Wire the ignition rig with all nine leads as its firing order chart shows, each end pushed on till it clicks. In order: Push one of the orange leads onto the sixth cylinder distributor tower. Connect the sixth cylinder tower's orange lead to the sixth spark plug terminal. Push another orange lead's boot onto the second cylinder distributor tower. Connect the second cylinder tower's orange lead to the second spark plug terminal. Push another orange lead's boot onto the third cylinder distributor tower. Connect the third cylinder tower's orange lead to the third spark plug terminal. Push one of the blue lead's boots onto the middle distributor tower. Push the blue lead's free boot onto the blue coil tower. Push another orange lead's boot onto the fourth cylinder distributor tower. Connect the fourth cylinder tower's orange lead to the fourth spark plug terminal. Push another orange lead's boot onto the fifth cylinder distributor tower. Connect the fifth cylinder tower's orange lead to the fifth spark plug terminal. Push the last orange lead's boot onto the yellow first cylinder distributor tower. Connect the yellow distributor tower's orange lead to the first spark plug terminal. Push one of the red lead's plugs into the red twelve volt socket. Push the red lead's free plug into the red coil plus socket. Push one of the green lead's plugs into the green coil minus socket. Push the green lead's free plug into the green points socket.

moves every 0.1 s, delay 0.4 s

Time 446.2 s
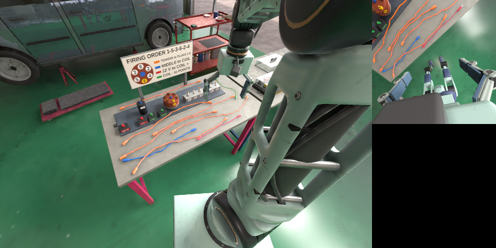C551 R542596361500600500600500506138e532500278

hold
B504499504
B513497514
B526495528
B538493541
B548491551
B556490560
B561489565
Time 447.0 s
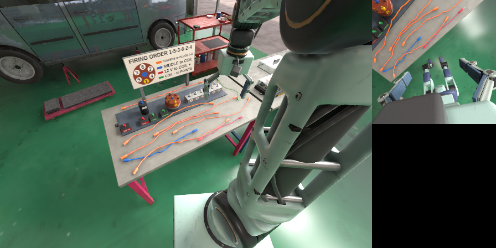C551 R542595361500600500600500506138e532500278

B561489566
B560490565
B555491560
B549492553
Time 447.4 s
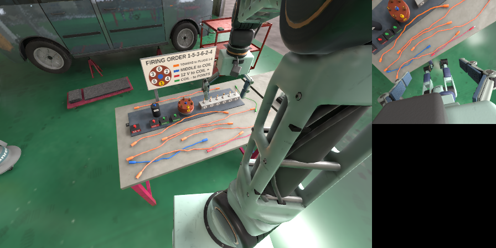C551 R542595361500600500600500506138e531500274

B540493543
B528494531
B514497517
hold
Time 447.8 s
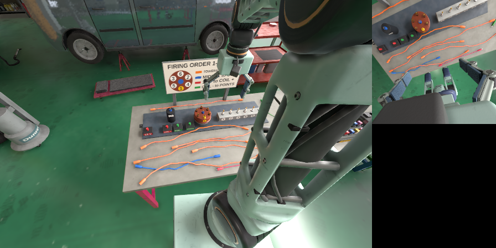C551 R542596361500600499600500506138e532500275

hold
hold
hold
hold
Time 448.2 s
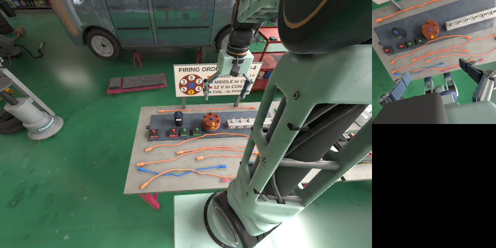C552 R542596361500600499600500506138e531500277

hold
R495504504499504500460
R488509508497508500460
R481515513496512500460
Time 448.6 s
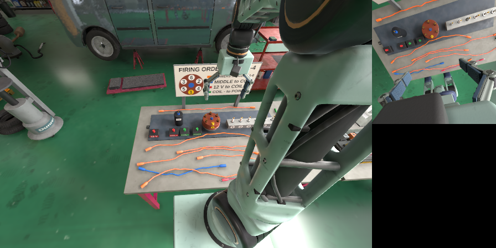C551 R542596361500600500600500506138e532500278

R477518516495516500460
R476519517495518501460
R474519518495518501460
R474519518495518502460
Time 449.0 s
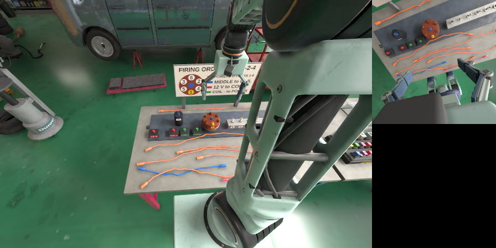C551 R539598363500600497600500498127e530500281

R474520518496518502472
R475520518496518502500
R474519518496518503500
R475520518496518504500
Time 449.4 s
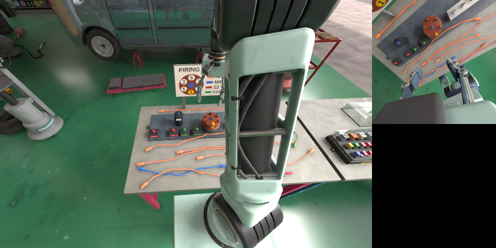C551 R528606371497599489596500471070e522506295

R475520517496518504500
R474520518496518504500
R474519519497518504500
R474519518497518504500
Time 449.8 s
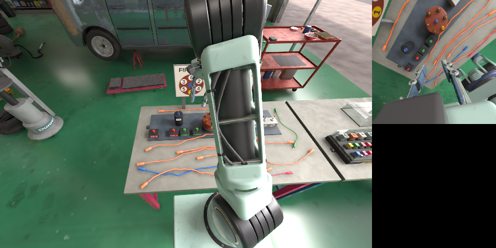C551 R515616380488598483582500443050e514516310

R474519518497518505500
R474520518498518505500
R474520519498519505500
R475519518499518505500
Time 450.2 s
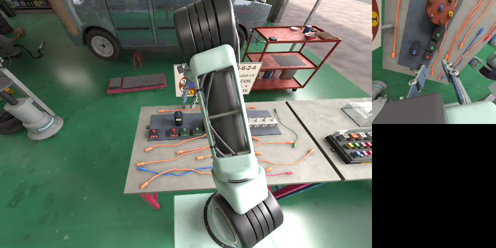C551 R505624387480596481566499425050e511522318

R474519518499518506500e493515510
R474519518499518506500
R474520519499518505500
R475519519500518505500
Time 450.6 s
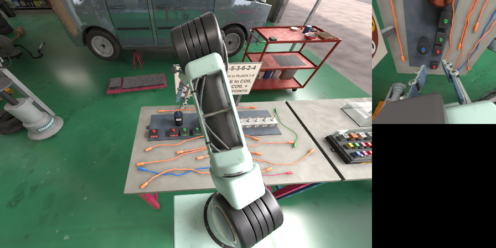C551 R494633395468593484543499410050e509530325

R475518519501518506500
R474519518501518506500
R474520519501519506500
R474520519501519506500
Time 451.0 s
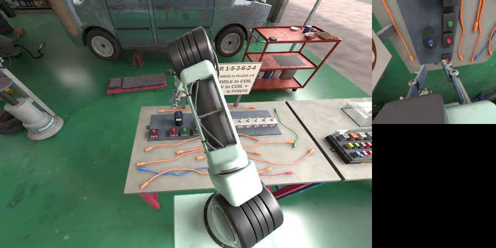C551 R482641403458590492516499401050e506537330

R475520518501518506500
R476524521502518505500
R479528524503517505500
R488535527503514504500
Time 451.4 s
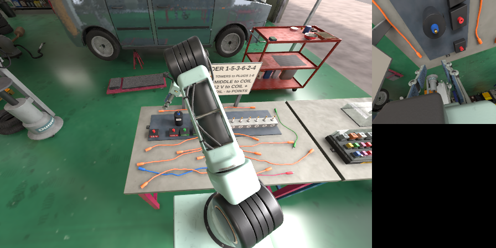C551 R471650411450586505488500401050e504543332

R499539527502509502500e499537516
R504533521501504501500
R505524514501501501500
R504511508
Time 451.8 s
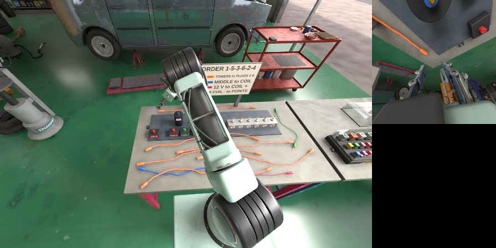C551 R461662421447582521463499407050e501550335

hold
R500499500
hold
hold
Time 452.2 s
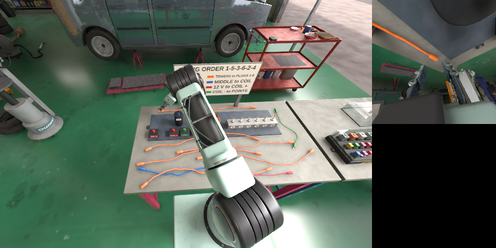C551 R463674429447581524458499409050e502564341

hold
R493507502500500500494
R487515503500499500500
R488518502
R494515501
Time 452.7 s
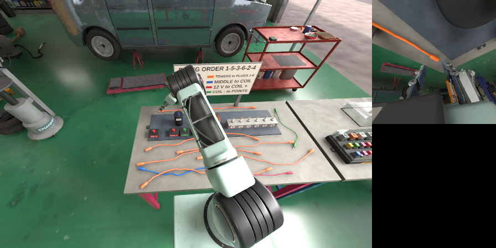C551 R463674429446581525458500409050e502565342

R498513501
R500512501
R500508500
hold
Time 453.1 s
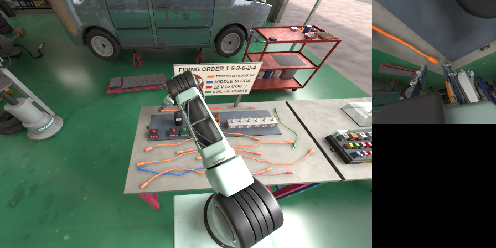C551 R459679430446581524459500409044e501570342

hold
R500503500500500499500
R500504500
hold
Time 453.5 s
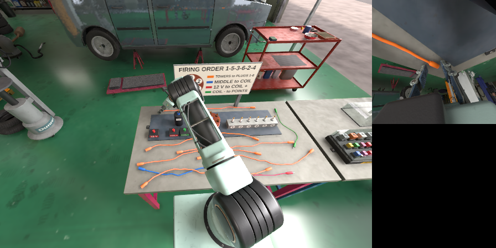C551 R458684430446581524459500409044e501574344

hold
hold
R500503500
R500502500
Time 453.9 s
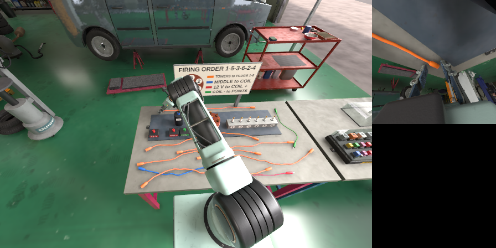C551 R458684431446581524459500409044e501574344

hold
R500501500501500500460
R500501500500500500460
R500502500500500500460
R500502500500500499465
hold
R499502500500500500500
hold
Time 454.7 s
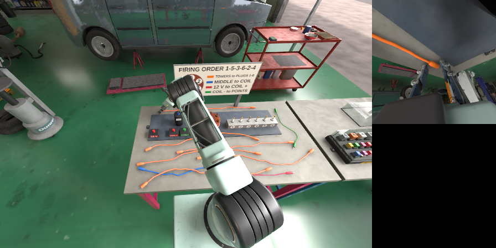C551 R458684430446581524459500409035e501574344

hold
hold
hold
R497492495499498499500
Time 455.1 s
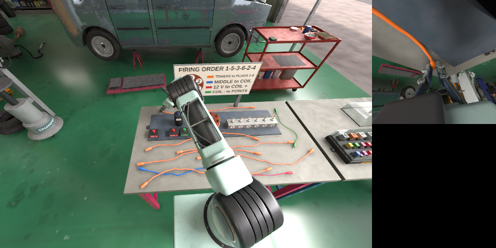C551 R459684430447581524459500409013e501574344

R494480489499497497500
R491466484499495495500
R491458479497493493500e481467481
R497456478496491491500e481469480
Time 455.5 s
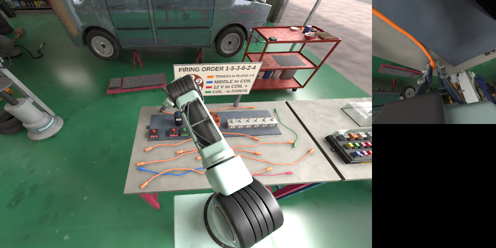C551 R459684430447581524459500409013e501574343

R504458478496488489500
R514467482496487487500
R522475487497487486500
R526480489498486486500
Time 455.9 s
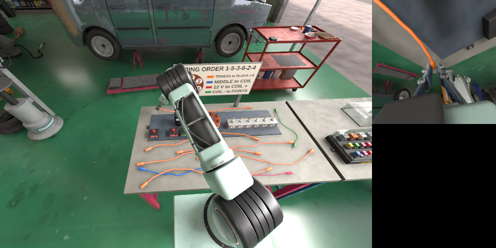C551 R455669422452586518467501406013e496562338

R527481489498486486500
R527481489499486486500
R526481490500487486500
R526481490500487486500
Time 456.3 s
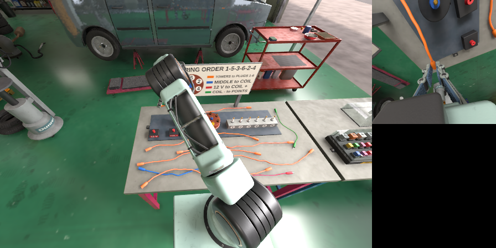C551 R462655415466594506486501401013e492553332

R527481490501487486500
R527482490502487486500
R526484489502486486500
R526486490503487487500
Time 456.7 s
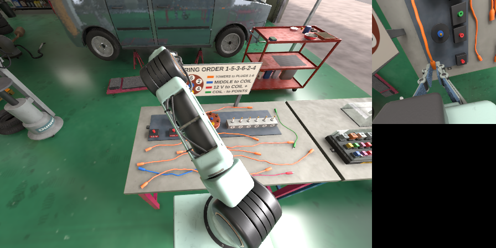C551 R474647411486599501507502400013e490549328

R527488491504487487500e488487478
R527490490505486487500
R528492489505486487500
R528495489506487488500
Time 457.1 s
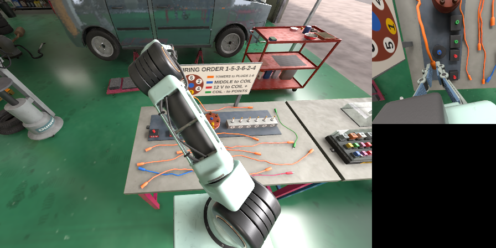C551 R487639406507600504530502405013e486540319

R528497490507487488500
R528499490507487488500
R528501489507487489500
R529504489508487489500
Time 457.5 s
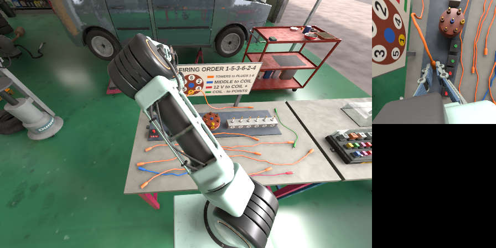C551 R497635402522597514547502412013e483535312

R529505489509487489500
R529507490510487490500
R529508490510487491500
R530509489510486492500
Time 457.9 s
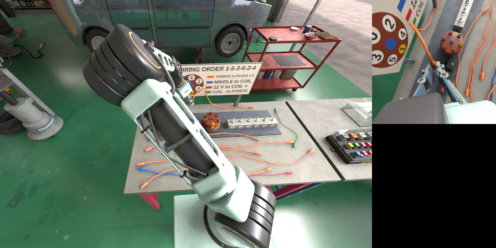C551 R510635397533589530564502424013e480529301

R529509490511486492500
R529511494511487493500
R528514499512487493500
R525521512511488494500
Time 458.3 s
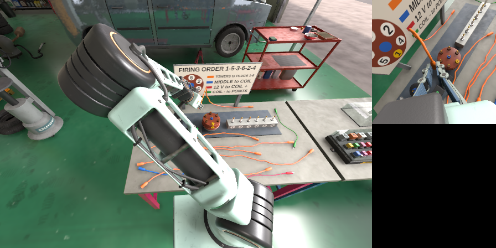C551 R523638393537578550579502439013e477527294

R522527522510489495500
R516525524507493497500
R509518519504496499500
R503508511
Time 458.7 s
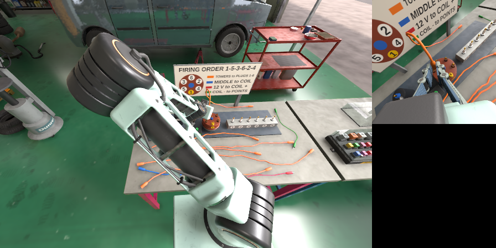C551 R536644391532564569590502456013e476530297

R501502504500499500500
hold
hold
hold
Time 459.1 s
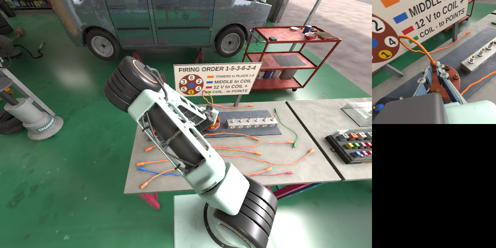C551 R542653399528557578594501465013e475546313

hold
hold
hold
hold
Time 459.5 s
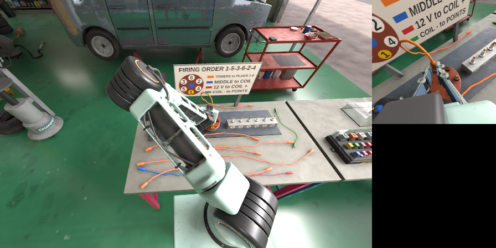C551 R542654400527557578594501466013e476546314

R500504501
R500507503
R500508503
R499506501
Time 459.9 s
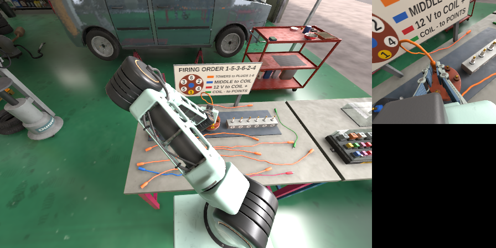C551 R542653400527557578594501466013e476546314

R500504501
R501502503
R501501504
R501501503
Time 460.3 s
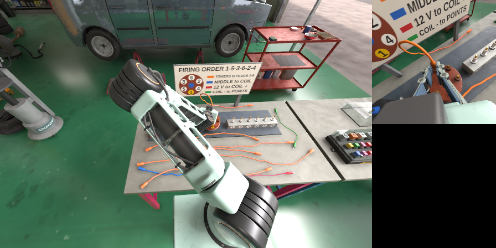C551 R542656401528557577594501466013e475549316

R501503503500500500500
R500505502
R500505501
R499505500
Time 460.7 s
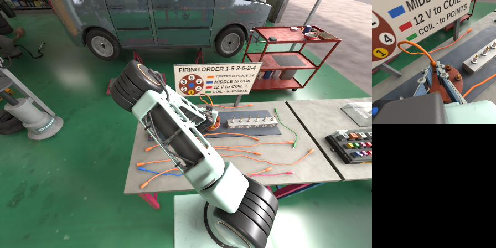C551 R542657401528557577594501466013e476550317

hold
hold
R500503500
hold
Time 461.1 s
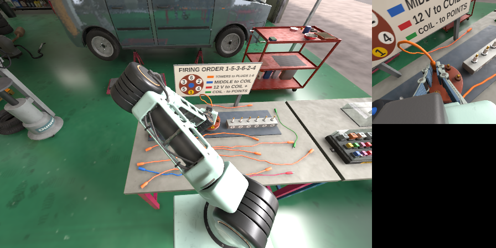C551 R542658401528557578594501466013e475551317

hold
R500506501
R500509502498500501500
R500511502
R500513503
R500514504498499501500
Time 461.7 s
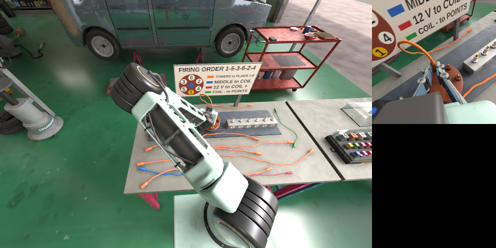C551 R542658401528556578594501466013e475551317

R501516504
R500517504497500501500
R500516504
R500512503
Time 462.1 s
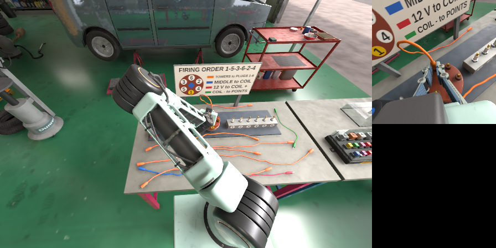C551 R542659402528556578594502465013e475552319

R500508502497499501500e502500502
R500503501
R499499500499500500500
R499498500
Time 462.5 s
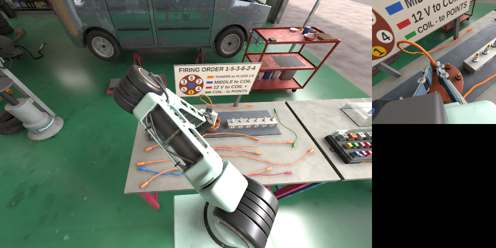C551 R542659402528556578594502465013e475552319

hold
hold
hold
hold
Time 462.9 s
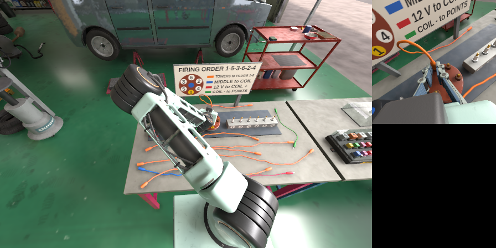C551 R542659401528557577594501465013e474552317

R499498500501499500515
hold
hold
R500500498
R498495491499499500500
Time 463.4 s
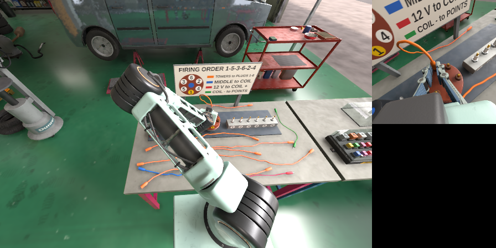C551 R542659401528558577594501465013e475552317

R494488481499498500500
R490479471498496501500
R490474465497495501500
R494472465494491501500
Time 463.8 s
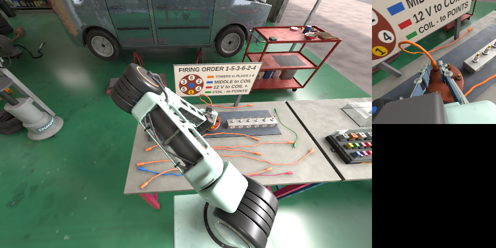C551 R542658401527557578594501466029e475551317

R501475471492488502500e541448484
R511484484491486502500e552457497
R518491495490484501500e559466507
R522494503490484501500e559474510
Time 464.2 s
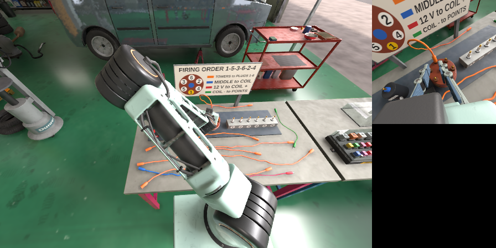C551 R538649388521560577596501473029e477538308

R523495505490484500500e554481508
R523495505490485499500e547487506
R523495505489485499500e538493506
R523496505489484498500
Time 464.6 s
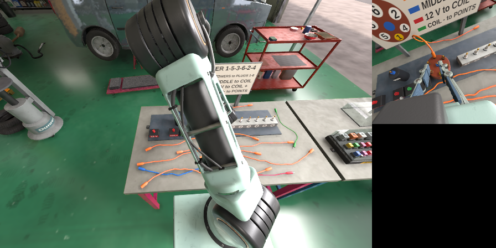C551 R542642382503571570600501495029e497520306

R523497505490484497500
R522497504490484497500
R523497504490484496500
R523497504491484496500
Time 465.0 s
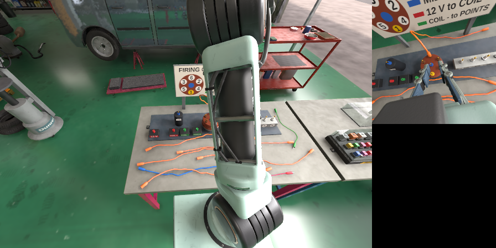C551 R552640385489581558598501517029e517514309

R523497504491485495500
R522497505491485494500
R521498506492484494500
R522499507492484494500
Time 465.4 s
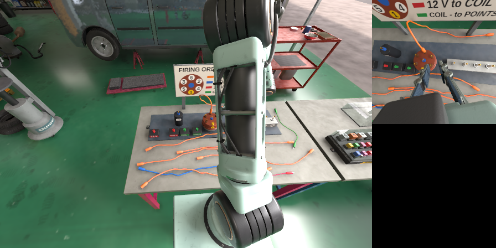C551 R564638387480590539590501543029e525519317

R522500508492485493500
R520501509493485493500
R519502509494484493500
R520503510494484492500
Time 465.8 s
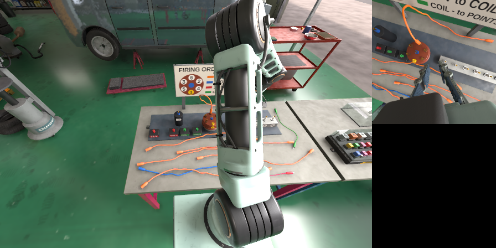C551 R572637389480595524579501561029e527524324

R519504511494485491500
R518504512495485491500
R518505513496485491500
R519506513496485491500
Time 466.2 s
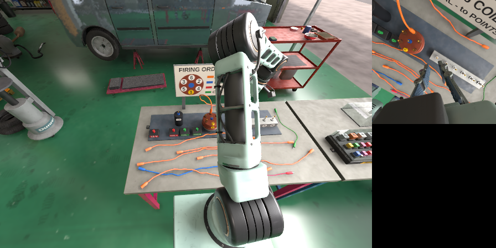C551 R581638393486599509562501578029e530532332

R518508514496484490500
R517508515497484490500
R517508516498485490500
R517508515499485490500
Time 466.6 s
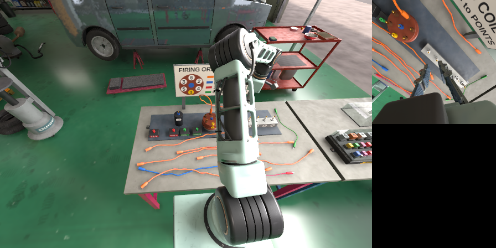C551 R589640398499600500543501590029e532541338

R517508515499485490500
R517508516500485490500
R517508516500484489500
R516508516501484490500e490514505
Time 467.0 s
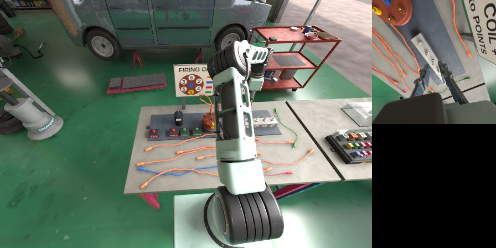C551 R597643405514599496520501598029e533550342

R516508516502485490500e489514504
R517508515502485490500
R517508515502484490500
R516507516503484490500
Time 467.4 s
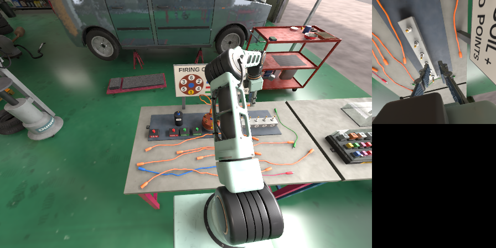C551 R606647412530595502493500600029e531557346

R516508516504485490500
R516508516504485490500
R517508515505484490500
R516508516506484491500
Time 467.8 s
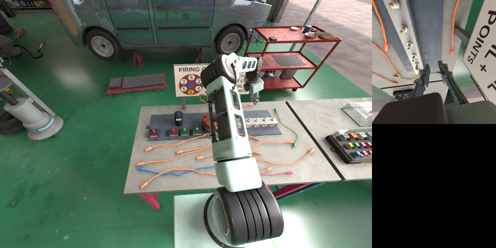C551 R612650418541590511473500596029e529560346

R516509516506484492500
R515513518506485492500
R512518521506485492522
R503527524505488494500
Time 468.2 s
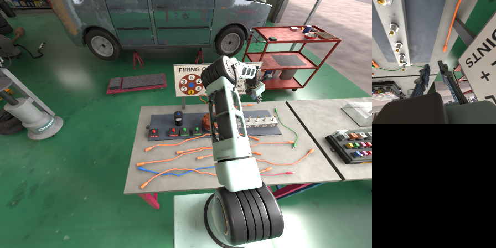C551 R620654425549582528451500587029e530561347

R496533526505492496500
R491531521503495498500
R492524514
R494513508
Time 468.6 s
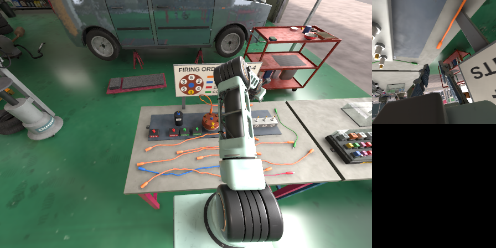C551 R625661434550573545433501574036e539561347

hold
hold
hold
hold
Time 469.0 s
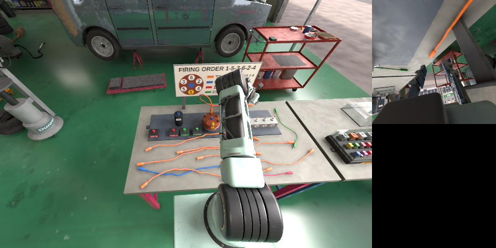C551 R622673441550571551428500570051e543572349

hold
hold
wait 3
R504506503500500500497
R508512506500501500500
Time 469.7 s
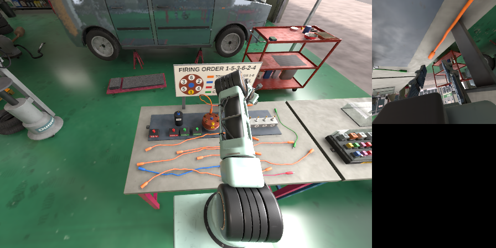C551 R622673442549570551428500570051e542573350

R509516506
R507515506
R504513503
R501512503
R501512502
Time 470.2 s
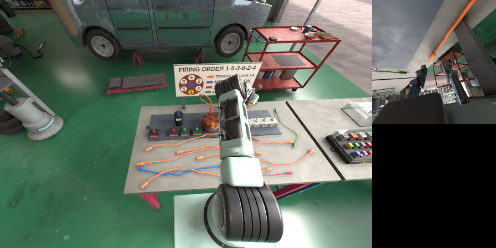C551 R624677443550571550429500570048e543578350

R500512501
R500509500
R500502500499501500500
hold
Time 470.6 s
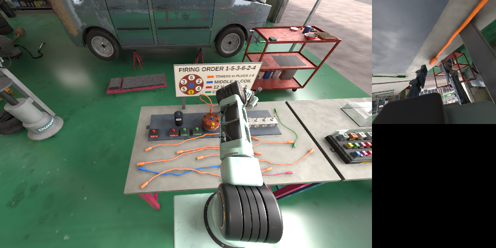C551 R626682445549570551428499570048e546585351

hold
hold
R500500501499501500460
R500500501499501500460
R500500500498501500460
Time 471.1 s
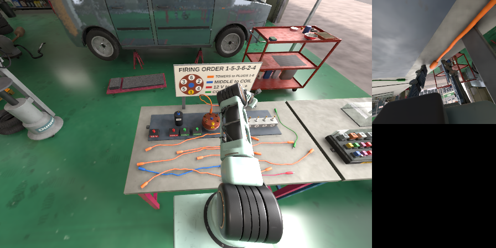C551 R626684445549570551429499570048e547587351

R500500500498501500465
hold
hold
hold
hold
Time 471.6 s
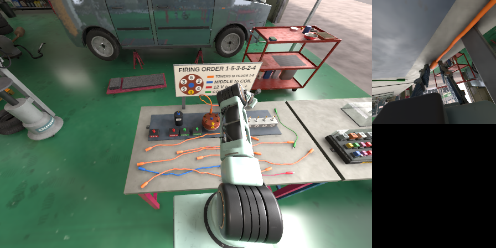C551 R626684445549570552429499570023e546587351

hold
hold
hold
hold
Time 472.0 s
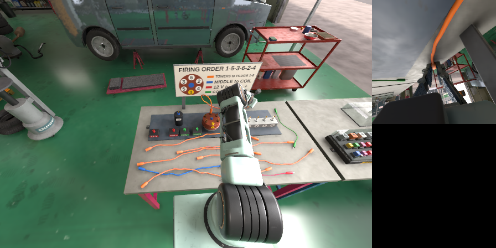C551 R626684445549570552429498570014e547587351

hold
R501500500498501500520
hold
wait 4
R499495499499501500516
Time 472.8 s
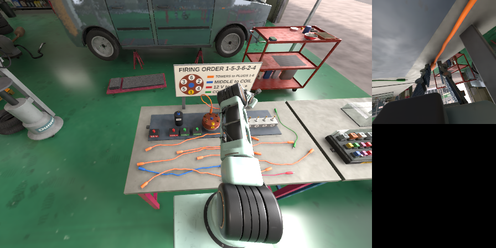C551 R626684445549570552429499570030e547587351

R496485495
R493477492
R491477490
R494484493
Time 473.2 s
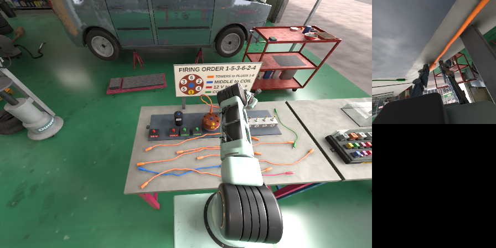C551 R626684445549570552429499570034e547587351

R497492497
hold
hold
hold
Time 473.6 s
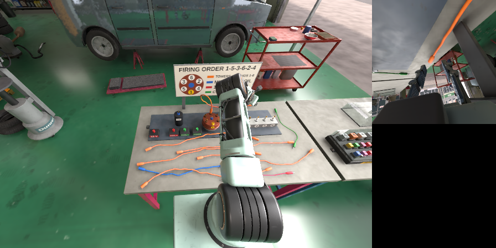C551 R623675441549570551429499570050e543577350

hold
R506505503500502499494
R512510507501504498500
R513514509501504498500e497535502
R511514508502504498500
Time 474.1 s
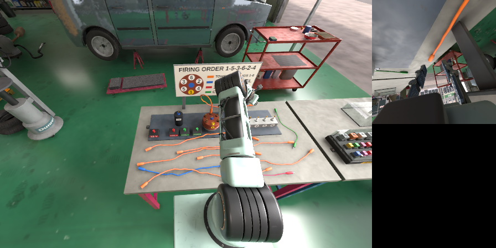C551 R622674441549571551429499570050e542574350

R507513505
R503515503499502499500
R502515502
R501514501
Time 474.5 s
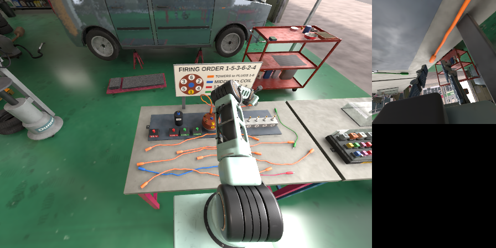C551 R627678444553569549432500574044e541584351

R500511501
R502507500496503500460
R502505500496503500460
R502502500497503499460
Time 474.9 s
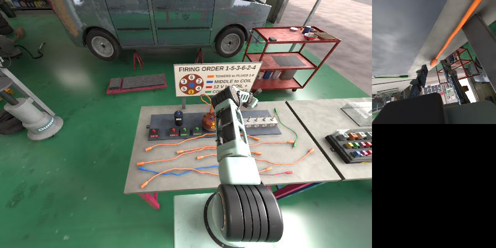C551 R628682445554566551433498574044e543591352

R500502500497502500465
hold
R500501500
hold
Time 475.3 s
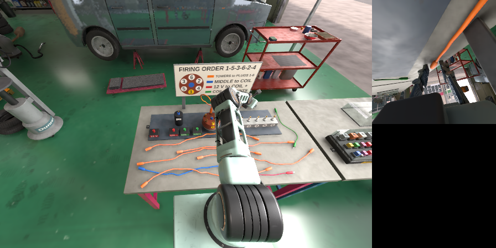C551 R629684445555567550433499575029e543592351

hold
hold
hold
R504494494496505502500
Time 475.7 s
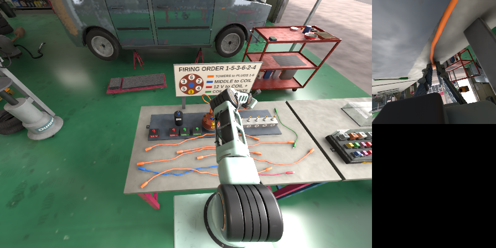C551 R629684445555567550433499575013e542594351

R508486487495508504500
R514475480494512507500e502482500
R517467475494515509500e507476501
R519468471494516509500
R519468471495516509500
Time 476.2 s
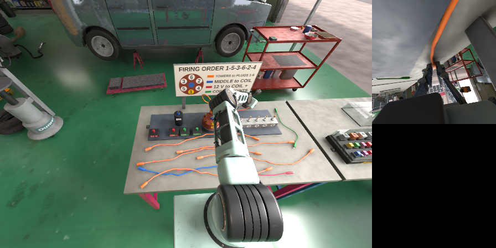C551 R629684443557568547436500577013e540594351

R517469472496516509500
R514471474496516509500
R510474477496516509500
R506477480498516509500
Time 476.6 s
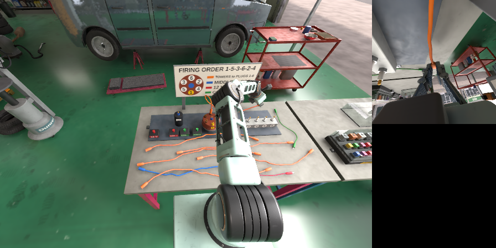C551 R636671432555578529454500589013e542586351

R503480482498516510500
R501482484499516510500
R500484484499515510500
R499483484500515510500
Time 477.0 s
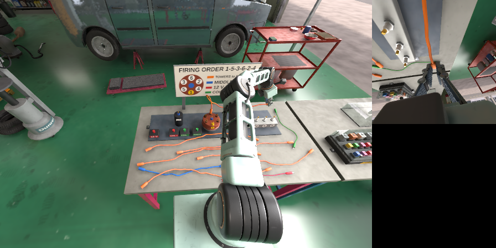C551 R642659422549586512477500597013e549580350

R499482484501516510500
R499482484501516510500
R499483484502516510500
R499483485503516510500
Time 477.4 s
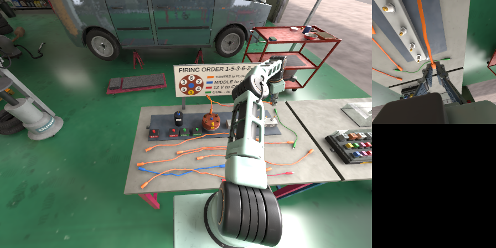C551 R642651414537593500500500600013e559577347

R498482485503515510500
R499482484503515510500
R499483484504516509500
R499483485505516509500
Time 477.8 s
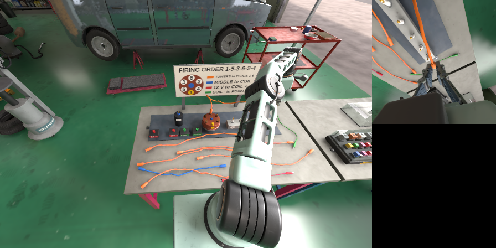C551 R641643408523597495525499597013e568574344

R499482485505516509500
R499483484505515508500
R499483485506515508500
R498482486506515507500
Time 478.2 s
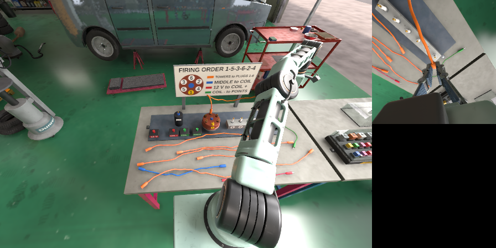C551 R641635401508600498548498588013e574569340

R499483485507516507500
R499486485507516507500
R499488486507516506500e494476490
R499491487507516506500
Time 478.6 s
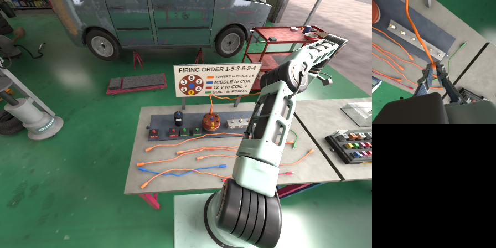C551 R641627395496600506567498574013e574559337

R499493487508515505500
R499496488509515504500
R498500488509516504500
R499503488509516504500
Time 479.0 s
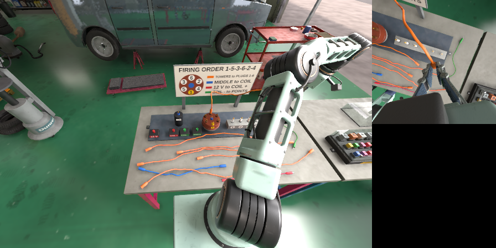C551 R640621389490598519583498555013e570548334

R499507489508515503500
R498511491508515502500
R498515492509516502500
R499518492510516501500
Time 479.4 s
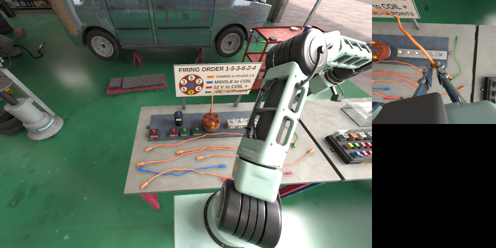C551 R639620383490593535594498533013e566539330

R499520491510515500500
R498521492510515500500
R500524496509516500500
R502527502509516499500
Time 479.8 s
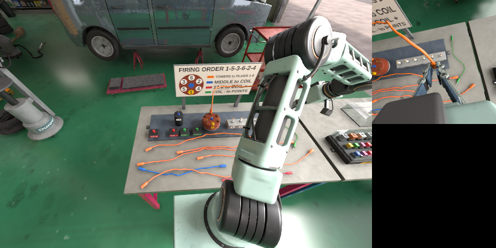C551 R639625379497587549600498510013e562533327

R506533514508514498500
R511537526507511498500e505528521
R514537534505509499500e506536524
R514532535504507499500
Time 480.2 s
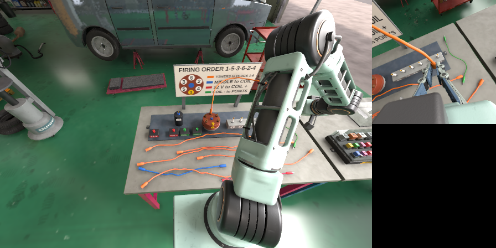C551 R639635377511579561599498485013e560530325

R510524529503505498500
R507516521502503498500
R503508512
R501502504501500500500
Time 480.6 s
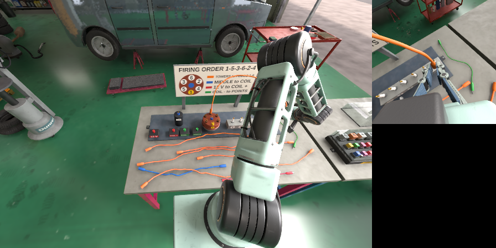C551 R643651388522573565595498469013e562540332

hold
hold
hold
hold
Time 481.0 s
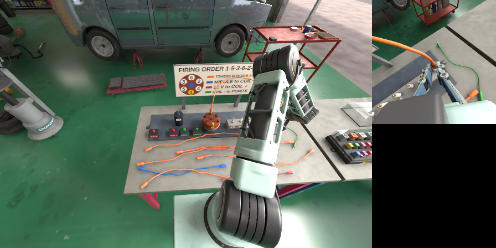C551 R646657395526571566594497466013e563549337

hold
hold
hold
hold
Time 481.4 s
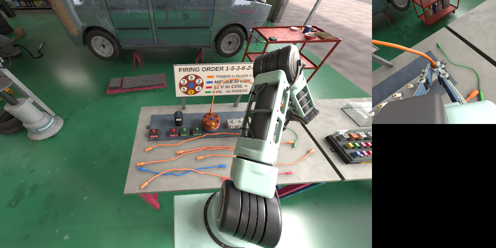C551 R646657395526571566594498466013e563549337

hold
hold
R499504502500500501500
R498508504499500501500
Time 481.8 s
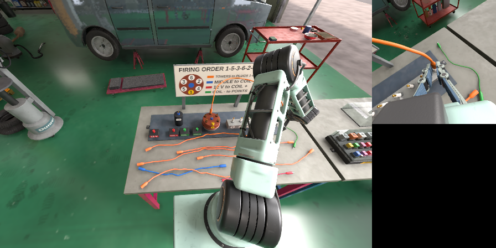C551 R646657395526571566594498466013e563549337

R498509503
R499506502499500500500
R500504502
R501502503
R501502503
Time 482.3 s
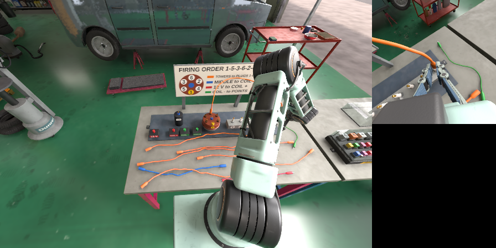C551 R645660396525572565594498466013e564551338

R501502503
R500503502
R500505501
R500507500
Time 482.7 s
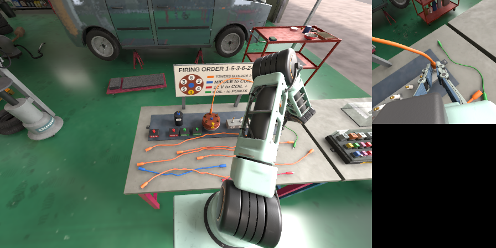C551 R646661397525572565594498466013e564552338

R499507499
R499507499
R499507499499500501500
hold
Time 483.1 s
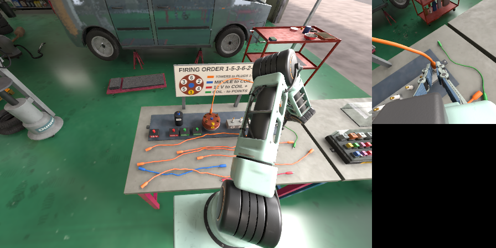C551 R646661398525572565594498466013e564552339

hold
hold
R501505501499496501500
R501506501498494501500
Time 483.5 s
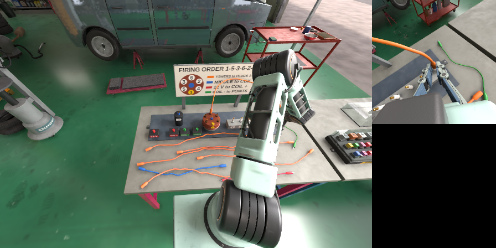C551 R646662397525571565594498466013e565552339

R501507502
R500507502499502500500
R500507503499506500500
R499507503499508500500
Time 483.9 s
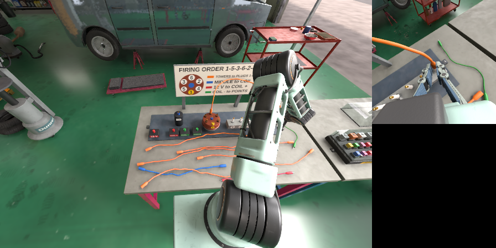C551 R646662397523572566595499468013e566553338

R500507503500506501500
hold
R501506502499498501500
R501505502499495500500
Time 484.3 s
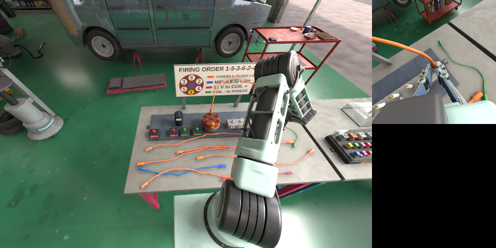C551 R646662398524572565594499467013e566553339

Re502507502
hold
hold
hold
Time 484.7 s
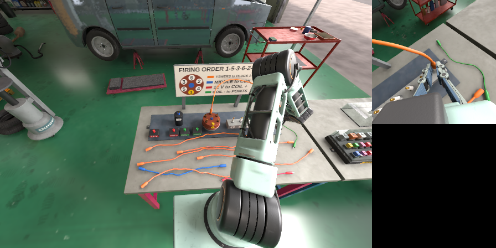C551 R646662398526573564593499463013e565552339

R500507503499502500500
R500510503499505500500
R500512504
R501514504
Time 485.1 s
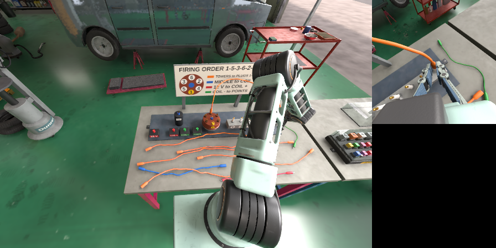C551 R646662397524573564594499466013e565553339

R502516504498496501500
R502517504498492501500
R503519504498491501500
R502520503497492501500
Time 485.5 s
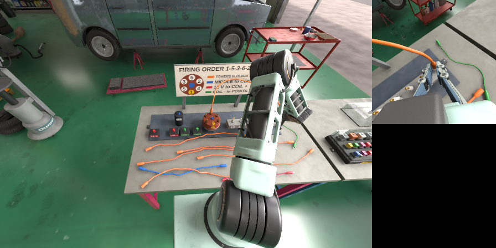C551 R646662398528572563592498461013e564553340

R501521503497499501500
R500521504497506500500
R500522504497510500500
R500522504497509501500
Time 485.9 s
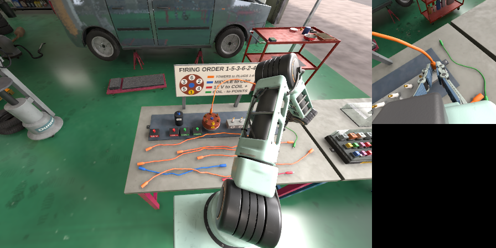C551 R647662399520572566596499472013e568554340

R501522504497506502500
R501522504497501502500
R502522504497497501500
R502522503496495501500
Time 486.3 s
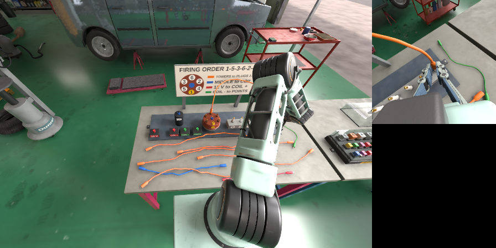C551 R647663399526572565593498464013e566554340

hold
R501521503497499501500
R501516502498500501500
R501510501498500501500
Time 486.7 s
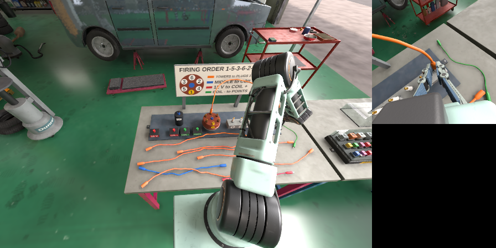C551 R647663399525572565594499465013e566554340

R500504500499500501500
R500500499499500500500e497499501
R500498499e497500502
R500498499500500500500
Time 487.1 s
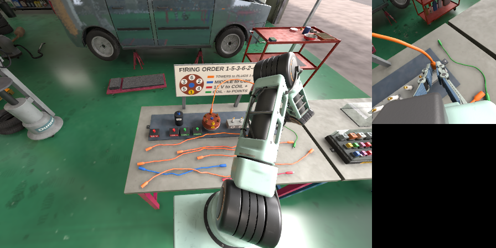C551 R646663398524572565594499466013e566554339

hold
hold
hold
R500502500500502500500
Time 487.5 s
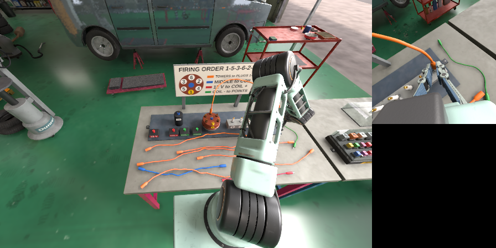C551 R646663397524572565594499466013e565553338

R500505502499505501500
R501509503499505501500
R501512504498503501500
R502514504498498502500
R502516504498493501500
R503518504497490501500
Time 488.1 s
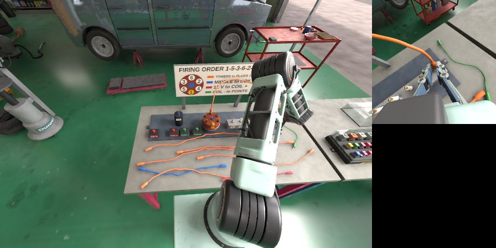C551 R646664398526572564593499463013e565554339

R503519505497491501500
R502520505497497500500
R501520506497504500500
R501520506497509501500
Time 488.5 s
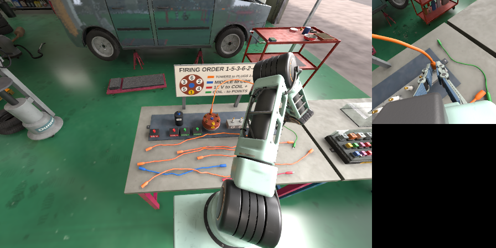C551 R647664399522572565594500467013e568555339

R501520506497510501500
R501520506497507501500
R502521506
R502521506496498501500
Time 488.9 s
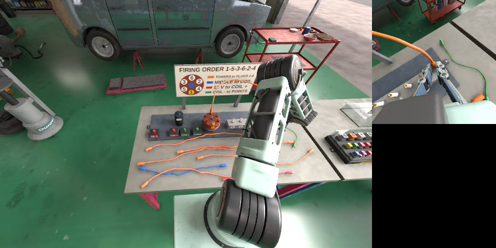C551 R647664399521572566595500470013e569555340

R503521506496495501500
hold
R502520505
R501515504497500501500
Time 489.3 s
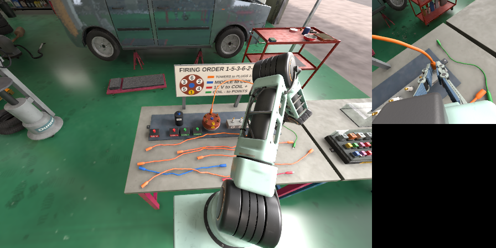C551 R647664399527572564592500462013e566554340

R501510503498500501500e498505503
R501504502499500500500
R500499501
R500498501500500500500
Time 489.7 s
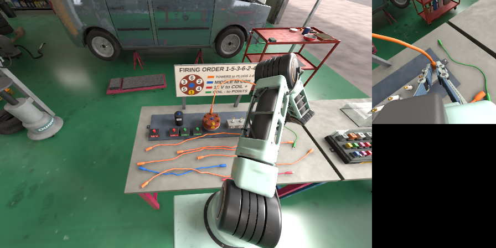C551 R647664399524572565594500466013e568554340

hold
hold
hold
hold
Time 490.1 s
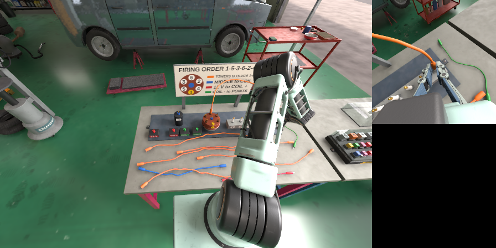C551 R646663397524572565594500466013e566553338

R500498501500500500515
hold
hold
R500500498
R497493492499500500500
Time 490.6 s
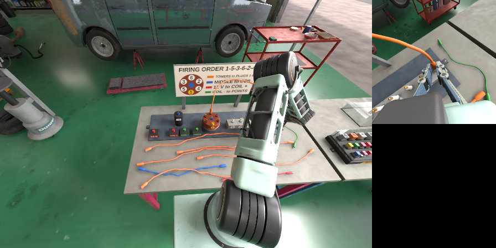C551 R646664397524572565594500466014e566553338

R494484484
R490474475499500500500
R487468469498502501500
R479467468498505501500e474461483
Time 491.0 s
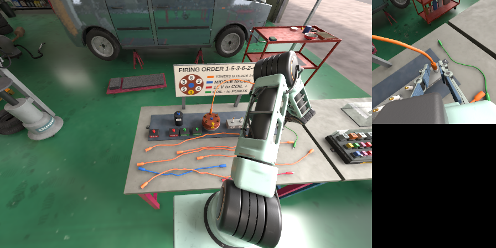C551 R646662397524572565594500466028e565553338

R470472470498509501500
R463481477498514501500
R460491484498517501500
R458498488498519501500e451483489
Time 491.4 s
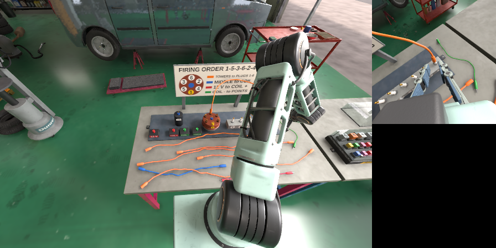C551 R641650386525574563593500463028e561541333

R457500489498519502500e449489490
R456501490499519502500e449493489
R458501490499519501500e451495488
R457501490498519501500e453497486
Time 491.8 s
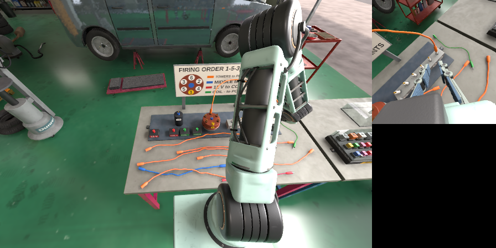C551 R625643377537575555583500444028e544526326

R456500490498519502500e457497484
R453500489498518503500
R450500488497517505500
R448501488497514507500
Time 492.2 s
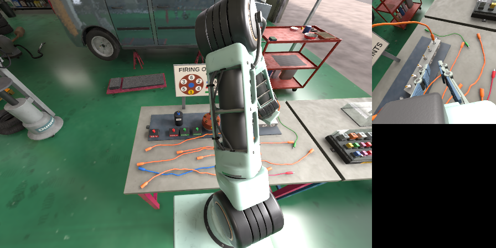C551 R606643372549577541564500423028e522522321

R447501489496510509500
R447500488495505511500
R447500489495502513500
R447502490494500515500
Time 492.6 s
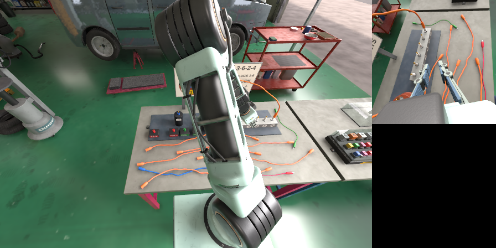C551 R582643366553582523539500408028e505519310

R446503492494498516500
R447504493494497516500
R447505494494498516500
R446507496494498516500
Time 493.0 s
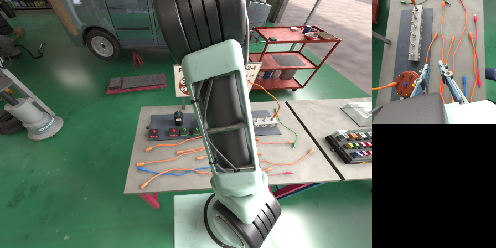C551 R562643361541590514534500406028e508513302

R445508497494497516500
R445509497494497516500
R447510498494498516500
R447510499494498516500
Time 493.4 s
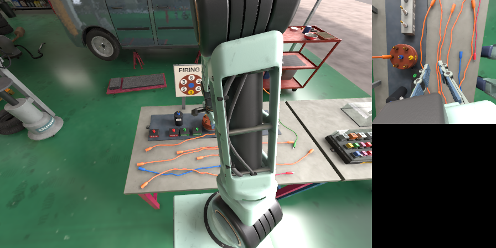C551 R538645357519598506536499407028e516508298

R447511499494498516500
R447511500494498516500
R446511500494498516500
R446511500494498516500
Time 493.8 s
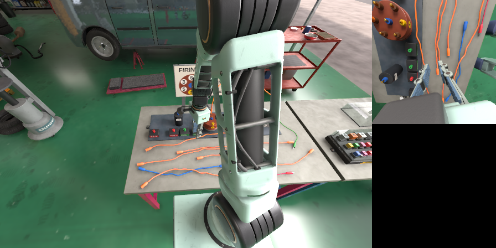C551 R514649355497600497540499408028e519509302

R448511499494498516500
R447511499494498516500
R447511500494498516500
R448512500494498515500
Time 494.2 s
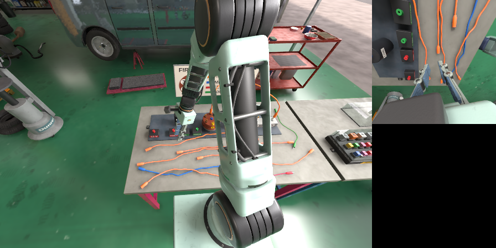C551 R490654354475596486542498409028e519515311

R449516500494499515522
R456524501494499515500
R466531501495499513500
R481532502497500509500
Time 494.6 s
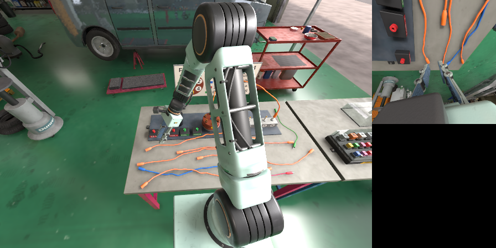C551 R467658352455586475546498411028e519524322

R494526503499500505500
R500515503500500503500
hold
R501501501
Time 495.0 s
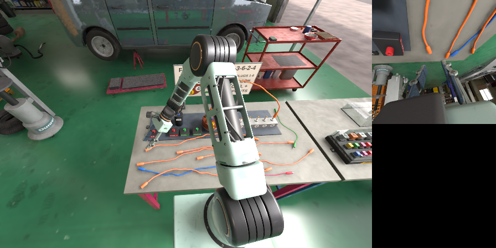C551 R449669351441573466548498412051e519541336

hold
hold
hold
hold
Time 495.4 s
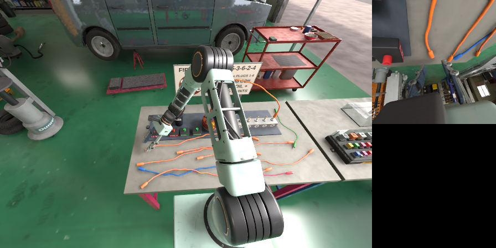C551 R448674352438571466548499412050e520549341

R500508501500500500479
R500516501
R500518501
R500515500
R500512500
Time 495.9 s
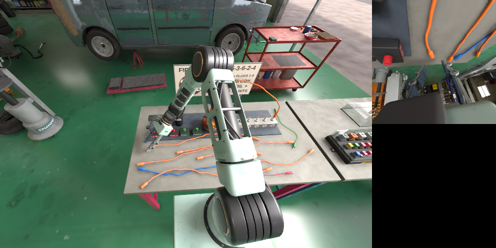C551 R448675352438571466548500412050e521549341

R500511500
R500507500
hold
hold
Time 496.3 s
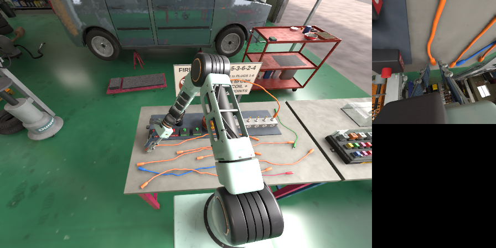C551 R448682352438571466548500412029e520555343

R500501500500500500471
hold
hold
hold
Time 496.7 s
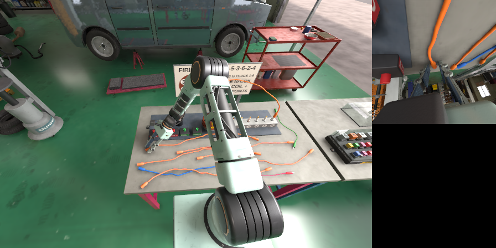C551 R448684352438571466548500412029e520557344

hold
hold
hold
hold
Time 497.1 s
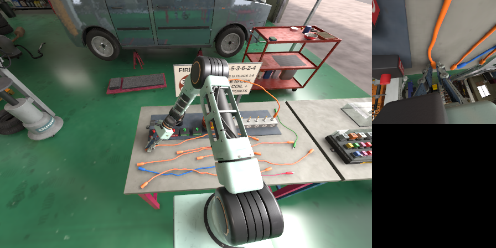C551 R448684352438571466548499412014e520558344

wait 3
R499501501
hold
hold
R503490502501499500500
R507478503501497499500
R514465504501494498500
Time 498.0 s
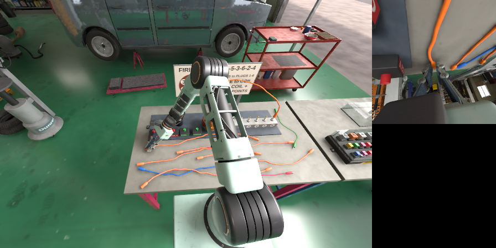C551 R448684352438571466548500412013e520558345

R520459504501492497500
R531460504502489496500
R540466502504487494500
R546474501505486492500
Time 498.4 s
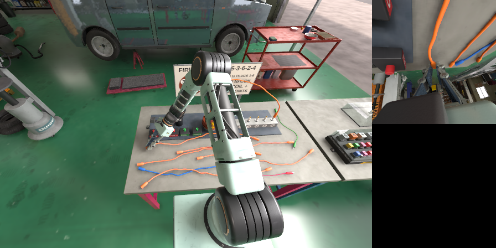C551 R450678353440572465551500414013e521553343

R548478500506486492500
R549479500507485492500
R550480500508485492500
R549481502509485492500
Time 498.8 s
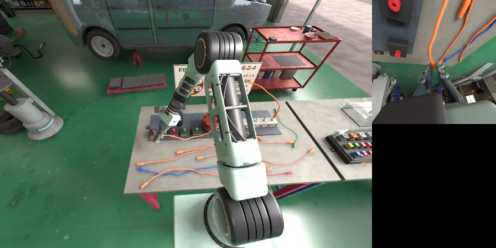C551 R465661355451578460564501423013e522539335

R547483503509485492500
R544486505510485492500
R542488507511486493500
R539490508511487493500
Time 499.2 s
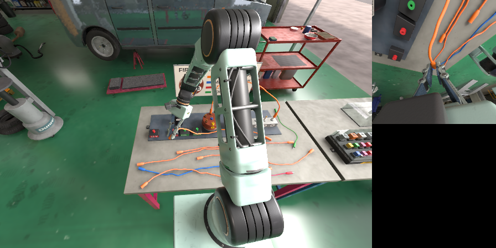C551 R486652355469587462579501439013e524527326

R537491509512487494500
R534493511513487494500
R532495512513488495500
R531497513514488496500
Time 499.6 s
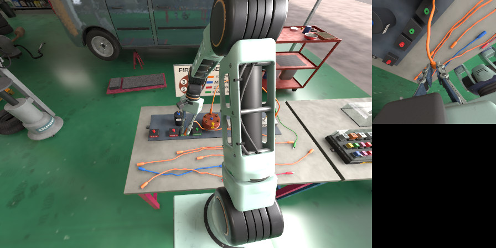C551 R507646358488596473591501459013e527516315

R529498513514489496500
R527498514515489497500
R526499514515489498500
R526500514515489498500
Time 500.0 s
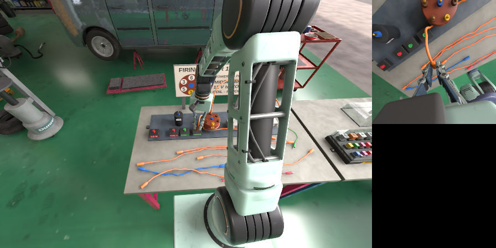C551 R520643362497599489597500475013e529512309

R526500515515489499500
R526499515515488500500
R526499514514489501500
R523500513513490501500
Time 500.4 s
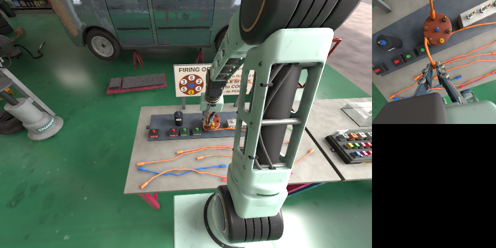C551 R532643368500599511600500493013e533508302

R520500511512491501500
R519500510511492501500
R519500510510492502500
R519500510510492503500
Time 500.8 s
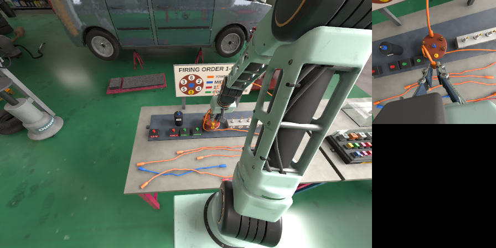C551 R543643375496595532600500510013e542507299

R519501512511492503500
R518505516513490504500
R513511523514490505500
R505518530514491506500
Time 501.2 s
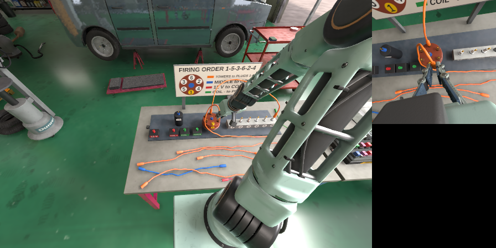C551 R552643380488587547597500524013e566510295

R497523530512492505500
R493521523508494503500
R493515514504497502500
R495508506
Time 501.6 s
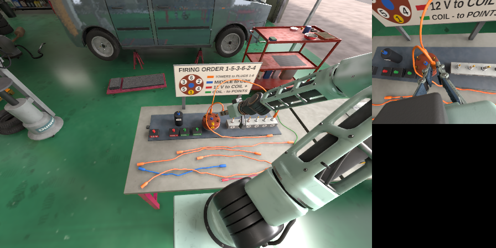C551 R557647390475575561592500538013e595528293

hold
hold
hold
hold
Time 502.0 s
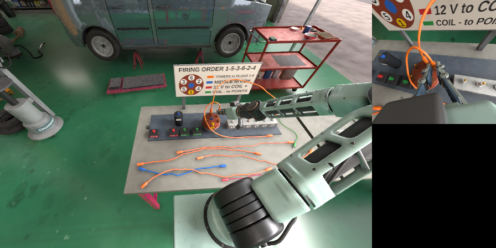C551 R555653397469569565590500544013e604541296

hold
R499504498501500500500
R498508497
R498507499501500500500
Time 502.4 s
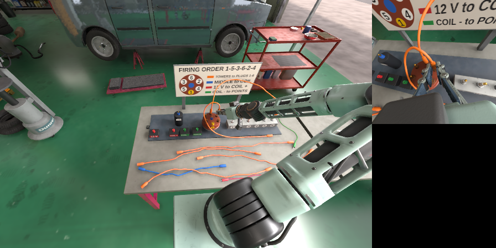C551 R555654397469570565590500543013e604542296

R498503502
R498502503
R498503504
R499503502
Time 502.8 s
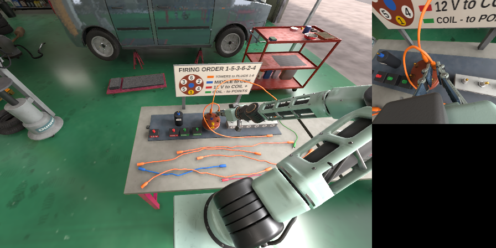C551 R555656396469569565590499543013e605543297

R500504500
R501505499
R501506498
R501505498
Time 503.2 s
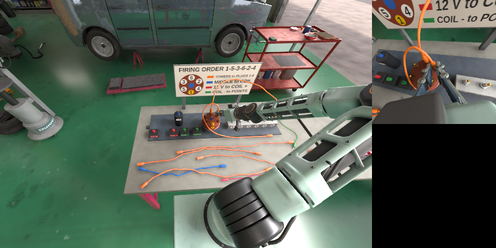C551 R554657397469569566590499543013e605544299

hold
hold
R500507500498502500500
R499509501498505500500
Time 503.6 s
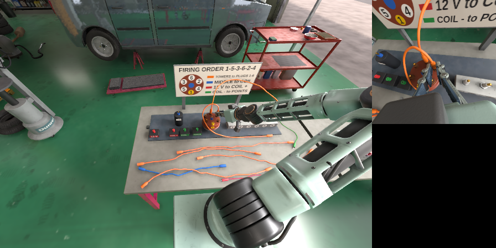C551 R554657397469568566590499544013e606546298

R498510502497504500500
R498512503
R499514503497497500500
R499516503497493499500
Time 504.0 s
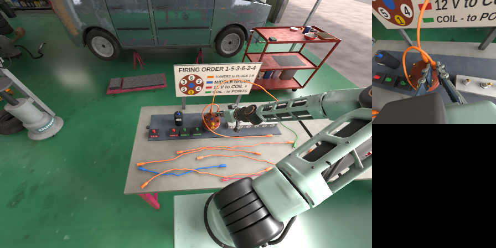C551 R554657398470568567591499542013e606546298

R499518504497490499500
R499519504497492499500
R498517504498499499500
R497518503498506499500
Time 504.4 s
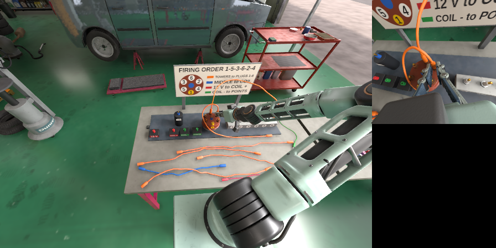C551 R554658398469568566590499543013e605545301

R497518503497509500500
R497519503497510500500
R497519504
R497520504
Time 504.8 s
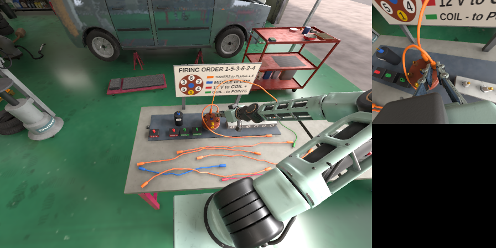C551 R554659399467568565588499547013e607548300

R498520504495498500500
R498521504495496500500
R498521504496496499500
R498520504496498499500
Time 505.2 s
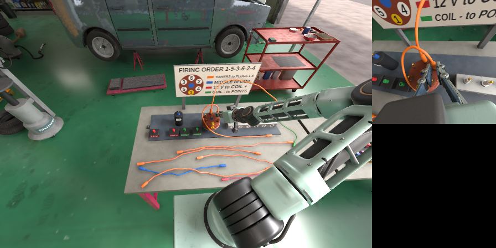C551 R554659399472568568592498540014e604546303

R498515503
R499509501497500500500
R499503500
R500498499498500500500
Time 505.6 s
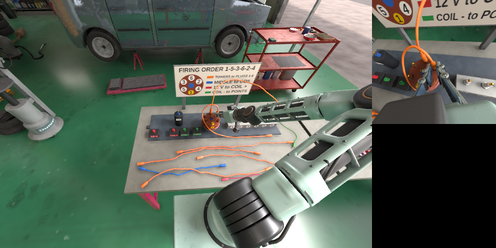C551 R554659399469568567590498543014e606548302

R500497499
hold
hold
hold
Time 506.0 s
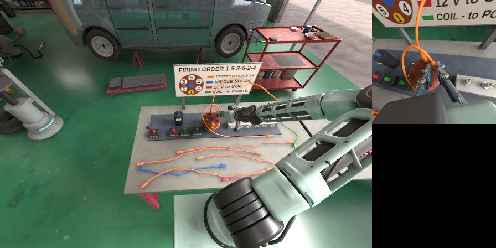C551 R554659397469568566590499543014e606547299

hold
R500498499501499500515
R500500500
R500500500500500501500
R500500499
R503493493499500500500
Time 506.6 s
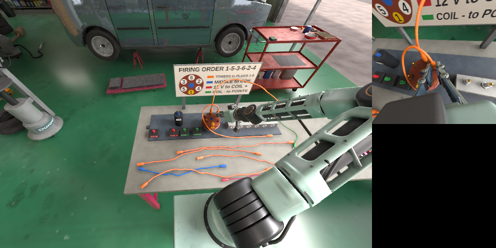C551 R554659397469569565590500543014e605546299

R507485484499499499500
R512476476498498498500
R515471470497497498500
R520469467494495497500
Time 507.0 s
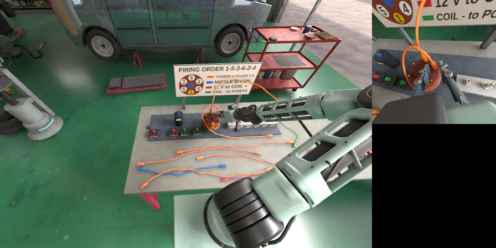C551 R554659397468569565590500544029e606547298

R525471466492493496500
R528479471490491494500
R529488478488489493500
R529494483487489492500
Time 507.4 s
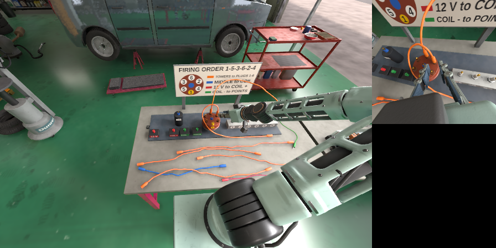C551 R559649388468571563589499546029e605537286

R529496486488489491500e487489509
R528497486488489490500
R527497487488489490500
R528499488489489490500
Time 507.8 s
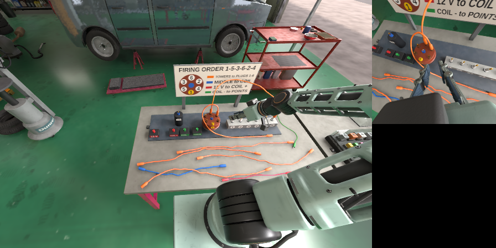C551 R570639375468582548582499557029e600527274

R528500490490489489500
R526502492491489488500
R526503494491489488500
R527505496491489487500
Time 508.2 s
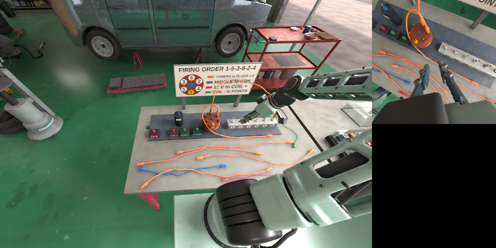C551 R582638369474593527571499570029e595523277

R527506497491489487500
R525508499492490487500
R525510501493490486500
R524512504494489486500
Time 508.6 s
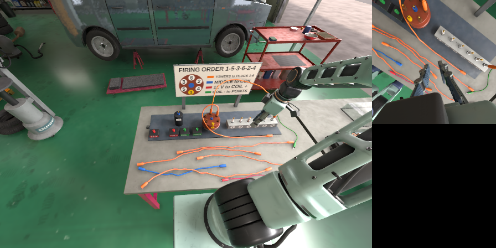C551 R594639365487599510558499581029e593522284

R524513505495489486500
R524514507495489486500
R523515509496489486500e497511521
R523516510496489485500e496512521
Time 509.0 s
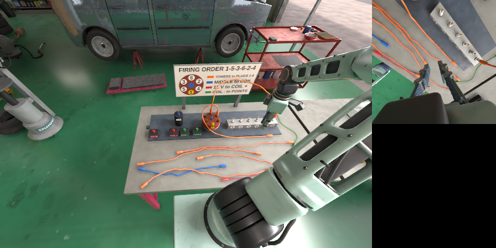C551 R606642364506600497544500590029e590524293

R524517510497489485500
R523517511498489485500
R523517511498489485500
R522519510499489485500
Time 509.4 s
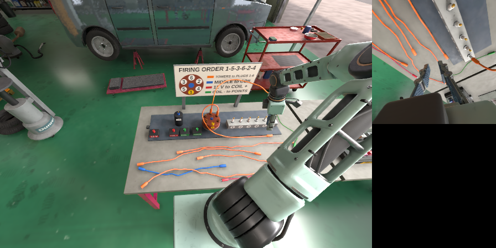C551 R616648367527596492528500596029e588528302

R521522510500489485521
R518529508500489485500
R513534507501490487500e496527525
R506533504501493490500e499527520
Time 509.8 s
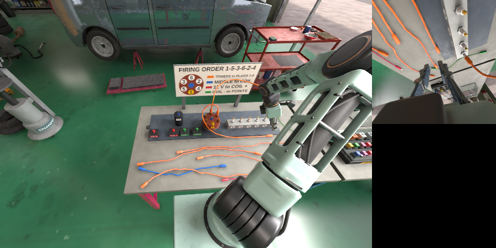C551 R627656372549587494511500599029e586534312

R501526501501495494500
R500514500
R499504500
R500501499500500500500
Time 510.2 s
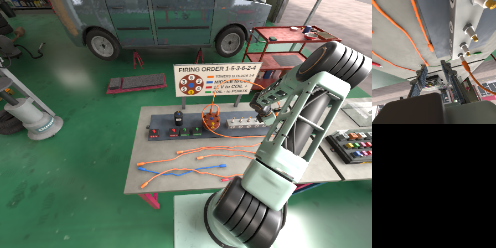C551 R636669375568574504494500600050e583546324

hold
hold
hold
hold
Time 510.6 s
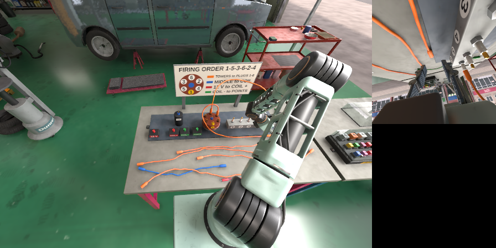C551 R636674376570571507491500600050e583548326

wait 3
R500507498500500500470
R500514497
R500516498
R500513499500499499500
R500509497
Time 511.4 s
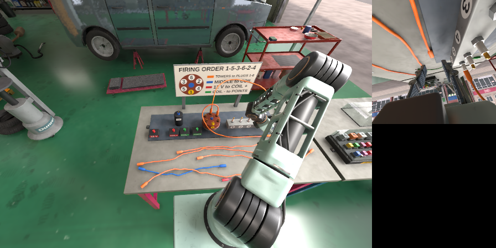C551 R636674376570571507491500600050e583548326

R500506495500500500500
R500504492
R501502490
R501503489
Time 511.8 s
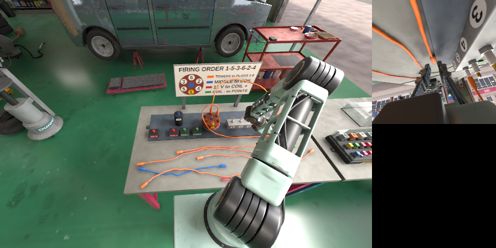C551 R636680375570571507491500600019e583553329

R501505489
R501509494
R501512497
hold
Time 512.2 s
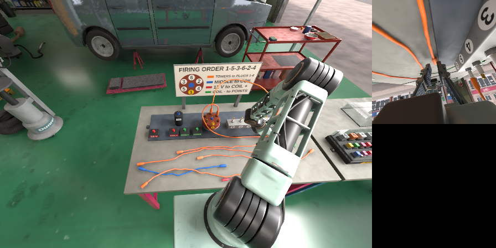C551 R636681372571570508490499600020e584553328

R500512497
hold
hold
hold
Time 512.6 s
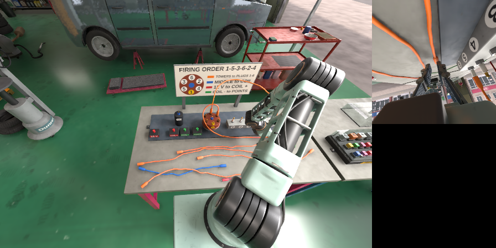C551 R637681371572569508490498599020e585553329

R501512496498501502514
hold
hold
hold
hold
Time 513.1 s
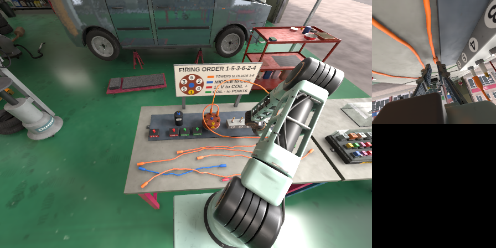C551 R636681371572569509490498599020e584553329

hold
R499505496497500502515
R498495496e502493495
R498485499
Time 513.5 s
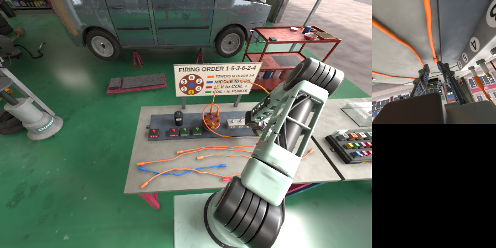C551 R637682371572569508490498600033e584553329

R500478500
R500482500
hold
R500499500
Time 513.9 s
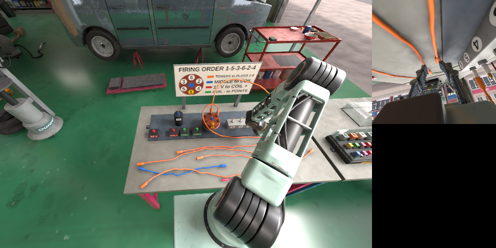C551 R636681370571570507490500600049e584552327

hold
hold
hold
R499506507501500500470
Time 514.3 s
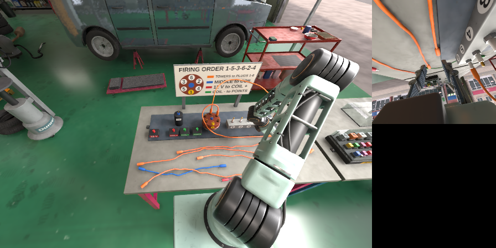C551 R636674370570571507490500600050e583546325

R498513513
R498515513500499500500
R498513508
R499510502
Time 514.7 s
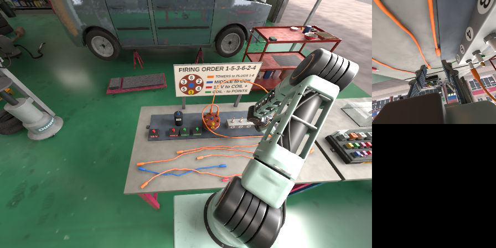C551 R636674370570571507490500600050e583546325

R500509498
R501505494
R501502491
R502502488
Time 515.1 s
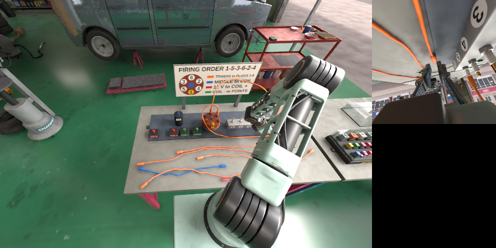C551 R635680374570571507490500599020e583552328

R502504488
R501508492e506505498
R501512497
R501513499
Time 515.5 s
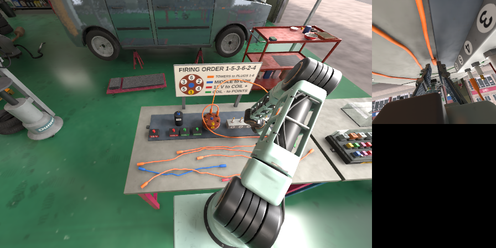C551 R635682373571570508489499599020e583553329

hold
R500512496
hold
hold
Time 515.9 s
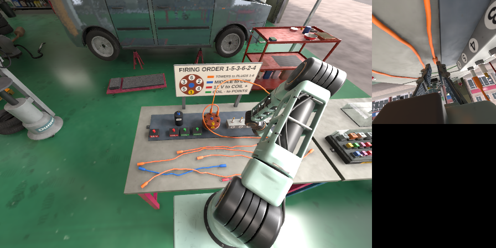C551 R636681371571570509489498599019e585553328

R500512495498501502514
hold
hold
R499511496
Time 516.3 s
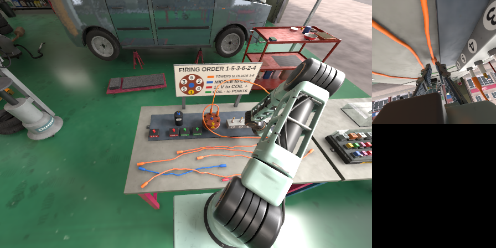C551 R636681372572569509489498599019e585553328

R498504496498500502514
R497494496
R497485499
R500478500
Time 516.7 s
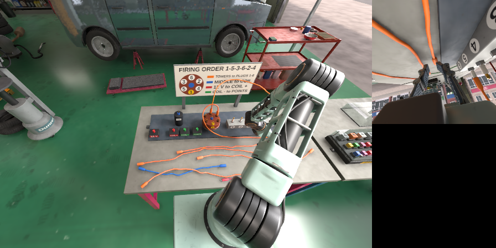C551 R636682371572569509490498599033e585554328

R500482499
R500492500
hold
hold
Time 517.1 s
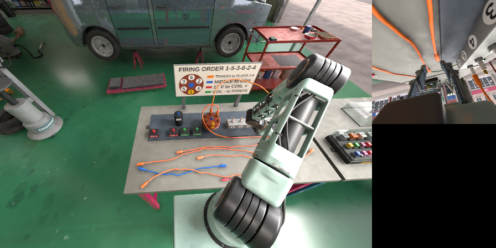C551 R635678370571570508489499599049e584550327

hold
hold
hold
R499506505500500500470
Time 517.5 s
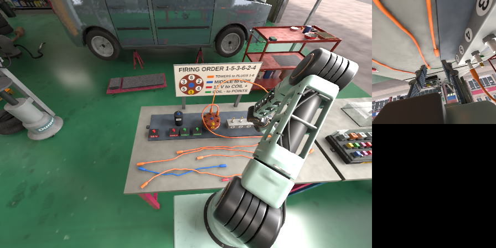C551 R636674370570571508490500599050e583546325

R498513510500501500500
R498515510
R499513506
R500510501500500500500
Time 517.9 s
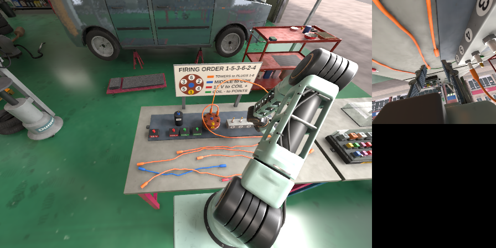C551 R636675370570571508490500599049e583546325

R500508498
R501505495
R501503491e505499496
R501503489e506499495
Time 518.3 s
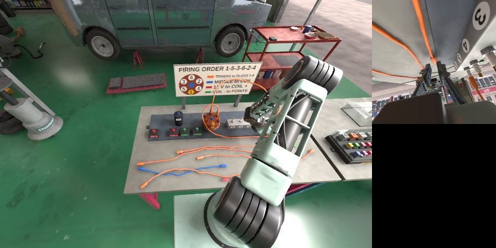C551 R635681373571571507491500600020e583553329

R501505489
R501509492
R501513497
hold
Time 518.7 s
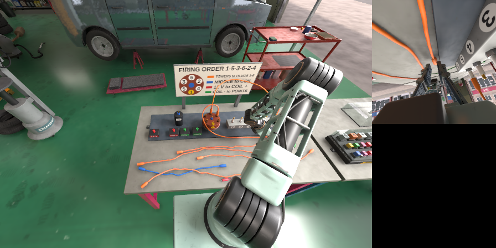C551 R635681372571570508490499600020e584553329

R500513497
hold
hold
hold
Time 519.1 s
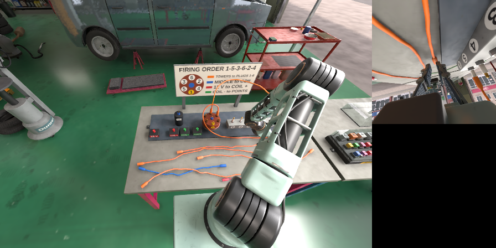C551 R636681371572569508490498600019e585553328

R499512494498501502514
hold
R499512495
hold
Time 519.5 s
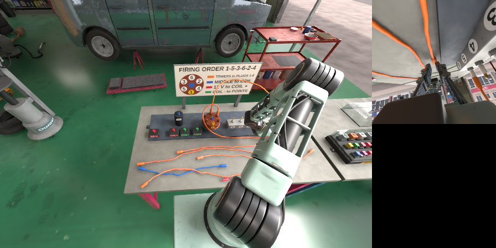C551 R636681371572569508490498599019e585553329

R498505497498500503515
R497495496
R497485499
R499477500
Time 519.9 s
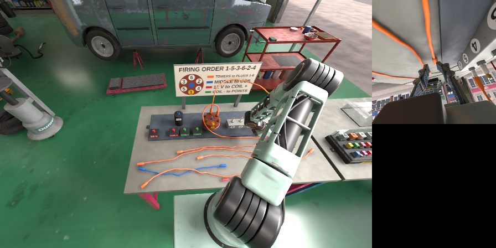C551 R636682371572569508491498600033e584553329

R500482499
R501493499
hold
hold
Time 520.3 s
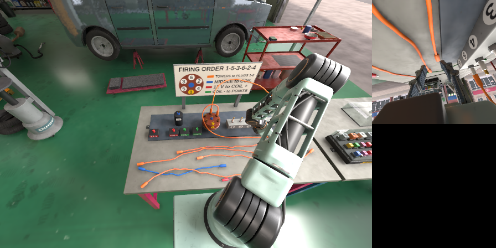C551 R635678370570571507490499600049e584550327

hold
hold
hold
R498505505500500499469
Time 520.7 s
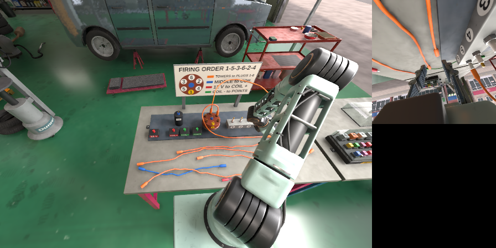C551 R635674369570571507491500600050e583546325

R497511510
R498513511
R499512507
R499511504e504511504
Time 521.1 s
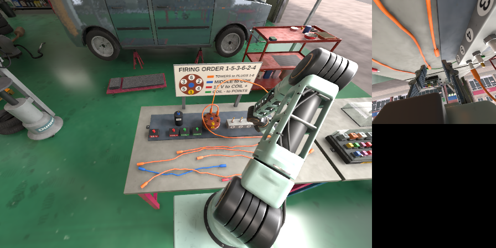C551 R635675370570571507491500600050e583546325

R499510502
R501506501
hold
R500500497
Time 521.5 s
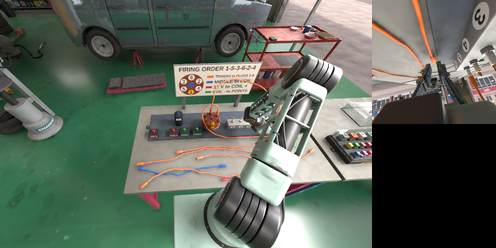C551 R634681373571570506491500600019e583553329

R500500494
R501499493
R501500492
R501501492
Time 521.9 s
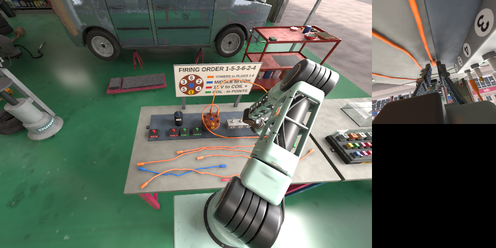C551 R634683374571570507491500600019e583555329

R501502492
R501506495
R501510497
R501511498
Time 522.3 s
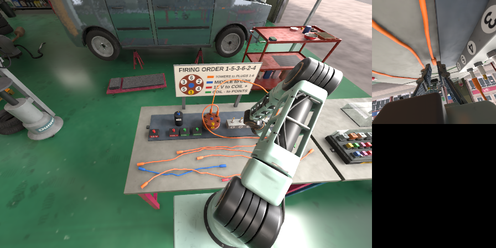C551 R635682371571570507490499600020e584553329

R501510496498500501500
hold
hold
hold
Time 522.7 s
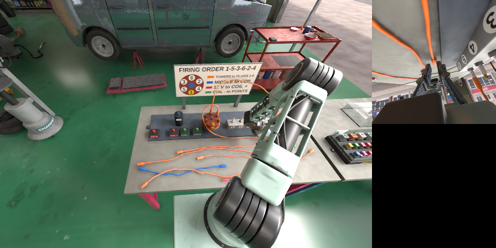C551 R635682371572569508490499600020e584553329

R501508498498501502494
R500506501
R500504503
R499502503
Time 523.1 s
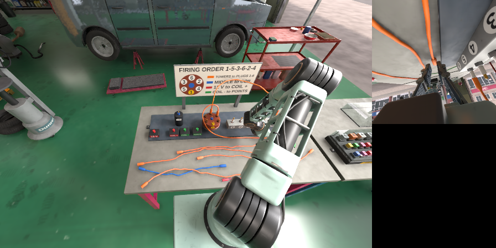C551 R635682371572569509490499599020e584553329

hold
hold
hold
hold
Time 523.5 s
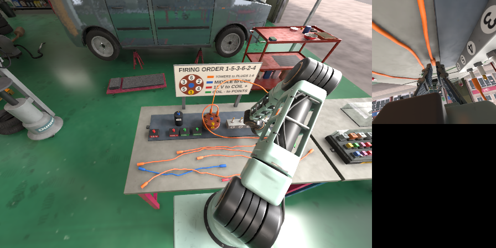C551 R635682372571570507490499600014e583553329

R500499497
R500498494
R501500492
R502502493500500500510
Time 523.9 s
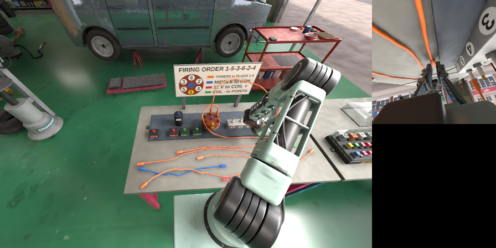C551 R634682372571570507490500600014e583554329

hold
hold
hold
hold
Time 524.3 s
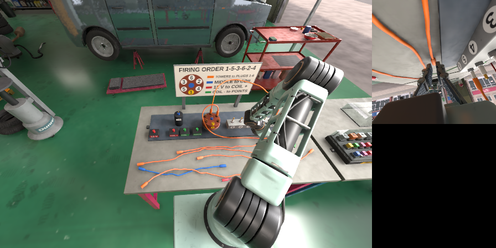C551 R635682370571570507490499599014e584552328

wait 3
R499503500499502500500
R497504501499503500500
R495504502499503500500
R494505502499503501500
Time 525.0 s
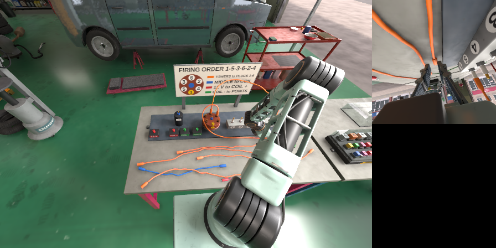C551 R634682369570571507490500599024e584552328

R497506502
R502507500
R507504501
R507503501
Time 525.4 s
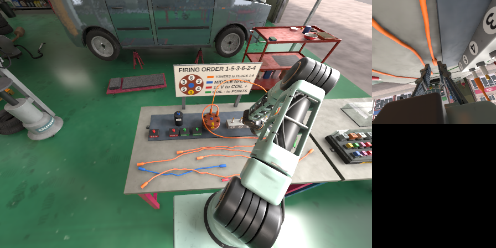C551 R633683370571570504494500600024e582554330

hold
hold
R501503500
hold
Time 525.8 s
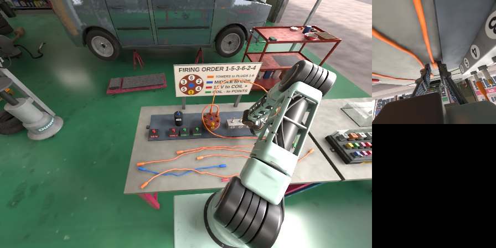C551 R634685370571571503495501600024e583555330

hold
R499502500e503503499
R498502500500500500490
R498503500500500500477
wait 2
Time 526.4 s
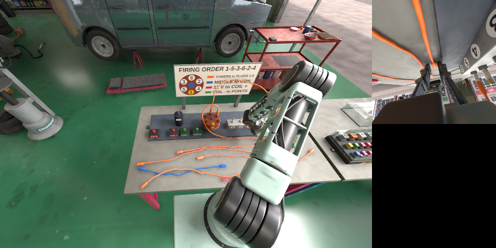C551 R635685371571571503495500600024e583556330

R499502500
hold
hold
hold
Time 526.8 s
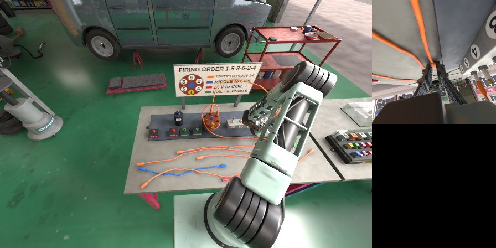C551 R634685371571570503495500600014e584556330

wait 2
R496493501500502504500
R493482502500505507500
R492470501500509510500
R489465500500511513500
R487466496501512514500e510473474
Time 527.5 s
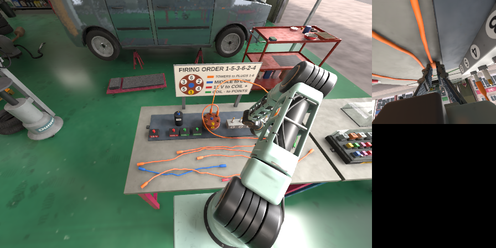C551 R634685371571570503495500600014e584556330

R488471491502513514500
R489478485502513515500
R489483481503512515500
R489485479504512514500
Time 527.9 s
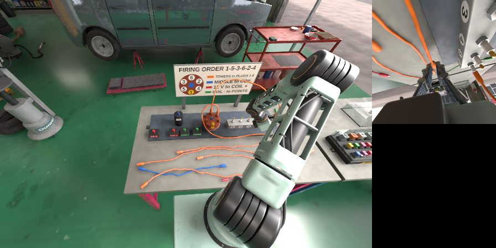C551 R630674371560580496506500600014e584545323

R489486479504513514500
R488487480504513514500
R488488481505512514500
R488488484506512513500
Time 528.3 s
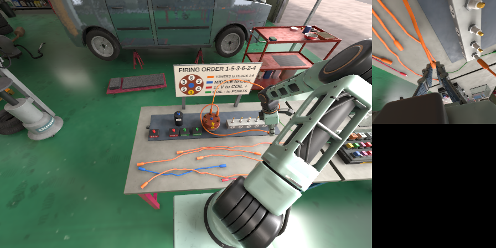C551 R625663365540591490525500597014e589536311

R489489489507513513500
R488491493507513513500
R488492497508512512500
R488493501509512512500e511502474
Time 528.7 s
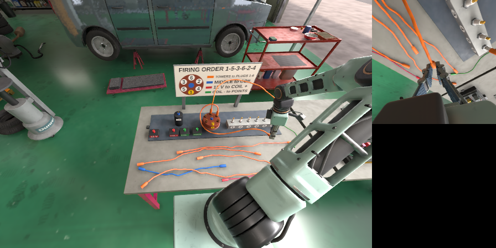C551 R619657356517598492545500590014e594529295

R488494504509513512500e512504475
R488496508510513511500
R488497513511512510500
R488498517511512510500
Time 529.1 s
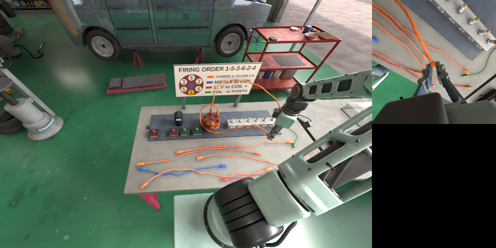C551 R615653354501600501559499581014e597528287

R488498520511512510500
R487499523512512509500
R488500524512512508500
R487500525513512507500
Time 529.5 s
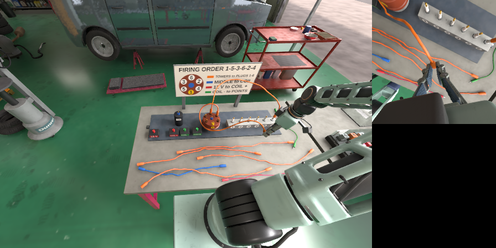C551 R610650357486598517573499568014e601529277

R488501526513513507500
R487503528514512506500
R488507531514512506500
R488516535513511505500
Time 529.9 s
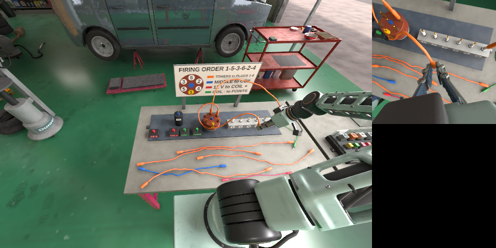C551 R604650367478591536585499553014e606533273

R488523537511510504500
R490523532508507502500
R494518521505504501500
R497509510
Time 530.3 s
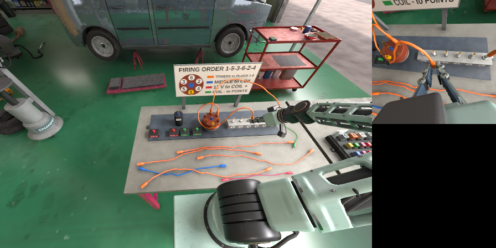C551 R599651379479579557593499536014e610539272

hold
R500500500
hold
hold
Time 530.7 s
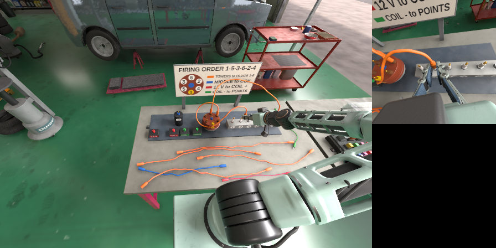C551 R595660392483571569597499525014e615550280

R498503500
R497504501
R497504502
R499502503
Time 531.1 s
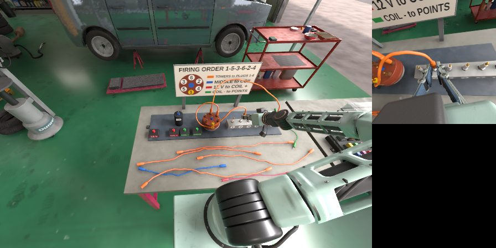C551 R595661393483570569597499525014e615551281

R499502503
R499501503
R499503502
R500505501
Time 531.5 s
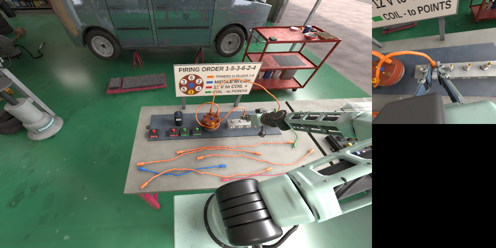C551 R594662394483570569597499525014e615552282

R501506499500501500500
R501507498
hold
R501506498498500500500
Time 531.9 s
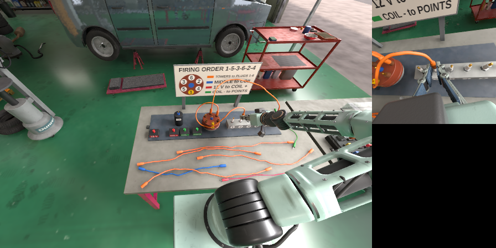C551 R594662395483570569597499525014e615553284

hold
hold
R500505500
R500507501498500500500
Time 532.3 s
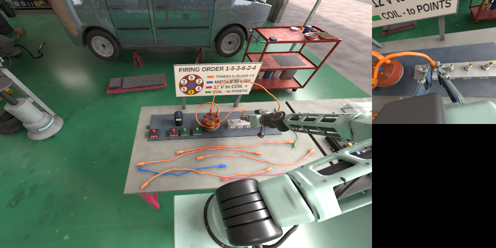C551 R594663394483570570597499524014e616553283

R500509501
R500511502
R500513502498500500500
R500513503
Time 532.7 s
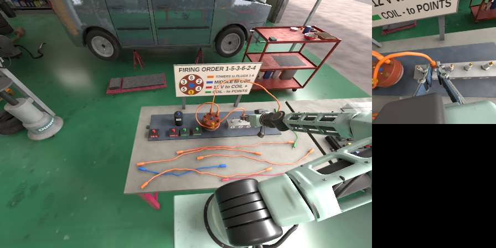C551 R594664395483570569597499524014e615553284

R500516503
R500518504497500500500
hold
hold
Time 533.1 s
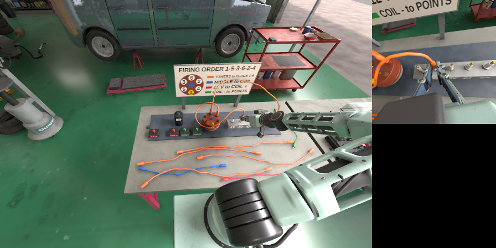C551 R594665395483571569597499525014e616554286

R500513502
R500508501497501500500
R500503500498501500500
R500499500499500500500
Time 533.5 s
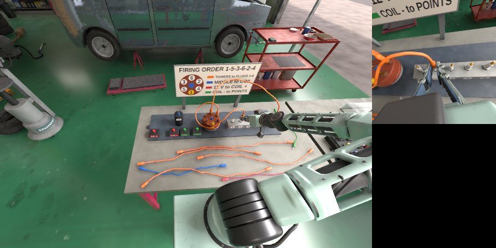C551 R594665396483570569597499525014e616555286

R500498499
hold
hold
hold
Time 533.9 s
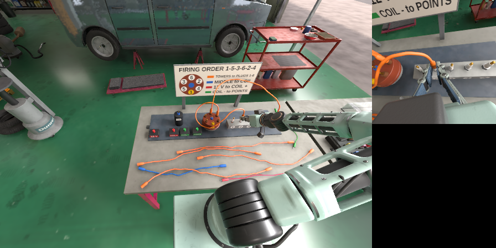C551 R594665394483571569597499525014e615553284

hold
R500498499501500501514
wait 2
R501500499
R502494493
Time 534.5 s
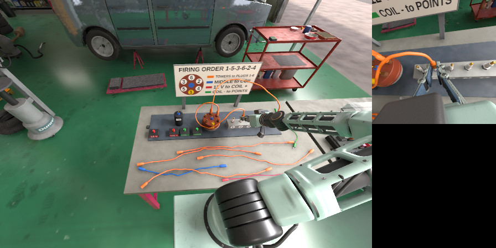C551 R594665394483571568597499525014e615553284

R504485484
R506474474
R508468469
R508466466500500500500
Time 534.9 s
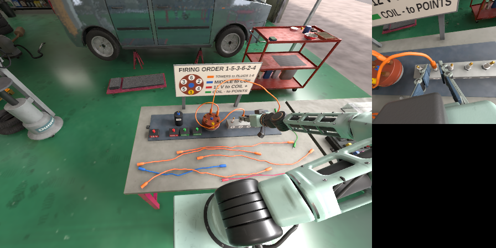C551 R594664394483570569597500525028e616553283

R508467467
R506474474
R504482482
R502491491
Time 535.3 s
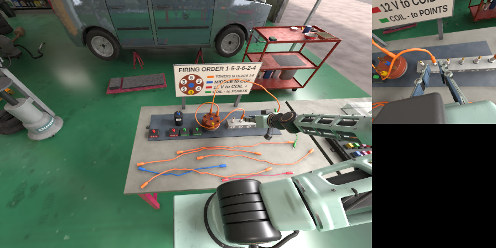C551 R596654384483570569597499524028e614545270

hold
hold
hold
B499500500
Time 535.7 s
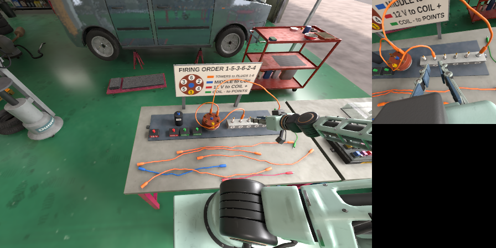C551 R599642372483570569597499524028e610538255

B496497500
B491491500
B484485500
B478479500
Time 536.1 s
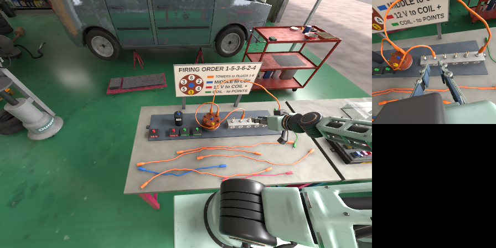C551 R599642372483570569597499525028e610538253

B472473500
B468469500
B465467500
B465466500
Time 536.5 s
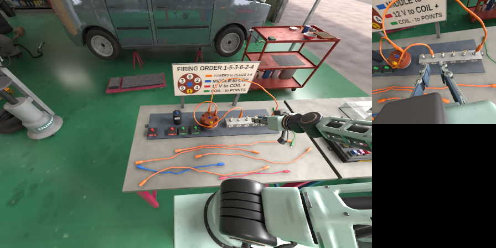C552 R599642371483570569597499525028e610538253

B465466500
B466467500
B468469500
B470472500
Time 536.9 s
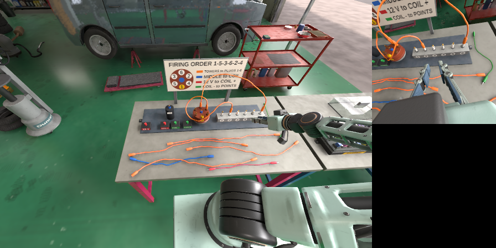C551 R599642372483570569597499525028e610538254

B474476500
B481481500
B488487500
B494494500
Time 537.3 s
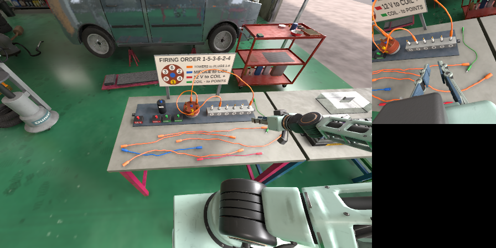C551 R599641372483570569597499525028e610538254

hold
hold
hold
hold
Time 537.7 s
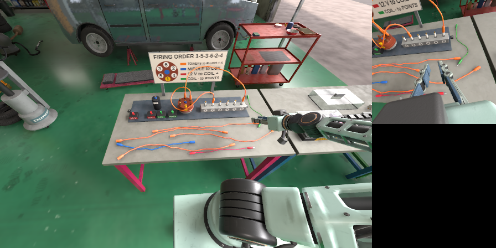C551 R599642372483570569597499525028e610539254

hold
R489500501497502499522
R478501501493504498500
R464501502488506498500
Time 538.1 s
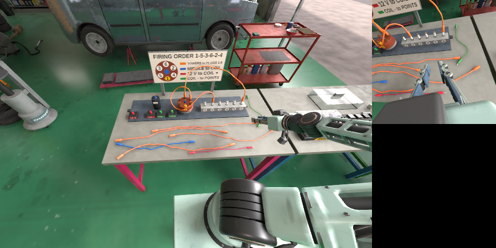C551 R599642372483570569597499525028e610538253

R458501502485508498500
R459500502486508497500
R463499503487507497500
R465499502488506499500
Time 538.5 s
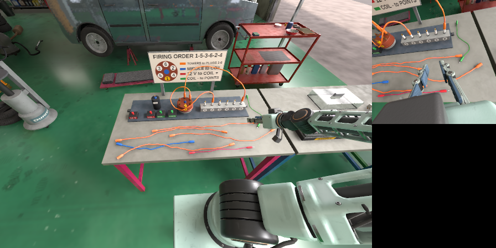C551 R590642372488577563598500520049e600525266

R465499503488506499500e447485529
R464500502488506499500e452490525
R461500502487507499500e458495522
R456500502485508500500
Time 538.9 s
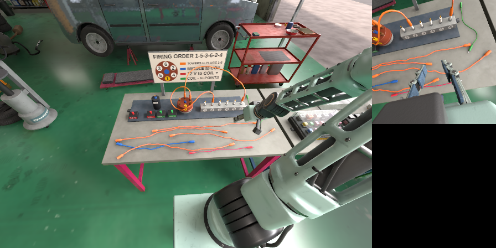C551 R576642373496587549600499510050e578512284

R452500502483509501500
R450501502483509501500
R449502502483509502500
R449502501484509502500
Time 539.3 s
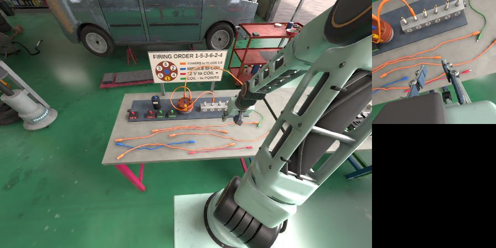C551 R560642373501595531600499500050e558507295

R449502500484509503500
R446502499484509504500
R446503498485509505500
R446504495486509505500
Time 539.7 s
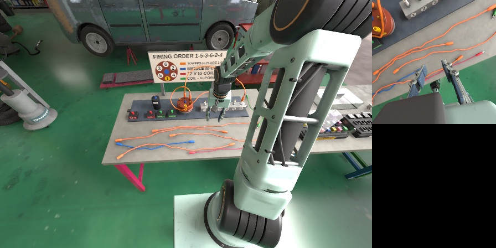C551 R538643374502600506599499486050e546510305

R446505493487509505500
R446506492488509505500e489521522
R445506490489508505500e489521520
R448507488490508505500
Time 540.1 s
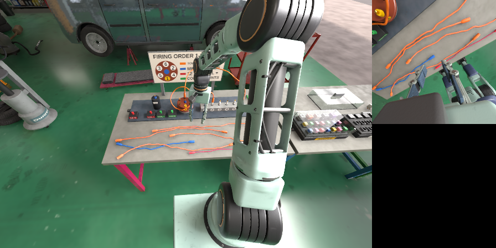C551 R515643373496598483596499472050e539518318

R447508486491508505500
R448509485493508505500
R449509484494507505500
R450509483494507504500
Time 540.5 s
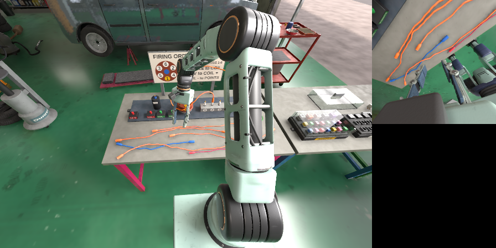C551 R491646369486593466592499460050e533528328

R450510482494507504500
R450510482495507504500
R449510482495507505500
R449510482495507505500
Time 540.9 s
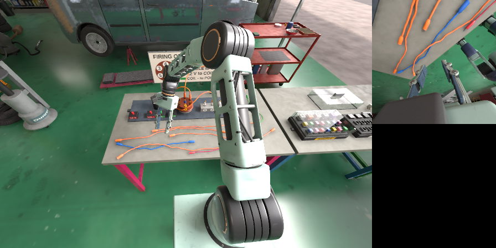C551 R468650362476587458587499450050e526535333

R451510482495507505500
R449510481495507505500
R449510482496507505500e485519506
R450512482496508505500
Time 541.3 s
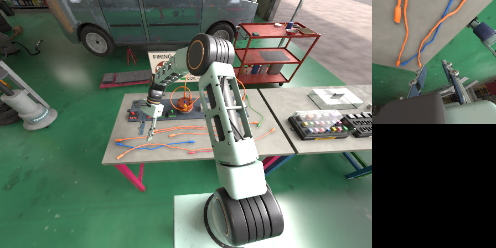C551 R446654354467582453581499441050e518541336

R453517484496508505500
R461527486496506504500
R472532490498505504500
R487529496
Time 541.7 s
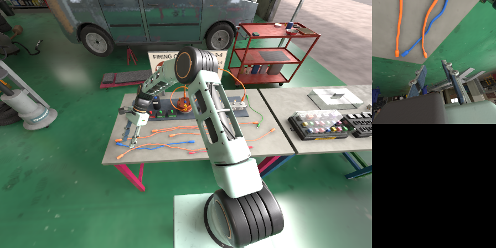C551 R424659346457576451575500433050e510549338

R497520499500502501500
R500510500
hold
hold
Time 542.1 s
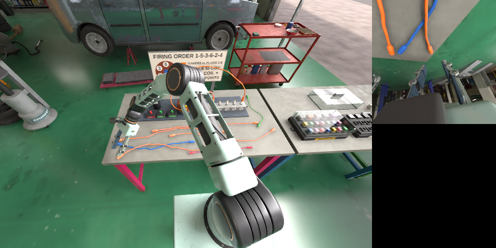C551 R409670340449571451569500427050e503561341

hold
hold
hold
hold
R500500502
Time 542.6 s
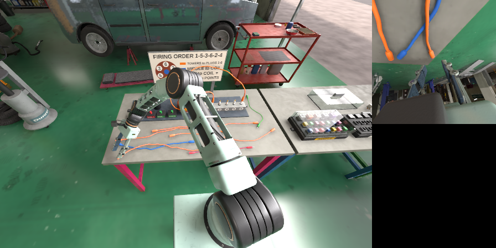C551 R409674340448571452568500427050e502565342

hold
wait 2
R499509499501500499480
R499517498502500498500
R500518498502501498500
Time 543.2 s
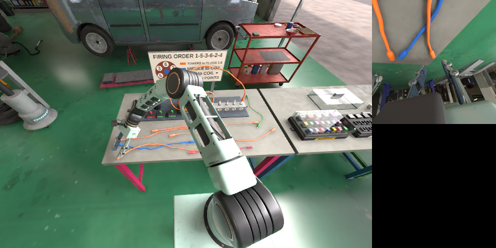C551 R409674341448571452568500427050e502566342

R501514500
R500512500
R500511500
R500507499
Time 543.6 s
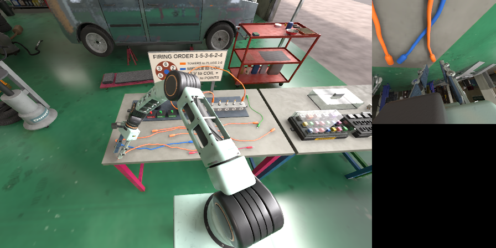C551 R408679340450573453568500427031e500567341

R500502500
hold
R500501500500500500470
hold
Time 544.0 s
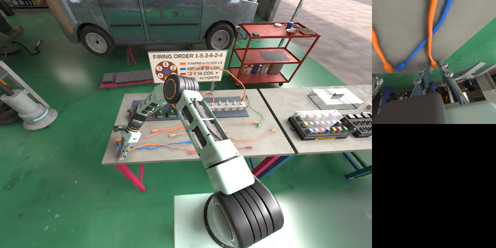C551 R409684340450573454567500426030e499571342

hold
hold
hold
hold
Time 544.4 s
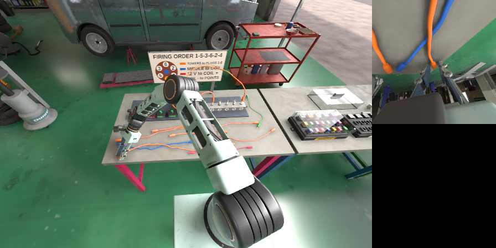C551 R409684340450573454567500426023e499571342

hold
hold
R502489502502499498500
R505476505504497496500
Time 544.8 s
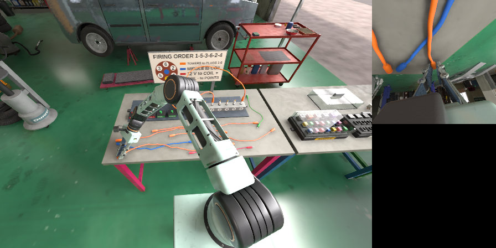C551 R409684340450573454567500426014e499571342

R511464510506496493500
R517459516508495491500
R524460523511493489500
R528467527512492488500
R531475531513492488500
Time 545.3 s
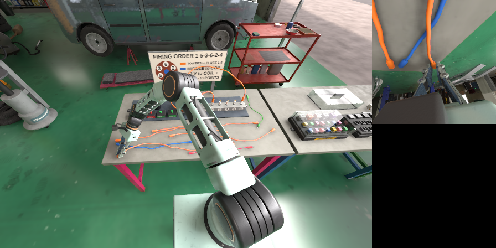C551 R410677342454577456569500428014e498561339

R533479534513492488500
R534480533514492488500
R534480534515492489500
R533481534515493490500
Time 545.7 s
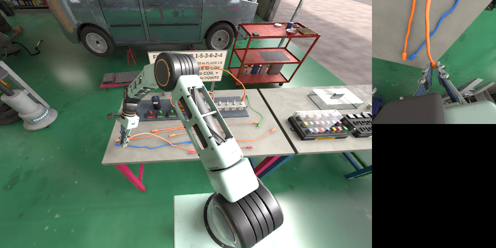C551 R419663351468588464575501434014e497548332

R534483534515493490500
R533485533515492490500
R533486534515492490500
R533488534515493491500
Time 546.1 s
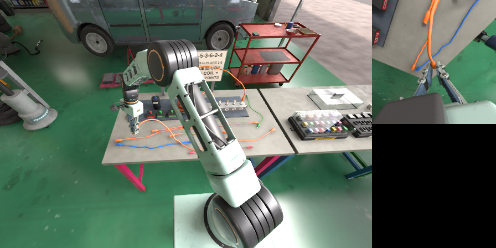C551 R434654365486597481583501444014e496539325

R534490535516493492500
R535492536517492493500e504489491
R534494535517492493500e503491492
R534496535516493493500
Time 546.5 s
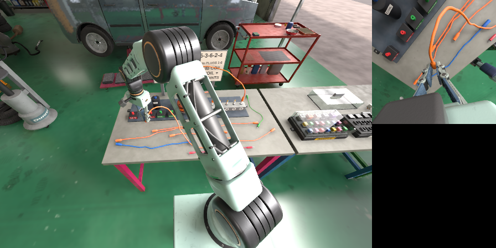C551 R448647380501600503589500454014e496532320

R534498536517492494500
R535499537517492495500
R535500536517493495500
R533504538517493495500
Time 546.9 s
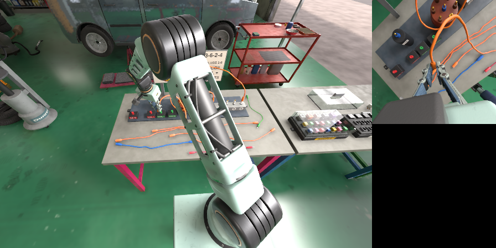C551 R463643396510596528593500464014e497527316

R530508540516493496500
R523516541514494497500
R516522540511496498500
R509522533508497499500
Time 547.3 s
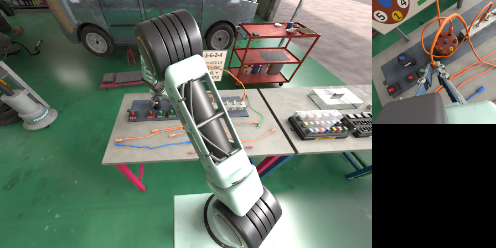C551 R479643412513585552597500475014e495527313

R504517523
R501509511502499500500
R500504503501500500500
R500501500
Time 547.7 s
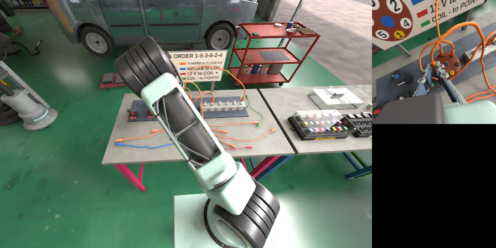C551 R490649429511572568599500484014e482540316

hold
hold
hold
hold
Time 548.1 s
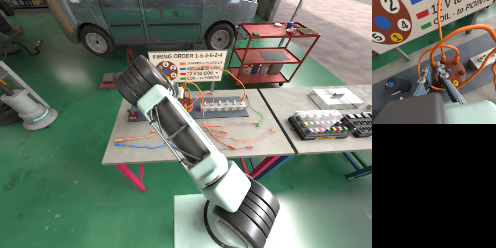C551 R491654435510570571599500486014e478548318

R500500499
R501503497
R502506496
R502508497500501499500
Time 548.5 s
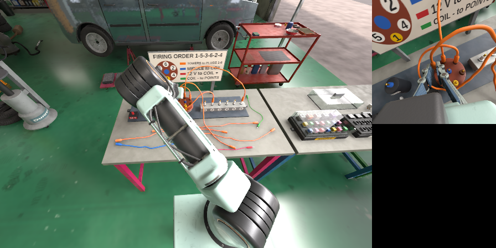C551 R491654435510569571599500486014e478548318

R501507499
R501504501
R501502503
R501502503
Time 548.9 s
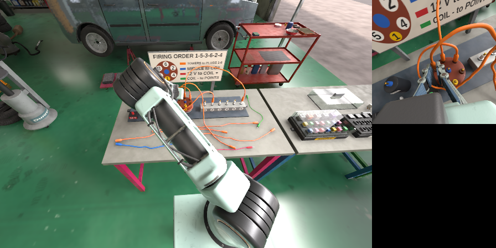C551 R491655434510569571599500486014e477549318

R500502503
R500503502
R500505501
R500506500
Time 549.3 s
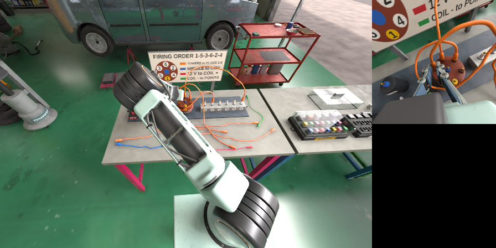C551 R492657435511569571599499485014e476551318

R500507498
hold
hold
R500503499499500500500
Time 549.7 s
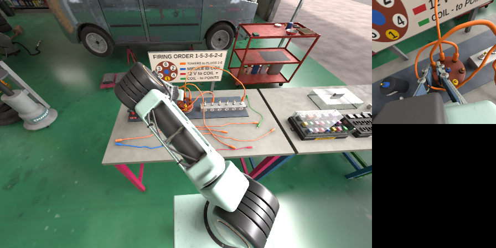C551 R491657435511569571599500485014e476552319

hold
hold
R501505500
R501507502498500500500
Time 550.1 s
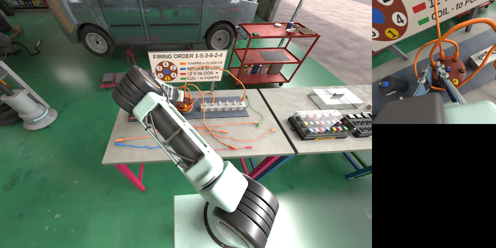C551 R491658435511569572599500485014e475553318

R501510502
R501512503
R501514503498500500500
R502514504
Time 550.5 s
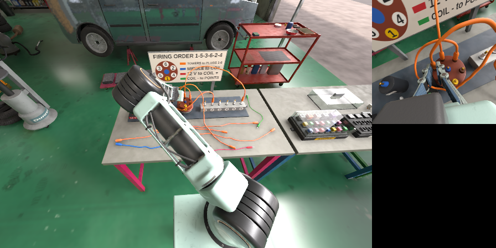C551 R491658435511569572599500485014e475553319

R502516504
R502518504498500500500
R502519505
R502518504
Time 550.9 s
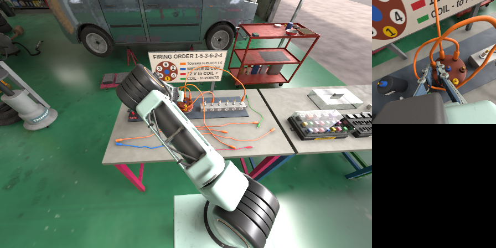C551 R492660436511570570599499485014e477553321

R502514503498500500500
R501509502499500500500
R501503501
R501499500500500500500
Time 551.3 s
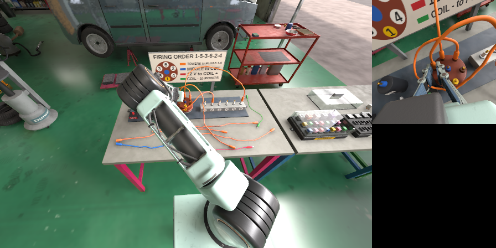C551 R491660437511570571599500485014e476554322

R501498500
hold
hold
hold
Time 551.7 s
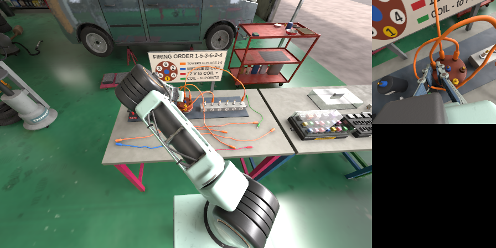C551 R491659435511570571599500485014e476553320

R501498500
hold
hold
R501499500501500500515
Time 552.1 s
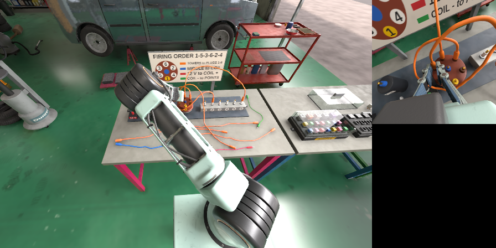C551 R492659435511570571599500485014e476553319

R501500500
hold
R499500498
R498493492498499500500
R497484483497498500500
R499476473494497500500
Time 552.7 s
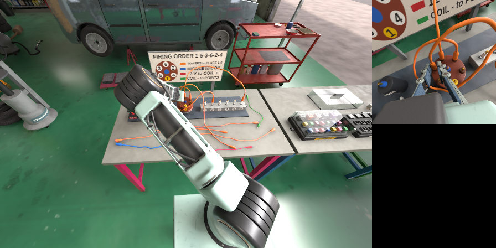C551 R492659435511569571599500485026e476553319

R499472466491496501500
R505473467489494501500
R510479470487492501500
R514485476485491500500e583467511
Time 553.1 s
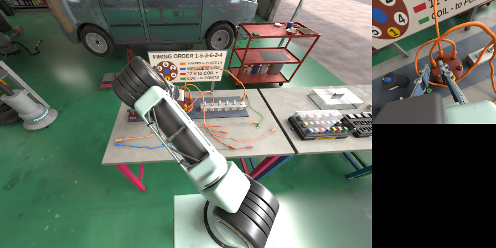C551 R491655430509572569599499487029e477547317

R517489481485491500500e574481511
R518494482484490500500e565492511
R520496483484490499500e557499510
R522496483483490499500e549503509
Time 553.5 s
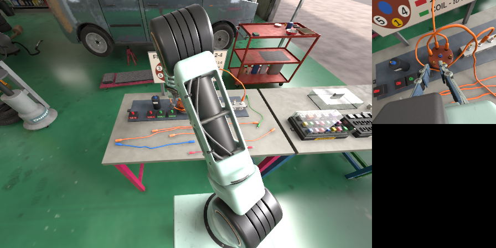C551 R494644416503582557600499497029e501525316

R522496483483490498500e538506508
R521496483483490498500
R521496482483490497500
R522496483484490497500
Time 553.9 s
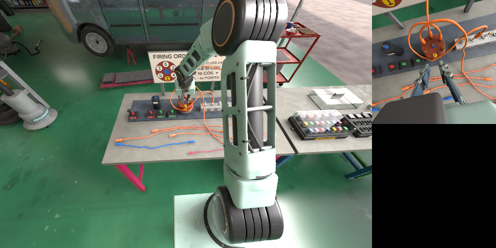C551 R502641408497593537599498511029e528520320

R522496483485490496500
R523497482485490495500
R523499482485490494500
R524501481485490493500
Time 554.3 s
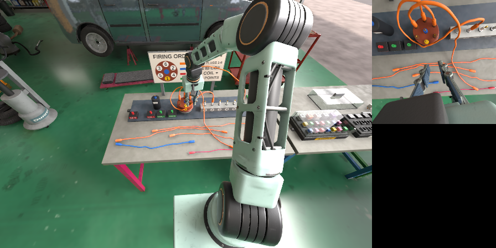C551 R511639401497599513596499527029e541523322

R525502480486490493500
R527504479487489492500
R530507478487489492500
R531510477488488492500
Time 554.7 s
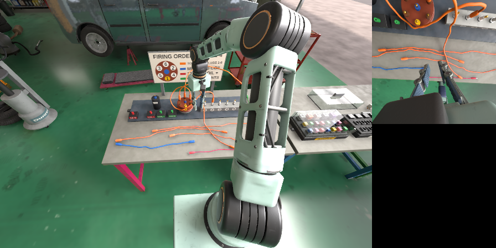C551 R521638393505599491591500542029e545526326

R532512475488488491500
R533515474489488491500
R535519473490487491500
R537521472491487491500
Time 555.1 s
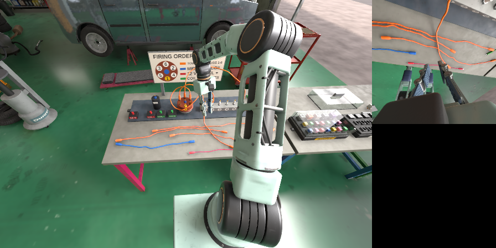C551 R534640383518595473583500556029e546530329

R537522473492487490500e503506504
R537524473493487490500
R536527473493487491500
R532531476494487492521
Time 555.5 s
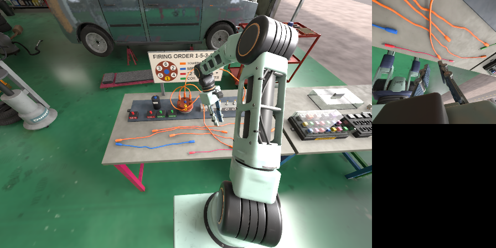C551 R549648371537586464570500572029e546532331

R526537481496489493500
R516536488497492495500
R507529495499495497500
R502519499
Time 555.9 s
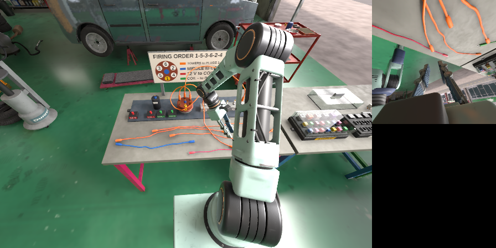C551 R565659359555575465554500584029e547536333

R500508500
hold
hold
hold
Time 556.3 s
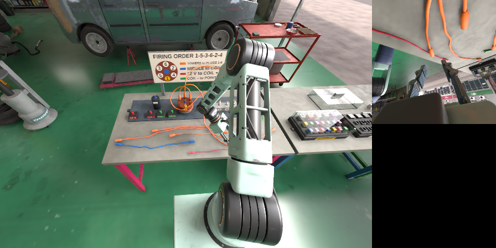C551 R571673355564570468545500589050e544545339

hold
R501508501499501500475
R502515501499502501500
R501516502500502501500
R499513501500502500500
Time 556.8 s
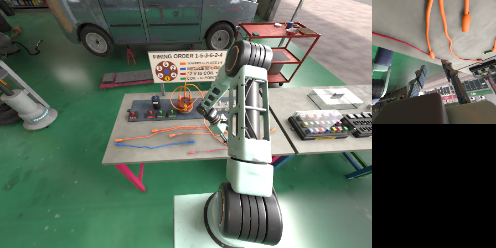C551 R571674355563571469545499589050e544546340

R497511501
R496510502
R497506502
hold
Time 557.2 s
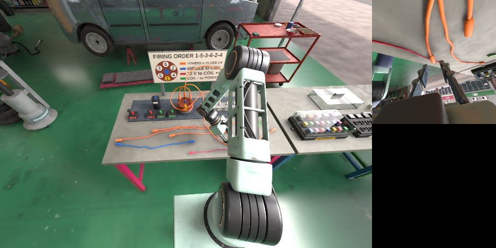C551 R572679355562571467547501588031e544551342

R504500501
R508500503e508500499
R510500504
R509500503
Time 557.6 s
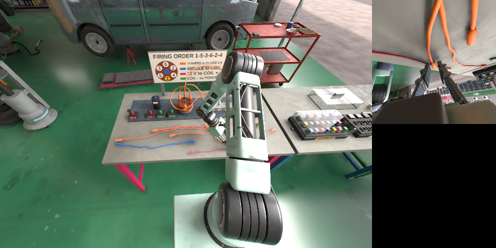C551 R570683356562570466548501588025e543555344

R509499503
R509499503
R503501503
R497503503
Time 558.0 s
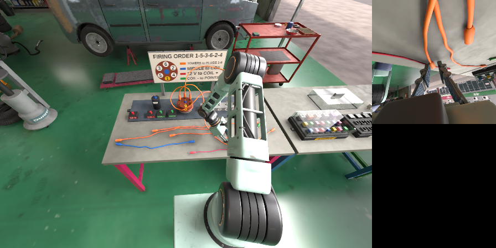C551 R573683357562571466548501588025e546555344

R494504502
R495504501
hold
hold
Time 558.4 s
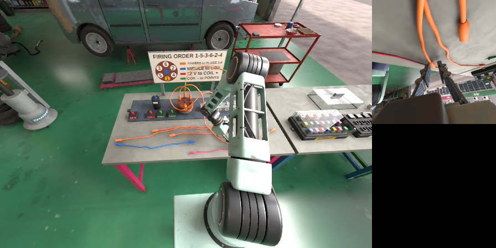C551 R576683358562571466548501588025e547555344

hold
hold
hold
R501502499
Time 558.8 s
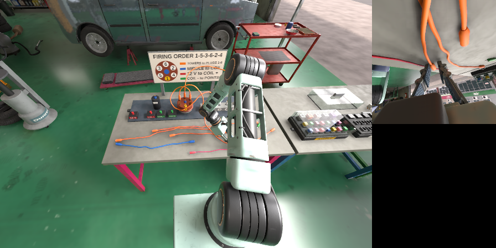C551 R575684359562570466548500588025e546557345

R504502497
R507502496
R508502495500500500476
R506502495
R503502496
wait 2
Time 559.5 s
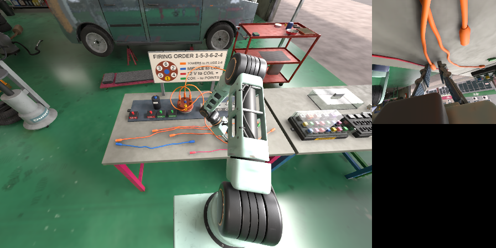C551 R576684358562571466548500588025e547556345

hold
R499492501502502503500
R496482503504505507500
R494470506506508510500
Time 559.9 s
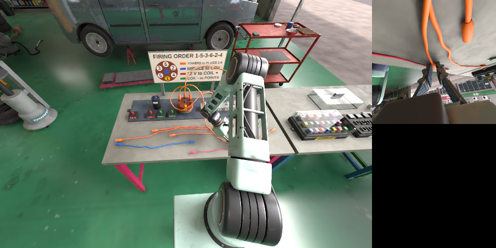C551 R577684357562571466548500588014e547556344

R493465509507509512500
R492466513508510513500
R494472515509510513500e525475476
R495477519510511513500
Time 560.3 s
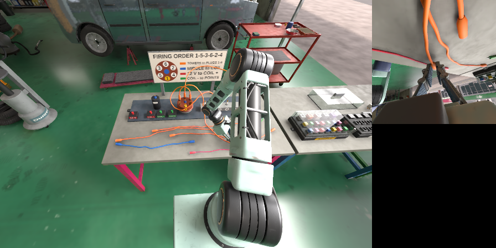C551 R576680358558575466550500586013e550550342

R496482521510511513500
R497485522510510512500
R497485523511510512500
R497485522512510511500
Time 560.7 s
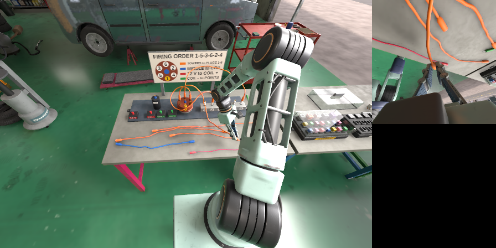C551 R573666363538587470562500578013e559536331

R497486522513510510500
R496486524513510510500
R497487523513510510500
R497489524513510510500
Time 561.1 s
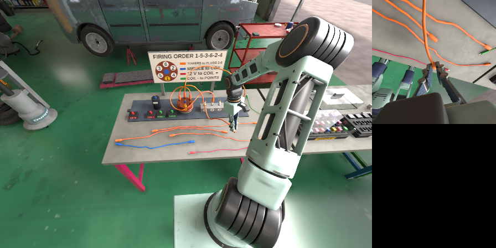C551 R571658374514597482575501566013e569530321

R497490524514510509500
R497491525514510508500
R496492525514509507500
R496494526515509507500
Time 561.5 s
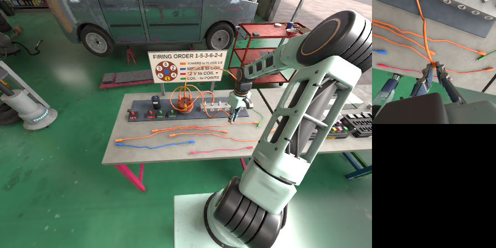C551 R569653383500600497583501555013e573528316

R496495526515510507500
R497497526515510506500
R497498527516510505500
R496499527516510505500
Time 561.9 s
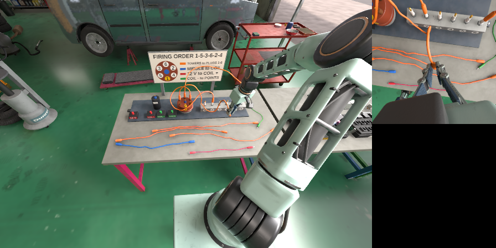C551 R568649394489598519591502542013e578526311

R497500528516510504500
R497503530516509503500
R496507534516509503500
R496515538515509502500
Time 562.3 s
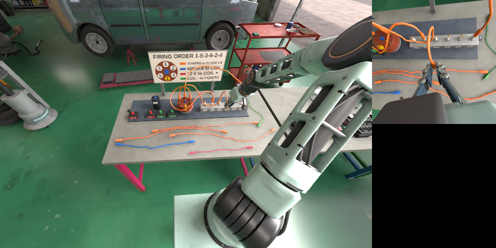C551 R567647406485589542596502529013e581527309

R497522539514508501500
R498522533510506500500
R499517522506504500500
R499509510
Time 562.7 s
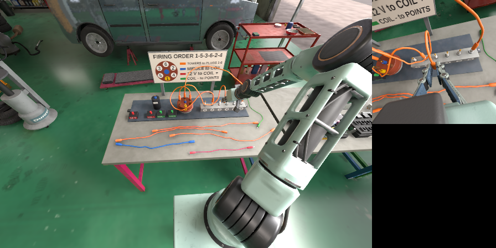C551 R565649419488576564599503515013e580531314

R500504503
hold
hold
hold
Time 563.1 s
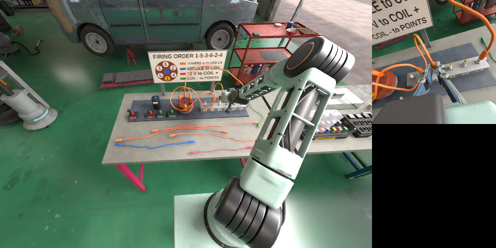C551 R564657433494565575600502506013e577542326

hold
R499502497
R499505496
R500506497
R500506498
R499504501
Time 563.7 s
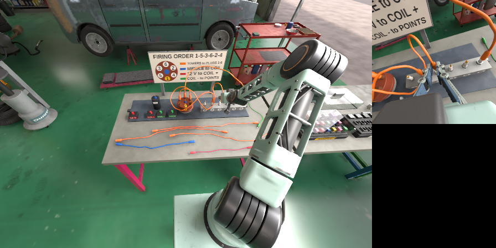C551 R564658433494565576600502505013e576543327

R499502503
R499502504
R500502503
R500502502
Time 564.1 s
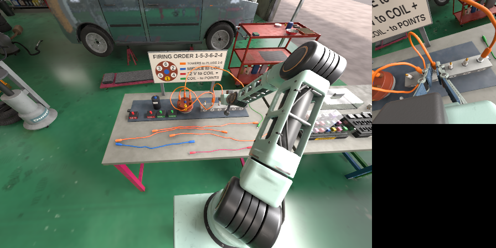C551 R564661432494565576600502505013e577544328

R500504500
R500505499
R500506497
hold
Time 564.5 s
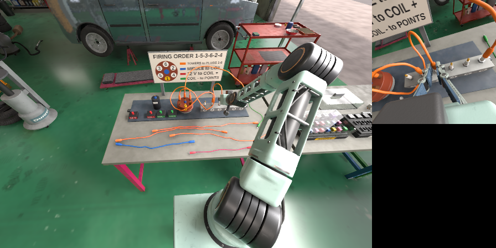C551 R564661433494565576600502505013e576545329

hold
R500505498
hold
hold
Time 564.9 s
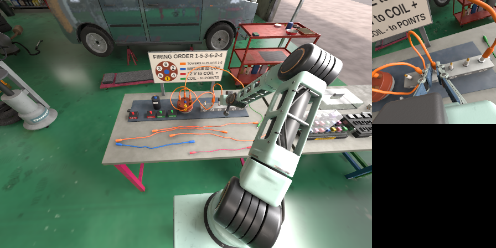C551 R564661433495564577600502505013e577545329

R499507500498503500500
R498510501497505500500
R498511502
R499513503497500500500
R500515503497495501500
R500516503497492500500
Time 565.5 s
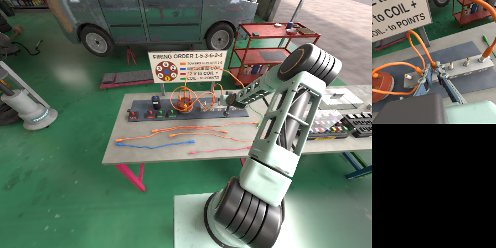C551 R564662434496564577600502504013e575545330

R500518503498491500500
R500520503497493500500
R499520503497500500500
R498521503497506500500
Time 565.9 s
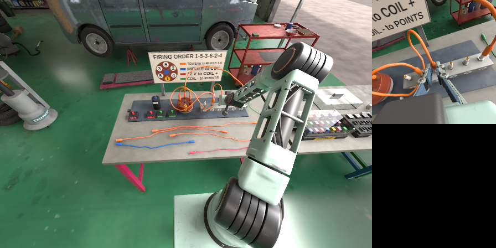C551 R564662435496566575600502504013e575546331

R497521503496509500500
R497521503496509501500
R498521503
R498522503
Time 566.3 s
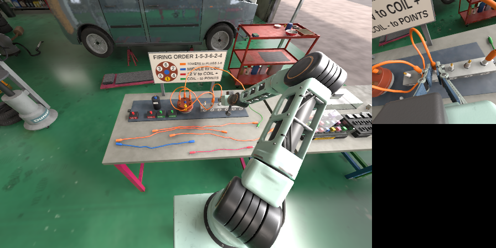C551 R564663436490565575599502512013e581549330

R499522503496497501500
R499522503496495500500
R499522503496496500500
R499521503
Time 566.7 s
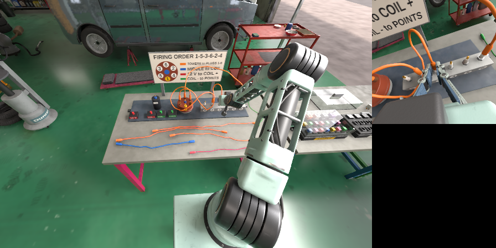C551 R564663435499565576600501500013e572546334

R499515502497500500500
R499509500498500501500
R499503499499500501500
R499498498
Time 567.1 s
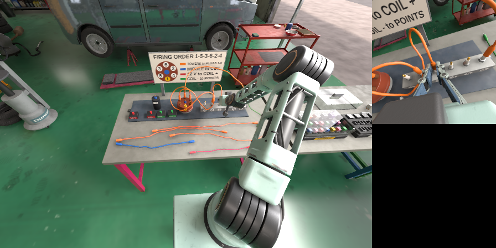C551 R564663436495565576600501505013e575547332

R499497498
R499497498500499500500
hold
hold
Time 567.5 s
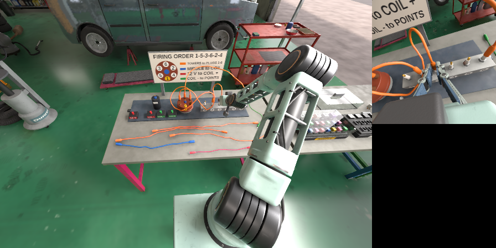C551 R564663434495565576600502505013e576546330

hold
R499497498500500500515
hold
hold
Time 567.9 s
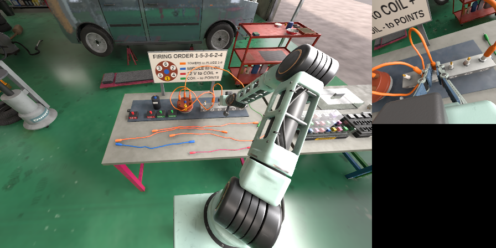C552 R564663433495565575600502505013e576546329

hold
hold
hold
hold
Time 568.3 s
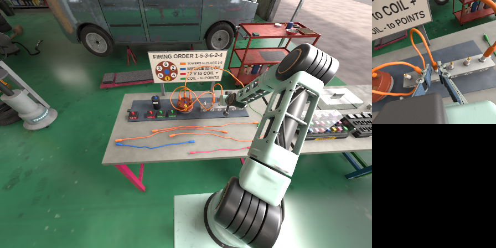C551 R564663433495565576600502505026e576546330

hold
R500497495
R501490487499499500500
R502480477498497500500
R502472468497496500500
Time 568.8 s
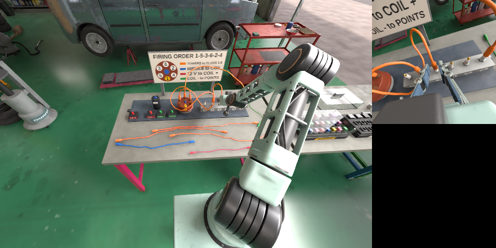C551 R564663433495565575600502505028e576545329

R499470462494495499500
R494471460491492499500
R489478464489489499500
R487487471488487498500
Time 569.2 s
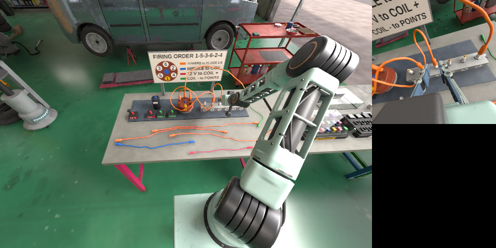C551 R564657426493567574600502508028e577540324

R483494479487487497500
R481498483487487496500
R480499484487486496500
R481499484488486496500
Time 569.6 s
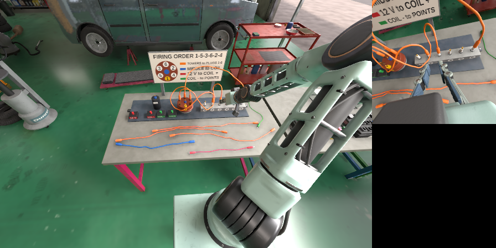C551 R561645410486576563598502520028e580527309

R482499485488487495500
R481498485488487494500
R481499484489487493500
R482500484489487493500
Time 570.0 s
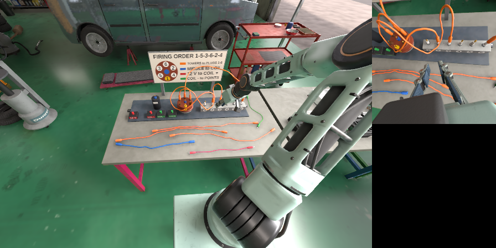C551 R552644401479589541591502542028e581525306

R481501484489487492500
R481503485490487491500
R482504485491487491500
R483504485491487491500
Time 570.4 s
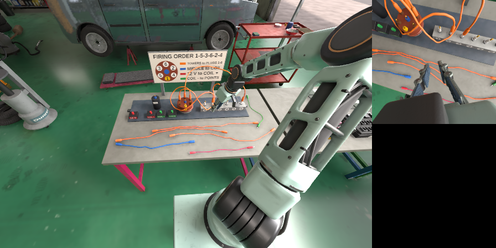C551 R545643395481595524582502557028e577524309

R483505485491487490500
R483506485491487490500
R483507485492487489500
R484508487493487489500e479507515
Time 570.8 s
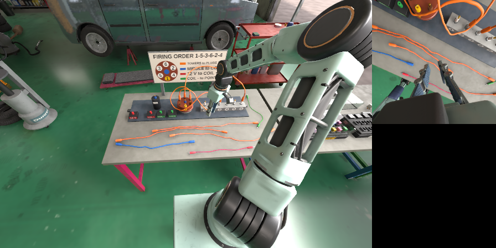C551 R537645388491599507570501572028e569524315

R484509486494487489500e478508515
R484510486494487488500e475507515
R484510486495487488500
R483511487496487488500
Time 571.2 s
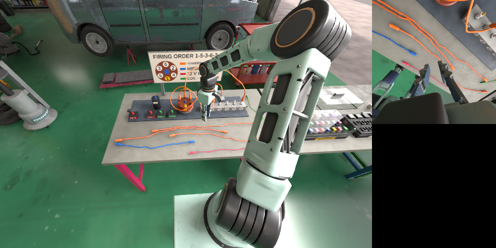C551 R530647381507600494554501584028e559526321

R484511486496487488500
R484510487496486488500
R484511487497487487500
R483511487498487487500
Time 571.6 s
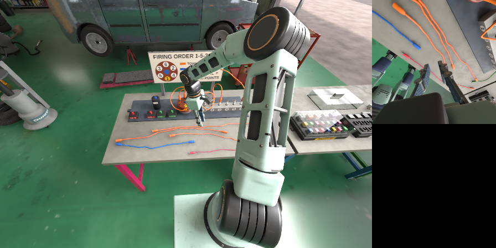C551 R523652375526596489536500593028e549529328

R484512487499487487500
R484514487500486487500
R487519490500487487522
R489526492500487488500
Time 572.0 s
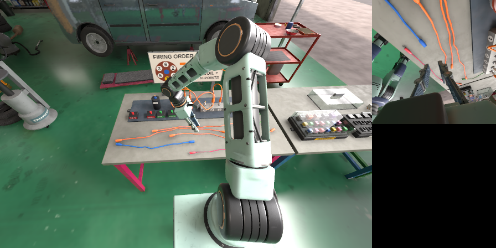C551 R515657368548587493514500599028e531535334

R493529495501489490500e470530509
R497527498501492492500
R500519500501495496500
R500509500
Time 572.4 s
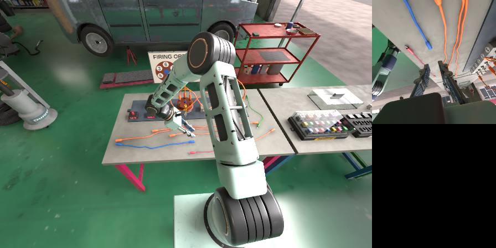C551 R510664364563577503496500600033e519541336

R500501499500499500500
hold
hold
hold
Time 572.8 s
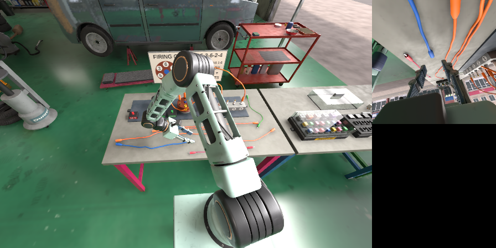C551 R509674363570571511485499599050e508552339

R502509500500500500479
R503518499
R503519499499500501500
R501515500
R501513500
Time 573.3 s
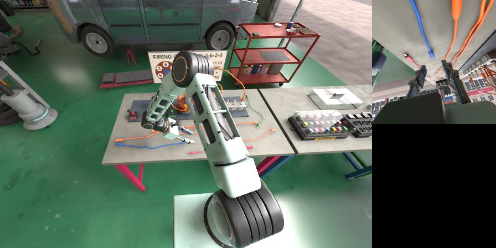C551 R509674363570571511485500599050e508552339

R500512500
R500507500
hold
R500501500500500500471
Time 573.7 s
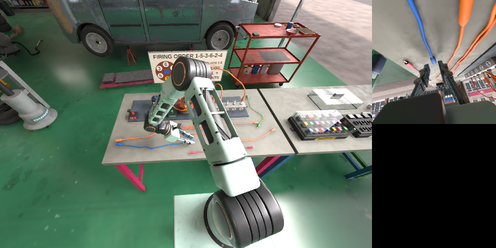C551 R510681363570571510485500599029e507557341

hold
hold
hold
hold
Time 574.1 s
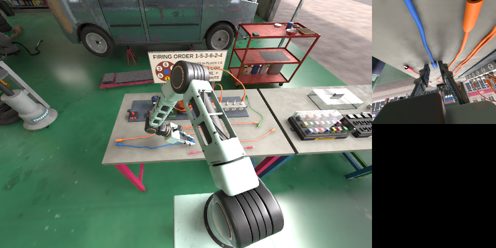C551 R510684363570571510485500599029e506560341

hold
hold
hold
R497492500500502503500
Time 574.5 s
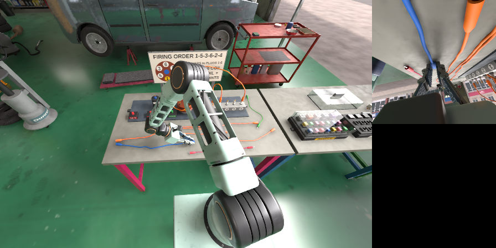C551 R510684363570571510485501599014e506560341

R494482500500505506500
R492472499499508510500e526471496
R492467499499510513500e533467494
R493467503499512514500
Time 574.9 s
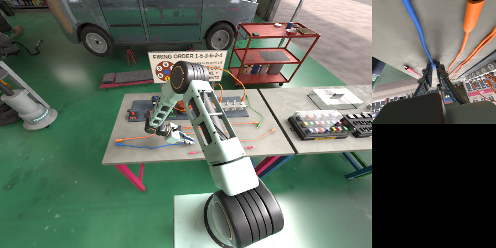C551 R510684363569571510485501599014e507558341

R495471507499512514500
R497476512500512514500
R500481516501512514500
R501484518502511514500
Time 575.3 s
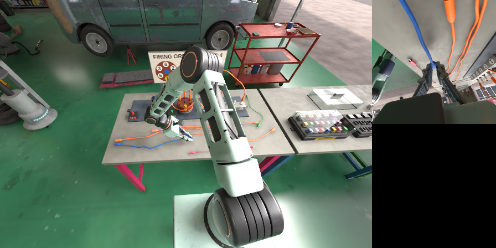C551 R507673363560580503495499600014e516548339

R502484519503511514500
R503484518504511514500
R502484519504511514500
R502485519504511514500
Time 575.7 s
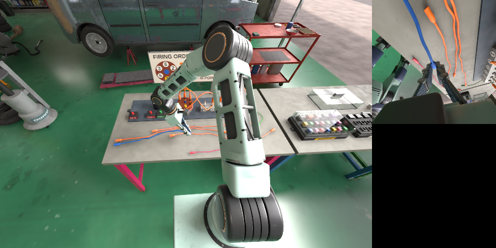C551 R505663367541591494514500599014e530538336

R502486520505512514500
R502486520506512513500e527495490
R502487520506511513500
R502489520507511513500
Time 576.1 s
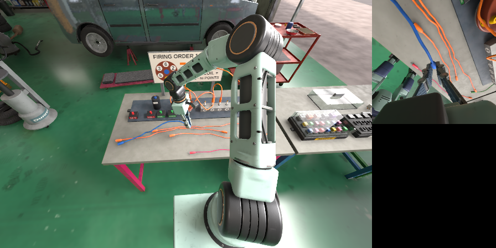C551 R506655377517598494532500595014e545532331

R502489522508511513500
R502491522508511512500
R502492522509512512500
R502494523509512511500
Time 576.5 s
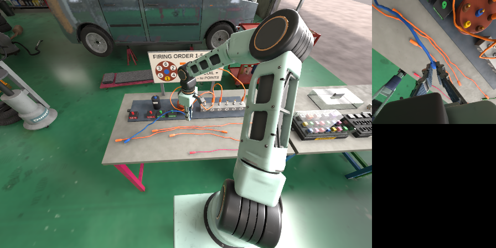C551 R507648386497600502548500587014e556529326

R502495524510511511500
R502497525510511511500
R503498525511511510500
R503499524511511509500
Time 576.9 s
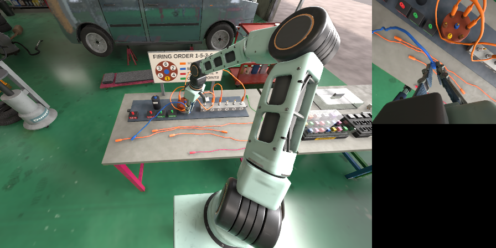C551 R507645394482597514562500579014e561528323

R502500526511512509500
R500504528512512509500
R498508531512511508500
R493515533511510507500
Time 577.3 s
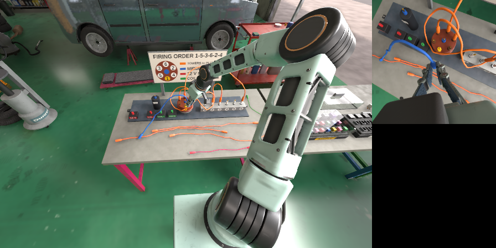C551 R508643405471590532574500567014e565528321

R489522535511509506500
R489521529508507504500
R491516520505505502500
R496508509
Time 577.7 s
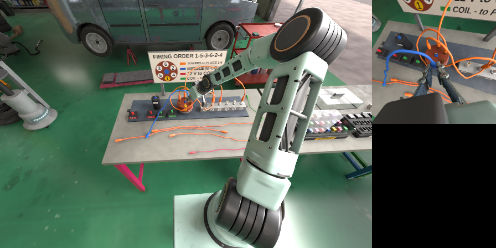C551 R509645417467579552585500553014e560529324

hold
hold
R500500499500500500500
hold
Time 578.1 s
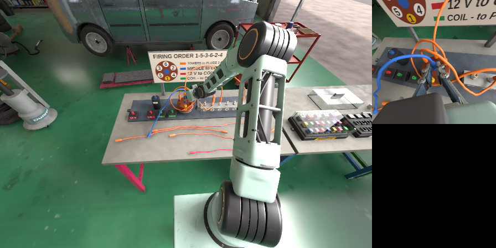C551 R504654430469569565590500543014e545536334

hold
R498502498
R497504496
R497506496
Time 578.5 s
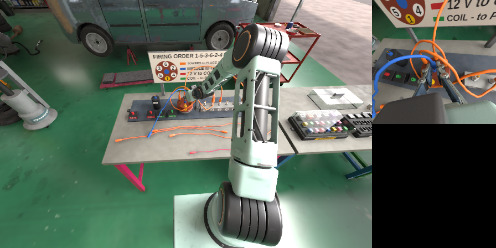C551 R504654430469569565590500543014e545536334

R498505499
R499504501
R499502503
R498502504
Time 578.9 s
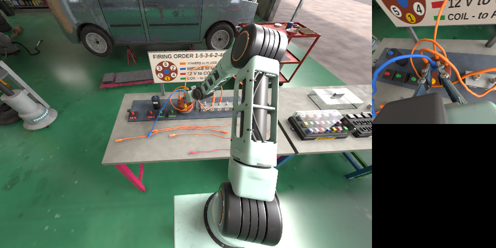C551 R504655429469569565590500543014e544536334

R498503504
R499503501
R500505500501499500500
R500506499
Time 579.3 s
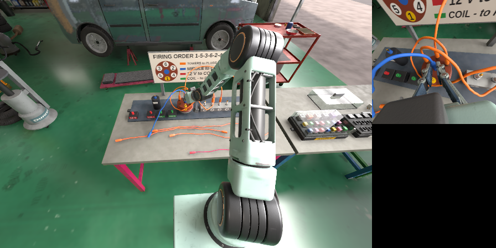C551 R503657430469569565590500543014e543537335

R501507498
hold
hold
hold
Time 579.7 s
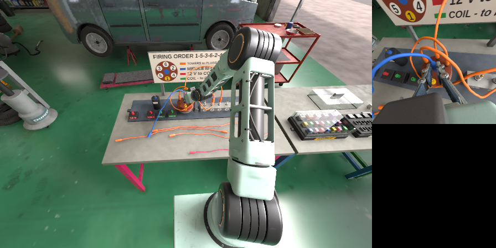C551 R503657430469568566590499544014e543538336

R500505500
R499507501498500500500
R499509502
R499512502498500499500
R498513503
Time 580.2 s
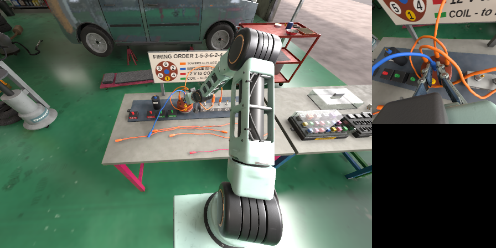C551 R503658430468568566590499544014e543538336

R498513503498501499500
R498516504
R498519504497500499500
hold
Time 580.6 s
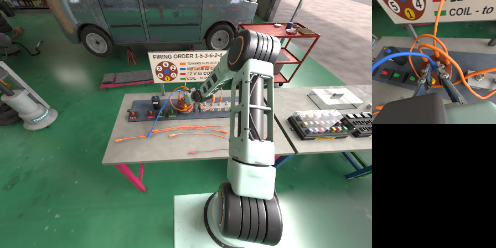C551 R503659431469569565590499544014e543540337

hold
R498514503498500499500
R499509502499500499500
R499504501
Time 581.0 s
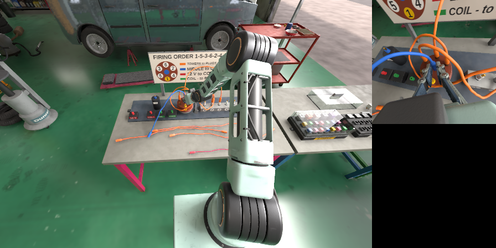C551 R502660432469569565590500544014e543541339

R499500500500500500500
R499499500
hold
hold
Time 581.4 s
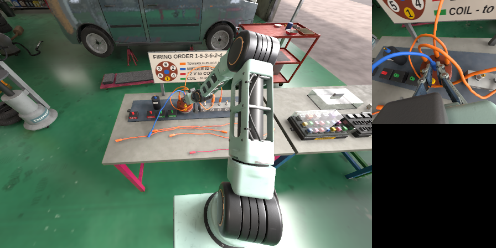C551 R503659431469569565590500544014e543539337

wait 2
R499500500500500500515
R499501500
hold
R502500499
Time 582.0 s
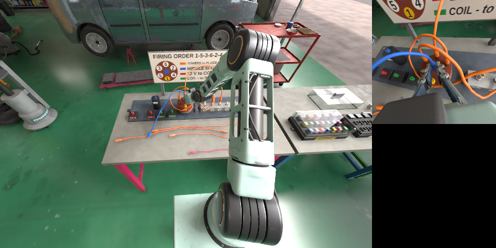C551 R503659430469569565590499544014e543539336

R505493492499501500500
R507484484498502499500
R509474475497505498500
R509469468494507498500
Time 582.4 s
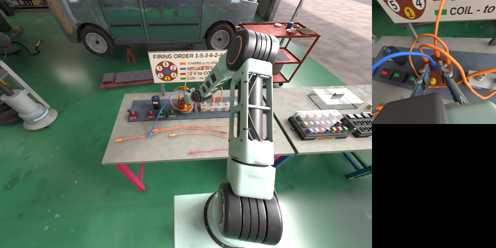C551 R503659430469569565590499544029e543539336

R500471467491510497500
R491477470489513496500
R480484476488514497500
R476490481488515497500
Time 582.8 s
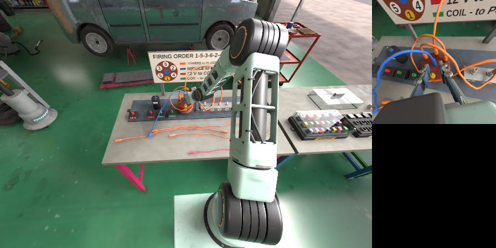C551 R505653424472571564592499540029e541531330

R474492484488515498500
R471493484488515498500
R473494484488515499500
R472496484488515500500
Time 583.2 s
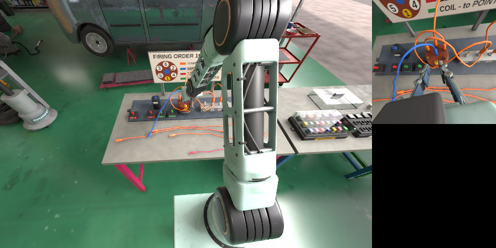C551 R503642411486581557597500524029e526518317

R472499483488515500500
R471501482489515501500
R470504481489515502500
R469507481490515502500
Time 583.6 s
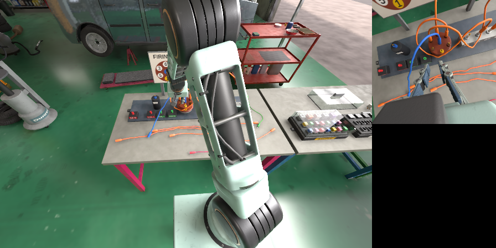C551 R491639404499591542600500502029e506518309

R467512480490515503500
R465515479491516504500
R463519478492516504500
R461524477492516504500
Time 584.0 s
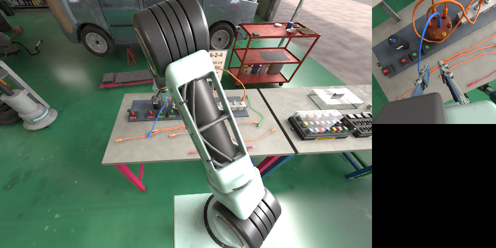C551 R478639396506597525598500478029e497522309

R461528477493517505500
R463531479494517505521
R469536482495514505500
R477539487497511504500
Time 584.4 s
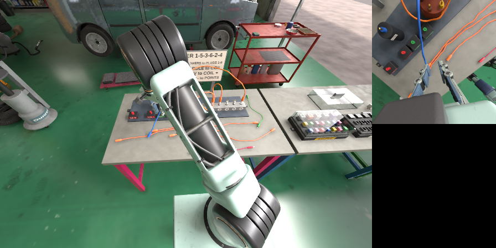C551 R463646386506599510590500455029e488529311

R487535492498508503500
R495526497499505501500
R500514500
hold
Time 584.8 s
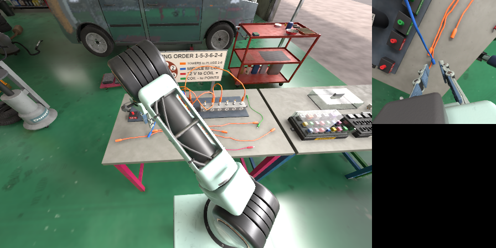C551 R447659377501600500576500435040e481539313

hold
hold
hold
R500504501499497502480
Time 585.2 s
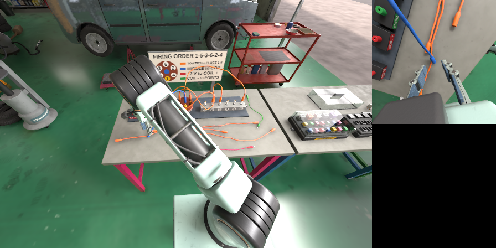C551 R444671375499600498570499429050e477546316

R501509501498495503500
R502513501497494503500
R501514501497494504500
R500513501498496503500
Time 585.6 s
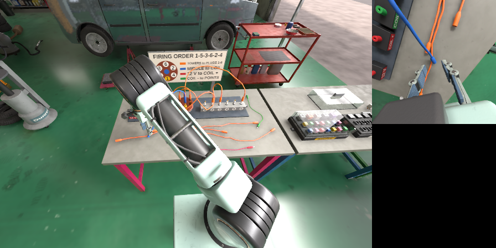C551 R444671375498600498571500430050e478546316

R500512501499498501500
R500511500
R500511500
R500506500
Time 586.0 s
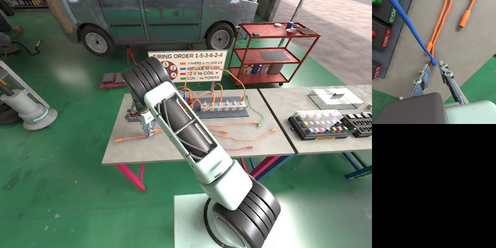C551 R444677375494600493576501436030e481549321

R500502500
hold
R500500500500500500471
hold
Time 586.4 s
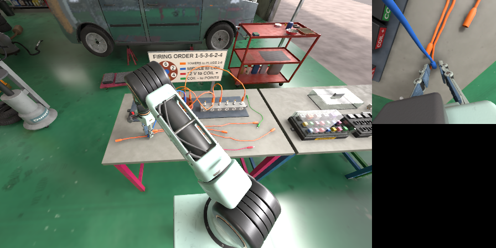C551 R444682375493600493577500437030e480552323

hold
hold
hold
hold
hold
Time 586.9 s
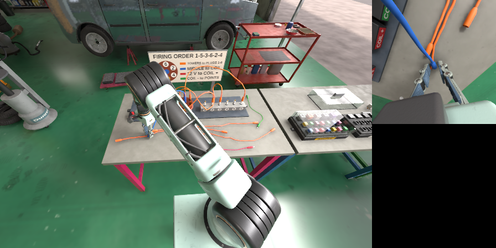C551 R444682375493600493577501437023e480553323

hold
R502489502502498499500
R505476505504496497500
R508462509507493494500
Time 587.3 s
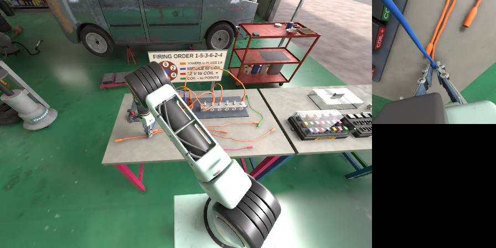C551 R444682375493600493577501437014e480553323

R508454513509490493500
R507453517511489492500
R506458520513489492500
R503462522513488492500
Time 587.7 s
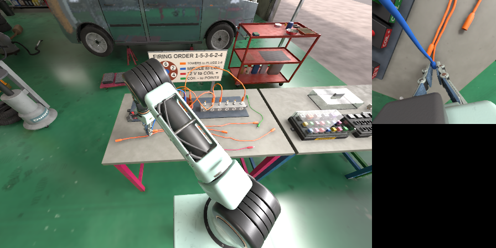C551 R445677377495600496579501439014e480549321

R502465523513488493500
R502470526514488494500
R502476527514489495500
R500481531515489496500
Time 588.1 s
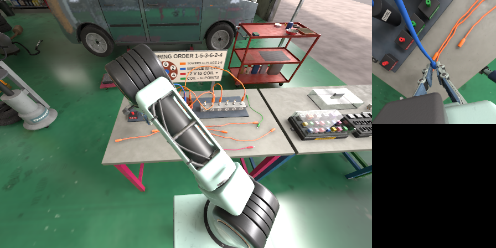C551 R448657384505599512588501453014e479538311

R500485535515488496500
R500491537515488496500
R500496540515488497500
R500502544516488499500
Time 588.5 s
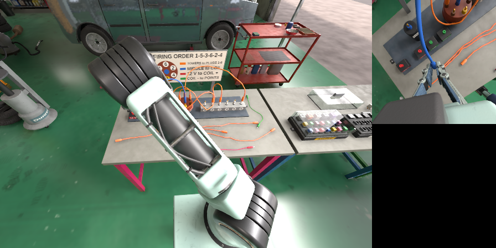C551 R449644395510594533595501469014e478533305

R500508546515488499500
R499516547513490500500
R498522545510492501500
R499523535507494500500
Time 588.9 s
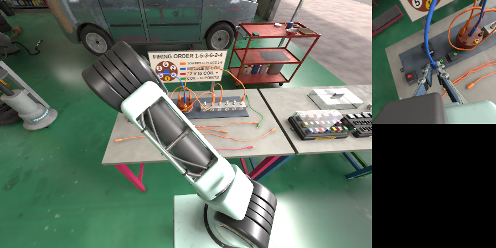C551 R449639411507583555599500487014e476536304

R499518522505497500500
R499509511503499501500
hold
hold
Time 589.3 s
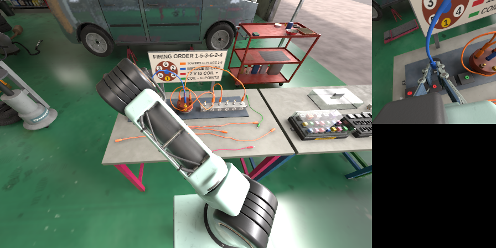C551 R449645431498572569600501502014e473547312

hold
hold
R502504498499500500500
R503506496498500499500
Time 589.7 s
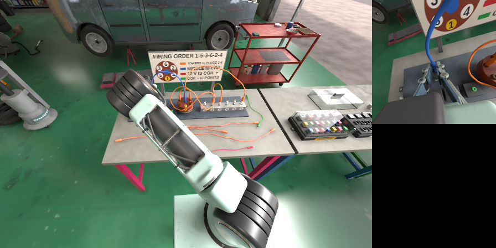C551 R448650437496569573600501505014e472554316

R502506498
R500505500
R500504501
R500502503
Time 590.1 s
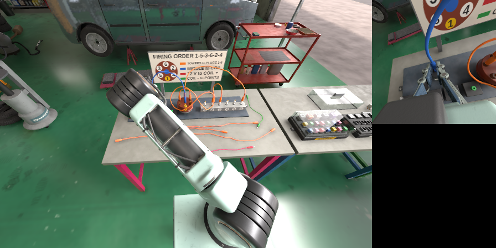C551 R449651437496569572600501505014e472554316

R500503504
R500503504
R500503502
R500505501
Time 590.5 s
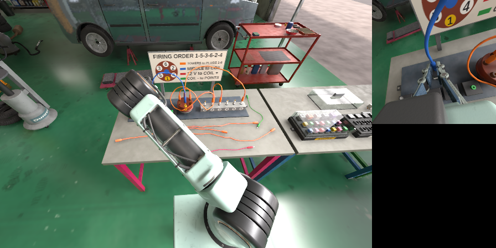C551 R449653437496570571600500505014e472555317

R500506499
R500507498
hold
R501504498
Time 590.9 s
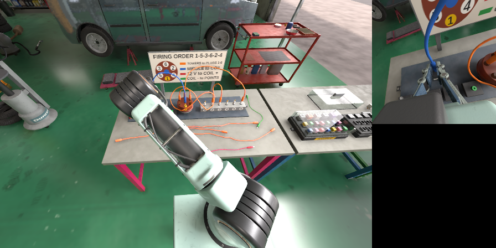C551 R449654438496570571600500505014e472556318

hold
hold
R501506500
R500508501498500500500
R500511502
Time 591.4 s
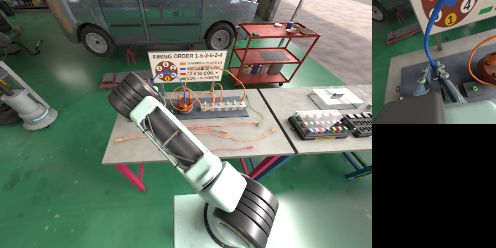C551 R449654437496569572600500505014e472556317

R500513502498500499500
R500515502498500499500
R500517503497500500500
R500518504
R500519504
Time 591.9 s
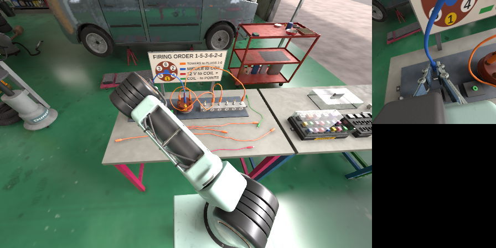C551 R449655438496570572600501505014e472557318

R500519504497500499500
hold
R500514503498500500500
R501509502
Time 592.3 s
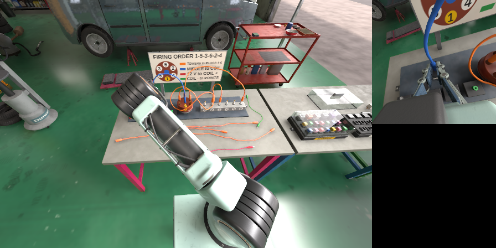C551 R448656439496570571600501505014e472558320

R501504501499500500500
R501500500500500500500
R501499500
hold
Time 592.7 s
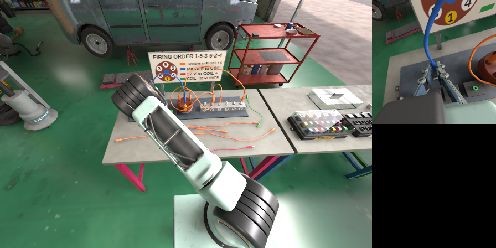C551 R448656438496570571600500505014e472558319

hold
hold
hold
R501498500500500499515
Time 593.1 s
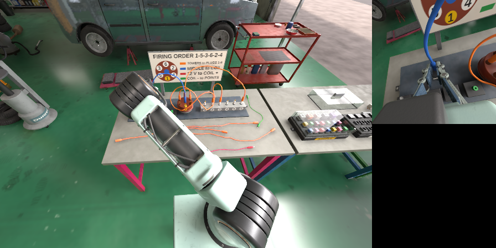C551 R449656437496570571600500505014e472557317

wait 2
R499499498500501500500
R499494491499501500500
R500485483498502500500
R501474473497503500500
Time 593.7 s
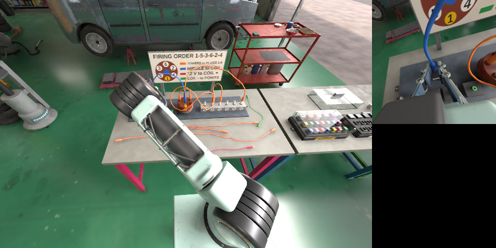C551 R449655437496570571600500505026e472557318

R502468466495505500500
R505469462492507500500
R509474462489510500500
R512485468486512501500
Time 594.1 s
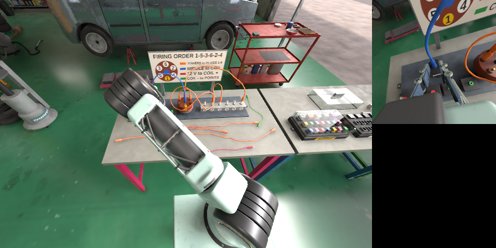C551 R449651432498571570600500503029e472553314

R512496475485512501500
R513503481485513502500
R513505483485513503500
R513505483486512504500
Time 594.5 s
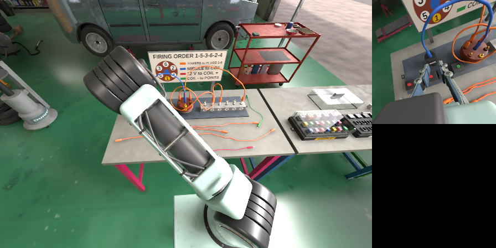C551 R452638416505580560600500491029e475537305

R514505483486513504500
R513506484487513505500
R512507484487512505500
R513507484487512506500
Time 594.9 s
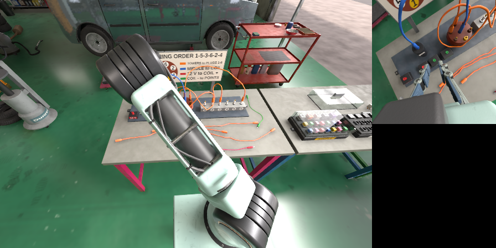C551 R458639407511592537596500471029e482534309

R512508484487512507500
R512508486488512507500
R512509486488512508500
R511510486488512509500
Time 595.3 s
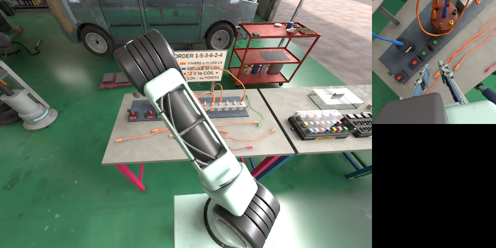C551 R463641400510598519589500455029e486534313

R511510486489512509500
R511511486489513509500
R512511487490513510500
R511511487491512510500
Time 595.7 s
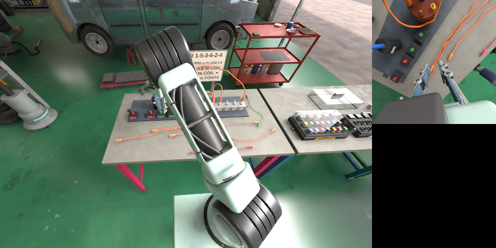C551 R469645394500600500579500439029e492534319

R511511487491512511500
R510513487491512511500
R511513488492512512500
R511512488493512512500
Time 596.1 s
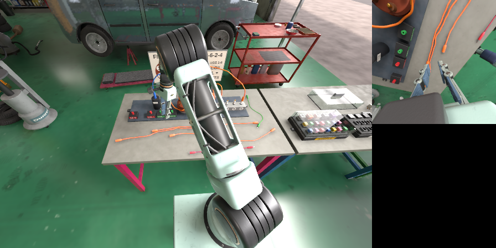C551 R473650388484598486566500425029e501534324

R511513488493512512500
R510515489494512513500
R509518490494512513521
R507523492495512513500
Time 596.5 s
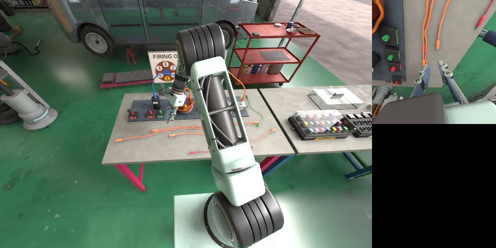C551 R478655382465591479551500414029e511535329

R505529495496511512500
R503528497497509510500
R501523499498507507500
R500513500
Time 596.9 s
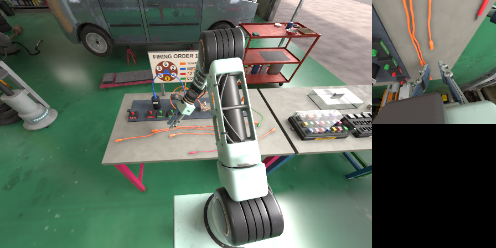C551 R482662378444580479534500406031e523537335

R500504500500501501500
hold
hold
hold
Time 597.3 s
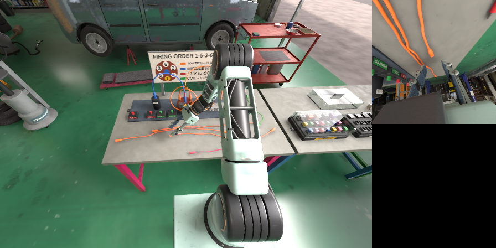C551 R483673376432571484522500402050e534548342

R499509500500499500480
R499518501500498500500
R499520501500498500500
R500515501
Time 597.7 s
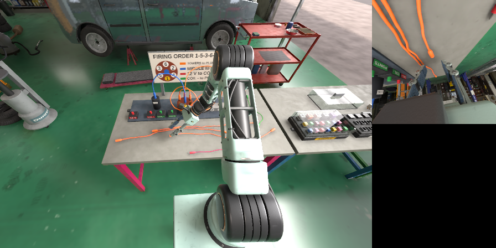C551 R483674376431571485522500402050e534548342

R500513500
R500512500500500500500
R500507500
hold
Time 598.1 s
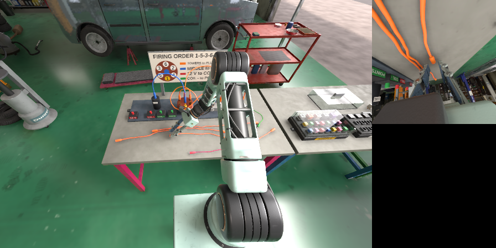C551 R483680377432571483524500403030e534554344

hold
R500501500500500500471
hold
hold
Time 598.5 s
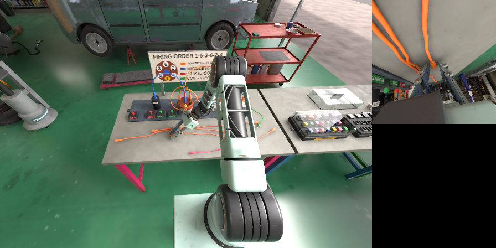C551 R483684377432571482525500403030e534557346

R500501501
hold
hold
hold
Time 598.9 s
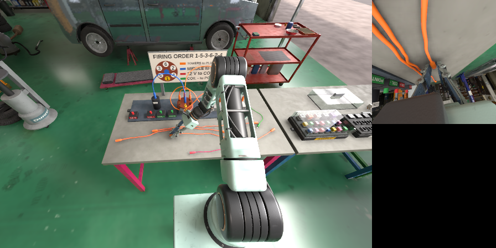C551 R483684377432571482525499403015e534558346

hold
R503489501501497499500
R507476502501494498500
R511464504501490496500
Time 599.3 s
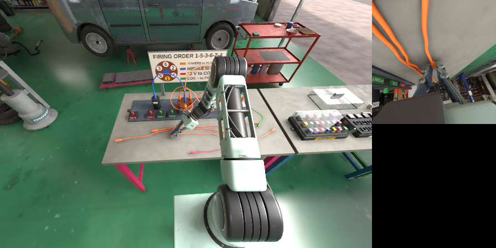C551 R483684377432571482525500403014e534558346

R513458506502487494500
R513460508503485491500
R512469510505486489500
R511477512506486489500
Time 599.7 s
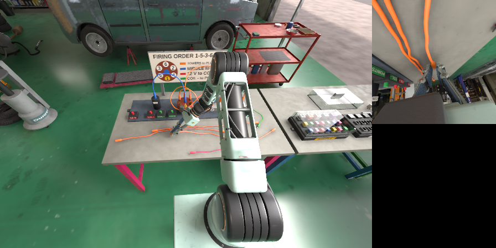C551 R485677377434572479530500405014e534554344

R510480513507486489500
R509481513508486489500
R509482512508487489500
R510483512509487489500
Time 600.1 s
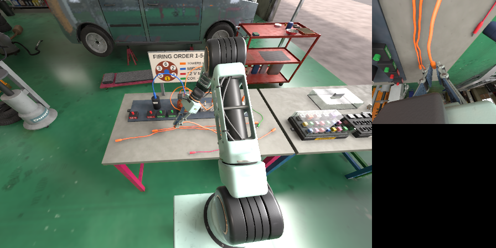C551 R490662381450582472550501413014e527543339

R510484513510487490500
R510485513510487490500
R509487513510488490500
R509489513512488491500
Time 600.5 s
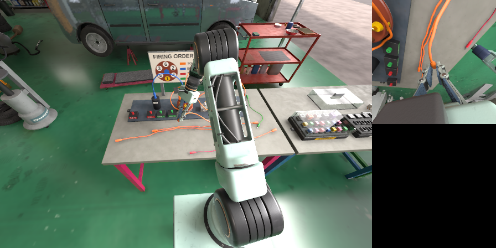C551 R495653387470592474567501425014e520538334

R509491512512488492500
R510492513513488491500
R509493514513488492500
R508495513514488493500
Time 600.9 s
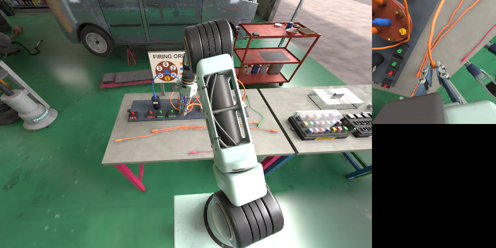C551 R499647393488598485580501440014e515533329

R509496513514489493500
R509497513515490494500
R508499512515490495500
R509499513515489495500
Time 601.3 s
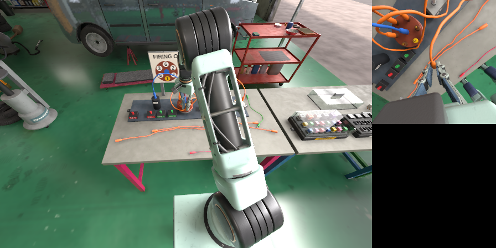C551 R504644399502600506591501458014e511526321

R508500513515489495500
R508501513516489496500
R507502515516489497500
R506505518516490498500
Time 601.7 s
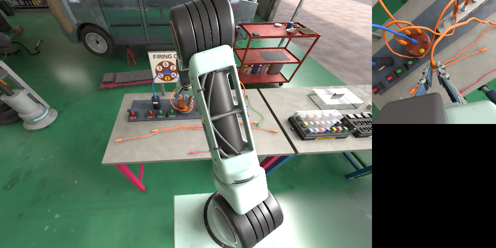C551 R507643404507596526596501471014e509522317

R504511522516490498500
R501517526516490499500
R499521528515491499500
R499519523512493500500
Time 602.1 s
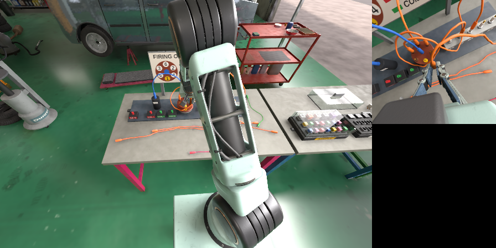C551 R510644411505587549599501488014e509520314

R499514517509494500500
R499506509505497501500
R500502503
R500500500500500500500
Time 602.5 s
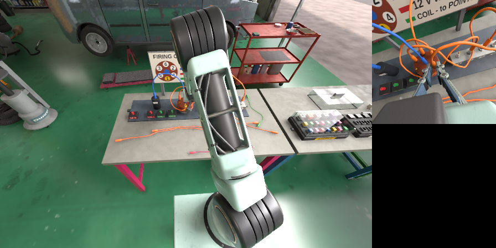C551 R511652421499574568600500502014e509527321

hold
hold
hold
R501503499
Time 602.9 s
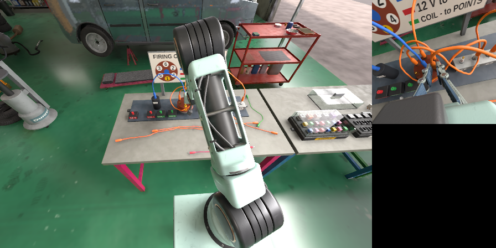C551 R511654425495569572600501505014e510532326

R502506498501500499500
R502507498
R501505499
R501503501
R501502503
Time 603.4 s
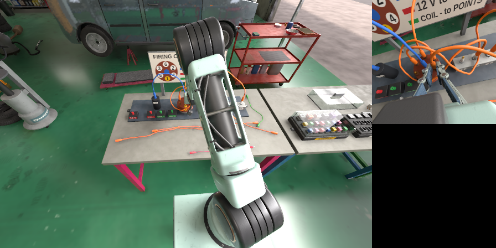C551 R511655424496569572600501505014e509532327

R500502504
R500502504
R500503502
R500505501
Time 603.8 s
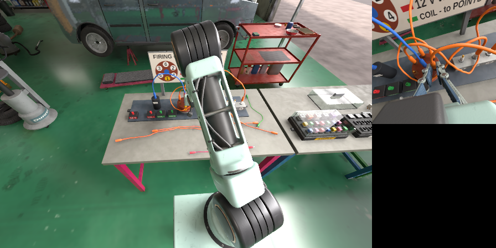C551 R511657424496569573600500506014e508533328

R500506499
R500507498
hold
hold
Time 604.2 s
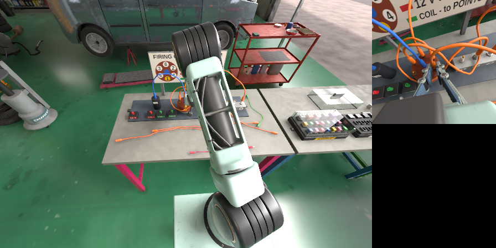C551 R511657425496569573600500506014e509534329

hold
R501506500498497500500
R501506501498495500500
R501506501
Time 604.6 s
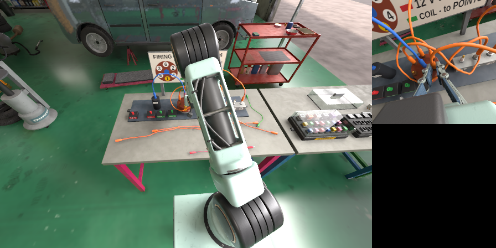C551 R511658425496568573600500506014e508535329

R500506502499502499500
R499507502499506499500
R499507502498507500500
R499507502498506500500
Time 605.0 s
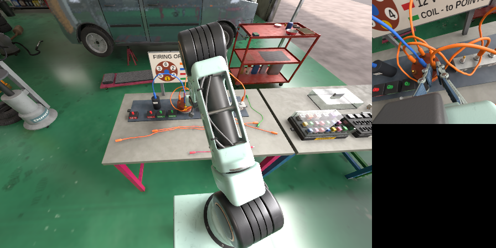C551 R511658425492568573599501510014e511534330

R499506501499503500500
R500506501500498500500
R501506501499495500500
hold
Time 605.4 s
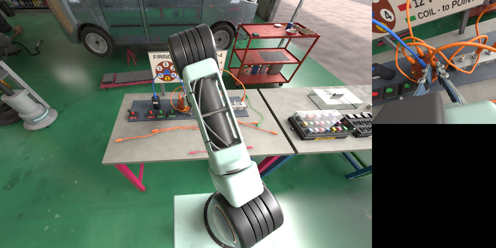C551 R511658426499569572600500502014e507535329

hold
hold
hold
R500508502499502500500
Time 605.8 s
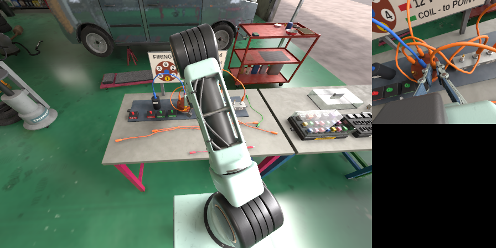C551 R511658425496569573600500505014e507535329

R499510503499504500500
R499512503498504500500
R500514504498501500500
R500516504498496500500
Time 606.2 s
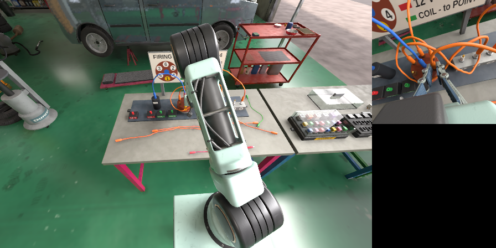C551 R511658425497569573600500504014e508535329

R501518504497492500500
R501519505496491499500
R501521505497492499500
R500520505497499499500
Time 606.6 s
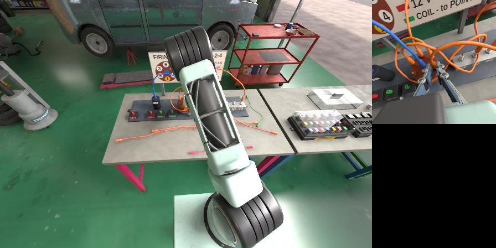C551 R511658426499568573600500501014e505536330

R499518505497506499500
R498519505497510499500
R498519505498509500500
R499520505497506500500
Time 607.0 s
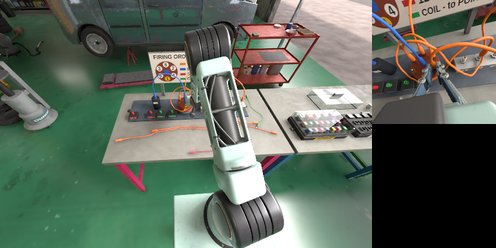C551 R511660426490569572599501513014e514536333

hold
R500521505496498501500
R501521505496495500500
R500521505496496500500
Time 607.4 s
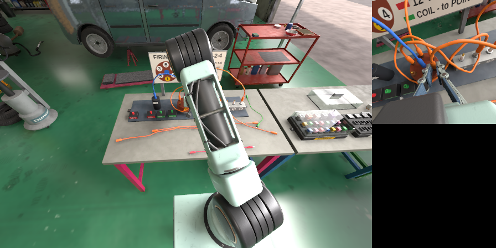C551 R511660427500568573600500501014e505537331

R500520504
R500515503497500499500
R500510502
R500504501498500499500
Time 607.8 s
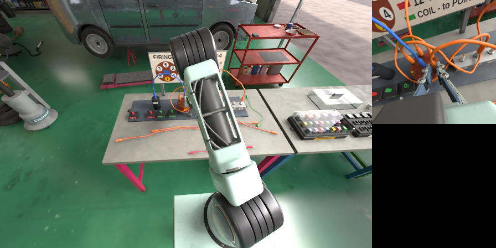C551 R511660427496568573600501504014e507537332

R500499500499499499500
R500498499
hold
hold
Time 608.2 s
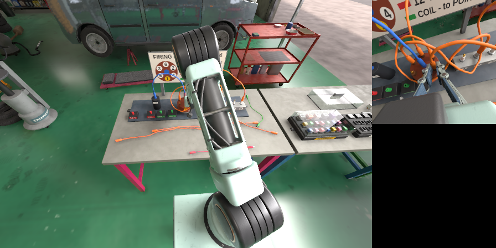C551 R511659426496568573600501505014e508536330

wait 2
R500499500500500500515
R500500500
hold
R500500499
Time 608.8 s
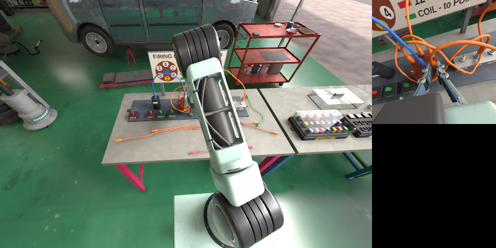C551 R511659425496569572600500505014e509535329

R500494492499500500500
R501485483498499500500
R504475473495497499500
R508471467492496499500
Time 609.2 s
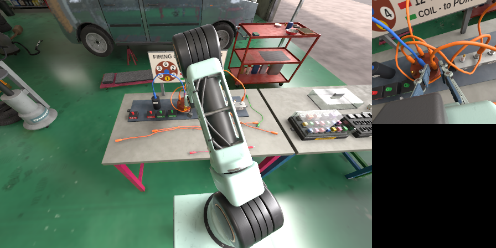C551 R511659425496569572600500505029e509536329

R514474470490495499500
R519481477489494499500
R522488484488493498500
R524492489488493498500
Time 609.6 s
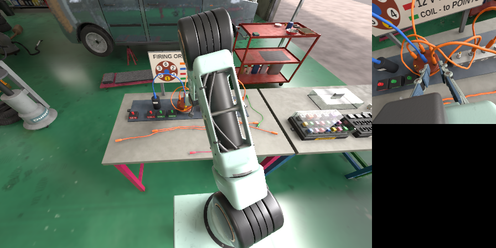C551 R512651416494572569600500508029e512528324

R525495493489493498500
R528496495488493497500
R531496494486492497500e549510500
R533496493485491496500e541512501
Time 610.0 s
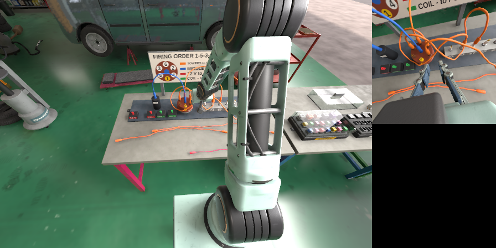C551 R520644407491583555598500517029e531516315

R533496492484490496500e532513504
R534496492485490495500
R533496492485490494500
R534496492485491493500
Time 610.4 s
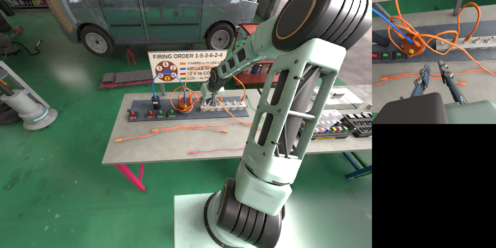C551 R533641404489592537596500529029e554518314

R534496492485491492500
R534497492486490492500
R537497492486490491500
R539499492487490491500
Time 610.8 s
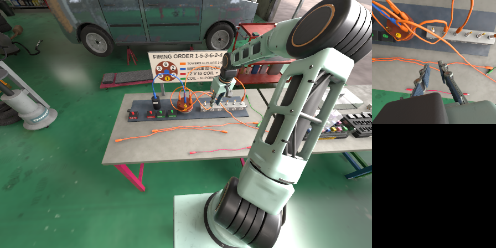C551 R547639401493599514590500543029e564523316

R539501491487490490500
R542503490488490490500
R544505491489489490500
R547507490489489489500e504517511
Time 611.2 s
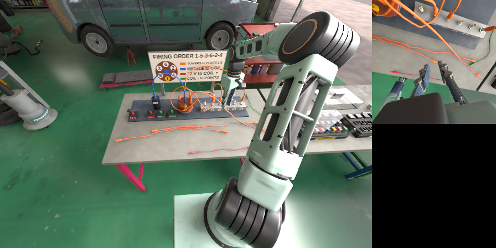C551 R563638397504600493583500556029e566529322

R550510490490489489500
R552513490491488489500
R551515490492488490500
R550517490493489490500
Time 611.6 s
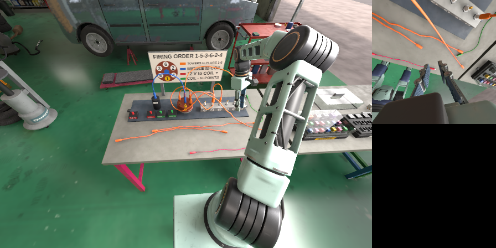C551 R582640393521595477572500569029e567536328

R549518490495490491500
R549518491496489492500
R550519491496489492500e512512501
R548520491496489491500e512513501
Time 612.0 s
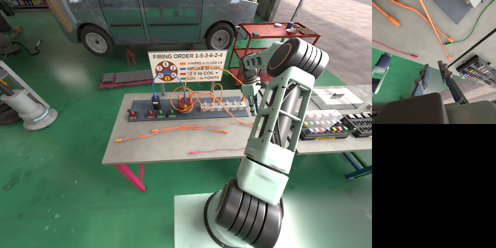C551 R604645389539587470559501580029e569543331

R548522490496489491500
R544526492497490492521
R535533494499491493500
R524536496499493495500
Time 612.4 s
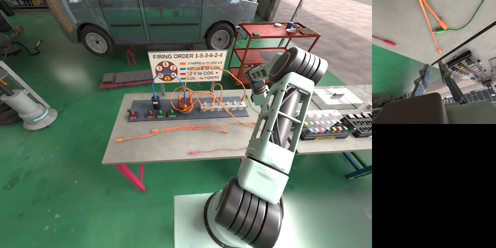C551 R629655384556578472544501590029e575550332

R510531499500496498500
R503521501501498499500
R500509500
hold
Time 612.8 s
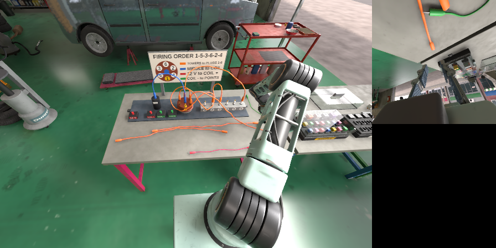C551 R644666381566571476533501594046e578556334

hold
hold
hold
R500510502499500499480
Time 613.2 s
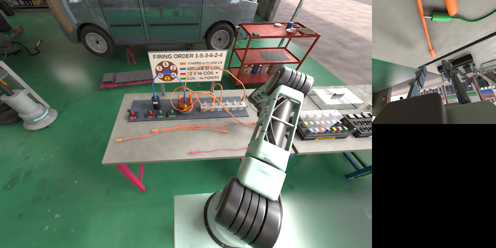C551 R645674381568570478531500595050e578563336

R500519503
R500521503499501499500
R501515501
R500513500
R500512500e503509500
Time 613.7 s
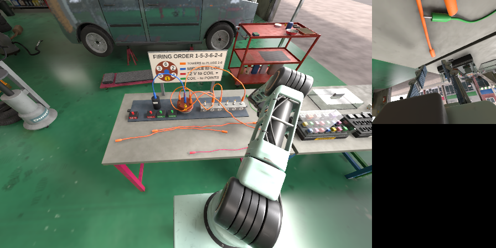C551 R645675381568570478531500595049e578564337

R500507500
hold
R500501500
R500501500500500500490
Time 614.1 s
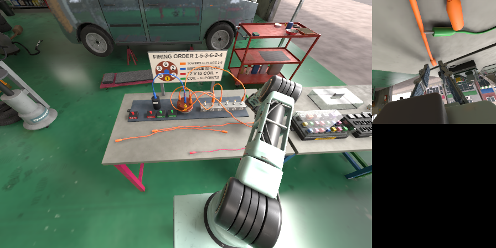C551 R645683382568569477532501595030e578572339

R500501500500500500490
R500501500500500500472
hold
hold
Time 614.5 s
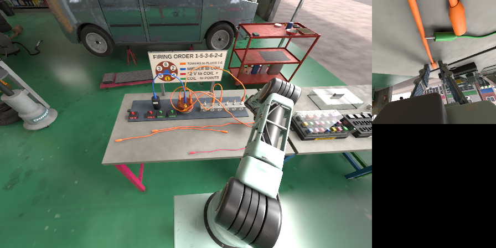C551 R645685382569569477531500595030e578574339

hold
hold
hold
hold
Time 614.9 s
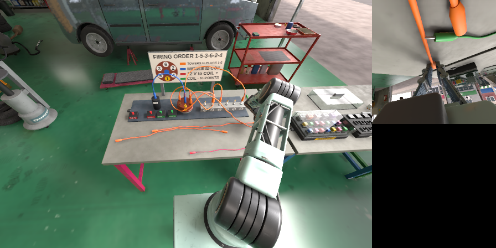C551 R645685382569569477531500595014e578574339

hold
R497491501501502503500
R494480502503505506500
R491469503504507510500
R487464504505509512500
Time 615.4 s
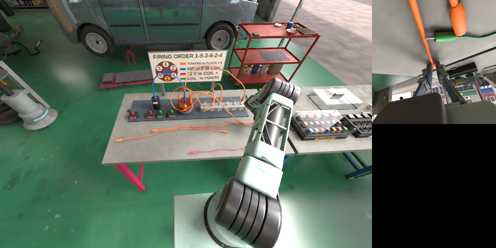C551 R645685382569569477531500595013e578574339

R484467507506511513500
R482472509506511513500
R480479511507511513500
R478483512508511513500
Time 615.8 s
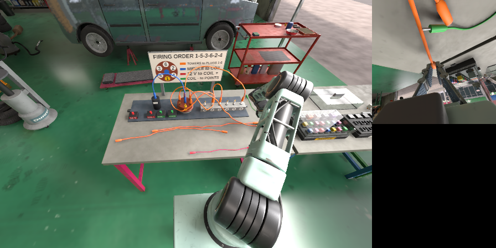C551 R642675383559577476539500592013e580566336

R478486512508510513500
R479487513509510512500
R478487513509511512500
R477487513510511511500e510493488
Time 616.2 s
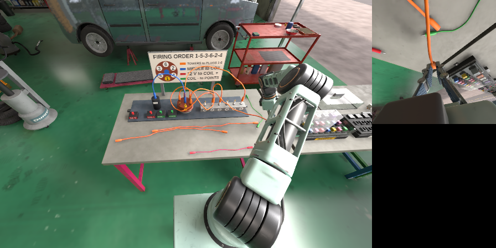C551 R632663388536590477555499583013e585558330

R477488514511511511500
R478488514511511511500
R477489514511510510500
R477491514511510509500
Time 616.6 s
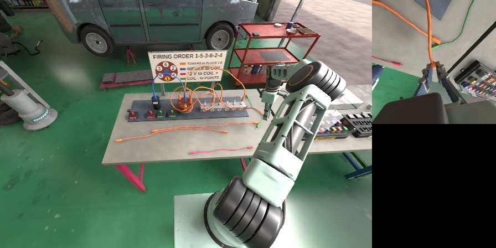C551 R624658393519597484567500575013e587555327

R476491514512510509500
R477492514513511509500
R476493514513511508500
R476495515513510508500
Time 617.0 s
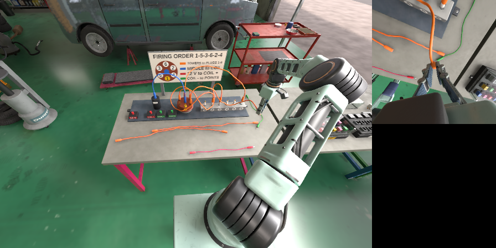C551 R612652400501600501579499561013e591549320

R476496515513510507500
R476497515514510507500
R475498515514510506500
R475499516514511505500
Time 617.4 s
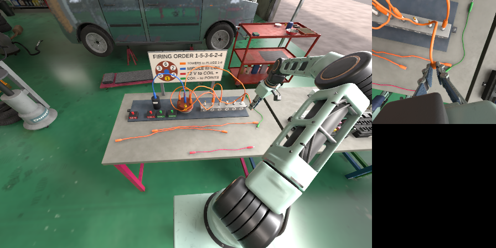C551 R602649406491597520588499547013e593543314

R475499516514511505500
R476500516515510504500
R477504519515510503500
R479508524514510503500
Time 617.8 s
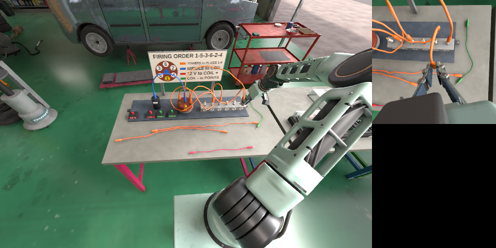C551 R593648412488591539594499533013e593539310

R483515531513510502500
R488522534512509501500
R493521530509506501500
R498516521505503500500
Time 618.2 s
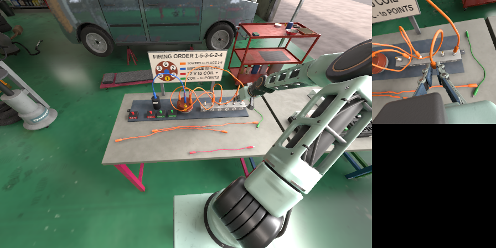C551 R582649420491580559598499518013e589536310

R501508511
R500503503501501500500
hold
hold
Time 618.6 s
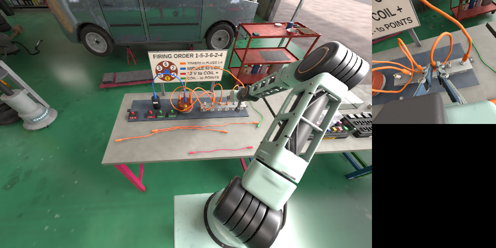C551 R578657432496570571600499506013e583542322

hold
R499505500500499499500
R499509499
R499508500
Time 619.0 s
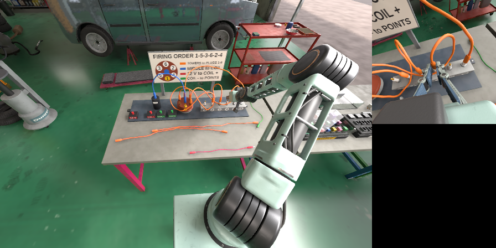C551 R578659434497569572600499505013e582545325

R500504502
R500501504
R500501504
R499503502
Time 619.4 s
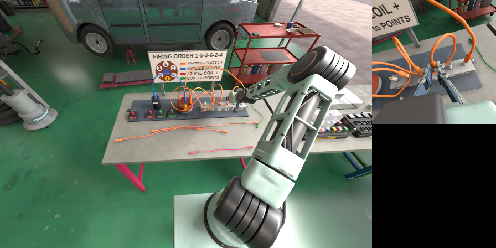C551 R578661434497569572600498506013e582546325

R500505501
R500506499
R500507498
hold
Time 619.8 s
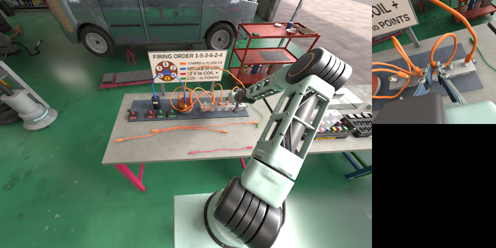C551 R578662435497569572600498506013e582547327

hold
R500506499
hold
hold
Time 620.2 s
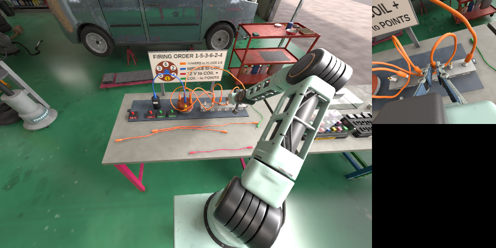C551 R578662435497568573600498506013e582547326

hold
R500505500
R500507502498500500500
R500510502
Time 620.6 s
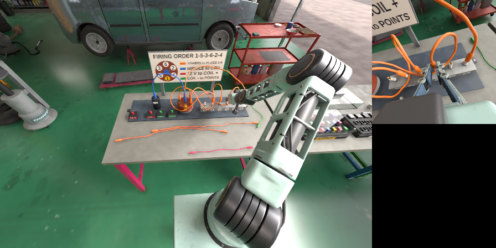C551 R578662434497569573600498506013e582547326

R500512503
R500514503498500500500
R500516504
R500518504
R500502502499500500500
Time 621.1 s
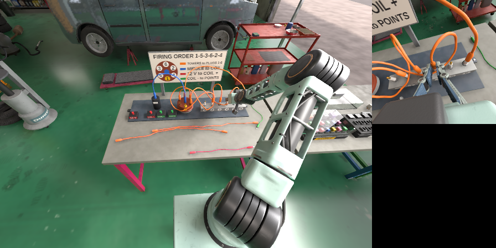C551 R578663435497569572600498506013e582548328

hold
hold
hold
hold
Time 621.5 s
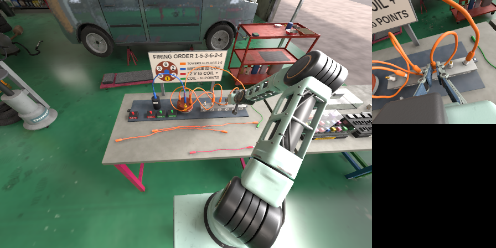C551 R578664435497570572600498506013e582549328

R500503502500500500515
hold
hold
hold
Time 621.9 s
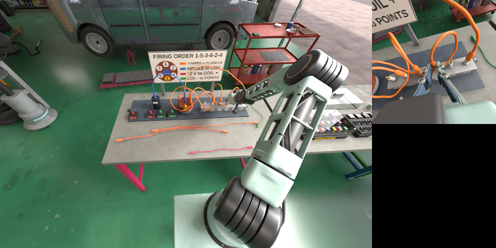C551 R578664435497570571600498506013e582548327

R500500500
R501493493
R501485484499501500500
R501475475498501500500
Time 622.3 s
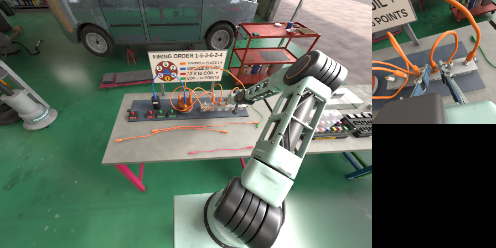C551 R577665435497570571600498506029e582549327

R501467467498502500500
R498464462496503500500
R491467462493504500500
R480475466489506500500
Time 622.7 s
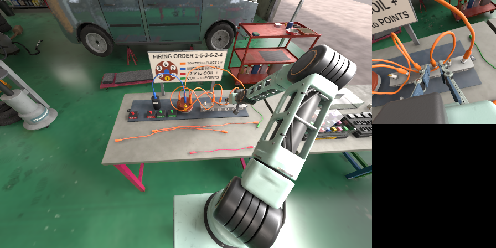C551 R578659429498571570600498505029e581541323

R468483473486509500500
R460491481485511501500
R458497487485511502500
R458500489485511502500e443497508
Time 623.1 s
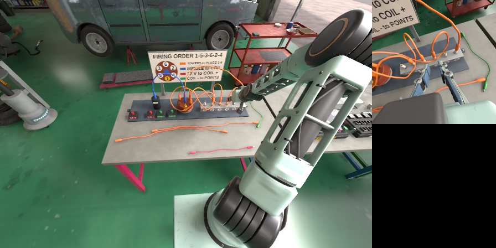C551 R576646415501576565600498500029e575527314

R457500490485511502500e453501507
R456500489484512503500e461505507
R456501489484512504500e469508508
R457502489485511505500
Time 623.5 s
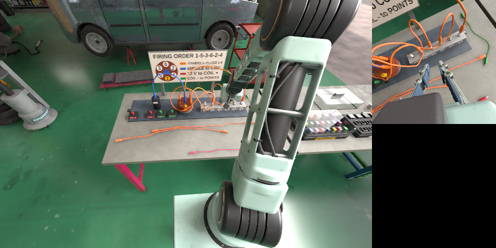C551 R557643406508589544599499484029e542516315

R456502489485511505500
R456501489486511506500
R457501489486510507500
R456501488486511508500
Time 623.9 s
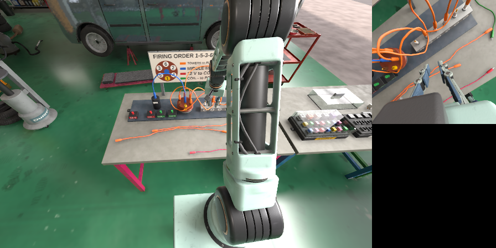C551 R538643401509597521594499467029e528519318

R455502489487511508500
R453503489487511508500
R452503488488511509500
R450504487489511510500
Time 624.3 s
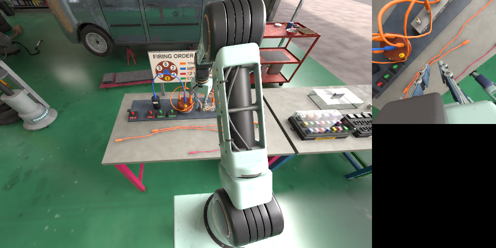C551 R521643397502600501589498454029e523523322

R447505487489512510500
R448506488491512509500
R448507488492511509500
R447507487493511509500
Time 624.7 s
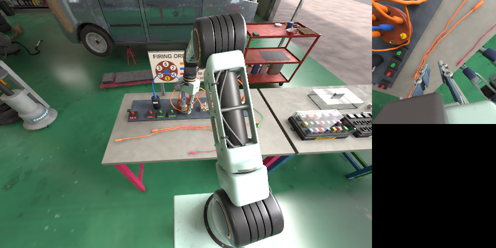C551 R500644391489598483580499439029e519529327

R448508487494510508500
R447509487495510508500
R448510489496510507500
R448511488496509507500
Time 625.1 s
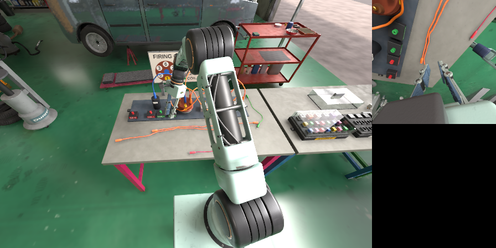C551 R477647386472592473568499427029e516535331

R448511488497509507500
R448510488497510506500
R447510488497510506500
R448511489498509507500
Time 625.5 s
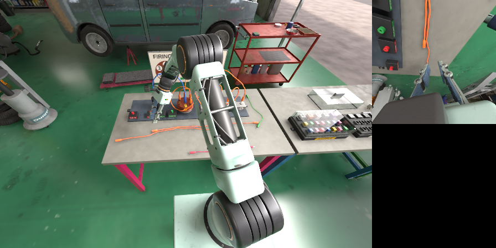C551 R454651380459586471556499417029e511540333

R449511488498510507500
R449511488498510507500
R449512489498509507522
R454519490499509506500
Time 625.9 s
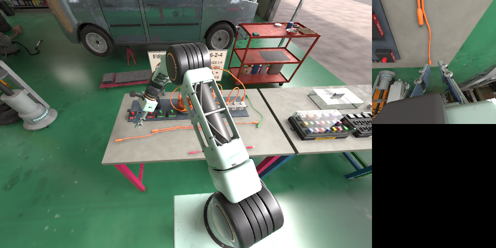C551 R431655375447581474544499410029e504544333

R461529492500509506500
R474532495500506504500
R489529499500503502500
R498518501501502501500
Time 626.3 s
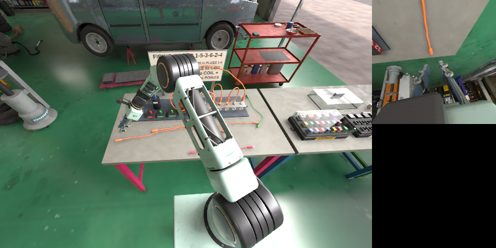C551 R406662369435574480529499404041e496553334

hold
R501501500
R501500500500500500500
R500500500
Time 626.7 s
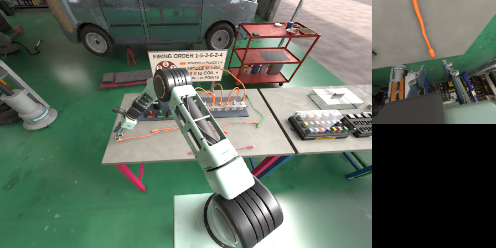C551 R399674368432571483524500403051e494561336

hold
hold
R500502500500500500479
R500508499500499500500
R500515498
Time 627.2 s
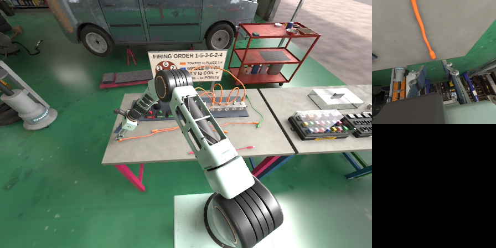C551 R399674368431571484523500403051e494563337

R499516498499499501500
R499514499
R500513500500499500500
R500511500
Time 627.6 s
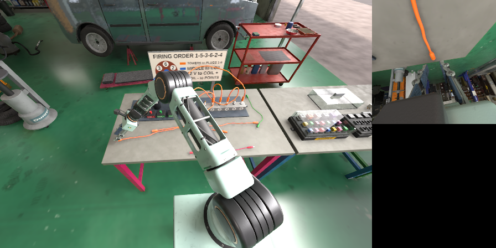C551 R399677367432571484524500403031e494564337

R500507500
hold
R500502500500501500471
hold
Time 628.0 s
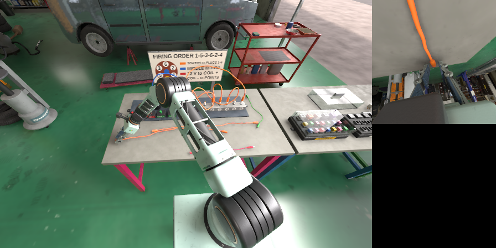C551 R399683367431571482525500403030e493570339

hold
hold
hold
hold
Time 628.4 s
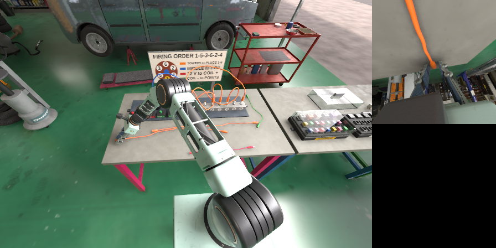C551 R399684367431570482525499403025e493571339

hold
hold
R503490502501499499500
R507478503501497499500
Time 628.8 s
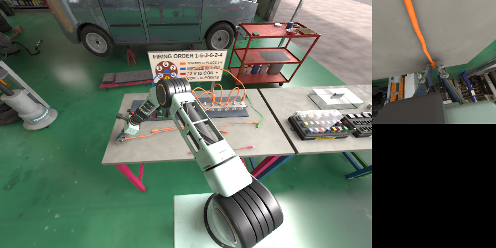C551 R399684367431570482524500403014e493571339

R514465504501494498500
R521459507501492496500
R529459511502489493500
R536465514503487491500
R540473517504486490500
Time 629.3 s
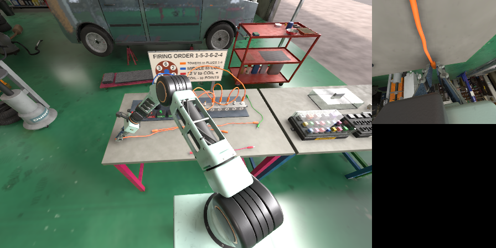C551 R400679367432571482526501403014e494567338

R541477518505486489500
R542479518506486488500
R541480518507486489500
R541481519508486489500
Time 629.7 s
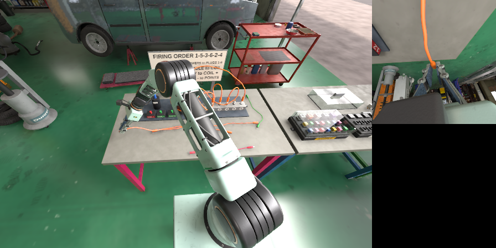C551 R412663372442577475540501409014e496554335

R538483518509486489500
R536486516509487489500
R535488516510488490500
R533491515511488490500
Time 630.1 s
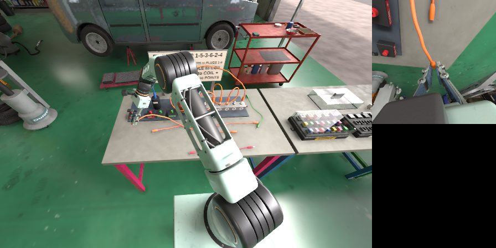C551 R432652381463589473561502421014e497548332

R531492515511488490500
R529494514512488491500
R528495514513488491500
R527496512513489492500
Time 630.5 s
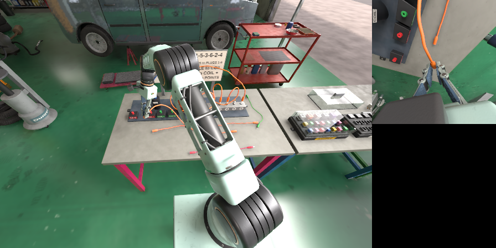C551 R448646388481596481575502434014e497542329

R526498512513490492500
R525499512514490493500
R524499512514490494500
R524499512514489494500
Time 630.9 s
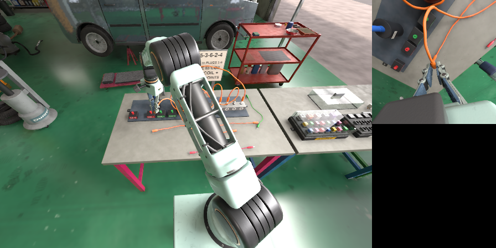C551 R459644394495600495585502448014e497537325

R524500512515489494500
R523500512515490495500
R524499512515490496500
R524499512515490496500
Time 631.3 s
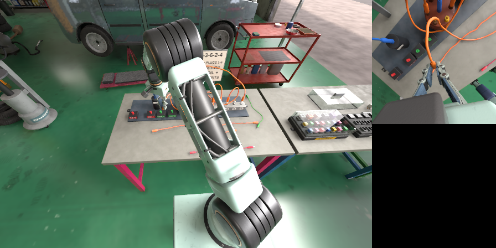C551 R470643399504599516592502462014e497529318

R523500512515490497500
R521504515516490498500
R518508520516490499500
R513516527515490499500
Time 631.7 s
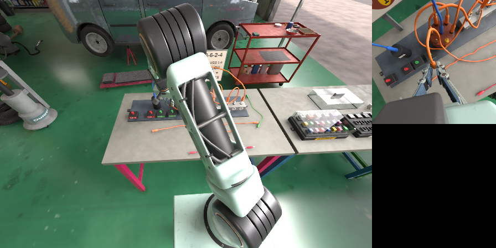C551 R481643404507592538598502478014e498524312

R507522532514491499500
R502522529511493499500
R499516521508496500500
R499509512
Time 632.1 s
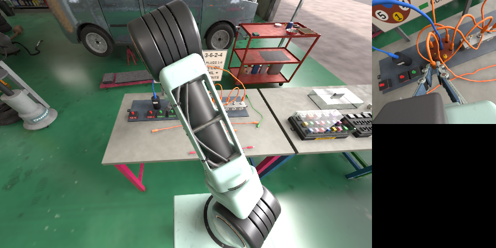C551 R490645411502581559600502494014e495524310

hold
R501500500500500500500
hold
hold
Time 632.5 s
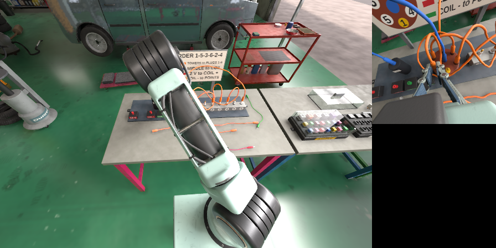C551 R492654423495570572600501505014e487538318

hold
R501504499499500500500
R502508498
R502507500499500500500
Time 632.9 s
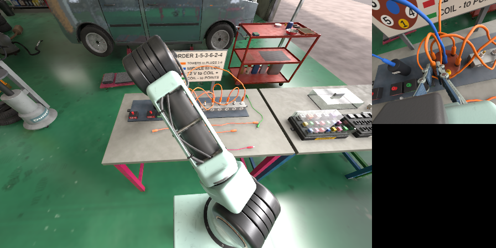C551 R492654424495569572600501505014e487538318

R501503503
R500502504
R499502504
R500503501
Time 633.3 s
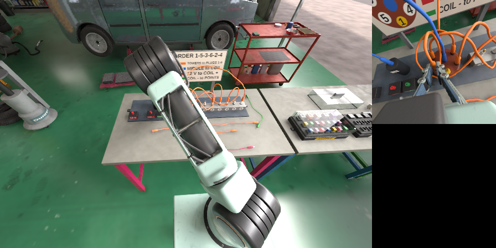C551 R493656423495570571600501505014e487538319

R500505500
R500506499
R500507498
hold
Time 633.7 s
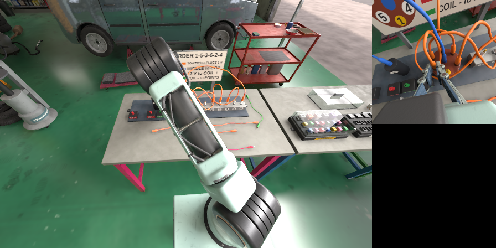C551 R493657424495570571600501505014e487539320

R500505499
hold
hold
R500506500498497499500
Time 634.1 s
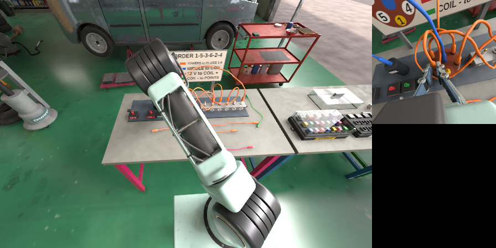C551 R493657424495570572600502505014e486540320

R500506501498495499500
R500507502
R499507502499501500500
R499507502499505500500
R498507502499507500500
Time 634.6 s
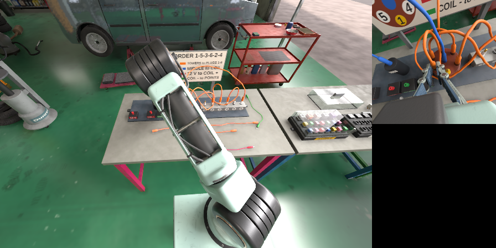C551 R493658424494570571600501507014e487540321

R498507502499506500500
hold
R500506502499498500500
R500506502499495500500
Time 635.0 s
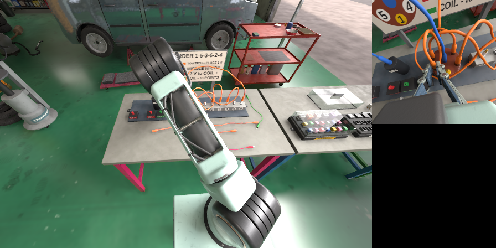C551 R493658425495570571600501506014e487540321

R500505502
hold
hold
R499508502499502500500
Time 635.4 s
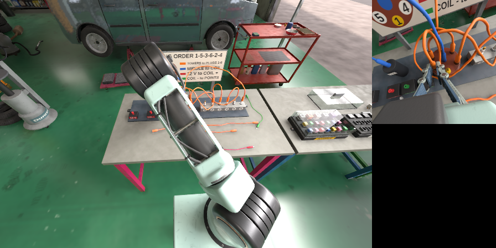C551 R493658425498570571600501502014e485541320

R499510503499504500500
R499513503499504500500
R499515504498501500500
R500517504497496500500
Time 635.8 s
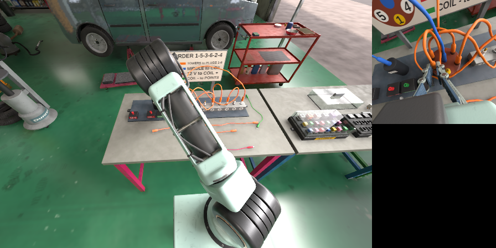C551 R493658424496570571600501505014e487540321

R500518505497492499500
R501520505497490499500
R499503502500500500500
hold
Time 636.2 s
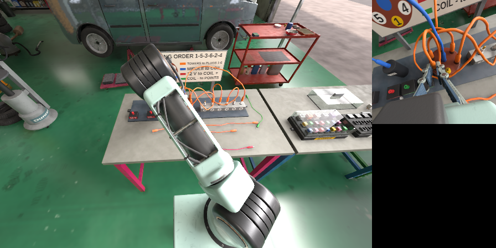C551 R493658425498570571600502501014e486541322

hold
hold
hold
R499503503499500500515
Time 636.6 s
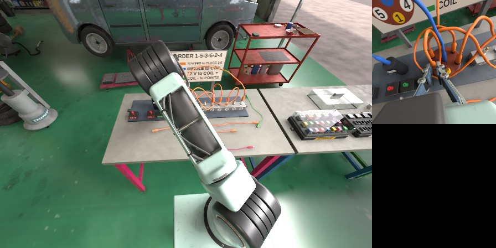C551 R493659424495570571600502505014e487541321

hold
hold
hold
hold
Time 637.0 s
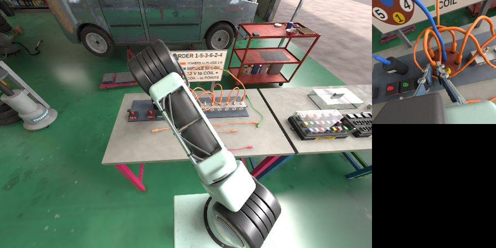C551 R493659424495571571600502505014e487541321

R501496495499499500500
R501488487498498500500
R503477477495496500500
R505469468492494499500
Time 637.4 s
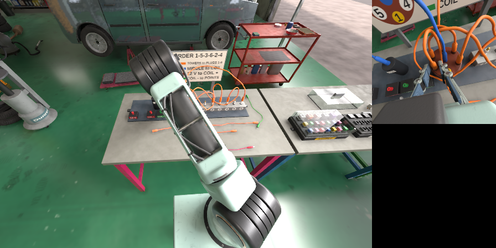C551 R493660425495571570600502505029e488541322

R509472470490493499500
R510481478490492499500
R511487486490492498500
R512489489490492498500
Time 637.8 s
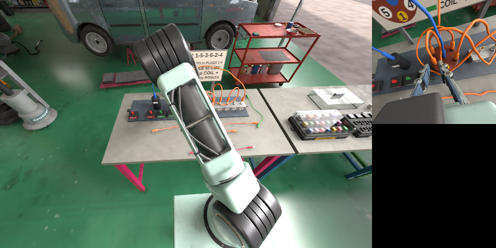C551 R494653417492575566600502510029e493533318

R514491492490492498500
R515495495490491498500
R516497496489490497500
R519496495488489496500
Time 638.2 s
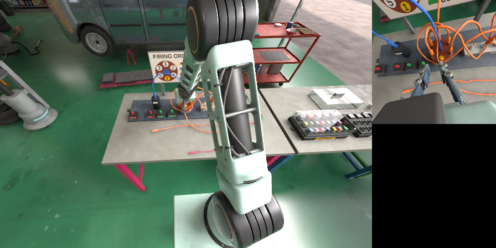C551 R498645408488584554598501521029e516519316

R521496494487488496500
R521496493486488495500
R521497493486488494500
R520497494487488493500
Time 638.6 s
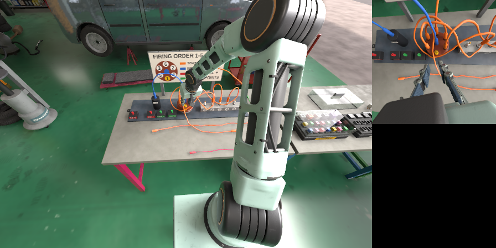C551 R505642405486592536593501536029e547521320

R522497494487488492500
R522496493488488491500
R522496493489488491500
R522497494489488490500
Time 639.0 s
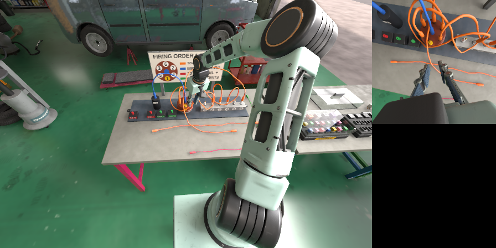C551 R514640402488598516586502550029e555525323

R523499493489488490500
R524501493490487490500
R525502493491487489500
R526504494492487489500
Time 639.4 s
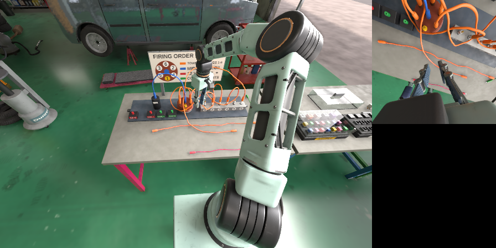C551 R523638400500600498576502565029e556531327

R527506493492486489500
R529508492493486489500
R529511492494485489500
R530513492495485489500
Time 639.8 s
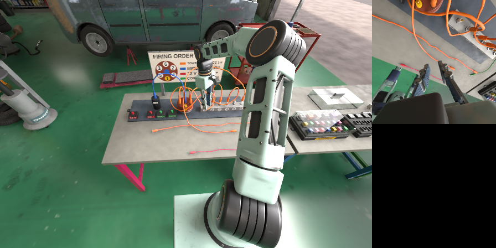C551 R534639397517597485562502579029e553535332

R532516492496485488500
R533518492497485489500
R533519492497484490500
R534520492498484489500e503501500
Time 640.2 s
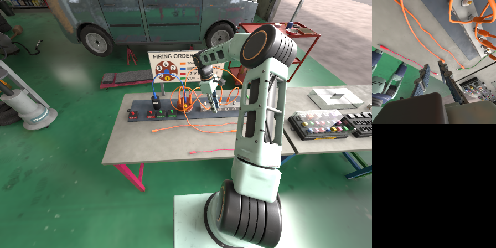C551 R547643393536591481543502590029e551538334

R534521492499484489500
R535523492499484489500
R531527492500484490521
R526535493500485492500
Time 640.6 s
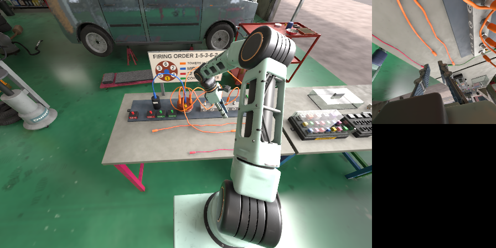C551 R561651390554583487521501598029e550538334

R519538496501488494500
R509533498501492497500e500520511
R502522499500496499500
R500510499
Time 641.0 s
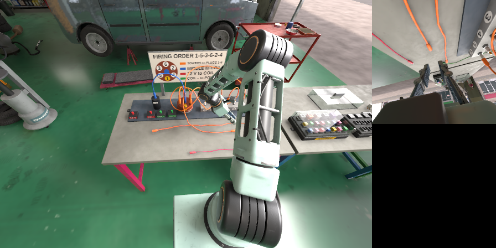C551 R575662386568574501497501600033e550540336

hold
hold
hold
hold
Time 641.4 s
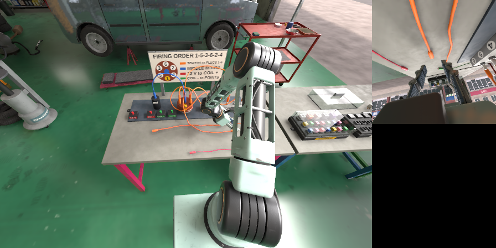C551 R579675385570571509487501599050e550548340

hold
R501507499501501500480
R503515498501502500500
R503517498
R502514499500501500500
R500511500
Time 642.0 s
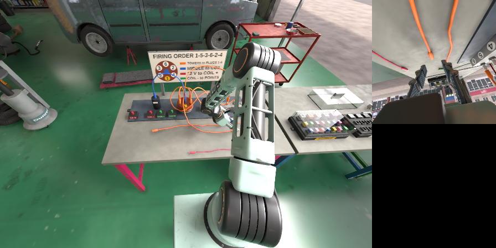C551 R579675385570571509487501599050e550549341

R499511500
R500507500
hold
hold
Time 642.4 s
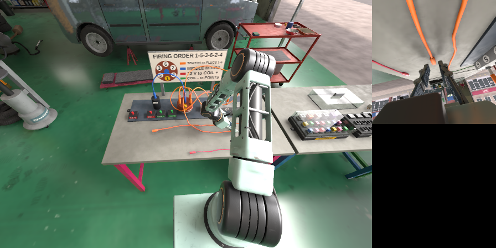C551 R580681384570571507489500599030e550553343

R500500500500500500470
hold
hold
hold
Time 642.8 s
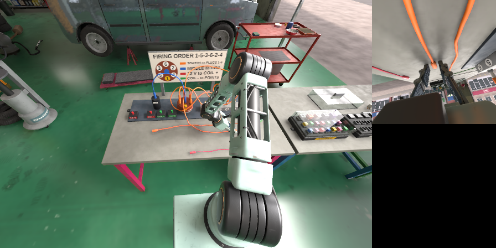C551 R580684384570571507490500599030e549556344

hold
hold
hold
hold
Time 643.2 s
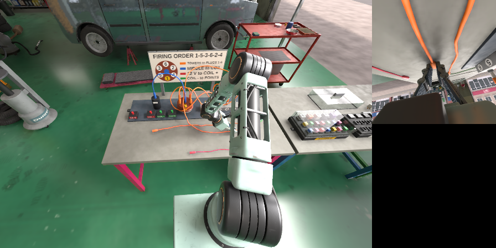C551 R580684384570571507490500599014e549556344

R498494501500503503500
R496487502500506506500
R495479502500510510500
R494476502500512512500e522480486
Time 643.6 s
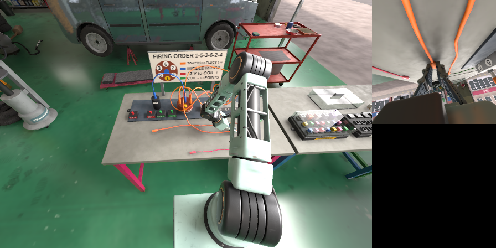C551 R580684384570571507490500599014e549556344

R494473504500513513500e524481484
R495474504501513513500e522484484
R497477505502513513500
R499480506502514513500
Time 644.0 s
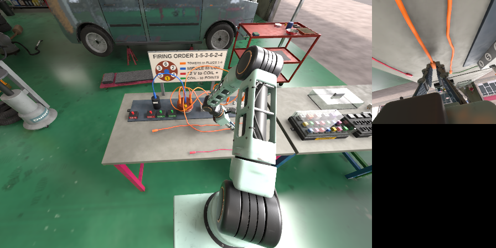C551 R578677385563578500501499600014e553551341

R502484509503514513500
R505487510504513513500
R506487509505513513500
R506487510505513512500
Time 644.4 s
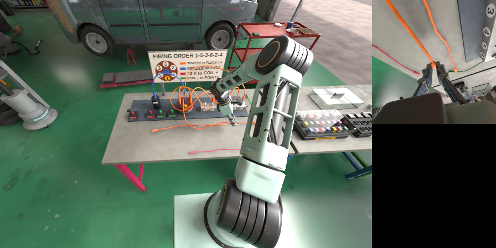C551 R576666387545589491520499598014e563543334

R506487510506513512500
R506488510506513512500
R506488511507513511500
R506489511508514511500
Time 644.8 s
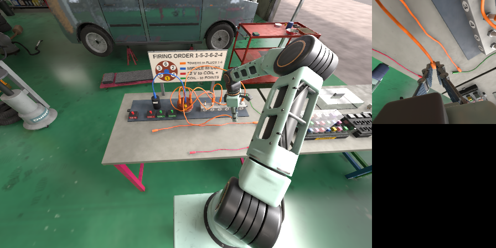C551 R578660391525596489540500592014e572541329

R506490511508514511500
R506490512509513510500
R506492513509513510500
R506492513510513509500
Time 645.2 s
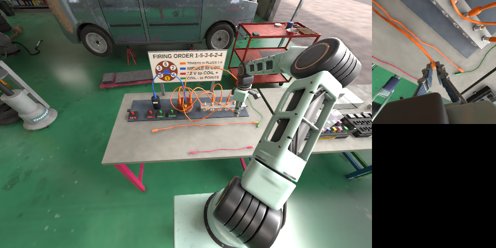C551 R581654397504600497560500580014e582541322

R507494514511513509500e518501484
R507494515511513509500e518503485
R507496515511513508500e514502486
R506498515511513507500e512501487
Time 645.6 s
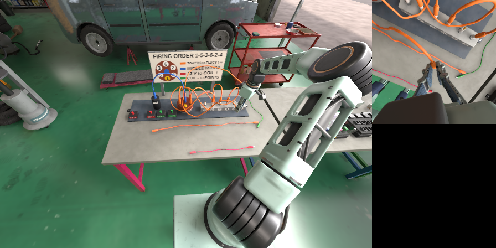C551 R583650402492599509573500568014e587541318

R507498516512514506500
R508499517512513506500
R508500517513513505500
R507500517513513505500
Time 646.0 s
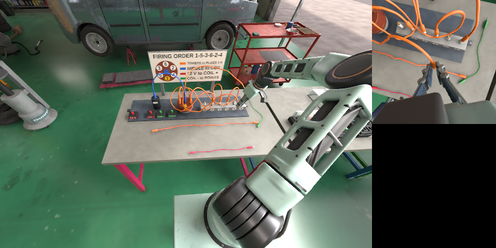C551 R587648409483594530587500549014e595542310

R506502520513513504500
R506508524513514503500
R503517529513513503500
R501521533512512502500
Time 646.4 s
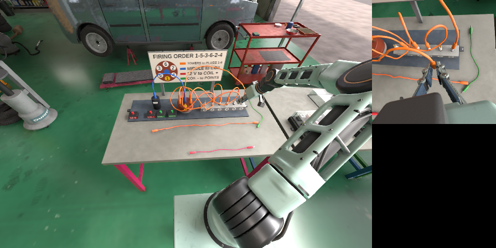C551 R589648416484586548594500533014e597542307

R501521529510510501500
R500516521507507500500
R500509511
hold
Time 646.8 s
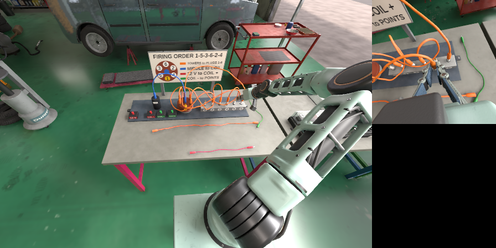C551 R591653427490575566599500514014e598545310

hold
hold
hold
R498504499
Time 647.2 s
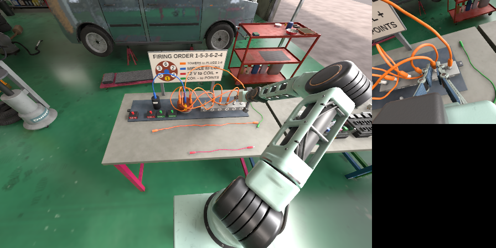C551 R592659435496569572600500505014e593551319

R497508499501500501500
R498507500
R500504502
R500501504
R499502504
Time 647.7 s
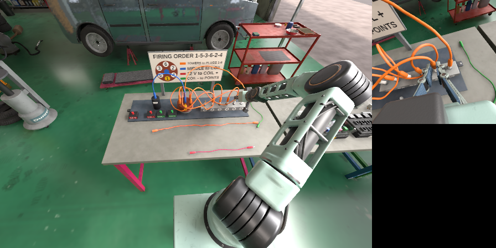C551 R591660435496569572600500506014e593551319

R500503501
R500505499
R500506498
R500506497
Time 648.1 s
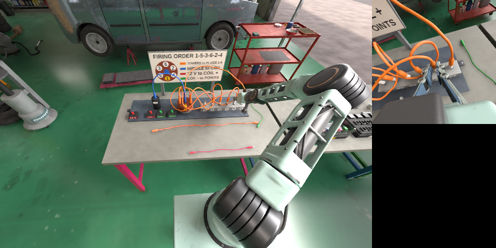C551 R591662435496568573600500505014e594553320

R500506497
hold
hold
R499505500498497500500
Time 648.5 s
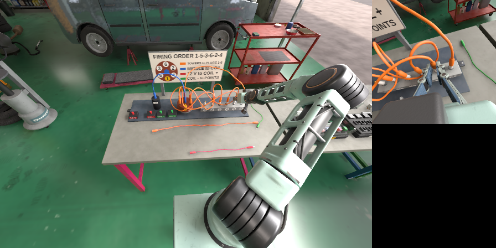C551 R591662436496568573600500505014e594554321

R500506501498495500500
R500506501
R499506501499501500500
R498507501499505500500
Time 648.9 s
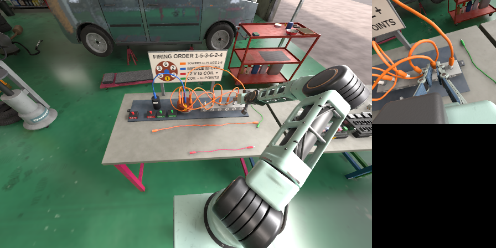C551 R591663435496568573600500506014e595555320

R498506501499507500500
R499506502498506501500
R499505502498503501500
R499505501499499501500
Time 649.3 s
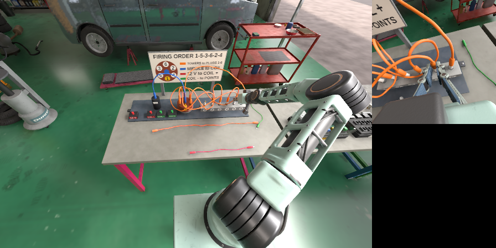C551 R591663436494568573600500509014e596556320

R500505501500496500500
R500505501500496500500
hold
hold
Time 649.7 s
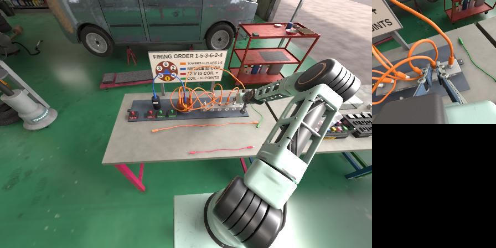C551 R591663436500569572600500501014e589552324

R499507502499502500500
R499509502498505500500
R499511503
R499514504
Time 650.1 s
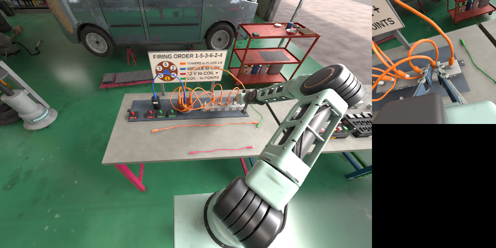C551 R591663436496569573600500505014e593554322

R500516504498496501500
R500517504498492501500
R500519504498491501500
R500517504498492500500
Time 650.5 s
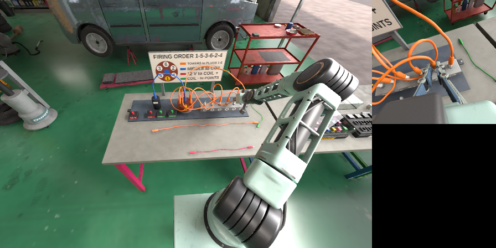C551 R591663436500569572600499500014e589552325

R499518505497499500500
R498519505497506500500
R498519505497509500500
R498519505497509500500
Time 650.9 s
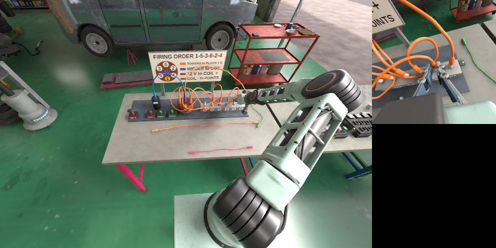C551 R591664437493569572600500510014e597558321

R498520505497506501500
R499520505
R499521505496498501500
R500521505496495501500
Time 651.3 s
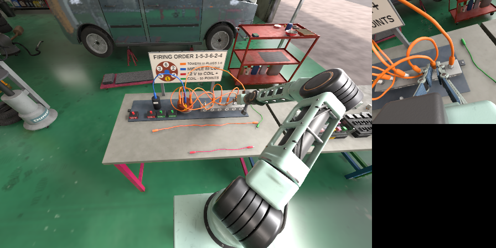C551 R591664437498569573600499503014e591554326

hold
R500520505497498500500
R499515504
R499509502498500500500
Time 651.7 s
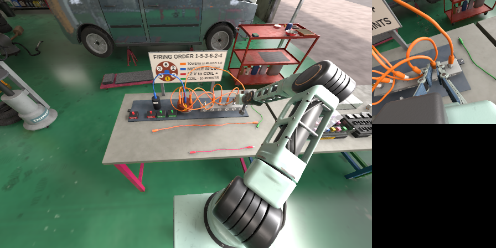C551 R591664437500568573600499501014e590554326

R499504501
R500499500499500501500
R500498500
R499498500500500500500
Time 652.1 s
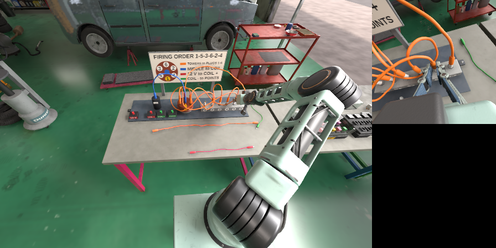C551 R591664437497568573600500505014e594556323

hold
hold
hold
R500498500501499500515
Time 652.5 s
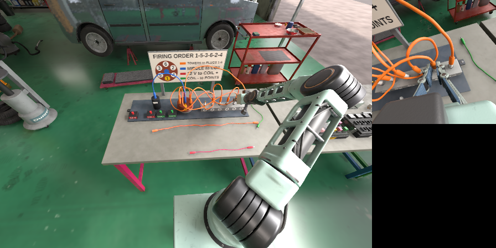C551 R591664435496569572600501505014e593555321

hold
hold
R500500497
R500494491
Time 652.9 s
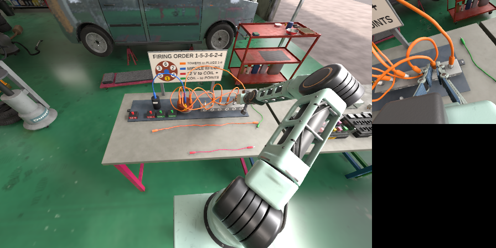C551 R591664435497569572600500505014e593554321

R501485483499501500500
R501476473498502500500
R500470466497503500500
R491469463495504500500
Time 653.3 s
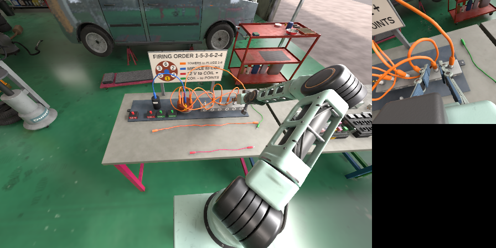C551 R591663435496569573600500506029e593554321

R480472465492507501500
R468481472488509501500
R460490480486511501500
R455495487485512502500
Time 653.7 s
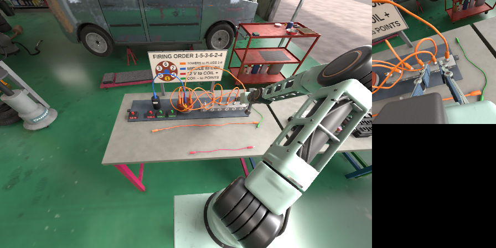C551 R591652422499571571600500502029e591541314

R454497489485513502500
R455497489486513503500
R454497490486512503500
R455498489486512504500
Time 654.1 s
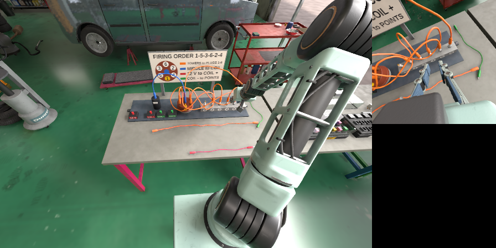C551 R576645411507582557599501488029e567522313

R454500489486512504500e469504505
R455501489486512505500e477507506
R455501489487512506500
R455503489488512507500
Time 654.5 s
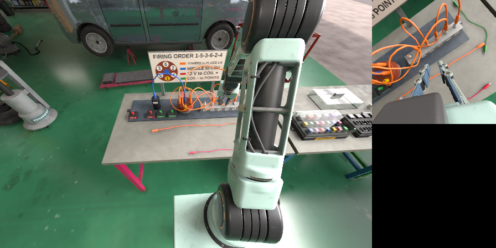C551 R557644406511592537595501469029e539518317

R455504490488512507500
R455505491488512508500
R455505491488511509500
R455507490489511510500
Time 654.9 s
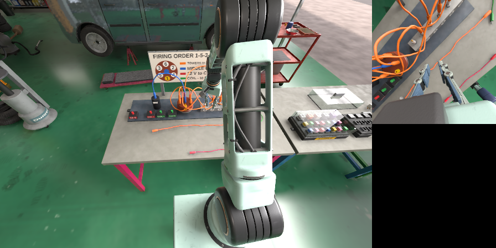C551 R537644401508598516588500452029e528520320

R456508490490512510500
R455509491490512510500
R456509492490512511500
R456510492491512511500
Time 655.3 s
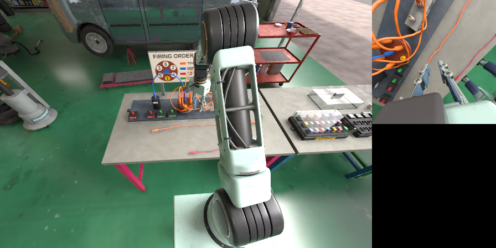C551 R518645397498600498578500437029e523526325

R456511492491512511500
R455512493492511512500
R456513493493512513500
R456512493493512513500
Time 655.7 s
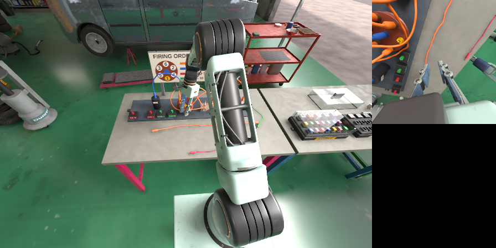C551 R498649393481597484565500424029e520532330

R456512492494512513500
R456514493495512513500
R459516493495512513521
R465524495496511513500
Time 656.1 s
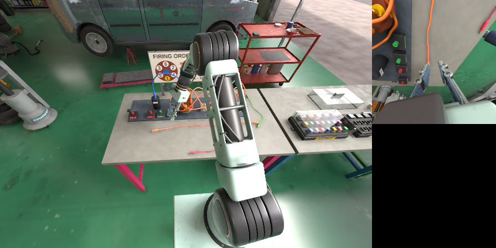C551 R476655389459588477548500412029e520540336

R472532496497510512500
R484532498498507509500
R495525500499504505500
R500513500500502502500
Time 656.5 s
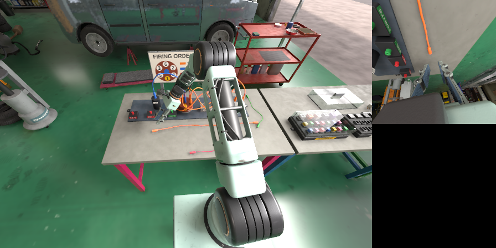C551 R459661387442578479534500406032e521545339

R501505500
hold
hold
hold
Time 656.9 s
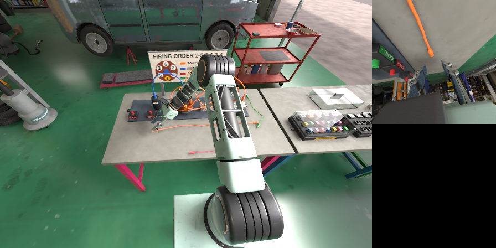C551 R453673386431571483525500403050e525557345

hold
hold
R500500499
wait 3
R500509500500500500480
R500518501
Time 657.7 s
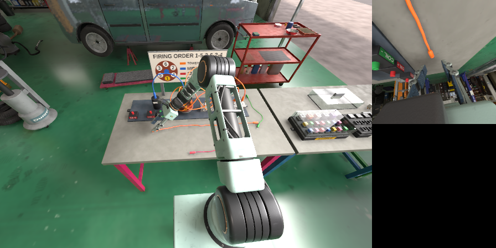C551 R454673386432571483525501403050e525557345

R500519501499499501500
R500516500
R500513500500500500500
R500511500
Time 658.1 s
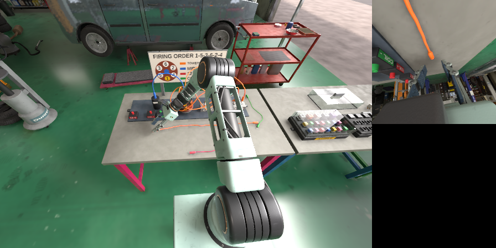C551 R454676386432571483525501403050e525558346

R500507499
R500503500
hold
R500502500500500499470
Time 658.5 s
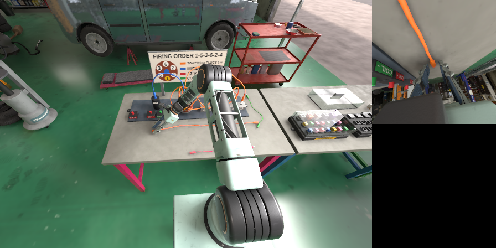C551 R453683386431570482525500403030e525565348

hold
hold
hold
hold
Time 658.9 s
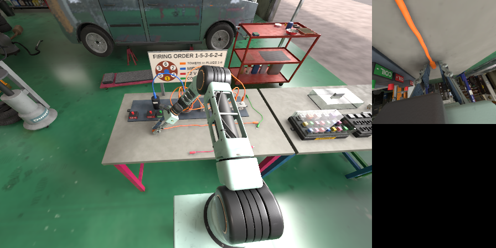C551 R453684386431570482525500403030e525566348

hold
hold
hold
hold
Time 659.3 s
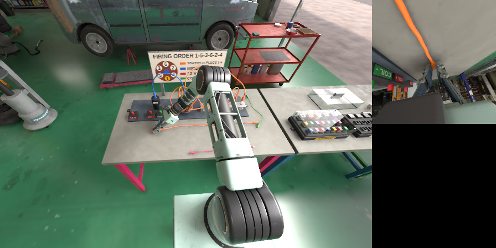C551 R453684386431570481526500403014e525566348

hold
R503492502502498497500
R506481502503496493500
R509469502504494489500
R511464503504492486500
R513464504505490484500
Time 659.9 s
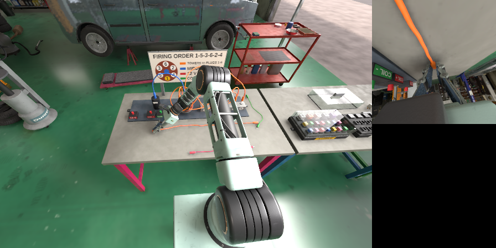C551 R454684385432571481526500403014e525566348

R514468505506490484500
R515472506507490485500
R515476506507490485500
R514477507508490485500
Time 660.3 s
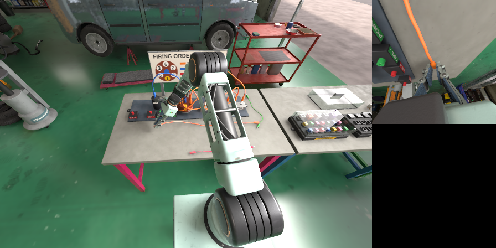C551 R458670387447582481535501407014e518553342

R514478507509491486500
R515478506509490486500
R515479506509490486500
R515480508510491487500
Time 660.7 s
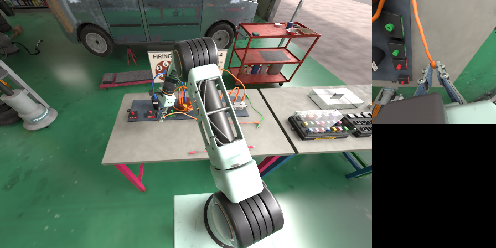C551 R465659389470594484549501413014e509542334

R516481508511491487500
R517483508511490487500
R516484509512490488500
R517486510512490489500
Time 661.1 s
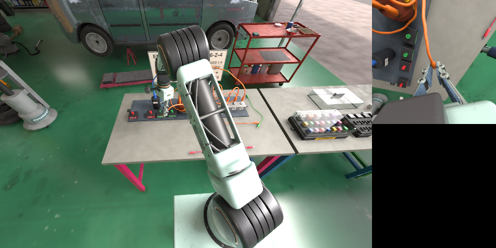C551 R471649392491600495562501422014e502535325

R519488511512490489500
R520491512513491489500
R521493513514491489500
R521497514514490490500
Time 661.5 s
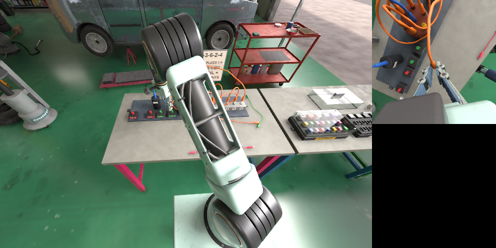C551 R479642396509599513573502432014e497528317

R522500515514490491500
R522507518514491492500
R520514520514491492500
R517526524514491492500
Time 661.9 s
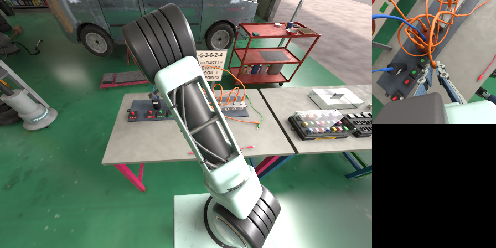C551 R488638402521592534583502444014e493524309

R513533526514491494500
R509531522511493496500
R506523516507496497500
R503512508504498498500
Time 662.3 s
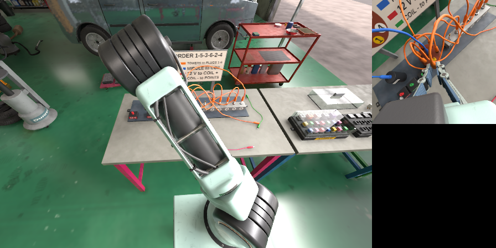C551 R497642410524580555590502457014e485527305

hold
hold
hold
hold
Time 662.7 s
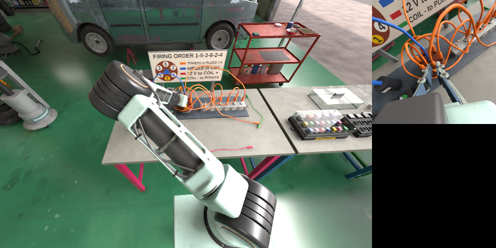C551 R501654419523570568594502466014e470547307

R501505499
R501508499
R501507500500501500500
R501503502
R501502503
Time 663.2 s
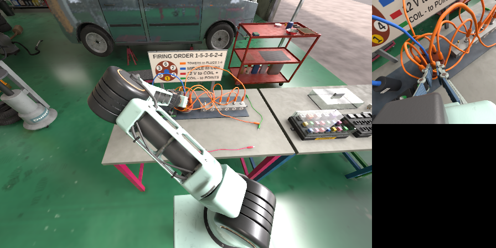C551 R501654419523569568594502466014e469547307

R501502504
R500503502
R500505501
R499506499
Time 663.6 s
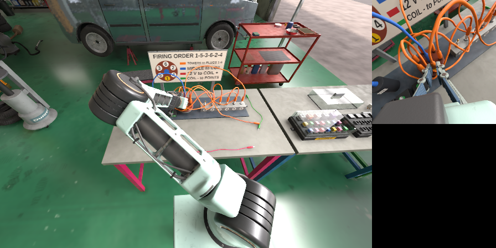C551 R501657419524569568594502465014e468550308

R499507498
hold
hold
hold
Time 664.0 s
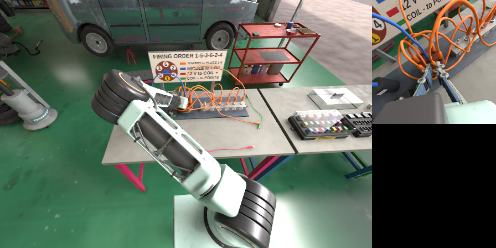C551 R501657420524569568594502465014e468550309

R500506500498502501500
R500509501498505501500
R501511503
R501513503498500500500
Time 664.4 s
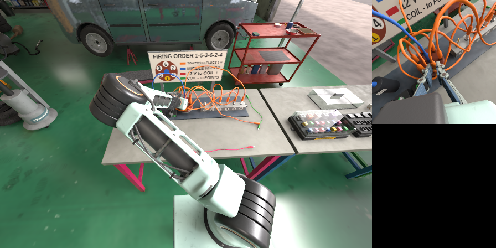C551 R501658419524569568594502465014e467551308

R502513503498496501500
R502513503498492501500
R503516504498490500500
R503517504498492500500
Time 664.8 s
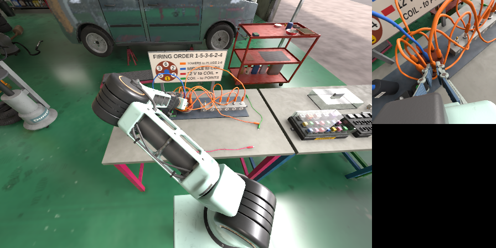C551 R501659420527570567592502461014e468552309

R502518504497499500500
R501519504497505499500
R501520504497509500500
R501521504497510501500
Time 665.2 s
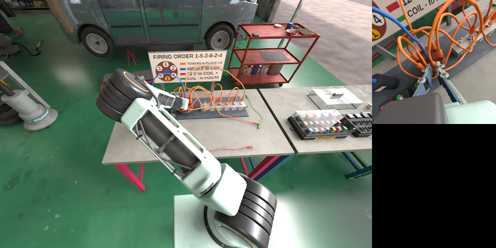C551 R501659421519570569596503471014e469551312

R501521504
R502522504
R502522504496498501500
R502523504496496501500
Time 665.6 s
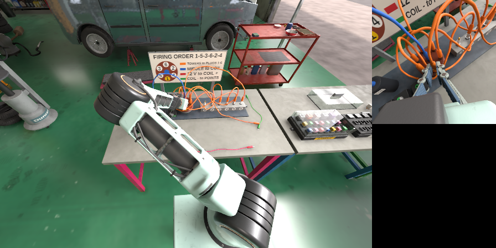C551 R501659421524569568593502464014e468552311

R502523504496496501500
R502522504
R502517503497499499500
R501512502
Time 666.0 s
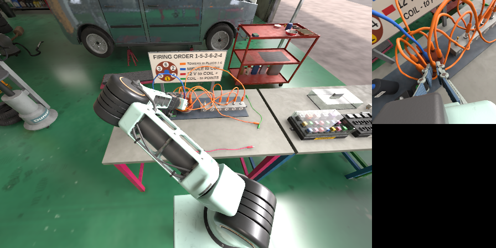C551 R501659421525569568593503463014e467553311

R501506500498499499500
R501501500
R501500500499500500500
hold
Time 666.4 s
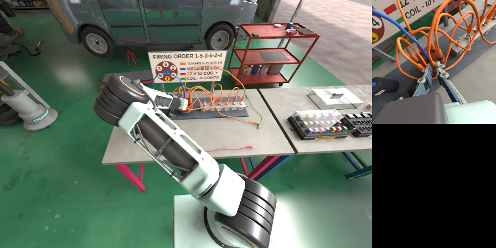C551 R501659421524569568594503465014e467553310

hold
hold
R500500499
hold
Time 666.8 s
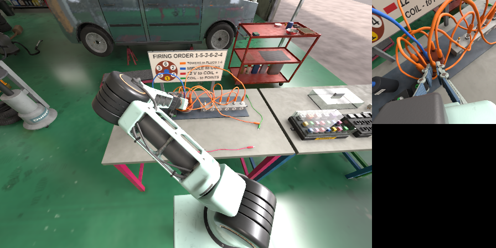C551 R501659419523570568594502466014e468551309

hold
R501500500500500499514
hold
R500500500500500500500
R498499499
R497493493499499501500
R495485485498498501500
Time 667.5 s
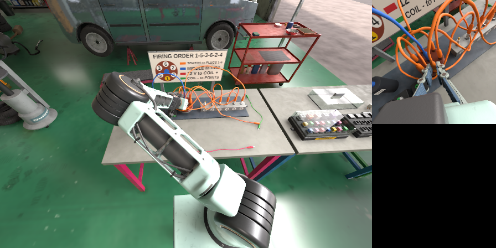C551 R502659419524569568594501465023e468552309

R492476475496497501500
R492471468494496501500
R497471464491493503500
R503476462488491503500
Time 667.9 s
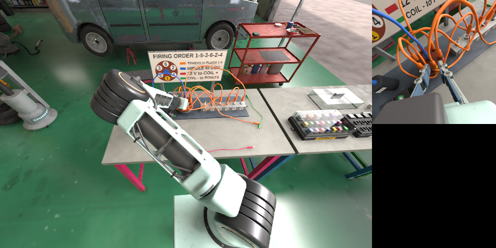C551 R500656416522571567594502467028e469546306

R509483466487489503500
R512489471486489503500
R514491474486489502500
R514491476486488501500e568479505
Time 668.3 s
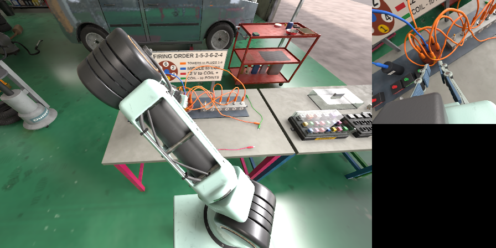C551 R498645403515578561597502474028e479530300

R515492476485488501500e558486503
R517493477485488501500
R521494480485488500500
R524495482485488499500
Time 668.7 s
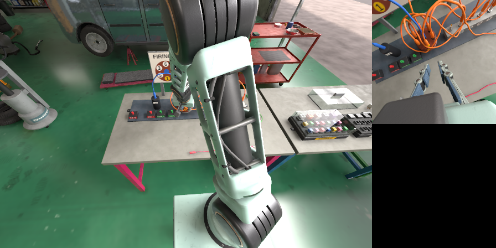C551 R503640390503589546600501490028e508512301

R526496485486487499500
R529497487486487499500
R532498489486488498500
R534498492487488496500
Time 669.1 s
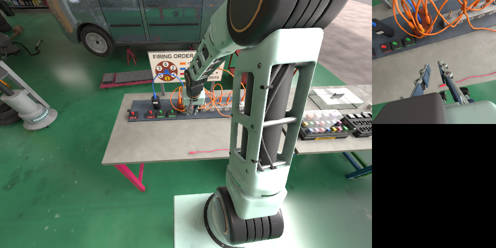C551 R511637380497596526600501508028e529508302

R536499494487488495500
R539499496487487495500
R541500498488487495500
R542500499489487494500
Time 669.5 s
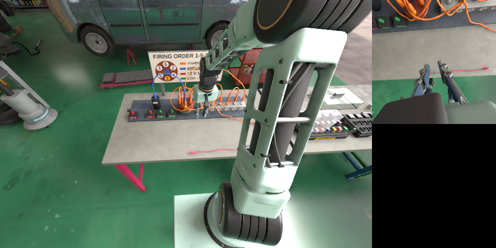C551 R524636375496600506596502527028e539509304

R543500500489487493500
R544500502490487493500
R544501502490487492500
R545501502490487491500
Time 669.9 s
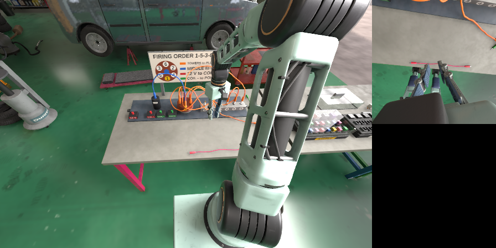C551 R544635373506599485588502548028e545515312

R544501503491487491500
R545502504492486491500
R545505507492486490500
R545508509493486490500
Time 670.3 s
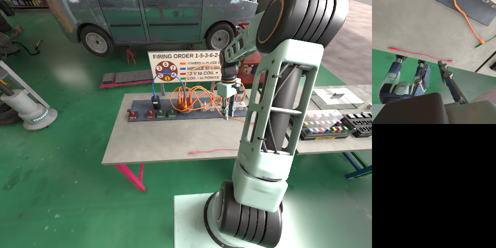C551 R561635374518595474579502562028e548519318

R545511512494486491500e507519515
R546514514494485491500e508521516
R545518518495485491500
R542522522497486491500
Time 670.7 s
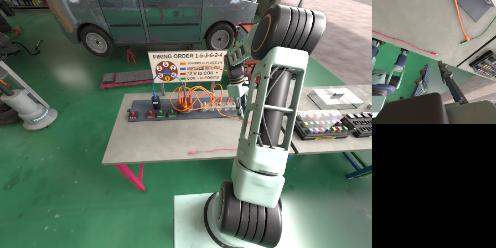C551 R581637376537587468564501577028e550526325

R538525525498487493500
R535529528499487494500
R533532528500488495500
R530534527500488496522
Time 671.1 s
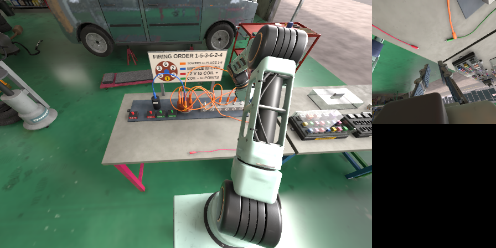C551 R600644383554579470547502588028e553536332

R525537522500489496500
R518540517501491497500
R509536510501494499500
R503528504501496500500
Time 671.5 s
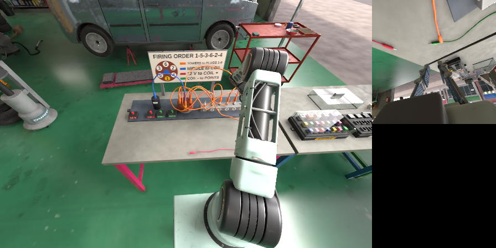C551 R616657394565573478530501595028e556550340

R500515502
R499505501
R499501500501500500500
hold
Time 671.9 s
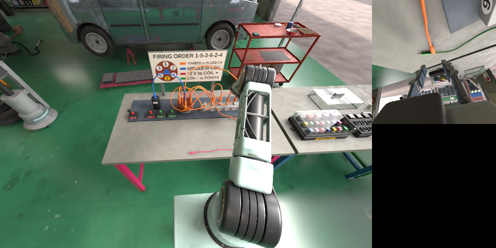C551 R623672400569571485520502598050e558565345

R500500500
hold
hold
hold
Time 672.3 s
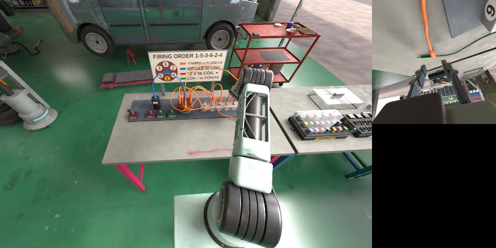C551 R623675401569571487518500598050e558567346

R500508501500500500480
R500516502
R500517502
R500513501501501499500
R500512500
R500512501500500500500
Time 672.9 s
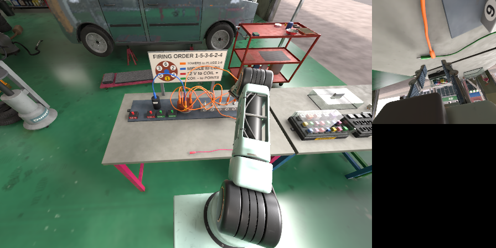C551 R623676401569571487518500598047e558568346

R500507500
hold
hold
hold
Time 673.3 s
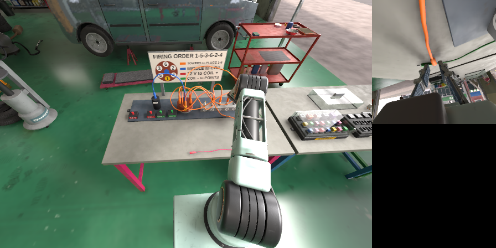C551 R623683401570571486520500598030e558575347

R500500500500500500470
hold
hold
hold
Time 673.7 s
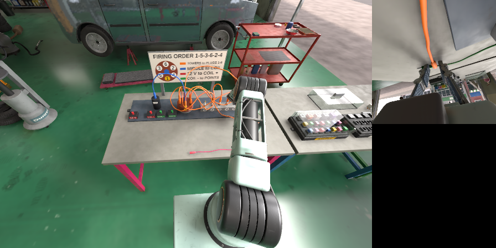C551 R623684401569571486519500598030e558576347

hold
hold
hold
hold
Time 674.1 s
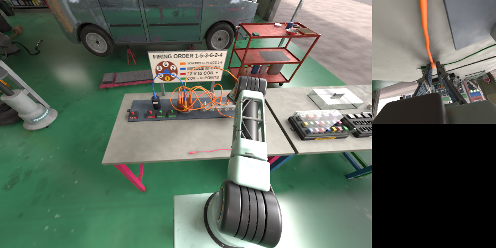C551 R623684401569571486519500598015e558575347

R497489501501502503500
R493477501502504506500
R487465501503507510500e516468488
R482461500503509513500e517467486
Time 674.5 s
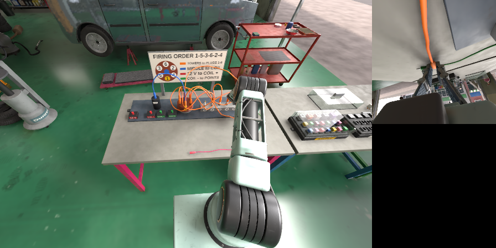C551 R623684401569571486519500598014e558576347

R478462501504510515500
R473469500505511516500
R471475499506511515500
R470480498506511515500
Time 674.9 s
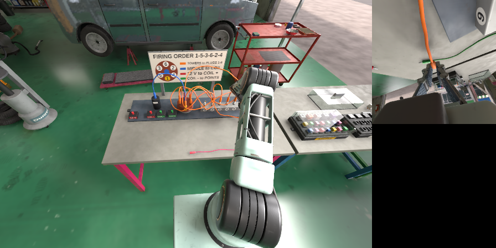C551 R619673402560578484527499596014e561567345

R469481499507511515500
R469482499507511514500
R470482499508511514500
R469483501509511513500
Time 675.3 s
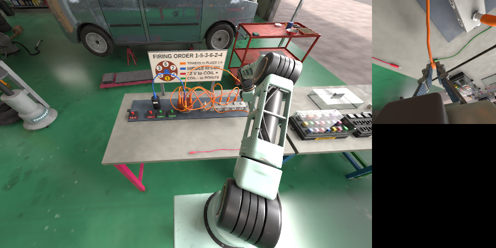C551 R607660402539591484542498591014e566554338

R469485502509511513500
R469487504510510513500
R469488506511510513500
R469489507511511512500
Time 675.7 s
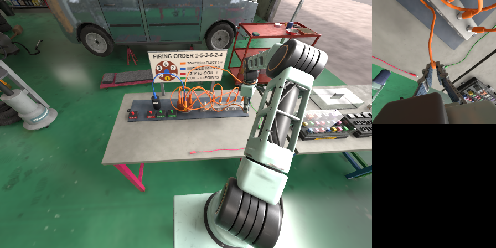C551 R591651401515599492558498581014e570541330

R469492508511510511500
R468494510511510511500
R468495512512510510500
R469496514513511509500
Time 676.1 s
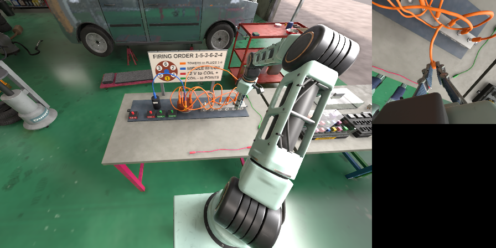C551 R580646403498600505570498572014e572535324

R467497515514511509500
R468499516513510509500
R468499517514510508500
R468501518514510508500
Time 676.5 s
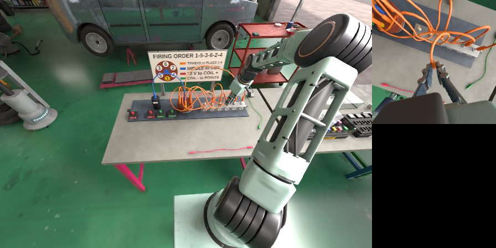C551 R565643408486596523581498559014e573529318

R469506520514510507500
R472514523515510506500
R478525526514510505500
R485533528512508504500
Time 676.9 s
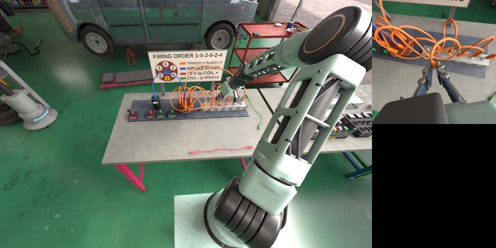C551 R551643415480587545590498544014e572526315

R491531524508505502500
R496523516505504501500
R498511508
hold
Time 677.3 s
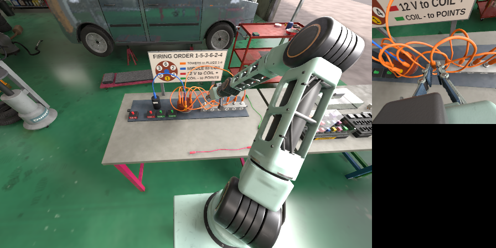C551 R540653427482573566596498529014e570535325

R500501501
hold
hold
hold
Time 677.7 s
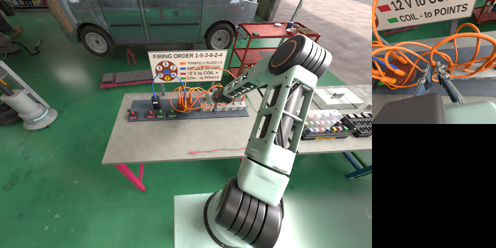C551 R539659431484569570597498525014e569541330

R500503500501500500500
R499506500
R499507499
R499507500
R499505502
R499503503
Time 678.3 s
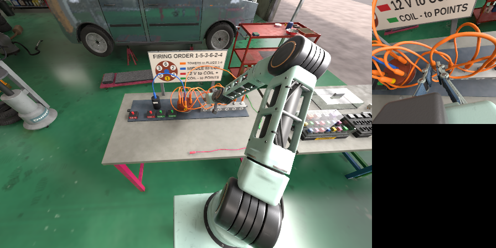C551 R539659431484569571597498525014e569542331

R499502504
R499502504
R499503503
R500505502
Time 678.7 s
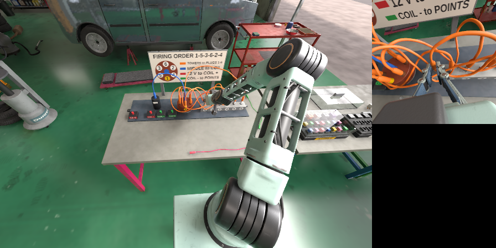C551 R538662432484569571597498525014e569544332

R500507500500500501500
R500507499
R500507499
hold
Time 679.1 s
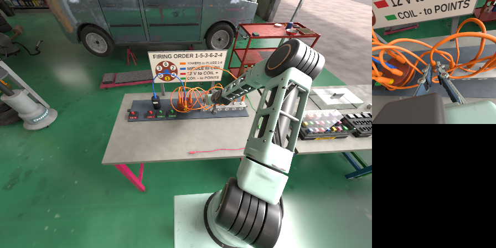C551 R538662433484569571597497525014e569544333

hold
R500508500498497500500
R500508502498494499500
R500508502498497499500
R500508502498502500500
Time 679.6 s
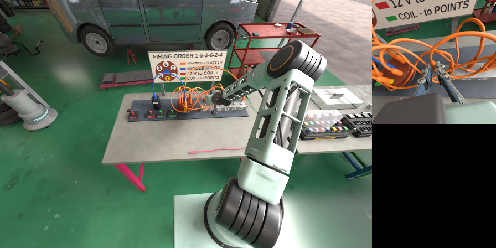C551 R538662432483568571597498525014e571545332

R498507502499505500500
R498505502499507500500
R499505502499506500500
R499505502
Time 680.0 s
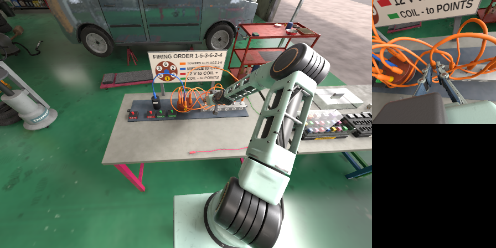C551 R538663433480569570596498529014e573546332

R500505502500498500500
R500504502500496500500
R500504502499497500500
hold
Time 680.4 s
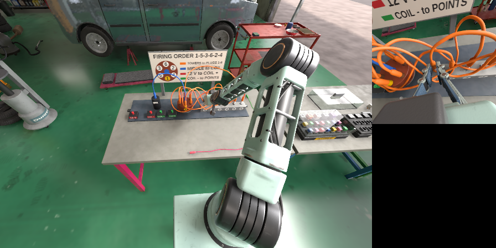C551 R538663432487569571598498521014e566544334

R500504502
hold
hold
R499507502500502500500
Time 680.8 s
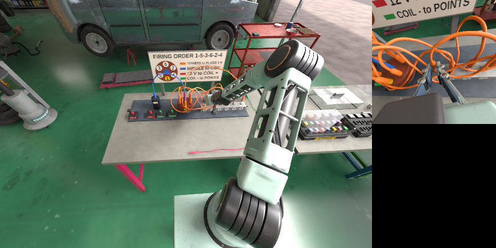C551 R538663432484569570597498525014e569545333

R499509503500504500500
R499511503499504500500
R499514504498501500500
R500516504498496500500
R500518504497492500500
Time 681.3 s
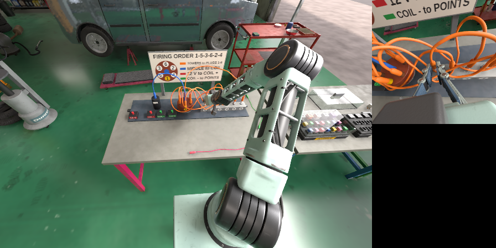C551 R538663433484569571597498524014e568545333

R500520505497491500500
R500521505497493499500
R499521505497499499500
R498522505497506499500
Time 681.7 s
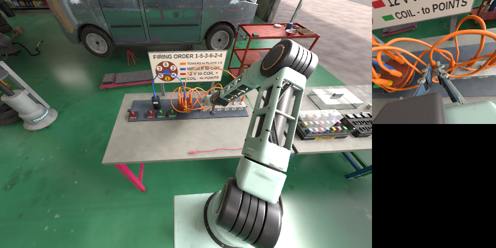C551 R538663434485569571597498523014e568545335

R498522505497509499500
R498522505496509500500
R498522505496506500500
R499523505496501500500
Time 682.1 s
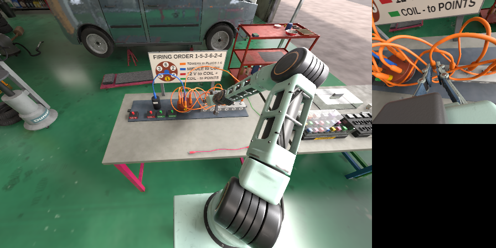C551 R538663434480568570595498530014e572548335

R499523505496497500500
R500523505496495500500
hold
R500521505
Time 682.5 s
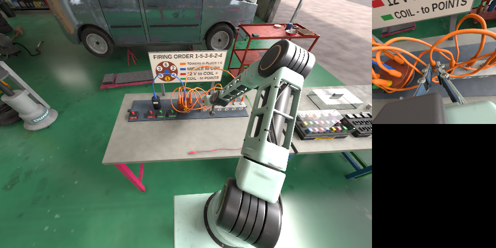C551 R538664434487569572598497520014e565545336

R500517504497500500500
R500511503498500500500
R500506501
R500501501499500500500
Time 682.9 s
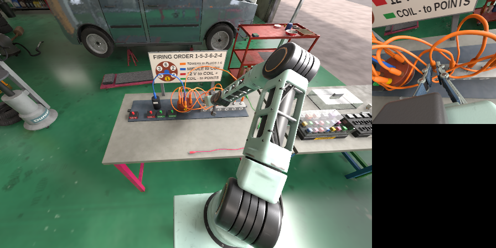C551 R538664434483568571597498525014e569547336

R500500500
hold
hold
hold
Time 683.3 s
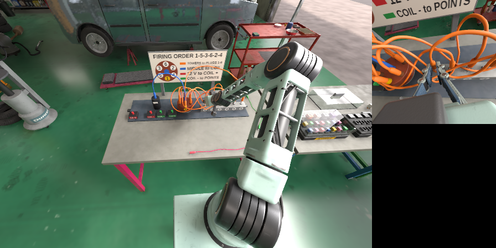C551 R538664432483569571597498525014e569546333

hold
R500503500501502500500
R500505501502504501500
R500508501502504502500
R499511502502504502500
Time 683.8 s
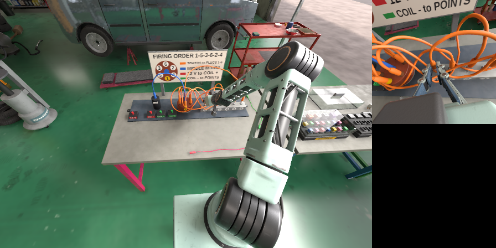C551 R538664432483569571597498525014e570546333

R499513503501501501500
R500515503499496500500
R500516504497493500500
R500516504497492500500
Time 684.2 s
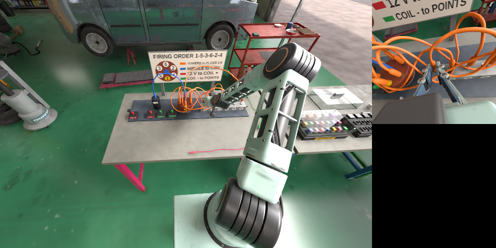C551 R538664433486565575598499519014e569547335

R500518505497493499500
R500519505497495499500
R499519505497501499500
R498519504496506499500
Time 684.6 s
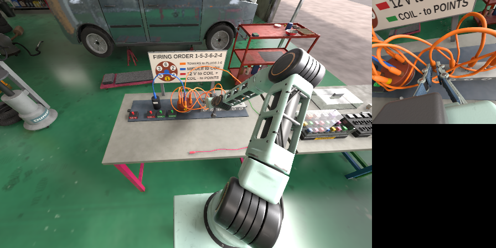C551 R538665433480564574597499526014e574550334

R497519505496509499500
R498519505496509500500
R498520505
hold
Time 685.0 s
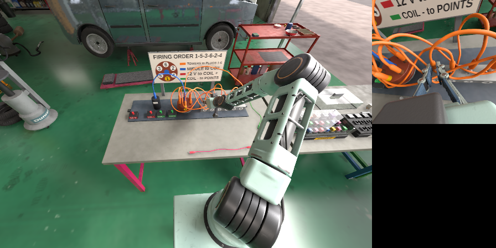C551 R538665434478563574596499529014e579552333

R499520505496498500500
R500520505496495500500
hold
R499519504
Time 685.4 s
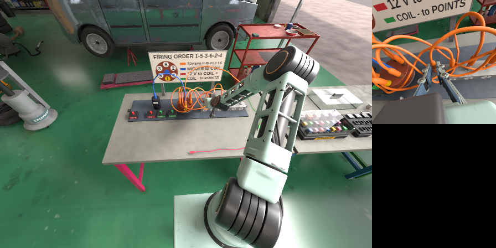C551 R538665434485563576598499520014e570549336

R499514503497500499500
R500509502
R500503501498500500500
R500499500499500500500
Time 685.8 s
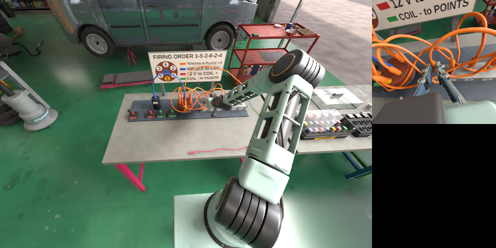C551 R538665434481563575597500525014e574550335

R500498500
hold
hold
hold
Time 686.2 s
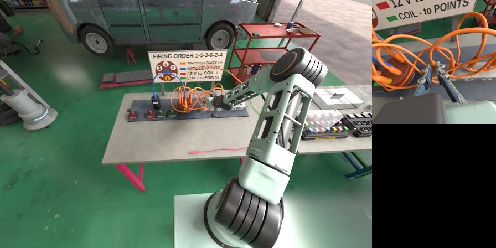C551 R538664432481564575597500525014e575549332

hold
R500498499501500500515
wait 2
R500500498
R502496493499500500500
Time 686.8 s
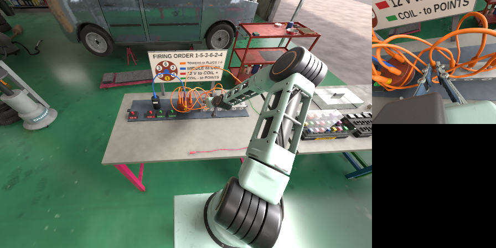C551 R538665432481565574597500525014e574549332

R504489485498500499500
R506480475497500499500
R507475469495500499500
R508475463493500499500
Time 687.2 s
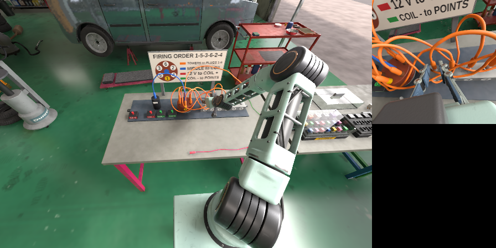C551 R538664432481564575597499525029e574548332

R506479459491500498500
R504485455488500497500
R502491453486500496500
R500499454484500496500
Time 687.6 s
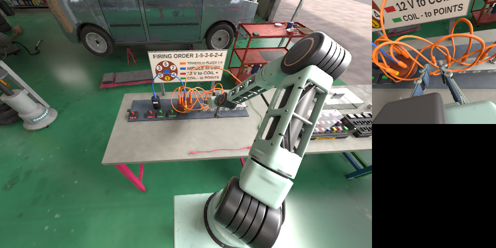C551 R541656422482567572597499525029e574537324

R499504454483500496500
R498507455483500496500
R498507454482500496500
R498506456483500496500
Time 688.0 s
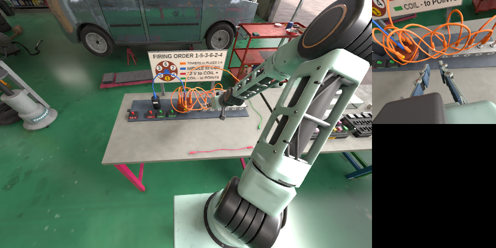C551 R543648403485579560597499525029e567521312

R499505461485500496500
R499505468487500497500
R499504478491500498500
R500502489495500499500
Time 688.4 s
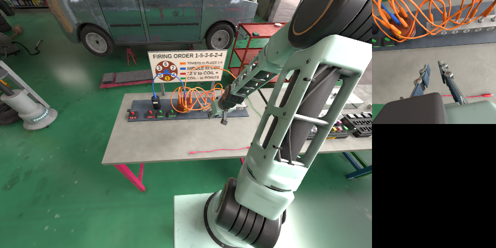C551 R542650383490592539597500525029e554513307

hold
hold
hold
hold
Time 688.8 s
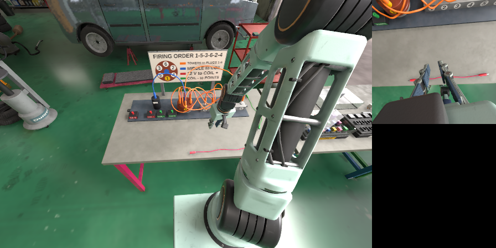C551 R542652369494597522597500525029e547510305

B501500500
B508503500
B522509500
B537515500
B546519500
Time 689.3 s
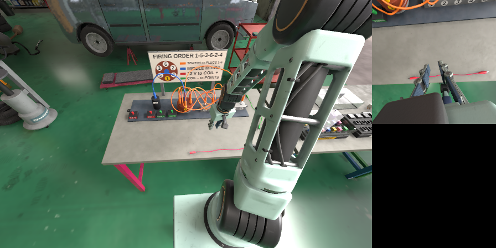C551 R542652368495598520597500525029e547510305

B548520500
B544518500
B534513500
B519508500
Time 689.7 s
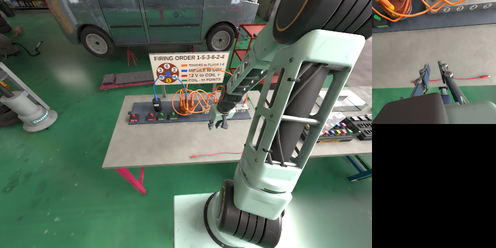C551 R542652368494598521597500525029e547510306

R501499498
hold
hold
hold
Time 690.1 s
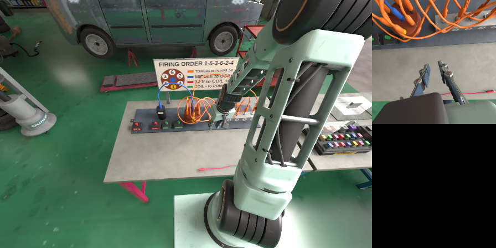C552 R542653368495598520597500525029e547510304

hold
hold
R499499497498503499521
R498497493495507499500
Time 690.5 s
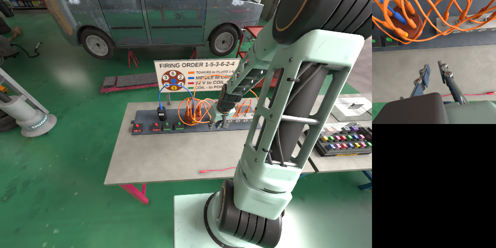C551 R542652368495598520597500525029e547510305

R497495489492511499500
R498495486490513499500
R497495484489515499500
R496495485489515499500
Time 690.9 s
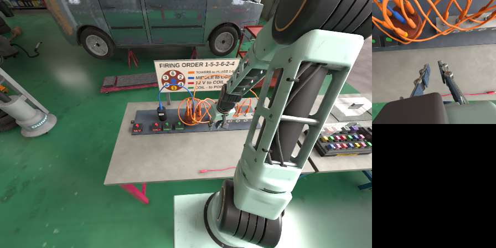C551 R541652367495598519597500524030e545510305

R496495485488515500500
R496495484488515501500
R496494484488515502500
R496494485489515502500
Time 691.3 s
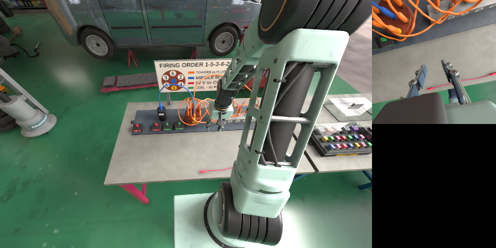C551 R540650361499600504600500502050e539509305

R496495484489515503500
R496496484489515504500
R496497484490516504500
R496499483490516504500
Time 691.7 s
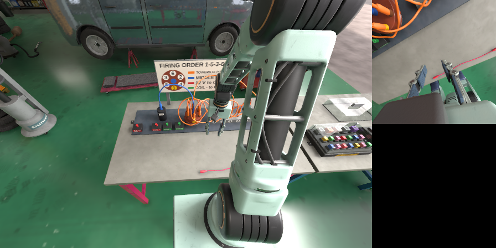C551 R538647354497599486598500479050e538511307

R496501483490516505500
R495502483491516506500
R495503482492516506500
R494505481493516506500
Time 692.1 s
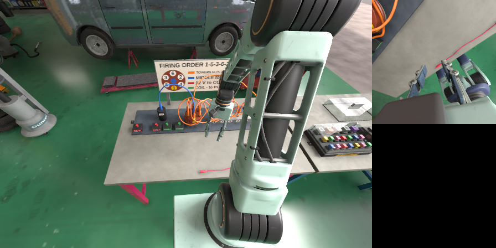C551 R537645348488596474591500459050e539512308

R495508481493516506500
R495510481494517507500
R495511480495517507500
R494513480495517507500
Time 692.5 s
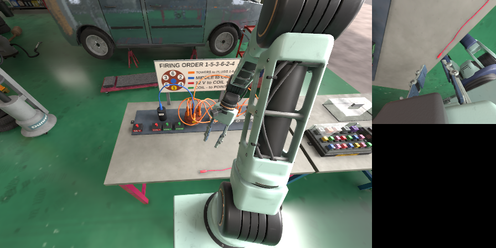C551 R535646340473590466578500438050e543513310

R494514480496517507500
R494516480496517507500
R495516480497517507500
R495519480497517507500
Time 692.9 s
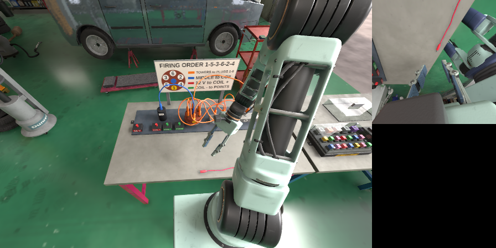C551 R532650331456584467560500420050e549515312

R496527483498517506500
R496534487499516505500
R498533493499512503500
R499526497500507501500
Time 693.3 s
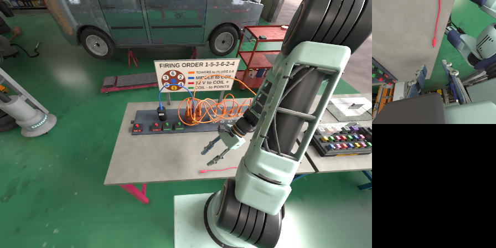C551 R530657323440576476537500407050e560520315

R500515500
hold
R500500500500500499500
hold
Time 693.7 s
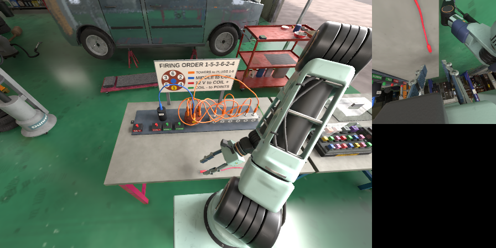C551 R528671317430570490514500401050e578535320

hold
R500509501500500500477
R500518502
R500519502
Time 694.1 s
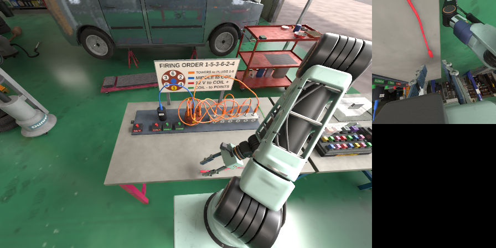C551 R528674317430571491512500401050e579536320

R500515501
R500513500500500500500
R501512500
R501508500
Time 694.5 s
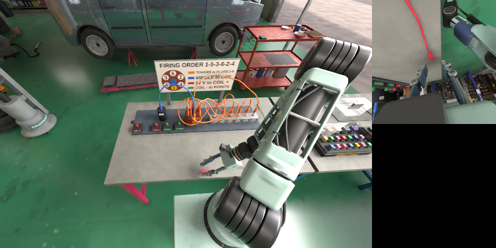C551 R528678317430571491512500401039e580540322

R500504500
hold
R500504500500500499500
hold
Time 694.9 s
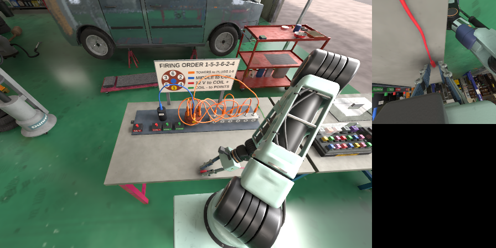C551 R528683317429570491513500401027e583546325

hold
R500502500
R500501500
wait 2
R500501500500500499490
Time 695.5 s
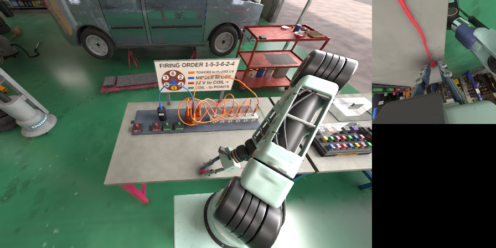C551 R528683318429570491513500401027e583546325

R500501500500500499490
R500501500500500500490
R500500501500500500480
hold
R500500500
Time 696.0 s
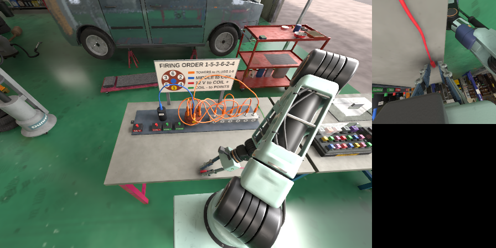C551 R528683317430571491513499401025e583546325

hold
hold
hold
hold
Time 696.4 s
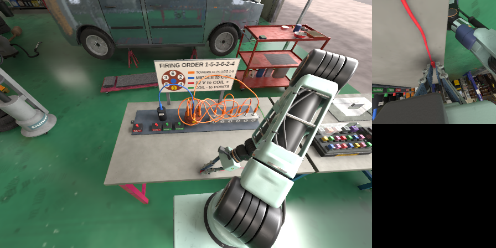C551 R528683318430571491513499401011e583546325

R503489500501498499500
R505477501501496497500
R503465505501494493500
R497460511501491490500
R483465519502488489500
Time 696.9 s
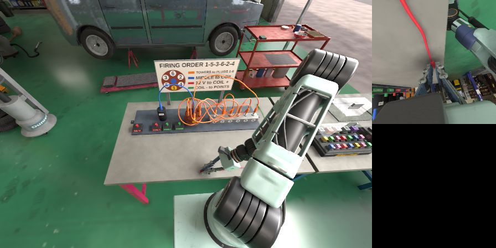C551 R528683318430571491513499401010e583546325

R469476525503487489500
R462485529504488488500
R458489531505488488500
R458491530505488489500
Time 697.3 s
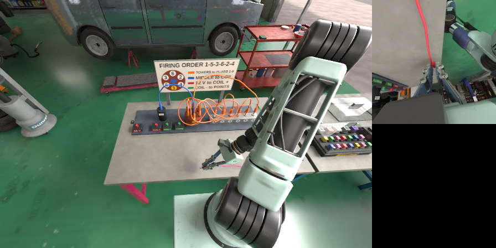C551 R529670320439578487521500402010e567528319

R457491529506488489500
R455491526507488489500
R453491521508487489500
R454492515509487489500
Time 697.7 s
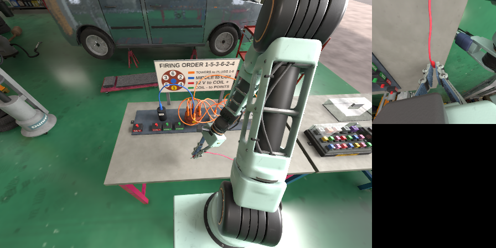C551 R512661334459589480542499409010e537516315

R454494509509488490500
R453495503509488490500
R452496498509487490500
R451497492510487491500
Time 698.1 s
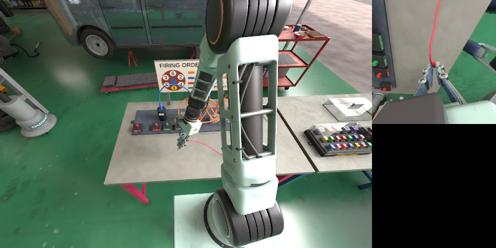C551 R494658343477596483557499418010e521515311

R451497487511487492500
R451498481511487492500
R453499479511488492500
R453500480512487493500
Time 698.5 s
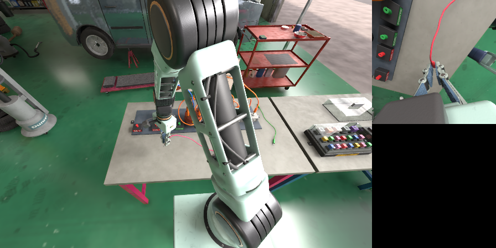C551 R474656345495600493571499430010e503515303

R456500484512487494500
R459500491512487494500
R463500498512487495500
R470500507513487496500
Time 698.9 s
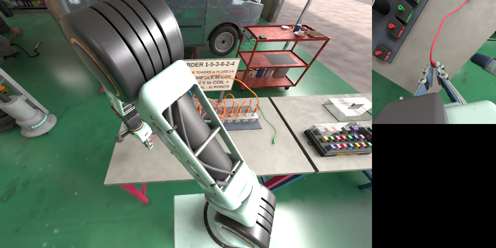C551 R453655338507599509583499445010e486518289

R474499516513487496500
R481499528513487496500
R487500539513487497500
R492500547514487499500
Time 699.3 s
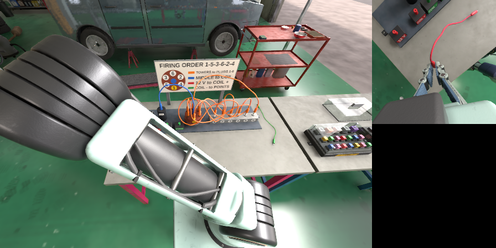C551 R435655334513595529593499462010e473524275

R495500552513488499500
R497504553512489499500
R498510553511490500500
R498517549510491501500
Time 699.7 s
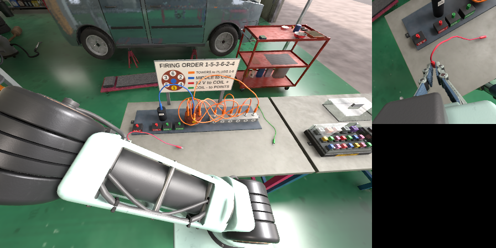C551 R426655346511586549598499481010e465532269

R498521544507493501500
R499521534505496500500
R500517523503497500500
R501509512
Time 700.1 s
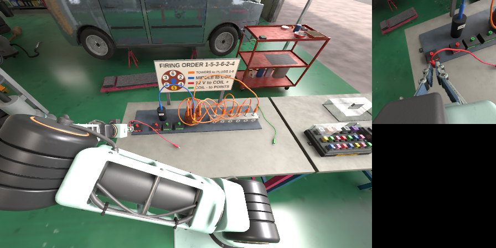C551 R424657371501575566600499499010e456547271

R501503504
hold
hold
hold
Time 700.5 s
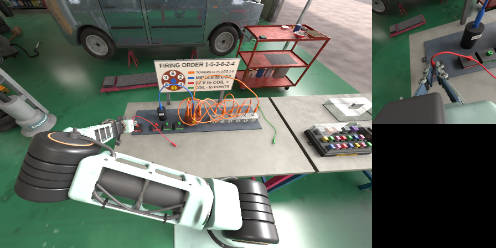C551 R423665383497571571600499505010e452556274

hold
hold
hold
hold
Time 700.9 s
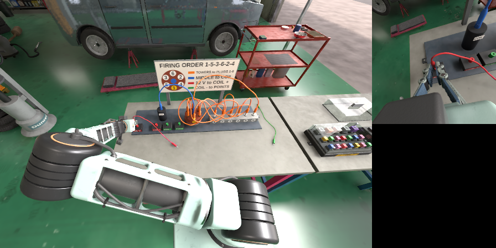C551 R423666384496571571600500506010e451557275

R502505499501501500500
R503508498
R502507500
R501503503
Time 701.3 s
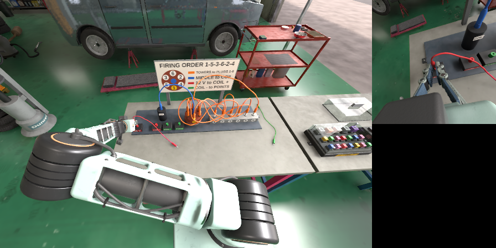C551 R423666384496571571600500506010e451557275

R501502504
R500503505
R500504503
R501504500
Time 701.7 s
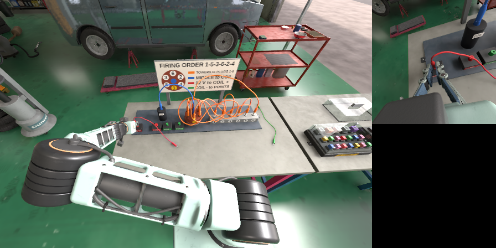C551 R424668384497570571600500505010e450560274

R500504497
R500504497
hold
R500503497
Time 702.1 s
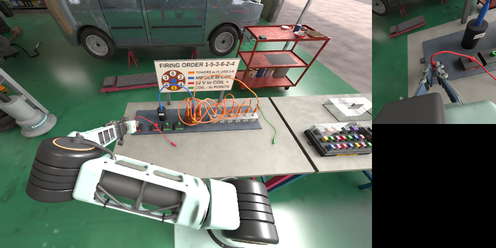C551 R424669385497570571600499505010e450561275

hold
hold
R501504498
R501506500
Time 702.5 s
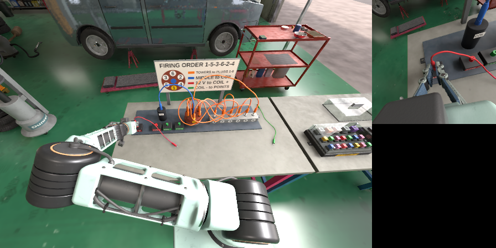C551 R424669385497569572600500505010e449562273

R501507501
R501509501
R500511502
R500513502498500499500
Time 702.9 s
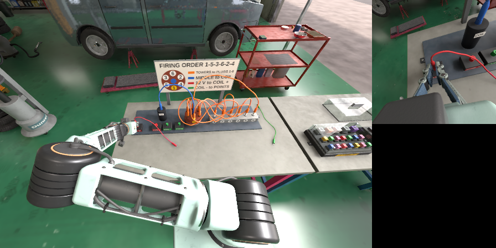C551 R424670385497569572600500505010e449563273

R500516503
R501517503497500500500
R501519504
R500521504496500499500
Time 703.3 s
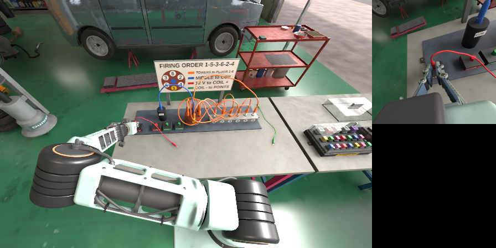C551 R424671386497569572600500505010e448564274

R500521504
hold
R501516503497499499500
R501511502
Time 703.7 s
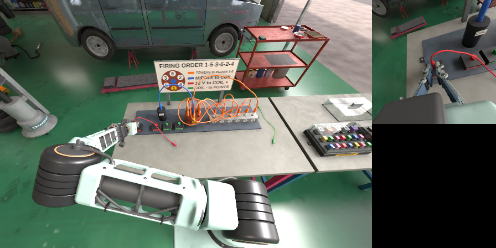C551 R423672387497569572600500504010e448565276

R501505501498500500500
R501501500
R501500500
hold
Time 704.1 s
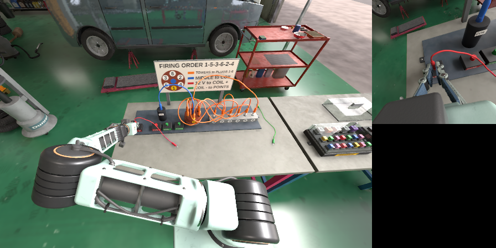C551 R424672386497569573600500505010e448565274

R501500500500500499500
hold
hold
R501500500499500500518
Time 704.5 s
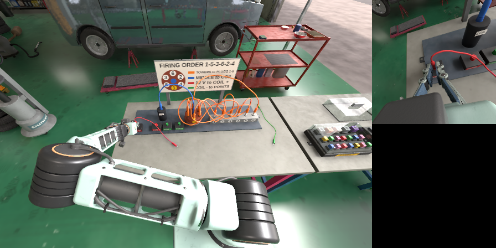C551 R424671385496570572600500505010e449564273

hold
hold
hold
hold
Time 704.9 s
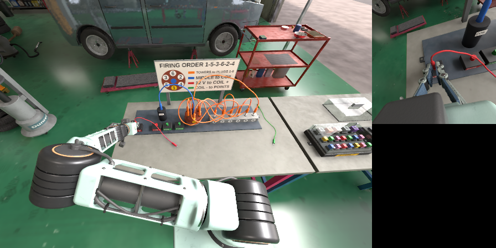C551 R424671385497569572600499505010e449564273

hold
hold
hold
R500496495
R500489487499500500500
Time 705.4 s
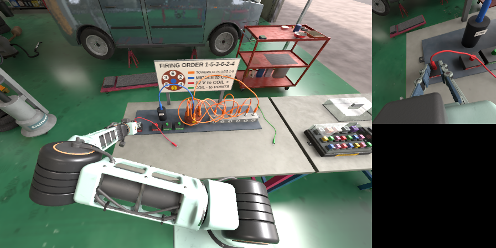C551 R425671385497570571600499505029e449563274

R501479478498499500500
R502470469496498500500
R506465466494497499500
R511464468490495498500
R518469476486494498500
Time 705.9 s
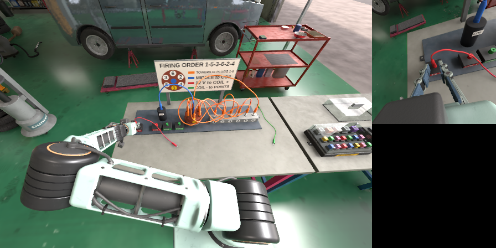C551 R425667380496571570600500506028e451557270

R523474486484492498500
R526479494483491497500
R526482498483491496500
R525484499483491495500
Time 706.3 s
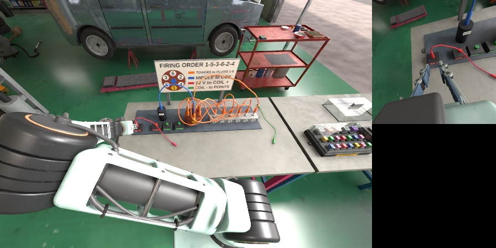C551 R428653367493578562599500512028e460539269

R525486499483491495500
R525490499483491495500
R525494499483491495500
R525497498483491494500
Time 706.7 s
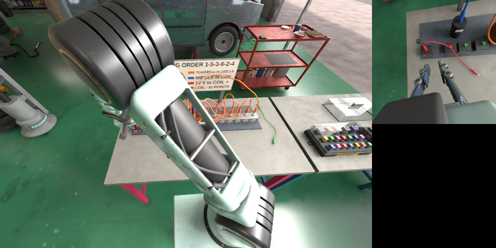C551 R439645364491591541597499525028e485519289

R524501498483491493500
R524505498484492493500
R524508498485492492500
R524510498485491492500
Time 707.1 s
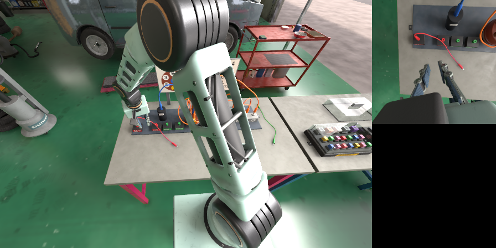C551 R451641363495599513592499539028e504516306

R522513499485491491500
R522516499486492490500
R522518498487492490500
R523519498487492490500
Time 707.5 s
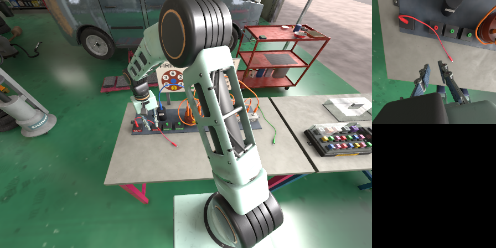C551 R460643362505600493587500550028e507521314

R523520498487491490500
R522521498488491489500
R521522499488491488500
R519527499488492488522
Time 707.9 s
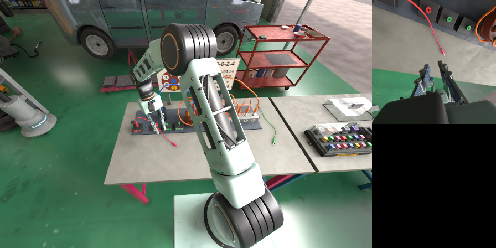C551 R470650361521594473579500561028e504532325

R515534499489492488500
R510534499492493490500
R505530499495495493500
R502520500497497496500
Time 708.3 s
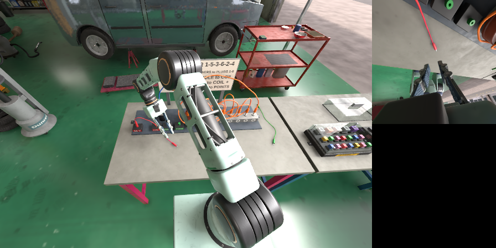C551 R479659361540582460570500571028e499548333

R500509499
hold
hold
hold
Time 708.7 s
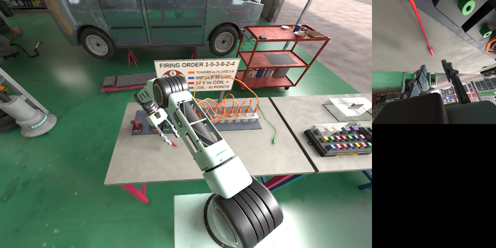C551 R483673360554571455564500577051e492569337

hold
R501508501500499500476
R501516501
R501517500
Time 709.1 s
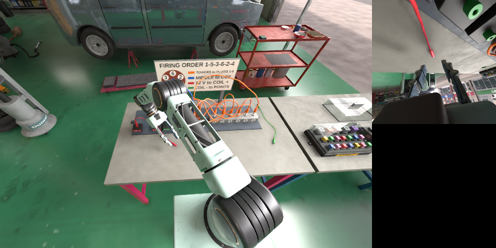C551 R483674360555570455563500577050e490572338

R501514500501500501500
R500513500
R500511500
R500507500
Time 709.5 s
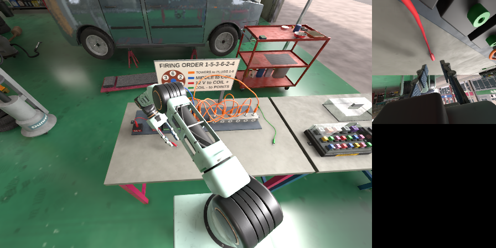C551 R483678360555570455563500578036e490575338

hold
R500500500
R500500500500500500474
hold
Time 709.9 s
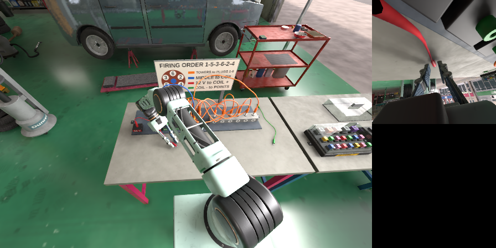C551 R483683360555571456563500578026e490578338

R500500500
hold
hold
hold
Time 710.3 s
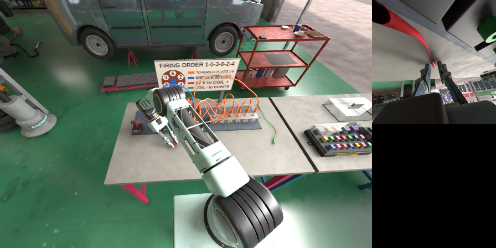C551 R483684360555571456563500578019e490579338

hold
hold
R498494501502501502500
R497488502505503506500
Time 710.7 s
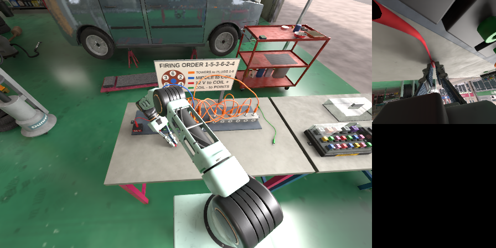C551 R483684360555571456563500578010e490579338

R495482503508505510500
R494478503510506512500
R492475503512507512500
R492474503512507512500
R492477504512507512500
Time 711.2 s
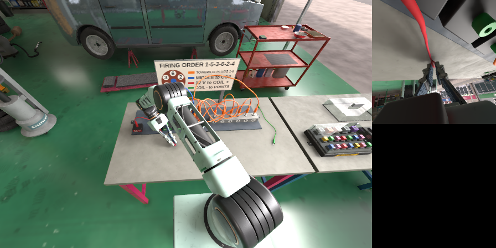C551 R483681360551575457564500577010e491573338

R491480504513507512500
R491483504513507511500
R490485504513507511500
R490487505513507511500
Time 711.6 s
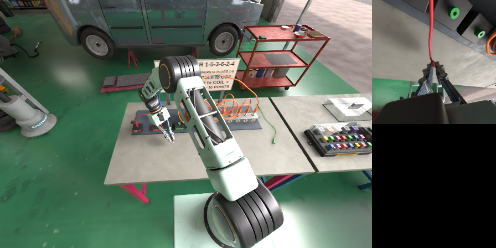C551 R480671362533589468571499570010e500550335

R490488504514506510500
R490488504514506510500
R489489505514507510500
R489490506515507509500
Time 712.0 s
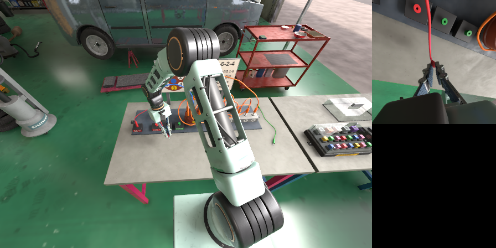C551 R476663364513598484579499561010e507533327

R488492507515507508500
R488494507515507508500
R488496508516507508500
R487497508516507508500
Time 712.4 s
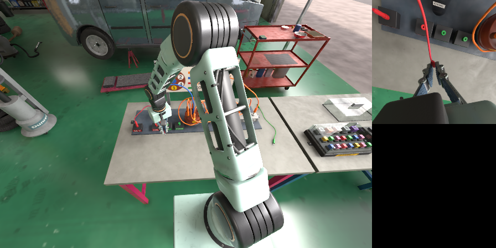C551 R470658366496600508586499551010e510520315

R485499509516507507500
R486504514516507506500
R486509519517507506500
R487515526517507505500
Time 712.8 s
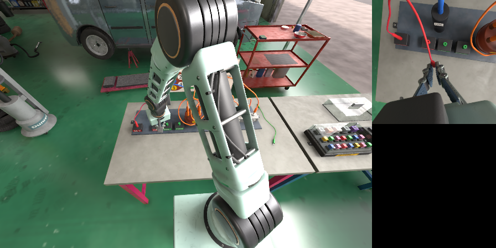C551 R466656369487595529590499543010e504517307

R489520530517507504500
R492520527514505503500
R495516520510503502500
R498510511505502501500
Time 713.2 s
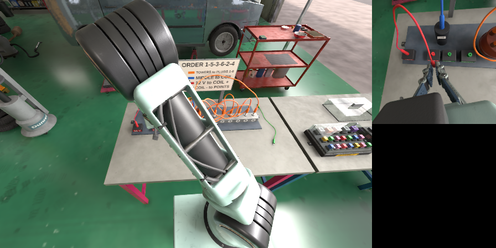C551 R460657375482584551594500533010e483523295

hold
R500501500
hold
hold
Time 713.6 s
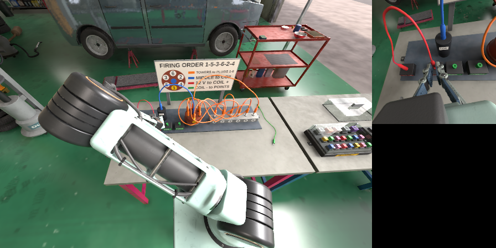C551 R457665386482571568597499526010e463542289

hold
R500505499500500501500
R500509498
R500508500
R499504502
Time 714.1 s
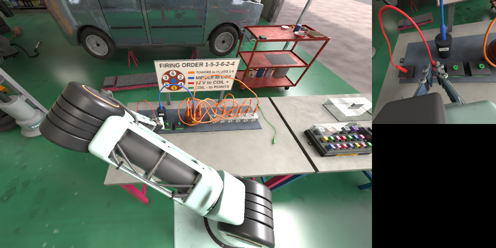C551 R457666387483570569597499525010e462544289

R499501503
R499501503
R499503503
R499505502
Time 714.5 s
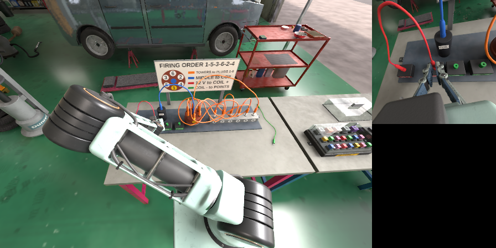C551 R456668386482570570597500525010e461546290

R500506499
R501504498
R501503497
hold
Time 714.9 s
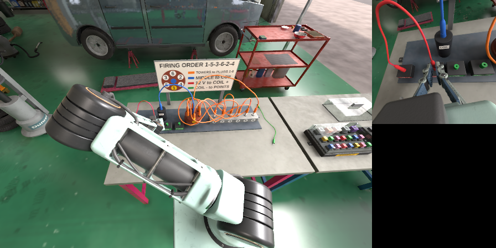C551 R456669387482570569597500525010e460547291

hold
R500504499499500500500
R500505500
R500506501498500501500
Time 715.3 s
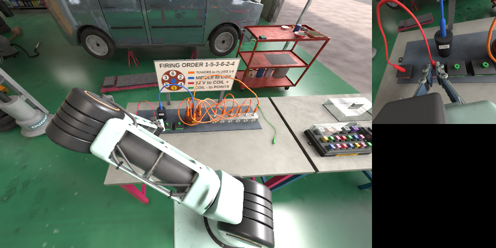C551 R456669387482569570597500525010e460548290

R500508502
R500510502
R499513502
R499517503497500499500
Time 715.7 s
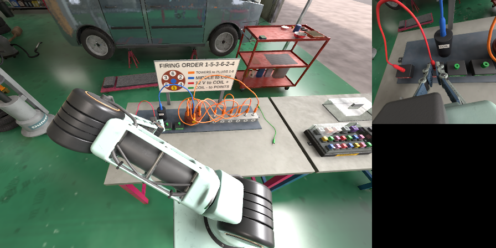C551 R456670387482569570597500525010e460548291

R499520503
R499523504
R499526504
R499525504
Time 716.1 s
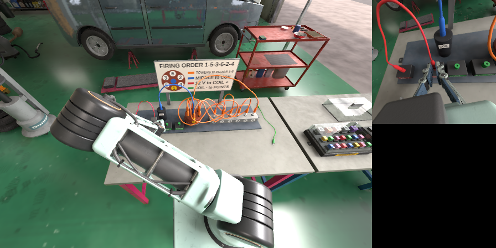C551 R456670388481568571597502525010e459549293

R499518504
R499503502500500499500
R499503502500500500500
hold
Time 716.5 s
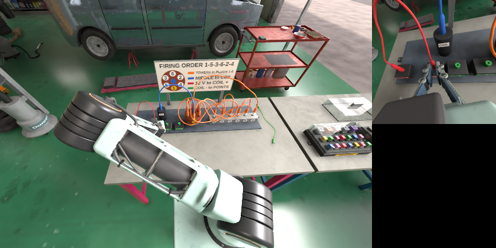C551 R456673388480569570597502525011e460550294

hold
hold
R499502502
R500501501500500500517
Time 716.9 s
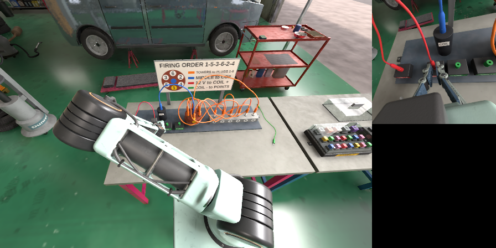C551 R456673388481569570597502525011e459550293

hold
hold
hold
hold
R501496495
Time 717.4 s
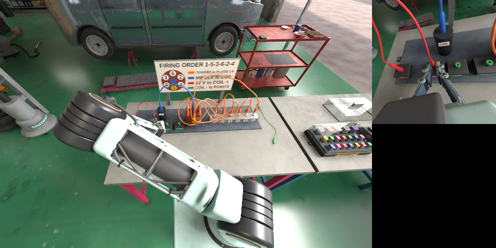C551 R456673387481569570597502524018e459550292

R503488487499501500500
R507478478498503500500
R512470470496505499500
R519468469494508499500
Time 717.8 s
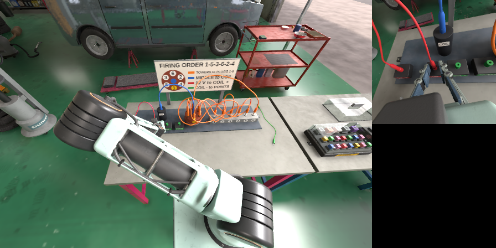C551 R456673387481569570597502525028e460550293

R527468471492512499500
R532474479491515499500
R533479486490516499500
R534483490489517499500
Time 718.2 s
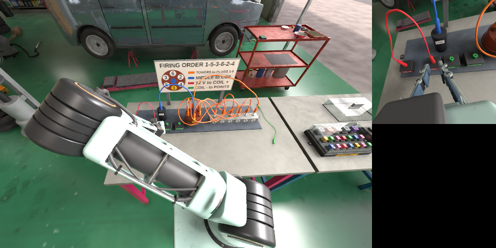C551 R460663377485572568598502519028e463540285

R535484491489517500500
R534484492490516501500
R534484492490516502500
R534485492490516502500
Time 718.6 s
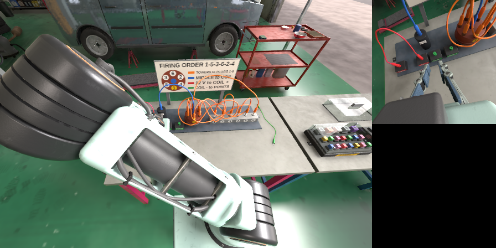C551 R474652368500581559600503497028e474524277

R533485492490517502500
R534485492490517503500
R535486493491516504500
R536487494491516504500
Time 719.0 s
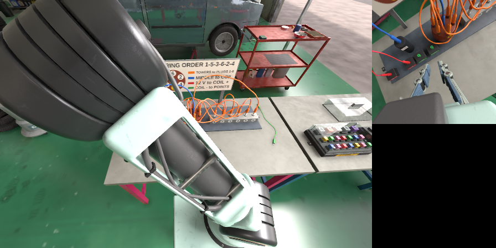C551 R488644364510589545596503473028e484515277

R537488495491516505500
R538490496492516505500
R539492496493516505500
R540493497493517506500
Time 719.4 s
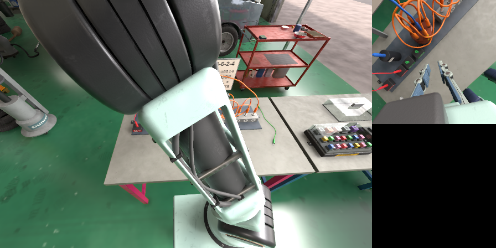C551 R503638361514595528586503450028e495509279

R542494499494517506500
R545495500494517506500
R545497500495516507500
R547499501495516507500
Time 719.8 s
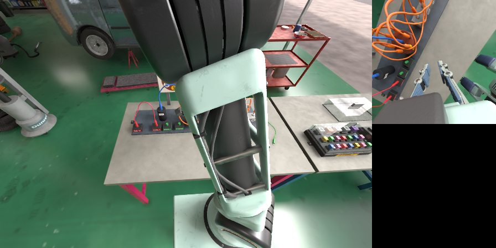C551 R520634359511598514571502430028e505506283

R548500502496516507500
R548501504496517507500
R550502505497517507500
R550502505498517507500
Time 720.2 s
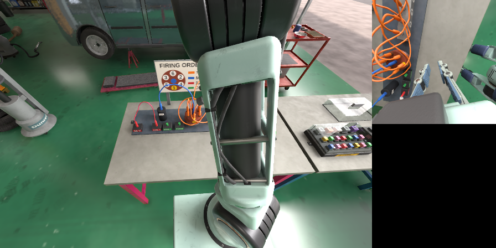C551 R540632359502600504551502414028e513506291

R550502504498517507500
R551502504498517507500
R549503504499517508500
R549502504500517508500e535521526
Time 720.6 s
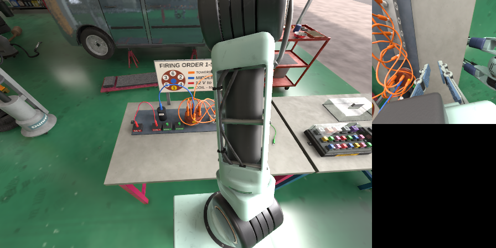C551 R561632361490600499527502404028e521511305

R551502505501517507500
R551502505501517507500
R550502504502517508500
R549502504502517508500
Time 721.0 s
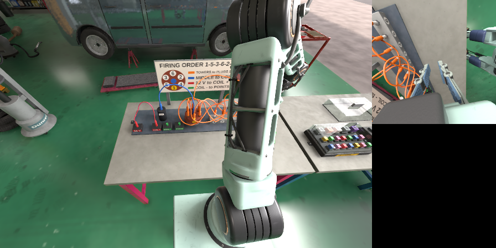C551 R583633363478597500501501400028e534518318

R549503505503516507500
R549503506503516507500
R550502505504517507500e545527498
R548503507504517506500
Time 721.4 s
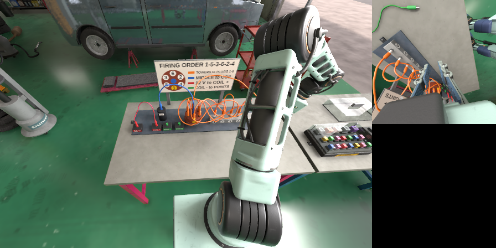C551 R605634365467594509475500403028e553528326

R545504510505518506500
R542505514505518506500
R537506518505517505500
R531508524505518504500
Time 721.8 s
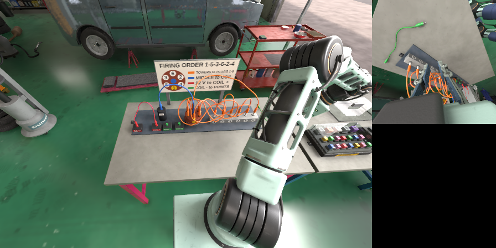C551 R627635367460589522452500412028e574540327

R527510530506519504500
R521513537506518503500
R514515543505518502500
R505516549505518502500e494515512
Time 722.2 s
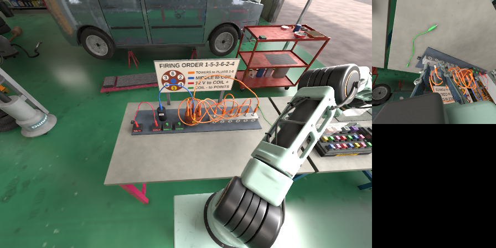C551 R644638374460583538431499428028e591553322

R499517552505517501500
R493518553504516500500
R489517552503514500500
R486518552502513500500
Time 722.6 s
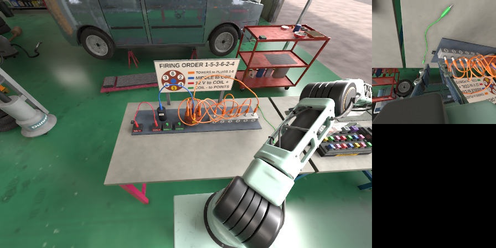C551 R653644393469577555413499451028e596564323

R485518553503513500500
R485519552503514500500
R486520550503514499522
R487525546502512499500e483526515
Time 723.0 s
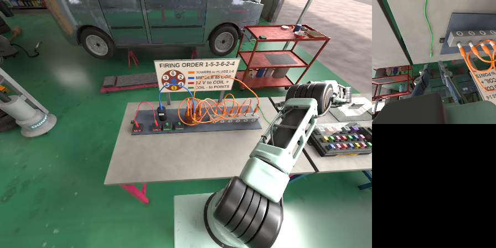C551 R650651412479575563405499469028e593568328

R489533538502511499500e488533513
R493535525502509499500e492531509
R496530512501505499500
R498518504501502499500
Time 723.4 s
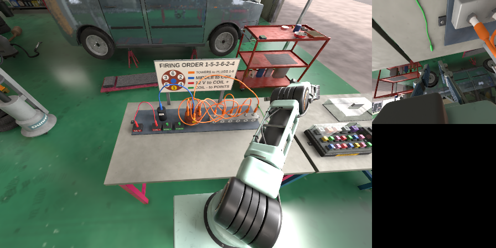C551 R644660433491572569401499488033e586576334

R499508502
hold
hold
R499500500
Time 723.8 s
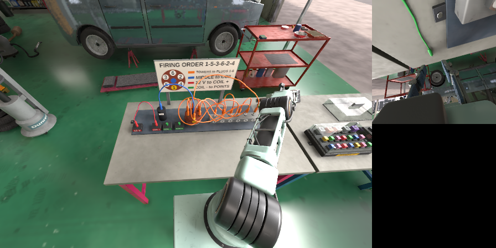C551 R642673442498571570400500498050e583589337

hold
hold
R500501500500500500477
R502508500500498500500
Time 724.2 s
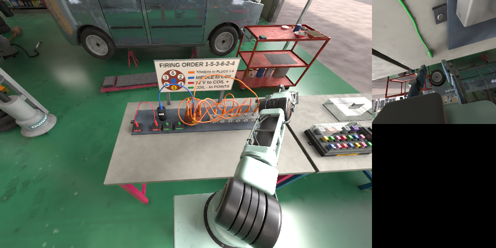C551 R642674442499571571400500498050e583590337

R503515500500497500500
R503518500500498500500
R501515500500498500500
R501513500500499500500
R501512500
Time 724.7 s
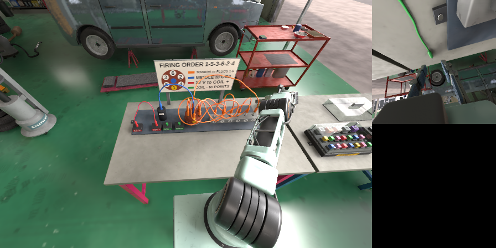C551 R642675442498571571400500497043e584592337

R500507500
hold
hold
hold
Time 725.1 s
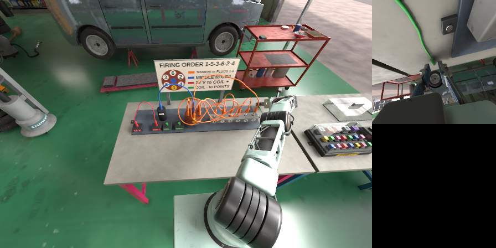C551 R643682442496571570400500494027e589604332

R500501501500500500473
hold
R500501500
hold
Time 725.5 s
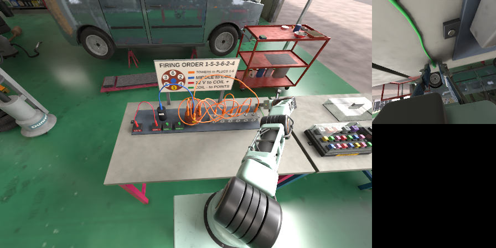C551 R643683442496571570400500495027e589606331

hold
hold
hold
hold
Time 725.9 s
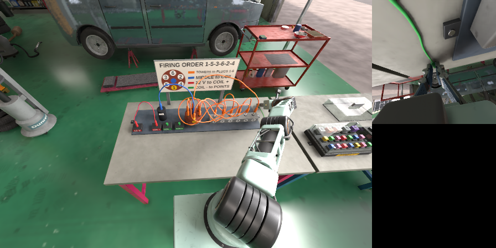C551 R643684442496571570400500495011e589607331

R500489497499499500500
R501477492498497500500
R499465484497494500500
R499461474495491499500
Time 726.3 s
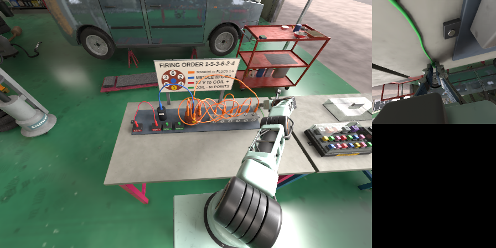C551 R643684442496571570400500494010e589607331

R497466464494489499500
R498475454493488499500e495458500
R498484448493487499500e496467498
R497488446493487499500
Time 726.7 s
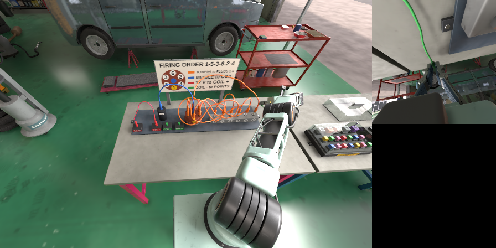C551 R643673437492573568401500488010e587593334

R497492445493487499500
R497492445493487498500
R495492445492487498500
R492491445492486497500e494479497
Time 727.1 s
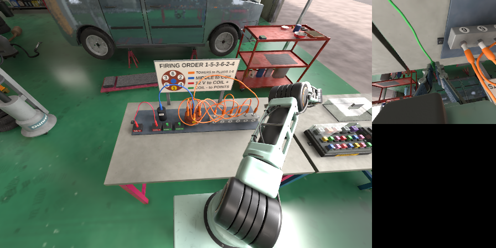C551 R641663414482579558405501469010e584570334

R488492446493485497500
R483493449493485496500
R476493453492484496500
R468494456492483495500
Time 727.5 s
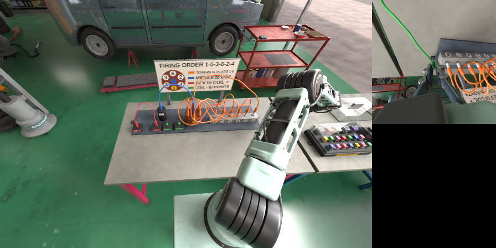C551 R639659394476584548411501454010e584561332

R461496463493483495500
R456496470493484494500e462475503
R453497478494485494500e457478503
R450499483494485495500
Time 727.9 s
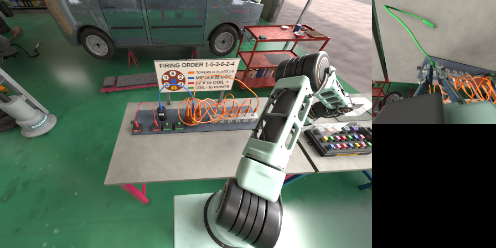C551 R628655370472591532426501432010e574546331

R447500487495486495500
R448500491496487495500
R447500493496487494500
R447500493496488494500e456483490
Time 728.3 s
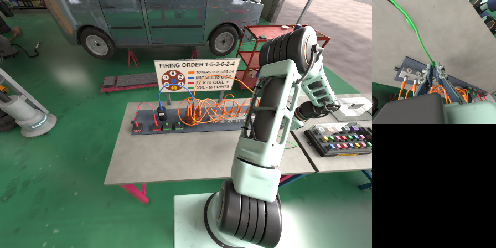C551 R608654360475595519444501417010e557535331

R448500493497488495500e458485487
R447500493498488495500e460485483
R446500492498487495500
R447500491498487494500
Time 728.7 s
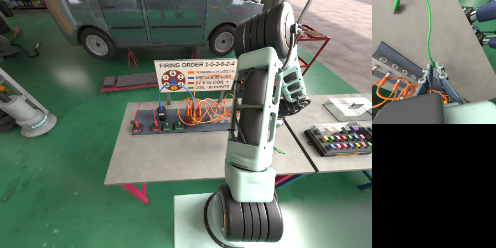C551 R587654356480597510459501409010e542528327

R447501492498488494500
R447500492499488495500
R446500491499487495500
R447500491499488495500e465494472
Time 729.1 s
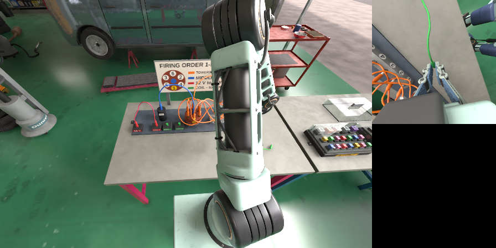C551 R564654353487599504477501403010e524521320

R448500491500488495500e465498471
R448500491500488494500e467499469
R447500490501487494500e468500468
R447500490501487495500
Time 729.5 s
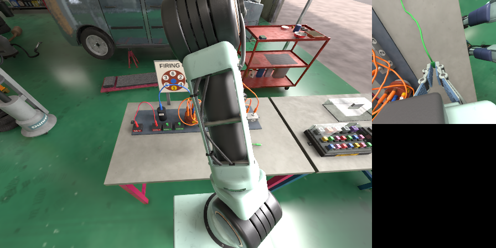C551 R540654349496600501496501400010e509516308

R446500490501488495500
R447500491501488495500
R447500491502488495500
R447500491502488494500
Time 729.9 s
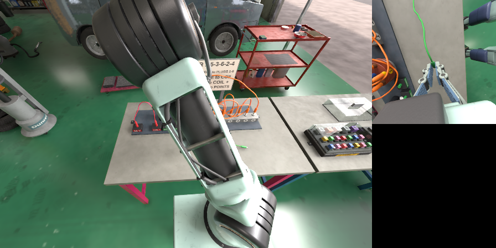C551 R518654345505600502515501401010e494515295

R448500490502487495500
R447500491502487495500
R448500491503488495500e477519467
R446500491503488495500
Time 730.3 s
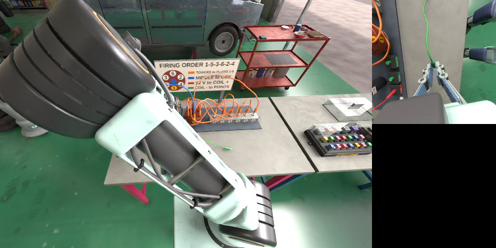C551 R494654341514599506533501405010e481519280

R448499491503488495500
R448499491504487496500
R448500492504486496500
R448500493505486495500
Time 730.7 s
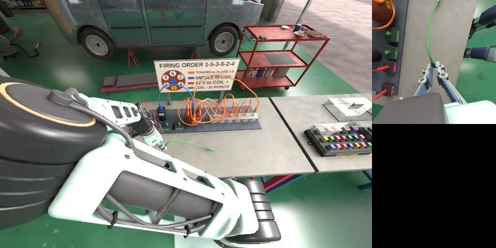C551 R471654337520597513550501414010e470526265

R454500498506485495500
R460500502506483495500
R473500508506483496500
R486500514507483496500
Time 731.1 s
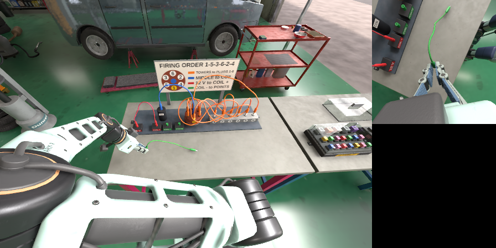C551 R445654333525594525568501427010e461537252

R502500522508483497500
R514500528508483497500
R526499532507484497500
R536499534507485497500
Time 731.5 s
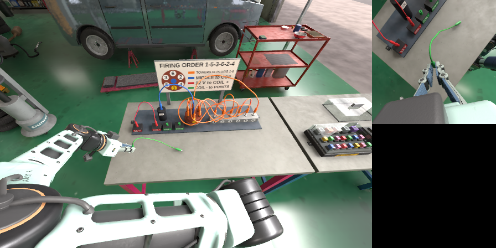C551 R433654335524589538583501444010e458543247

R541500535507486498500
R542500535507487499500
R542500535507488499500
R541501535507488499500
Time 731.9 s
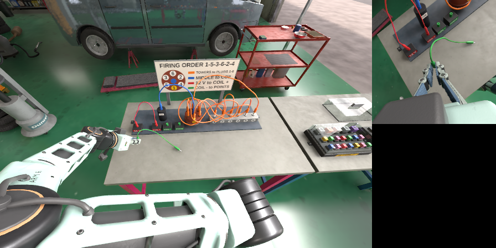C551 R443654349516583554595502469010e459541248

R538504536506488499500
R534508539506489499500
R524516541505491500500
R514522539504493500500
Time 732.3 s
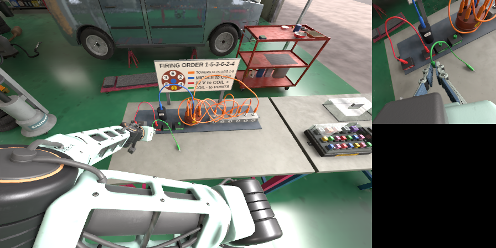C551 R459654363507577563599503486010e461537256

R506522532502495500500
R501516521501497500500
R500509511
hold
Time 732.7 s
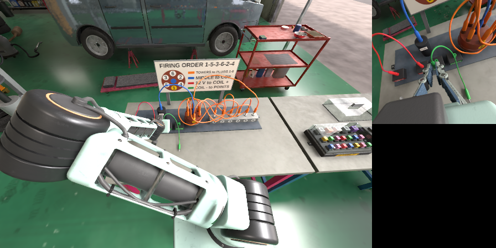C551 R472659380498572570600502501010e462538276

hold
hold
hold
R500501499501500499500
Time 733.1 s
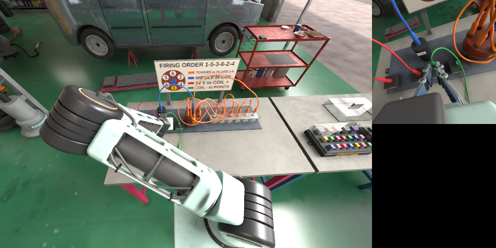C551 R473665388495571570600502505010e461545288

R499503498502500498500
R499504498
R500505499501500499500
R501504502
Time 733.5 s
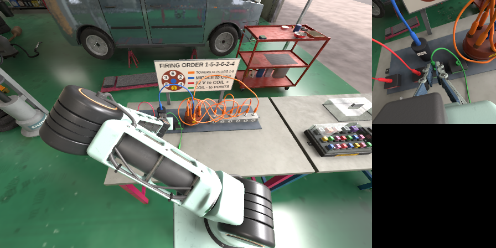C551 R473665387495571571600502505010e461545288

R500502503
R500502503
R500502503
R500503502
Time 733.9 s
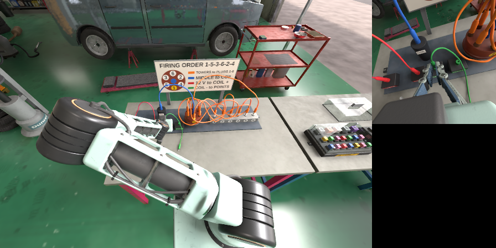C551 R473667387497569572600499505010e458548286

R500505500
R500506499
R500506497
R500506498
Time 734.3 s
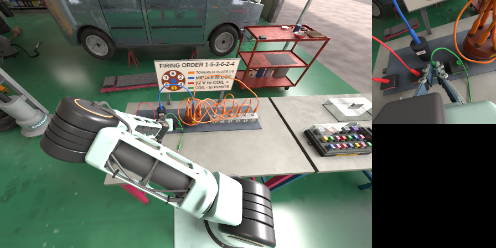C551 R473668388496569572600500505010e458549287

hold
hold
R500503500
R500506502
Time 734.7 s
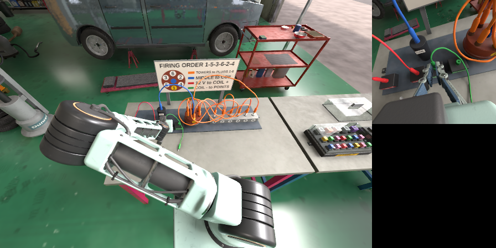C551 R473669387497569572600499505010e457551286

R499507502499500500500
R499509503
R499510503499500500500
R499512504
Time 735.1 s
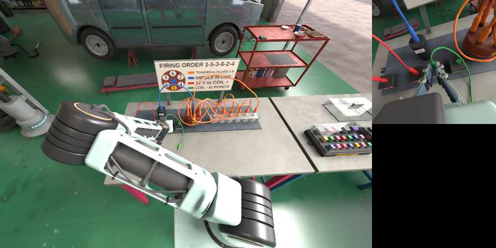C551 R473670388497569572600500505010e457551287

R499515504497500500500
R499518505
hold
hold
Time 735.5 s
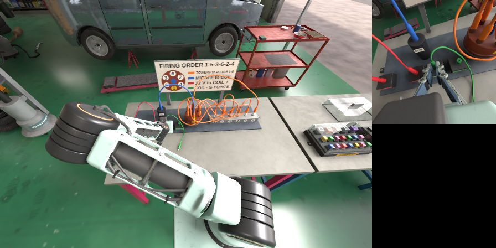C551 R472671389497569572600500505010e456553289

R499513503
R499508502497499499500
R500502501498500499500
R500498500499500499500
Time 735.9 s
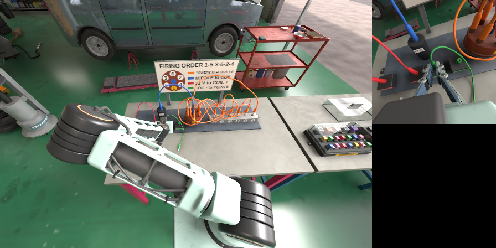C551 R472671389496568573600501504010e456554290

R500497500500500500500
hold
hold
hold
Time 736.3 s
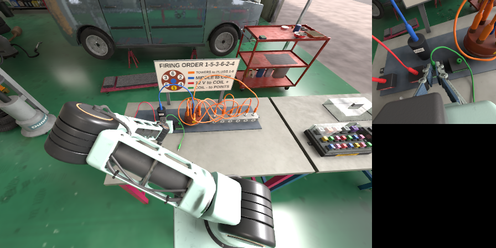C551 R473671388497569572600500505010e457552288

hold
R500497499500500500518
hold
R500497499501499500500
R500500498
R500494492499500500500
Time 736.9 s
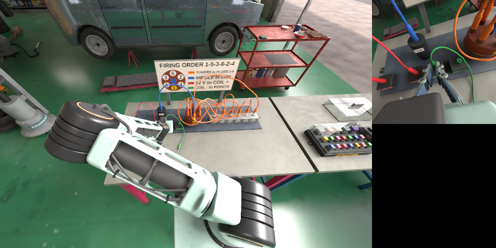C551 R473671388497569572600500505010e457552288

R501485483498501500500
R502475473496500499500
R503469467495500499500
R505465466492501500500
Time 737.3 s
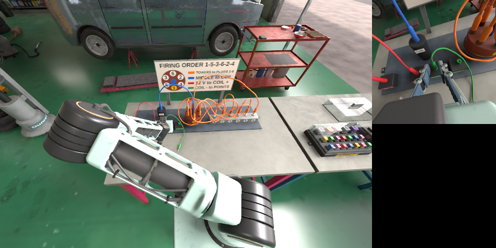C551 R473670388496569572600500506029e457551287

R508463468488502499500
R511466475484502499500
R514471483482502499500
R515477489481502499500
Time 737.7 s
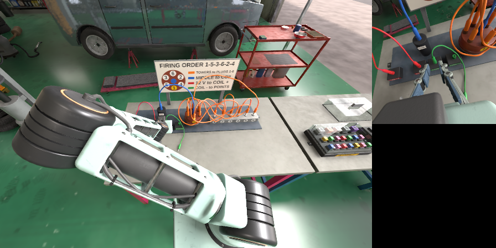C551 R474658375497574568600500505029e467531277

R514481493481502499500
R513488494482502500500
R512495494482502500500
R511503494481502500500
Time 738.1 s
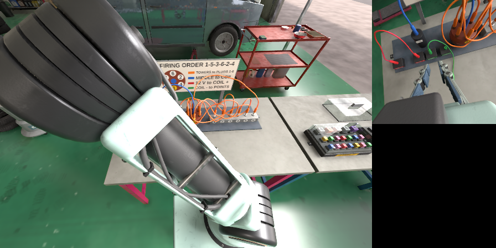C551 R478644365499587548600500502028e493511281

R510508494481502501500
R511514494481502501500
R511519493481502501500
R510523494481502501500
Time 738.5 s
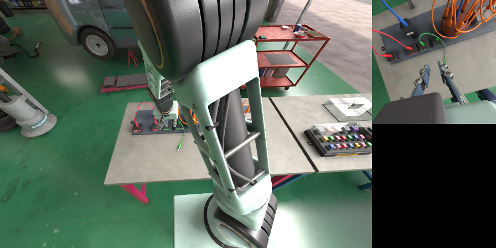C551 R484640362501597523600499499028e506508291

R510525495481502501500
R509527495482502501500
R509530494482502501522
R508534495483502501500
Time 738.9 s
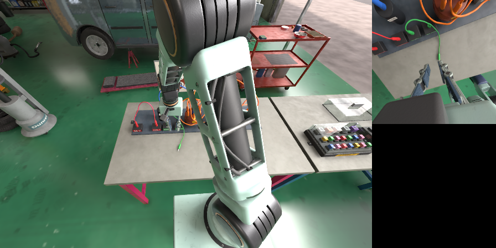C551 R488647359500600494600500496029e507515306

R506537496484502501500
R503533498488502501500
R501526499493501501500
R500514499497500501500
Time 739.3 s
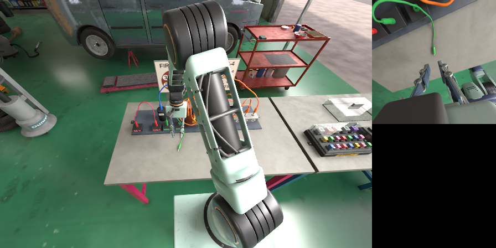C551 R492657357498595470600500493030e507526320

R500504500
hold
hold
hold
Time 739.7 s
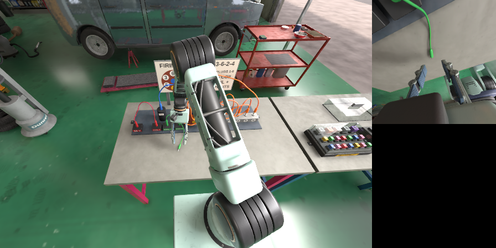C551 R493672355496588452600500491051e507544334

R500510501500501499479
R500519503
R500519503500500500500
R500515501
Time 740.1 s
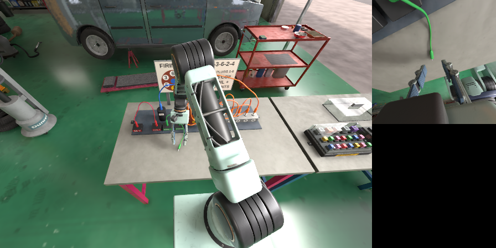C551 R493673356496588452600500491050e507543334

R500513500
R500513500
R500508500
hold
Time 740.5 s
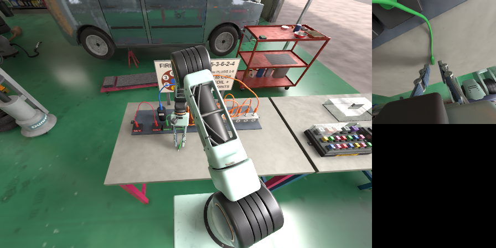C551 R493679356496587452600500491029e506548336

hold
hold
R500501500500500500490
R500501500500500500490
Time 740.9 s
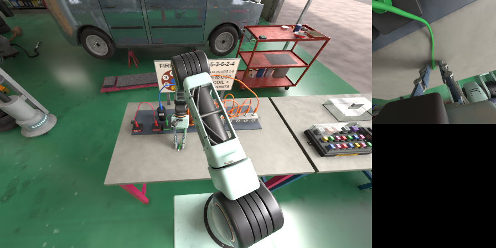C551 R493683357496587452600500491030e506552338

R500501500500500500490
R500500500500500500479
hold
hold
hold
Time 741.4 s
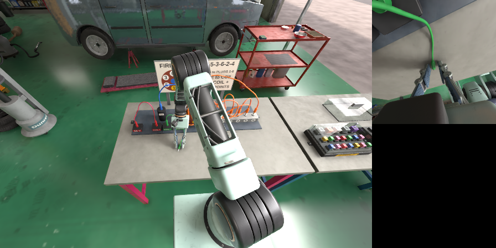C551 R493683357495588452600500491021e506552338

hold
hold
hold
R500492494504501499500
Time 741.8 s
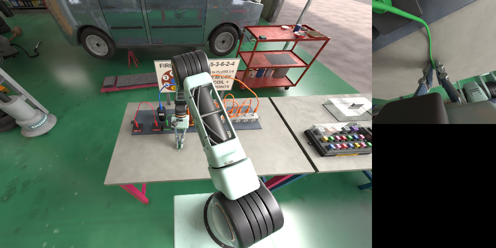C551 R493684357495588452600500491011e506552338

R500483488508503499500
R500475483512504499500
R500470483515505498500
R498470490517505497500
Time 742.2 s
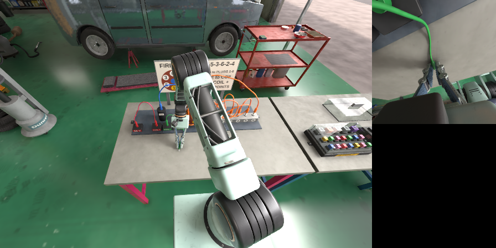C552 R493682355496589454599500490010e506549336

R497472498517505496500
R496475505516506496500
R495476510517506496500
R495478513517506495500
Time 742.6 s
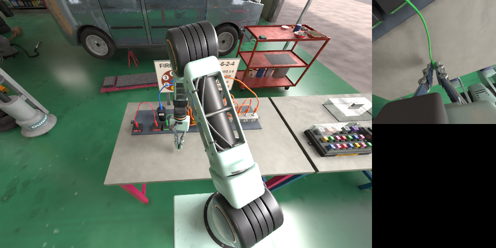C551 R493672350495596472599500484010e506533326

R495478513517506495500
R494479513517505495500
R495480513517505494500
R495483514517506493500
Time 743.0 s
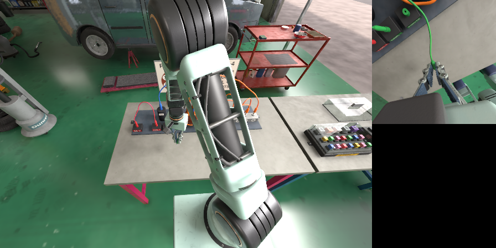C551 R492661352500600498597500475010e504518309

R494486514517506493500
R494489515517506493500
R494493515517506493500
R493497516517506492500
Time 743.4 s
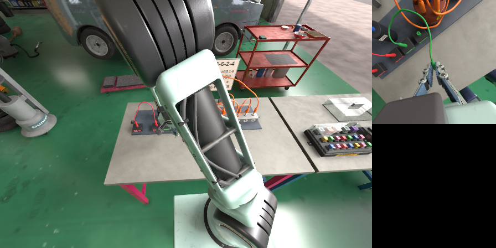C551 R489652358508597523594500467010e496513293

R493501517517506491500
R492507518517505491500
R493513519516505492500
R496517521516505492500
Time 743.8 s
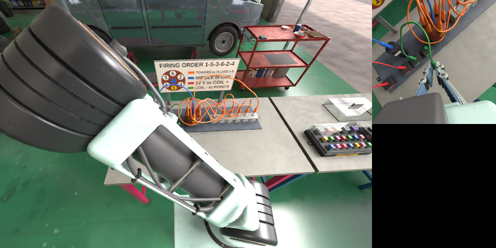C551 R487648365520587545591500458010e479519277

R499521524516505491500
R506527528515505491500
R513530530512505492500
R515527525509503494500
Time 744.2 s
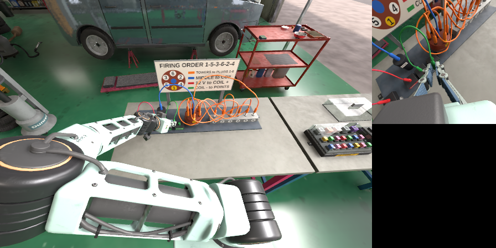C551 R484652375537568564586500450010e452552260

R513519518505501497500
R508509509502500499500
hold
hold
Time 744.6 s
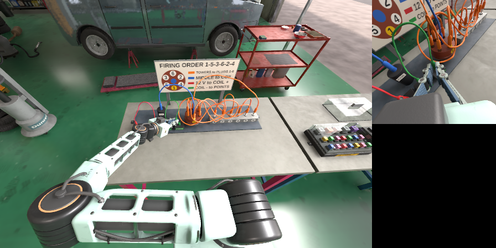C551 R487662385548551571583499444010e445580259

hold
R501501500
hold
hold
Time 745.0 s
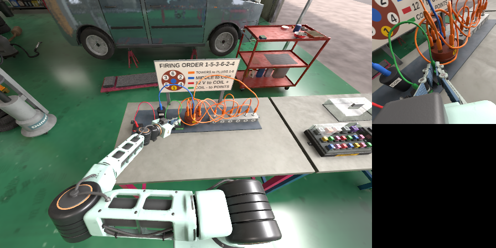C551 R490666389549548573583500444010e445591261

hold
R500504500
R500508500501500499500
R501507502
R501503503
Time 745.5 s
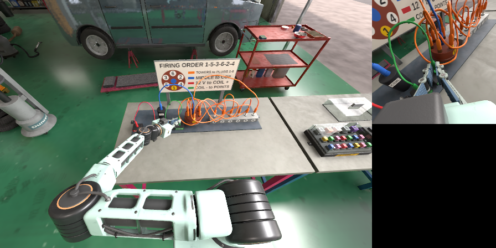C551 R490666389549548572583500444010e445590262

R502502504
R502501503
R502503502
R501505501
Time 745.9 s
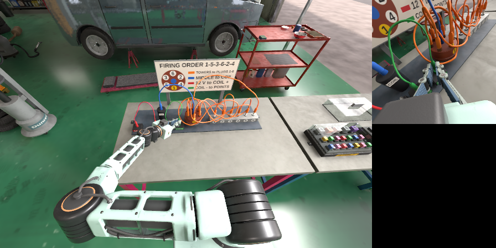C551 R490668389550547573583500444010e445594261

R500506499
R499504498
hold
hold
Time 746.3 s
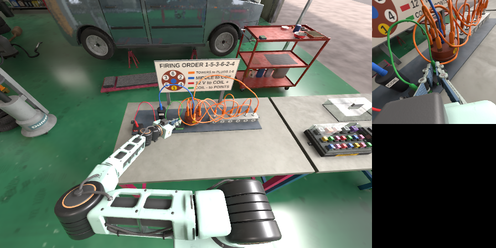C551 R490669390550547573583500444010e445594263

hold
R500503499
R500505500499500501500
R501507501
R501508501
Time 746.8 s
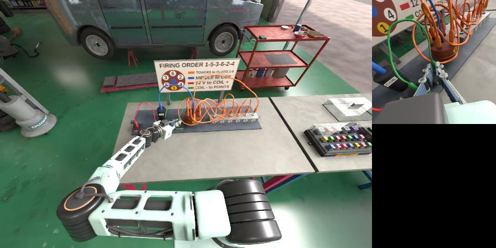C551 R490670390550546573583500444010e445596262

R501511502499500501500
R501513502498500501500
R502514503
R502517503497500502500
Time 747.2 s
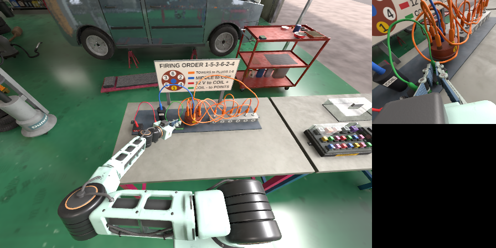C551 R490671390550546573583500444010e445597263

hold
hold
R502513502
R501509502497500501500
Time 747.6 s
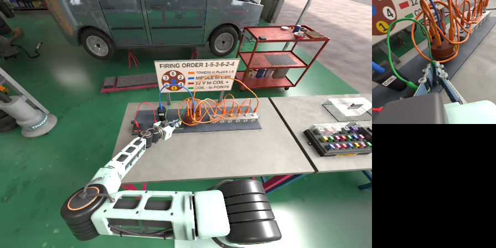C551 R490672391550546574583501444010e445598263

R501504501
R501500500498500501500
hold
R500500500
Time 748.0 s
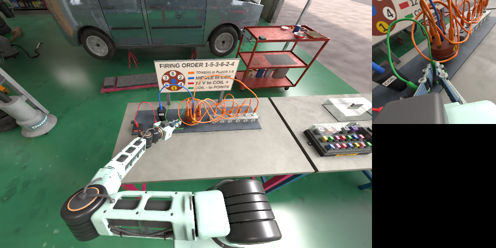C551 R490672391550546574583501444010e445598263

hold
hold
hold
R500500500500500500518
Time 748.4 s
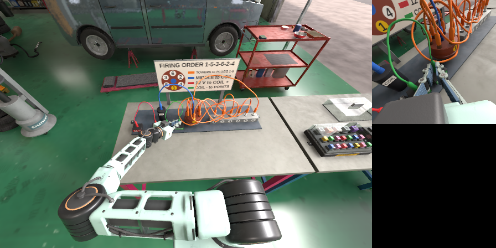C551 R490671390549547573583501444010e445597262

hold
hold
R500500500
hold
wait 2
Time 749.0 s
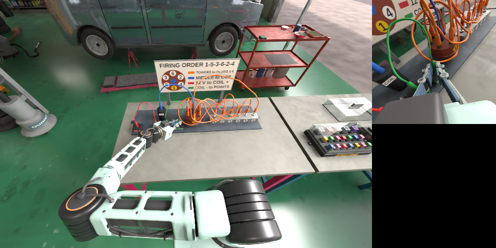C551 R490671390550546573583501444018e445597262

hold
R497497496
R492493489
R487486479
R483480470
R486483474e501481475
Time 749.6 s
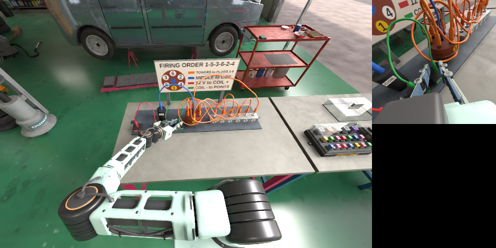C551 R490671390550547573583501444029e445597262

R493492487
R499498498
hold
R500500501
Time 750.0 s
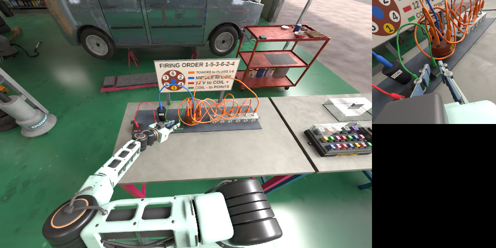C551 R485666381549547573583501444029e445591252

hold
R500500499500500500540e500460525
R498490486500500500540e502449512
R492479471500499501540e507451488
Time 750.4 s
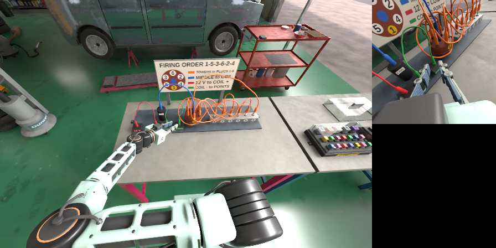C551 R483663378550547573583501444028e445588250

R494472461500500500540e511463468
R500472461500501500532
R502477470
R502484479e510478485
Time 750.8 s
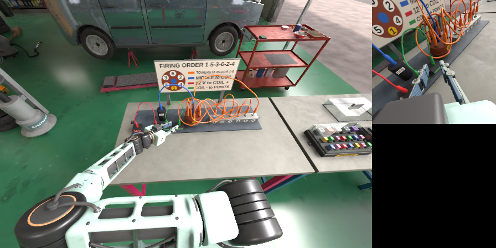C552 R483661373549547573583501444042e446578252

R501491488e506485495
hold
R501500500500500499500
hold
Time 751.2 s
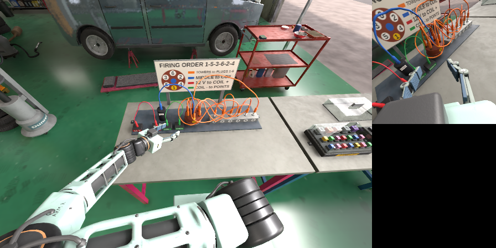C551 R482649359549547573583501444080e451563239

hold
hold
hold
hold
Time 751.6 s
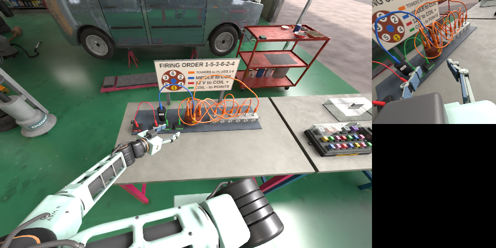C551 R483648357550547573583500444080e453560238

hold
hold
hold
hold
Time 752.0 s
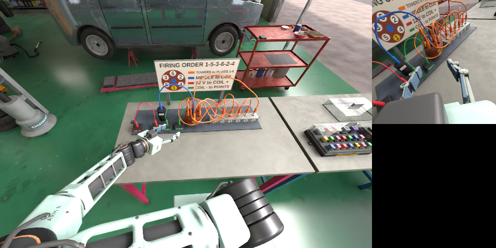C551 R483648357550547573583500444080e453560238

hold
hold
hold
hold
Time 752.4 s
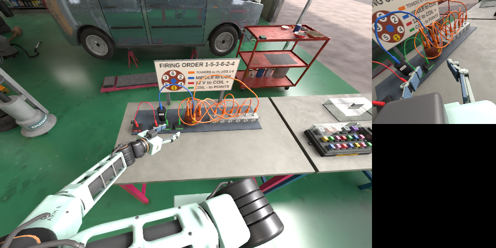C551 R483648357550547573583500444080e452560238

done
